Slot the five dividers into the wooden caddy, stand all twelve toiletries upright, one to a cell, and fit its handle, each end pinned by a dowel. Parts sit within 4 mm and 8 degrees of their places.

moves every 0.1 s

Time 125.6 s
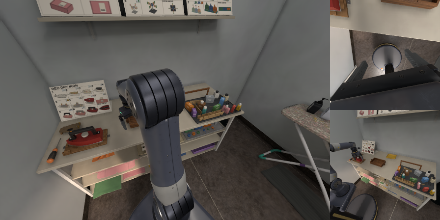C540 R453621364499600500572501569110e493531298 E456540

hold
B501498498
B504491494
R501500501 B508482488
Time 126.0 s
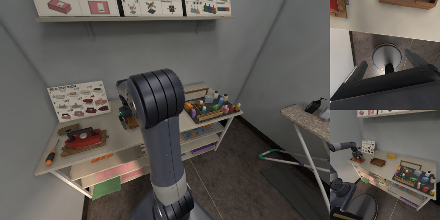C540 R453621365500600500572500569110e492531297 E456540

B512473482
B516465477
B519458473
B521451468
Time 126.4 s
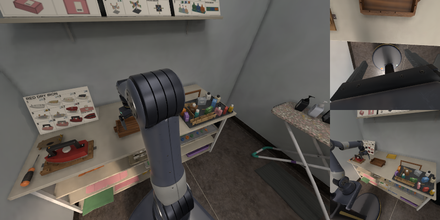C540 R453622364500600500572500569110e491531295 E456540

B523446464
B525441461
B526439459
B527437458
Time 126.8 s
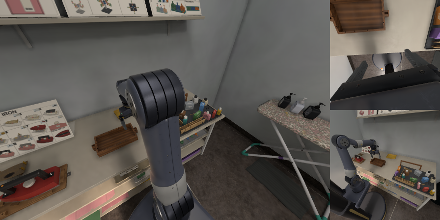C540 R453622364499600500572501569110e491531294 E456540

B527438459
B526439459
B525442461
R501499499 B523445464
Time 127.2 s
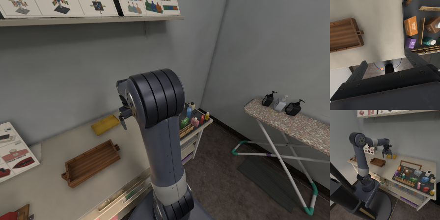C540 R453622364499600500572501569110e491531294 E456540

B522450467
B519456471
B516464475
B513472481
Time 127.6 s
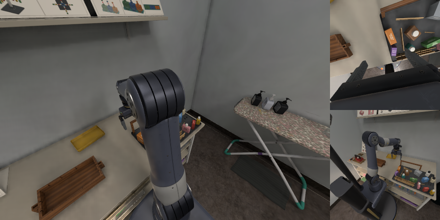C540 R453622364499600499572501569110e491531295 E456540

B509480487
B505489492
hold
hold
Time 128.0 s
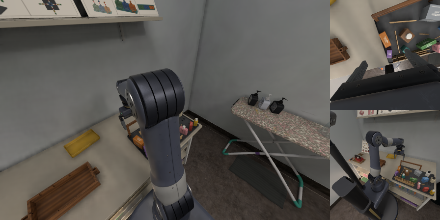C540 R453621364499600500572501569110e493531298 E456540

hold
hold
E501501
E516507
E545518
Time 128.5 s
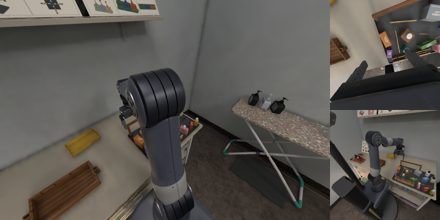C540 R455621365499600500573501568110e494531298 E457541

E577530
E599539
E601540
E584533
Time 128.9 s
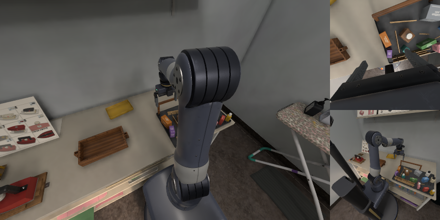C549 R507618373499600500593501537110e518528296 E478549

E552521
hold
hold
hold
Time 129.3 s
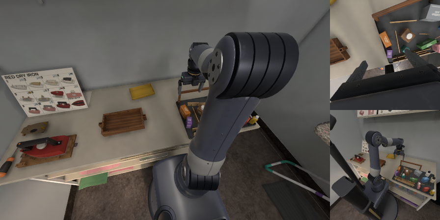C553 R532617370499600500598501520110e530526292 E488553

hold
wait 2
R503503497500504500460
R505508494500508500460
R510514490500515500460
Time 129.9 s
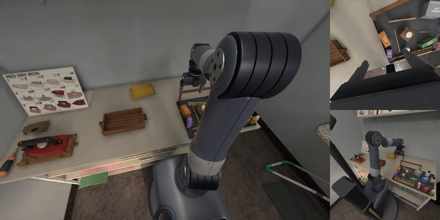C553 R533619369499600500599501514098e530526292 E489553

R514521486500522500460
R518526482500527500460
R519529480500530500460
R520529480500532500460
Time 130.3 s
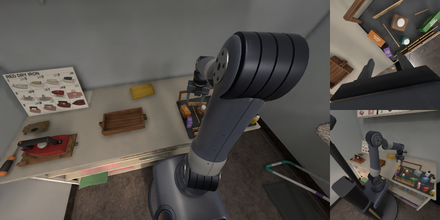C553 R540630362499600500597501475062e532526292 E489553

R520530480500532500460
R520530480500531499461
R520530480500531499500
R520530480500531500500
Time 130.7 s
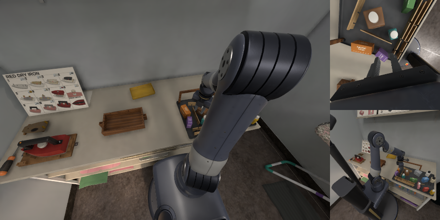C553 R549643353500600500574500433026e535527294 E489553

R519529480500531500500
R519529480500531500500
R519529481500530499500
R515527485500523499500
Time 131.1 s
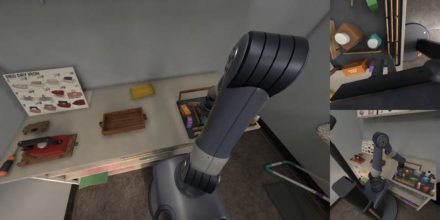C553 R557656345499600500535500406014e541529299 E489553

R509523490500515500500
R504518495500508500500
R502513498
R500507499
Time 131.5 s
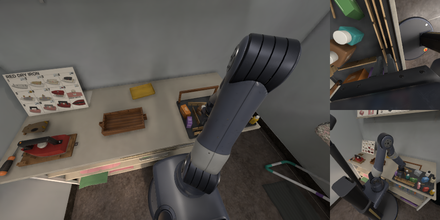C553 R560665342500600500521500402014e545532305 E489553

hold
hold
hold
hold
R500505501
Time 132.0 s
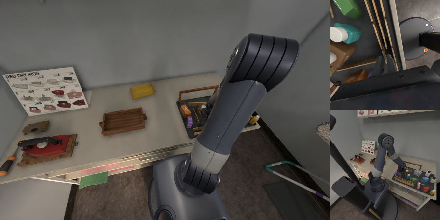C553 R560665343500600500521500402014e545533306 E489553

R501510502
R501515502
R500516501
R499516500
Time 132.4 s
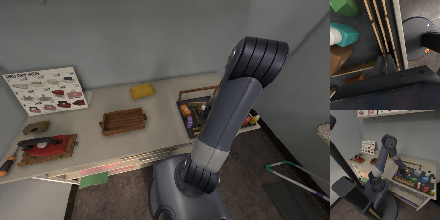C553 R560672343500600500521500402014e547536311 E489553

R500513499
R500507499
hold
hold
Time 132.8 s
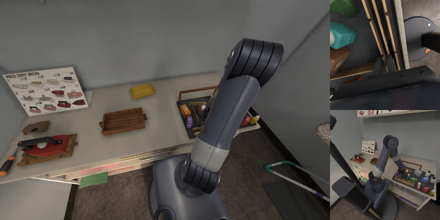C553 R560675343500600500521500402014e548538314 E489553

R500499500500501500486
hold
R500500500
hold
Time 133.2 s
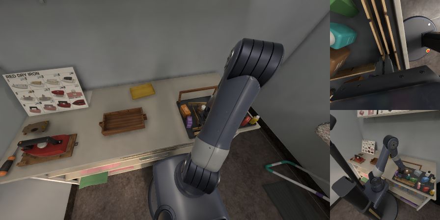C553 R560675343500600500521500402003e548538314 E489553

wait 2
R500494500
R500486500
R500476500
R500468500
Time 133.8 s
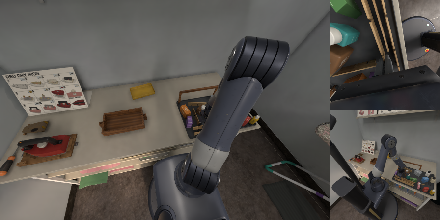C553 R560669343500600500521500402003e546535309 E489553

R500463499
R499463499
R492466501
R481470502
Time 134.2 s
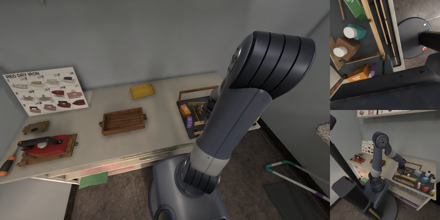C553 R558653343500600500521500402003e540528296 E489553

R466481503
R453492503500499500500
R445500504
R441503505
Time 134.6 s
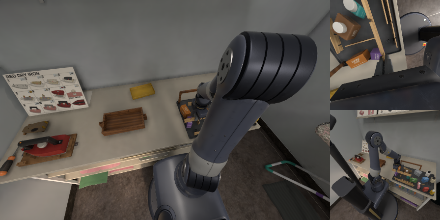C553 R540648345501600500522500402003e532526291 E489553

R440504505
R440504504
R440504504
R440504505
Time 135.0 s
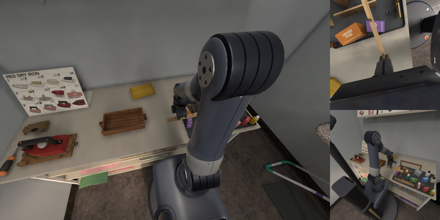C553 R514650346501600500522500402003e524527294 E489553

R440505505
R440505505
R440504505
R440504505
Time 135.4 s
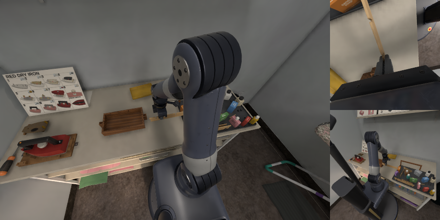C553 R488652348501600500522499402003e513530299 E489553

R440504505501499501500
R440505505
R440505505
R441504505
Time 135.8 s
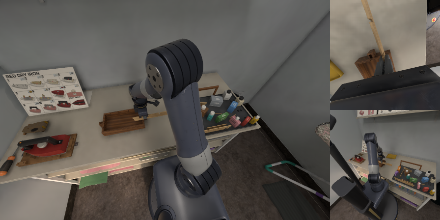C553 R462653350500600500522500403003e500536304 E489553

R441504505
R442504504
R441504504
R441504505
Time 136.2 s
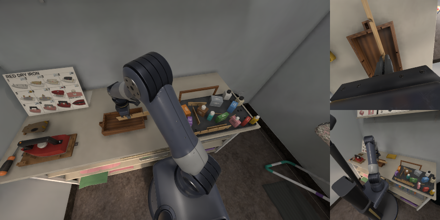C553 R436655352500600500523500403003e485545308 E489553

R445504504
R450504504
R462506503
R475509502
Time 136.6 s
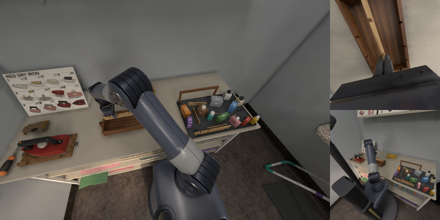C553 R414657353500600500523500403003e473556311 E489553

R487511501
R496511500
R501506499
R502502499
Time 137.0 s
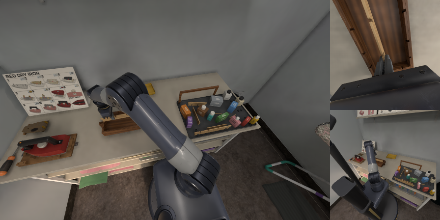C553 R410662354500600500523500403003e470560312 E489553

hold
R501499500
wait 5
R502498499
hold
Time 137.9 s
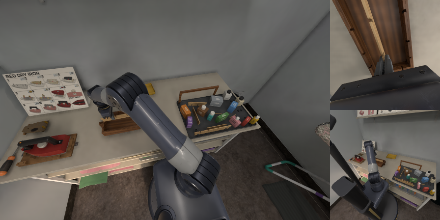C553 R410662354500600500523500403003e470560312 E489553

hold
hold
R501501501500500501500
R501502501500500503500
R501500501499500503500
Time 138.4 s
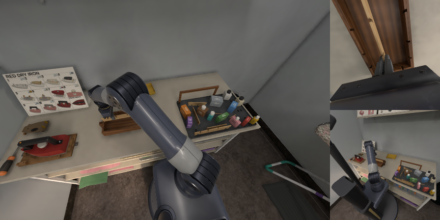C553 R411662354498600500523500403003e471560312 E489553

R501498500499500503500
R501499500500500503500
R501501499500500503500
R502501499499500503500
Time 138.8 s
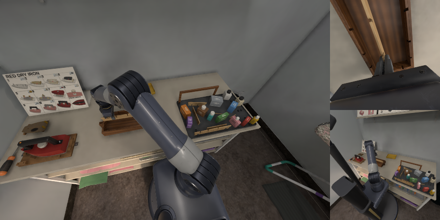C553 R411662354494600499523500403003e472559312 E489553

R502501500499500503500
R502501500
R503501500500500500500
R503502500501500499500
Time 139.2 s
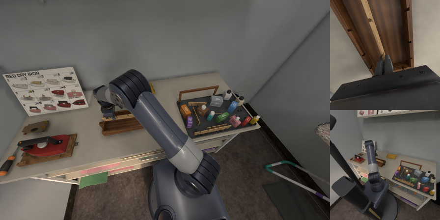C553 R411663354491600498523500403003e472558313 E489553

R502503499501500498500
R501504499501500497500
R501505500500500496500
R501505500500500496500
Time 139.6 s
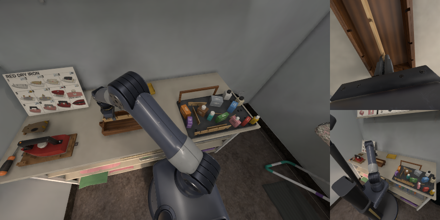C553 R411665354496600499523500403003e471561313 E489553

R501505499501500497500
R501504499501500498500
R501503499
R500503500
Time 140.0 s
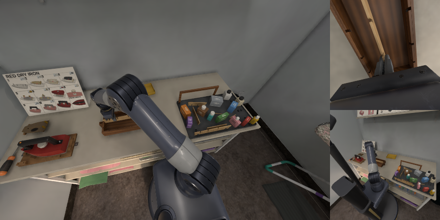C553 R411667354499600500522500403003e469563313 E489553

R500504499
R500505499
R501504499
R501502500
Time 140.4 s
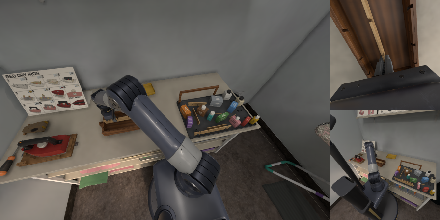C553 R411670354499600500522500403003e468564314 E489553

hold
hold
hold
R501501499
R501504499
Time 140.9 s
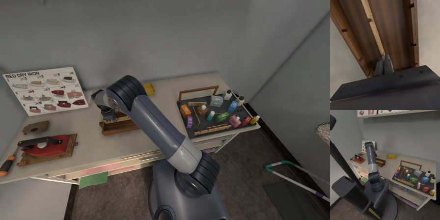C553 R411670354499600500522500403003e468564314 E489553

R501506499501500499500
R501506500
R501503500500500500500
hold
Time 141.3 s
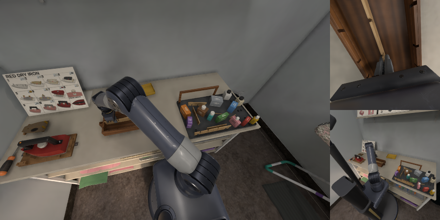C553 R411673354500600500522500403003e467566314 E489553

hold
R501500499500500500510
R501500499500500500507
hold
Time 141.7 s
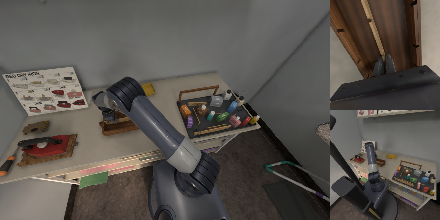C553 R411673354500600500522500402010e467566314 E489553

hold
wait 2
R501492500
R501484500
R502474499
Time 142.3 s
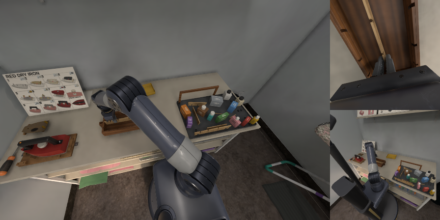C553 R411670354500600500522500403010e468564314 E489553

R505467499500500500504
R516468498
R529475496500500501500
R543485494500500502500
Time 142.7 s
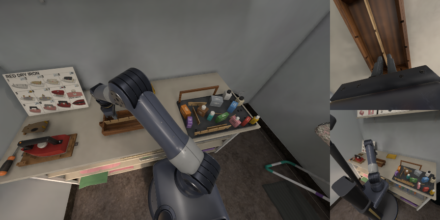C553 R417658353499600500522501402014e475554311 E489553

R554494492499500502500
R559498492499500502500
R561498492499500502500
R561498492499500502500
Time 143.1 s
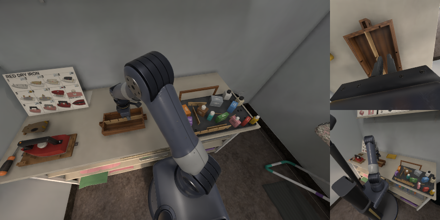C553 R442656350495600499522500402014e490542307 E489553

R561498492499500502500
R561498492499500502500
R561498492500500502500
R562498491500500502500
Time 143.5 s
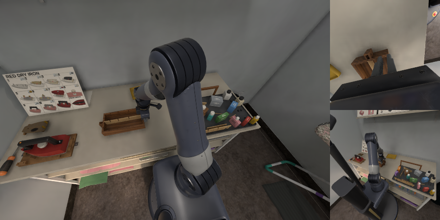C553 R469656347491600499522501402014e505533303 E489553

R561498492499500502500
R562498492
R561498492499500501500
R561499492499500502500
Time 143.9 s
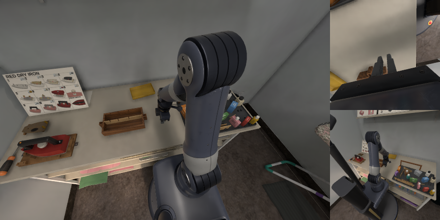C553 R495655344488599498522500402014e519529299 E489553

R562499492499500502500
R561499492499500501500
R562498492499500501500
R562498493499501501500
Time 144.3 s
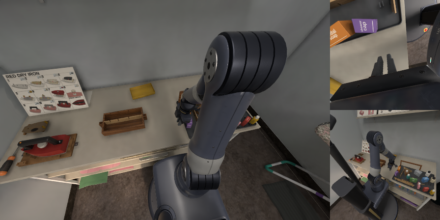C553 R521655341484599497522500402014e530527295 E489553

R562499493499501502500
R561499493
R561499493499500501500
R555501493499500501500
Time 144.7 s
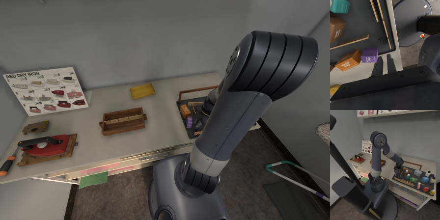C553 R548654338481598496521501402014e540528295 E489553

R546504494499500501500
R531513497
R517521499
R507521500
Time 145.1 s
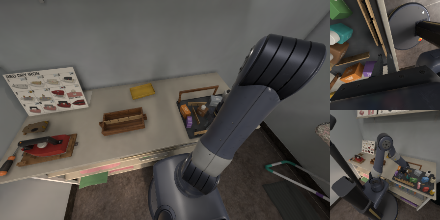C553 R561659336479598496521500402014e549531300 E489553

R502516501
R500509500
hold
hold
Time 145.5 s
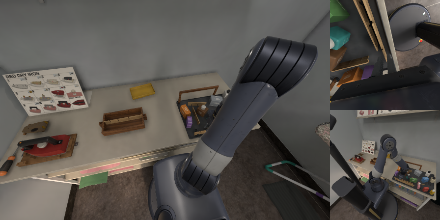C553 R562664336480598496521500402014e552533304 E489553

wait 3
R500500500
R499500500
hold
hold
R500500500
hold
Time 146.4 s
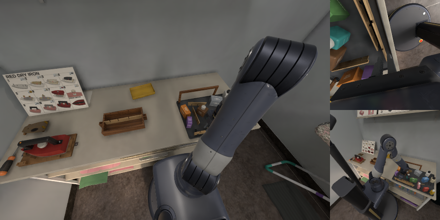C553 R562664336480598496521500402014e551533304 E489553

R500501500
R500504500
R499508500
R499511500
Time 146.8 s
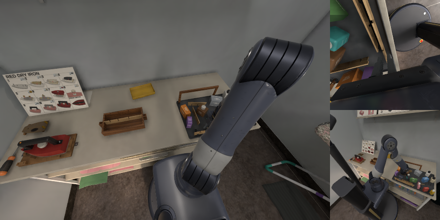C553 R562666336480598496521500402014e552534305 E489553

R499514500
R500515500
R500514499
R500512499
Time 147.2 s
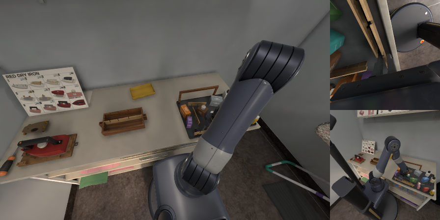C553 R562673336480598495521500402014e555538310 E489553

R500510500
R500505500
hold
hold
R500500500500500501486
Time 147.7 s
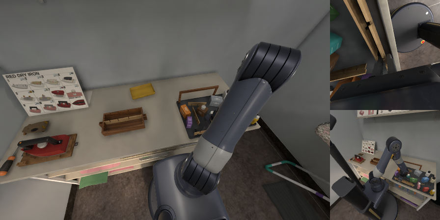C553 R562675336480598496521500402014e557539312 E489553

hold
hold
hold
hold
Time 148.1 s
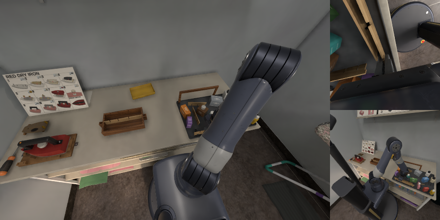C553 R562675336479598495521500402003e557540312 E489553

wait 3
R500493500
R500486499
R500476499
R499468500
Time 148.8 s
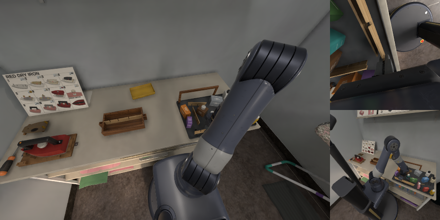C553 R562669336479598496521500402003e554536308 E489553

R494464500
R486466500
R472475501
R458486502500499500500
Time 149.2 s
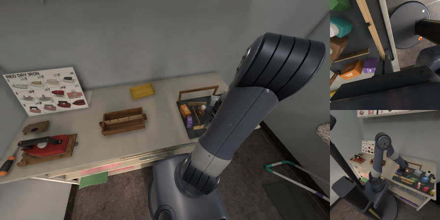C553 R555655336479598496521500402003e544529297 E489553

R448494503
R442498504
R439501504
R440501503
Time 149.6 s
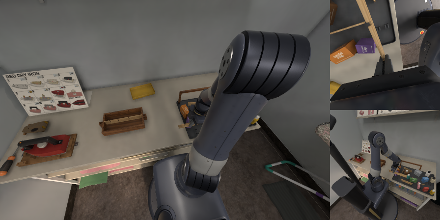C553 R531654338480598495522499402003e534527294 E489553

R439501503
R439501504501500501500
R439501504
R439501504
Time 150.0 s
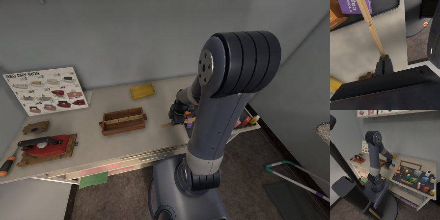C553 R505655339480598496522500402003e525527295 E489553

R439501503
R440501503
R440501504
R439501504
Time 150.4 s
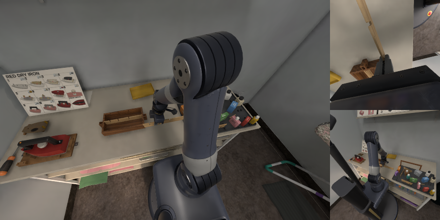C553 R478655340480598496522500402003e514530299 E489553

R440501504
R439501504
R439501504
R439501504
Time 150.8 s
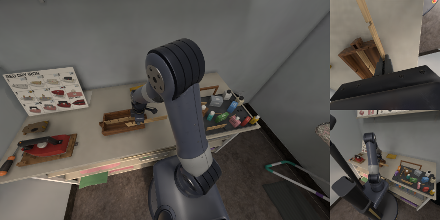C553 R452655341480598495522500402003e500535302 E489553

R440501504
R441502503
R443502503
R448502503501499501500
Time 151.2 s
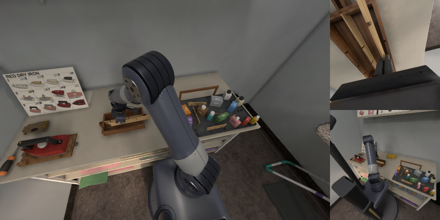C553 R427656342480598495522500402003e487542305 E489553

R460504503
R474507502500500501500
R487510501
R496512500
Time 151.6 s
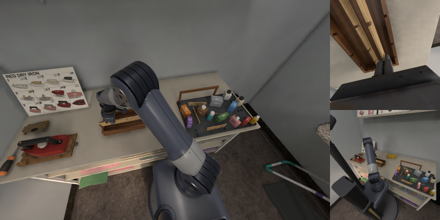C553 R413659343480598495522500403003e479549307 E489553

hold
R502502500
hold
hold
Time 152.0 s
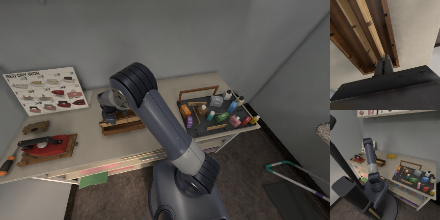C553 R413661343479598495522500403003e478550308 E489553

hold
hold
hold
R501498499
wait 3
R502501500500500502500
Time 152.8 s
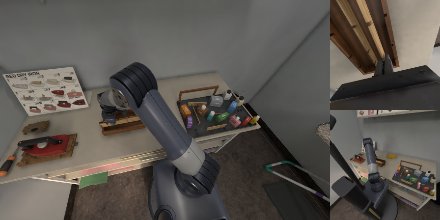C553 R413661343479598495522500403003e478550307 E489553

R502502501500500503500
R501502501500501503500
R500502500499500503500
R500502499499500503500
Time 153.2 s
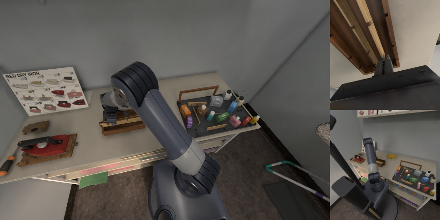C553 R413662343475597495522501402003e478550308 E489553

R501502500499500503500
R502501500500500503500
R503502500500500503500
hold
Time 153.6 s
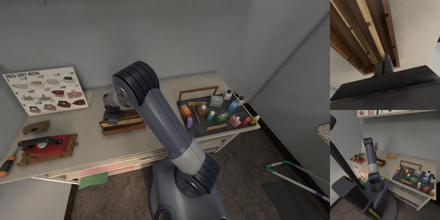C553 R414663343471595494522501402003e479550309 E489553

R502501500
R502501499500500499500
R502503499500500498500
R502504500501500497500
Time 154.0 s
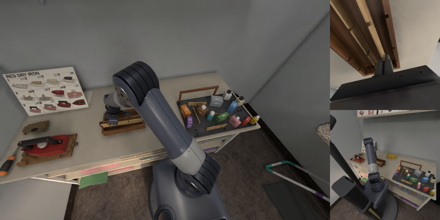C553 R414664343472596494522501402003e479550309 E489553

R501505500501500496500
R501505500501500497500
R501504499501500497500
R501504499
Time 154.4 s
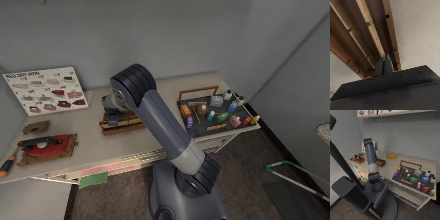C553 R414667343477597496522501402003e477552309 E489553

R501504499500500498500
R500504500
R500504500
R500504499
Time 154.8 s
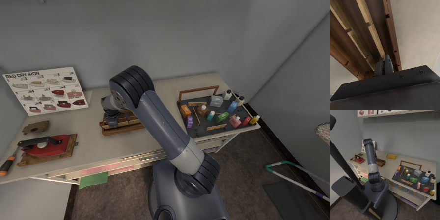C553 R414669343479598496522500402003e475554310 E489553

R501504499
hold
hold
hold
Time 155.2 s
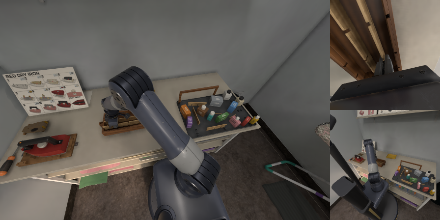C553 R414670343479598496522500402003e475554310 E489553

R501502500
R501505500
R501506500
R500505499
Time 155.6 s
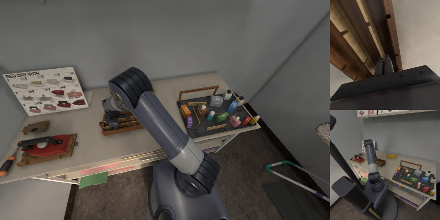C553 R414673343479598496522500402003e474555311 E489553

R500503499
hold
hold
R501499500
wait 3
R501499499500500500510
R501499499500500500507
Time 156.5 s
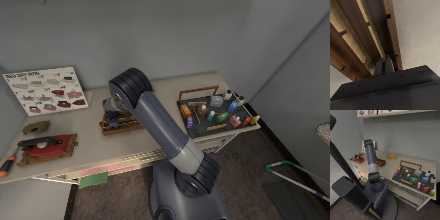C553 R414673343479598495522500402010e474556311 E489553

hold
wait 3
R501494500
R501487500
R501476500
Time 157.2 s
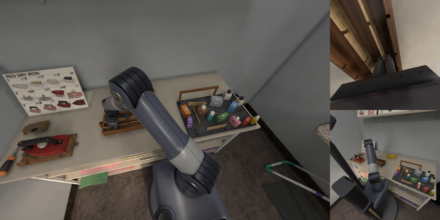C553 R414671343479598496522500402010e475554310 E489553

R502468500
R506465500
R512467501500499500504
R526474503500493499500
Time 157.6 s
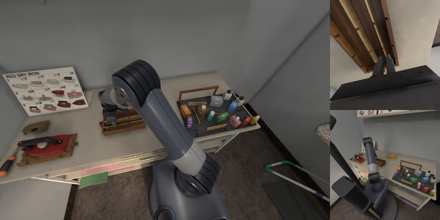C553 R416657344479598496523501403012e481547306 E489553

R541484506501486498500
R552492507501482497500
R558497508501481497500
R560500508501481497500
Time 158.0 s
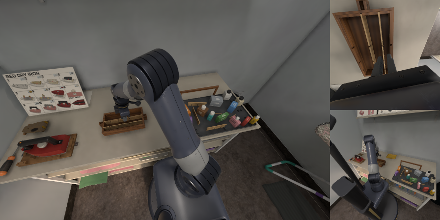C553 R437652347483598493546501411014e492540306 E489553

R560501508501482497500
R561501508501481497500
R561501509501481497500
R561501509502481498500
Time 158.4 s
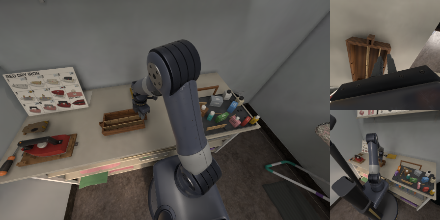C553 R463653351489599491569501427014e503536307 E489553

R561500509502481498500
R561500509502481497500
R560501509502482497500
R560501509502482498500
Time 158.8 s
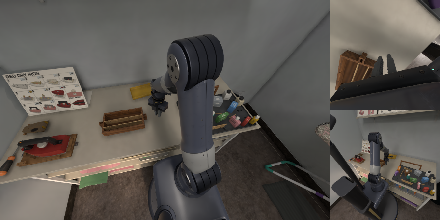C553 R488653355494599491586501449014e514533307 E489553

R561501509503481498500
R560501509503481498500
R560500510503481498500
R560501510502482499500
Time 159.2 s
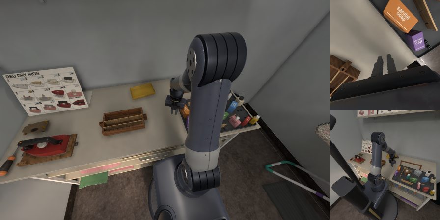C553 R514654359498600494597501476014e524532307 E489553

R560501510503482499500
R560501510503481499500
R558501510503481499500
R551503509503483499500
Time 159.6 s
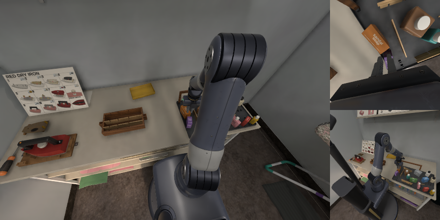C553 R540654363499600498600501504014e534533309 E489553

R542506507502486499500
R527515505501492499500
R513522503501497499500
R505521501
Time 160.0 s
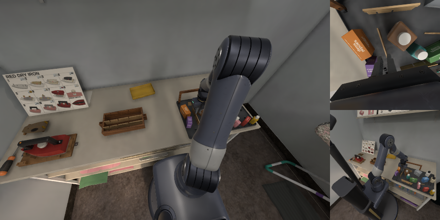C553 R552660366500600500598500518014e540536314 E489553

R501515500
R500507500
hold
hold
hold
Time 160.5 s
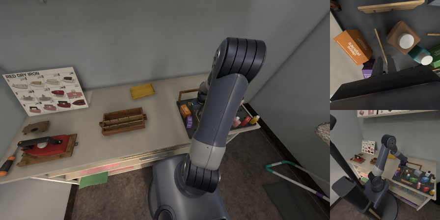C553 R553664366500600500598500518014e541538317 E489553

hold
R500500499
R500501499
R500505498
R500510498500499500500
R500514498
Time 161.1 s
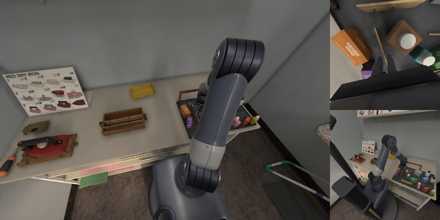C553 R552667366500600500598500518014e541539319 E489553

R500516499
R500515499
R500513499
R500507499
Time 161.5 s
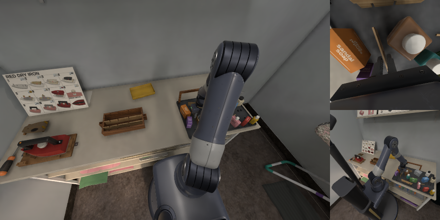C553 R552673365500600500598500519014e543543323 E489553

hold
hold
R500499500500500500486
hold
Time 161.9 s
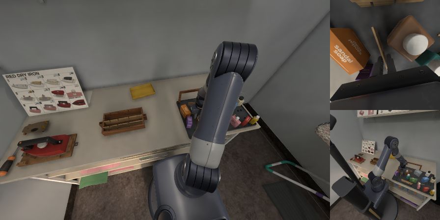C553 R552674365500600500598500519008e543543324 E489553

hold
hold
hold
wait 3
R499500499
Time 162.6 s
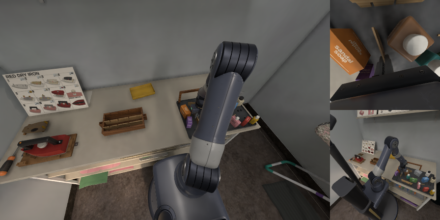C553 R552674365500600500598500519003e543543324 E489553

hold
hold
hold
R500494499
R500487499
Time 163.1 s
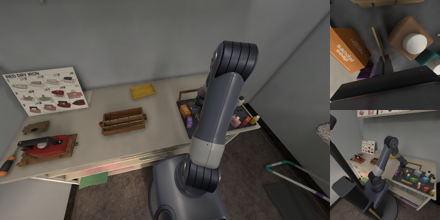C553 R552672365500600500598500519003e542542323 E489553

R500477500
R500468500
R495465499
R488467498
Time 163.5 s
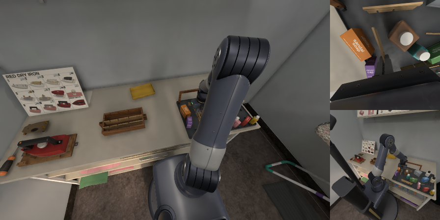C553 R550659365500600500598500519003e540536314 E489553

R474475498
R461484497
R450493496
R444498496
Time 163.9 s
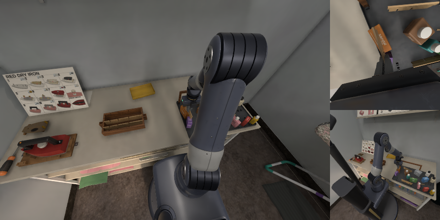C553 R532653364501600500598499519003e532532308 E489553

R441501496500499501500
R441501495
R442501495
R441501496
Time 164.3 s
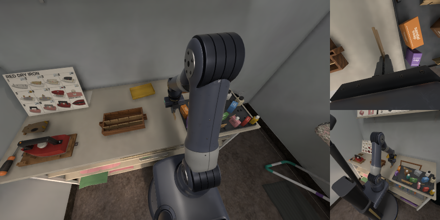C553 R507653361501600500598499520003e521532307 E489553

R441502496500499501500
R441502496
R442501496
R441501496
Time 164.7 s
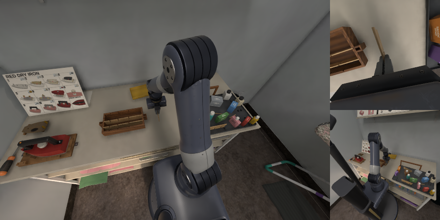C553 R481654359500600500598500520003e510534308 E489553

R441501496501499501500
R442501496
R442501495
R441502496
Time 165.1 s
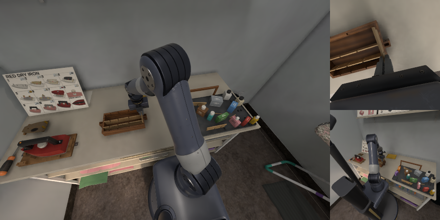C553 R455654357500600501598499521003e497539309 E489553

R445501496
R451501496
R462504497
R474508498500499501500
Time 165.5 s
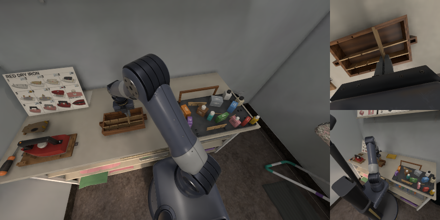C553 R436656356500600500598500522003e486546310 E489553

R488511499
R498511499
R501507499
hold
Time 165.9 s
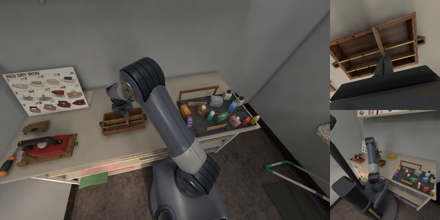C553 R434660355500600500598500522003e483549312 E489553

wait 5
R502498500
hold
hold
hold
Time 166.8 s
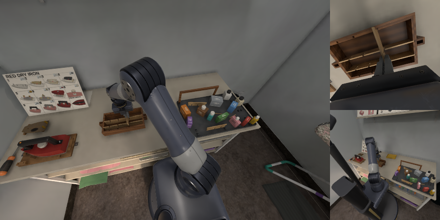C553 R434660356500600500598500522003e483548312 E489553

R501501499
R502503498
R502504498
R502504498
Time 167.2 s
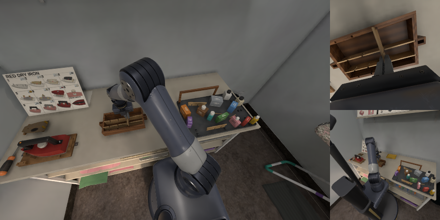C553 R434662355500600500598500522003e483549312 E489553

R501504499
R501504500
R501504500
R501505499
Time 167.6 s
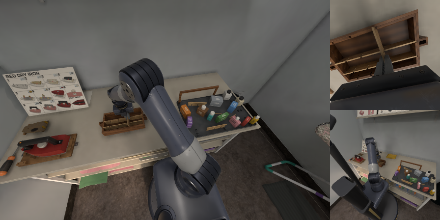C553 R434664355500600500598500522003e482550312 E489553

R501505499
R501504499
R501504500
R501504500
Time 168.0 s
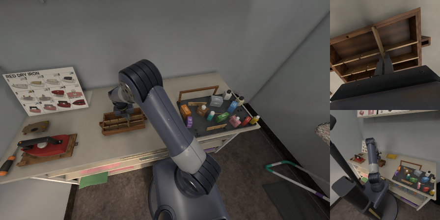C553 R434666355500600500597500522003e481551313 E489553

R501504500
R501499499
R501498499
hold
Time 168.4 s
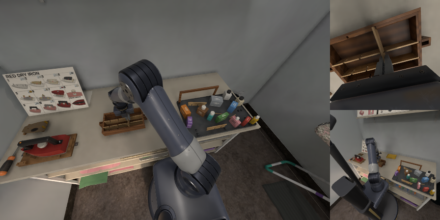C553 R434666355500600500597500522003e481551313 E489553

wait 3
R502499500
R503499500
R502499499500500501500
hold
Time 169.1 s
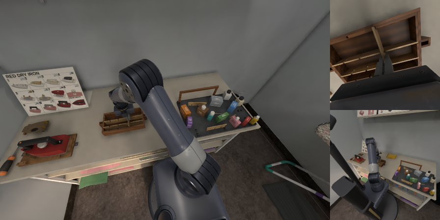C553 R435666355499600501597501522003e481551313 E489553

R500499498
hold
R499500499
hold
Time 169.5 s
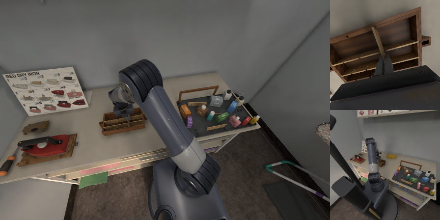C553 R434666355499600500597501522003e481551313 E489553

R500500501
hold
R501500501
R502500501
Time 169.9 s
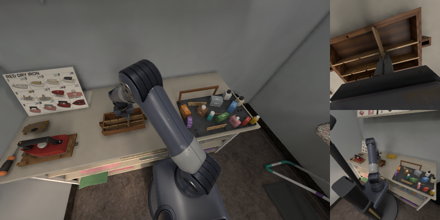C553 R434666355499600500597501522003e481551313 E489553

hold
R501500499
hold
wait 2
R500499499
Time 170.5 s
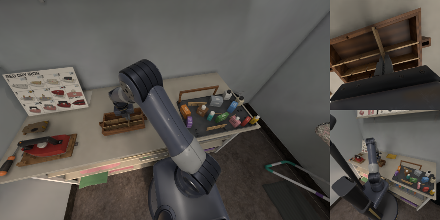C553 R434666355499600500597501522003e481551313 E489553

R499499498
hold
R500499498
R502499498
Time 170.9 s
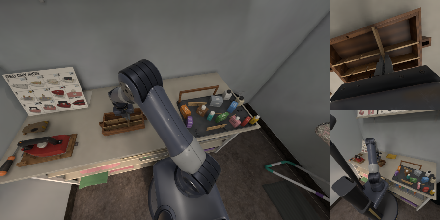C553 R434666355499600501597501522003e481551313 E489553

R503500499
hold
R503500500
R502500500
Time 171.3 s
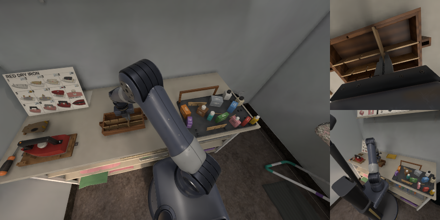C553 R435666355499600500598501522003e482551313 E489553

R501500500
R500500500
R499500500
R500500499
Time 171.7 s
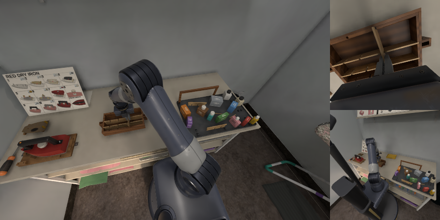C553 R434666355499600500597501522003e481551313 E489553

hold
hold
hold
hold
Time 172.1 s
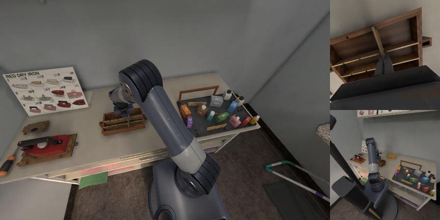C553 R434666355499600500598501522003e481551313 E489553

R502500499
R502501499
R501503499
R501504499
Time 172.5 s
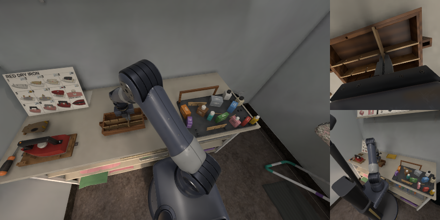C553 R434667355499600501598501522003e481551314 E489553

R501504499
R501504499
hold
R501501499
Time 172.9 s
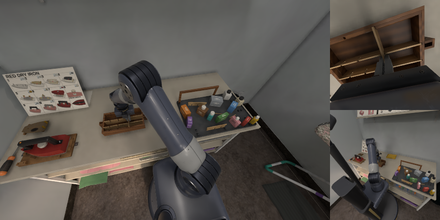C553 R434669355499600500597501522003e480552314 E489553

hold
hold
hold
R501502499
R501505499
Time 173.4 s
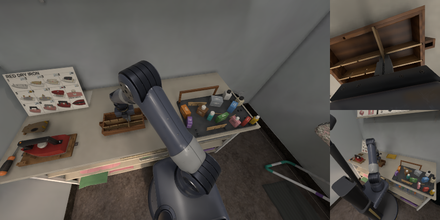C553 R434670355499600501597501522003e480553314 E489553

R501506499
R501505499
R501503499
hold
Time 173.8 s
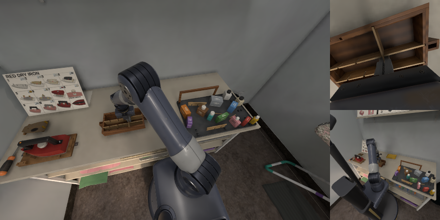C553 R434672355499600500598501522003e479554315 E489553

hold
R501500499500500500510
R501500499500500500507
hold
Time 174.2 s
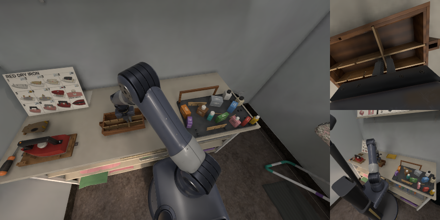C553 R434672355499600500598501522010e479554315 E489553

hold
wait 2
R501493499
R501486499
R502476499
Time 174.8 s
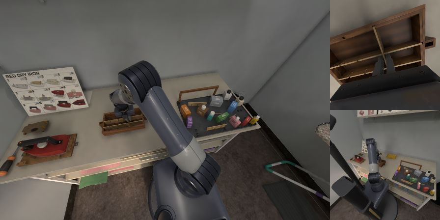C553 R434668355499600500598501522010e480552314 E489553

R504468500500499500504
R514469499500497500500
R525476498500493500500
R540486496500488500500
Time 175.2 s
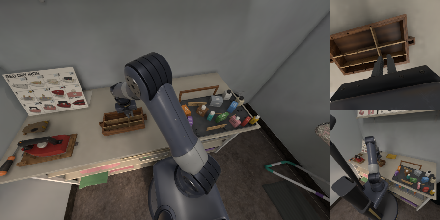C553 R442657355499600501595501530014e487545310 E489553

R551495495500485500500
R557500495500484499500
R560501495500483499500
R560500495500482499500
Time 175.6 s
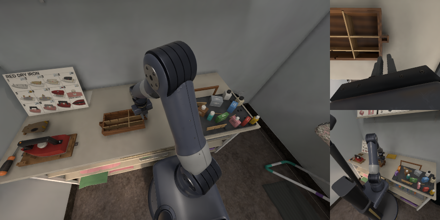C553 R467657353499600501585501553014e500537307 E489553

R560500495500482500500
R561501495500482500500
R560501495500483499500
R560501495500483499500
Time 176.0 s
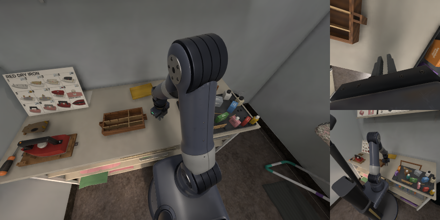C553 R493657351498600500568501573014e513532304 E489553

R559501495500483499500
R560501495500482499500
R561501496500482499500
R561501496500482499500
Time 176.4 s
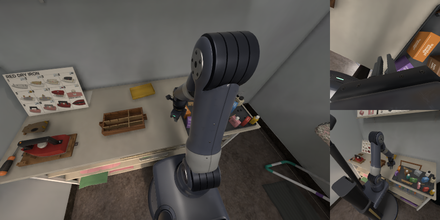C553 R518658349498600500546500589014e524530302 E489553

R560501495500483499500
R561501495500483498500
R560501495500482498500
R560501496500482499500
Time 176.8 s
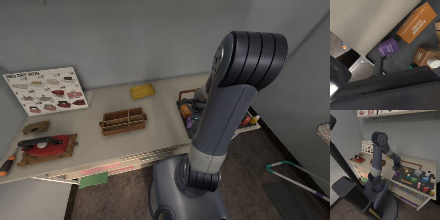C553 R544658347499600500521500598014e534529301 E489553

R560502496500483499500
R560502496500483499500
R560501496500482499500
R557501496499483499500
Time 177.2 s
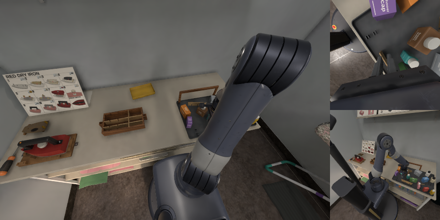C553 R570659345499600500495499600014e546531302 E489553

R552502496500485499500
R541505497500488499500
R527508498500492499500
R514511500
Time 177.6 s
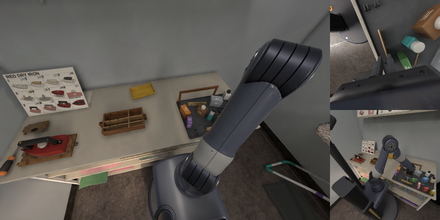C553 R585662344499600500479499598014e555535304 E489553

R505512501500499499500
R501508500
hold
hold
hold
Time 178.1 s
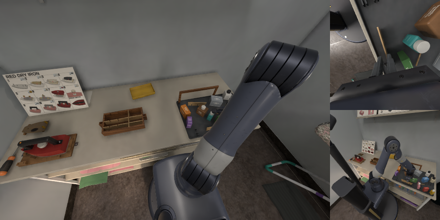C553 R586665344500600500479500598014e557536306 E489553

hold
hold
hold
R499500500
R498500501
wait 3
R501505500
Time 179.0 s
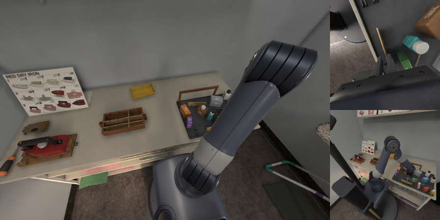C553 R585665344500600500479500598014e557537306 E489553

R501510502
R500514502
R500516500
R500515499
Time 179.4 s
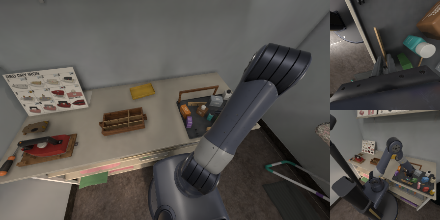C553 R585670345500600500479500598014e560540310 E489553

R500511500
R499506500
hold
hold
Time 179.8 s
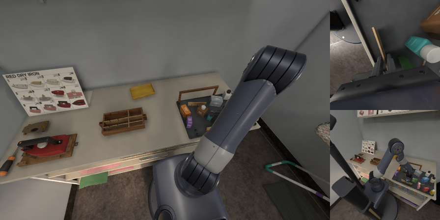C553 R585674345500600500479500598014e562541312 E489553

R500500499500500500486
hold
hold
hold
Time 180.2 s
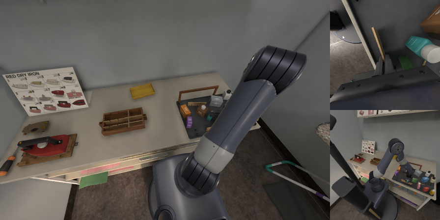C553 R585674345500600500479500598003e562541312 E489553

hold
hold
R500493500
R500485500
R500474500
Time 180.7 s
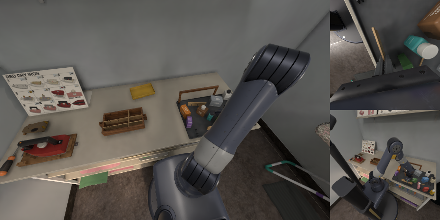C553 R585670345500600500479500598003e560540310 E489553

R498467500
R493463500500501500500
R485467500500503500500
R469476500500507500500
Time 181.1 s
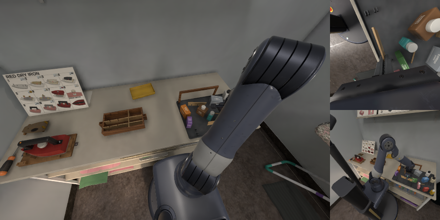C553 R580655345500600501482499598003e552532301 E489553

R454487501499512500500
R444494502500515500500
R439499502500515501500
R438501502500515501500
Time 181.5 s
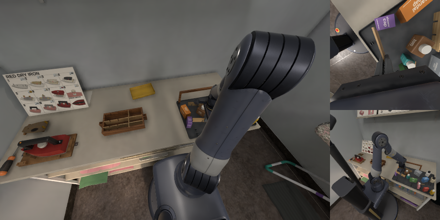C553 R556653346501600500504500600003e540528297 E489553

R438501502500515501500
R437501502501515501500
R437501502501515501500
R437501502500516501500
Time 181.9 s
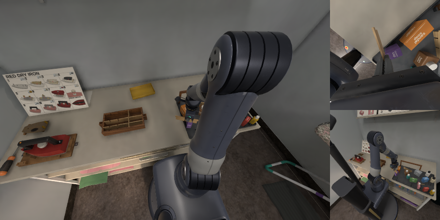C553 R529653346501600500527500596003e530527295 E489553

R437501502500516501500
R438501502500515501500
R438501501500515501500
R437501502500516501500
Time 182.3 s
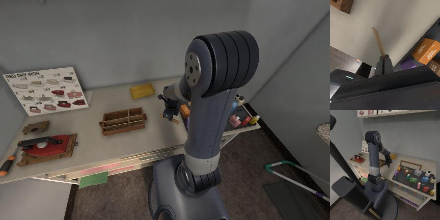C553 R502653346501600500548500588003e520528297 E489553

R436501502501516501500
R437501502501515501500
R438501502500515501500
R437501502500515502500
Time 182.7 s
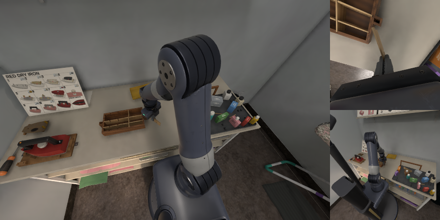C553 R475654347501600500567499574003e508532301 E489553

R437502502500515501500
R437502502500516501500
R438501502500515501500
R439501502500515501500
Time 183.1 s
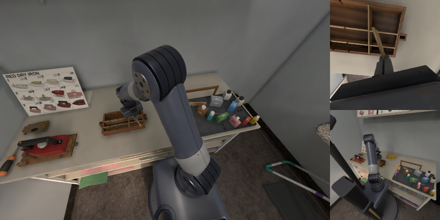C553 R448654347501600500582499557003e494538304 E489553

R438501502501515501500
R438501502501515501500
R439501502500515501500
R442501502500515501500
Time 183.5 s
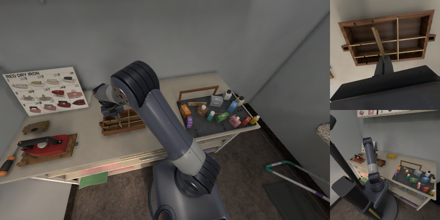C553 R420655348501600500593499536003e479548307 E489553

R446501502500514501500
R459504501501510501500
R472507500501507501500
R486510500500504501500
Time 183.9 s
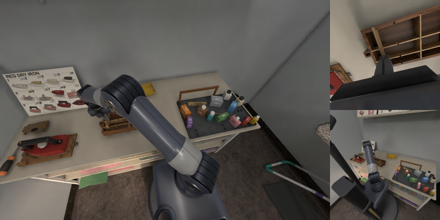C553 R404657348501600500597499523003e468559308 E489553

R496512500
R501508500
R501502500
hold
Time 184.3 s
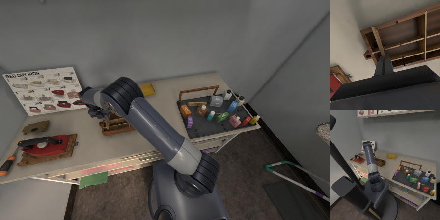C553 R403660348500600500598500522003e467562309 E489553

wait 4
R502498499
hold
hold
hold
R502500499
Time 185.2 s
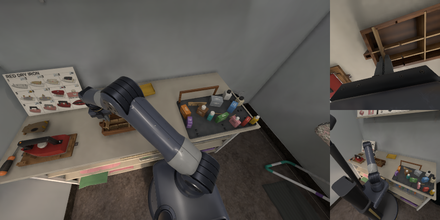C553 R404660348500600500597500522003e467562309 E489553

R502503499
R502504498501500501500
R501505498
R501504499
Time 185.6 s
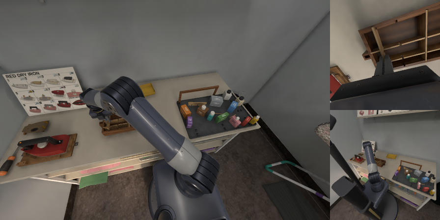C553 R404662348499600501598500522003e467562309 E489553

R501504500
R501504500
R501505500
R501505500
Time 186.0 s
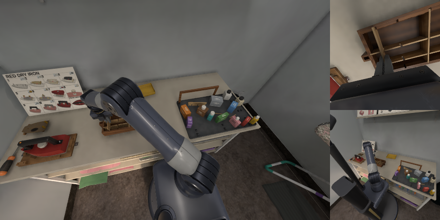C553 R404664348499600501598500522003e466563309 E489553

R501504499
R501504499
R501505499
R501505500
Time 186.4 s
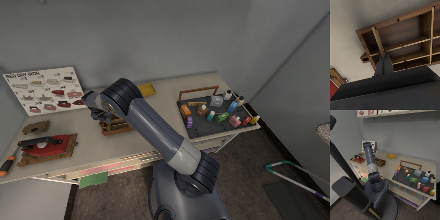C553 R404666348499600501597500522003e465564310 E489553

R501499500
hold
hold
hold
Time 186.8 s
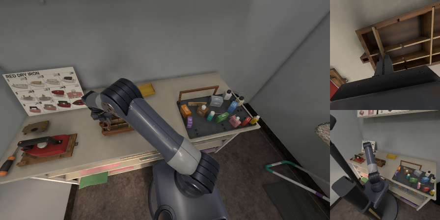C553 R404666348499600501598500522003e466564310 E489553

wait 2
R502499499
hold
R502499499499500500500
hold
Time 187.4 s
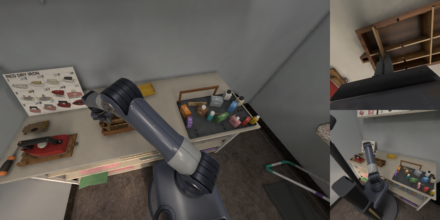C553 R404666348499600500598501522003e466563310 E489553

R501499499
R500499499
R499499499
R499499500
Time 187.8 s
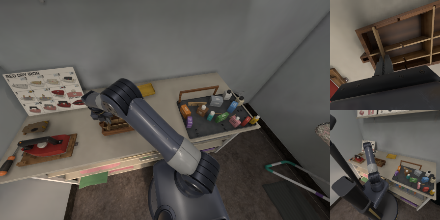C553 R404666348500600500597500522003e465564310 E489553

hold
R501499501
hold
R502500500
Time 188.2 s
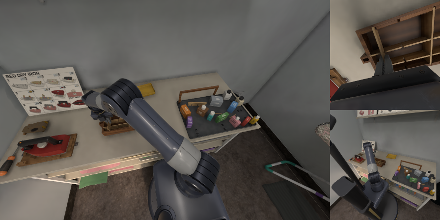C553 R404666348500600500597500522003e465564310 E489553

hold
R501499499
hold
R501499499
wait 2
R501500499
R501502499
R501504499
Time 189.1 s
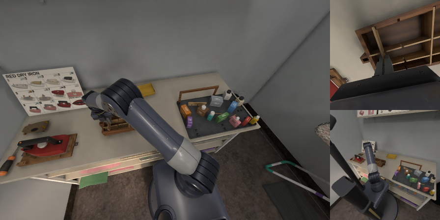C553 R404666348500600500597501522003e465564310 E489553

R501506499
R501499499
hold
hold
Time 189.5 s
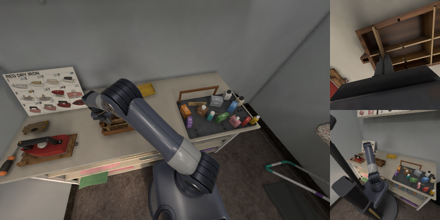C553 R404666348500600500597500522003e465564310 E489553

hold
R501498500
hold
hold
R500499499
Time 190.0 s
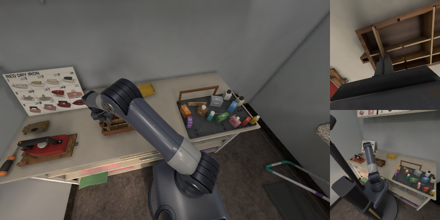C553 R404666348500600500598500522003e465564310 E489553

R500499499501500500500
hold
R501500498
R502500499
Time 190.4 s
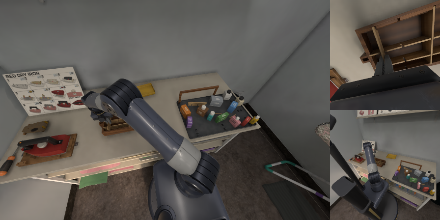C553 R404666348500600501597500522003e465564310 E489553

R503499500
R503499501
hold
hold
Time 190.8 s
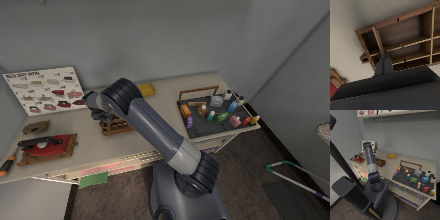C553 R404666348499600501598500522003e466564310 E489553

R501500501500500500500
R500500500
R499500499
R500499499
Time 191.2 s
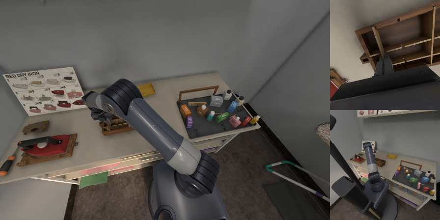C553 R404667348500600500598500522003e465564310 E489553

R501499499
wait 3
R501500499
R501501499
R501503499
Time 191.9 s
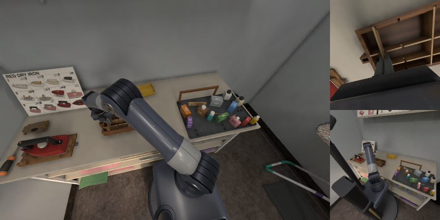C553 R404667348500600500598500522003e465564310 E489553

R501504500
R501499500
hold
R501498499
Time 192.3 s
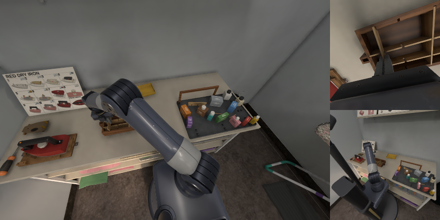C553 R404667348500600501598500522003e465564310 E489553

hold
hold
hold
R501495500
R501491500
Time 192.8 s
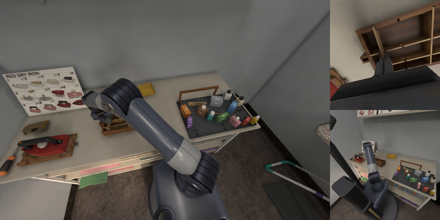C553 R404665348499600501598500522003e466564310 E489553

R501488500
R501487499
R501487499
R501490499
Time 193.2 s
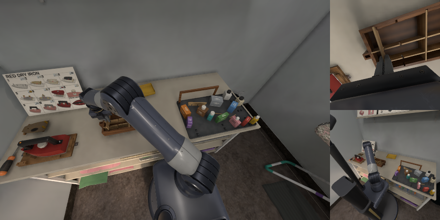C553 R404660348499600501598500522003e467561309 E489553

R501494500
hold
hold
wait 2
R501500499502500501500
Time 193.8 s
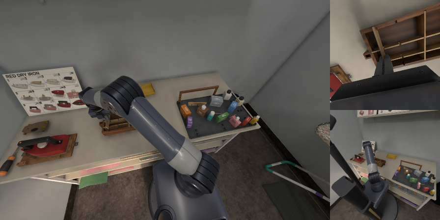C553 R404660348499600501598500522003e467561309 E489553

R501500500504500501500
R501500500505500501500
R501501499504500501500
hold
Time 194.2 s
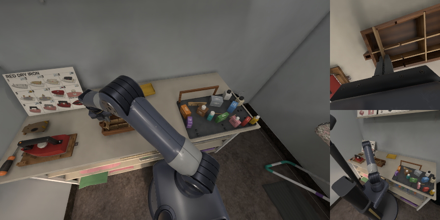C553 R404660348498600507598500522003e468559307 E489553

hold
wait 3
R501500500
R501503500
R501505500
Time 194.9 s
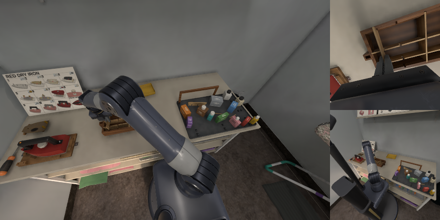C553 R404662348498600507598501522003e467559307 E489553

R501505500
R501504500
R501504499
R501504499
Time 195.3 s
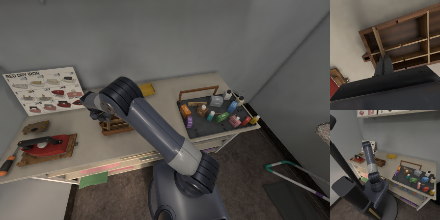C553 R404664348498600507598500522003e467561307 E489553

R501504499
R501504500
R501504500
R501504500
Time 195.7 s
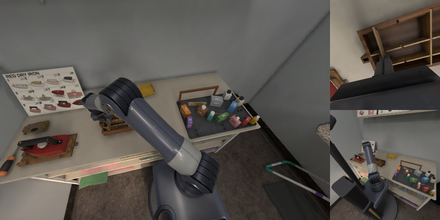C553 R404666348498600507598500522003e466562308 E489553

R501504499
R501504499
R501505499
R501505499
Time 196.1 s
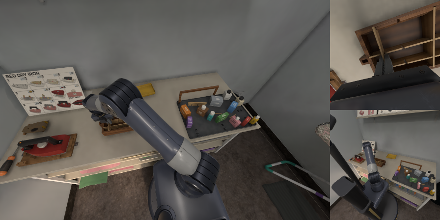C553 R404668348498600507598500522003e465563308 E489553

R501505499
R501503499
hold
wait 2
R501502499
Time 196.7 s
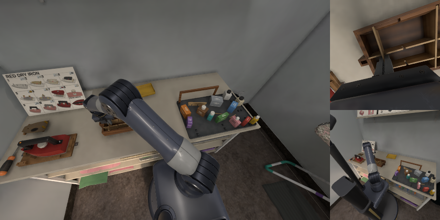C553 R404670348498600507598501522003e465563308 E489553

R501505499
R501506499
R501506499
hold
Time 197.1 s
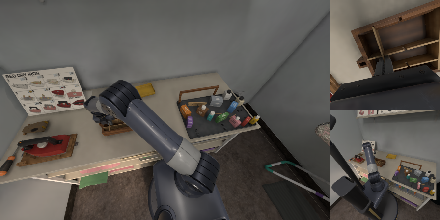C553 R404672348498600507598500522003e464565309 E489553

hold
hold
R501500499500500500510
R501500499500500500507
hold
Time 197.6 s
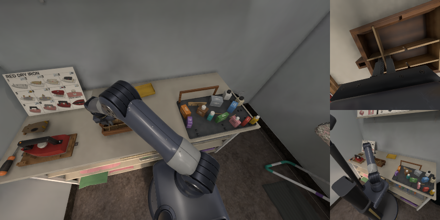C553 R404673348498600507598500522010e464565309 E489553

hold
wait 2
R501493500
R501485500
R502474500
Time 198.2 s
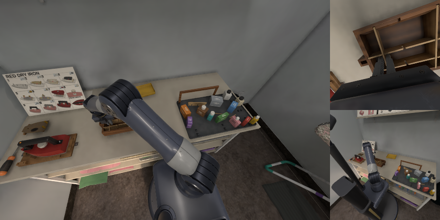C553 R404668348498600507598500522010e465564309 E489553

R505467501500499500507
R516468503500497500500
R528475507500494499500
R543486511500490498500
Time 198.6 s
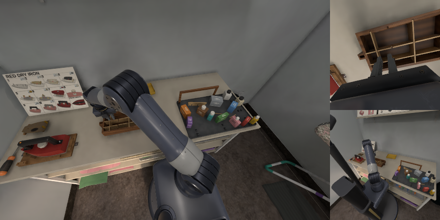C553 R412657351498600507596500529017e472555307 E489553

R554495514500487498500
R559498515500486498500
R561498515500486498500
R561499515500487498500
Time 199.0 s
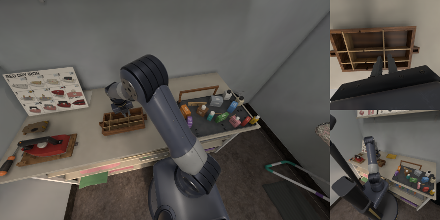C553 R438656357499600507588498548017e485546309 E489553

R560499516500487497500
R561499516500486497500
R561498516501486497500
R561498516501486498500
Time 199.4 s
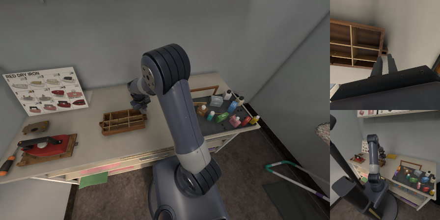C553 R464656365501600508576494565017e498540311 E489553

R560499515501487498500
R561499516501487497500
R561498516501486497500
R560498516501486498500
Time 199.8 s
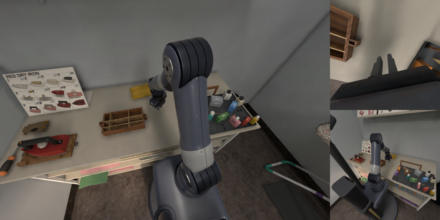C553 R490656372502600509560492579017e510537313 E489553

R561499516501486498500
R560499516501486497500
R561499516502486497500
R560499516502486498500
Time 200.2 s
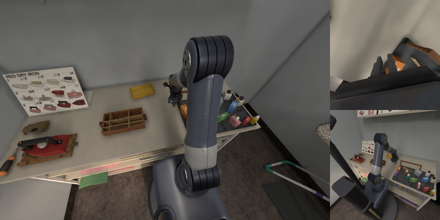C553 R516655379502599512542488590017e521536315 E489553

R559499516501487498500
R560499517502487498500
R560499517502486498500
R559499516502486498500
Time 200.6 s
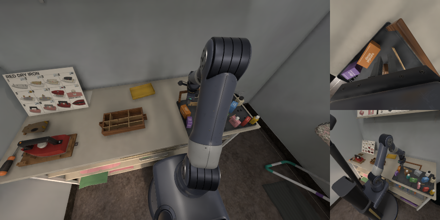C553 R542655387502599514522486596017e533538318 E489553

R559499516502487498500
R553501514502488499500
R544504512501489499500
R529513510501493499500
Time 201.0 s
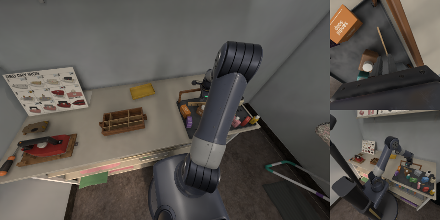C553 R563656393500599517505483598017e544542322 E489553

R514521507501497499500
R505520505
R501515503
R500508501
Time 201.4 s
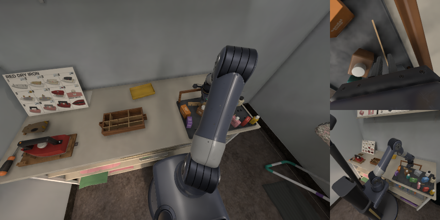C553 R565665395500599517504483598017e548548328 E489553

hold
hold
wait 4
R499500499
hold
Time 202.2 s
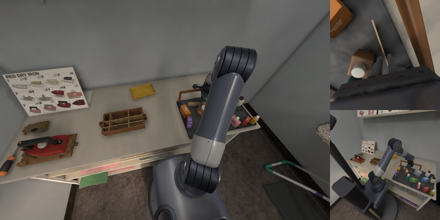C553 R565665395501598517504483598017e548548328 E489553

hold
hold
R499504499
R498509498500499500500
R498514500
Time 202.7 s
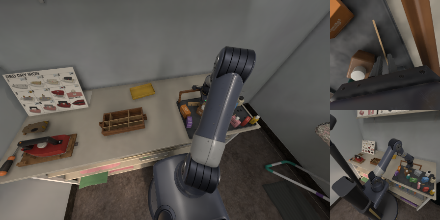C553 R565668395500598517503483598017e548549329 E489553

R499515502
R500514502
R500511501
R500506500
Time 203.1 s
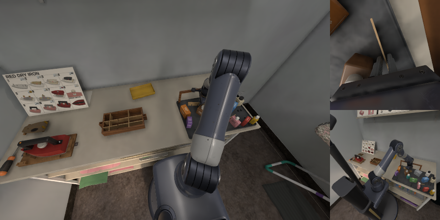C553 R565674396500599517503483598017e549552332 E489553

hold
hold
R500499499500500500483
hold
hold
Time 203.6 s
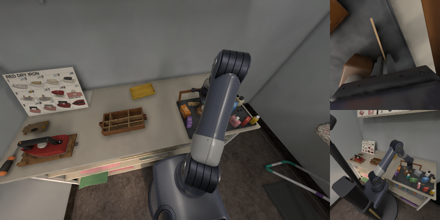C553 R565674396500599517503483598008e549553333 E489553

hold
hold
hold
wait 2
R500493500
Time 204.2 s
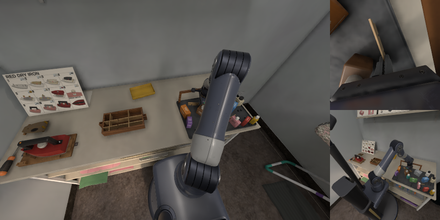C553 R565674396500599517503483598003e549553333 E489553

R500485500
R500475499
R499467499
R494463497500499500500
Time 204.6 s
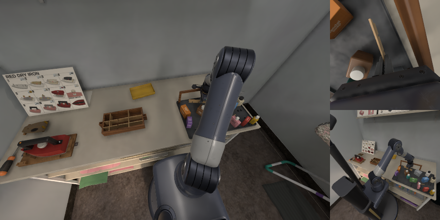C553 R564664396500598517503483598003e547548328 E489553

R485466495500497500500
R469476492499490500500
R455486489498483500500
R445495487498480500500
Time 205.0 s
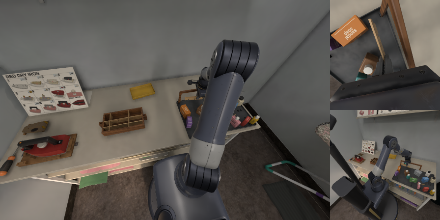C553 R552653393499599516489484598003e540541321 E489553

R441499486498479500500
R440501485498479500500
R440501485498479500500
R439500485498479500500
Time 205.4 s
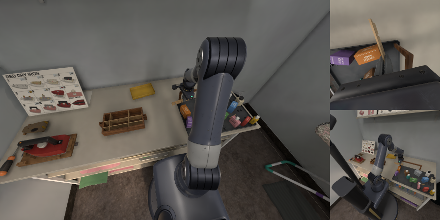C553 R526653386495599512458487590003e529538318 E489553

R439500484498479500500
R441501485498479500500
R440501485498479499500
R439501485498479499500
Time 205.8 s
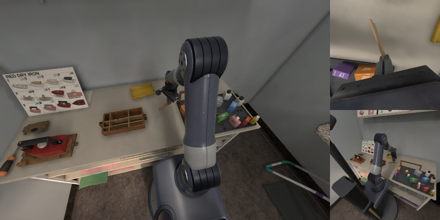C553 R500654380494600507432490573003e518537316 E489553

R440500485499479499500
R440500485499479499500
R440501485499479499500
R440501486499479499500
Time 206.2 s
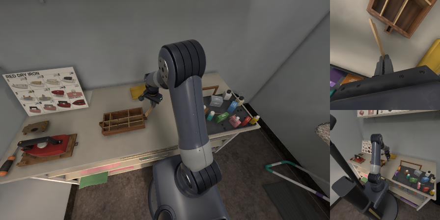C553 R473654373495600504412494548003e506540315 E489553

R441501486499479499500
R441500485499479499500
R441500485499479499500
R441501486499479499500
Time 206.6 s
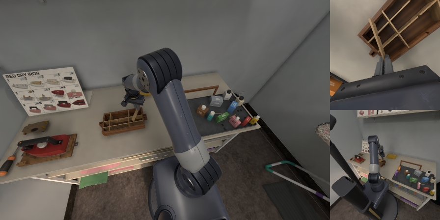C553 R447654366497600501402497517003e492545315 E489553

R442501486500479499500
R444500486500480499500
R448500487500482499500
R460504490500486499500
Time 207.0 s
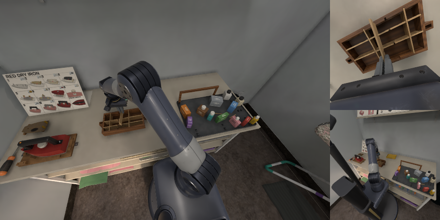C553 R423655360499600500401499487003e478554314 E489553

R474507493500490499500
R487510496500495500500
R496511498
R500507500
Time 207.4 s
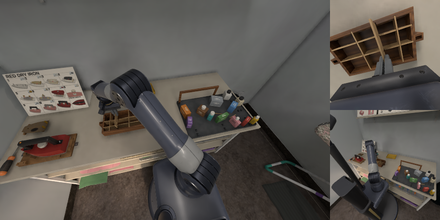C553 R415659359500600500402500478003e473559314 E489553

R501502500
hold
hold
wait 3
R502499500
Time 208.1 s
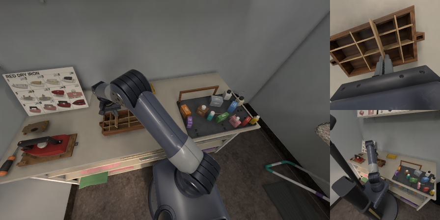C553 R415660359500600500402500478003e473559314 E489553

hold
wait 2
R502500499
R502502500501499501500
R501504501
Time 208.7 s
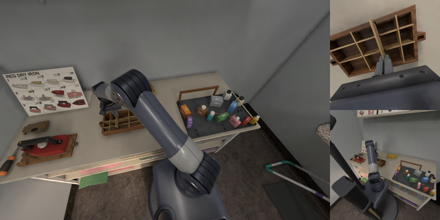C553 R415661359500600500403500478003e473559314 E489553

R501504501
R501504500
R501504500
R501504499
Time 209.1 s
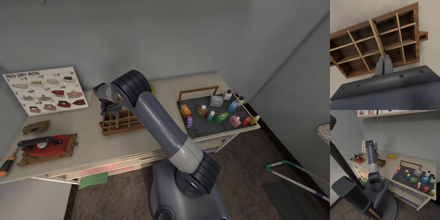C553 R415663359499600501403500477003e472560315 E489553

R501504499
R501504499
R501504499
R501504500
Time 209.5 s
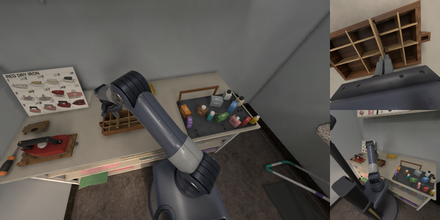C553 R415665359500600501403500477003e472561315 E489553

R501504500
R501504500
R501504499
R501504499
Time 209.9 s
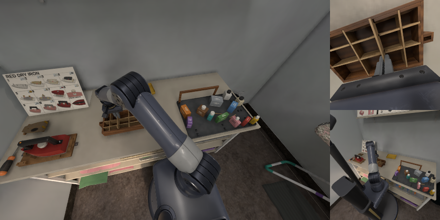C553 R415667359500600500403500477003e471562316 E489553

R501505499
R501499499
hold
hold
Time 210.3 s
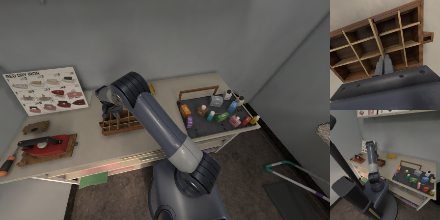C553 R415667359499600501403500477003e471562316 E489553

hold
hold
R501499500
hold
R500499500
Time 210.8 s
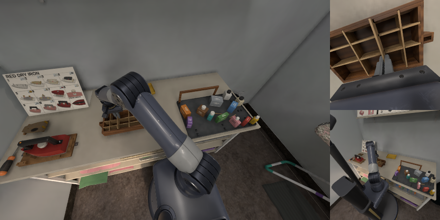C553 R415667359500600501403500477003e471562316 E489553

hold
R500499500
hold
R501499500
R502500500
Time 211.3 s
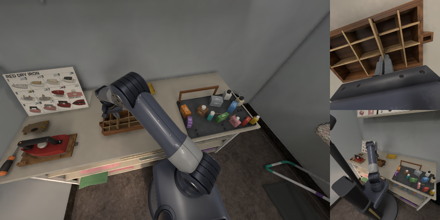C553 R415667359500600500403500477003e471562316 E489553

R503500500500500500500
hold
R502499499
hold
R501500498
R500500498
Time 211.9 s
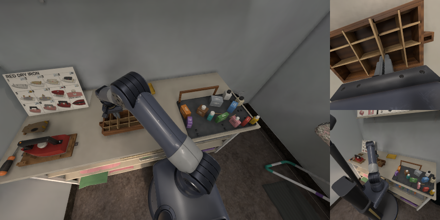C553 R415667359500600500403500478003e471562316 E489553

R500500499
R501500500
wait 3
R501500500
R501501500
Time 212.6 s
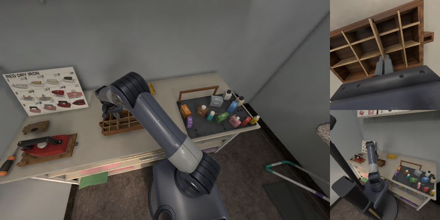C553 R415668359500600500403500478003e471563316 E489553

R501503500
R501504500
R501502499
hold
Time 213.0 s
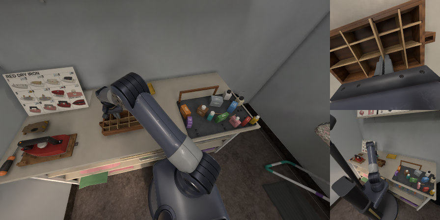C553 R415669359500600500403500478003e471563316 E489553

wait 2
R503500500
R503499500
hold
R502500501
R501500500
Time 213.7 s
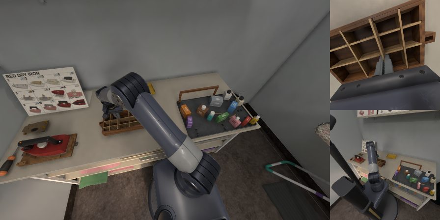C553 R415669360499600500403500478003e471563316 E489553

R500500500
R500500499
R500500499
hold
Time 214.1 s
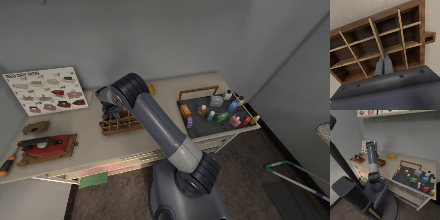C553 R415669359500600500403500477003e470563316 E489553

R501499499
R502499499
R503499499
hold
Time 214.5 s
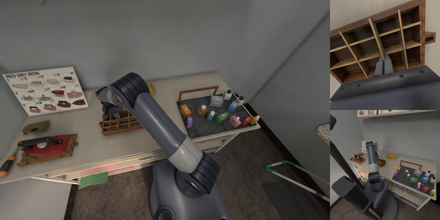C553 R415669359500600500403500478003e471563316 E489553

R502499500
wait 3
R501502500
R501505500
R501507500
R502506500
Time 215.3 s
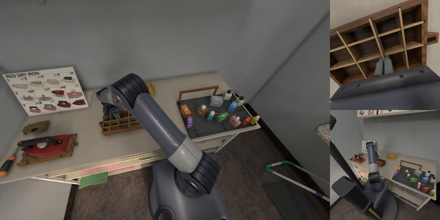C553 R415671359500600500403500478003e470564317 E489553

hold
hold
hold
R502500500500500500510
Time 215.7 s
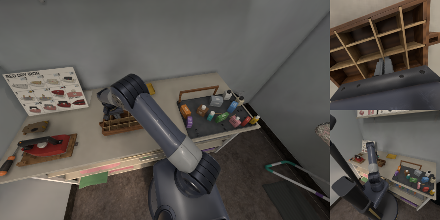C553 R415672359499600500403500478004e470565317 E489553

R502500500500500500507
R501499499
hold
hold
hold
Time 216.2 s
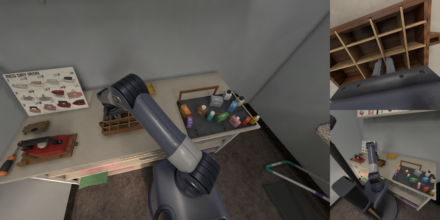C553 R415672359500600500403500478010e470565317 E489553

R501493500
R501486500
R501476500
R504468499500500500529
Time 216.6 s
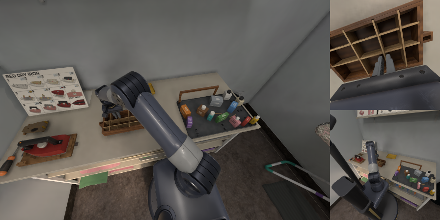C553 R416665359500600500403500478010e471562316 E489553

R513468500500502500500
R525473500500505500500
R539483501500508500500
R551492501500510500500
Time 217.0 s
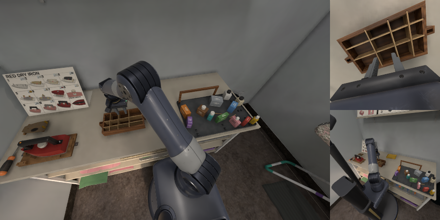C553 R428655360499600501401499486039e480552313 E489553

R558496501500511500500
R559497501500512500500
R560497501499512499500
R560497501499512499500
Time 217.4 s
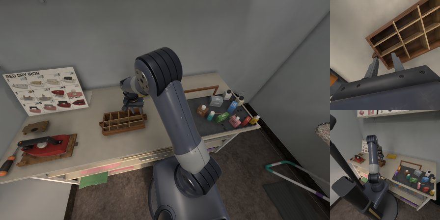C553 R454654361499600500400499504039e493542312 E489553

R559496501500512500500
R560496501500512500500
R560497501500511499500
R559497501500511499500
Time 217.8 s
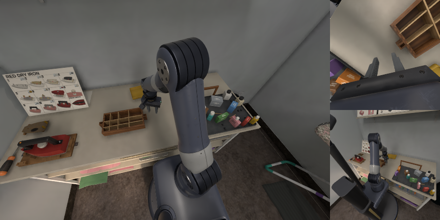C553 R480653362499600500402499522039e507536309 E489553

R559497501500512499500
R560497501500512499500
R560497502500512500500
R560497502500512500500
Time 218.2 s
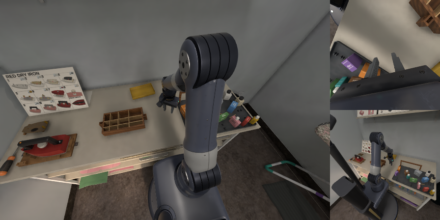C553 R505652363499600500408499540039e519532307 E489553

R560498501500512499500
R560498501500512499500
R559497502500511499500
R559497502500511499500
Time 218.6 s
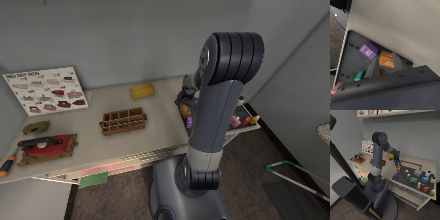C553 R531651363499600500417499555039e529531306 E489553

R560497502500512499500
R560497501500512499500
R559497502500512499500
R559498502500511499500
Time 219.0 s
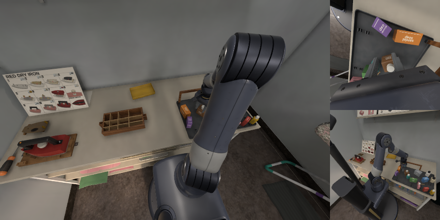C553 R557650364499600500428499570039e539532306 E489553

R557498502499511499500
R551498502500510499500
R538502501500507499500
R525507501500505500500
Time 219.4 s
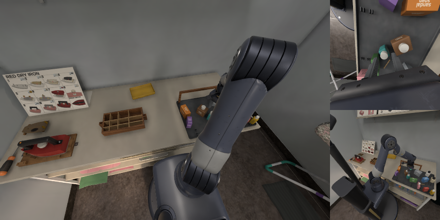C553 R576651365499600500438500578039e548535309 E489553

R513511501
R505511501500501499500
R500507500
hold
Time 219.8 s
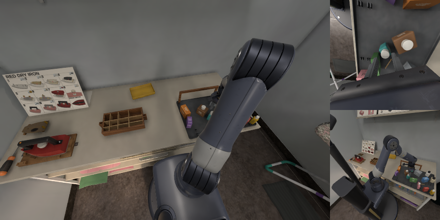C553 R578654365500600500439500580039e551537311 E489553

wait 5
R499500500
hold
hold
hold
R500504499500501500500
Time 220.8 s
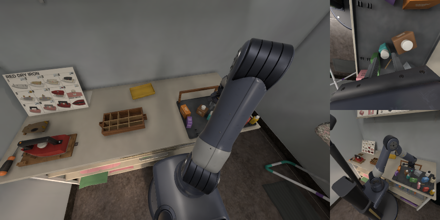C553 R578655365500600500439500579039e551537312 E489553

R500508499500502500500
R500512499
R500513499
R500512499
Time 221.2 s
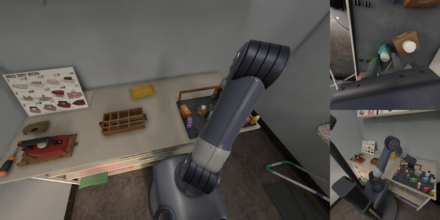C553 R578659365500600500441500581039e552539314 E489553

R500510499
R500505500
hold
hold
R500500499500500500461
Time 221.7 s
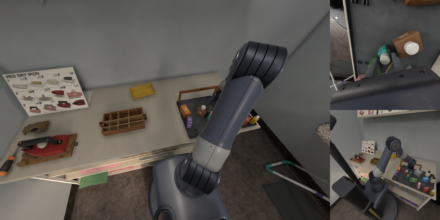C553 R578662365500600500441500581039e553540316 E489553

hold
hold
hold
hold
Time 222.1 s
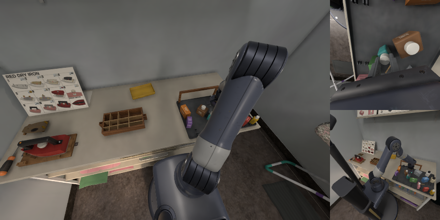C553 R578662365500600500441500581026e553540316 E489553

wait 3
R500493500
R500485500
R500475499
R498467499
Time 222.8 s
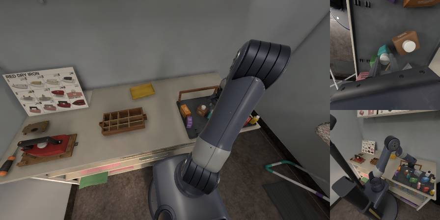C553 R578656365500600500441500581026e551538312 E489553

R493463499
R485466498500499500500
R470475497500496500500
R456485496500493500500
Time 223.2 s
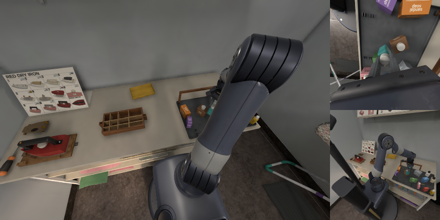C553 R570642364500600500439500579026e544532304 E489553

R446494495500492500500
R441499494500491501500
R439501494500491501500
R439500494500491501500
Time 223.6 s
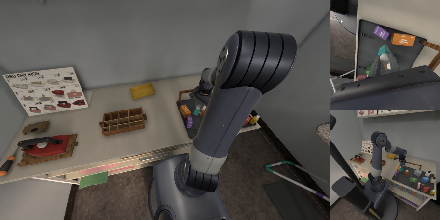C553 R546641362501600500429500570026e534528298 E489553

R439500494500491501500
R438501494500491501500
R439501494500491501500
R438501494500491501500
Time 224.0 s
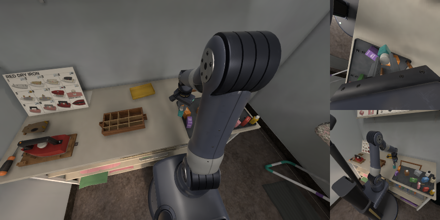C553 R519642359500600500420501560026e526528296 E489553

R438501494500491501500
R438501494500491501500
R439500494500491501500
R438500494500491501500
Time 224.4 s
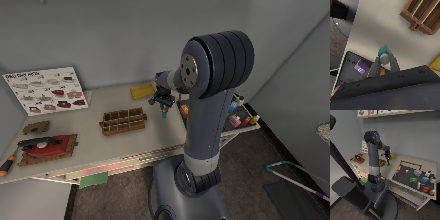C553 R492642356501600500413501548026e517529297 E489553

R439501495500491501500
R439501495500491501500
R438501494500491501500
R439501494500491501500
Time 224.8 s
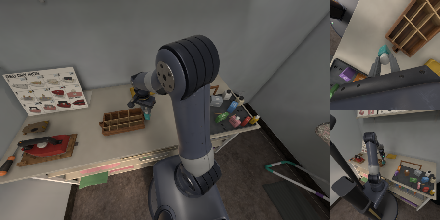C553 R466642353500600500407500536026e506532300 E489553

R439501494500492500500
R438501494500492500500
R439501494500491501500
R440500495500491501500
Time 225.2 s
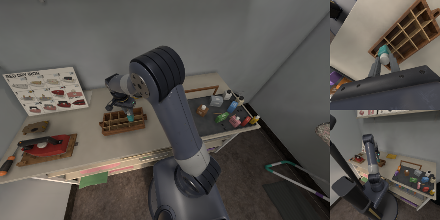C553 R439643350501600500403501524026e492539303 E489553

R440500494500491501500
R440501494500491501500
R443501494500491501500
R448501495500492501500
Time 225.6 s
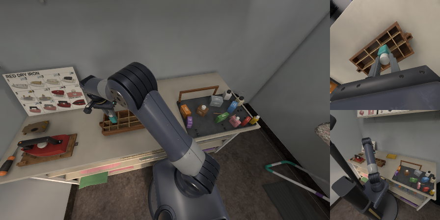C553 R413643347501600500400501510026e476550305 E489553

R460503496500494501500
R472507497500496501500
R486510498
R497511499
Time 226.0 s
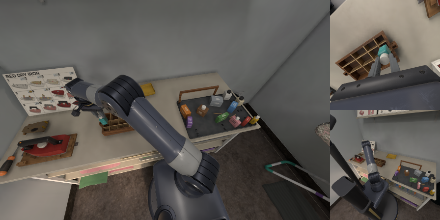C553 R399646346500600500400500503026e468559306 E489553

R501507500
hold
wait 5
R502499499
hold
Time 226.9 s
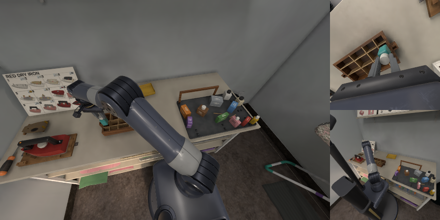C553 R399648346500600500400500504026e467559306 E489553

hold
hold
R502499499
R503500499501499499500
R503502499
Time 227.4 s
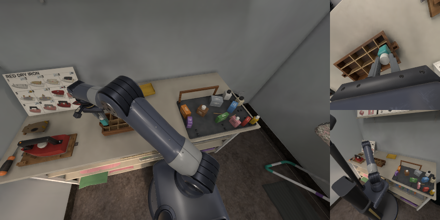C553 R400649346501600501400501503026e467559306 E489553

R502504499
R501504500
R501504500
R501504500
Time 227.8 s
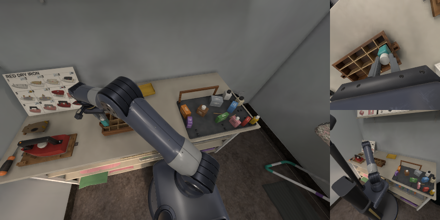C553 R400651346501600501400501503026e467560306 E489553

R501504499
R501504499
R501504499
R501505500
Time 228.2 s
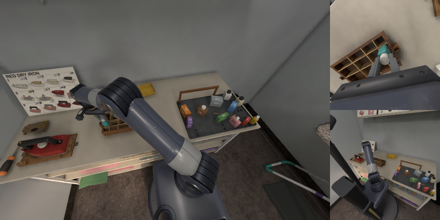C553 R400653346501600501400501503026e466560307 E489553

R501505500
R501504500
R502504499
R502504499
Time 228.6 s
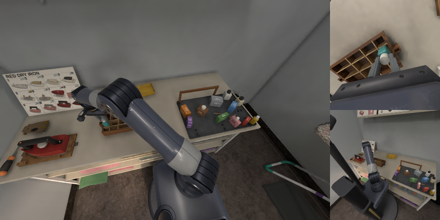C553 R400656346501600501400501503026e466561307 E489553

R501504500
R501504500
R501504500
R501504499
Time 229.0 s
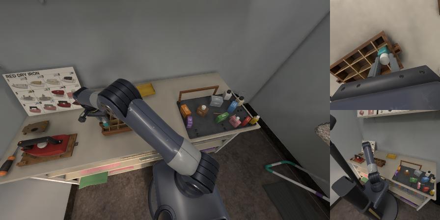C553 R400658346501600501400501503026e465562307 E489553

R501504499
R501504499
R501504500
R501503500
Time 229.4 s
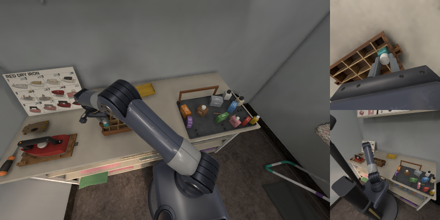C553 R400660346501600501400501503026e465563308 E489553

hold
hold
R501500499500500500510
R501500499500500500507
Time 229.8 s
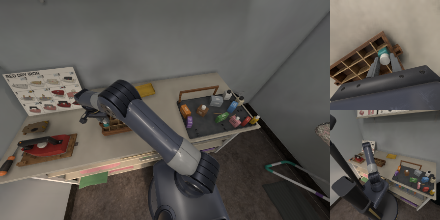C553 R400661346501600500400501503035e464564308 E489553

hold
hold
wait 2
R501493500
R502485500500500500504
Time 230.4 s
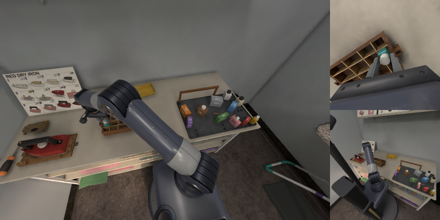C553 R400660346501600500400501503033e465563308 E489553

R505477500
R510473500500501500500
R522479501500504500500
R536489502500506500500
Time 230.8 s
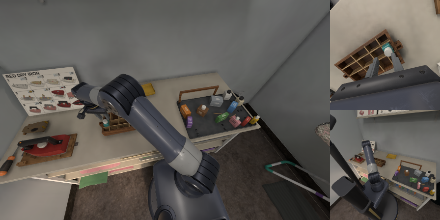C553 R405650346501600501400501505037e470556306 E489553

R549496503500508500500
R557499504500509500500
R560500504500509500500
R560500504500509500500
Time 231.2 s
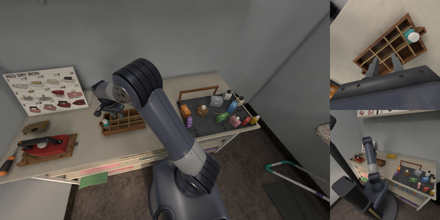C553 R428650348501600500402501518037e483545305 E489553

R561500504500510500500
R560500504500510500500
R561500504500509500500
R561501504500509499500
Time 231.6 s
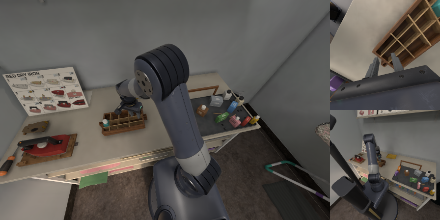C553 R454650350500600500405500532037e497536304 E489553

R560501504500509499500
R560500504500509500500
R561500504500510500500
R560500504500510499500
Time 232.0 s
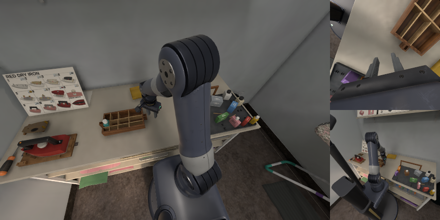C553 R480651352500600500411500546037e510532302 E489553

R561501504500509499500
R560501504500509499500
R561501504500510499500
R560500505500509500500
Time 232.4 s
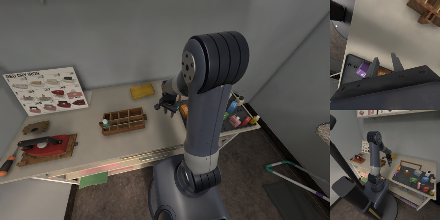C553 R506652354500600500419500558037e521530301 E489553

R561500505500509500500
R561501504500510499500
R561501504500509499500
R560501505500509499500
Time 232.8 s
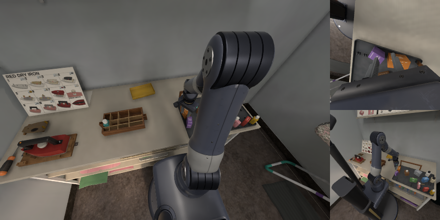C553 R532652356499600500428500569037e531530302 E489553

R560501505500510499500
R560501505500509499500
R561501505500509499500
R561501505500510499500
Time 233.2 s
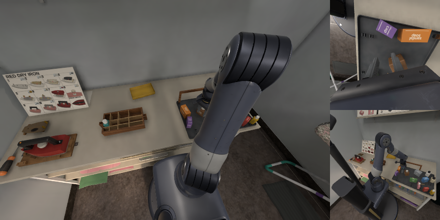C553 R558653358500600500438500579037e541532305 E489553

R560501505500510500500
R559501505500509500500
R558501505500509499500
R552502504500508499500
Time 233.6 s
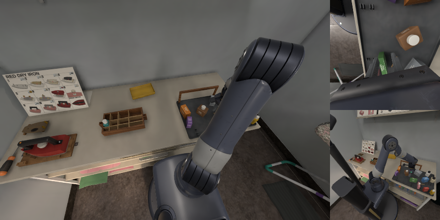C553 R584653361499600500450500587037e553536308 E489553

R541505503500506499500
R527508502500504499500
R514510502
R505511501
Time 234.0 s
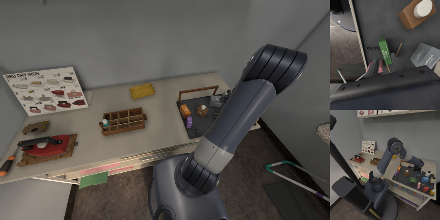C553 R597656362500600500456500590037e560541312 E489553

R500508500
hold
hold
hold
hold
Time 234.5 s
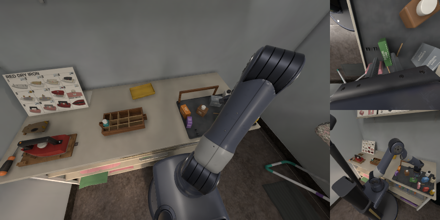C553 R597658362500600500456500590037e561542313 E489553

hold
hold
R499500500
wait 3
R500504500500501500500
R500509501
R500514501
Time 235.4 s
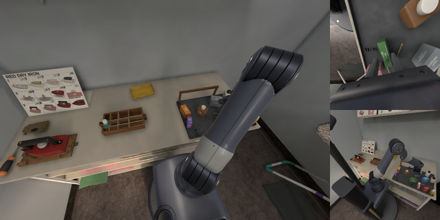C553 R597661362500600500457500590037e562543314 E489553

R499516499
R499514499
R500511499
R500506500
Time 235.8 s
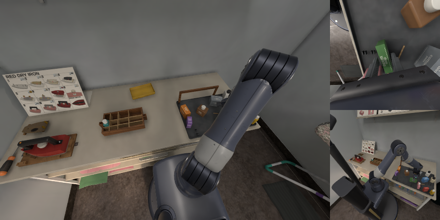C553 R596667362500600500457500590037e564545317 E489553

hold
hold
R500499499500500500479
hold
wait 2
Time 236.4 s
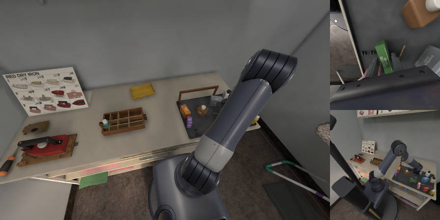C553 R597667362500600500457500590033e564546317 E489553

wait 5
R500500500500500500504
hold
hold
hold
hold
R500494499
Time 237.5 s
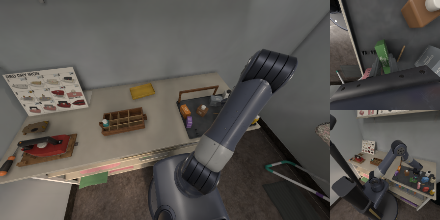C553 R597667362500600500457500590022e564546317 E489553

R500486499
R499475500
R499466500
R494463499
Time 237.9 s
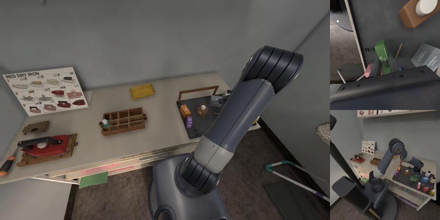C553 R596657362500600500457500590022e561541312 E489553

R486467498500501500500
R471476497
R458485496500502500500
R448493495500503500500
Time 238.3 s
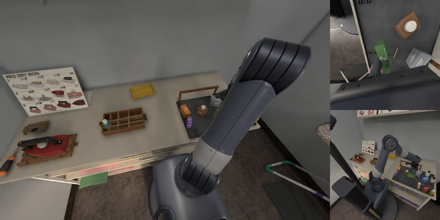C553 R585647361501600500459500591022e551534306 E489553

R443498495
R439500494500502501500
R439500494500503501500
R440500494500503501500
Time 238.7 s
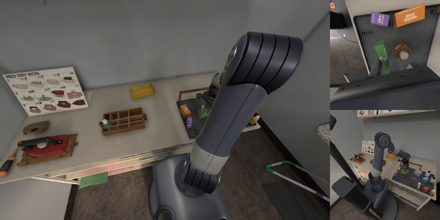C553 R559647358501600500462500593022e540530301 E489553

R440500494500502501500
R440500495500502501500
R439501495500503501500
R440501494
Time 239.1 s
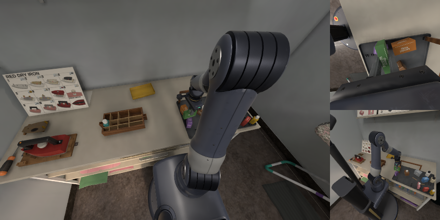C553 R533647356500600500466500594022e530528297 E489553

R439500494500502500500
R440500495500503501500
R440501495500503501500
R440501495500502501500
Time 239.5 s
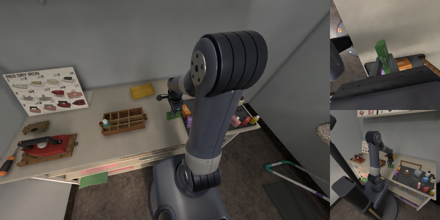C553 R507647353501600500470500595022e522528297 E489553

R440501495500502501500
R440500495500503501500
R439500495500503501500
R440501495500502501500
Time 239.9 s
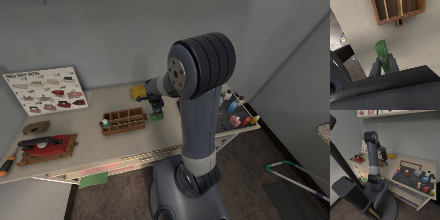C553 R481647350501600500473500596022e511530299 E489553

R440501495500502501500
R442501495500503501500
R448501495
R459504496500502501500
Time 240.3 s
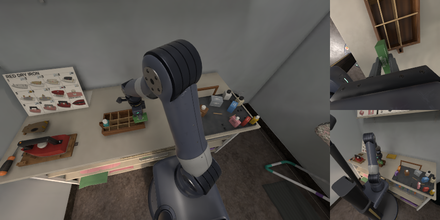C553 R456648348501600500476500597022e499535301 E489553

R473507498
R486510499
R496511500
R500508500
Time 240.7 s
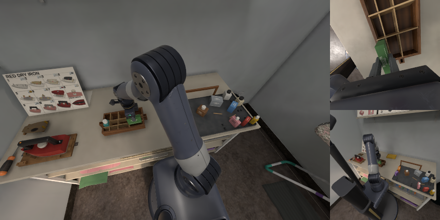C553 R448652347500600500478500597022e494538304 E489553

hold
hold
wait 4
R502499500
hold
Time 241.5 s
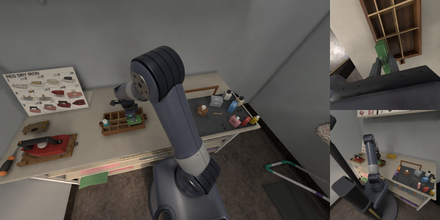C553 R448653347500600500478500597022e494538304 E489553

R502499499
hold
hold
R501499500
R502501500
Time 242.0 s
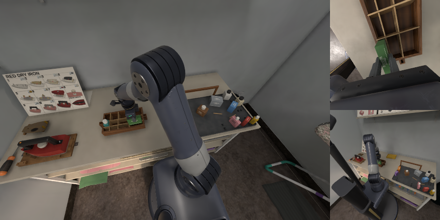C553 R448653347500600500478500597022e494538304 E489553

R503503500
R502504500
R502504500
R501504499
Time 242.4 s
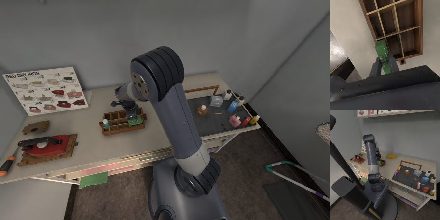C553 R449655347500600500478500597022e493539305 E489553

R501504499
R501505500
R501505500
R501504500
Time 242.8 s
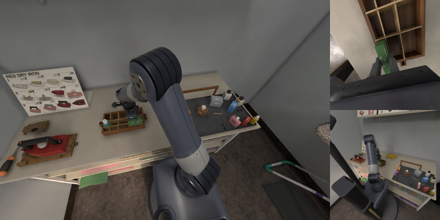C553 R449658347500600500478500597022e492540306 E489553

R502504499
R502504499
R501504500
R501504500
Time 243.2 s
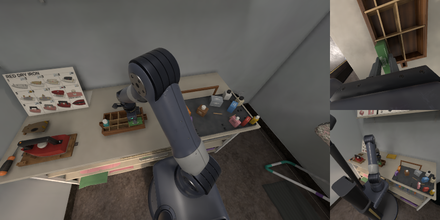C553 R449660347500600500478500597022e491541307 E489553

R501504500
R502504499
R502504499
R501504500
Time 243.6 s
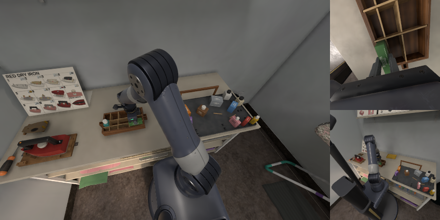C553 R449662347500600500478500597022e490542307 E489553

R501504500
R501504500
R502505499
R501505499
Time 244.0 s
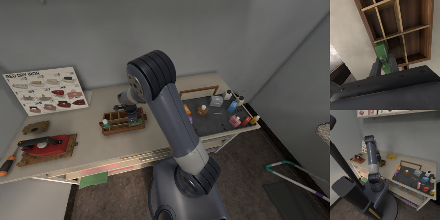C553 R449664347500600500478500597022e489543309 E489553

R501504500
R501502500
hold
hold
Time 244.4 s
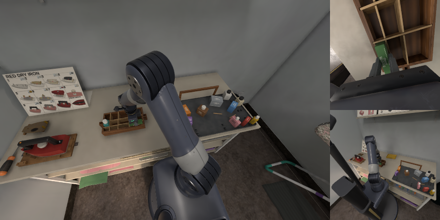C553 R449666347500600500478500597022e489543309 E489553

R501500499500500500510
R501500499500500500506
hold
R501499500
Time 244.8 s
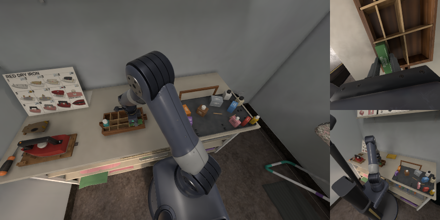C553 R449666347500600500478500597028e489543309 E489553

hold
hold
R501493500
R501486500
R502476500
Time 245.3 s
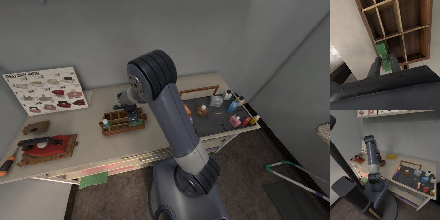C553 R449662347500600500478500597028e490542308 E489553

R505469500500500500503
R514469500500502500500
R525475500500504500500
R540485501500506500500
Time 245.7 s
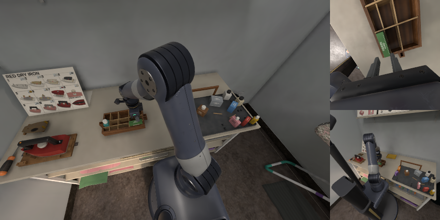C553 R457650348499600500482500598031e498536302 E489553

R551494502500507500500
R558498502500508500500
R560499502500509500500
R559499502500509499500
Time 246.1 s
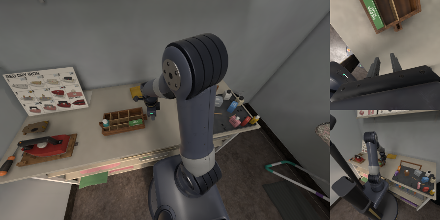C553 R481649349499600500494500600031e510531299 E489553

R559500502500509499500
R560500502500509499500
R560500502500508499500
R561500502500508499500
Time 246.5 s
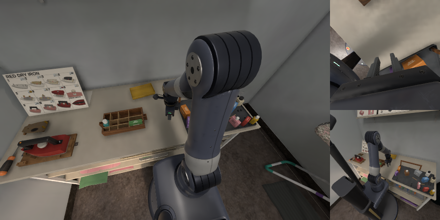C553 R507649350499600500507500600031e521528297 E489553

R561499502500509500500
R560499502500509500500
R561500502500509499500
R561500502500509498500
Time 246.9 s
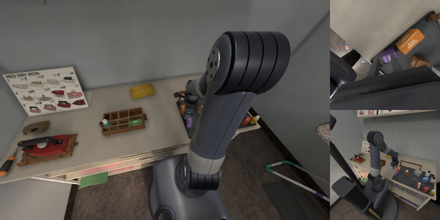C553 R533649351499600500521500598031e530527296 E489553

R560500502500508499500
R561500502500508499500
R560500503500509499500
R560500503500509499500
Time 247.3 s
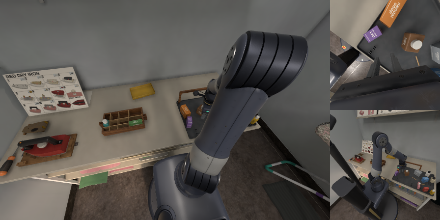C553 R559649352499600500534500594031e539529298 E489553

R560500502500509499500
R560500502500509499500
R560500503500508499500
R561501503499508499500
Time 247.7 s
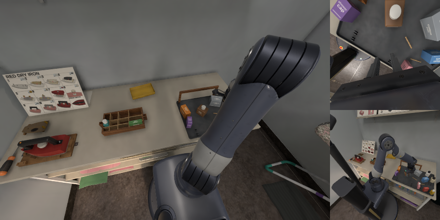C553 R585649353499600501546500589031e550532302 E489553

R561501503499509499500
R560500502500509499500
R559500502500509499500
R559500502500509499500
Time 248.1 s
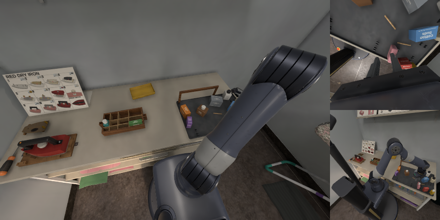C553 R611649355499600500557500582031e563539306 E489553

R559500503500509499500
R558500502500508499500
R558500502500508499500
R555500502500508500500
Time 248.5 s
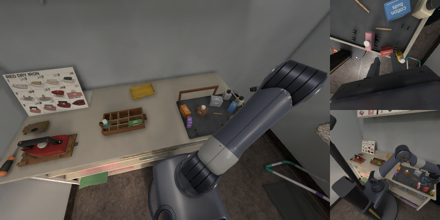C553 R636649356499600500567500574031e578549309 E489553

R550501502500508500500
R537504501500506499500
R525508500500504499500
R512510500
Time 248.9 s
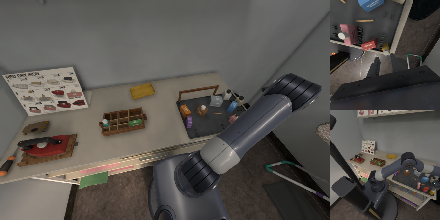C553 R651652356499600500573501568031e588560311 E489553

R504511500
R499507500
hold
hold
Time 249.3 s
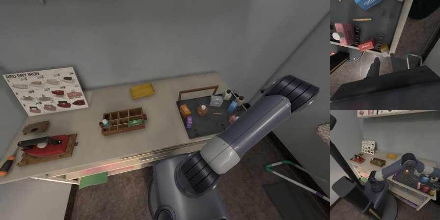C553 R651655357500600500573500568031e589562312 E489553

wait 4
R498499500
hold
hold
hold
R500501500500497500500
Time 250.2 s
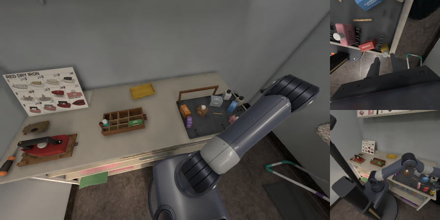C553 R651655357500600500573500568031e589562312 E489553

R500504500500494500500
R499509500500494500500
R499512500
R499513500501499500500
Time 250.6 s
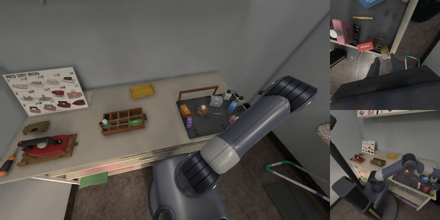C553 R651658357500600500568500573031e590563312 E489553

R499511500
R499506499
hold
hold
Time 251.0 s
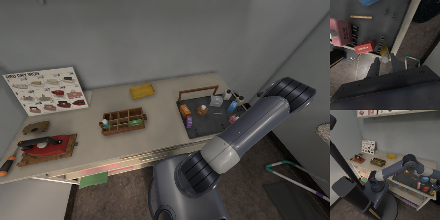C553 R651662357499600501568500574031e591565313 E489553

R499499500500500499468
hold
hold
hold
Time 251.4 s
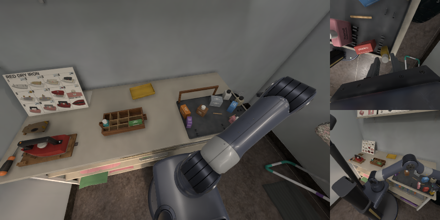C553 R651662357500600500568500574031e591564313 E489553

hold
hold
hold
hold
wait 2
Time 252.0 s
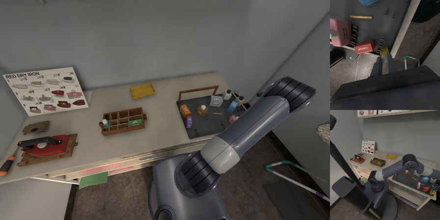C553 R651662357500600500568499574017e590564313 E489553

R500493500
R500485500
R499475499
R499467499
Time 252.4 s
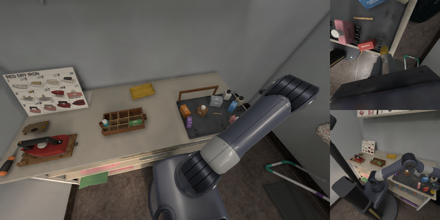C553 R651654357500600501568499574017e589562312 E489553

R499463499
R497462499
R490464499500499500500
R480469498499498501500
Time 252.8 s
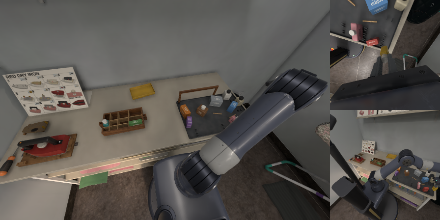C553 R648638357500600501567499574017e585555309 E489553

R465479497499496501500
R452489497500494500500
R444496496500494500500
R440499495500494500500
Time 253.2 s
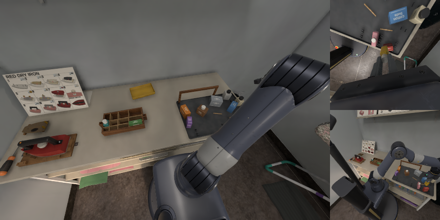C553 R627634355500600500561500579017e572543305 E489553

R440500495500493500500
R440500495500493501500
R441500495500493501500
R440500496500493501500
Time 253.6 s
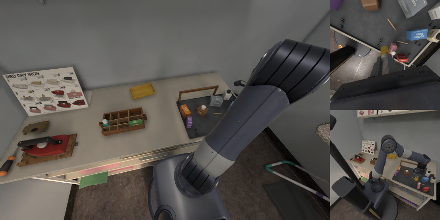C553 R601635353500600500552500586017e556533299 E489553

R440500496500494500500
R440500496500494500500
R440500495500493501500
R440500495500493501500
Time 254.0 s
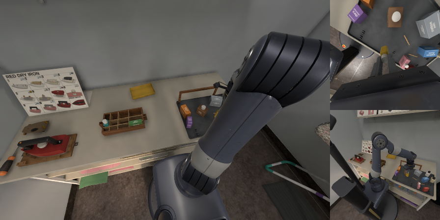C553 R575635351501600500543500590017e543528292 E489553

R440500496500493501500
R441500496500494501500
R441501496500494501500
R440501496500493501500
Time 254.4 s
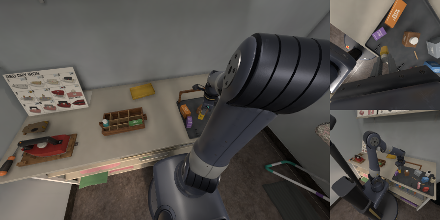C553 R549636348501600500534500594017e534525285 E489553

R441500497500493501500
R441500497500494501500
R440501496500494501500
R440501497501493501500
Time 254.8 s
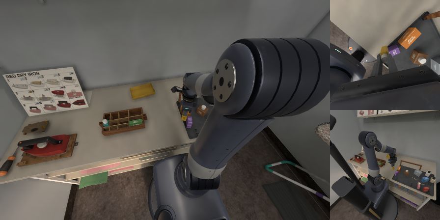C553 R523636346501600500524500597017e528524282 E489553

R440500497501493501500
R440500496500494501500
R440500497499494501500
R440501497500493501500
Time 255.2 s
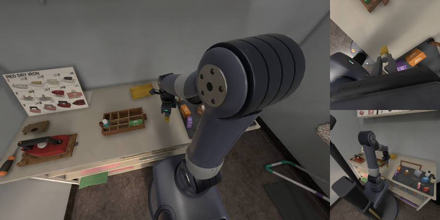C553 R497637344501600500515499599017e523525283 E489553

R439501497500493501500
R440500496500494501500
R440500497500494501500
R439501497500493501500
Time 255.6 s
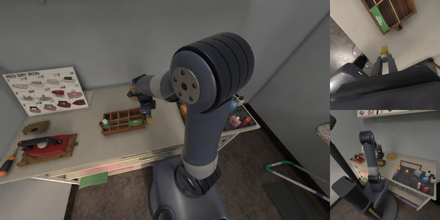C553 R471637342501600501505499600017e514527289 E489553

R439501497500493501500
R439501496500494501500
R440501496500494501500
R440501497500493501500
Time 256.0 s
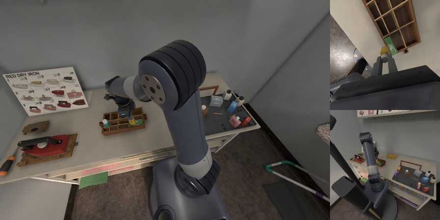C553 R445637340500600501495499600017e501532294 E489553

R440501497500493501500
R440501496500493501500
R440500496500494501500
R441501496500494501500
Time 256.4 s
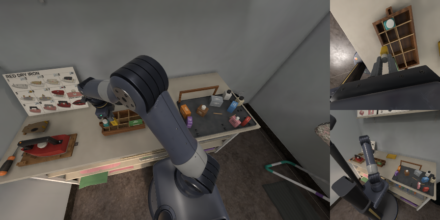C553 R418638338500600501484499599017e485540298 E489553

R449503496500494501500
R459506497500495501500
R473514498500497501500
R487521499
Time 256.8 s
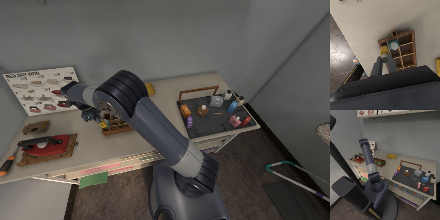C553 R403643336500600500478499598017e472550300 E489553

R496520500
R500514500
R501507500
hold
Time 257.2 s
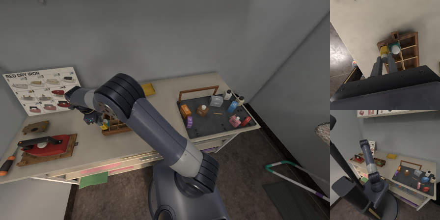C553 R402648336499600501478499598017e470553301 E489553

hold
R502499499
hold
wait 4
R502499500
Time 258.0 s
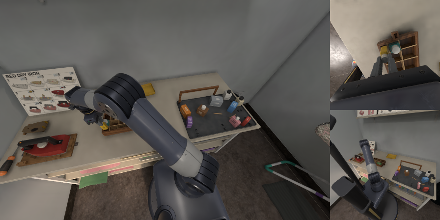C553 R402648336499600501478499598017e470553301 E489553

hold
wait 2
R501500500
R502503499500500499500
R502505499
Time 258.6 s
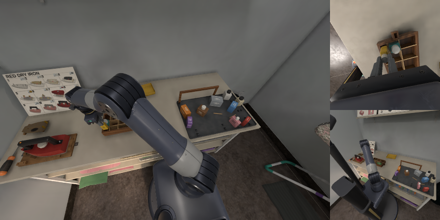C553 R403649336500600501479500598017e470553301 E489553

R502505499
R502504500
R501504500
R501505500
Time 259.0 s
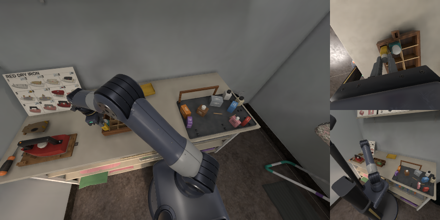C553 R403651336500600501479500598017e469554301 E489553

R501505499
R501504499
R501504500
R501504500
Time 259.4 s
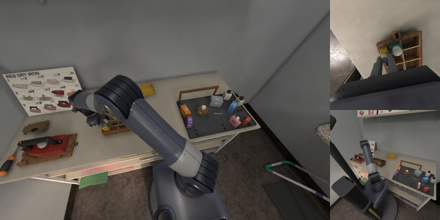C553 R403654336500600501479500598017e468555302 E489553

R501505500
R501505499
R501504499
R501504499
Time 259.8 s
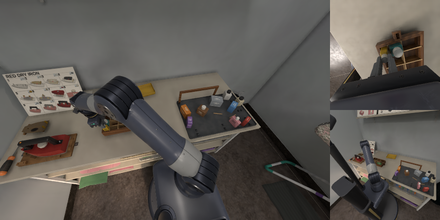C553 R403656336500600501479500598017e468556302 E489553

R501505500
R501505500
R502504500
R502504499
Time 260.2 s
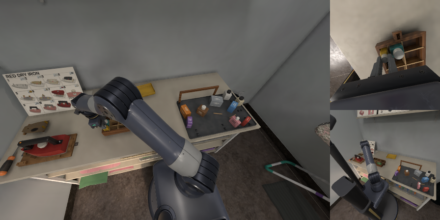C553 R403659336500600501479500598017e467557303 E489553

R501504499
R501504500
hold
R501499500
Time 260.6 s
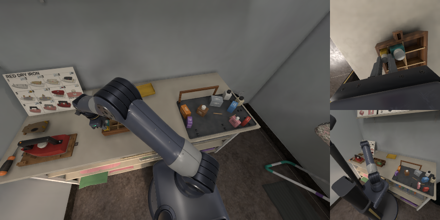C553 R403660336500600500479500598017e466558303 E489553

hold
hold
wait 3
R501499500500500500510
R501499500500500500508
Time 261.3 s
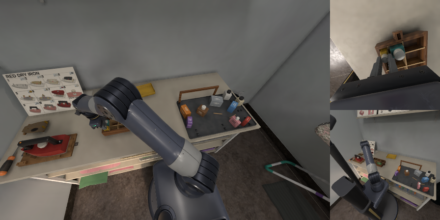C553 R403660336500600500479500598023e467558303 E489553

hold
hold
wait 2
R501493499
R501486499500500500540
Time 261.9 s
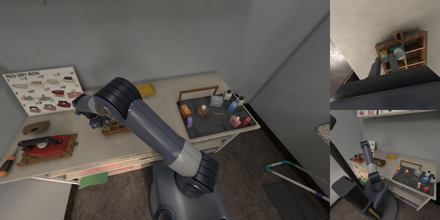C553 R403659336501600500479500598025e467557303 E489553

R504477501500500500540
R510473503500500500540
R523479506499501500500
R535489511499502501500
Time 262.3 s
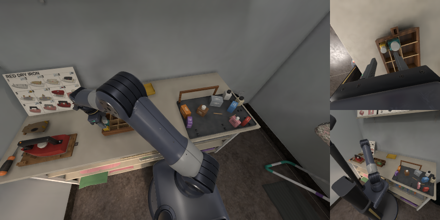C553 R408650338500600500479500598056e472551302 E489553

R547495515500503502500
R554497517500504502500
R558498518499504502500
R558499518499503501500
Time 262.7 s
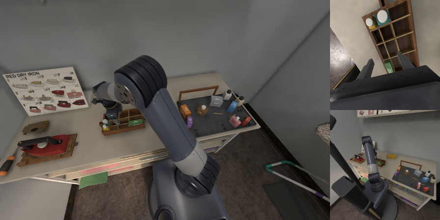C553 R429649345497600499484500599069e486542303 E489553

R557499518500503501500
R557499518500504501500
R558499518500504501500
R558499518500503501500
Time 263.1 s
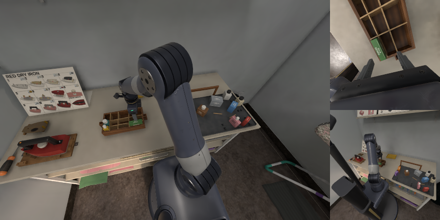C553 R454649354495600499490500599069e499536305 E489553

R557498518500503501500
R557499518500503501500
R558499519500504502500
R558499518500504502500
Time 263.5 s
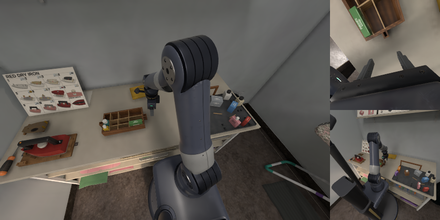C553 R479648362492600499495500600069e511533307 E489553

R558499518500503501500
R558499518500503501500
R557499518500504501500
R557499518500504501500
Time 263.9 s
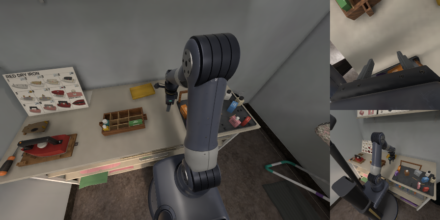C553 R504648370489599500500500600069e522533309 E489553

R557500518500503501500
R558500519500503501500
R557499518500503501500
R556499518501504501500
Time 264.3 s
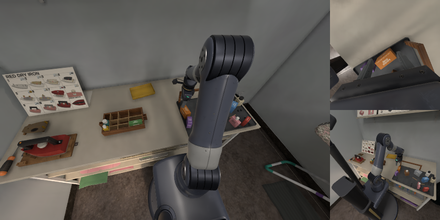C553 R528648378486599500505501600069e532536314 E489553

R557499519501504501500
R556499518500503501500
R558500518500503501500
R558500518500504501500
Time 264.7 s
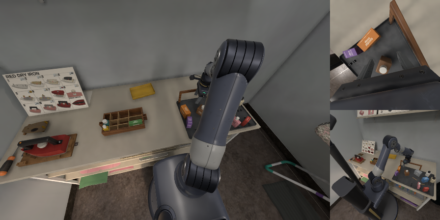C553 R553648387484599501510500600069e544541320 E489553

R556499518500504501500
R555499518501503501500
R556500518501503501500
R555500517500504501500
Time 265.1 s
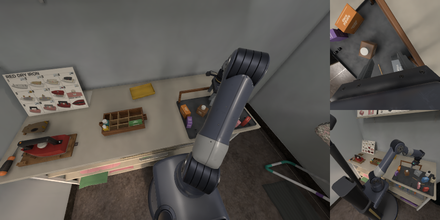C553 R578647395481598502515500599069e557550327 E489553

R549502515500504501500
R539505512501503501500
R525513508
R513521504
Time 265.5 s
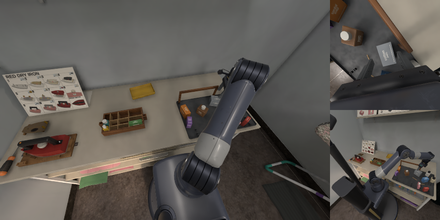C553 R595650401480598503519501598069e567562332 E489553

R505521501
R501515499
R499507499
hold
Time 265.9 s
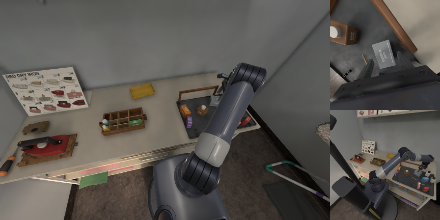C553 R597657402480598504519500598069e569565334 E489553

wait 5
R499499499
hold
hold
R499499499
hold
R499500499
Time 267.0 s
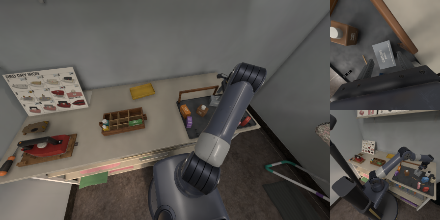C553 R596657402480598504519500598069e569565334 E489553

R499504498
R499509497
R499514497
R499516498
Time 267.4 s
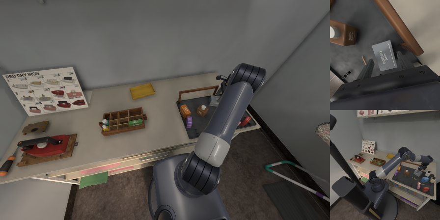C553 R596661401480598504519500598069e569566334 E489553

R499515499
R500511499
R500506499
hold
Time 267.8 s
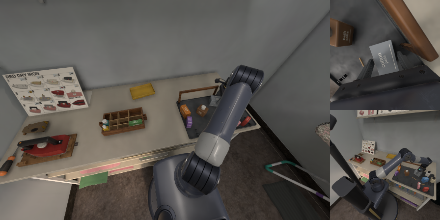C553 R596666401480598504519500598069e570568335 E489553

hold
R499499499500499500479
hold
hold
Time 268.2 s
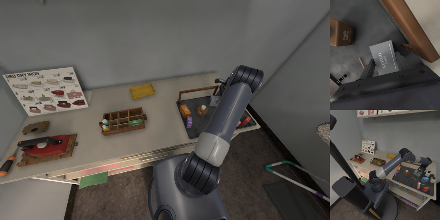C553 R596667401480598503518500598055e570568336 E489553

hold
hold
hold
R500493500
R500486500
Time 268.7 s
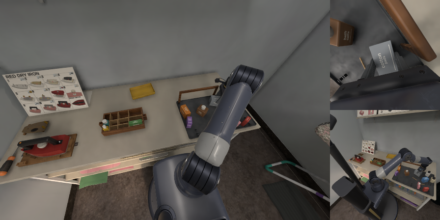C553 R596665401480598503518500598053e570568335 E489553

R500476499
R499468499
R495464499
R488466497
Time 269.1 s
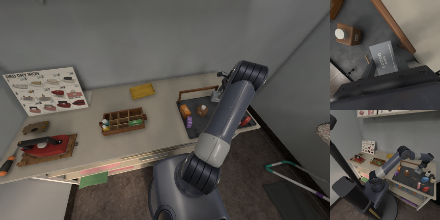C553 R594652401480598504518500598053e567562332 E489553

R475474494500499501500
R462483492500497501500
R451492490500496500500
R445497488500495500500
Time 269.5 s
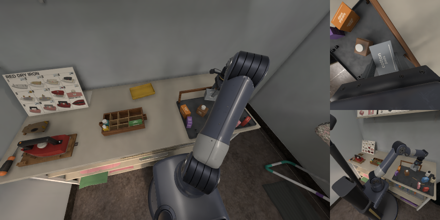C553 R577646397480598503514500599053e558552328 E489553

R442499488500495500500
R443500488500495500500
R443500488500496500500
R443500488500496501500
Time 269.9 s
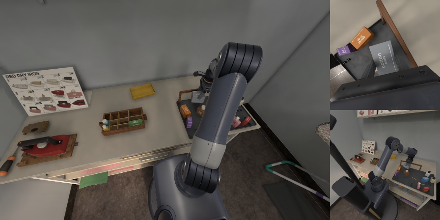C553 R552646392480598502507500600053e546544323 E489553

R443500488499495501500
R442500488500495500500
R443500488500496500500
R443500487500496501500
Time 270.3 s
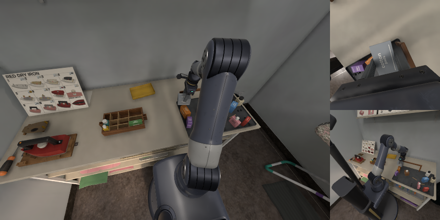C553 R526646386480598500500500600053e535539320 E489553

R444500488500496501500
R444501489500495500500
R442500488500495500500
R443500488500496501500
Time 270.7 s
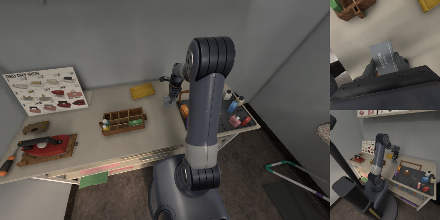C553 R501647381480598498493500600053e524537317 E489553

R443500488500496501500
R444501488500495501500
R443501488500495501500
R443500489500496500500
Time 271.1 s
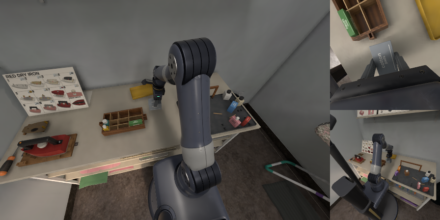C553 R476648376480598497486500599053e513538316 E489553

R444500489500496500500
R444500488500495501500
R447500489500496501500
R452501490500497501500
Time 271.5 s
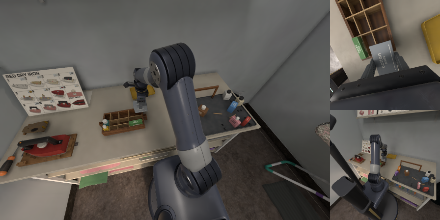C553 R452648371481598495480501598053e502541316 E489553

R463504492500497501500
R476507494
R489510497
R498511499
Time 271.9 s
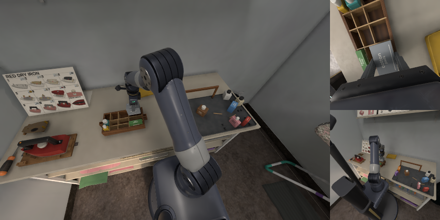C553 R443652369480598495478501598053e495545317 E489553

R501506500
hold
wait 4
R502500499
R503500500
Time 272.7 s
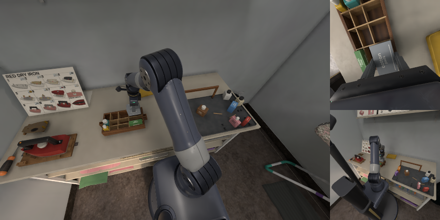C553 R443653369480598495478501598053e495546317 E489553

R502499500
hold
hold
R501500499500499500500
R501501500
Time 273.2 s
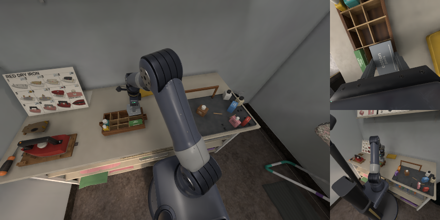C553 R443653369480598495478501597053e495546318 E489553

R501502500
R501504499
R501504499501500500500
R501504499
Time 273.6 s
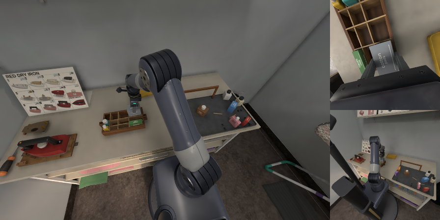C553 R443655369480598496477500597053e494546318 E489553

R501504499
R501505500
R501504500
R501504500
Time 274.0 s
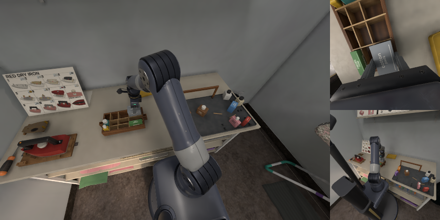C553 R443658369480598496477500597053e494547319 E489553

R501504499
R501504499
R501504499
R501504499
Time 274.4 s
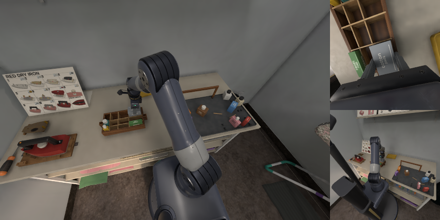C553 R443660369480598495477500597053e493548320 E489553

R501504500
R501504500
R501504500
R501504499
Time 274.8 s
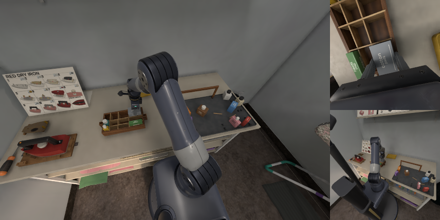C553 R443662369480598496478500597053e492549321 E489553

R501504499
R501505499
R501505499
R501504499
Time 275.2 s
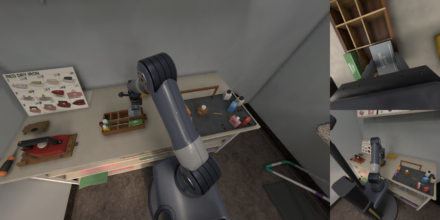C553 R443665369480598496478500597053e492550322 E489553

R501503499
hold
R501499499
hold
hold
R501499500
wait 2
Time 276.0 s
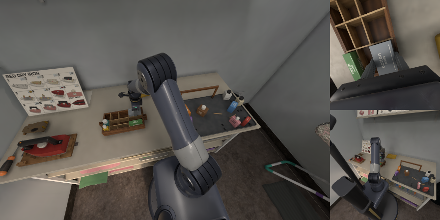C553 R443665369480598495477500597053e491551322 E489553

R501499500500500500510
R501499500500500500508
hold
R501499499
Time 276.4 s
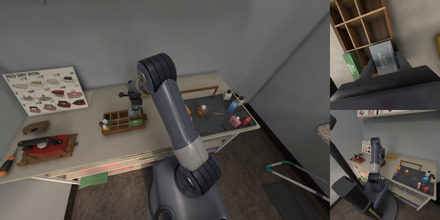C553 R443665369480598495477500597061e491551322 E489553

hold
hold
R501494499
R501487500500500500538
R504478500
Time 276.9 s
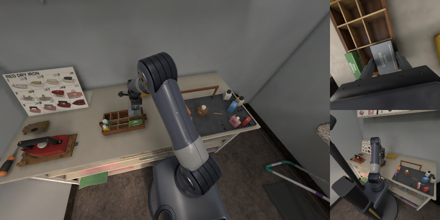C553 R443662369480598495477500597062e492550321 E489553

R509473500
R522478500500499499500
R535488501500498498500
R547495502501497497500
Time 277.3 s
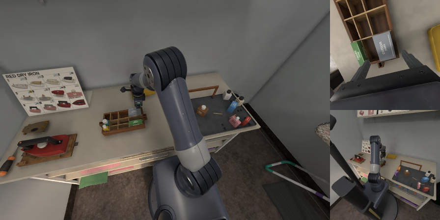C553 R452654370482598495476500597098e498544318 E489553

R556498503501497496500
R560499503501497496500
R561499503501497496500
R560499502501497496500
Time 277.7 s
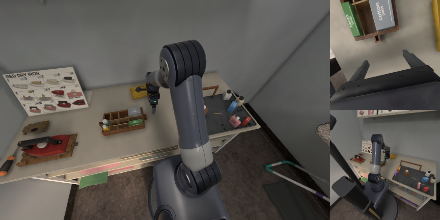C553 R477654371487599496472500596099e509539316 E489553

R560499503501497496500
R561499503501497496500
R560499503501497496500
R560499503501497495500
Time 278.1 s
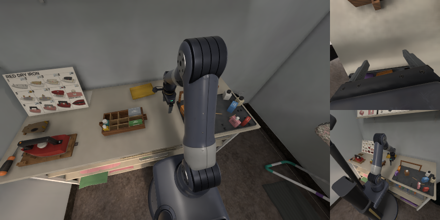C553 R503653373493600497467500595099e520537315 E489553

R559499503501497496500
R556499503502497496500
R550500502502497496500
R538503502501498497500
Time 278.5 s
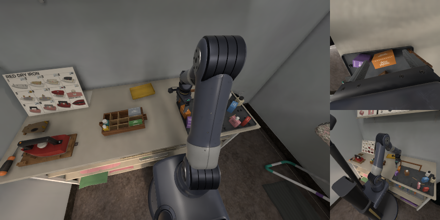C553 R527653375498600500463500593099e529536315 E489553

R526508502500499498500
R514511501
R504511500
R500507499
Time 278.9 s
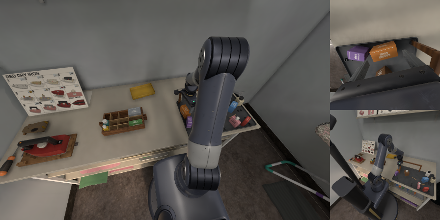C553 R534658375500600499462500593099e532538318 E489553

hold
hold
hold
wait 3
R499500500
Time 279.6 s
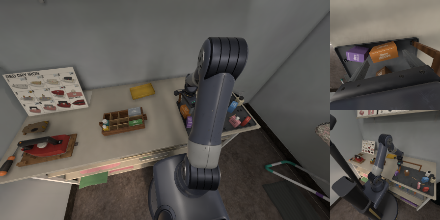C553 R534658375500600500462500593099e532538318 E489553

hold
hold
hold
R501504497
R501509496501501500500
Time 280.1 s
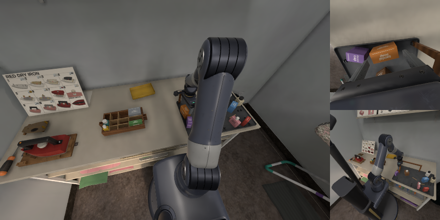C553 R533660375500600500462500593099e531538319 E489553

R501514497
R501516499
R500515499
R500511499
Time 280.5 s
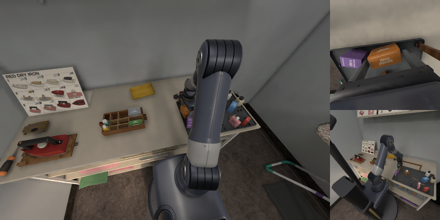C553 R534666374500600500463500593099e532541322 E489553

R500506499
hold
hold
R500499500500500500479
hold
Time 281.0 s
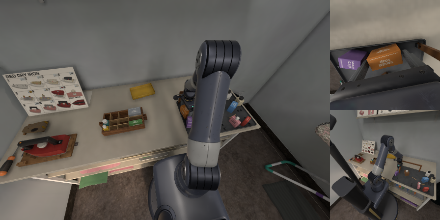C553 R534667374500600500463500593099e532542323 E489553

hold
R501500499
hold
hold
hold
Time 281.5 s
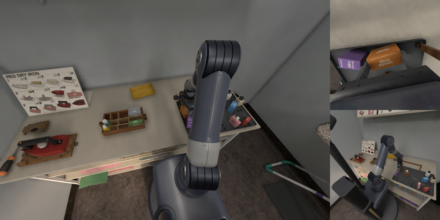C553 R534667374500600500463500593085e532542323 E489553

hold
hold
R500499499500500500493
R500499499500500500504
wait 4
R500493500
R500486500
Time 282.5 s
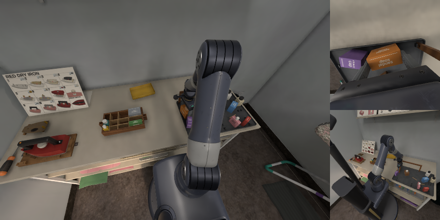C553 R534665374500600500463500593085e532541323 E489553

R496476499500499500500
R490471497500497500500
R476475494500489500500
R462484492500481500500
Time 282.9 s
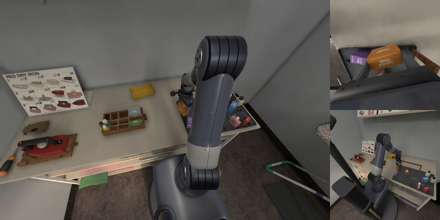C553 R526655373500600500452500588085e529536315 E489553

R450490490500476500500
R443491488500473500500
R441491488500473500500
R442491488499473501500
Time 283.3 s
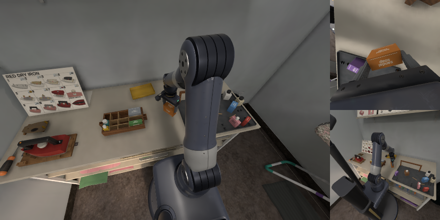C553 R502651368501600500422501562085e519534310 E489553

R441491488499472501500
R440491488500472501500
R440491487500473501500
R440491488500473501500
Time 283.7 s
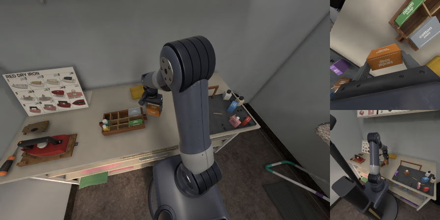C553 R475648362500600500403500525085e509534307 E489553

R442492488500473500500
R443492489500473500500
R448494490500475501500
R457499491500479501500
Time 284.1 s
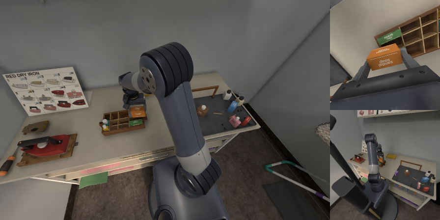C553 R452645357501600500401501486085e498537306 E489553

R473509494500487501500
R487518497500494501500
R496519499
R500515500
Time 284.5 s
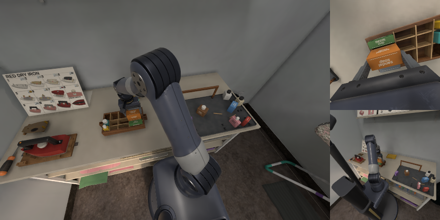C553 R446652356500600500403500477085e492541308 E489553

R501508500500500500500
hold
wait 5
R502498499
hold
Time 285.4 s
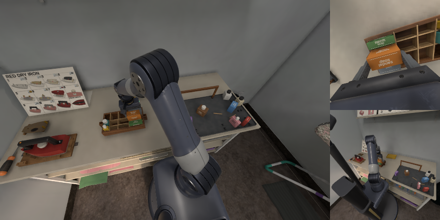C553 R446654356500600500403500477085e491542309 E489553

R502499500
hold
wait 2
R501500501
R501501502
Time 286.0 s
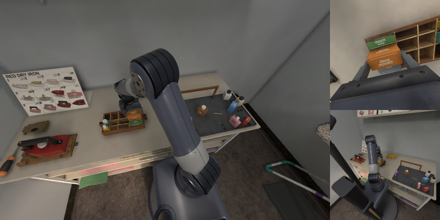C553 R446654356500600500403500477085e491542309 E489553

R501503502
R501504501
R502504500
R502503499
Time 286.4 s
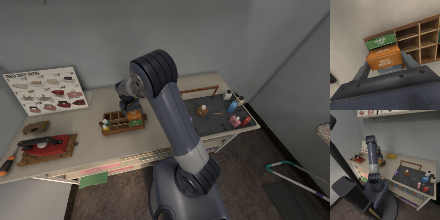C553 R446656357500600500403500477085e491543310 E489553

R501503499
R501504500
R501504500
R501504499
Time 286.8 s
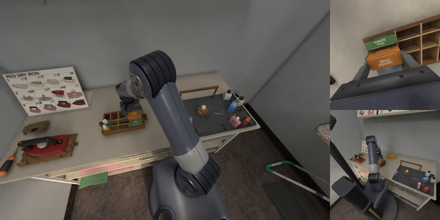C553 R446658357500600500403500477085e490544311 E489553

R501504499
R501504499
R501504500
R501504500
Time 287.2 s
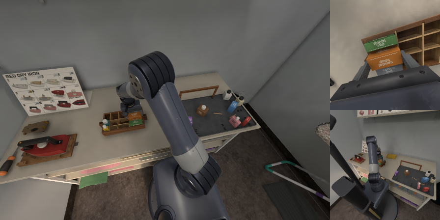C553 R446661357500600500403500477085e489545312 E489553

R501503500
R501503499
R501504499
R501504499
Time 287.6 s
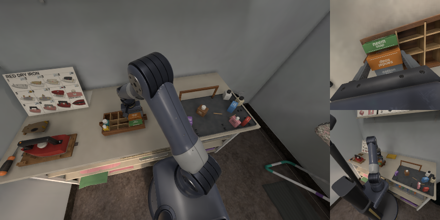C553 R446663357500600500403500477085e488546313 E489553

R502504500
R502504500
R501504499
R501504499
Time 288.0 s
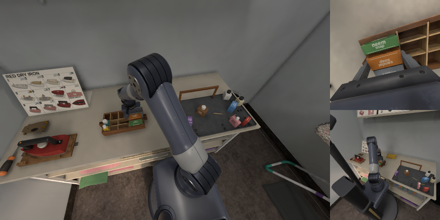C553 R446665357500600500403500477085e487547314 E489553

hold
hold
hold
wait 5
R501499500500500500510
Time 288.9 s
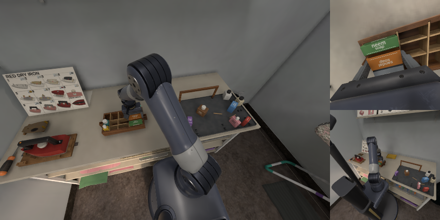C553 R446666357500600500403500477085e487547314 E489553

R501499500500500500506
hold
hold
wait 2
R501493499
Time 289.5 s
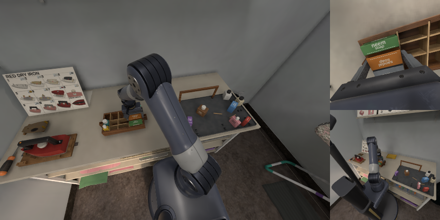C553 R446666357500600500403500477091e487547314 E489553

R501485499
R502475500
R504469500500501500460
R507472499500503501460
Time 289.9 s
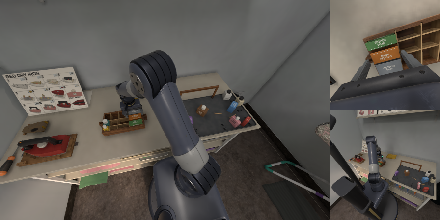C553 R447656357500600500402500478088e491543310 E489553

R511481499500506500460
R515488499500514500466
R518492498500523500500
R525496498500530500500
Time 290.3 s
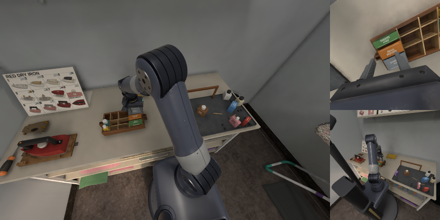C553 R452650357500600500400500499052e496539307 E489553

R530499498500533500500
R532500498500534500500
R533501497500534500500
R534501497500534500500
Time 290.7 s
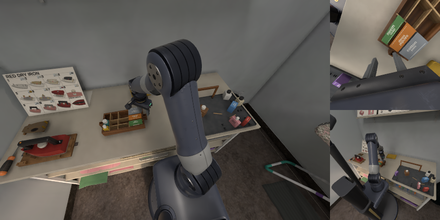C553 R466650356500600500412500548045e503535306 E489553

R533501498500535500500
R532500498500534500500
R532500497500534500500
R533501497500534499500
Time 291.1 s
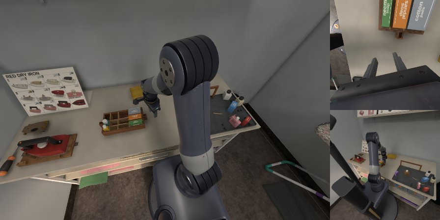C553 R479651355499600500448499586045e510533304 E489553

R533501498500534499500
R532501498500534500500
R533501497500534500500
R533501497500534500500
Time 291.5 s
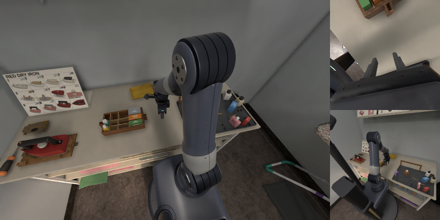C553 R494651354500600500498500600045e516531302 E489553

R532501498500534500500
R532501498500534499500
R532501497500534499500
R532501497500534500500
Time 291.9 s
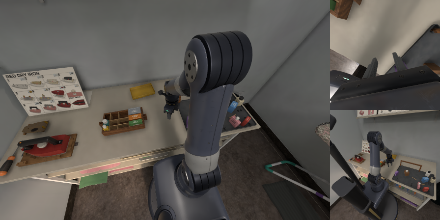C553 R507652354500600500549500587045e521530301 E489553

R533501498500534500500
R533501498500534500500
R532501497500533499500
R532501497500534499500
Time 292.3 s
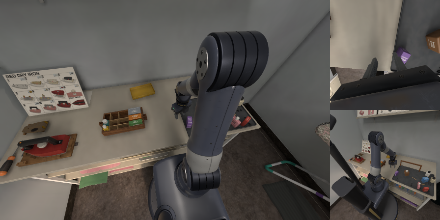C553 R522653353500600500586500552045e526529300 E489553

R532501498500534500500
R531501498500532500500
R529502498500530499500
R521504498500523499500
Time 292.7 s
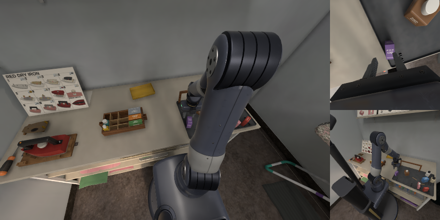C553 R535653352499600500600501505045e531529300 E489553

R513507499500514500500
R506511499500507500500
R502512499
R500508500
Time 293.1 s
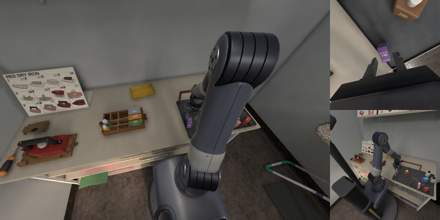C553 R538658352499600500600501490045e533530304 E489553

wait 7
R500500499
hold
hold
R500500500
hold
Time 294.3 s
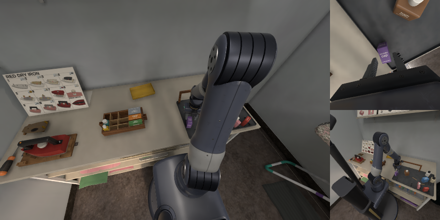C553 R538659352500600500600500491045e533531305 E489553

R499504500
R499509499
R499514499
R500515499
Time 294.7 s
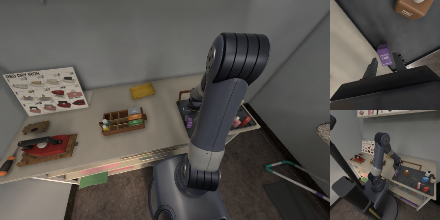C553 R538663352500600500600500491045e533532308 E489553

R500514500
R500511500
R500506500
hold
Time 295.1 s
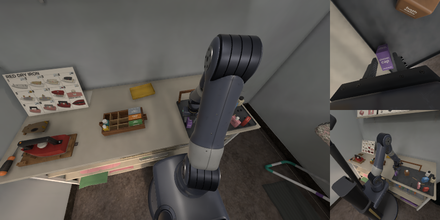C553 R538667352500600500600500491045e534535312 E489553

hold
R500500499501500500479
hold
hold
hold
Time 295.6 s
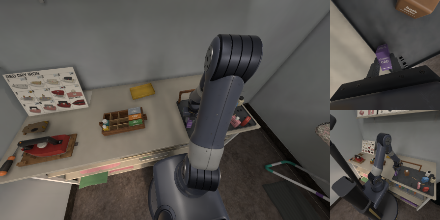C553 R538667352500600501600500491030e534534312 E489553

hold
hold
R501494500500500500494
R500486500
R497477500
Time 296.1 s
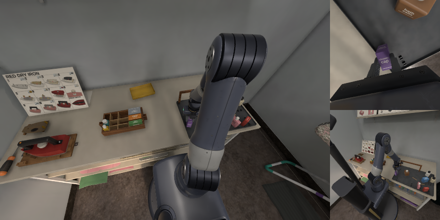C553 R537663352500600501600500491030e534533310 E489553

R491472500500499500500
R478476501500498500500
R464484502500498500500
R451490503499497500500
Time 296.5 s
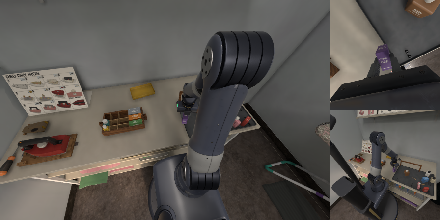C553 R526654353500600500600500493030e529529301 E489553

R445492503500496500500
R442492503500496500500
R441492503500496501500
R440493504500496501500
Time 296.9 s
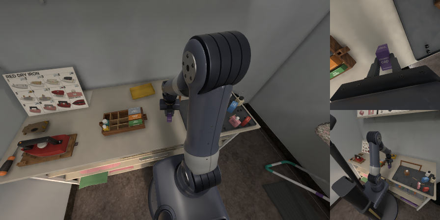C553 R500651354501600500600499500030e519530300 E489553

R441493503500497501500
R441492503500497501500
R441492504500496501500
R441493504500496501500
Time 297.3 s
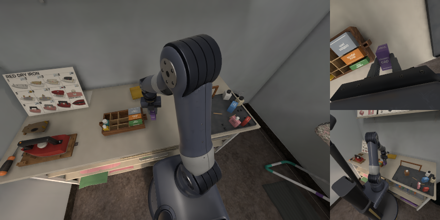C553 R474647355501600500600499505030e509532302 E489553

R441493503500496501500
R441492503500496501500
R441492504500496501500
R442493503500496501500
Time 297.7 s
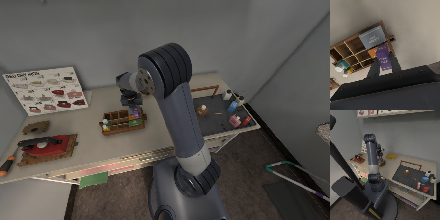C553 R448644356501600500599499511030e497537305 E489553

R443493503500497501500
R442492503500497500500
R442492504500496500500
R441492503500496501500
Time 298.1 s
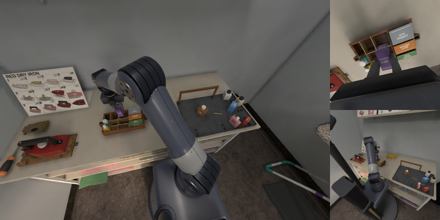C553 R423641358501600500599499517030e483546309 E489553

R443493503501496501500
R447495503501496501500
R454499502500497501500
R467509502500498501500
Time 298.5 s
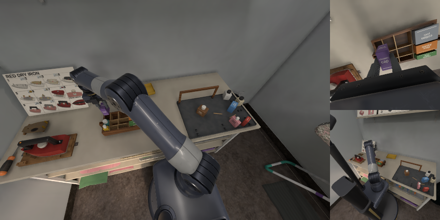C553 R401640359500600500598499522030e469561312 E489553

R480519501
R491524500
R498525500
R501521500
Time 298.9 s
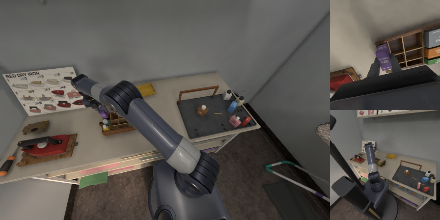C553 R396651359500600500598500522030e464569314 E489553

R501515500
R502507499
hold
hold
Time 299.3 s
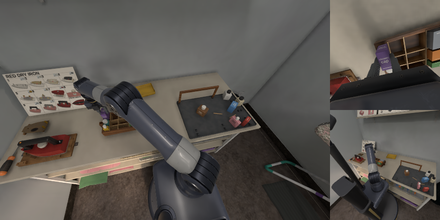C553 R397654359500600500598500522030e464570314 E489553

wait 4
R501498499
hold
hold
hold
R501499499
R502500497501499501500
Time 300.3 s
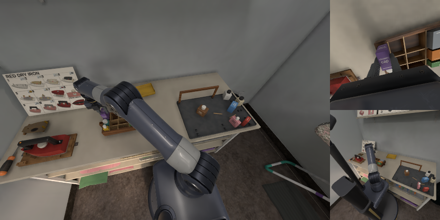C553 R397654359500600501598500522030e464570314 E489553

R502502495
R501503496
R500503499
R501504500
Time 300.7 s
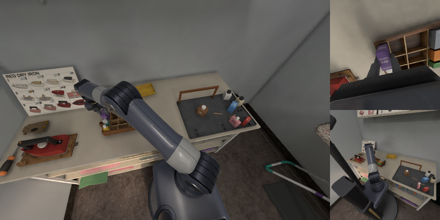C553 R397656358499600501597500523030e464569313 E489553

R501504499
R501504499
R501504499
R501505499
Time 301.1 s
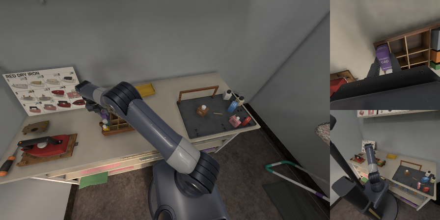C553 R397658358499600501597500523030e463570313 E489553

R501505499
R501504499
R502504499
R502504499
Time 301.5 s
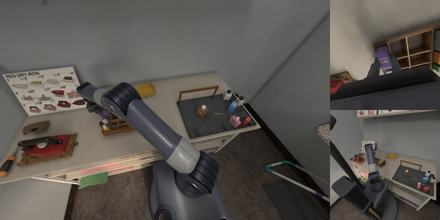C553 R397660358499600501597500523030e463571314 E489553

R501504499
R501504499
R501504499
R501504499
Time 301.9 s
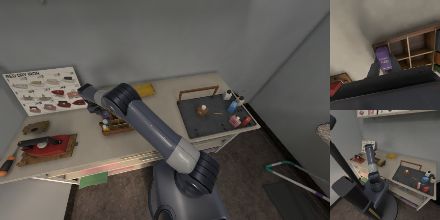C553 R397662358499600501597500523030e463572314 E489553

R501504499
R501504499
R501505499
R501505499
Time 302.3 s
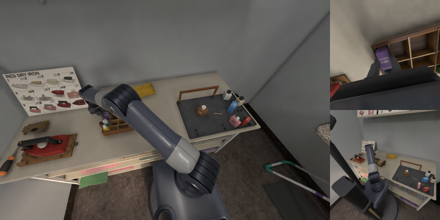C553 R397665358499600501597500523030e462573314 E489553

R501504499
hold
R501499499
hold
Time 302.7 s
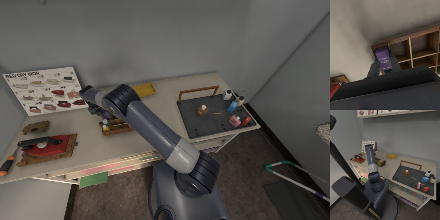C553 R397665358499600501597500523030e462573314 E489553

hold
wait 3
R501499499500500500510
R501499499500500500507
hold
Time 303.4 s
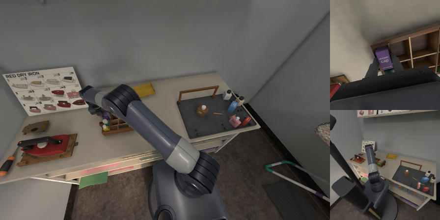C553 R397665358499600501597500523037e462573314 E489553

hold
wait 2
R501493499
R501485499
R502474500
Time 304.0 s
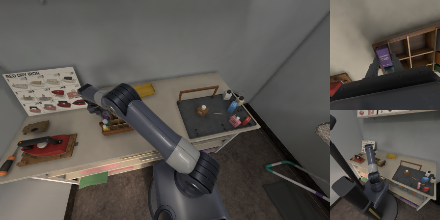C553 R397661358499600501597500523037e463572314 E489553

R505467501500500500505
R515468503500501500500
R528474506
R542484510501502500500
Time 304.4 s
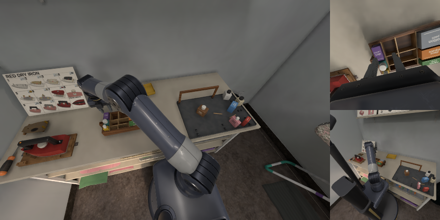C553 R405649360499600502598501522042e468563313 E489553

R552492513501503501500
R559495514501503500500
R560496514501502500500
R560496514501502500500
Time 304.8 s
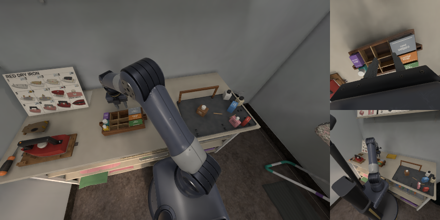C553 R430648366498600503598501518042e483550313 E489553

R560496515501503500500
R559496515501503499500
R560496514501503499500
R561496514502503500500
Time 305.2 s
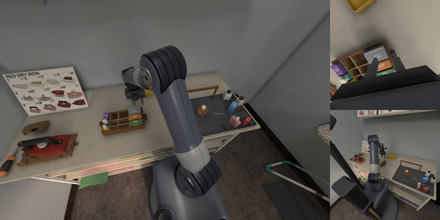C553 R456646373498600505599501513042e496542313 E489553

R559496515502503500500
R559496515
R560496514501502499500
R560496514501503500500
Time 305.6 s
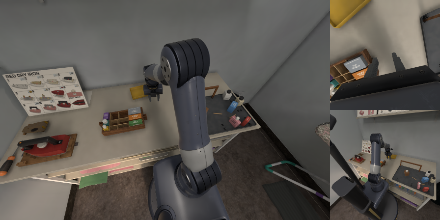C553 R481645380499600507600501510042e509538313 E489553

R559496514501503500500
R560497515501503499500
R560497515502503499500
R560497514502503500500
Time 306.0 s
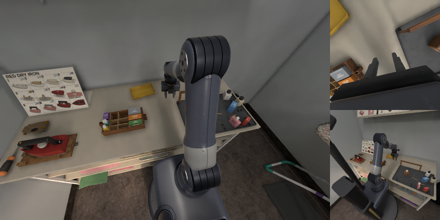C553 R507644387499600509600501505042e520536314 E489553

R559496514501503500500
R560496515501503499500
R559497514501503499500
R559497514502503499500
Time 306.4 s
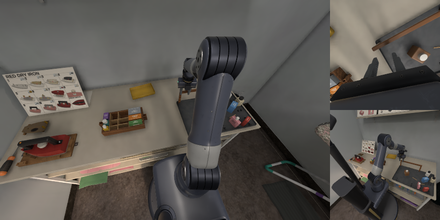C553 R533642394499599511600501501042e530537317 E489553

R560497515
R559497514501502499500
R559497514501503500500
R559496514501503500500
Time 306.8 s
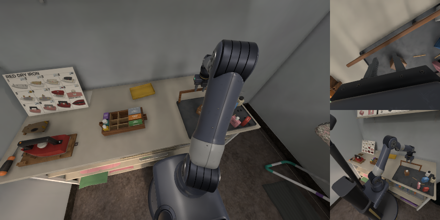C553 R559641401499599512600501497042e541541321 E489553

R559497515502503499500
R558497514502503499500
R558497514501503499500
R559497514501503499500
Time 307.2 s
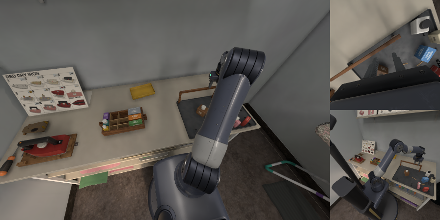C553 R585640407501599514600500493042e553549327 E489553

R559497514502503499500
R560496514502503500500
R559497514501503500500
R554500513501503499500
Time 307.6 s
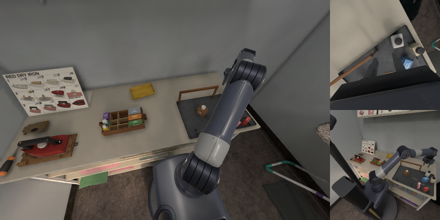C553 R611639414501599516599501489042e566562333 E489553

R548503512502503499500
R535511508
R522520504
R509524502
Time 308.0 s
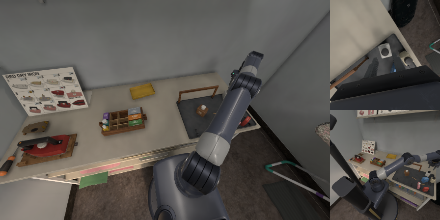C553 R624645418502599517599501487042e576578338 E489553

R503526501
R500521500
R500515499
R500507499
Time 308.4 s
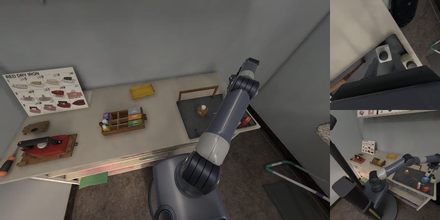C553 R625654418502599517599500487042e577582339 E489553

hold
hold
hold
R499499499
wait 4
R499499499
R498499499
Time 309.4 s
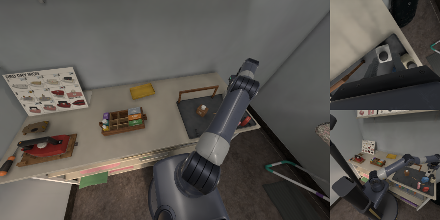C553 R624654418502599517599500487042e577582339 E489553

hold
hold
hold
R498502499500501500500
R496506499
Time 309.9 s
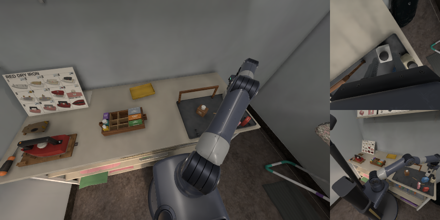C553 R624655418502599517599500486042e577582339 E489553

R497510500
R499512500
R499512499
R499509499
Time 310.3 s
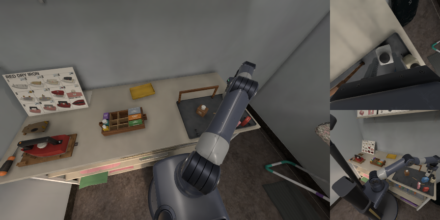C553 R623660418502599517599500486042e577583339 E489553

R499505499
hold
hold
R500498499500501500460
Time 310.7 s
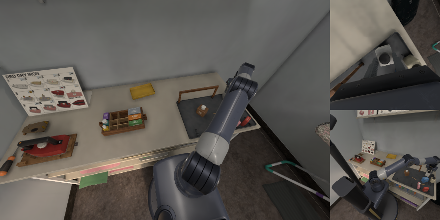C553 R623661418502599517599500486042e577584340 E489553

R500498499500501500460
R499499499500500500462
hold
hold
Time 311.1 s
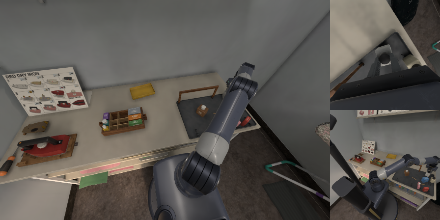C553 R623661418502599517599500485029e577583340 E489553

hold
R500493499
R500486499
R500474499
R499465499
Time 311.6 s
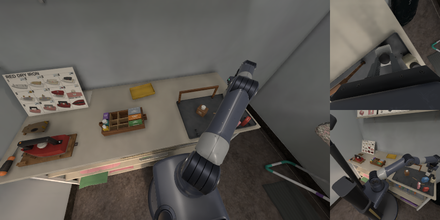C553 R623656418502599517599500485029e576582339 E489553

R500459499
R499461499
R498461499
R495462497
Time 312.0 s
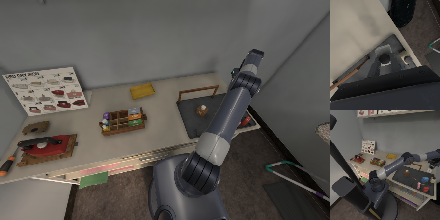C553 R623639418502599517599500485029e575577337 E489553

R487464492
R477468487500499500500
R464476481500498499500
R453484475500497500500
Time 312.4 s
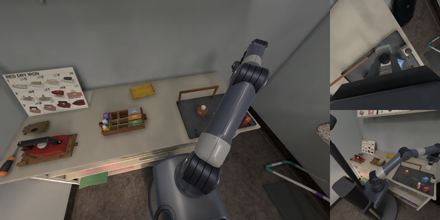C553 R613626413503599517599500486029e568561331 E489553

R447488472500497500500
R446489471500497500500
R446490471500497501500
R447490471500497501500
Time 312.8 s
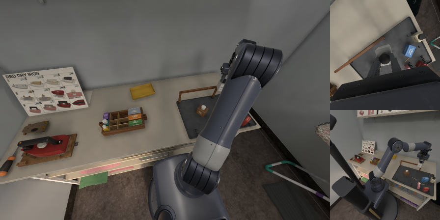C553 R590622401502598518600500491029e553542317 E489553

R447490471499497500500
R446490471499497500500
R447490472500497501500
R448490472500497501500
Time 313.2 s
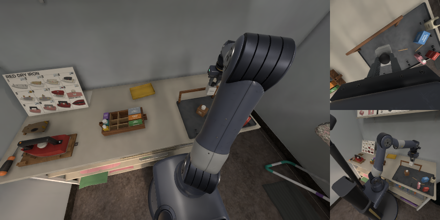C553 R567618388501598518600500495029e541531303 E489553

R447490472
R446490472499498500500
R447490472499497500500
R447490472500497501500
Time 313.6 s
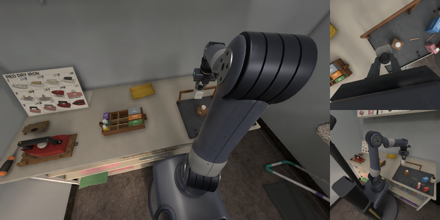C553 R544614375501598517600499499029e532525288 E489553

R447491475500497501500
R445492478500497501500
R442493482500497501500
R442494485500497500500
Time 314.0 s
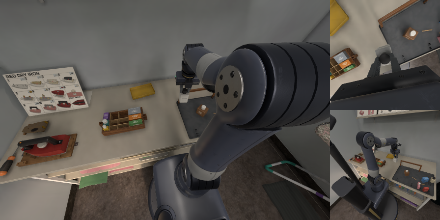C553 R520611365500598518600500503029e528524277 E489553

R440496490499497500500
R440497494499497501500
R439498498500497501500
R438499500500497501500
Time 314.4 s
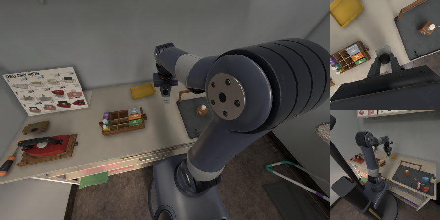C553 R494610362499598517600499508029e525524279 E489553

R439499500500497501500
R439499501500497501500
R438499501500497501500
R438500501500497501500
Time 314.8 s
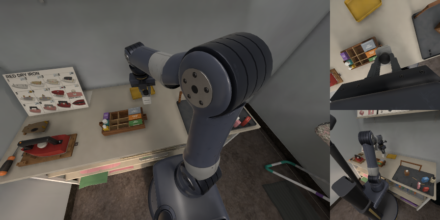C553 R468610361498598517599499512029e516526287 E489553

R438500500500497501500
R438500501500497500500
R440500501500497500500
R439500500500497501500
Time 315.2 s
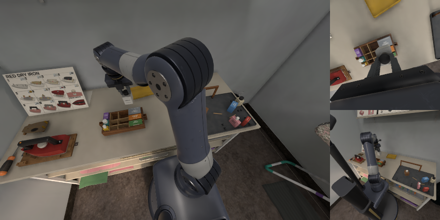C553 R441610361498599517599499516029e501532295 E489553

R439499500500497501500
R442500500500497501500
R450506499500497501500
R460511499500497501500
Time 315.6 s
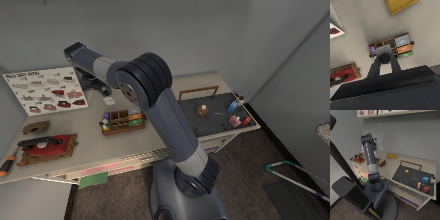C553 R416611360497599516598500521029e485542302 E489553

R474518500
R486523500
R494526500
R499527499
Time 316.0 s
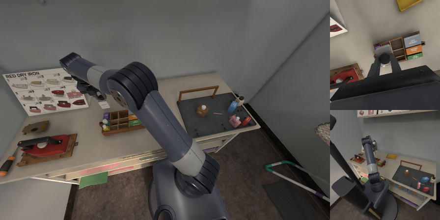C553 R407621361496599516597500522029e478548304 E489553

R501528499
R502527499
R502527500
R501528500
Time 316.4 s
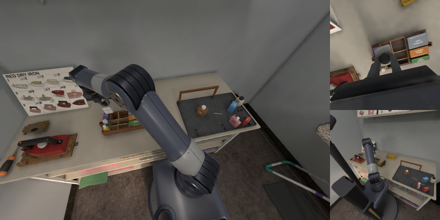C553 R407634361496599516597500522029e476550306 E489553

R501528500
R501526499
R502521499
R501514499
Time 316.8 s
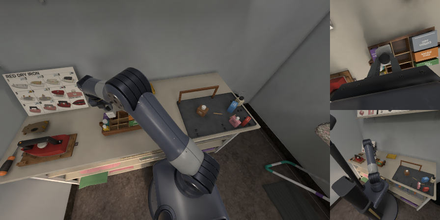C553 R407646361496599516598500522029e474554308 E489553

R501507499
hold
hold
hold
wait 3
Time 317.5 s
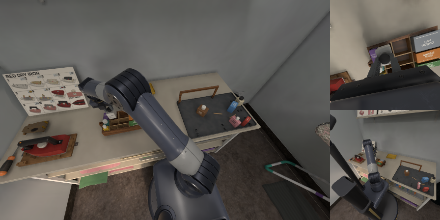C553 R407648360496599516598500522029e473554308 E489553

R503499500
hold
R502498500
hold
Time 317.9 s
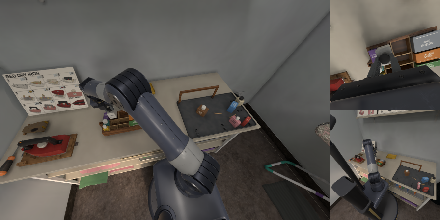C553 R408648361496599516598500522029e473554308 E489553

hold
R501499499
R502501499
R502503499
R502504499
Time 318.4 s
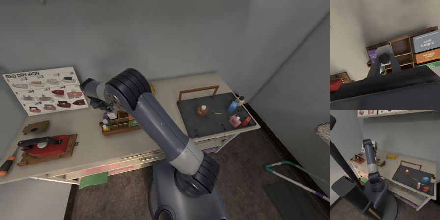C553 R408649361496599516598500522029e473554308 E489553

R501504499
R501504499
R501504499
R501503500
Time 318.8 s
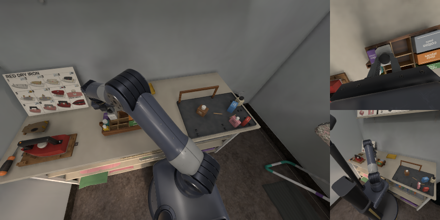C553 R408651360496599516598500522029e473555309 E489553

R501503500
R501503499
R501504499
R501504499
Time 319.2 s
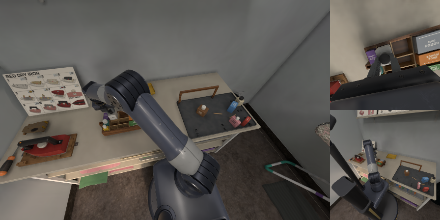C553 R408653361496599516598500522029e472556309 E489553

R502504500
R501504500
R501504499
R501503499
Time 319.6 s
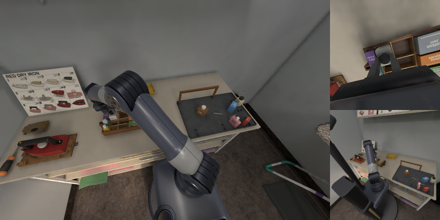C553 R408656360496599516598500522029e471557309 E489553

R501503499
R501503500
R501503500
R501504500
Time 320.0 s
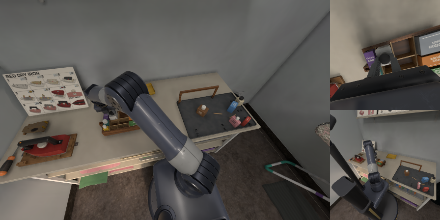C553 R408658361496599516598500522029e471558310 E489553

R501504499
R501504499500499500500
R501503499
R501502500
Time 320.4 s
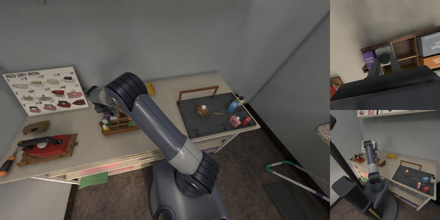C553 R408660361496599516597500523029e470559310 E489553

hold
hold
R501500499500500500510
R501500499500500500507
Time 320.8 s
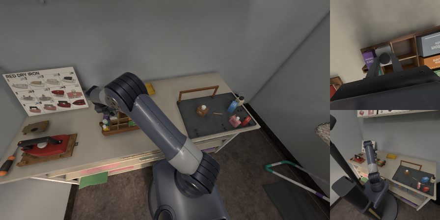C553 R408660361496599516597500523038e470559310 E489553

hold
hold
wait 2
R501493500
R502485500500500501517
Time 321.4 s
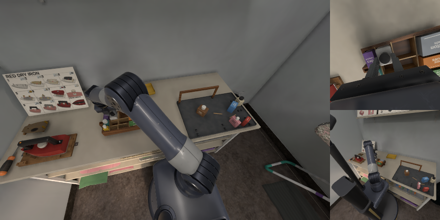C553 R408658361496599516597500523036e470559310 E489553

R505476500
R511473500500501500500
R525480502499503499500
R539490504499505500500
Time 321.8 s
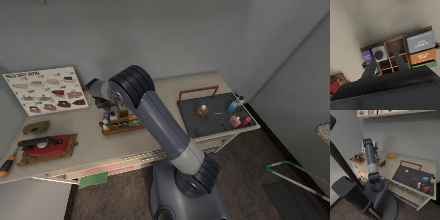C553 R416649362497599515598500520053e476552309 E489553

R551496506499507500500
R559499506499508500500
R562501506498508500500
R562501506498507499500
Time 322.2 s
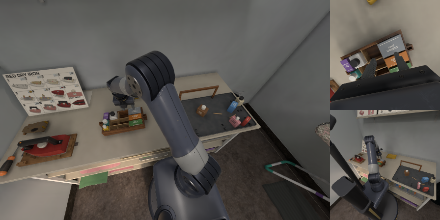C553 R441650365498599514600501509053e489543308 E489553

R562500506499507499500
R561500506499507499500
R562500506499508500500
R563501506498508500500
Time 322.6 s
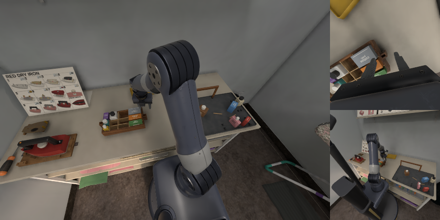C553 R467650368499599512600501497053e502537308 E489553

R562500506498507499500
R561500507499507499500
R562501507499508500500
R562501506499508500500
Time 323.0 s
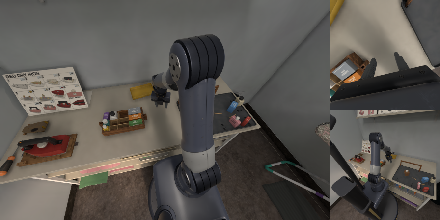C553 R494651371500600510599501486053e513534309 E489553

R562501506499508499500
R562500507499507499500
R562501507499507500500
R561501506499508500500
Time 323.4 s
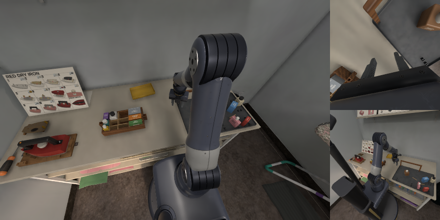C553 R521651374501600508597501475053e524533310 E489553

R562501506498508499500
R562501507498507499500
R561501507499507500500
R561501507499508500500
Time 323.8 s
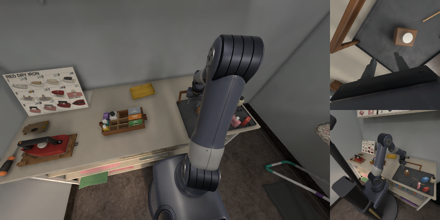C553 R547652377501600506593501464053e535535313 E489553

R561501507499508500500
R561501507499507500500
R562501507499507500500
R561501507499508499500
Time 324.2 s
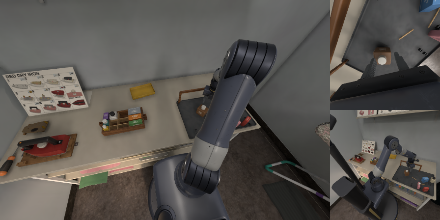C553 R574652380501600504589501453053e548540317 E489553

R560501506499508499500
R561501506499508500500
R560501506499507500500
R560501507499507500500
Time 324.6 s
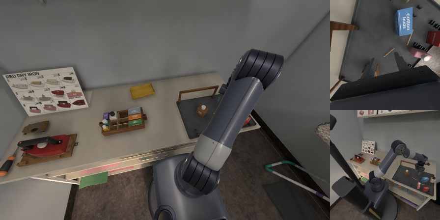C553 R600653383501600502583501444053e561548322 E489553

R558501506499507500500
R553501505499507500500
R541504504499506500500
R528507503500504500500
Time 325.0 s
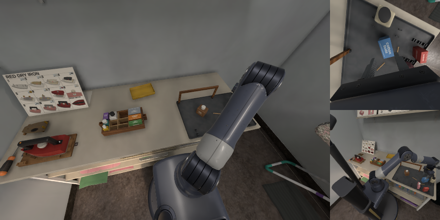C553 R621654386500600500577500436053e573559325 E489553

R514511501
R504512500
R500507500
R499502499
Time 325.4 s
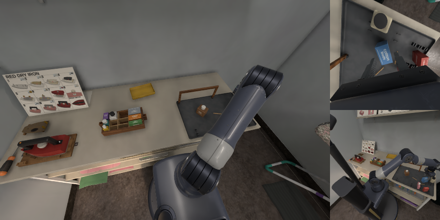C553 R624658386500600500576500435053e576563327 E489553

hold
hold
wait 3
R498499500
hold
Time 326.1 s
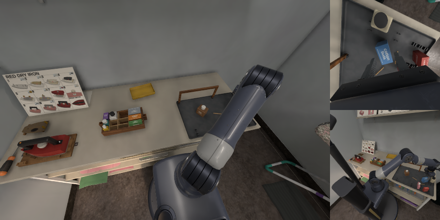C553 R623658386500600500576500436053e576563327 E489553

hold
hold
R500504499
R500510500499499500500
R500514500
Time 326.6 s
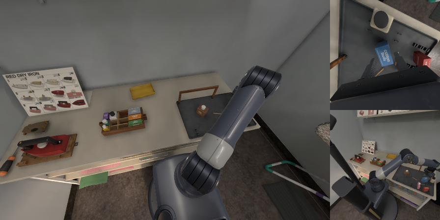C553 R623661387500600499577500436053e577564328 E489553

R499514500
R499513499
R499511499
R500506499
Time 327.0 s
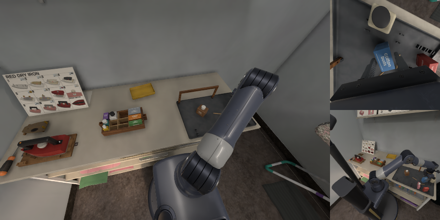C553 R623667387500600499577500436053e578567329 E489553

hold
hold
R499499499501500500479
hold
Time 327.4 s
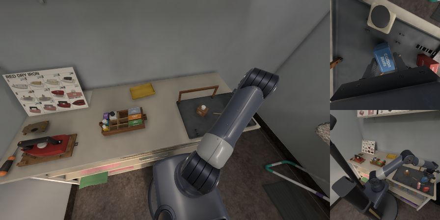C553 R623667386500600500577500436043e578567329 E489553

hold
hold
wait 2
R500493500
R500485500
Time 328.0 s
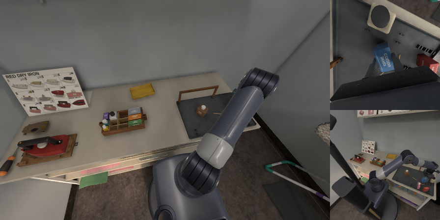C553 R623666387500600500577500436038e578567329 E489553

R500474499
R499466499
R499462499
R497462499
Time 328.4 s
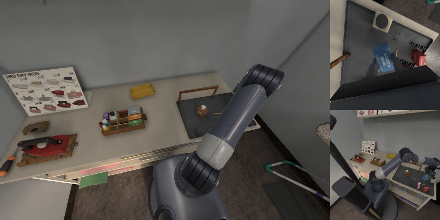C553 R623653387500600500577500436038e575561326 E489553

R489464498499501500500
R479469496499502500500
R464480493500503500500
R452491491500505500500
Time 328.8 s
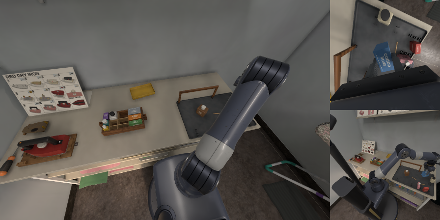C553 R614641385500600500575500434038e568552321 E489553

R443497490500506500500
R441499490500505500500
R440500490500505500500
R440500489500506501500
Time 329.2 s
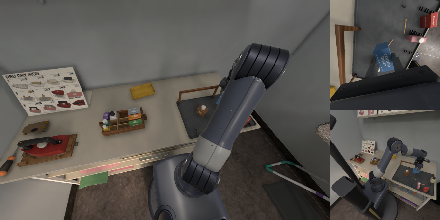C553 R589640381501600500569499428038e554541316 E489553

R440500489500506501500
R441501489500505501500
R440501490500505500500
R440500490500506500500
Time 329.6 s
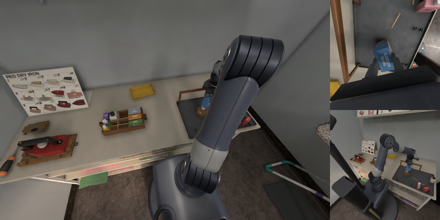C553 R563641376501600500563500422038e542534310 E489553

R440500489500506501500
R440501489500506501500
R440501490500505501500
R440500490500505501500
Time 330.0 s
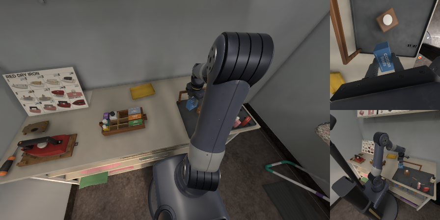C553 R537641371500600500556500417038e532531305 E489553

R440500489500506501500
R440501490500506501500
R440501490501505501500
R440500490501505500500
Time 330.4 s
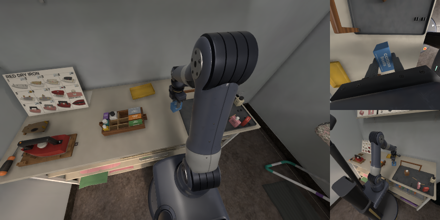C553 R511642366500600500549500413038e523530302 E489553

R440500490500506500500
R440501490500506501500
R440501491500505501500
R439501491500505501500
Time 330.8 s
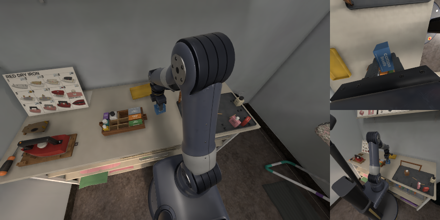C553 R485642361501600500541500409038e513531302 E489553

R440501491500506501500
R440501490500506501500
R440501490500506501500
R440501490500505501500
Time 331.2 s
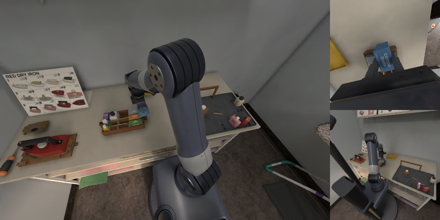C553 R459643357501600500533500405038e501535304 E489553

R440501490500505501500
R442501490500506501500
R448502492500505501500
R457506493500504501500
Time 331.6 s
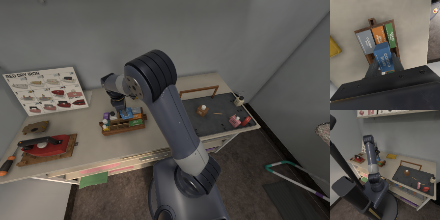C553 R434644352501600500525500403038e488542305 E489553

R473514495500503501500
R487521497
R496520499
R499515500
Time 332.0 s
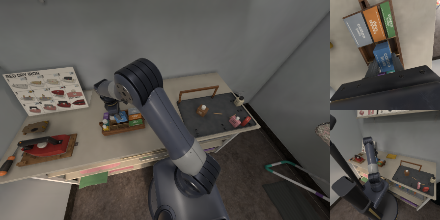C553 R425652351500600500522500403038e481547307 E489553

R501507500
hold
hold
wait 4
R502499499
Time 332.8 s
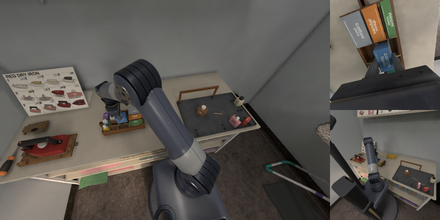C553 R425654351500600500523500403038e481548308 E489553

hold
R502499500
hold
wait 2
R500500500
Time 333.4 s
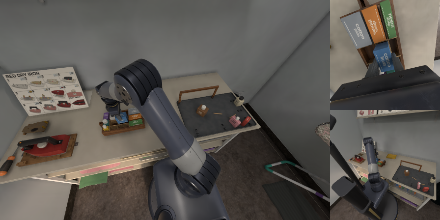C553 R426654351500600500523500403038e481548308 E489553

R500502501
R500503501
R501504500
R501504499
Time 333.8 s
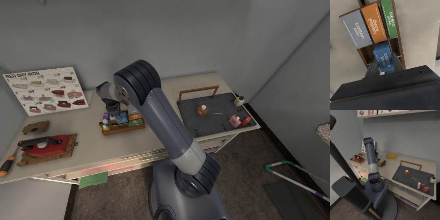C553 R425655352500600500523500403038e480549309 E489553

R501504499
R501504500
R501504500
R501504499
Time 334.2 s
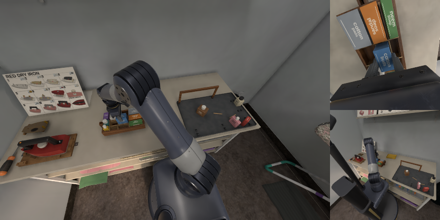C553 R425657352500600500523500403038e479550309 E489553

R501504499
R501504499
R501504500
R501503500500500501500
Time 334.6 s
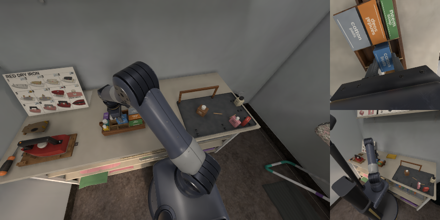C553 R425660351500600500523500403038e479551310 E489553

R500503500
R501504499
R501504499
R501504499
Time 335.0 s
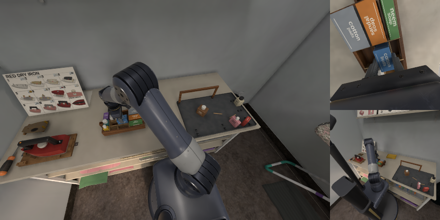C553 R425662351499600500522500403038e478551310 E489553

R501504500
R501504500
R501504500
R501504499
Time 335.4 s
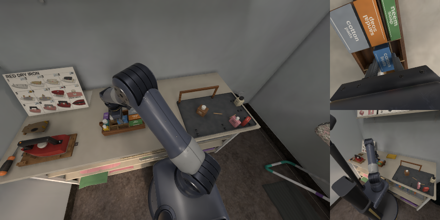C553 R425664352499600500522500403038e477552311 E489553

R501504499
R501504499
R501503499
R501502500
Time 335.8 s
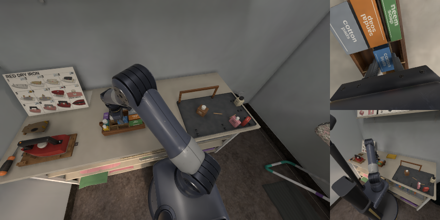C553 R425666351499600500522500403038e477553311 E489553

hold
hold
R501499500
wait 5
R501499499500500500510
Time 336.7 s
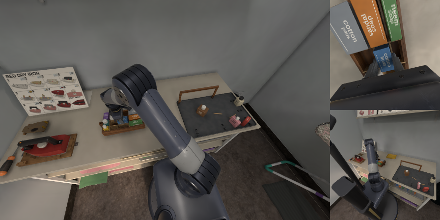C553 R425666352499600500522500403038e477553312 E489553

R501499499500500500507
hold
hold
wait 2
R501494500
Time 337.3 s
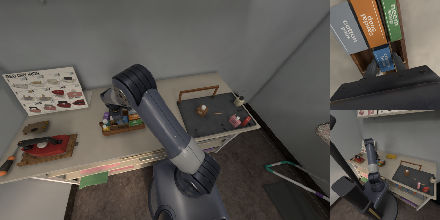C553 R425666351499600500522500403045e477553311 E489553

R501486500
R502475500
R504468500500500500497
R514469502500499500500
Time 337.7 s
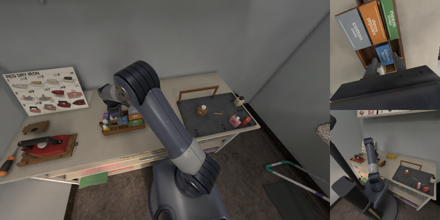C553 R426656352499600500523500403041e480549309 E489553

R526475504500497500500
R541485506500495500500
R552494508500494500500
R558499510500493499500
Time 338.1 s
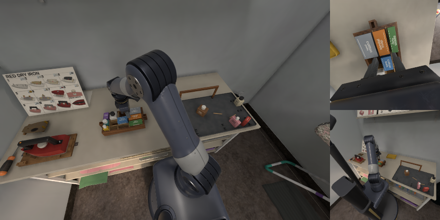C553 R442649355499600500529500404042e491541307 E489553

R560499510500493499500
R560499510500493500500
R560499510500492500500
R560499510500492499500
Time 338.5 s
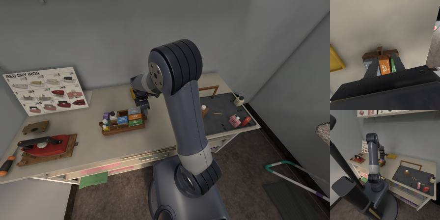C553 R468649359499600500540500408042e504535307 E489553

R560499509500493499500
R560499510500493499500
R560499510500493499500
R560500510500493499500
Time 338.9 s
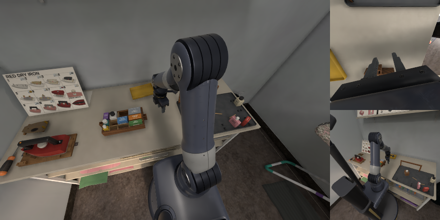C553 R494649364499600500550500413042e515533307 E489553

R560500510500493499500
R561499510500493499500
R560499510500493500500
R560499511500492500500
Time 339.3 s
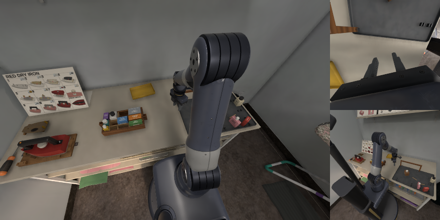C553 R520649368499600500559500419042e526532308 E489553

R560500511500492499500
R560500511500493499500
R560500510500493499500
R557500510500493499500
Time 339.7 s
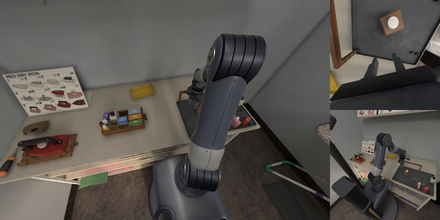C553 R546649373499600500568500426042e536534312 E489553

R551500509500494499500
R540503507500495499500
R528507504
R514511502501499499500
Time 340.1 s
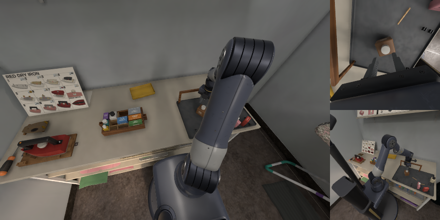C553 R563651377500600500573500431042e544538316 E489553

R504512501
R500507500500500500500
hold
hold
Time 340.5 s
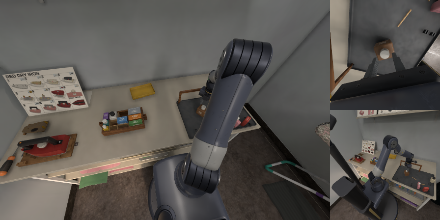C553 R564654377500600500573500432042e545539317 E489553

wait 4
R499500500
hold
hold
hold
R501504499
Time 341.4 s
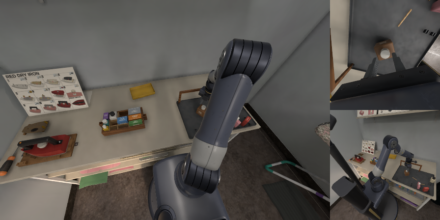C553 R564654377500600500573500432042e545539318 E489553

R502508499
R501511500
R500513500
R500513499
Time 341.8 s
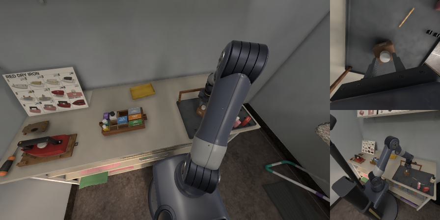C553 R564660377500600500573500432042e546541320 E489553

R500510499
hold
hold
R500500499500500500460
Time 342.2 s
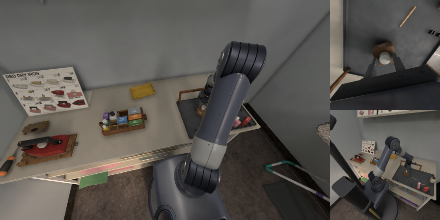C553 R564662377500600500573500432041e547542322 E489553

R500500499500500500460
R500499500500500500463
R500499500
hold
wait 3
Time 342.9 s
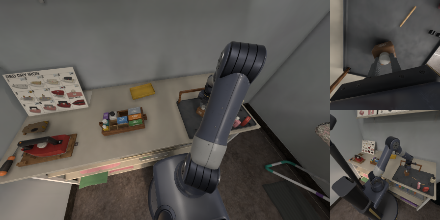C553 R564662377500600500573500432029e547543322 E489553

R500493499
R500486499
R500476499
R497468499
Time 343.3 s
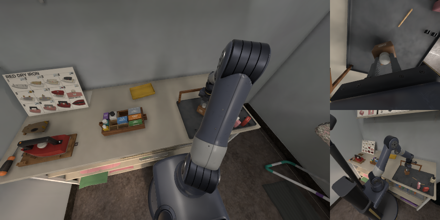C553 R564654377500600500573500432029e546540319 E489553

R488467499500498500500
R477473498500496500500
R463483497500493500500
R451491496500490500500
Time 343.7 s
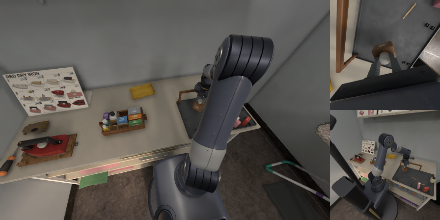C553 R552645376500600500578500438029e539535312 E489553

R444495495500489500500
R442496495500488500500
R442496495500488500500
R443497495500489501500
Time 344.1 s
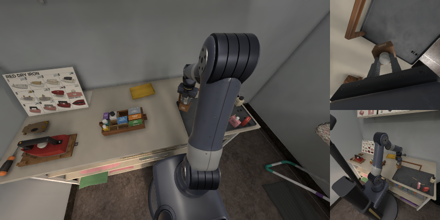C553 R526643374501600500588499452029e529532309 E489553

R442496495500488501500
R442496495500488501500
R441496495500488500500
R442497496500489500500
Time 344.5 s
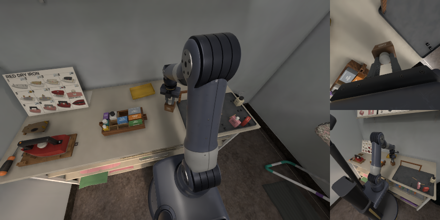C553 R501642371501600500595499469029e520532307 E489553

R442497496500489501500
R442496495500488501500
R442496495500488501500
R442497495500489501500
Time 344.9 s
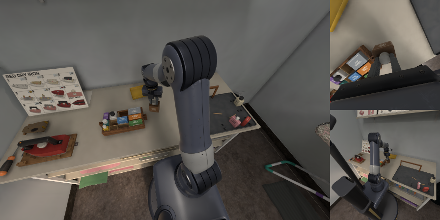C553 R476641369500600500599500486029e510534308 E489553

R443497495500489500500
R443496496500488500500
R442496496500488501500
R443497495500489501500
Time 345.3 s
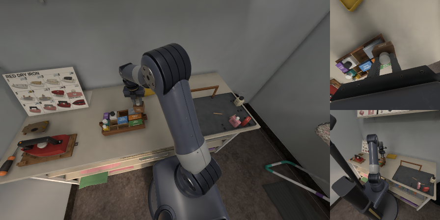C553 R450640367501600500600499504029e498539310 E489553

R443497495500489501500
R445497495500489501500
R452499496500490501500
R462503496501491500500
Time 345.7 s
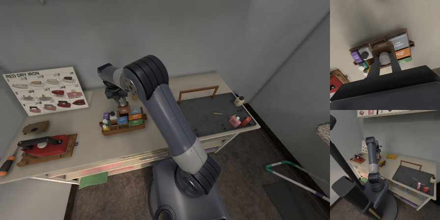C553 R428640365501600500598499519029e485547312 E489553

R477512497
R488519499500498501500
R497519500
R501513499
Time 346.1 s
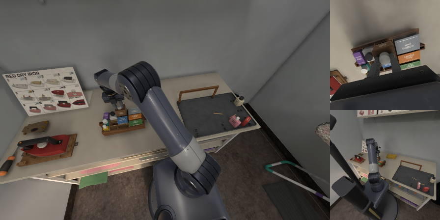C553 R423647365500600500597500523029e480553314 E489553

R501506499
hold
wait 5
R502498499
R503498499
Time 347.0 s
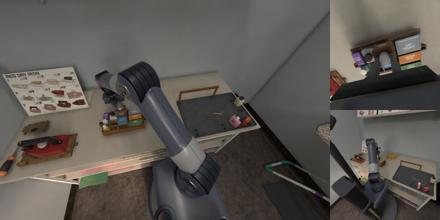C553 R423649365500600500597500522029e479553314 E489553

hold
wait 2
R501499499
R501500497
R502502496
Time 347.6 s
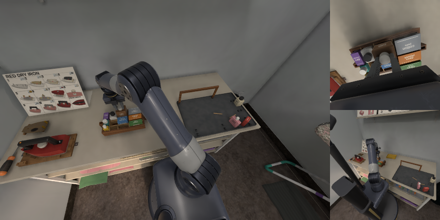C553 R423649364500600500597500522029e480553314 E489553

R502503498
R501503499499500500500
R501504499
R501504499
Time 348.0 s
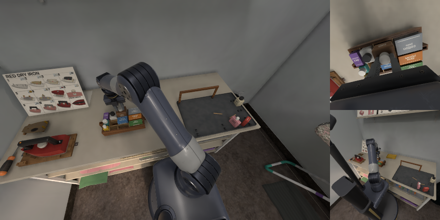C553 R423651364500600499597500522029e479554315 E489553

R501504499
R501503499
R501503499
R501504499
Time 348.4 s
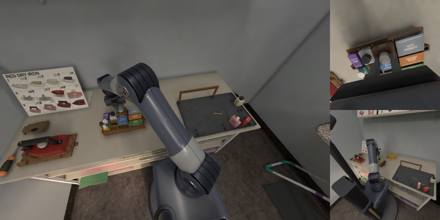C553 R423653364500600499597500523029e479555315 E489553

R501504499
R501503499
R502503499
R502504500
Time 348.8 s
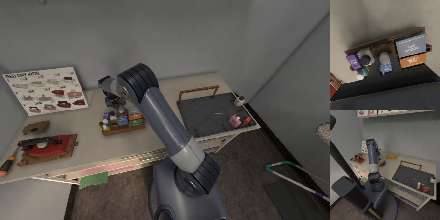C553 R423656364500600499597500523029e478555316 E489553

R501504500
R501503499
R501503499
R501503499
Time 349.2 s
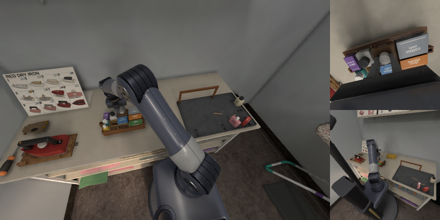C553 R423658364500600499597500522029e477556316 E489553

R501504499
R501504499
R501503499
R501502499
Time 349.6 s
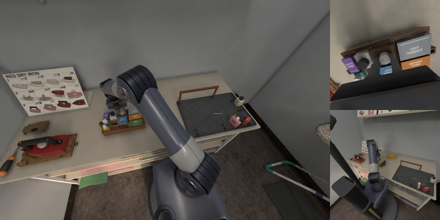C553 R423660364500600499597500522029e477557317 E489553

hold
hold
R501499500
hold
hold
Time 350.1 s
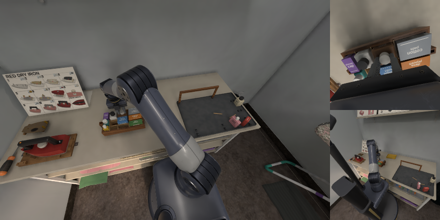C553 R423660364500600499597500522029e477557317 E489553

R501499499
hold
hold
R501499499500500500510
R501499500500499500507
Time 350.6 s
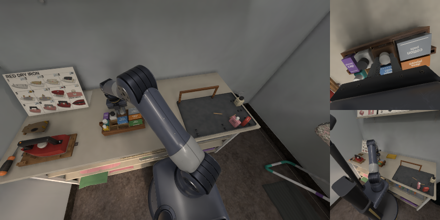C553 R423660364500600499597500522032e477557317 E489553

hold
hold
R501499499
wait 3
R501493499
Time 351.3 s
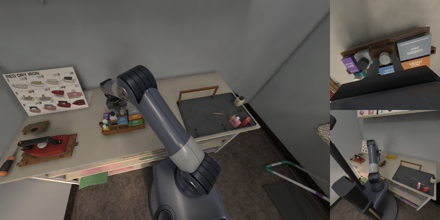C553 R423660364500600499597500523036e477557317 E489553

R502486499
R505477499
R510473499500501500500
R523479499500504500500
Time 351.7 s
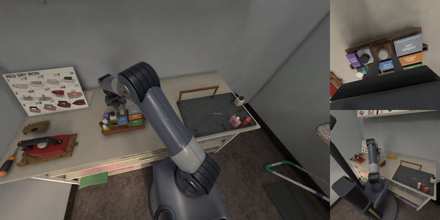C553 R425652364500600499597500523036e480553314 E489553

R538490498500506500500
R550497498500507500500
R557499497500508500500
R561500496500508500500
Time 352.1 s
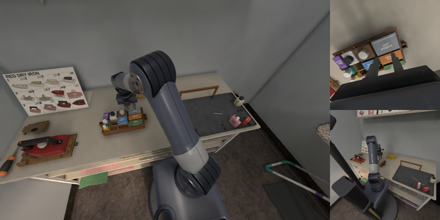C553 R445649363500600499599500512036e492543312 E489553

R562500496500508500500
R561500497500508500500
R561500497500508500500
R561500497500508499500
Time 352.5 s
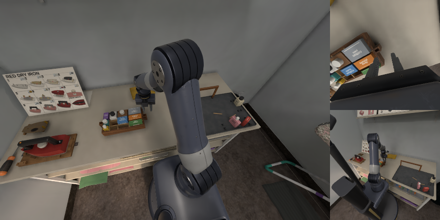C553 R472650362499600499600501500036e505536308 E489553

R561501497500508499500
R561501497500508499500
R562500497500509499500
R561500497500509500500
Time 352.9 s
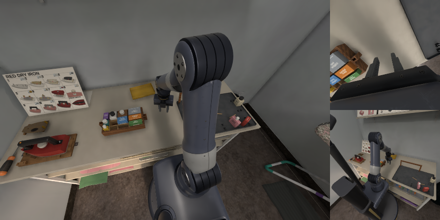C553 R498650361499600499599501487036e517532305 E489553

R561501497500508500500
R561501497500508499500
R562501497500508499500
R561501497500508499500
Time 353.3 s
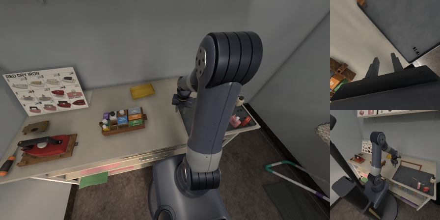C553 R524651360499600500597501475036e528530304 E489553

R562501498500508499500
R562500498500508499500
R561501498500508499500
R561501498500508499500
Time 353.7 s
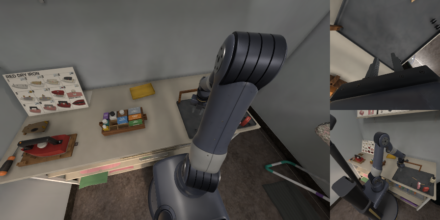C553 R551651359499600500593501463036e538531304 E489553

R562501497500509499500
R561501497500509499500
R561501498500508499500
R562501498500508499500
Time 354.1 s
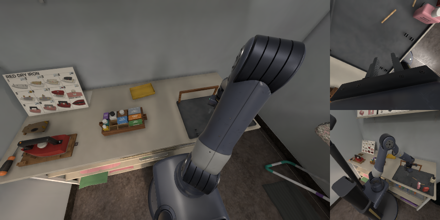C553 R577652358499600500587501451036e549534306 E489553

R562501498500508499500
R561502498500508499500
R561502497499508499500
R560501497499509499500
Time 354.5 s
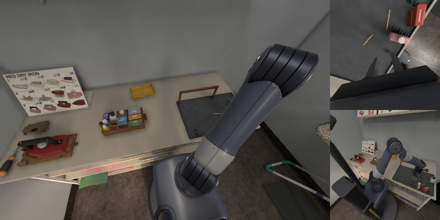C553 R604653357499600500581501441036e563540308 E489553

R561501498500509499500
R558501498500508499500
R552502497500507499500
R540504498500505499500
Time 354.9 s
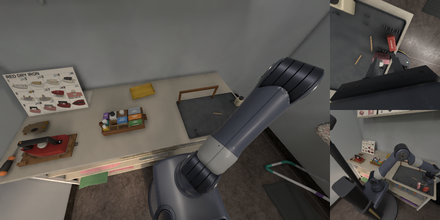C553 R629653356499600500573500431036e576549310 E489553

R527508498500504499500
R513511499
R504512500
R500507501
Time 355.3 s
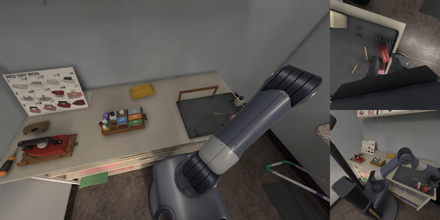C553 R636658356500600500570500429036e582554311 E489553

R499502500
hold
hold
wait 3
R498500500
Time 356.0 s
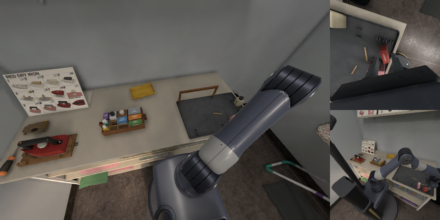C553 R636659356500600500570500429036e582554311 E489553

R497500500
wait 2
R500499499
R500500499
R499503498501501500500
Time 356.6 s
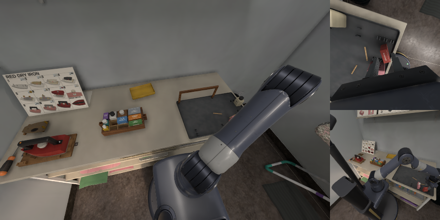C553 R636659356500600500570500429036e582554311 E489553

R497508496501502500500
R498512497
R499515499
R499514500
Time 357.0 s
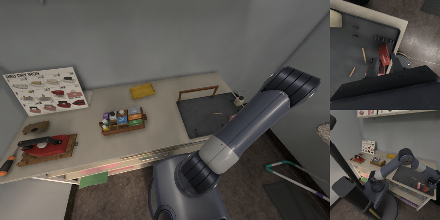C553 R635664355500600500569500428036e583555312 E489553

R499511500
R499506499
R499502499
hold
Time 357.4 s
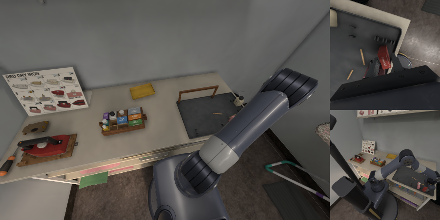C553 R635667355500600500569500428036e584557313 E489553

R499499500500500500480
hold
hold
hold
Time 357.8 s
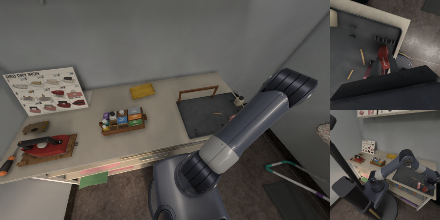C553 R635667355500600500569500428022e584557313 E489553

hold
hold
R500499499500500500494
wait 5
R499493500
R499486500
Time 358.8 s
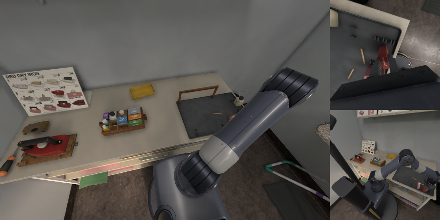C553 R635665355500600500569500428022e584557312 E489553

R500476500
R500468500
R499462499
R497462499
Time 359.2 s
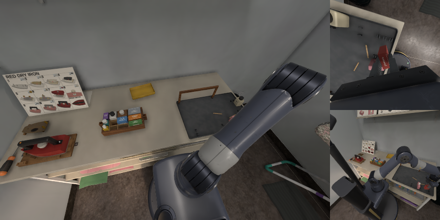C553 R635651355500600501569500428022e580551309 E489553

R490465499500501500500
R481469499
R466479497500502500500
R452489496500504500500
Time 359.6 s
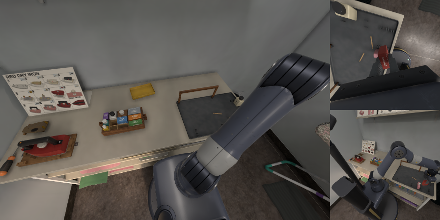C553 R624640354500600501567500426022e571542305 E489553

R444496497500504500500
R441499496500504501500
R439500496500504501500
R440500496500504500500
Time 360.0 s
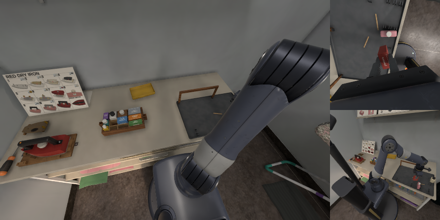C553 R598640352500600501562500422022e556533300 E489553

R440501496500504500500
R440500496500504501500
R440500496500504501500
R440500496500504501500
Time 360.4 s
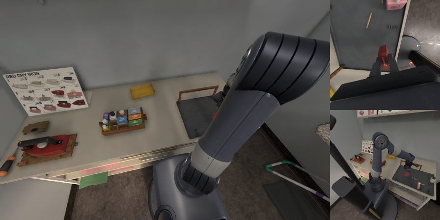C553 R572640350501600500557500418022e543528294 E489553

R440501496500504501500
R440501497500504501500
R440500497500504501500
R440500497500504501500
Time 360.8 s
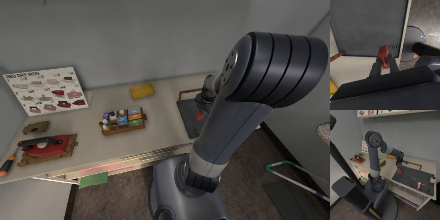C553 R546641348501600500552500415022e534526288 E489553

R440500497501504501500
R440501497501504501500
R439501497500504501500
R440501497500504501500
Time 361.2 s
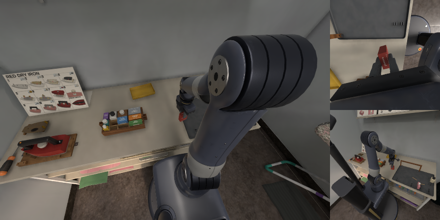C553 R520641346501600500547500412022e528525286 E489553

R440500497500504501500
R439500497500504501500
R439501497500505501500
R439501497500505501500
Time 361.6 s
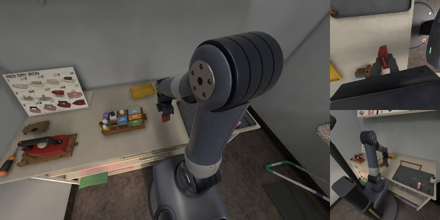C553 R494642344501600501540500408022e521526288 E489553

R439501497500504501500
R440501497500504501500
R440501497500504501500
R439501497500504501500
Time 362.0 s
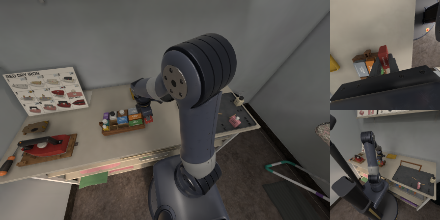C553 R468642342501600501535500406022e511528293 E489553

R439500497500504501500
R440500497500504501500
R439501497500504501500
R439501497500504501500
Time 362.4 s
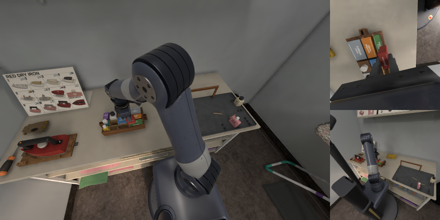C553 R442643340501600500529500404022e497534297 E489553

R440501497500504501500
R442501497500504501500
R449503497500504501500
R458506497500503501500
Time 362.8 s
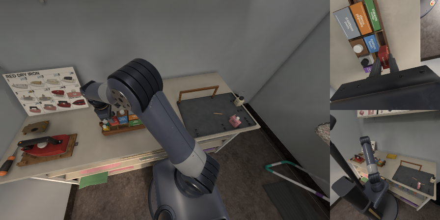C553 R418644339501600500523500403022e482543300 E489553

R474514499500502501500
R487521500
R496520500
R500514499
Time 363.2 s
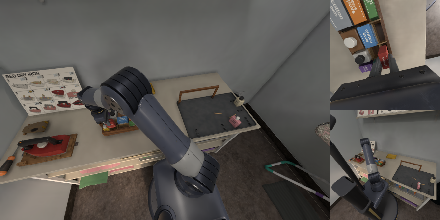C553 R412652339500600500522500402022e475549302 E489553

R501507499
hold
R501500500
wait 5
R503499500
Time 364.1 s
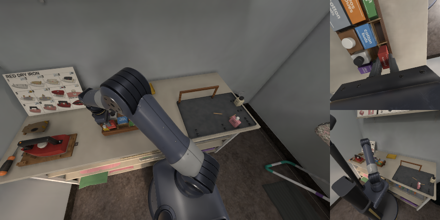C553 R412653339500600500522500402022e474550302 E489553

hold
hold
hold
R501500499
R500502499
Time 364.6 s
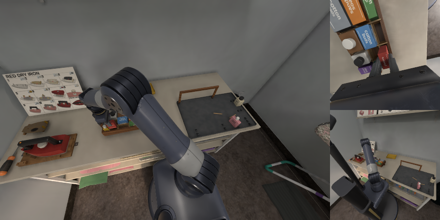C553 R413653339500600500522500402022e474550302 E489553

R500504500
R501505500
R501504500
R501504500
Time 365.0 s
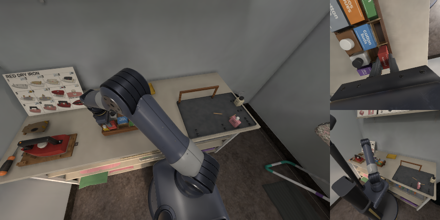C553 R413656339500600500522500402022e473551303 E489553

R501504500
R501505499
R501504499
R501504499
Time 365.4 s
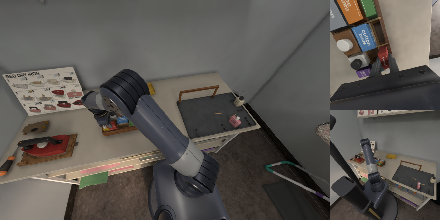C553 R412658339500600500522500402022e473552303 E489553

R501505500
R501505500
R501504500
R501504500
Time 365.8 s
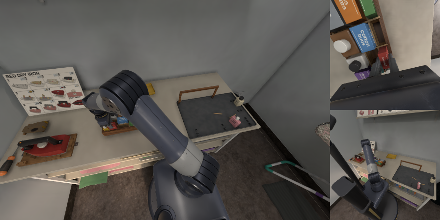C553 R413660339500600500522500402022e472553304 E489553

R501504500
R501504499
R501504499
R501505499
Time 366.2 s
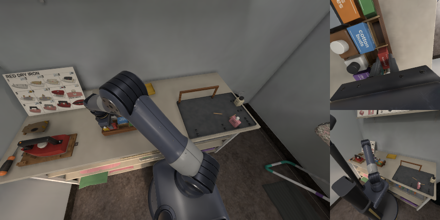C553 R412662339500600500522500402022e471554304 E489553

R501505500
R501504500
R501504500
R501504499
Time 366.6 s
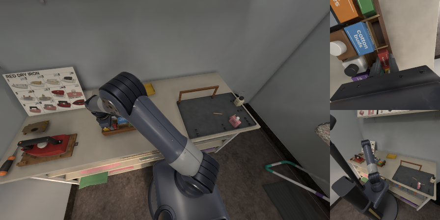C553 R412665339500600500522500402022e470555305 E489553

R501503499
hold
R501500500
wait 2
R501500500501500501510
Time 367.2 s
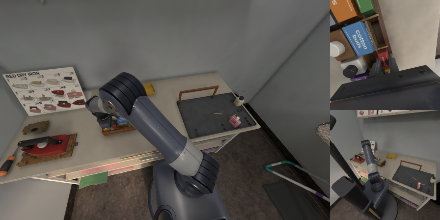C553 R412666339500600500522500402022e470555305 E489553

R501500500501500500507
R501500500500500500500
hold
hold
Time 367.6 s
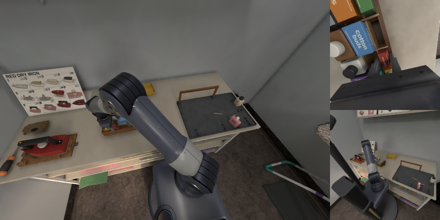C553 R413666339500600500522500402029e470555305 E489553

hold
R501493499
R501486499500500500513
R504477500
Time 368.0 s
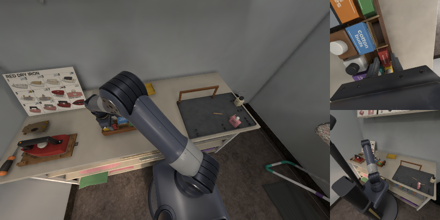C553 R413662339500600500522500402039e471554304 E489553

R509472502
R522478506
R536488509500501499500
R548494512500502499500
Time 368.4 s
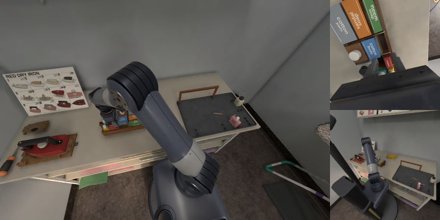C553 R424654342500600500521500402042e479547303 E489553

R555497514500502499500
R558498515501502498500
R559498515501502498500
R559497515500502498500
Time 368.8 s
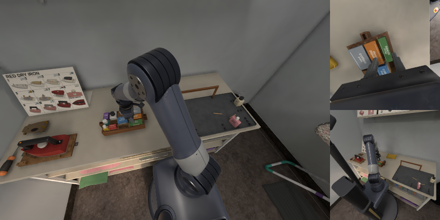C553 R449654349502600501518501402042e491540305 E489553

R559497515500502498500
R559498515500502498500
R559498515500503498500
R559498515
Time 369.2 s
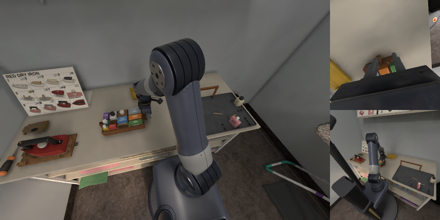C553 R474653356504600501514500401042e504535306 E489553

R559498515501502498500
R558498515501502498500
R558498515500502498500
R559498516500502498500
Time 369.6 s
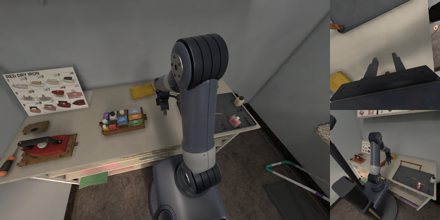C553 R500652363506600501511500401042e514533307 E489553

R559498516500503498500
R559498515
R559498515500502498500
R559498516500502498500
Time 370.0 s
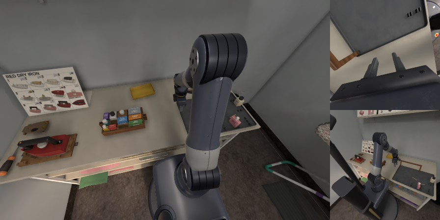C553 R525652369508600500508500400042e525533310 E489553

R558498516501502498500
R559498516501502498500
R559498515500503498500
R558498515500503498500
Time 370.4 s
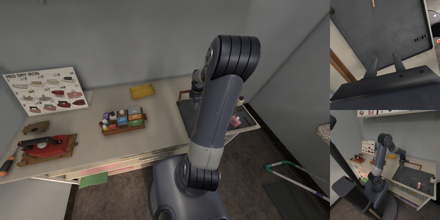C553 R550651376509600501504500400042e535536314 E489553

R558498516500502498500
R558498515500502498500
R559499515500502498500
R558498515500502498500
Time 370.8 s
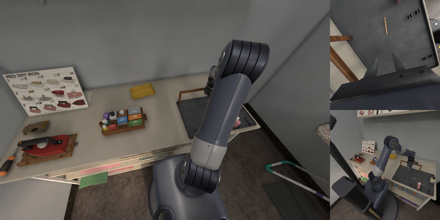C553 R576650383511599500501500400042e546541319 E489553

R558498516500502498500
R558498515501502498500
R558499515501502498500
R558498515500503498500
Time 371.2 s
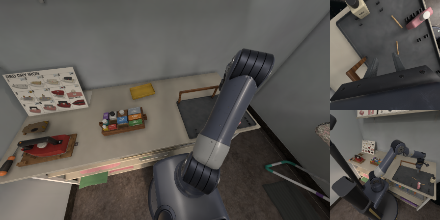C553 R601650390513599500498500400042e558549325 E489553

R558498514500503498500
R558498514500502498500
R558498514500502498500
R553499514500502498500
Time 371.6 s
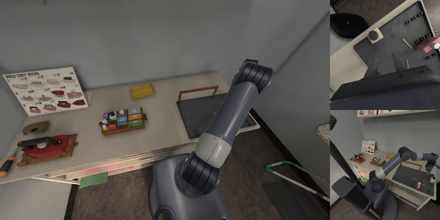C553 R626649397515599499494500400042e571563331 E489553

R549499513501502498500
R538502509
R525506506500501498500
R512510503
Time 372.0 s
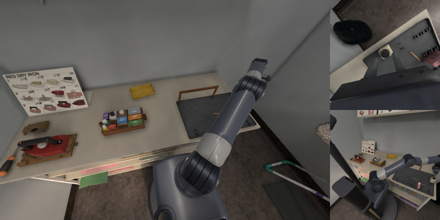C553 R641651401517599498493500400042e580579335 E489553

R503511501
R500506499
hold
hold
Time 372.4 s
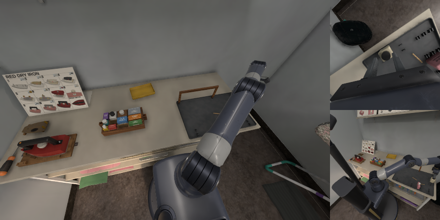C553 R641654401518598499493500400042e581582336 E489553

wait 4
R498499499
hold
hold
R499499499
hold
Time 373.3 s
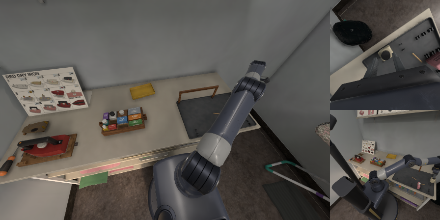C553 R641654401518598499493500400042e580581336 E489553

hold
R499503498500503500500
R499508498500505500500
R500512498
R500513499501501500500
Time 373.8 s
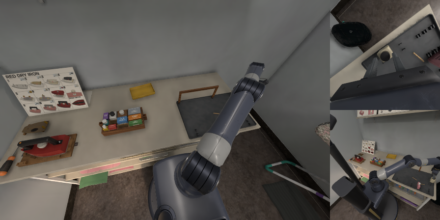C553 R641657401517598498488500401042e581582336 E489553

R500512499
R499509499
R499505499
hold
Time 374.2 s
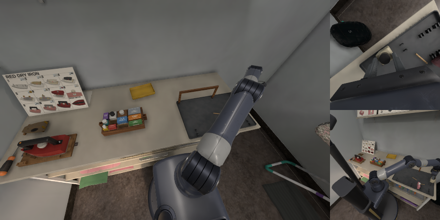C553 R641661401517598498488500401042e581584336 E489553

hold
R499499499500500500460
R499499499500500500460
R500499499500500500460
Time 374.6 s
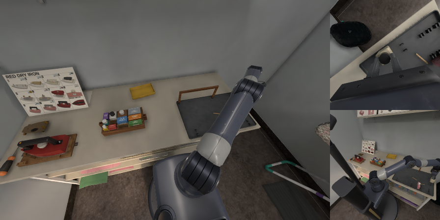C553 R641662401517598498488500401029e581584336 E489553

hold
hold
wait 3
R499492499
R499485499
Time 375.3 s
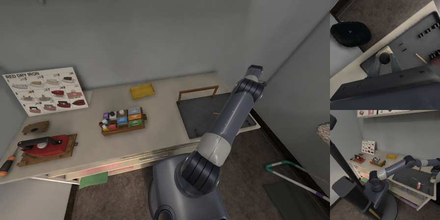C553 R641660401517599498488500401028e581583336 E489553

R495476499
R489472497
R476477494500499500500
R462486491500498500500
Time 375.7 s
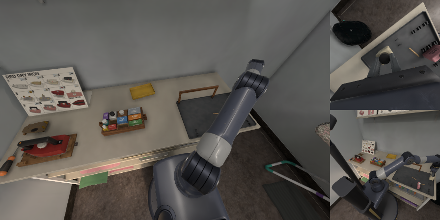C553 R633651399517598499489500401028e577574334 E489553

R450492489500498500500
R443494487500497500500
R441495486
R440495486499498501500
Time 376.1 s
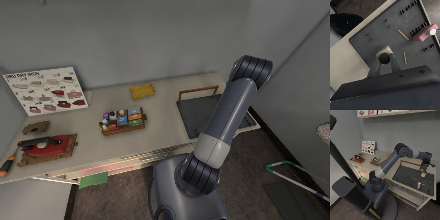C553 R609648394518598499492501400028e564555329 E489553

R440496486499497501500
R440496486500497501500
R440496486500498500500
R440496486500498500500
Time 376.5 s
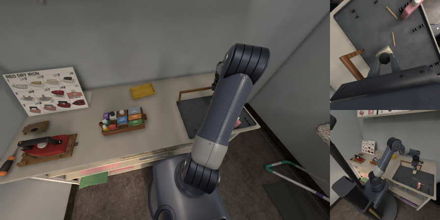C553 R583647387518598500496500400028e550544322 E489553

R440496487500497501500
R441495487500497501500
R440496486500497501500
R441496487500498500500
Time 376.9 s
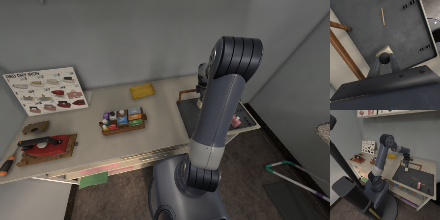C553 R557646381518598501501501400028e538537316 E489553

R441496487500498500500
R441496487500497501500
R441496487500497501500
R441496487499498501500
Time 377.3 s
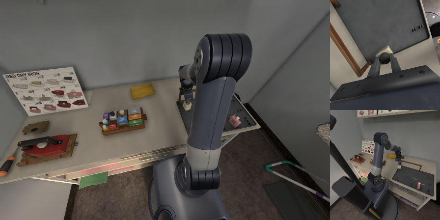C553 R531644375518598501505501400028e527533310 E489553

R440496487499498501500
R440497487500497501500
R440496487500497500500
R440496487500498500500
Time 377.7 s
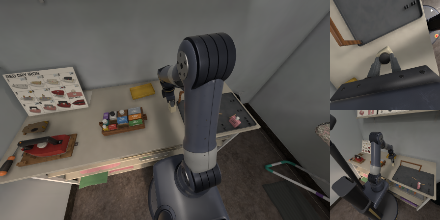C553 R505643369518598502509500400028e517532307 E489553

R440496487500498501500
R440496488500497501500
R440496488500497501500
R440497488500498501500
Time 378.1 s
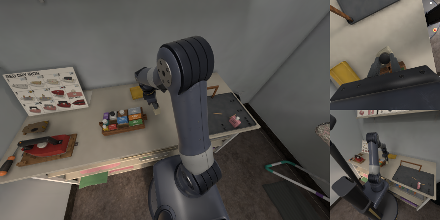C553 R479641363518598503512501401028e507534305 E489553

R440497487500498501500
R441497487500497501500
R441496487
R441496487500498500500
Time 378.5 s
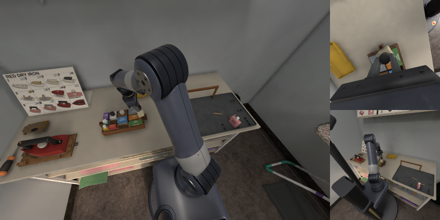C553 R453640357517598503516501401028e495538305 E489553

R441496487500497500500
R441497487500497501500
R441497487500497501500
R443497487
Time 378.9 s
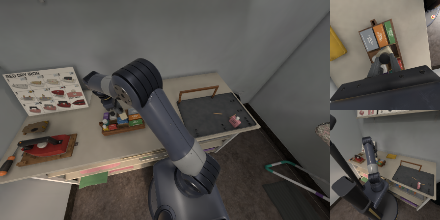C553 R427639352517598504520500402028e481546305 E489553

R450498488500498501500
R459502490500498501500
R473512493
R487520496500499500500
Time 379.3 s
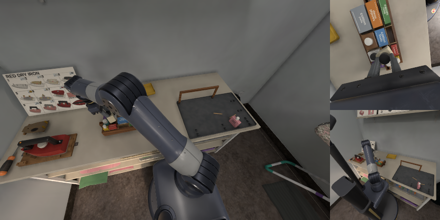C553 R411642348517598504522500402028e470555305 E489553

R496519499
R500515500
R501512499
hold
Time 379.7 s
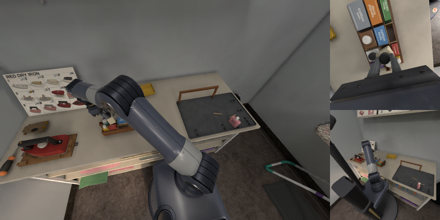C553 R409645348517598504523500403029e467558306 E489553

hold
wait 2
R501509499
R501506498500500501500
R501504498500499501500
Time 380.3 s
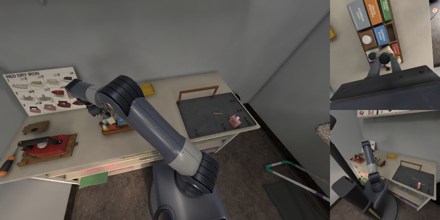C553 R409645348517598504523500403029e468558306 E489553

R500502498
R500503498500499501500
R501505499
R501508499
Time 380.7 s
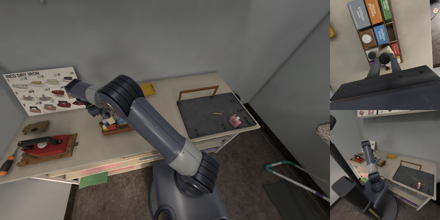C553 R409645348517598505524501403029e468558305 E489553

R501510499
R501499499
hold
hold
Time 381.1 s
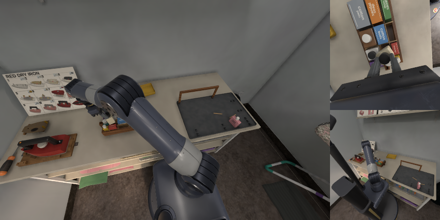C553 R409645348516599505524501403029e468558305 E489553

hold
hold
hold
R502503500
R502505500
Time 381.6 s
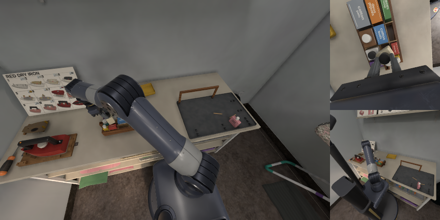C553 R409645348516599505524501403029e468557305 E489553

R502508499
R502510499500500500500
hold
hold
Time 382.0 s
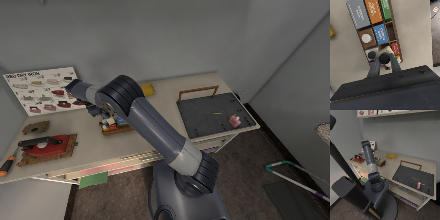C553 R409645348516599504524500403029e468558306 E489553

hold
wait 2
R503510500501500498500
R504511500501500496500
R506512500502499494500
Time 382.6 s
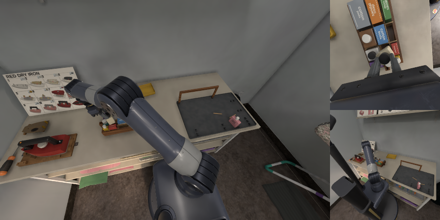C553 R409645348518598505524500403029e467559306 E489553

R507513501502499492500
R508514501502499491500
R508515501503498492500
hold
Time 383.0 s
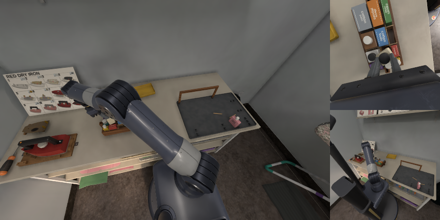C553 R409645348526596506526499403029e464562306 E489553

hold
hold
hold
hold
R506514501502501497500
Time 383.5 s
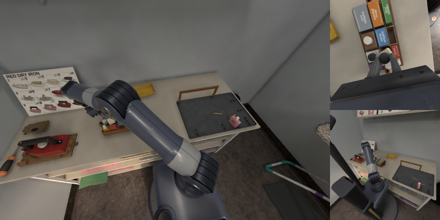C553 R409645348526596506526499403029e464562306 E489553

R506513501502502495500
R506511501503503495500
R506510501503504495500
R506508501503504495500
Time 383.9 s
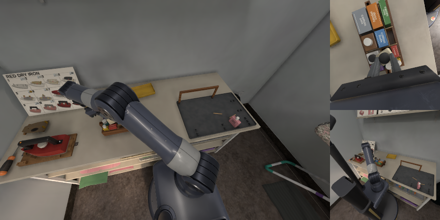C553 R410645348531595506521500402029e463564306 E489553

R506507501503504495500
R506506502503504495500
R506504501502504495500
R506505501502503495500
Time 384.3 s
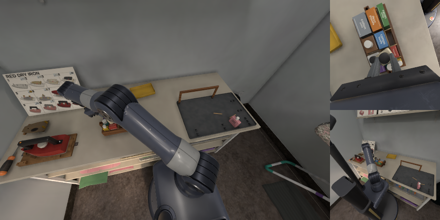C553 R410644348535593506515501401029e461566306 E489553

R505507501
R501499500500500500500
R503499500500500499500
R503500500501500499500
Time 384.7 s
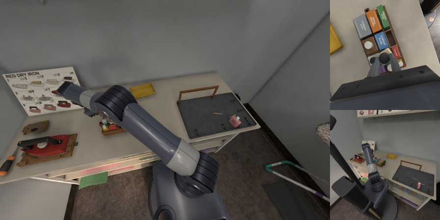C553 R411645348537593506514501401029e461567306 E489553

hold
hold
hold
R502499500
R503502500500500499500
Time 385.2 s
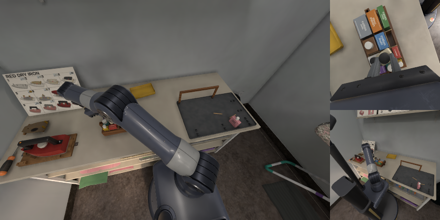C553 R411645348537593507514501401029e461567306 E489553

R502506500
R501508499
R501508500
R501504500
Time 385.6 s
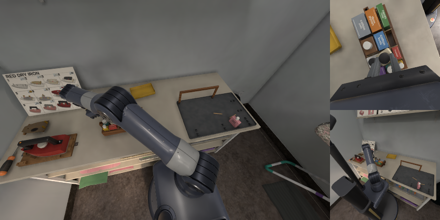C553 R411648348538592506514501401029e460569307 E489553

hold
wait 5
R503500500
hold
R502499500501500500500
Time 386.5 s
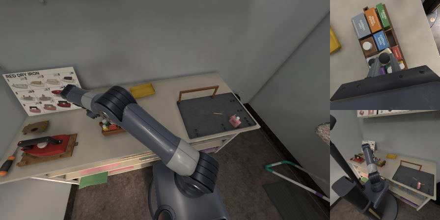C553 R412648348538592506514501401029e460568307 E489553

hold
hold
R501499500500499501500
R500499500500498501500
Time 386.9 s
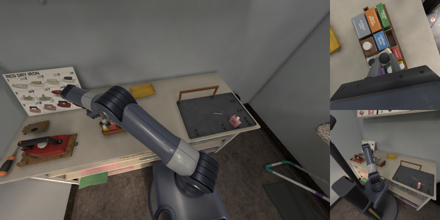C553 R412648348537593507514501401029e461568307 E489553

hold
R500500500501499500500
hold
hold
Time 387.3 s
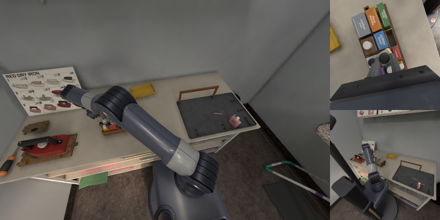C553 R411648348537593507516501401029e460568307 E489553

R501499501
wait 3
R501500500
R501502500
R501504500
R501505501
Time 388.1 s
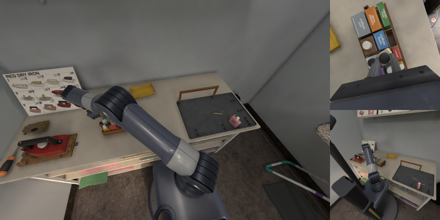C553 R411650348537593507516501401029e460568307 E489553

R501504501
R501504500
R501499500
hold
hold
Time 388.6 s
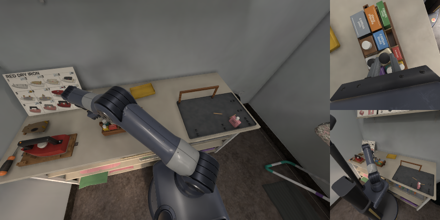C553 R411650348537593507516501401029e460569307 E489553

hold
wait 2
R501495500
R501492500
R501493500
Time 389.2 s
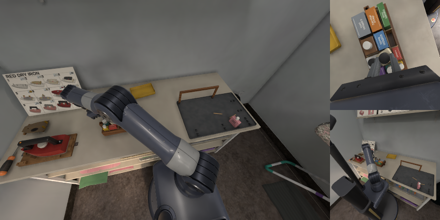C553 R411648348537593507516501401029e461568306 E489553

hold
hold
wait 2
R499500501
R498501501500500501500
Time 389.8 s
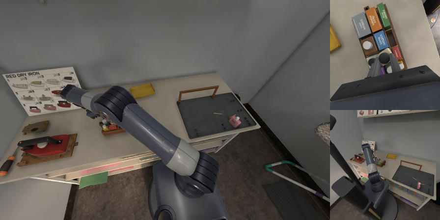C553 R411648348537593507516501401028e460568307 E489553

R498501501
hold
R500499501502499501500
hold
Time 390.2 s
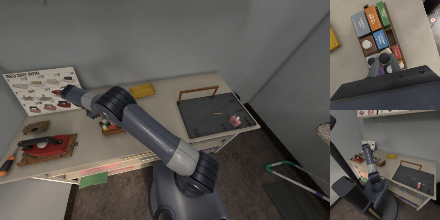C553 R411649348537593507516501401028e460569307 E489553

hold
hold
R500501501501499501500
R500503501
R501505501501499501500
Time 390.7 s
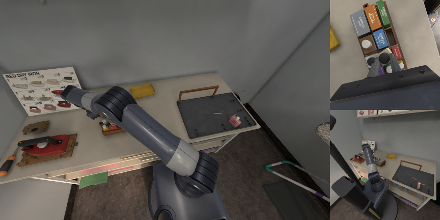C553 R410650348536593507517501401028e460569307 E489553

R501505501
R501499500500500500500
R501499500501500500500
hold
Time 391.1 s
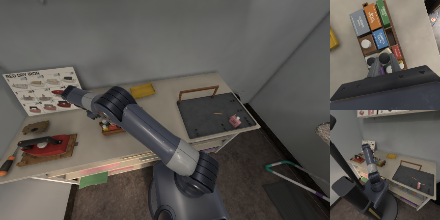C553 R411650348536593507517501401028e460569307 E489553

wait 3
R501499501
R501495501
R501492501
R501493501501499501500
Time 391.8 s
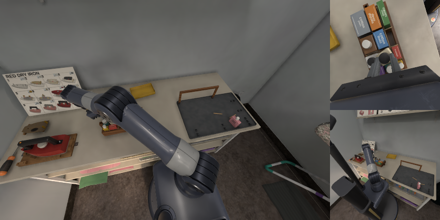C553 R411649348536593507517501401028e460568307 E489553

hold
hold
hold
hold
R500493501
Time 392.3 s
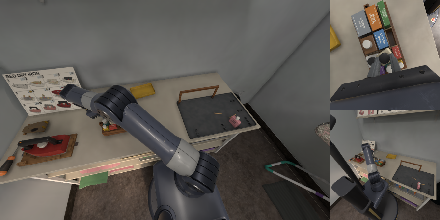C553 R411648348536593507517501401028e461568307 E489553

R500486501
R501480500
R502478500501499500500
R502483499501496500500
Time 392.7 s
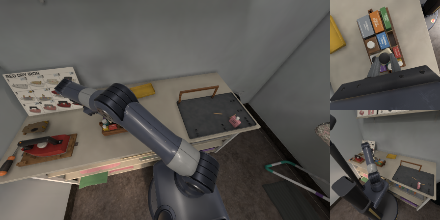C553 R411640349535593509519502402028e462565306 E489553

R502491499500491500500
R501496499499481500500
R501498500499473500500
R501498500500469501500
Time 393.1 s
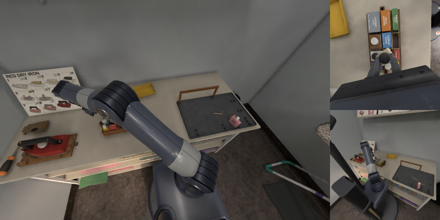C553 R411639349531593518549501413028e464560303 E489553

R501498500500468501500
R501498500499467500500
R500499500499467500500
R500499499499467500500
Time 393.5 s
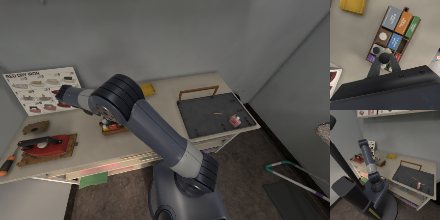C553 R411639349518594530585501447028e470552298 E489553

R500499499499467500500
R500499499499470500500
R500500499499475500500
R501504498499484500500
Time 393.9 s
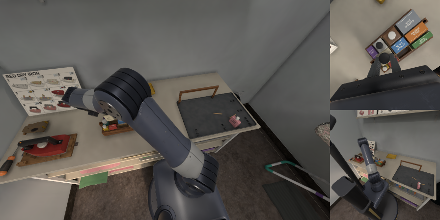C553 R410639349504594533599501485028e475546296 E489553

R502507498499493500500
R502510499500498500500
R501511500500499500500
R501507500
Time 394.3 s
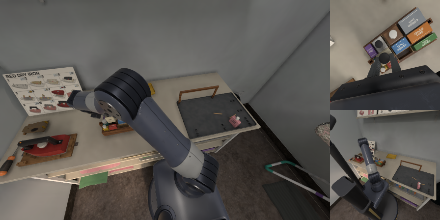C553 R410644348503594533599500490028e475547296 E489553

hold
hold
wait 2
R501500499
R502501498500500501500
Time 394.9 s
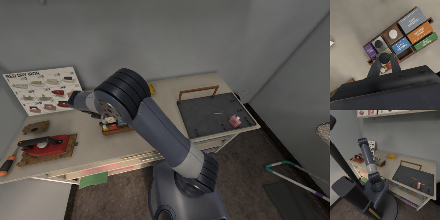C553 R411644348503594533599501490028e475547297 E489553

R503503497
R502503498
R501504499
R501504500
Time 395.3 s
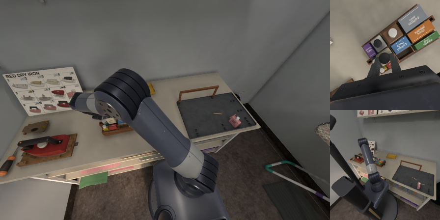C553 R411646348502594533599501490028e474547297 E489553

R501505500
R501505500
R501504500
R501504499
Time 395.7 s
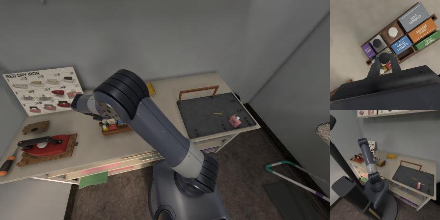C553 R411649348502594533599501490028e474548297 E489553

R501504499
R501504500
R501504500
R501504500
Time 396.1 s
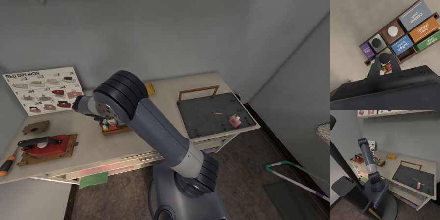C553 R411651348502594533599501490028e473549298 E489553

R501504499
R501504499
R501504500
R501505500
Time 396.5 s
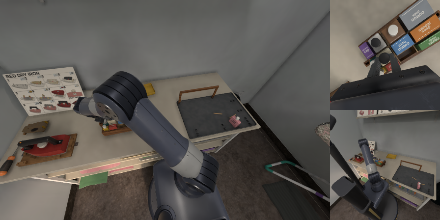C553 R411653348502594533599501490028e472550298 E489553

R501505500
R501504499
R501504499
R501504500
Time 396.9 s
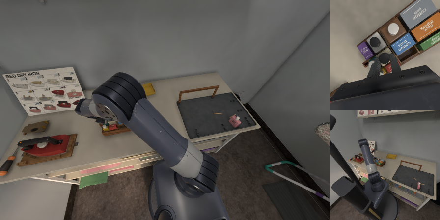C553 R411656348502594533599501490028e471551298 E489553

R501504500
R501504500
R501504499
R501504499
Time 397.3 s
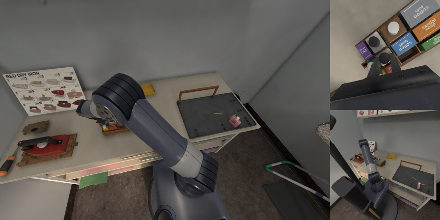C553 R411658348502594533599501490028e470552299 E489553

R501504500
R501504500
R501504500
R501504499
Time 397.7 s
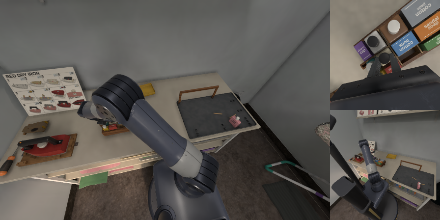C553 R411660348502594533599501489028e469553299 E489553

R501503499
hold
hold
R501499500
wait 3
R501499500500500500510
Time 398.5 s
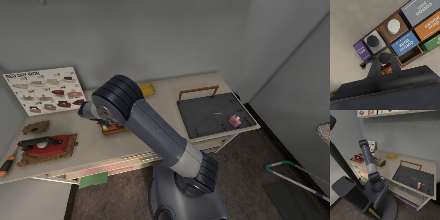C553 R411660348502594533599501490028e469553299 E489553

R501499500500500500506
hold
hold
hold
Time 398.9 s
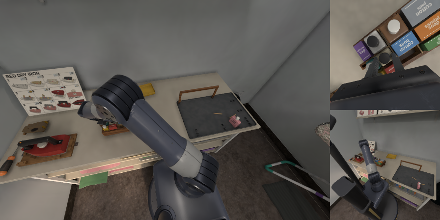C553 R411660348502594533599501490038e469553299 E489553

hold
hold
hold
R501494499
R502487499500500500497
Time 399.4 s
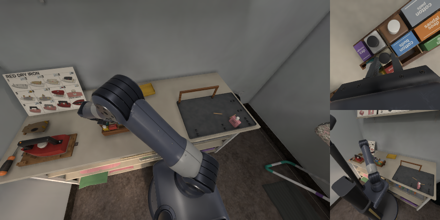C553 R411660348503594533599501490034e469553299 E489553

R505478499
R511473500
R526479501499503501500
R541490501498507501500
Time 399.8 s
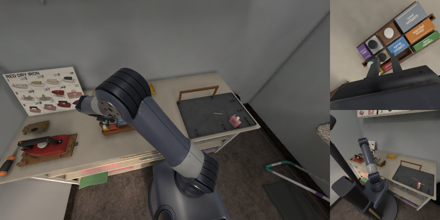C553 R417650348502595532599502488031e476546297 E489553

R552496502497508500500
R560498502497509500500
R563500501497509500500
R564500501497509500500
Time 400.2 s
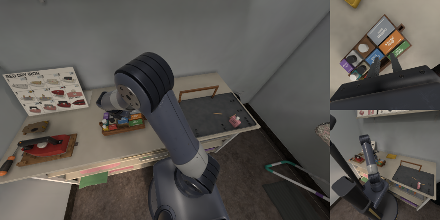C553 R441650349506596528597501475031e489537297 E489553

R564499502497510501500
R563499502497510501500
R563500501497509500500
R563500501497509500500
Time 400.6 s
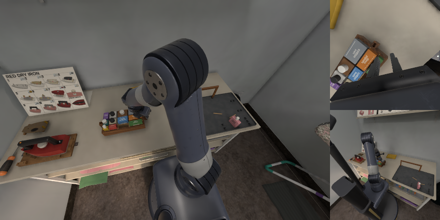C553 R468650350508597522592501461031e503531296 E489553

R563499502498509501500
R563499502498509501500
R563500501497509501500
R562500501497509501500
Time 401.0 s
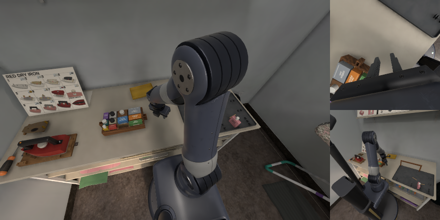C553 R495650351508598517586502449031e516528293 E489553

R564500502497510500500
R563500502498510500500
R563500502498509501500
R562499502498509501500
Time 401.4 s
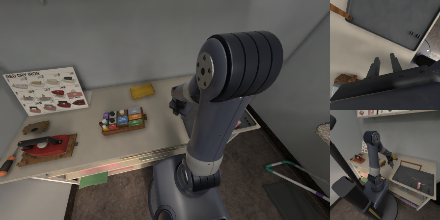C553 R522650351508599512578501437031e526526292 E489553

R562499503498509501500
R562500503498509501500
R563500502498509501500
R563500502497509501500
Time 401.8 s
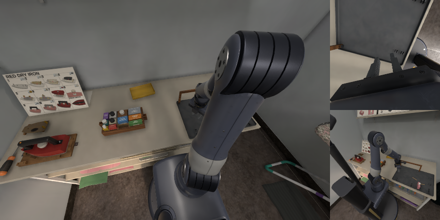C553 R549650353507599508568502427031e534527295 E489553

R563500502497509501500
R563500503498509501500
R563500503498509501500
R563500503498509502500
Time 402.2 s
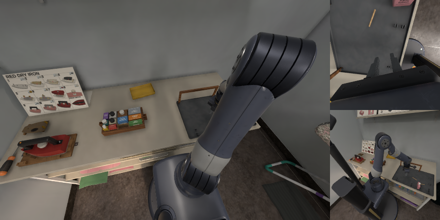C553 R576650354504600504558501418031e546531300 E489553

R563501503498509502500
R562501503498509501500
R559500502499509501500
R555500502499508501500
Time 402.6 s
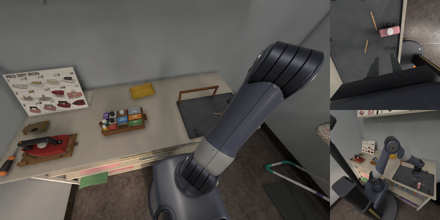C553 R602650355501600501546501411031e560537305 E489553

R543503501499506501500
R529507501499505501500
R515511501
R505512501
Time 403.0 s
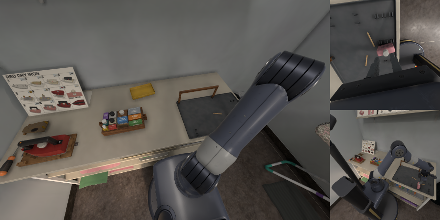C553 R616653355499600500539500408031e569543308 E489553

R500508500
hold
hold
hold
hold
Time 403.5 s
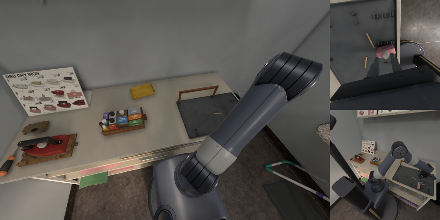C553 R616655356499600500539500408031e570544309 E489553

hold
hold
R498500500
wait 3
R501503498
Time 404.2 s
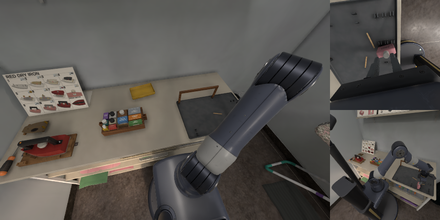C553 R616656356500600500539500408031e570544309 E489553

R501506497500501499500
R500510497
R500512499
R500512500
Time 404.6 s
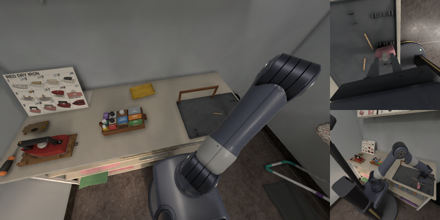C553 R616660355500600500538500408031e571546310 E489553

R500508499
R499504499
hold
hold
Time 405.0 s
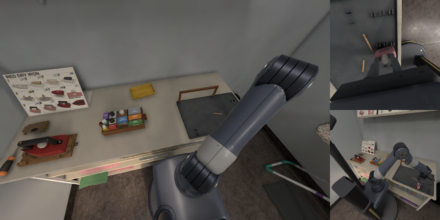C553 R616662355500600500538500408031e572547311 E489553

R500500500500500500468
hold
hold
hold
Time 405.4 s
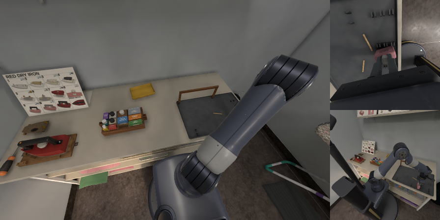C553 R616662355500600500538500408018e572547311 E489553

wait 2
R499493499
R499486499
R496477499
R491472499500499500500
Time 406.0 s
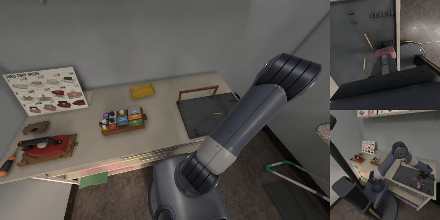C553 R616657355500600500538500408018e570544309 E489553

R478477499500496500500
R465487498500492500500
R452492497500489500500
R444494496500488501500
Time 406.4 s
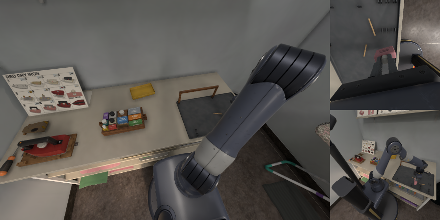C553 R601650354501600500548500412018e560537305 E489553

R441495497500488501500
R440496497500487500500
R441496496500487500500
R442496496500488501500
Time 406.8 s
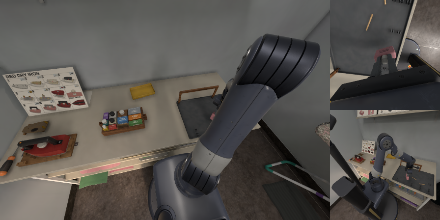C553 R576648352501600500564499423018e546531300 E489553

R441495496500488501500
R441495497500487501500
R440496497500487501500
R441496497500488501500
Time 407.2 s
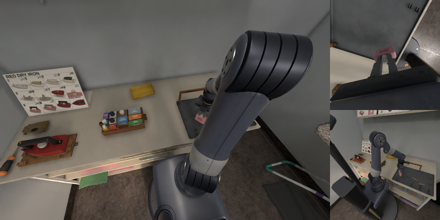C553 R550647350501600500578500437018e536527294 E489553

R440495497500488501500
R441496497500487501500
R441496497500487501500
R441496497500488501500
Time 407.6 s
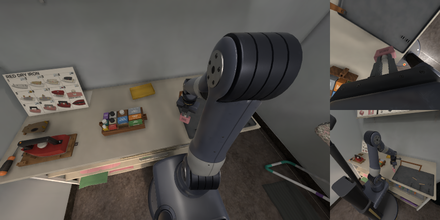C553 R524645348501600500588499453018e528526290 E489553

R440496497500488501500
R440496497500487501500
R440496497500487501500
R440495497500488501500
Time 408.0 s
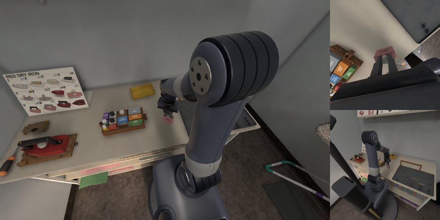C553 R498643347501600501596499471018e521526290 E489553

R441496497500488501500
R441496497500487501500
R440496497500487500500
R440496497500488500500
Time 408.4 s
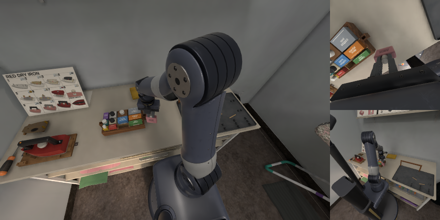C553 R473642345501600501599499490018e511529293 E489553

R440496498500488501500
R440496498499487501500
R441496497499487501500
R442496497500488501500
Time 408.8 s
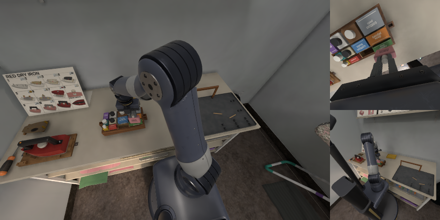C553 R447640343501600500600499509018e498534297 E489553

R449498497500489501500
R459503498500490501500
R474512499
R488520499500498500500
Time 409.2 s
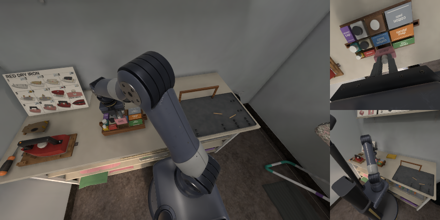C553 R429642342500600500598500522018e487540300 E489553

R496520500
R500514500
R501507500
hold
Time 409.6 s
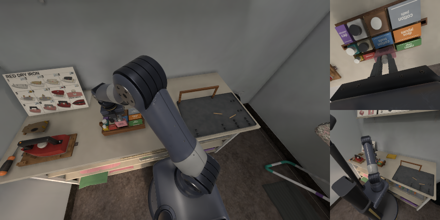C553 R428649342501600500597499523018e484543302 E489553

hold
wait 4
R503499499
hold
hold
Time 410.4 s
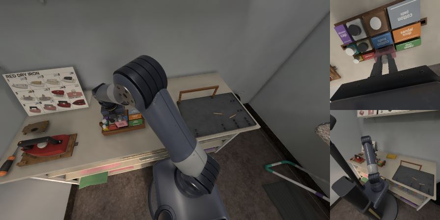C553 R428649342501600500597499522018e484542302 E489553

R501499500
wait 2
R502500500500500501500
R502501500
R502503500
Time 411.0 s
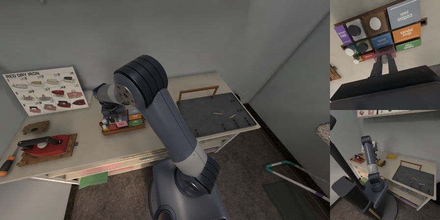C553 R428649342500600500597500522018e484542302 E489553

R501504500
R501505500
R501504499
R501504499
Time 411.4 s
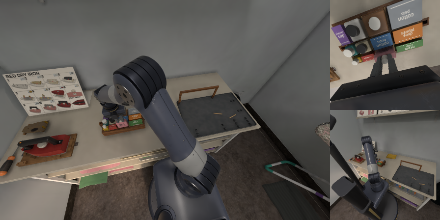C553 R428652342500600500597500522018e484543303 E489553

R501504500
R501504500
R501504500
R501505499
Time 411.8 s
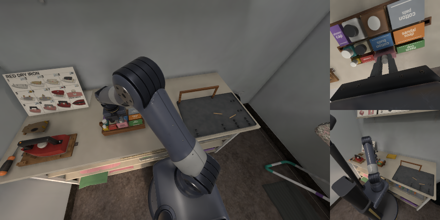C553 R428654342500600500597500522018e483544303 E489553

R501505499
R501504499
R501504500
R501504500
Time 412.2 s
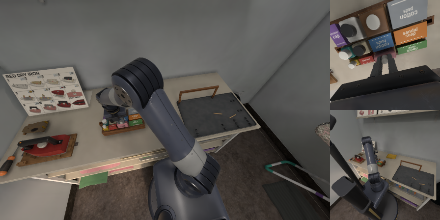C553 R428656342500600500597500522018e482545304 E489553

R501504500
R501504499
R501504499
R501505500
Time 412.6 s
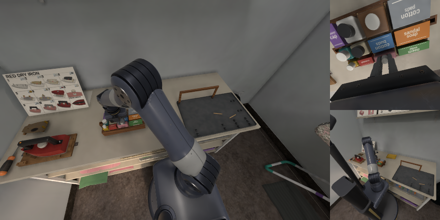C553 R428659342500600500597500522018e481546305 E489553

R501505500
R501504500
R501503499
R501502499
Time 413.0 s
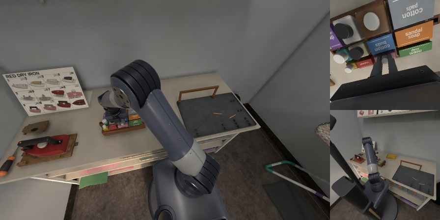C553 R428661342500600500597500522018e480547305 E489553

R501499500
hold
hold
R501499499
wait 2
R501499500500500500510
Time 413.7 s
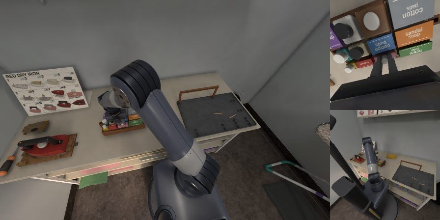C553 R428661342500600500597500522018e480547305 E489553

R501499500500501500507
hold
hold
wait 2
R501493499
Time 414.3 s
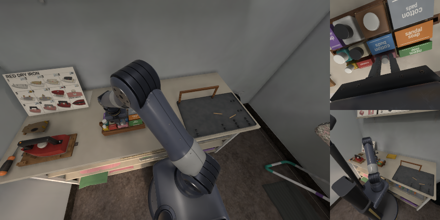C553 R428661342500600500598500522025e480547305 E489553

R502486499500500500503
R505477501500499500500
R510472504499498500500
R521477510498493500500
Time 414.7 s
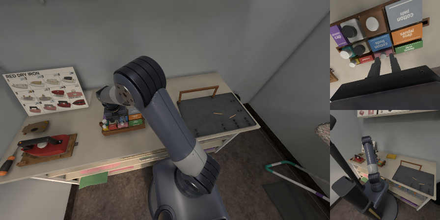C553 R430652343500600500597500523028e485543303 E489553

R534486516497488499500
R546492522497484499500
R552493525497482499500
R555494525497482498500
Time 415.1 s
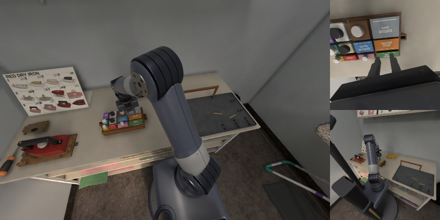C553 R448647352501600496590501544028e494539306 E489553

R556494526497482497500
R556494526497481497500
R555493526497481497500
R556493527497482497500
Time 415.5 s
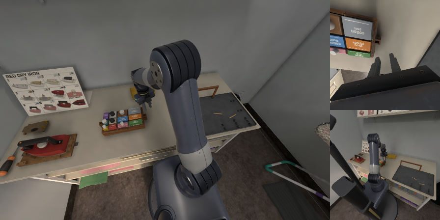C553 R472645364506599492574501568028e504537311 E489553

R556494527498482497500
R556495526498481497500
R555494526498481496500
R556494527498482496500
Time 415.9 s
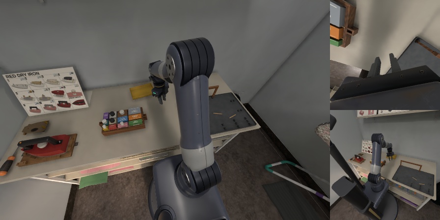C553 R496642376513599491552501585028e513538315 E489553

R556494527499482496500
R555494528499481496500
R555494527499481496500
R556494528499482495500
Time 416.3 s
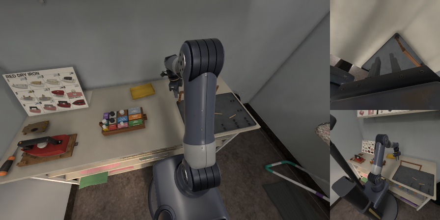C553 R520640388520598493526501596028e521540321 E489553

R555493528500482495500
R555494528500481496500
R555493528501481496500
R552494526501482496500
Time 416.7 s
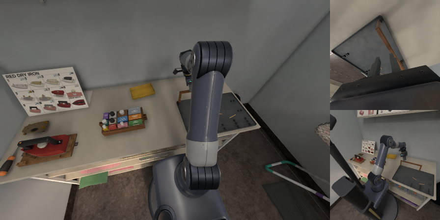C553 R544637401526596500499501600028e529543326 E489553

R546495523501484496500
R535499519501488497500
R523504512501492498500
R512509506
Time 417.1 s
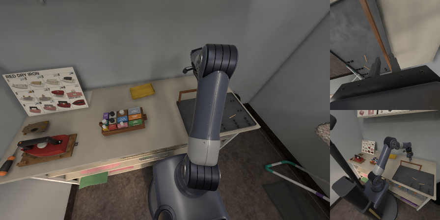C553 R559637409530595506480500598028e535547329 E489553

R504511501
R500507500
R499502499500499500500
hold
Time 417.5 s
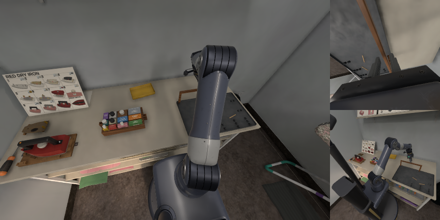C553 R560641410530595506479500598028e536548331 E489553

R500499499
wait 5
R499500498
hold
R500499499
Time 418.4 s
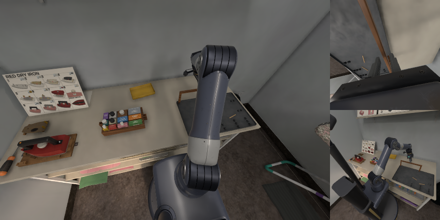C553 R560641409530595506478500598028e535548331 E489553

hold
hold
R501503498
R502507497
R501511497
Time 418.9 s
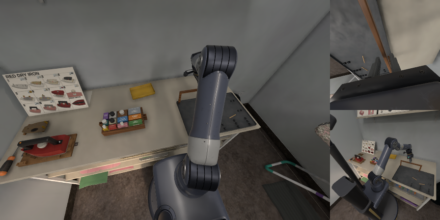C553 R561642409530595506478500598028e536548331 E489553

R500513498
R500514499
R500514499
R500512499
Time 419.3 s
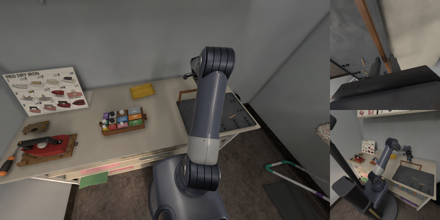C553 R561649409530595506478500598028e536550333 E489553

R500509499
hold
R501501499
R501499499500500500472
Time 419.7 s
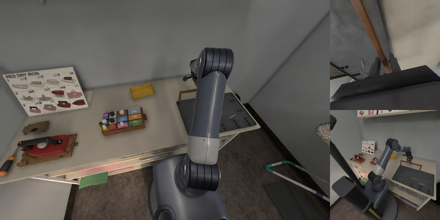C553 R561651409530595506478500598028e536551334 E489553

R500499499
hold
hold
hold
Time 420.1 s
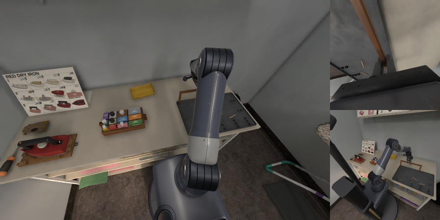C553 R561651409530595506479500598012e536551334 E489553

hold
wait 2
R500494499
R500486499
R500476499
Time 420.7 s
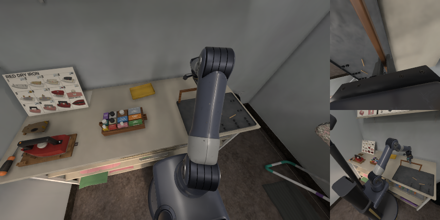C553 R561647409530595506478500598011e536550333 E489553

R498469498
R489468495
R479471491
R465480486
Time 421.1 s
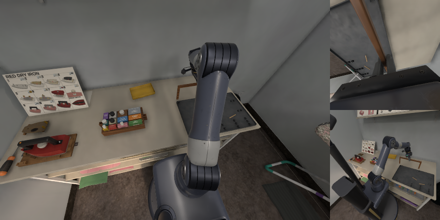C553 R554635406530595507478500598011e533545327 E489553

R454488481
R448493479
R446493479
R446494479500500500500
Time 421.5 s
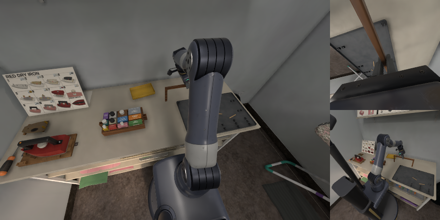C553 R531632397530595507478500598011e524539320 E489553

R446494478
R445494478
R446493479
R446493478
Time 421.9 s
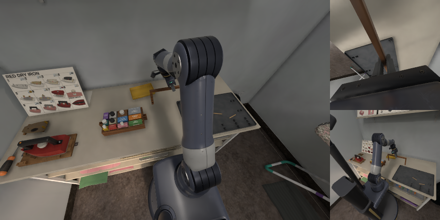C553 R507629388531595507478500598011e515536314 E489553

R446494478
R447494479500500501500
R447494479
R447494479
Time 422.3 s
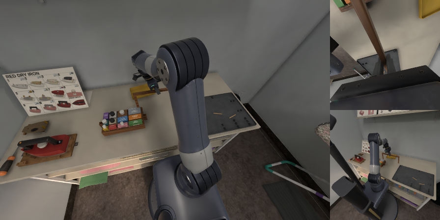C553 R484627378530595507478500598011e507536309 E489553

R447494479
R446494479
R447493479
R447494479
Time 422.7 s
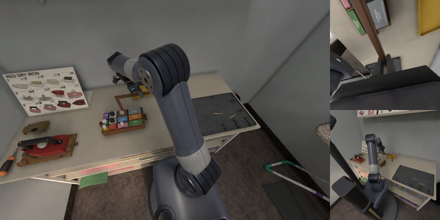C553 R460624369530595506478500598011e497538307 E489553

R446494478
R447494478
R448494479
R453498481
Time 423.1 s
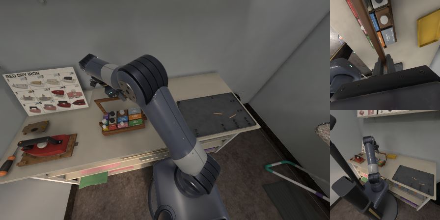C553 R437622360531595506478500598011e485544306 E489553

R459503483
R471511488
R483519493
R494524497
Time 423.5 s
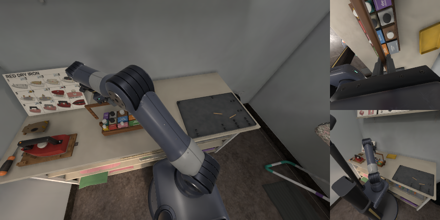C553 R425628355530595506478501598011e476551306 E489553

R499525499
R501521499
R501514499
R501506499
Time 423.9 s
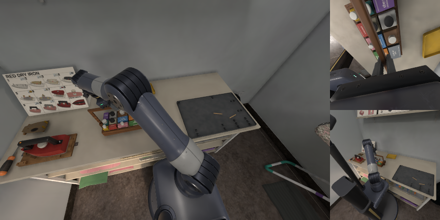C553 R425636355530595506478501598011e474553307 E489553

R501501500
hold
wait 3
R502499499
hold
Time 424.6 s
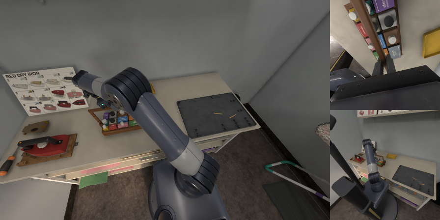C553 R425637355530595506478501598011e474553307 E489553

R502499500
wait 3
R502499500
R504500500500499500500
R505501501
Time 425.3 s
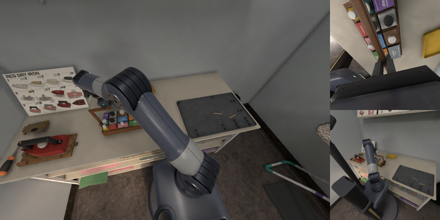C553 R426637356530595506478501597011e474553307 E489553

R504503500
R502503500
R501503499
R501503499
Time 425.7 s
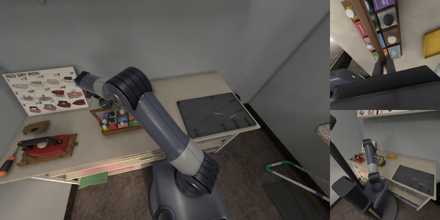C553 R427639356530595506477501597011e474553308 E489553

R501504499
R501504500
R501503500
R501499499
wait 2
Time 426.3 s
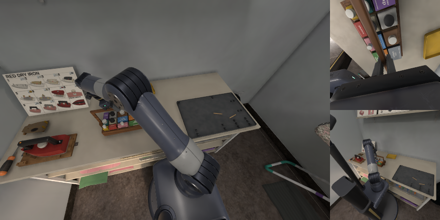C553 R426640356530595506477501597011e474553308 E489553

R501499500
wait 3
R501500499
R501501499
R502502499
R502503500
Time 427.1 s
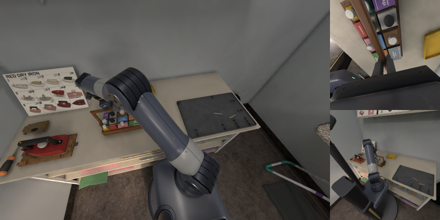C553 R426640356530595507477500597011e474554308 E489553

R501499500
hold
hold
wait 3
R502497499
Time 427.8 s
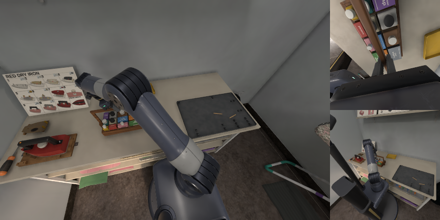C553 R426640356530595506477501597011e474554308 E489553

R502495499
R502495500
R501497500
hold
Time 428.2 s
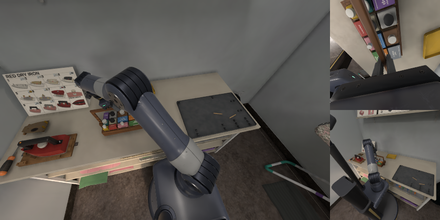C553 R427639356530595506477501597011e474553308 E489553

hold
hold
R501500499
R502501499
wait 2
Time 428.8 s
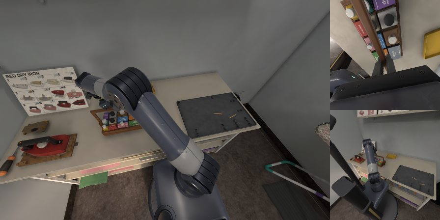C553 R427639356530595506477501597011e474553308 E489553

R501499500
hold
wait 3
R501501499
R501502499
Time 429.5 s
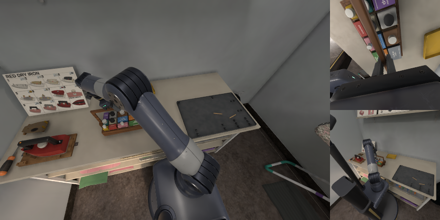C553 R427640356530595506477501597011e474553308 E489553

R501502499
R501502499
R501499500
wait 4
R501499499
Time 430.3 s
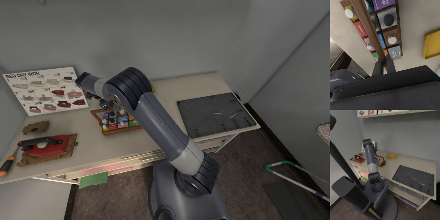C553 R427640356530595506477501597011e474553308 E489553

hold
R501501499
R501502499
R501503499
R501499500
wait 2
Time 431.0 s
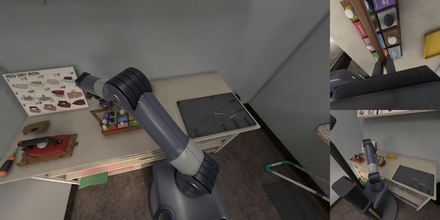C553 R427640356530595506477501597011e474553308 E489553

hold
R501499499
hold
R501498499
R501496499
R501496500
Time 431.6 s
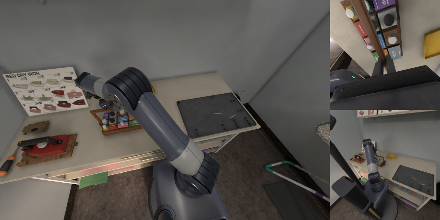C553 R427639356530595506477501597011e474553308 E489553

R501497500
hold
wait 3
R501500499500500501500
R501501499
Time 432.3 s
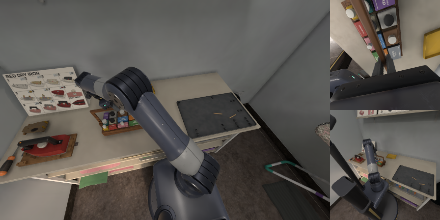C553 R427639356530595506477501597011e474553308 E489553

hold
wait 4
R501500499
R501501499
R501501499
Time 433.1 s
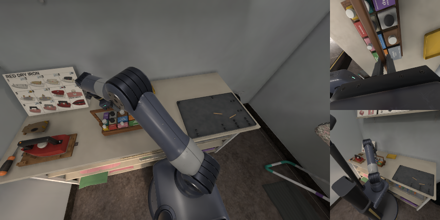C553 R427640356530595506477501597011e474553308 E489553

R501501500
R502502500
R502503500
R501499500
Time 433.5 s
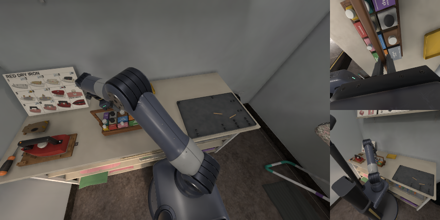C553 R426640356530595506478500597011e474553308 E489553

hold
hold
R502499499
hold
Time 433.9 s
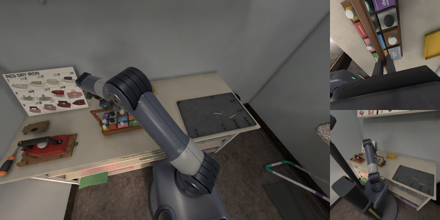C553 R427640356529595506477500597011e474553308 E489553

hold
hold
R502502499500500499500
R502503499
hold
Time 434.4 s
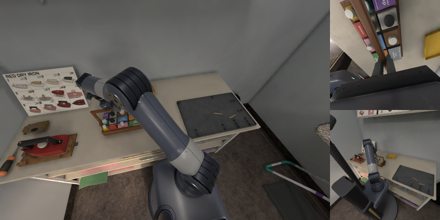C553 R427641356530595506477500597011e474553308 E489553

hold
R502497500
R502495500
R501494500
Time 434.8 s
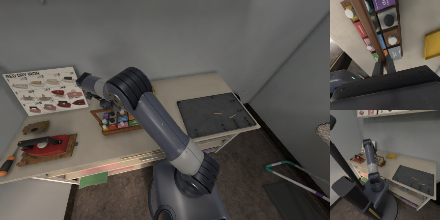C553 R427640356529595506477501597011e474553308 E489553

R501494499
hold
R501498499501500500500
hold
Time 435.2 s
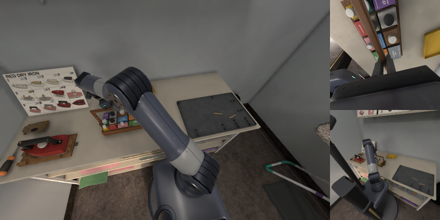C553 R427639356530595507477500597011e474553307 E489553

hold
R501499500
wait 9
R501500500500501499500
hold
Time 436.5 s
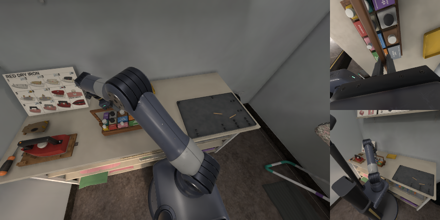C553 R427639356531595507478500598011e474553308 E489553

R501501499
R501502499
R501503499
R501503500
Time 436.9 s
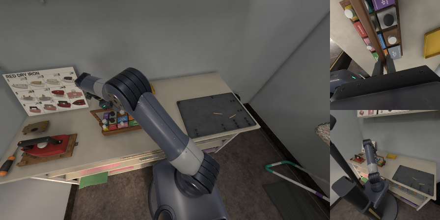C553 R427640356531595507478500598011e473554308 E489553

R501499500500500500500
hold
hold
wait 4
R502500499
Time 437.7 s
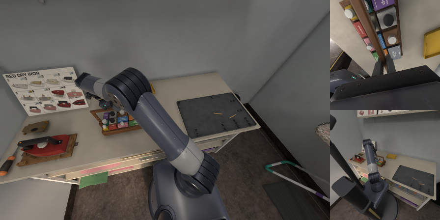C553 R427640356531595507478500598011e474554308 E489553

R502502499
R502503499
R501499500
hold
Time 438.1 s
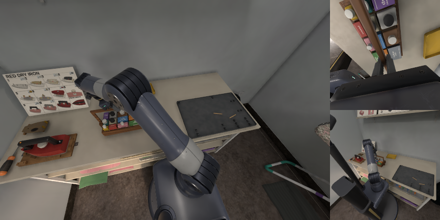C553 R427640356531595507478500598011e474554308 E489553

hold
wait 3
R502497499
R502495499
hold
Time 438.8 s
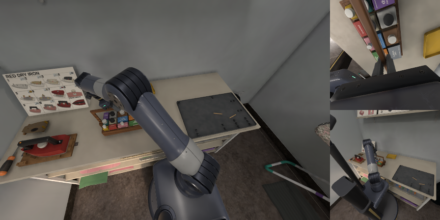C553 R427639356531595507478500598011e474553308 E489553

hold
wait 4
R501500499
hold
hold
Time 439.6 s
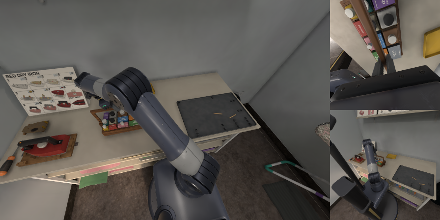C553 R427639356531595507478500598011e474553308 E489553

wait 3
R502500500
hold
R502501500
R501502499
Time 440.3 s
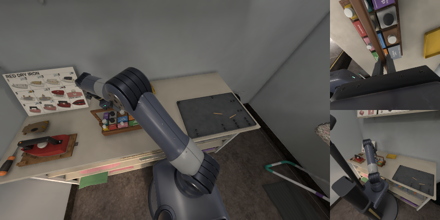C553 R427640356531595507478500598011e474553308 E489553

R501502499
R501503499
R501499499
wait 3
R501499500
hold
R501500500500499500500
R501501500
R501502500
R501504499
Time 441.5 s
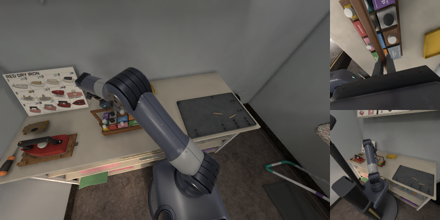C553 R427640356531595507478500597011e474554308 E489553

R501499499
hold
R501499500
hold
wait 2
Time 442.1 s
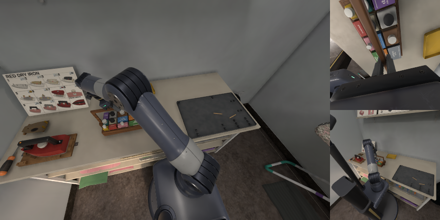C553 R427640356531595507477500597011e474554308 E489553

R501497499
R501495499
hold
hold
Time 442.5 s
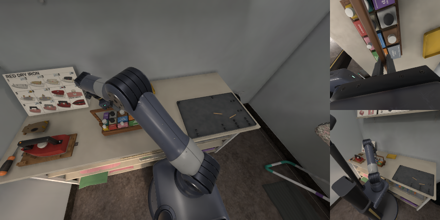C553 R427639356531595507477500597011e474553308 E489553

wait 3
R501500500
R500501499
hold
hold
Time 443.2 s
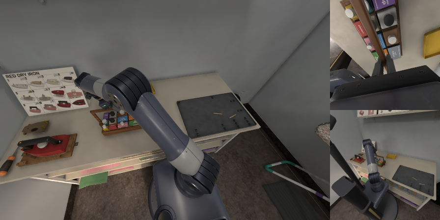C553 R427639356531595507477500597011e474554308 E489553

R501499500500500501500
hold
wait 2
R501499499
R501501499
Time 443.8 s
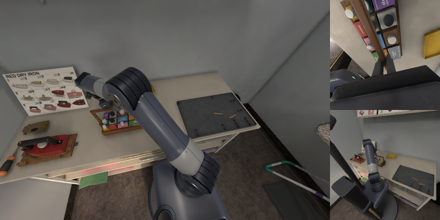C553 R427639356530595507477500597011e474553308 E489553

R501502499
R501502499
R501501499
R501501499
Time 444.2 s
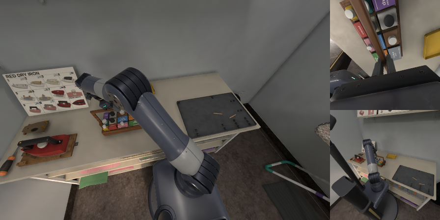C553 R426640356530595507477500597011e474554308 E489553

R501501500
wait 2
R501499499
hold
R501500499
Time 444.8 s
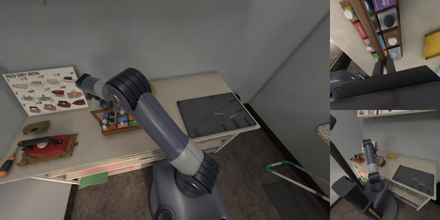C553 R426641356530595507477500597011e473554308 E489553

R501502499
R501504499
R501505500
R501505500
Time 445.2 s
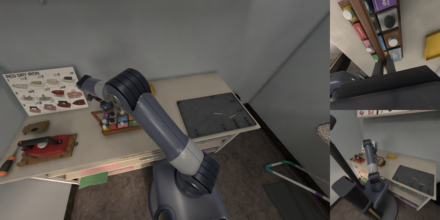C553 R426643356530595507477500597011e473554308 E489553

R502504499
R502504499
R501504499
R501504500
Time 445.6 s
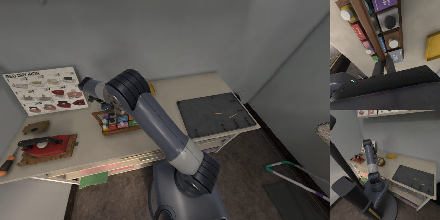C553 R426645356530595507478500597011e473555308 E489553

R501504500
R501505499
R501505499
R501504499
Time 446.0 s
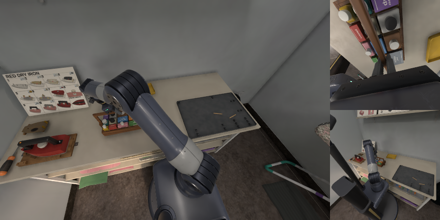C553 R426648356530595507477500597011e472556309 E489553

R501504500
R501504500
R501504499
R501503499
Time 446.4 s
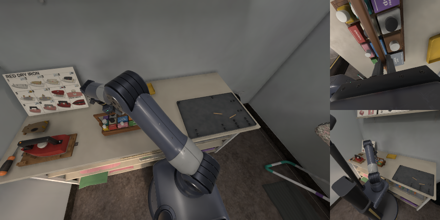C553 R426650356531595507477500597011e471557309 E489553

R501502499500500500500
hold
hold
R501499500
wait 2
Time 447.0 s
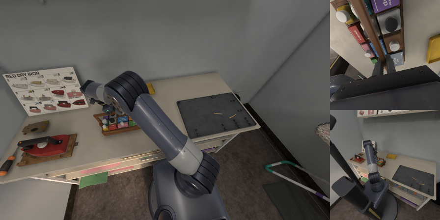C553 R426650356531595507477500597011e471557309 E489553

hold
R501499499500500500510
R501499499500500500507
hold
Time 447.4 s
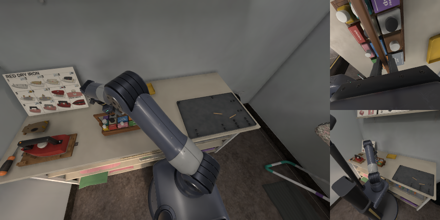C553 R426650356531595507477500597018e471557309 E489553

hold
hold
hold
hold
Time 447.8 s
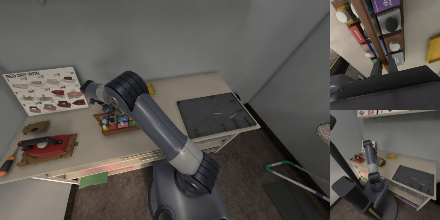C553 R426650356531595507477500597018e471557309 E489553

hold
hold
R501494500
R502488500
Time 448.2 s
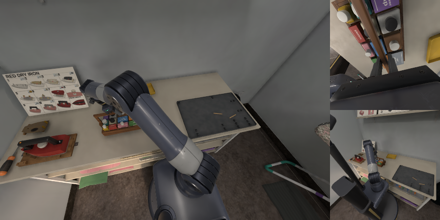C553 R426648356531595507477500597018e471557309 E489553

R502476499
R502467499
R508464500500501500500
R517469500500504501500
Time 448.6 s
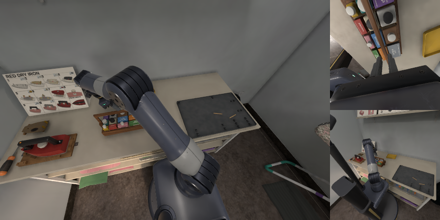C553 R429635356530595506479500598018e475552307 E489553

R531481501500512502500
R545494501500520502500
R554504502500524502500
R558509503500524502500
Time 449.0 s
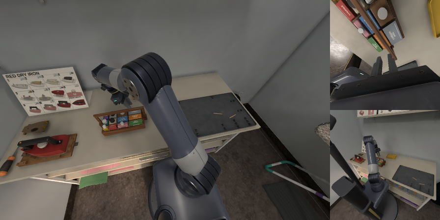C553 R448634357528596498508500600018e487543307 E489553

R560511503500524503500
R561511503501524503500
R561511502501524502500
R559510503501524502500
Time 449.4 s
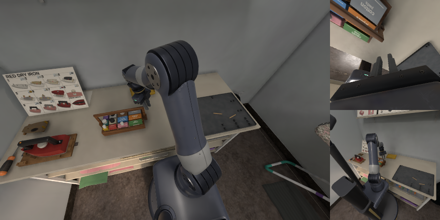C553 R474639359522597489544500590018e501537307 E489553

R560511503501524502500
R560511503502524502500
R560511504502524502500
R559511504502524502500
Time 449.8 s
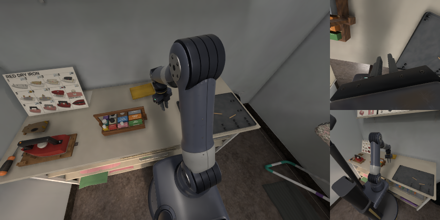C553 R500644361513598485574501568018e513534308 E489553

R560511504502524501500
R560511504502524501500
R559511504502524501500
R560511504503524500500
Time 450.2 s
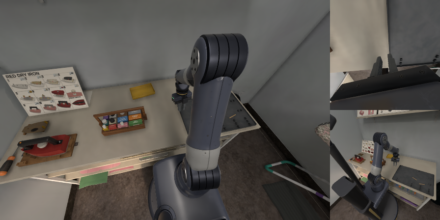C553 R526649363505599485593501536018e525533310 E489553

R560511504503524500500
R560511505503524500500
R559512506503524499500
R560512506503524499500
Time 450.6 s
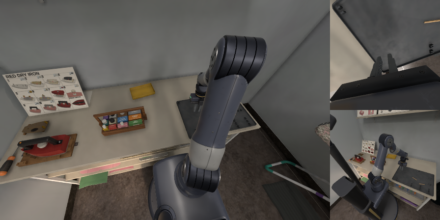C553 R552654365499599488600501500018e538536314 E489553

R560511505503524499500
R560511505503524499500
R559512506502524499500
R560512506502524498500
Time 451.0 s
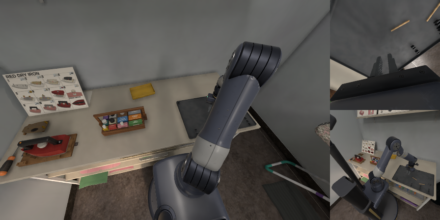C553 R578660368496600492593501463018e552541318 E489553

R561512506503524498500
R561511506503524498500
R561512506502524498500
R559512505502524497500
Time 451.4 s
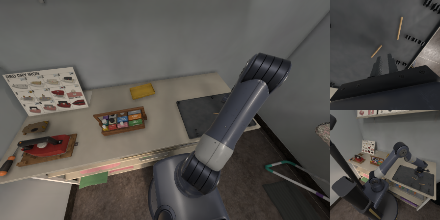C553 R604665370496600497573501432018e567550321 E489553

R558511505502523497500
R555510505502522497500
R543511504501517498500
R529513503501512498500
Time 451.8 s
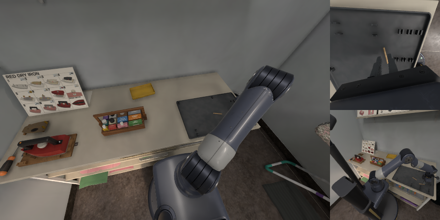C553 R626670372498600500550500414018e579561322 E489553

R515514503501506498500
R505513501
R500507500
R499502500500500500500
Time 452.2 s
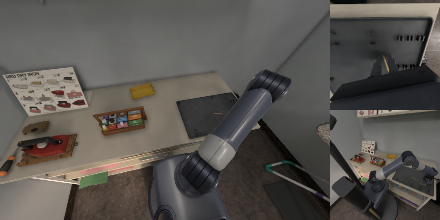C553 R628674373500600500547500412018e582565324 E489553

hold
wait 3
R499499499
R497499499
hold
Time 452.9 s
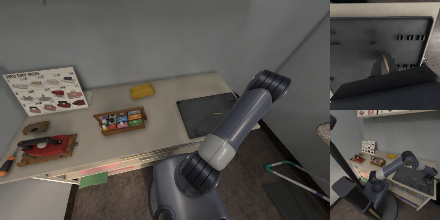C553 R628675373500600500547500412018e582565324 E489553

hold
hold
R500500500
R499502501
R499504501
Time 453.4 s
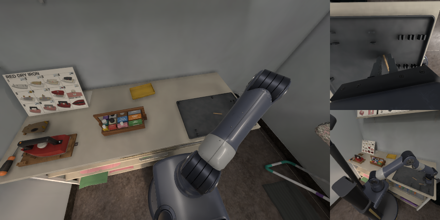C553 R628675373500600500547500412018e582566324 E489553

R499505501
R499504500
R499504500
R499504499
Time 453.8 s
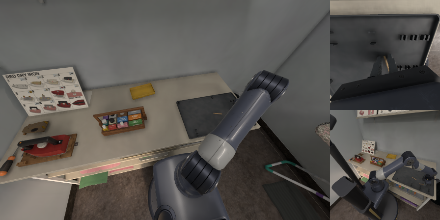C553 R627677374500600500547500412018e582567325 E489553

R499504499
R499503499
R499499499
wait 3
R500499500
hold
hold
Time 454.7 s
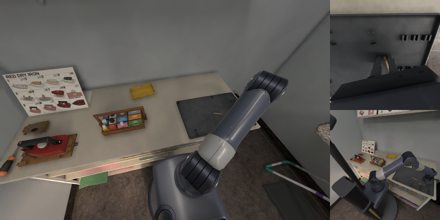C553 R627678374500600500547500412018e583567325 E489553

hold
R499499499500500500482
hold
hold
hold
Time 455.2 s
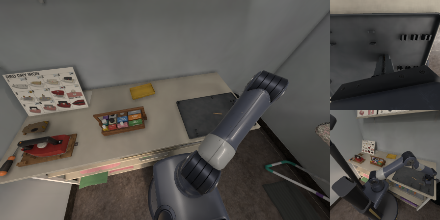C553 R627678374500600500547500412005e582567325 E489553

hold
hold
R500493499
R499486499
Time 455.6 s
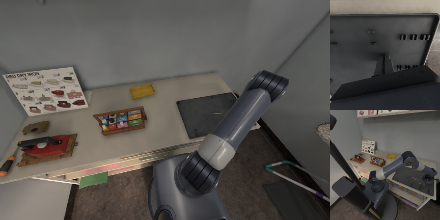C553 R627676373500600500547500412005e582567325 E489553

R492484498498503499500
R482486496496506498500
R468491493493511497500
R454496489491516496500
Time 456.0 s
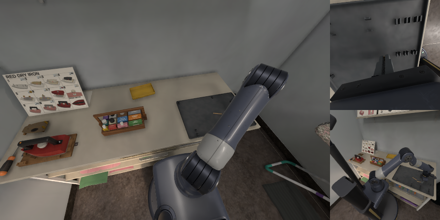C553 R617671371502600492535492407005e576561325 E489553

R445498487489519496500
R442498487487520497500
R439499486486521498500
R438499486486521499500
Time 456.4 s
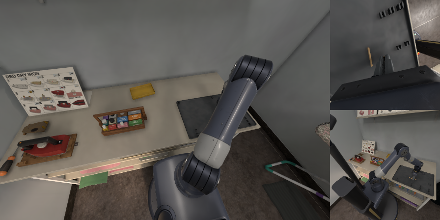C553 R591671365502596472505472404005e564555328 E489553

R437498486486521500500
R437498486487521502500
R437498486487521503500
R437497487487522504500
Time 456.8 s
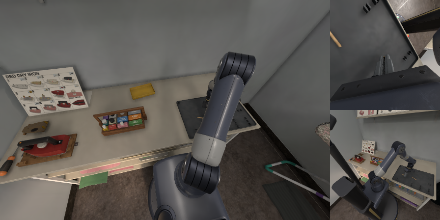C553 R564670359489589455477454414005e554555333 E489553

R436498487487522505500
R435498488487521507500
R434498488488521508500
R435497489489522508500
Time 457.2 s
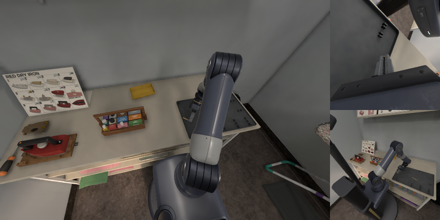C553 R536670353466577446458436435005e546556337 E489553

R434497489489522509500
R435497491490522510500
R435497492491522511500
R435496492492522512500
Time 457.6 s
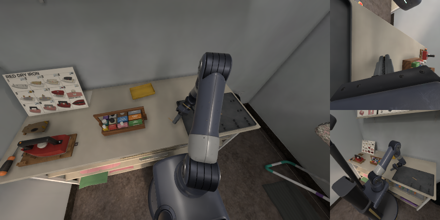C553 R507668349439562450451422462005e539557339 E489553

R435496492493522513500
R436496493494522513500
R438496494495521513500
R443497495496520512500
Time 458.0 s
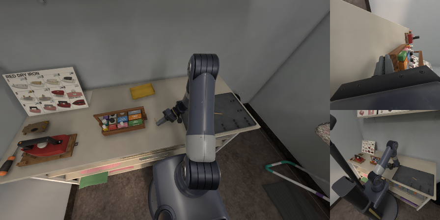C553 R480667345417545467458411484005e531559341 E489553

R454501497498517510500
R465505498499513508500
R480509499
R491511500
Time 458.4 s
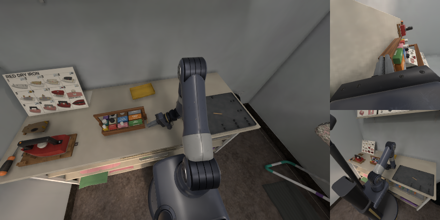C553 R467670344409537479464407492005e522564345 E489553

R497508500501501501500
R500503500
hold
hold
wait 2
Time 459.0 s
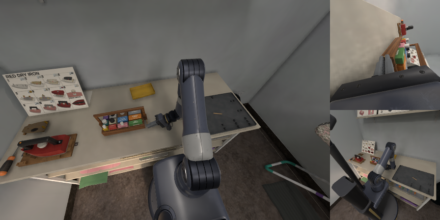C553 R467671344409536480465407492005e522567346 E489553

hold
R501499499
R502499499
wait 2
R500500500
hold
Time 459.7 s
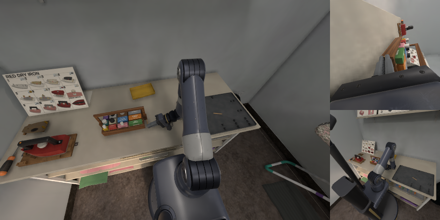C553 R467671344409536480465407492005e522566346 E489553

R499500500
R498500501
R497500502
R497500502
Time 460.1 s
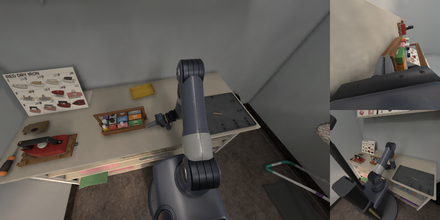C553 R466671345409536480465407492005e521567346 E489553

R497500502
R497500502
R497501502499500501500
R497501502
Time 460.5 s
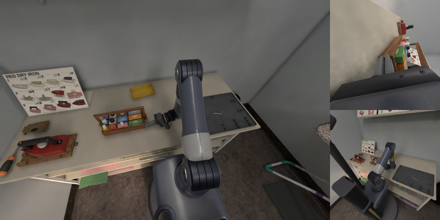C553 R465672346409536479465407492005e520568347 E489553

R498500503
R499499503
R500499502
hold
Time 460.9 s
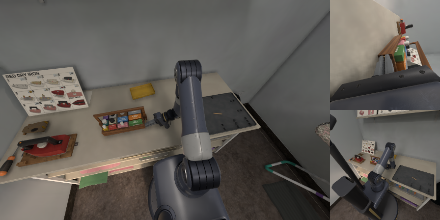C553 R464672347409535479466406493005e520568347 E489553

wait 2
R501499500
hold
R500499501
R500499501
R500499501
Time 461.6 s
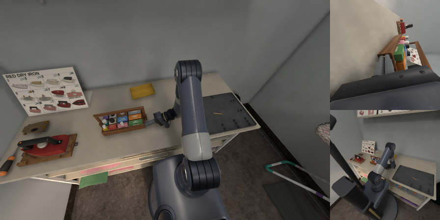C553 R464672348409535479465406493005e520568347 E489553

hold
R500499502
R500499503
R500500499
R501500498
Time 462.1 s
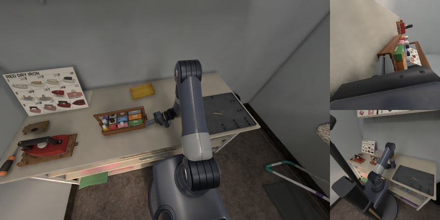C553 R464671348409535479466406492005e520568347 E489553

hold
hold
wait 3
R500499501
hold
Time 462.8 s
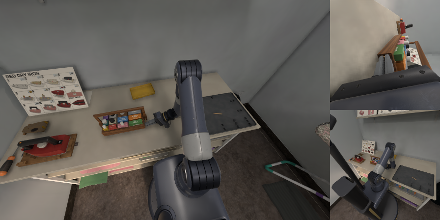C553 R464671348409535479466406493005e520568347 E489553

R500499502
R500500502
R500499500500500500500
R501500498
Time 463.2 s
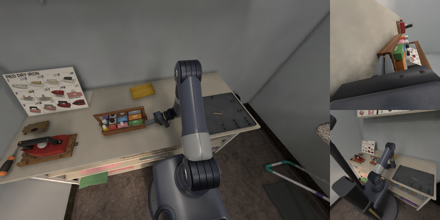C553 R463671349409535479466406492005e520568347 E489553

hold
hold
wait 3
R501500499500501499500
R501500500
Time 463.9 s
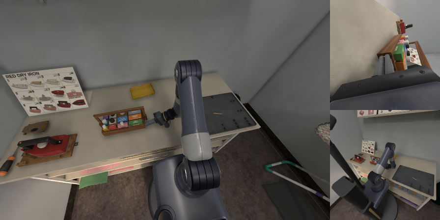C553 R464671349409535479465406492005e520568347 E489553

hold
R501500502
hold
R500500503
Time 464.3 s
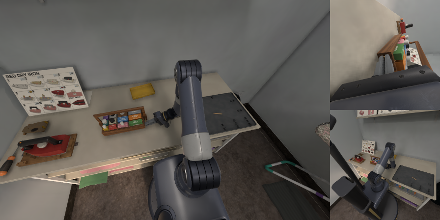C553 R464671349409536479465407492005e520568347 E489553

R500500503
R500500503
R500500503
R500500503
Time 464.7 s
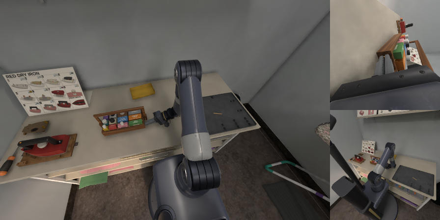C553 R463671350409536479465407492005e519568347 E489553

R500500504
R500500504
R500500505
R500500505
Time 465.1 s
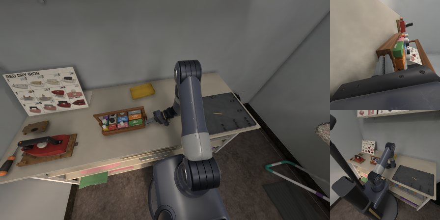C553 R463671352409535479465407492005e519568347 E489553

R500500505
R500500506
R501500498
hold
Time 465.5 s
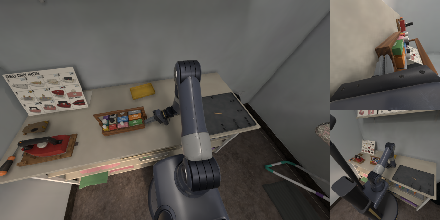C553 R463671352409535480465407492005e519569347 E489553

hold
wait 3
R501500500
R501500501
R501500503
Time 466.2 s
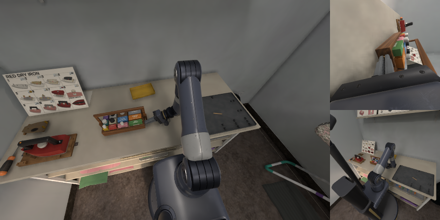C553 R463671352409535479465406492005e519569347 E489553

R500500505
R501500499500500500500
hold
hold
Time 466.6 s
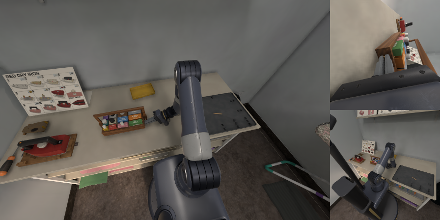C553 R463671352409535479466406492005e519569347 E489553

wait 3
R502500496500501499500
R503500493
R503500491
R503500490
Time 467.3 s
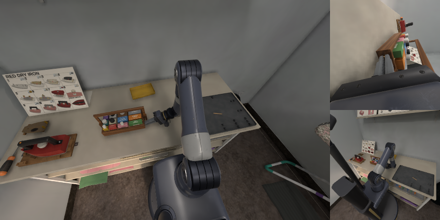C553 R463671350409536480465407492005e520568347 E489553

R503500490
R503500491
hold
hold
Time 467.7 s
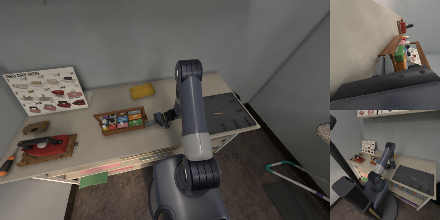C553 R464672347409536480465407493005e520567346 E489553

hold
R500500498
R500500497
hold
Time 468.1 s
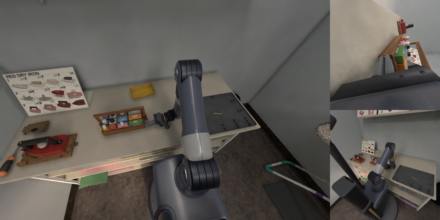C553 R464672347409536480465407492005e520568346 E489553

R500500502
R500500503
hold
hold
hold
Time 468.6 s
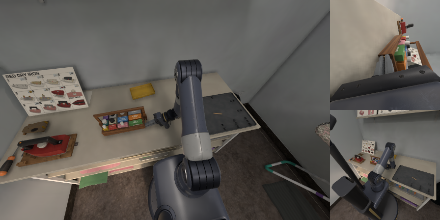C553 R464672347409536480465407493005e520568347 E489553

R500498500
R500498500501499501500
hold
R500499501500500500500
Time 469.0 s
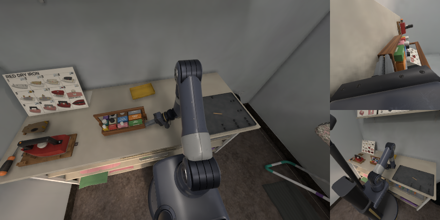C553 R464672348409536479465407492005e520568347 E489553

hold
R500499501
R500500501
R500500502
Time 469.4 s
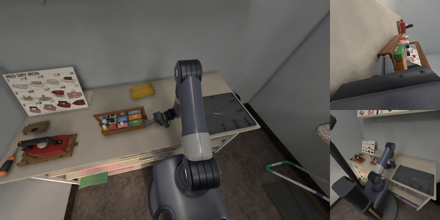C553 R464671348409536479465407492005e520568347 E489553

R500500502
R500500499500500500500
hold
hold
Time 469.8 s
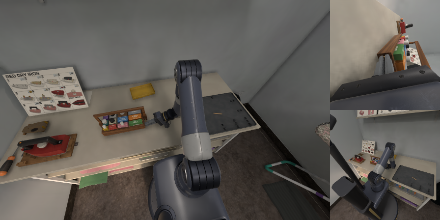C553 R464671348409535480466407491005e520568347 E489553

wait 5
R501500500
R501500501
R500499502499500500500
R500499502
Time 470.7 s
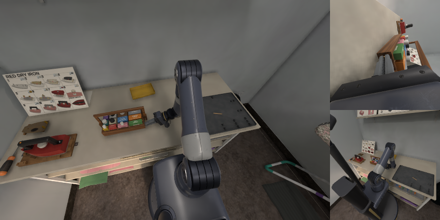C553 R463671349409535479466406492005e520568347 E489553

R500500502
R500500502
R500500502
R500500502
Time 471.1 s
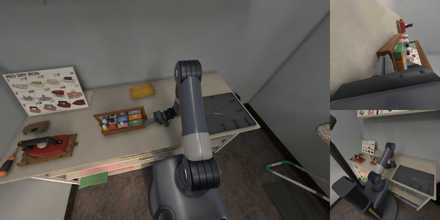C553 R463671350409535479466406492005e520568347 E489553

R500500502
R499500503
R499500503
R499500504
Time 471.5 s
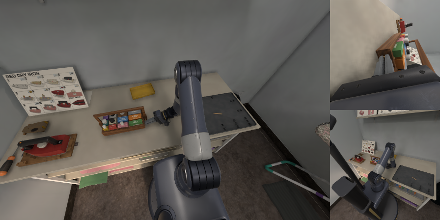C553 R463671351409535479466406492005e519569347 E489553

R500500504
R500500504
R499500505
R501500499500500500500
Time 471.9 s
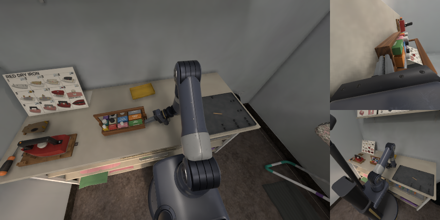C553 R462671353409535479466406492005e519569347 E489553

hold
hold
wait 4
R500500499500500499500
hold
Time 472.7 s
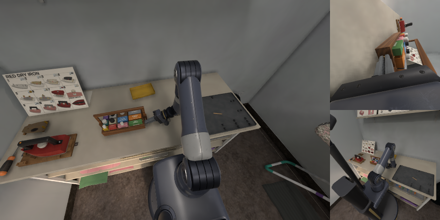C553 R463671353409535479466406492005e519569347 E489553

R500500501499501499500
R499500503
R499500505
R499500505
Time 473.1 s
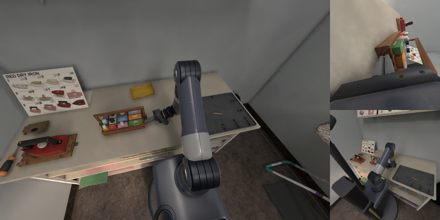C553 R462671354409536479465407492005e519569347 E489553

R501500498500500500500
hold
hold
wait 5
R501500500
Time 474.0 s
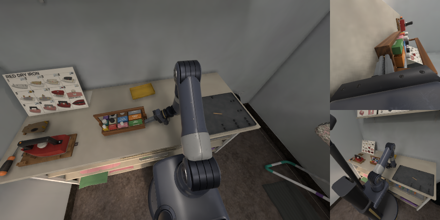C553 R462671354409535479465406492005e519569347 E489553

R501500502
R500500504
R500500505500500499500
R500500505
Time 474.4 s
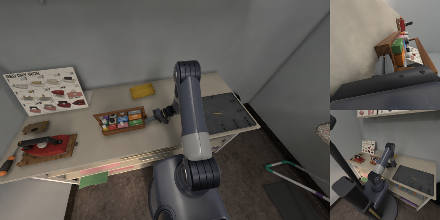C553 R462671355409536478465407492005e519569347 E489553

R499500505
R501500499
hold
hold
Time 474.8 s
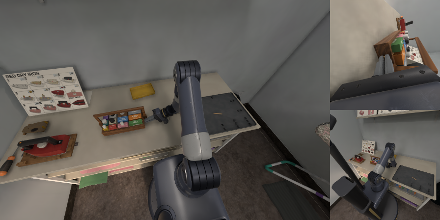C553 R462671355409536479465407492005e519569347 E489553

hold
hold
hold
R501499499500500500500
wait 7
R501499500500500500510
R501499500500500500504
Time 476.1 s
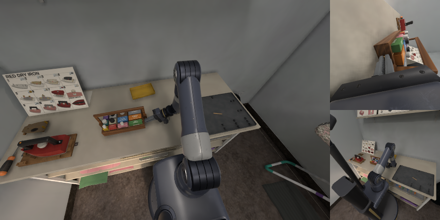C553 R462671355409536479465407492009e519569347 E489553

hold
R500500499
hold
hold
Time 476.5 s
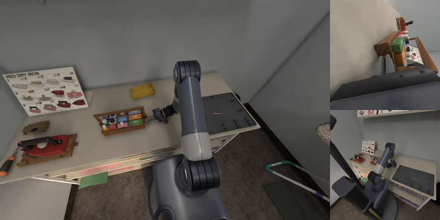C553 R462671355409536479465407492008e519569347 E489553

hold
hold
R502499495
R503500491
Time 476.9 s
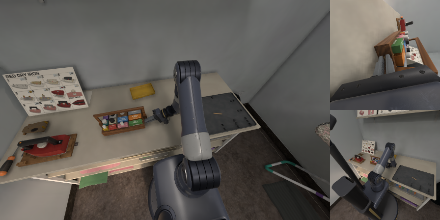C553 R462671354409536479465407492008e519569347 E489553

R503500489
R503500489
R502500491
R502501494
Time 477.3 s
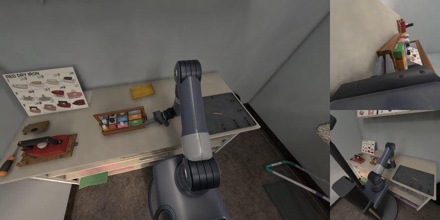C553 R463672350409536479465407492008e519568347 E489553

R501501496
hold
hold
R501499500500500500492
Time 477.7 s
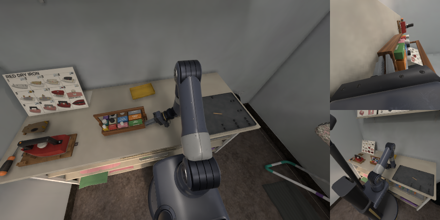C553 R463672350409536479465407492008e519568347 E489553

hold
hold
R500500499
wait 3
R501499500
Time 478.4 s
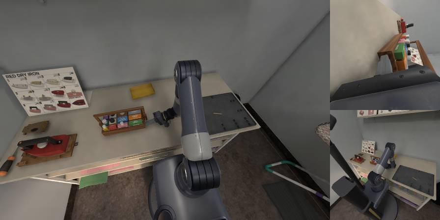C553 R463672350409536479465407492000e519568347 E489553

R500499502
R500499503
R500500502
R500500502
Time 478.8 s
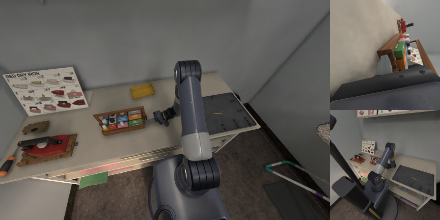C553 R463672351409536479465407492000e519569347 E489553

R499499502
R499499503
R500499503
R500499502
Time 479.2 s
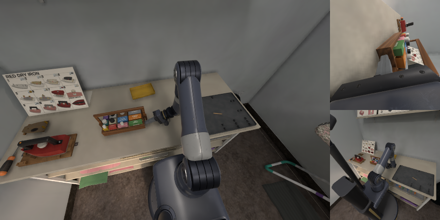C553 R463672352409536479465407492000e519569347 E489553

R500499502
R500500503
R500500503
R500499502
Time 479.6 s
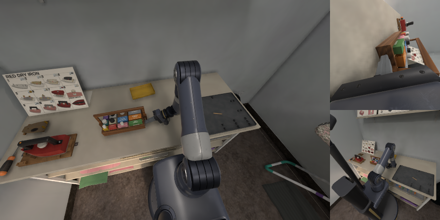C553 R463672354409536479465407492000e519569347 E489553

R500499502
R500499502
hold
hold
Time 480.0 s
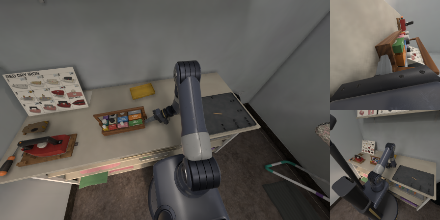C553 R462672354409536479465407492000e519569347 E489553

hold
hold
R506498499
R513495498500500500520
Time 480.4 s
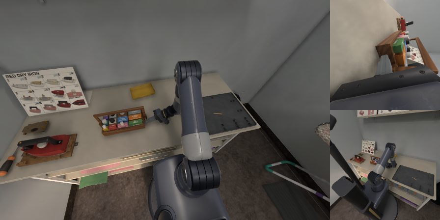C553 R464672354409536479465407492000e520569347 E489553

R525494499501498497500
R536494500502494494500
R548495502503490490500
R557497504504486487500
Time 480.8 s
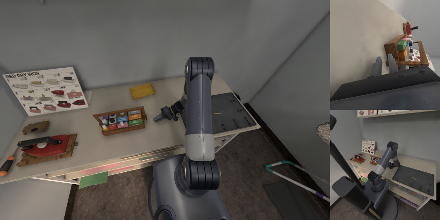C553 R481669355416547471456411485020e529564345 E489553

R562498505505484486500
R563498506506484485500
R563497506508484485500
R562497506508484486500
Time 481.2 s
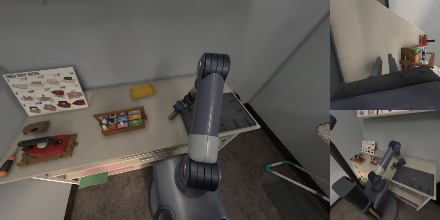C553 R508668358436566460445425464020e539558340 E489553

R563497507509484487500
R563497508509484487500
R563497508510484488500
R563496508511484488500
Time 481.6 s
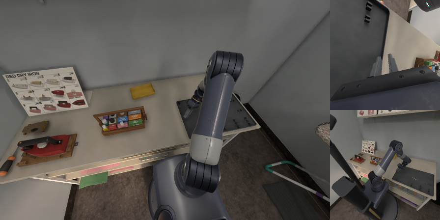C553 R535667362459581459443442442020e546555335 E489553

R563496508512484489500
R563496509512484489500
R562496510513484490500
R562496510513484491500
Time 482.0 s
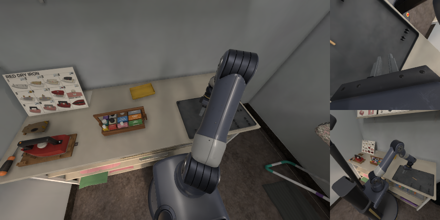C553 R562666366480593468452463420020e552551330 E489553

R562495511514484492500
R561495511514484493500
R560495511514484494500
R559496511515484494500
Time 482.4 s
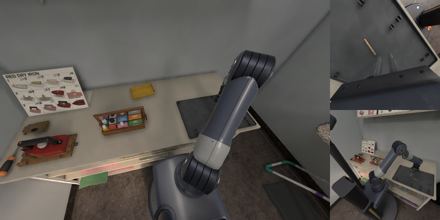C553 R589664371495599486470485406020e560550325 E489553

R551498510514486495500
R541501508512488496500
R526512505507493498500
R514520503503497499500
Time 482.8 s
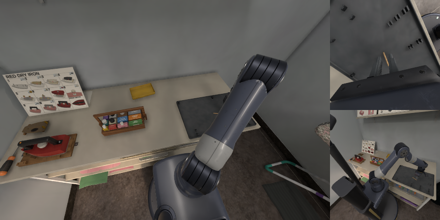C553 R604667374500600499483499401020e567552323 E489553

R505520501
R501514499
R499507499
hold
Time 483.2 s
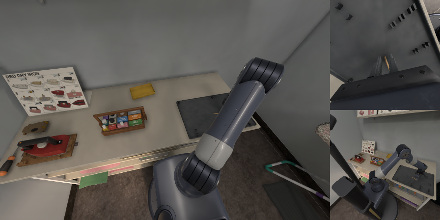C553 R605672374500600500484500401020e570556325 E489553

hold
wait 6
R497495500500499500500
R494492501500498500500
R493493502500498500500
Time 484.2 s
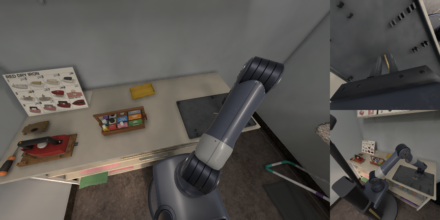C553 R603671375500600500485500401020e568554325 E489553

R494498502500498500500
R496505501
R498509499
R500506499
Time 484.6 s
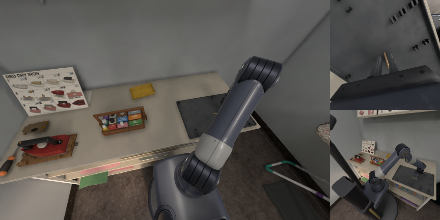C553 R602672375500600500487500401020e568555325 E489553

hold
hold
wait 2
R499501499
R499503499
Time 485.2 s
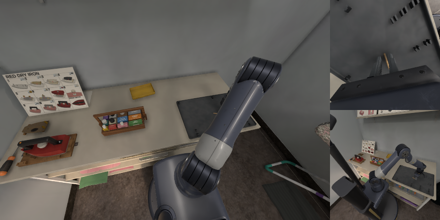C553 R602673375500600500487500401020e568555326 E489553

R500505500
R500505500
R500505499
R499505499
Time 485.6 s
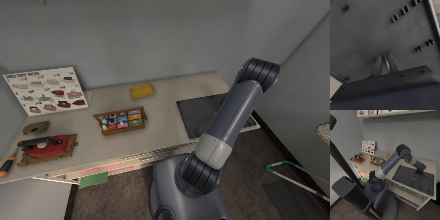C553 R602675375500600500487500401020e569557327 E489553

R499505499
R500504500
R500504500
R500503499
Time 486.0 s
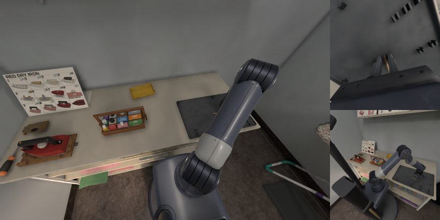C553 R602677375500600500487500401020e569558327 E489553

R500502499
R500502499
R500499499
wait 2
R499500500
hold
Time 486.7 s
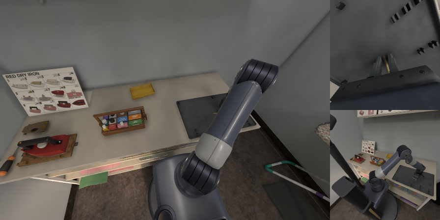C553 R602678375500600500487500401020e570558328 E489553

hold
hold
R500499499500500500480
hold
hold
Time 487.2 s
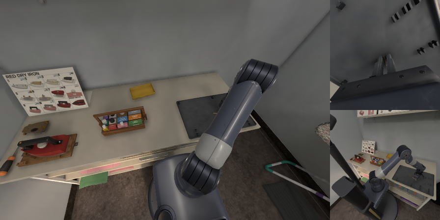C553 R602678375500600500487500401008e570558328 E489553

hold
hold
hold
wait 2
R499493500
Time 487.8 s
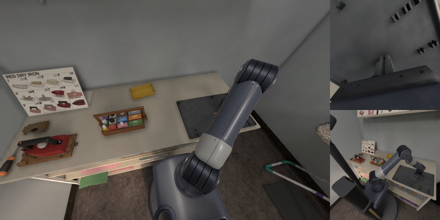C553 R602678375500600500487500401005e570558328 E489553

R498486500500499500500
R491483499498497500500
R482482499496493500500
R467484501492487500500
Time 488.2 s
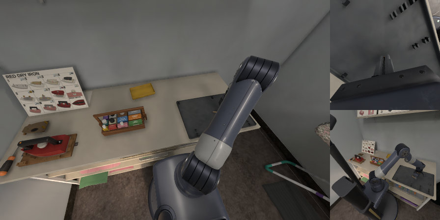C553 R598671375500600497492497400005e566554326 E489553

R454486501489483500500
R447487501487480500500
R444486501487478499500
R443486502487478497500
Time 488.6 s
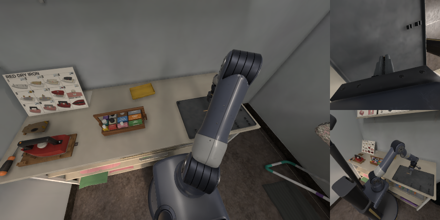C553 R576666376505598480522479405005e552551330 E489553

R444485502487478496500
R444485502487478495500
R445485502488478494500
R446485503489478493500
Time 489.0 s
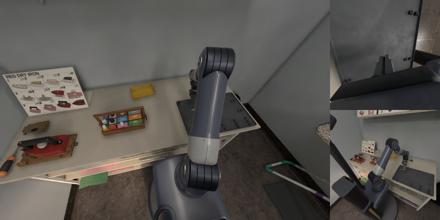C553 R552659377522591466549459423005e534550333 E489553

R446485503489478492500
R446485504490478491500
R446485505490478490500
R447485505491479490500
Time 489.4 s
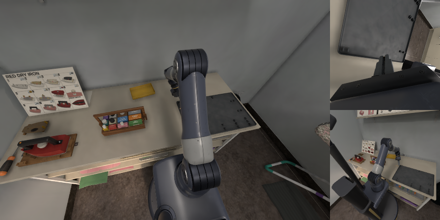C553 R528653379547581464564441450005e515553335 E489553

R447485506493478489500
R447484506494478488500
R447484506495478488500
R446484507496478488500
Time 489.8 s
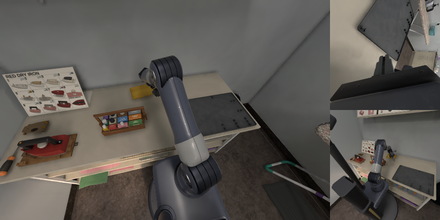C553 R504646381570567477564426478005e496559333 E489553

R446484508497478487500
R445484508498478486500
R447484508499479486500
R453486508500481488500
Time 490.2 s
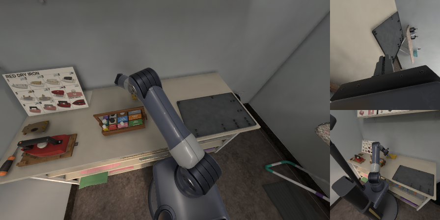C553 R480639385586551501551414500005e478569329 E489553

R461488507501484490500
R473492504501488493500
R484495502501493496500
R494497501
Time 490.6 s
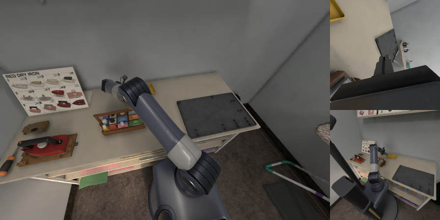C553 R467635387590541518540409508005e470575325 E489553

R499498500500499500500
hold
hold
hold
R502500500
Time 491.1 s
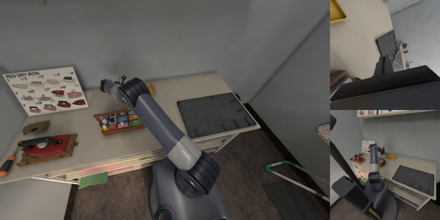C553 R466635387590540519540409508005e470575325 E489553

R503500500
hold
hold
hold
B500503500
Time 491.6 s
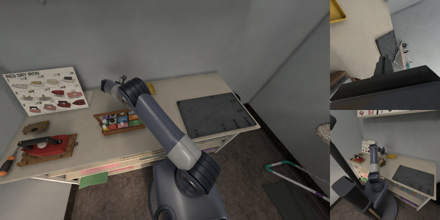C553 R466635388590540519540409508005e470575325 E489553

B500510500
R501499499 B499521500
B499532500
B499542500
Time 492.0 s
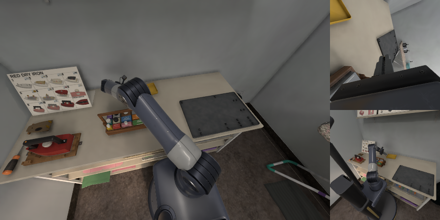C553 R466635387589541519540409508005e469575325 E489553

B499550500
B499556500
B498562500
B498564500
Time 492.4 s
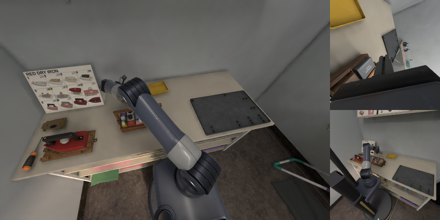C553 R466635387590541518540409508005e470575325 E489553

B498566500
B499566500
B499562500
B499556500
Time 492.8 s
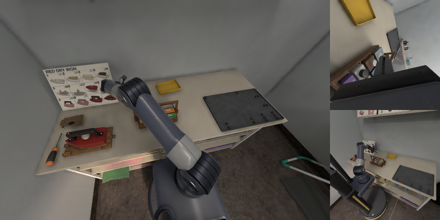C553 R467635388590540519540409508005e470575325 E489553

B498549500
B499542500
B499533500
B499522500
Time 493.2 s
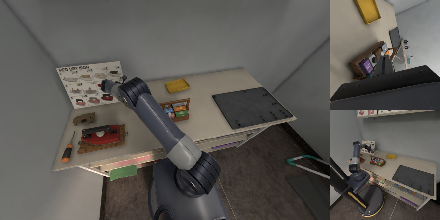C553 R467635388590540519540409508005e471574325 E489553

B500510500
hold
hold
hold
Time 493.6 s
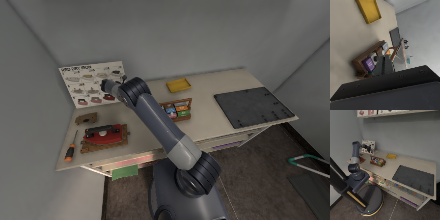C553 R467635388590541518540409508005e470574325 E489553

hold
hold
hold
R500505499
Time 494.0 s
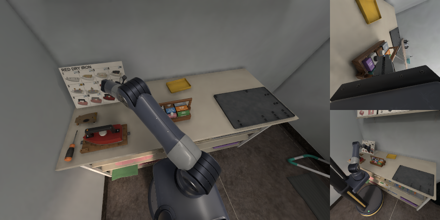C553 R467635388590541518540409508005e470575325 E489553

R498513498
R496525498
R493536498
R491547497500499500500
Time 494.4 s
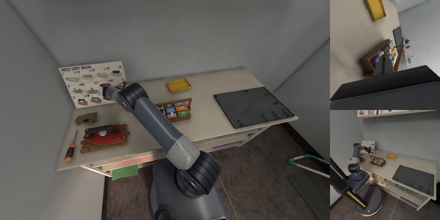C553 R464648387590540518539408508005e467582327 E489553

R490552496
R493546497
R497537498
R501525499
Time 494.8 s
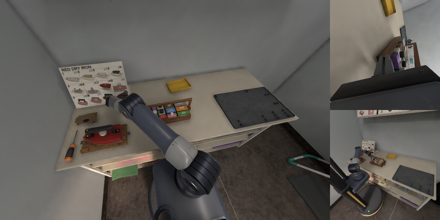C553 R461667386590540519539408508005e462597328 E489553

R504516500
R504507500
hold
hold
hold
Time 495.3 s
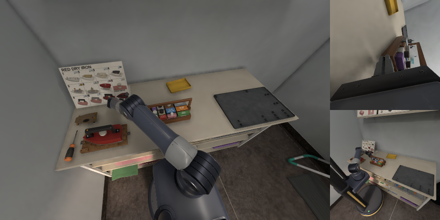C553 R462670386589540519539409508005e462600329 E489553

hold
hold
hold
R500499499
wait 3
R502499499
R504499499
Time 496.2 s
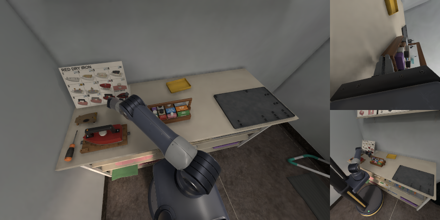C553 R462670386589540519539408508005e462600329 E489553

R505500498
R505500498
R505500498
R505500498
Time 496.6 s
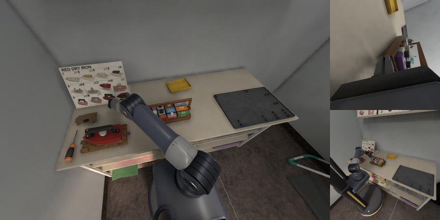C553 R463671386590540519539408508005e463598329 E489553

R505500497
R505501497500500501500
R506501498
R506500498
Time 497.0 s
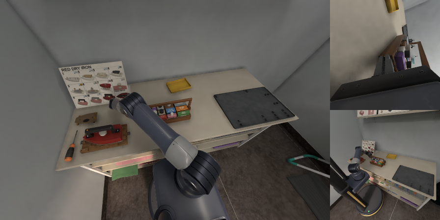C553 R465671385589541519540409508005e463596329 E489553

R504500497
R503499495
R502499496
R501499498
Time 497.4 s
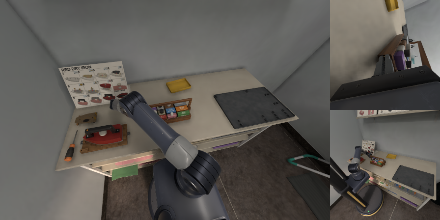C553 R466671383589541519540409508005e463595329 E489553

hold
R501499499
hold
R501499499
R501499498
R502499497
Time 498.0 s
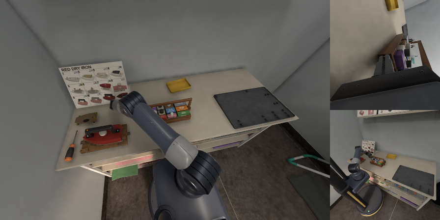C553 R466672383589541519540409508005e463595329 E489553

R502499497
hold
R502499497
R502499496
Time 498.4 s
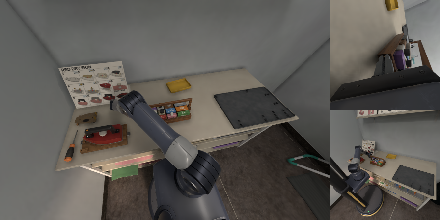C553 R467671382589541520540409508005e463594328 E489553

R501499499500500500500
hold
hold
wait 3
R501500500
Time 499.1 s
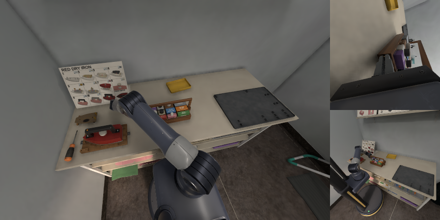C553 R467671383589541520540409508005e463594328 E489553

hold
R502500499
R502500498
R501499498
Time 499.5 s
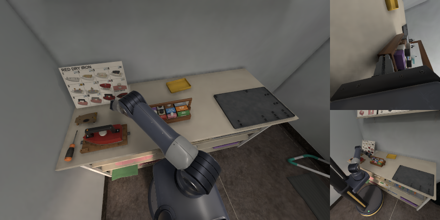C553 R467672383589541520540409508005e463594328 E489553

R501499497499500500500
hold
R502499496500500500500
hold
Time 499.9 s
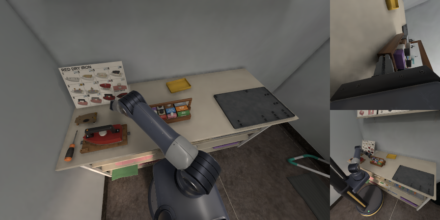C553 R467672382589541520540409509005e463593328 E489553

R501499497
R501499497
R501499497
R501499497
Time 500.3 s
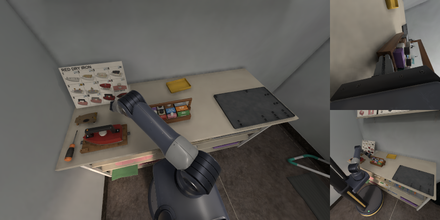C553 R467672381589541520540409509005e463592328 E489553

R501500497
R501499496
R502499495
R502499495
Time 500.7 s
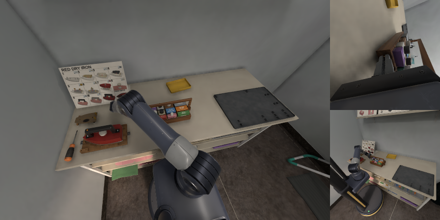C553 R467672379589541520540409509005e463591327 E489553

R502500495
R502500495
R502499494
R502499494
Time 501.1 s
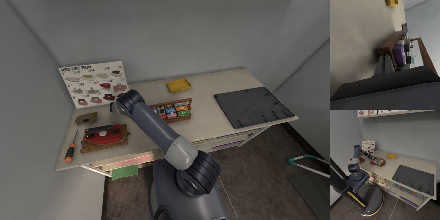C553 R468672378589541520540409509005e463590326 E489553

R502499495
R501499495
R501500495
R502500495
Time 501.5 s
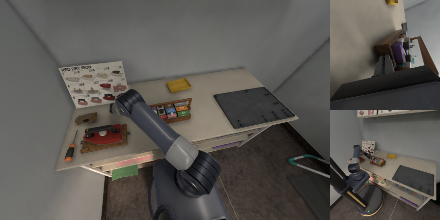C553 R468672376589541520540409509005e463589326 E489553

R502500494
R502499494
R502500495
R501500495
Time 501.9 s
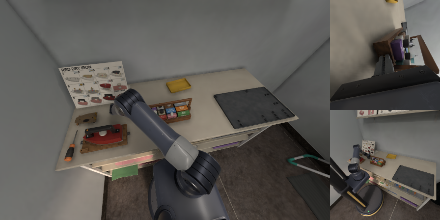C553 R469672374589541520540409509005e462588325 E489553

R501500494
R501499499
hold
hold
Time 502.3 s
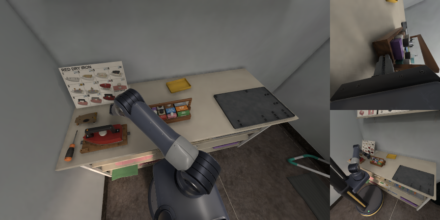C553 R469672373589541520540409509005e462588325 E489553

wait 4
R500500499
hold
R500500497
R500500495
hold
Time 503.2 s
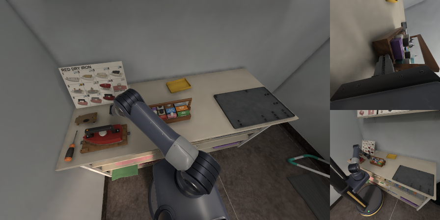C553 R469672373589540520539409509005e462587324 E489553

R501499499500500500500
R500499500
hold
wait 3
R500499499500500501510
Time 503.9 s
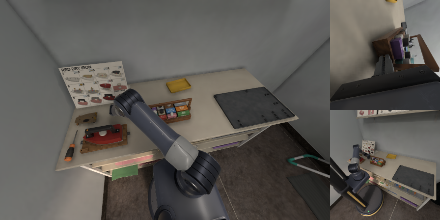C553 R469672373589540520539408509005e462588324 E489553

R499500499500500501504
hold
R501499499
hold
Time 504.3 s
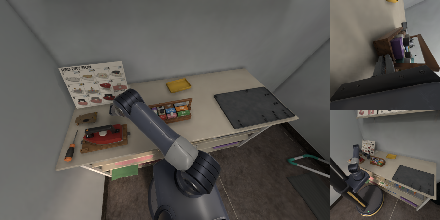C553 R469672373589541520540409509008e462587324 E489553

hold
hold
hold
R497497500
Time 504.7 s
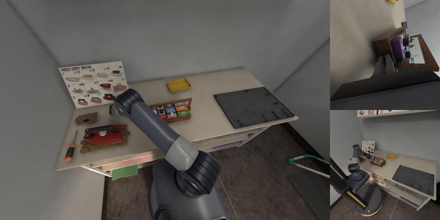C553 R469672373589541520540409509008e462587324 E489553

R492495501
R491489501
R492483502
R493476502
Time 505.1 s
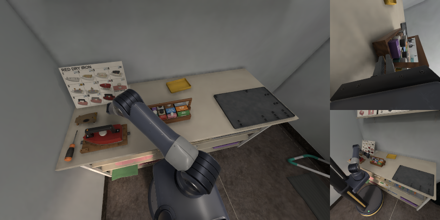C553 R465667373589541520540409509008e462587323 E489553

R494472501500500500532
R496469498
R498466495
R500462490
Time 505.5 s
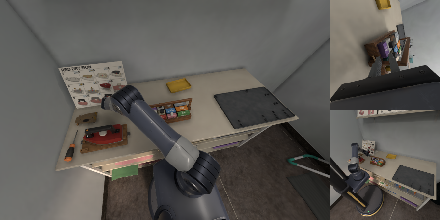C553 R463654373589541520540409509029e463579321 E489553

R501458486
R502460485
R502465487
R502474490
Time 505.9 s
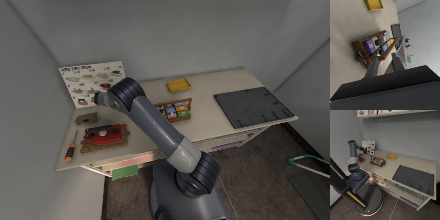C553 R463638367589541520540409509040e467566315 E489553

R501484494
R501492497
hold
hold
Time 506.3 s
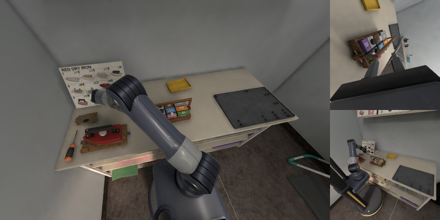C553 R463633366589541520540409509040e468563313 E489553

hold
hold
hold
R501500500
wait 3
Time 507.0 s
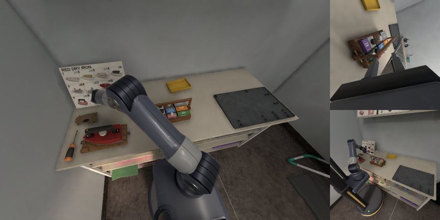C553 R463634366589541520540409509040e468564313 E489553

hold
hold
hold
hold
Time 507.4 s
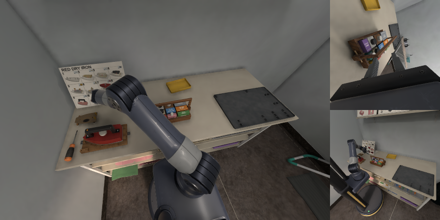C553 R463634366589541520540409509040e468564313 E489553

hold
hold
hold
hold
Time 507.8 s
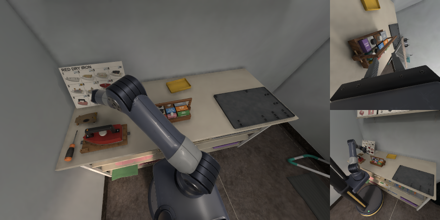C553 R463634366589541520540409509040e468564313 E489553

done
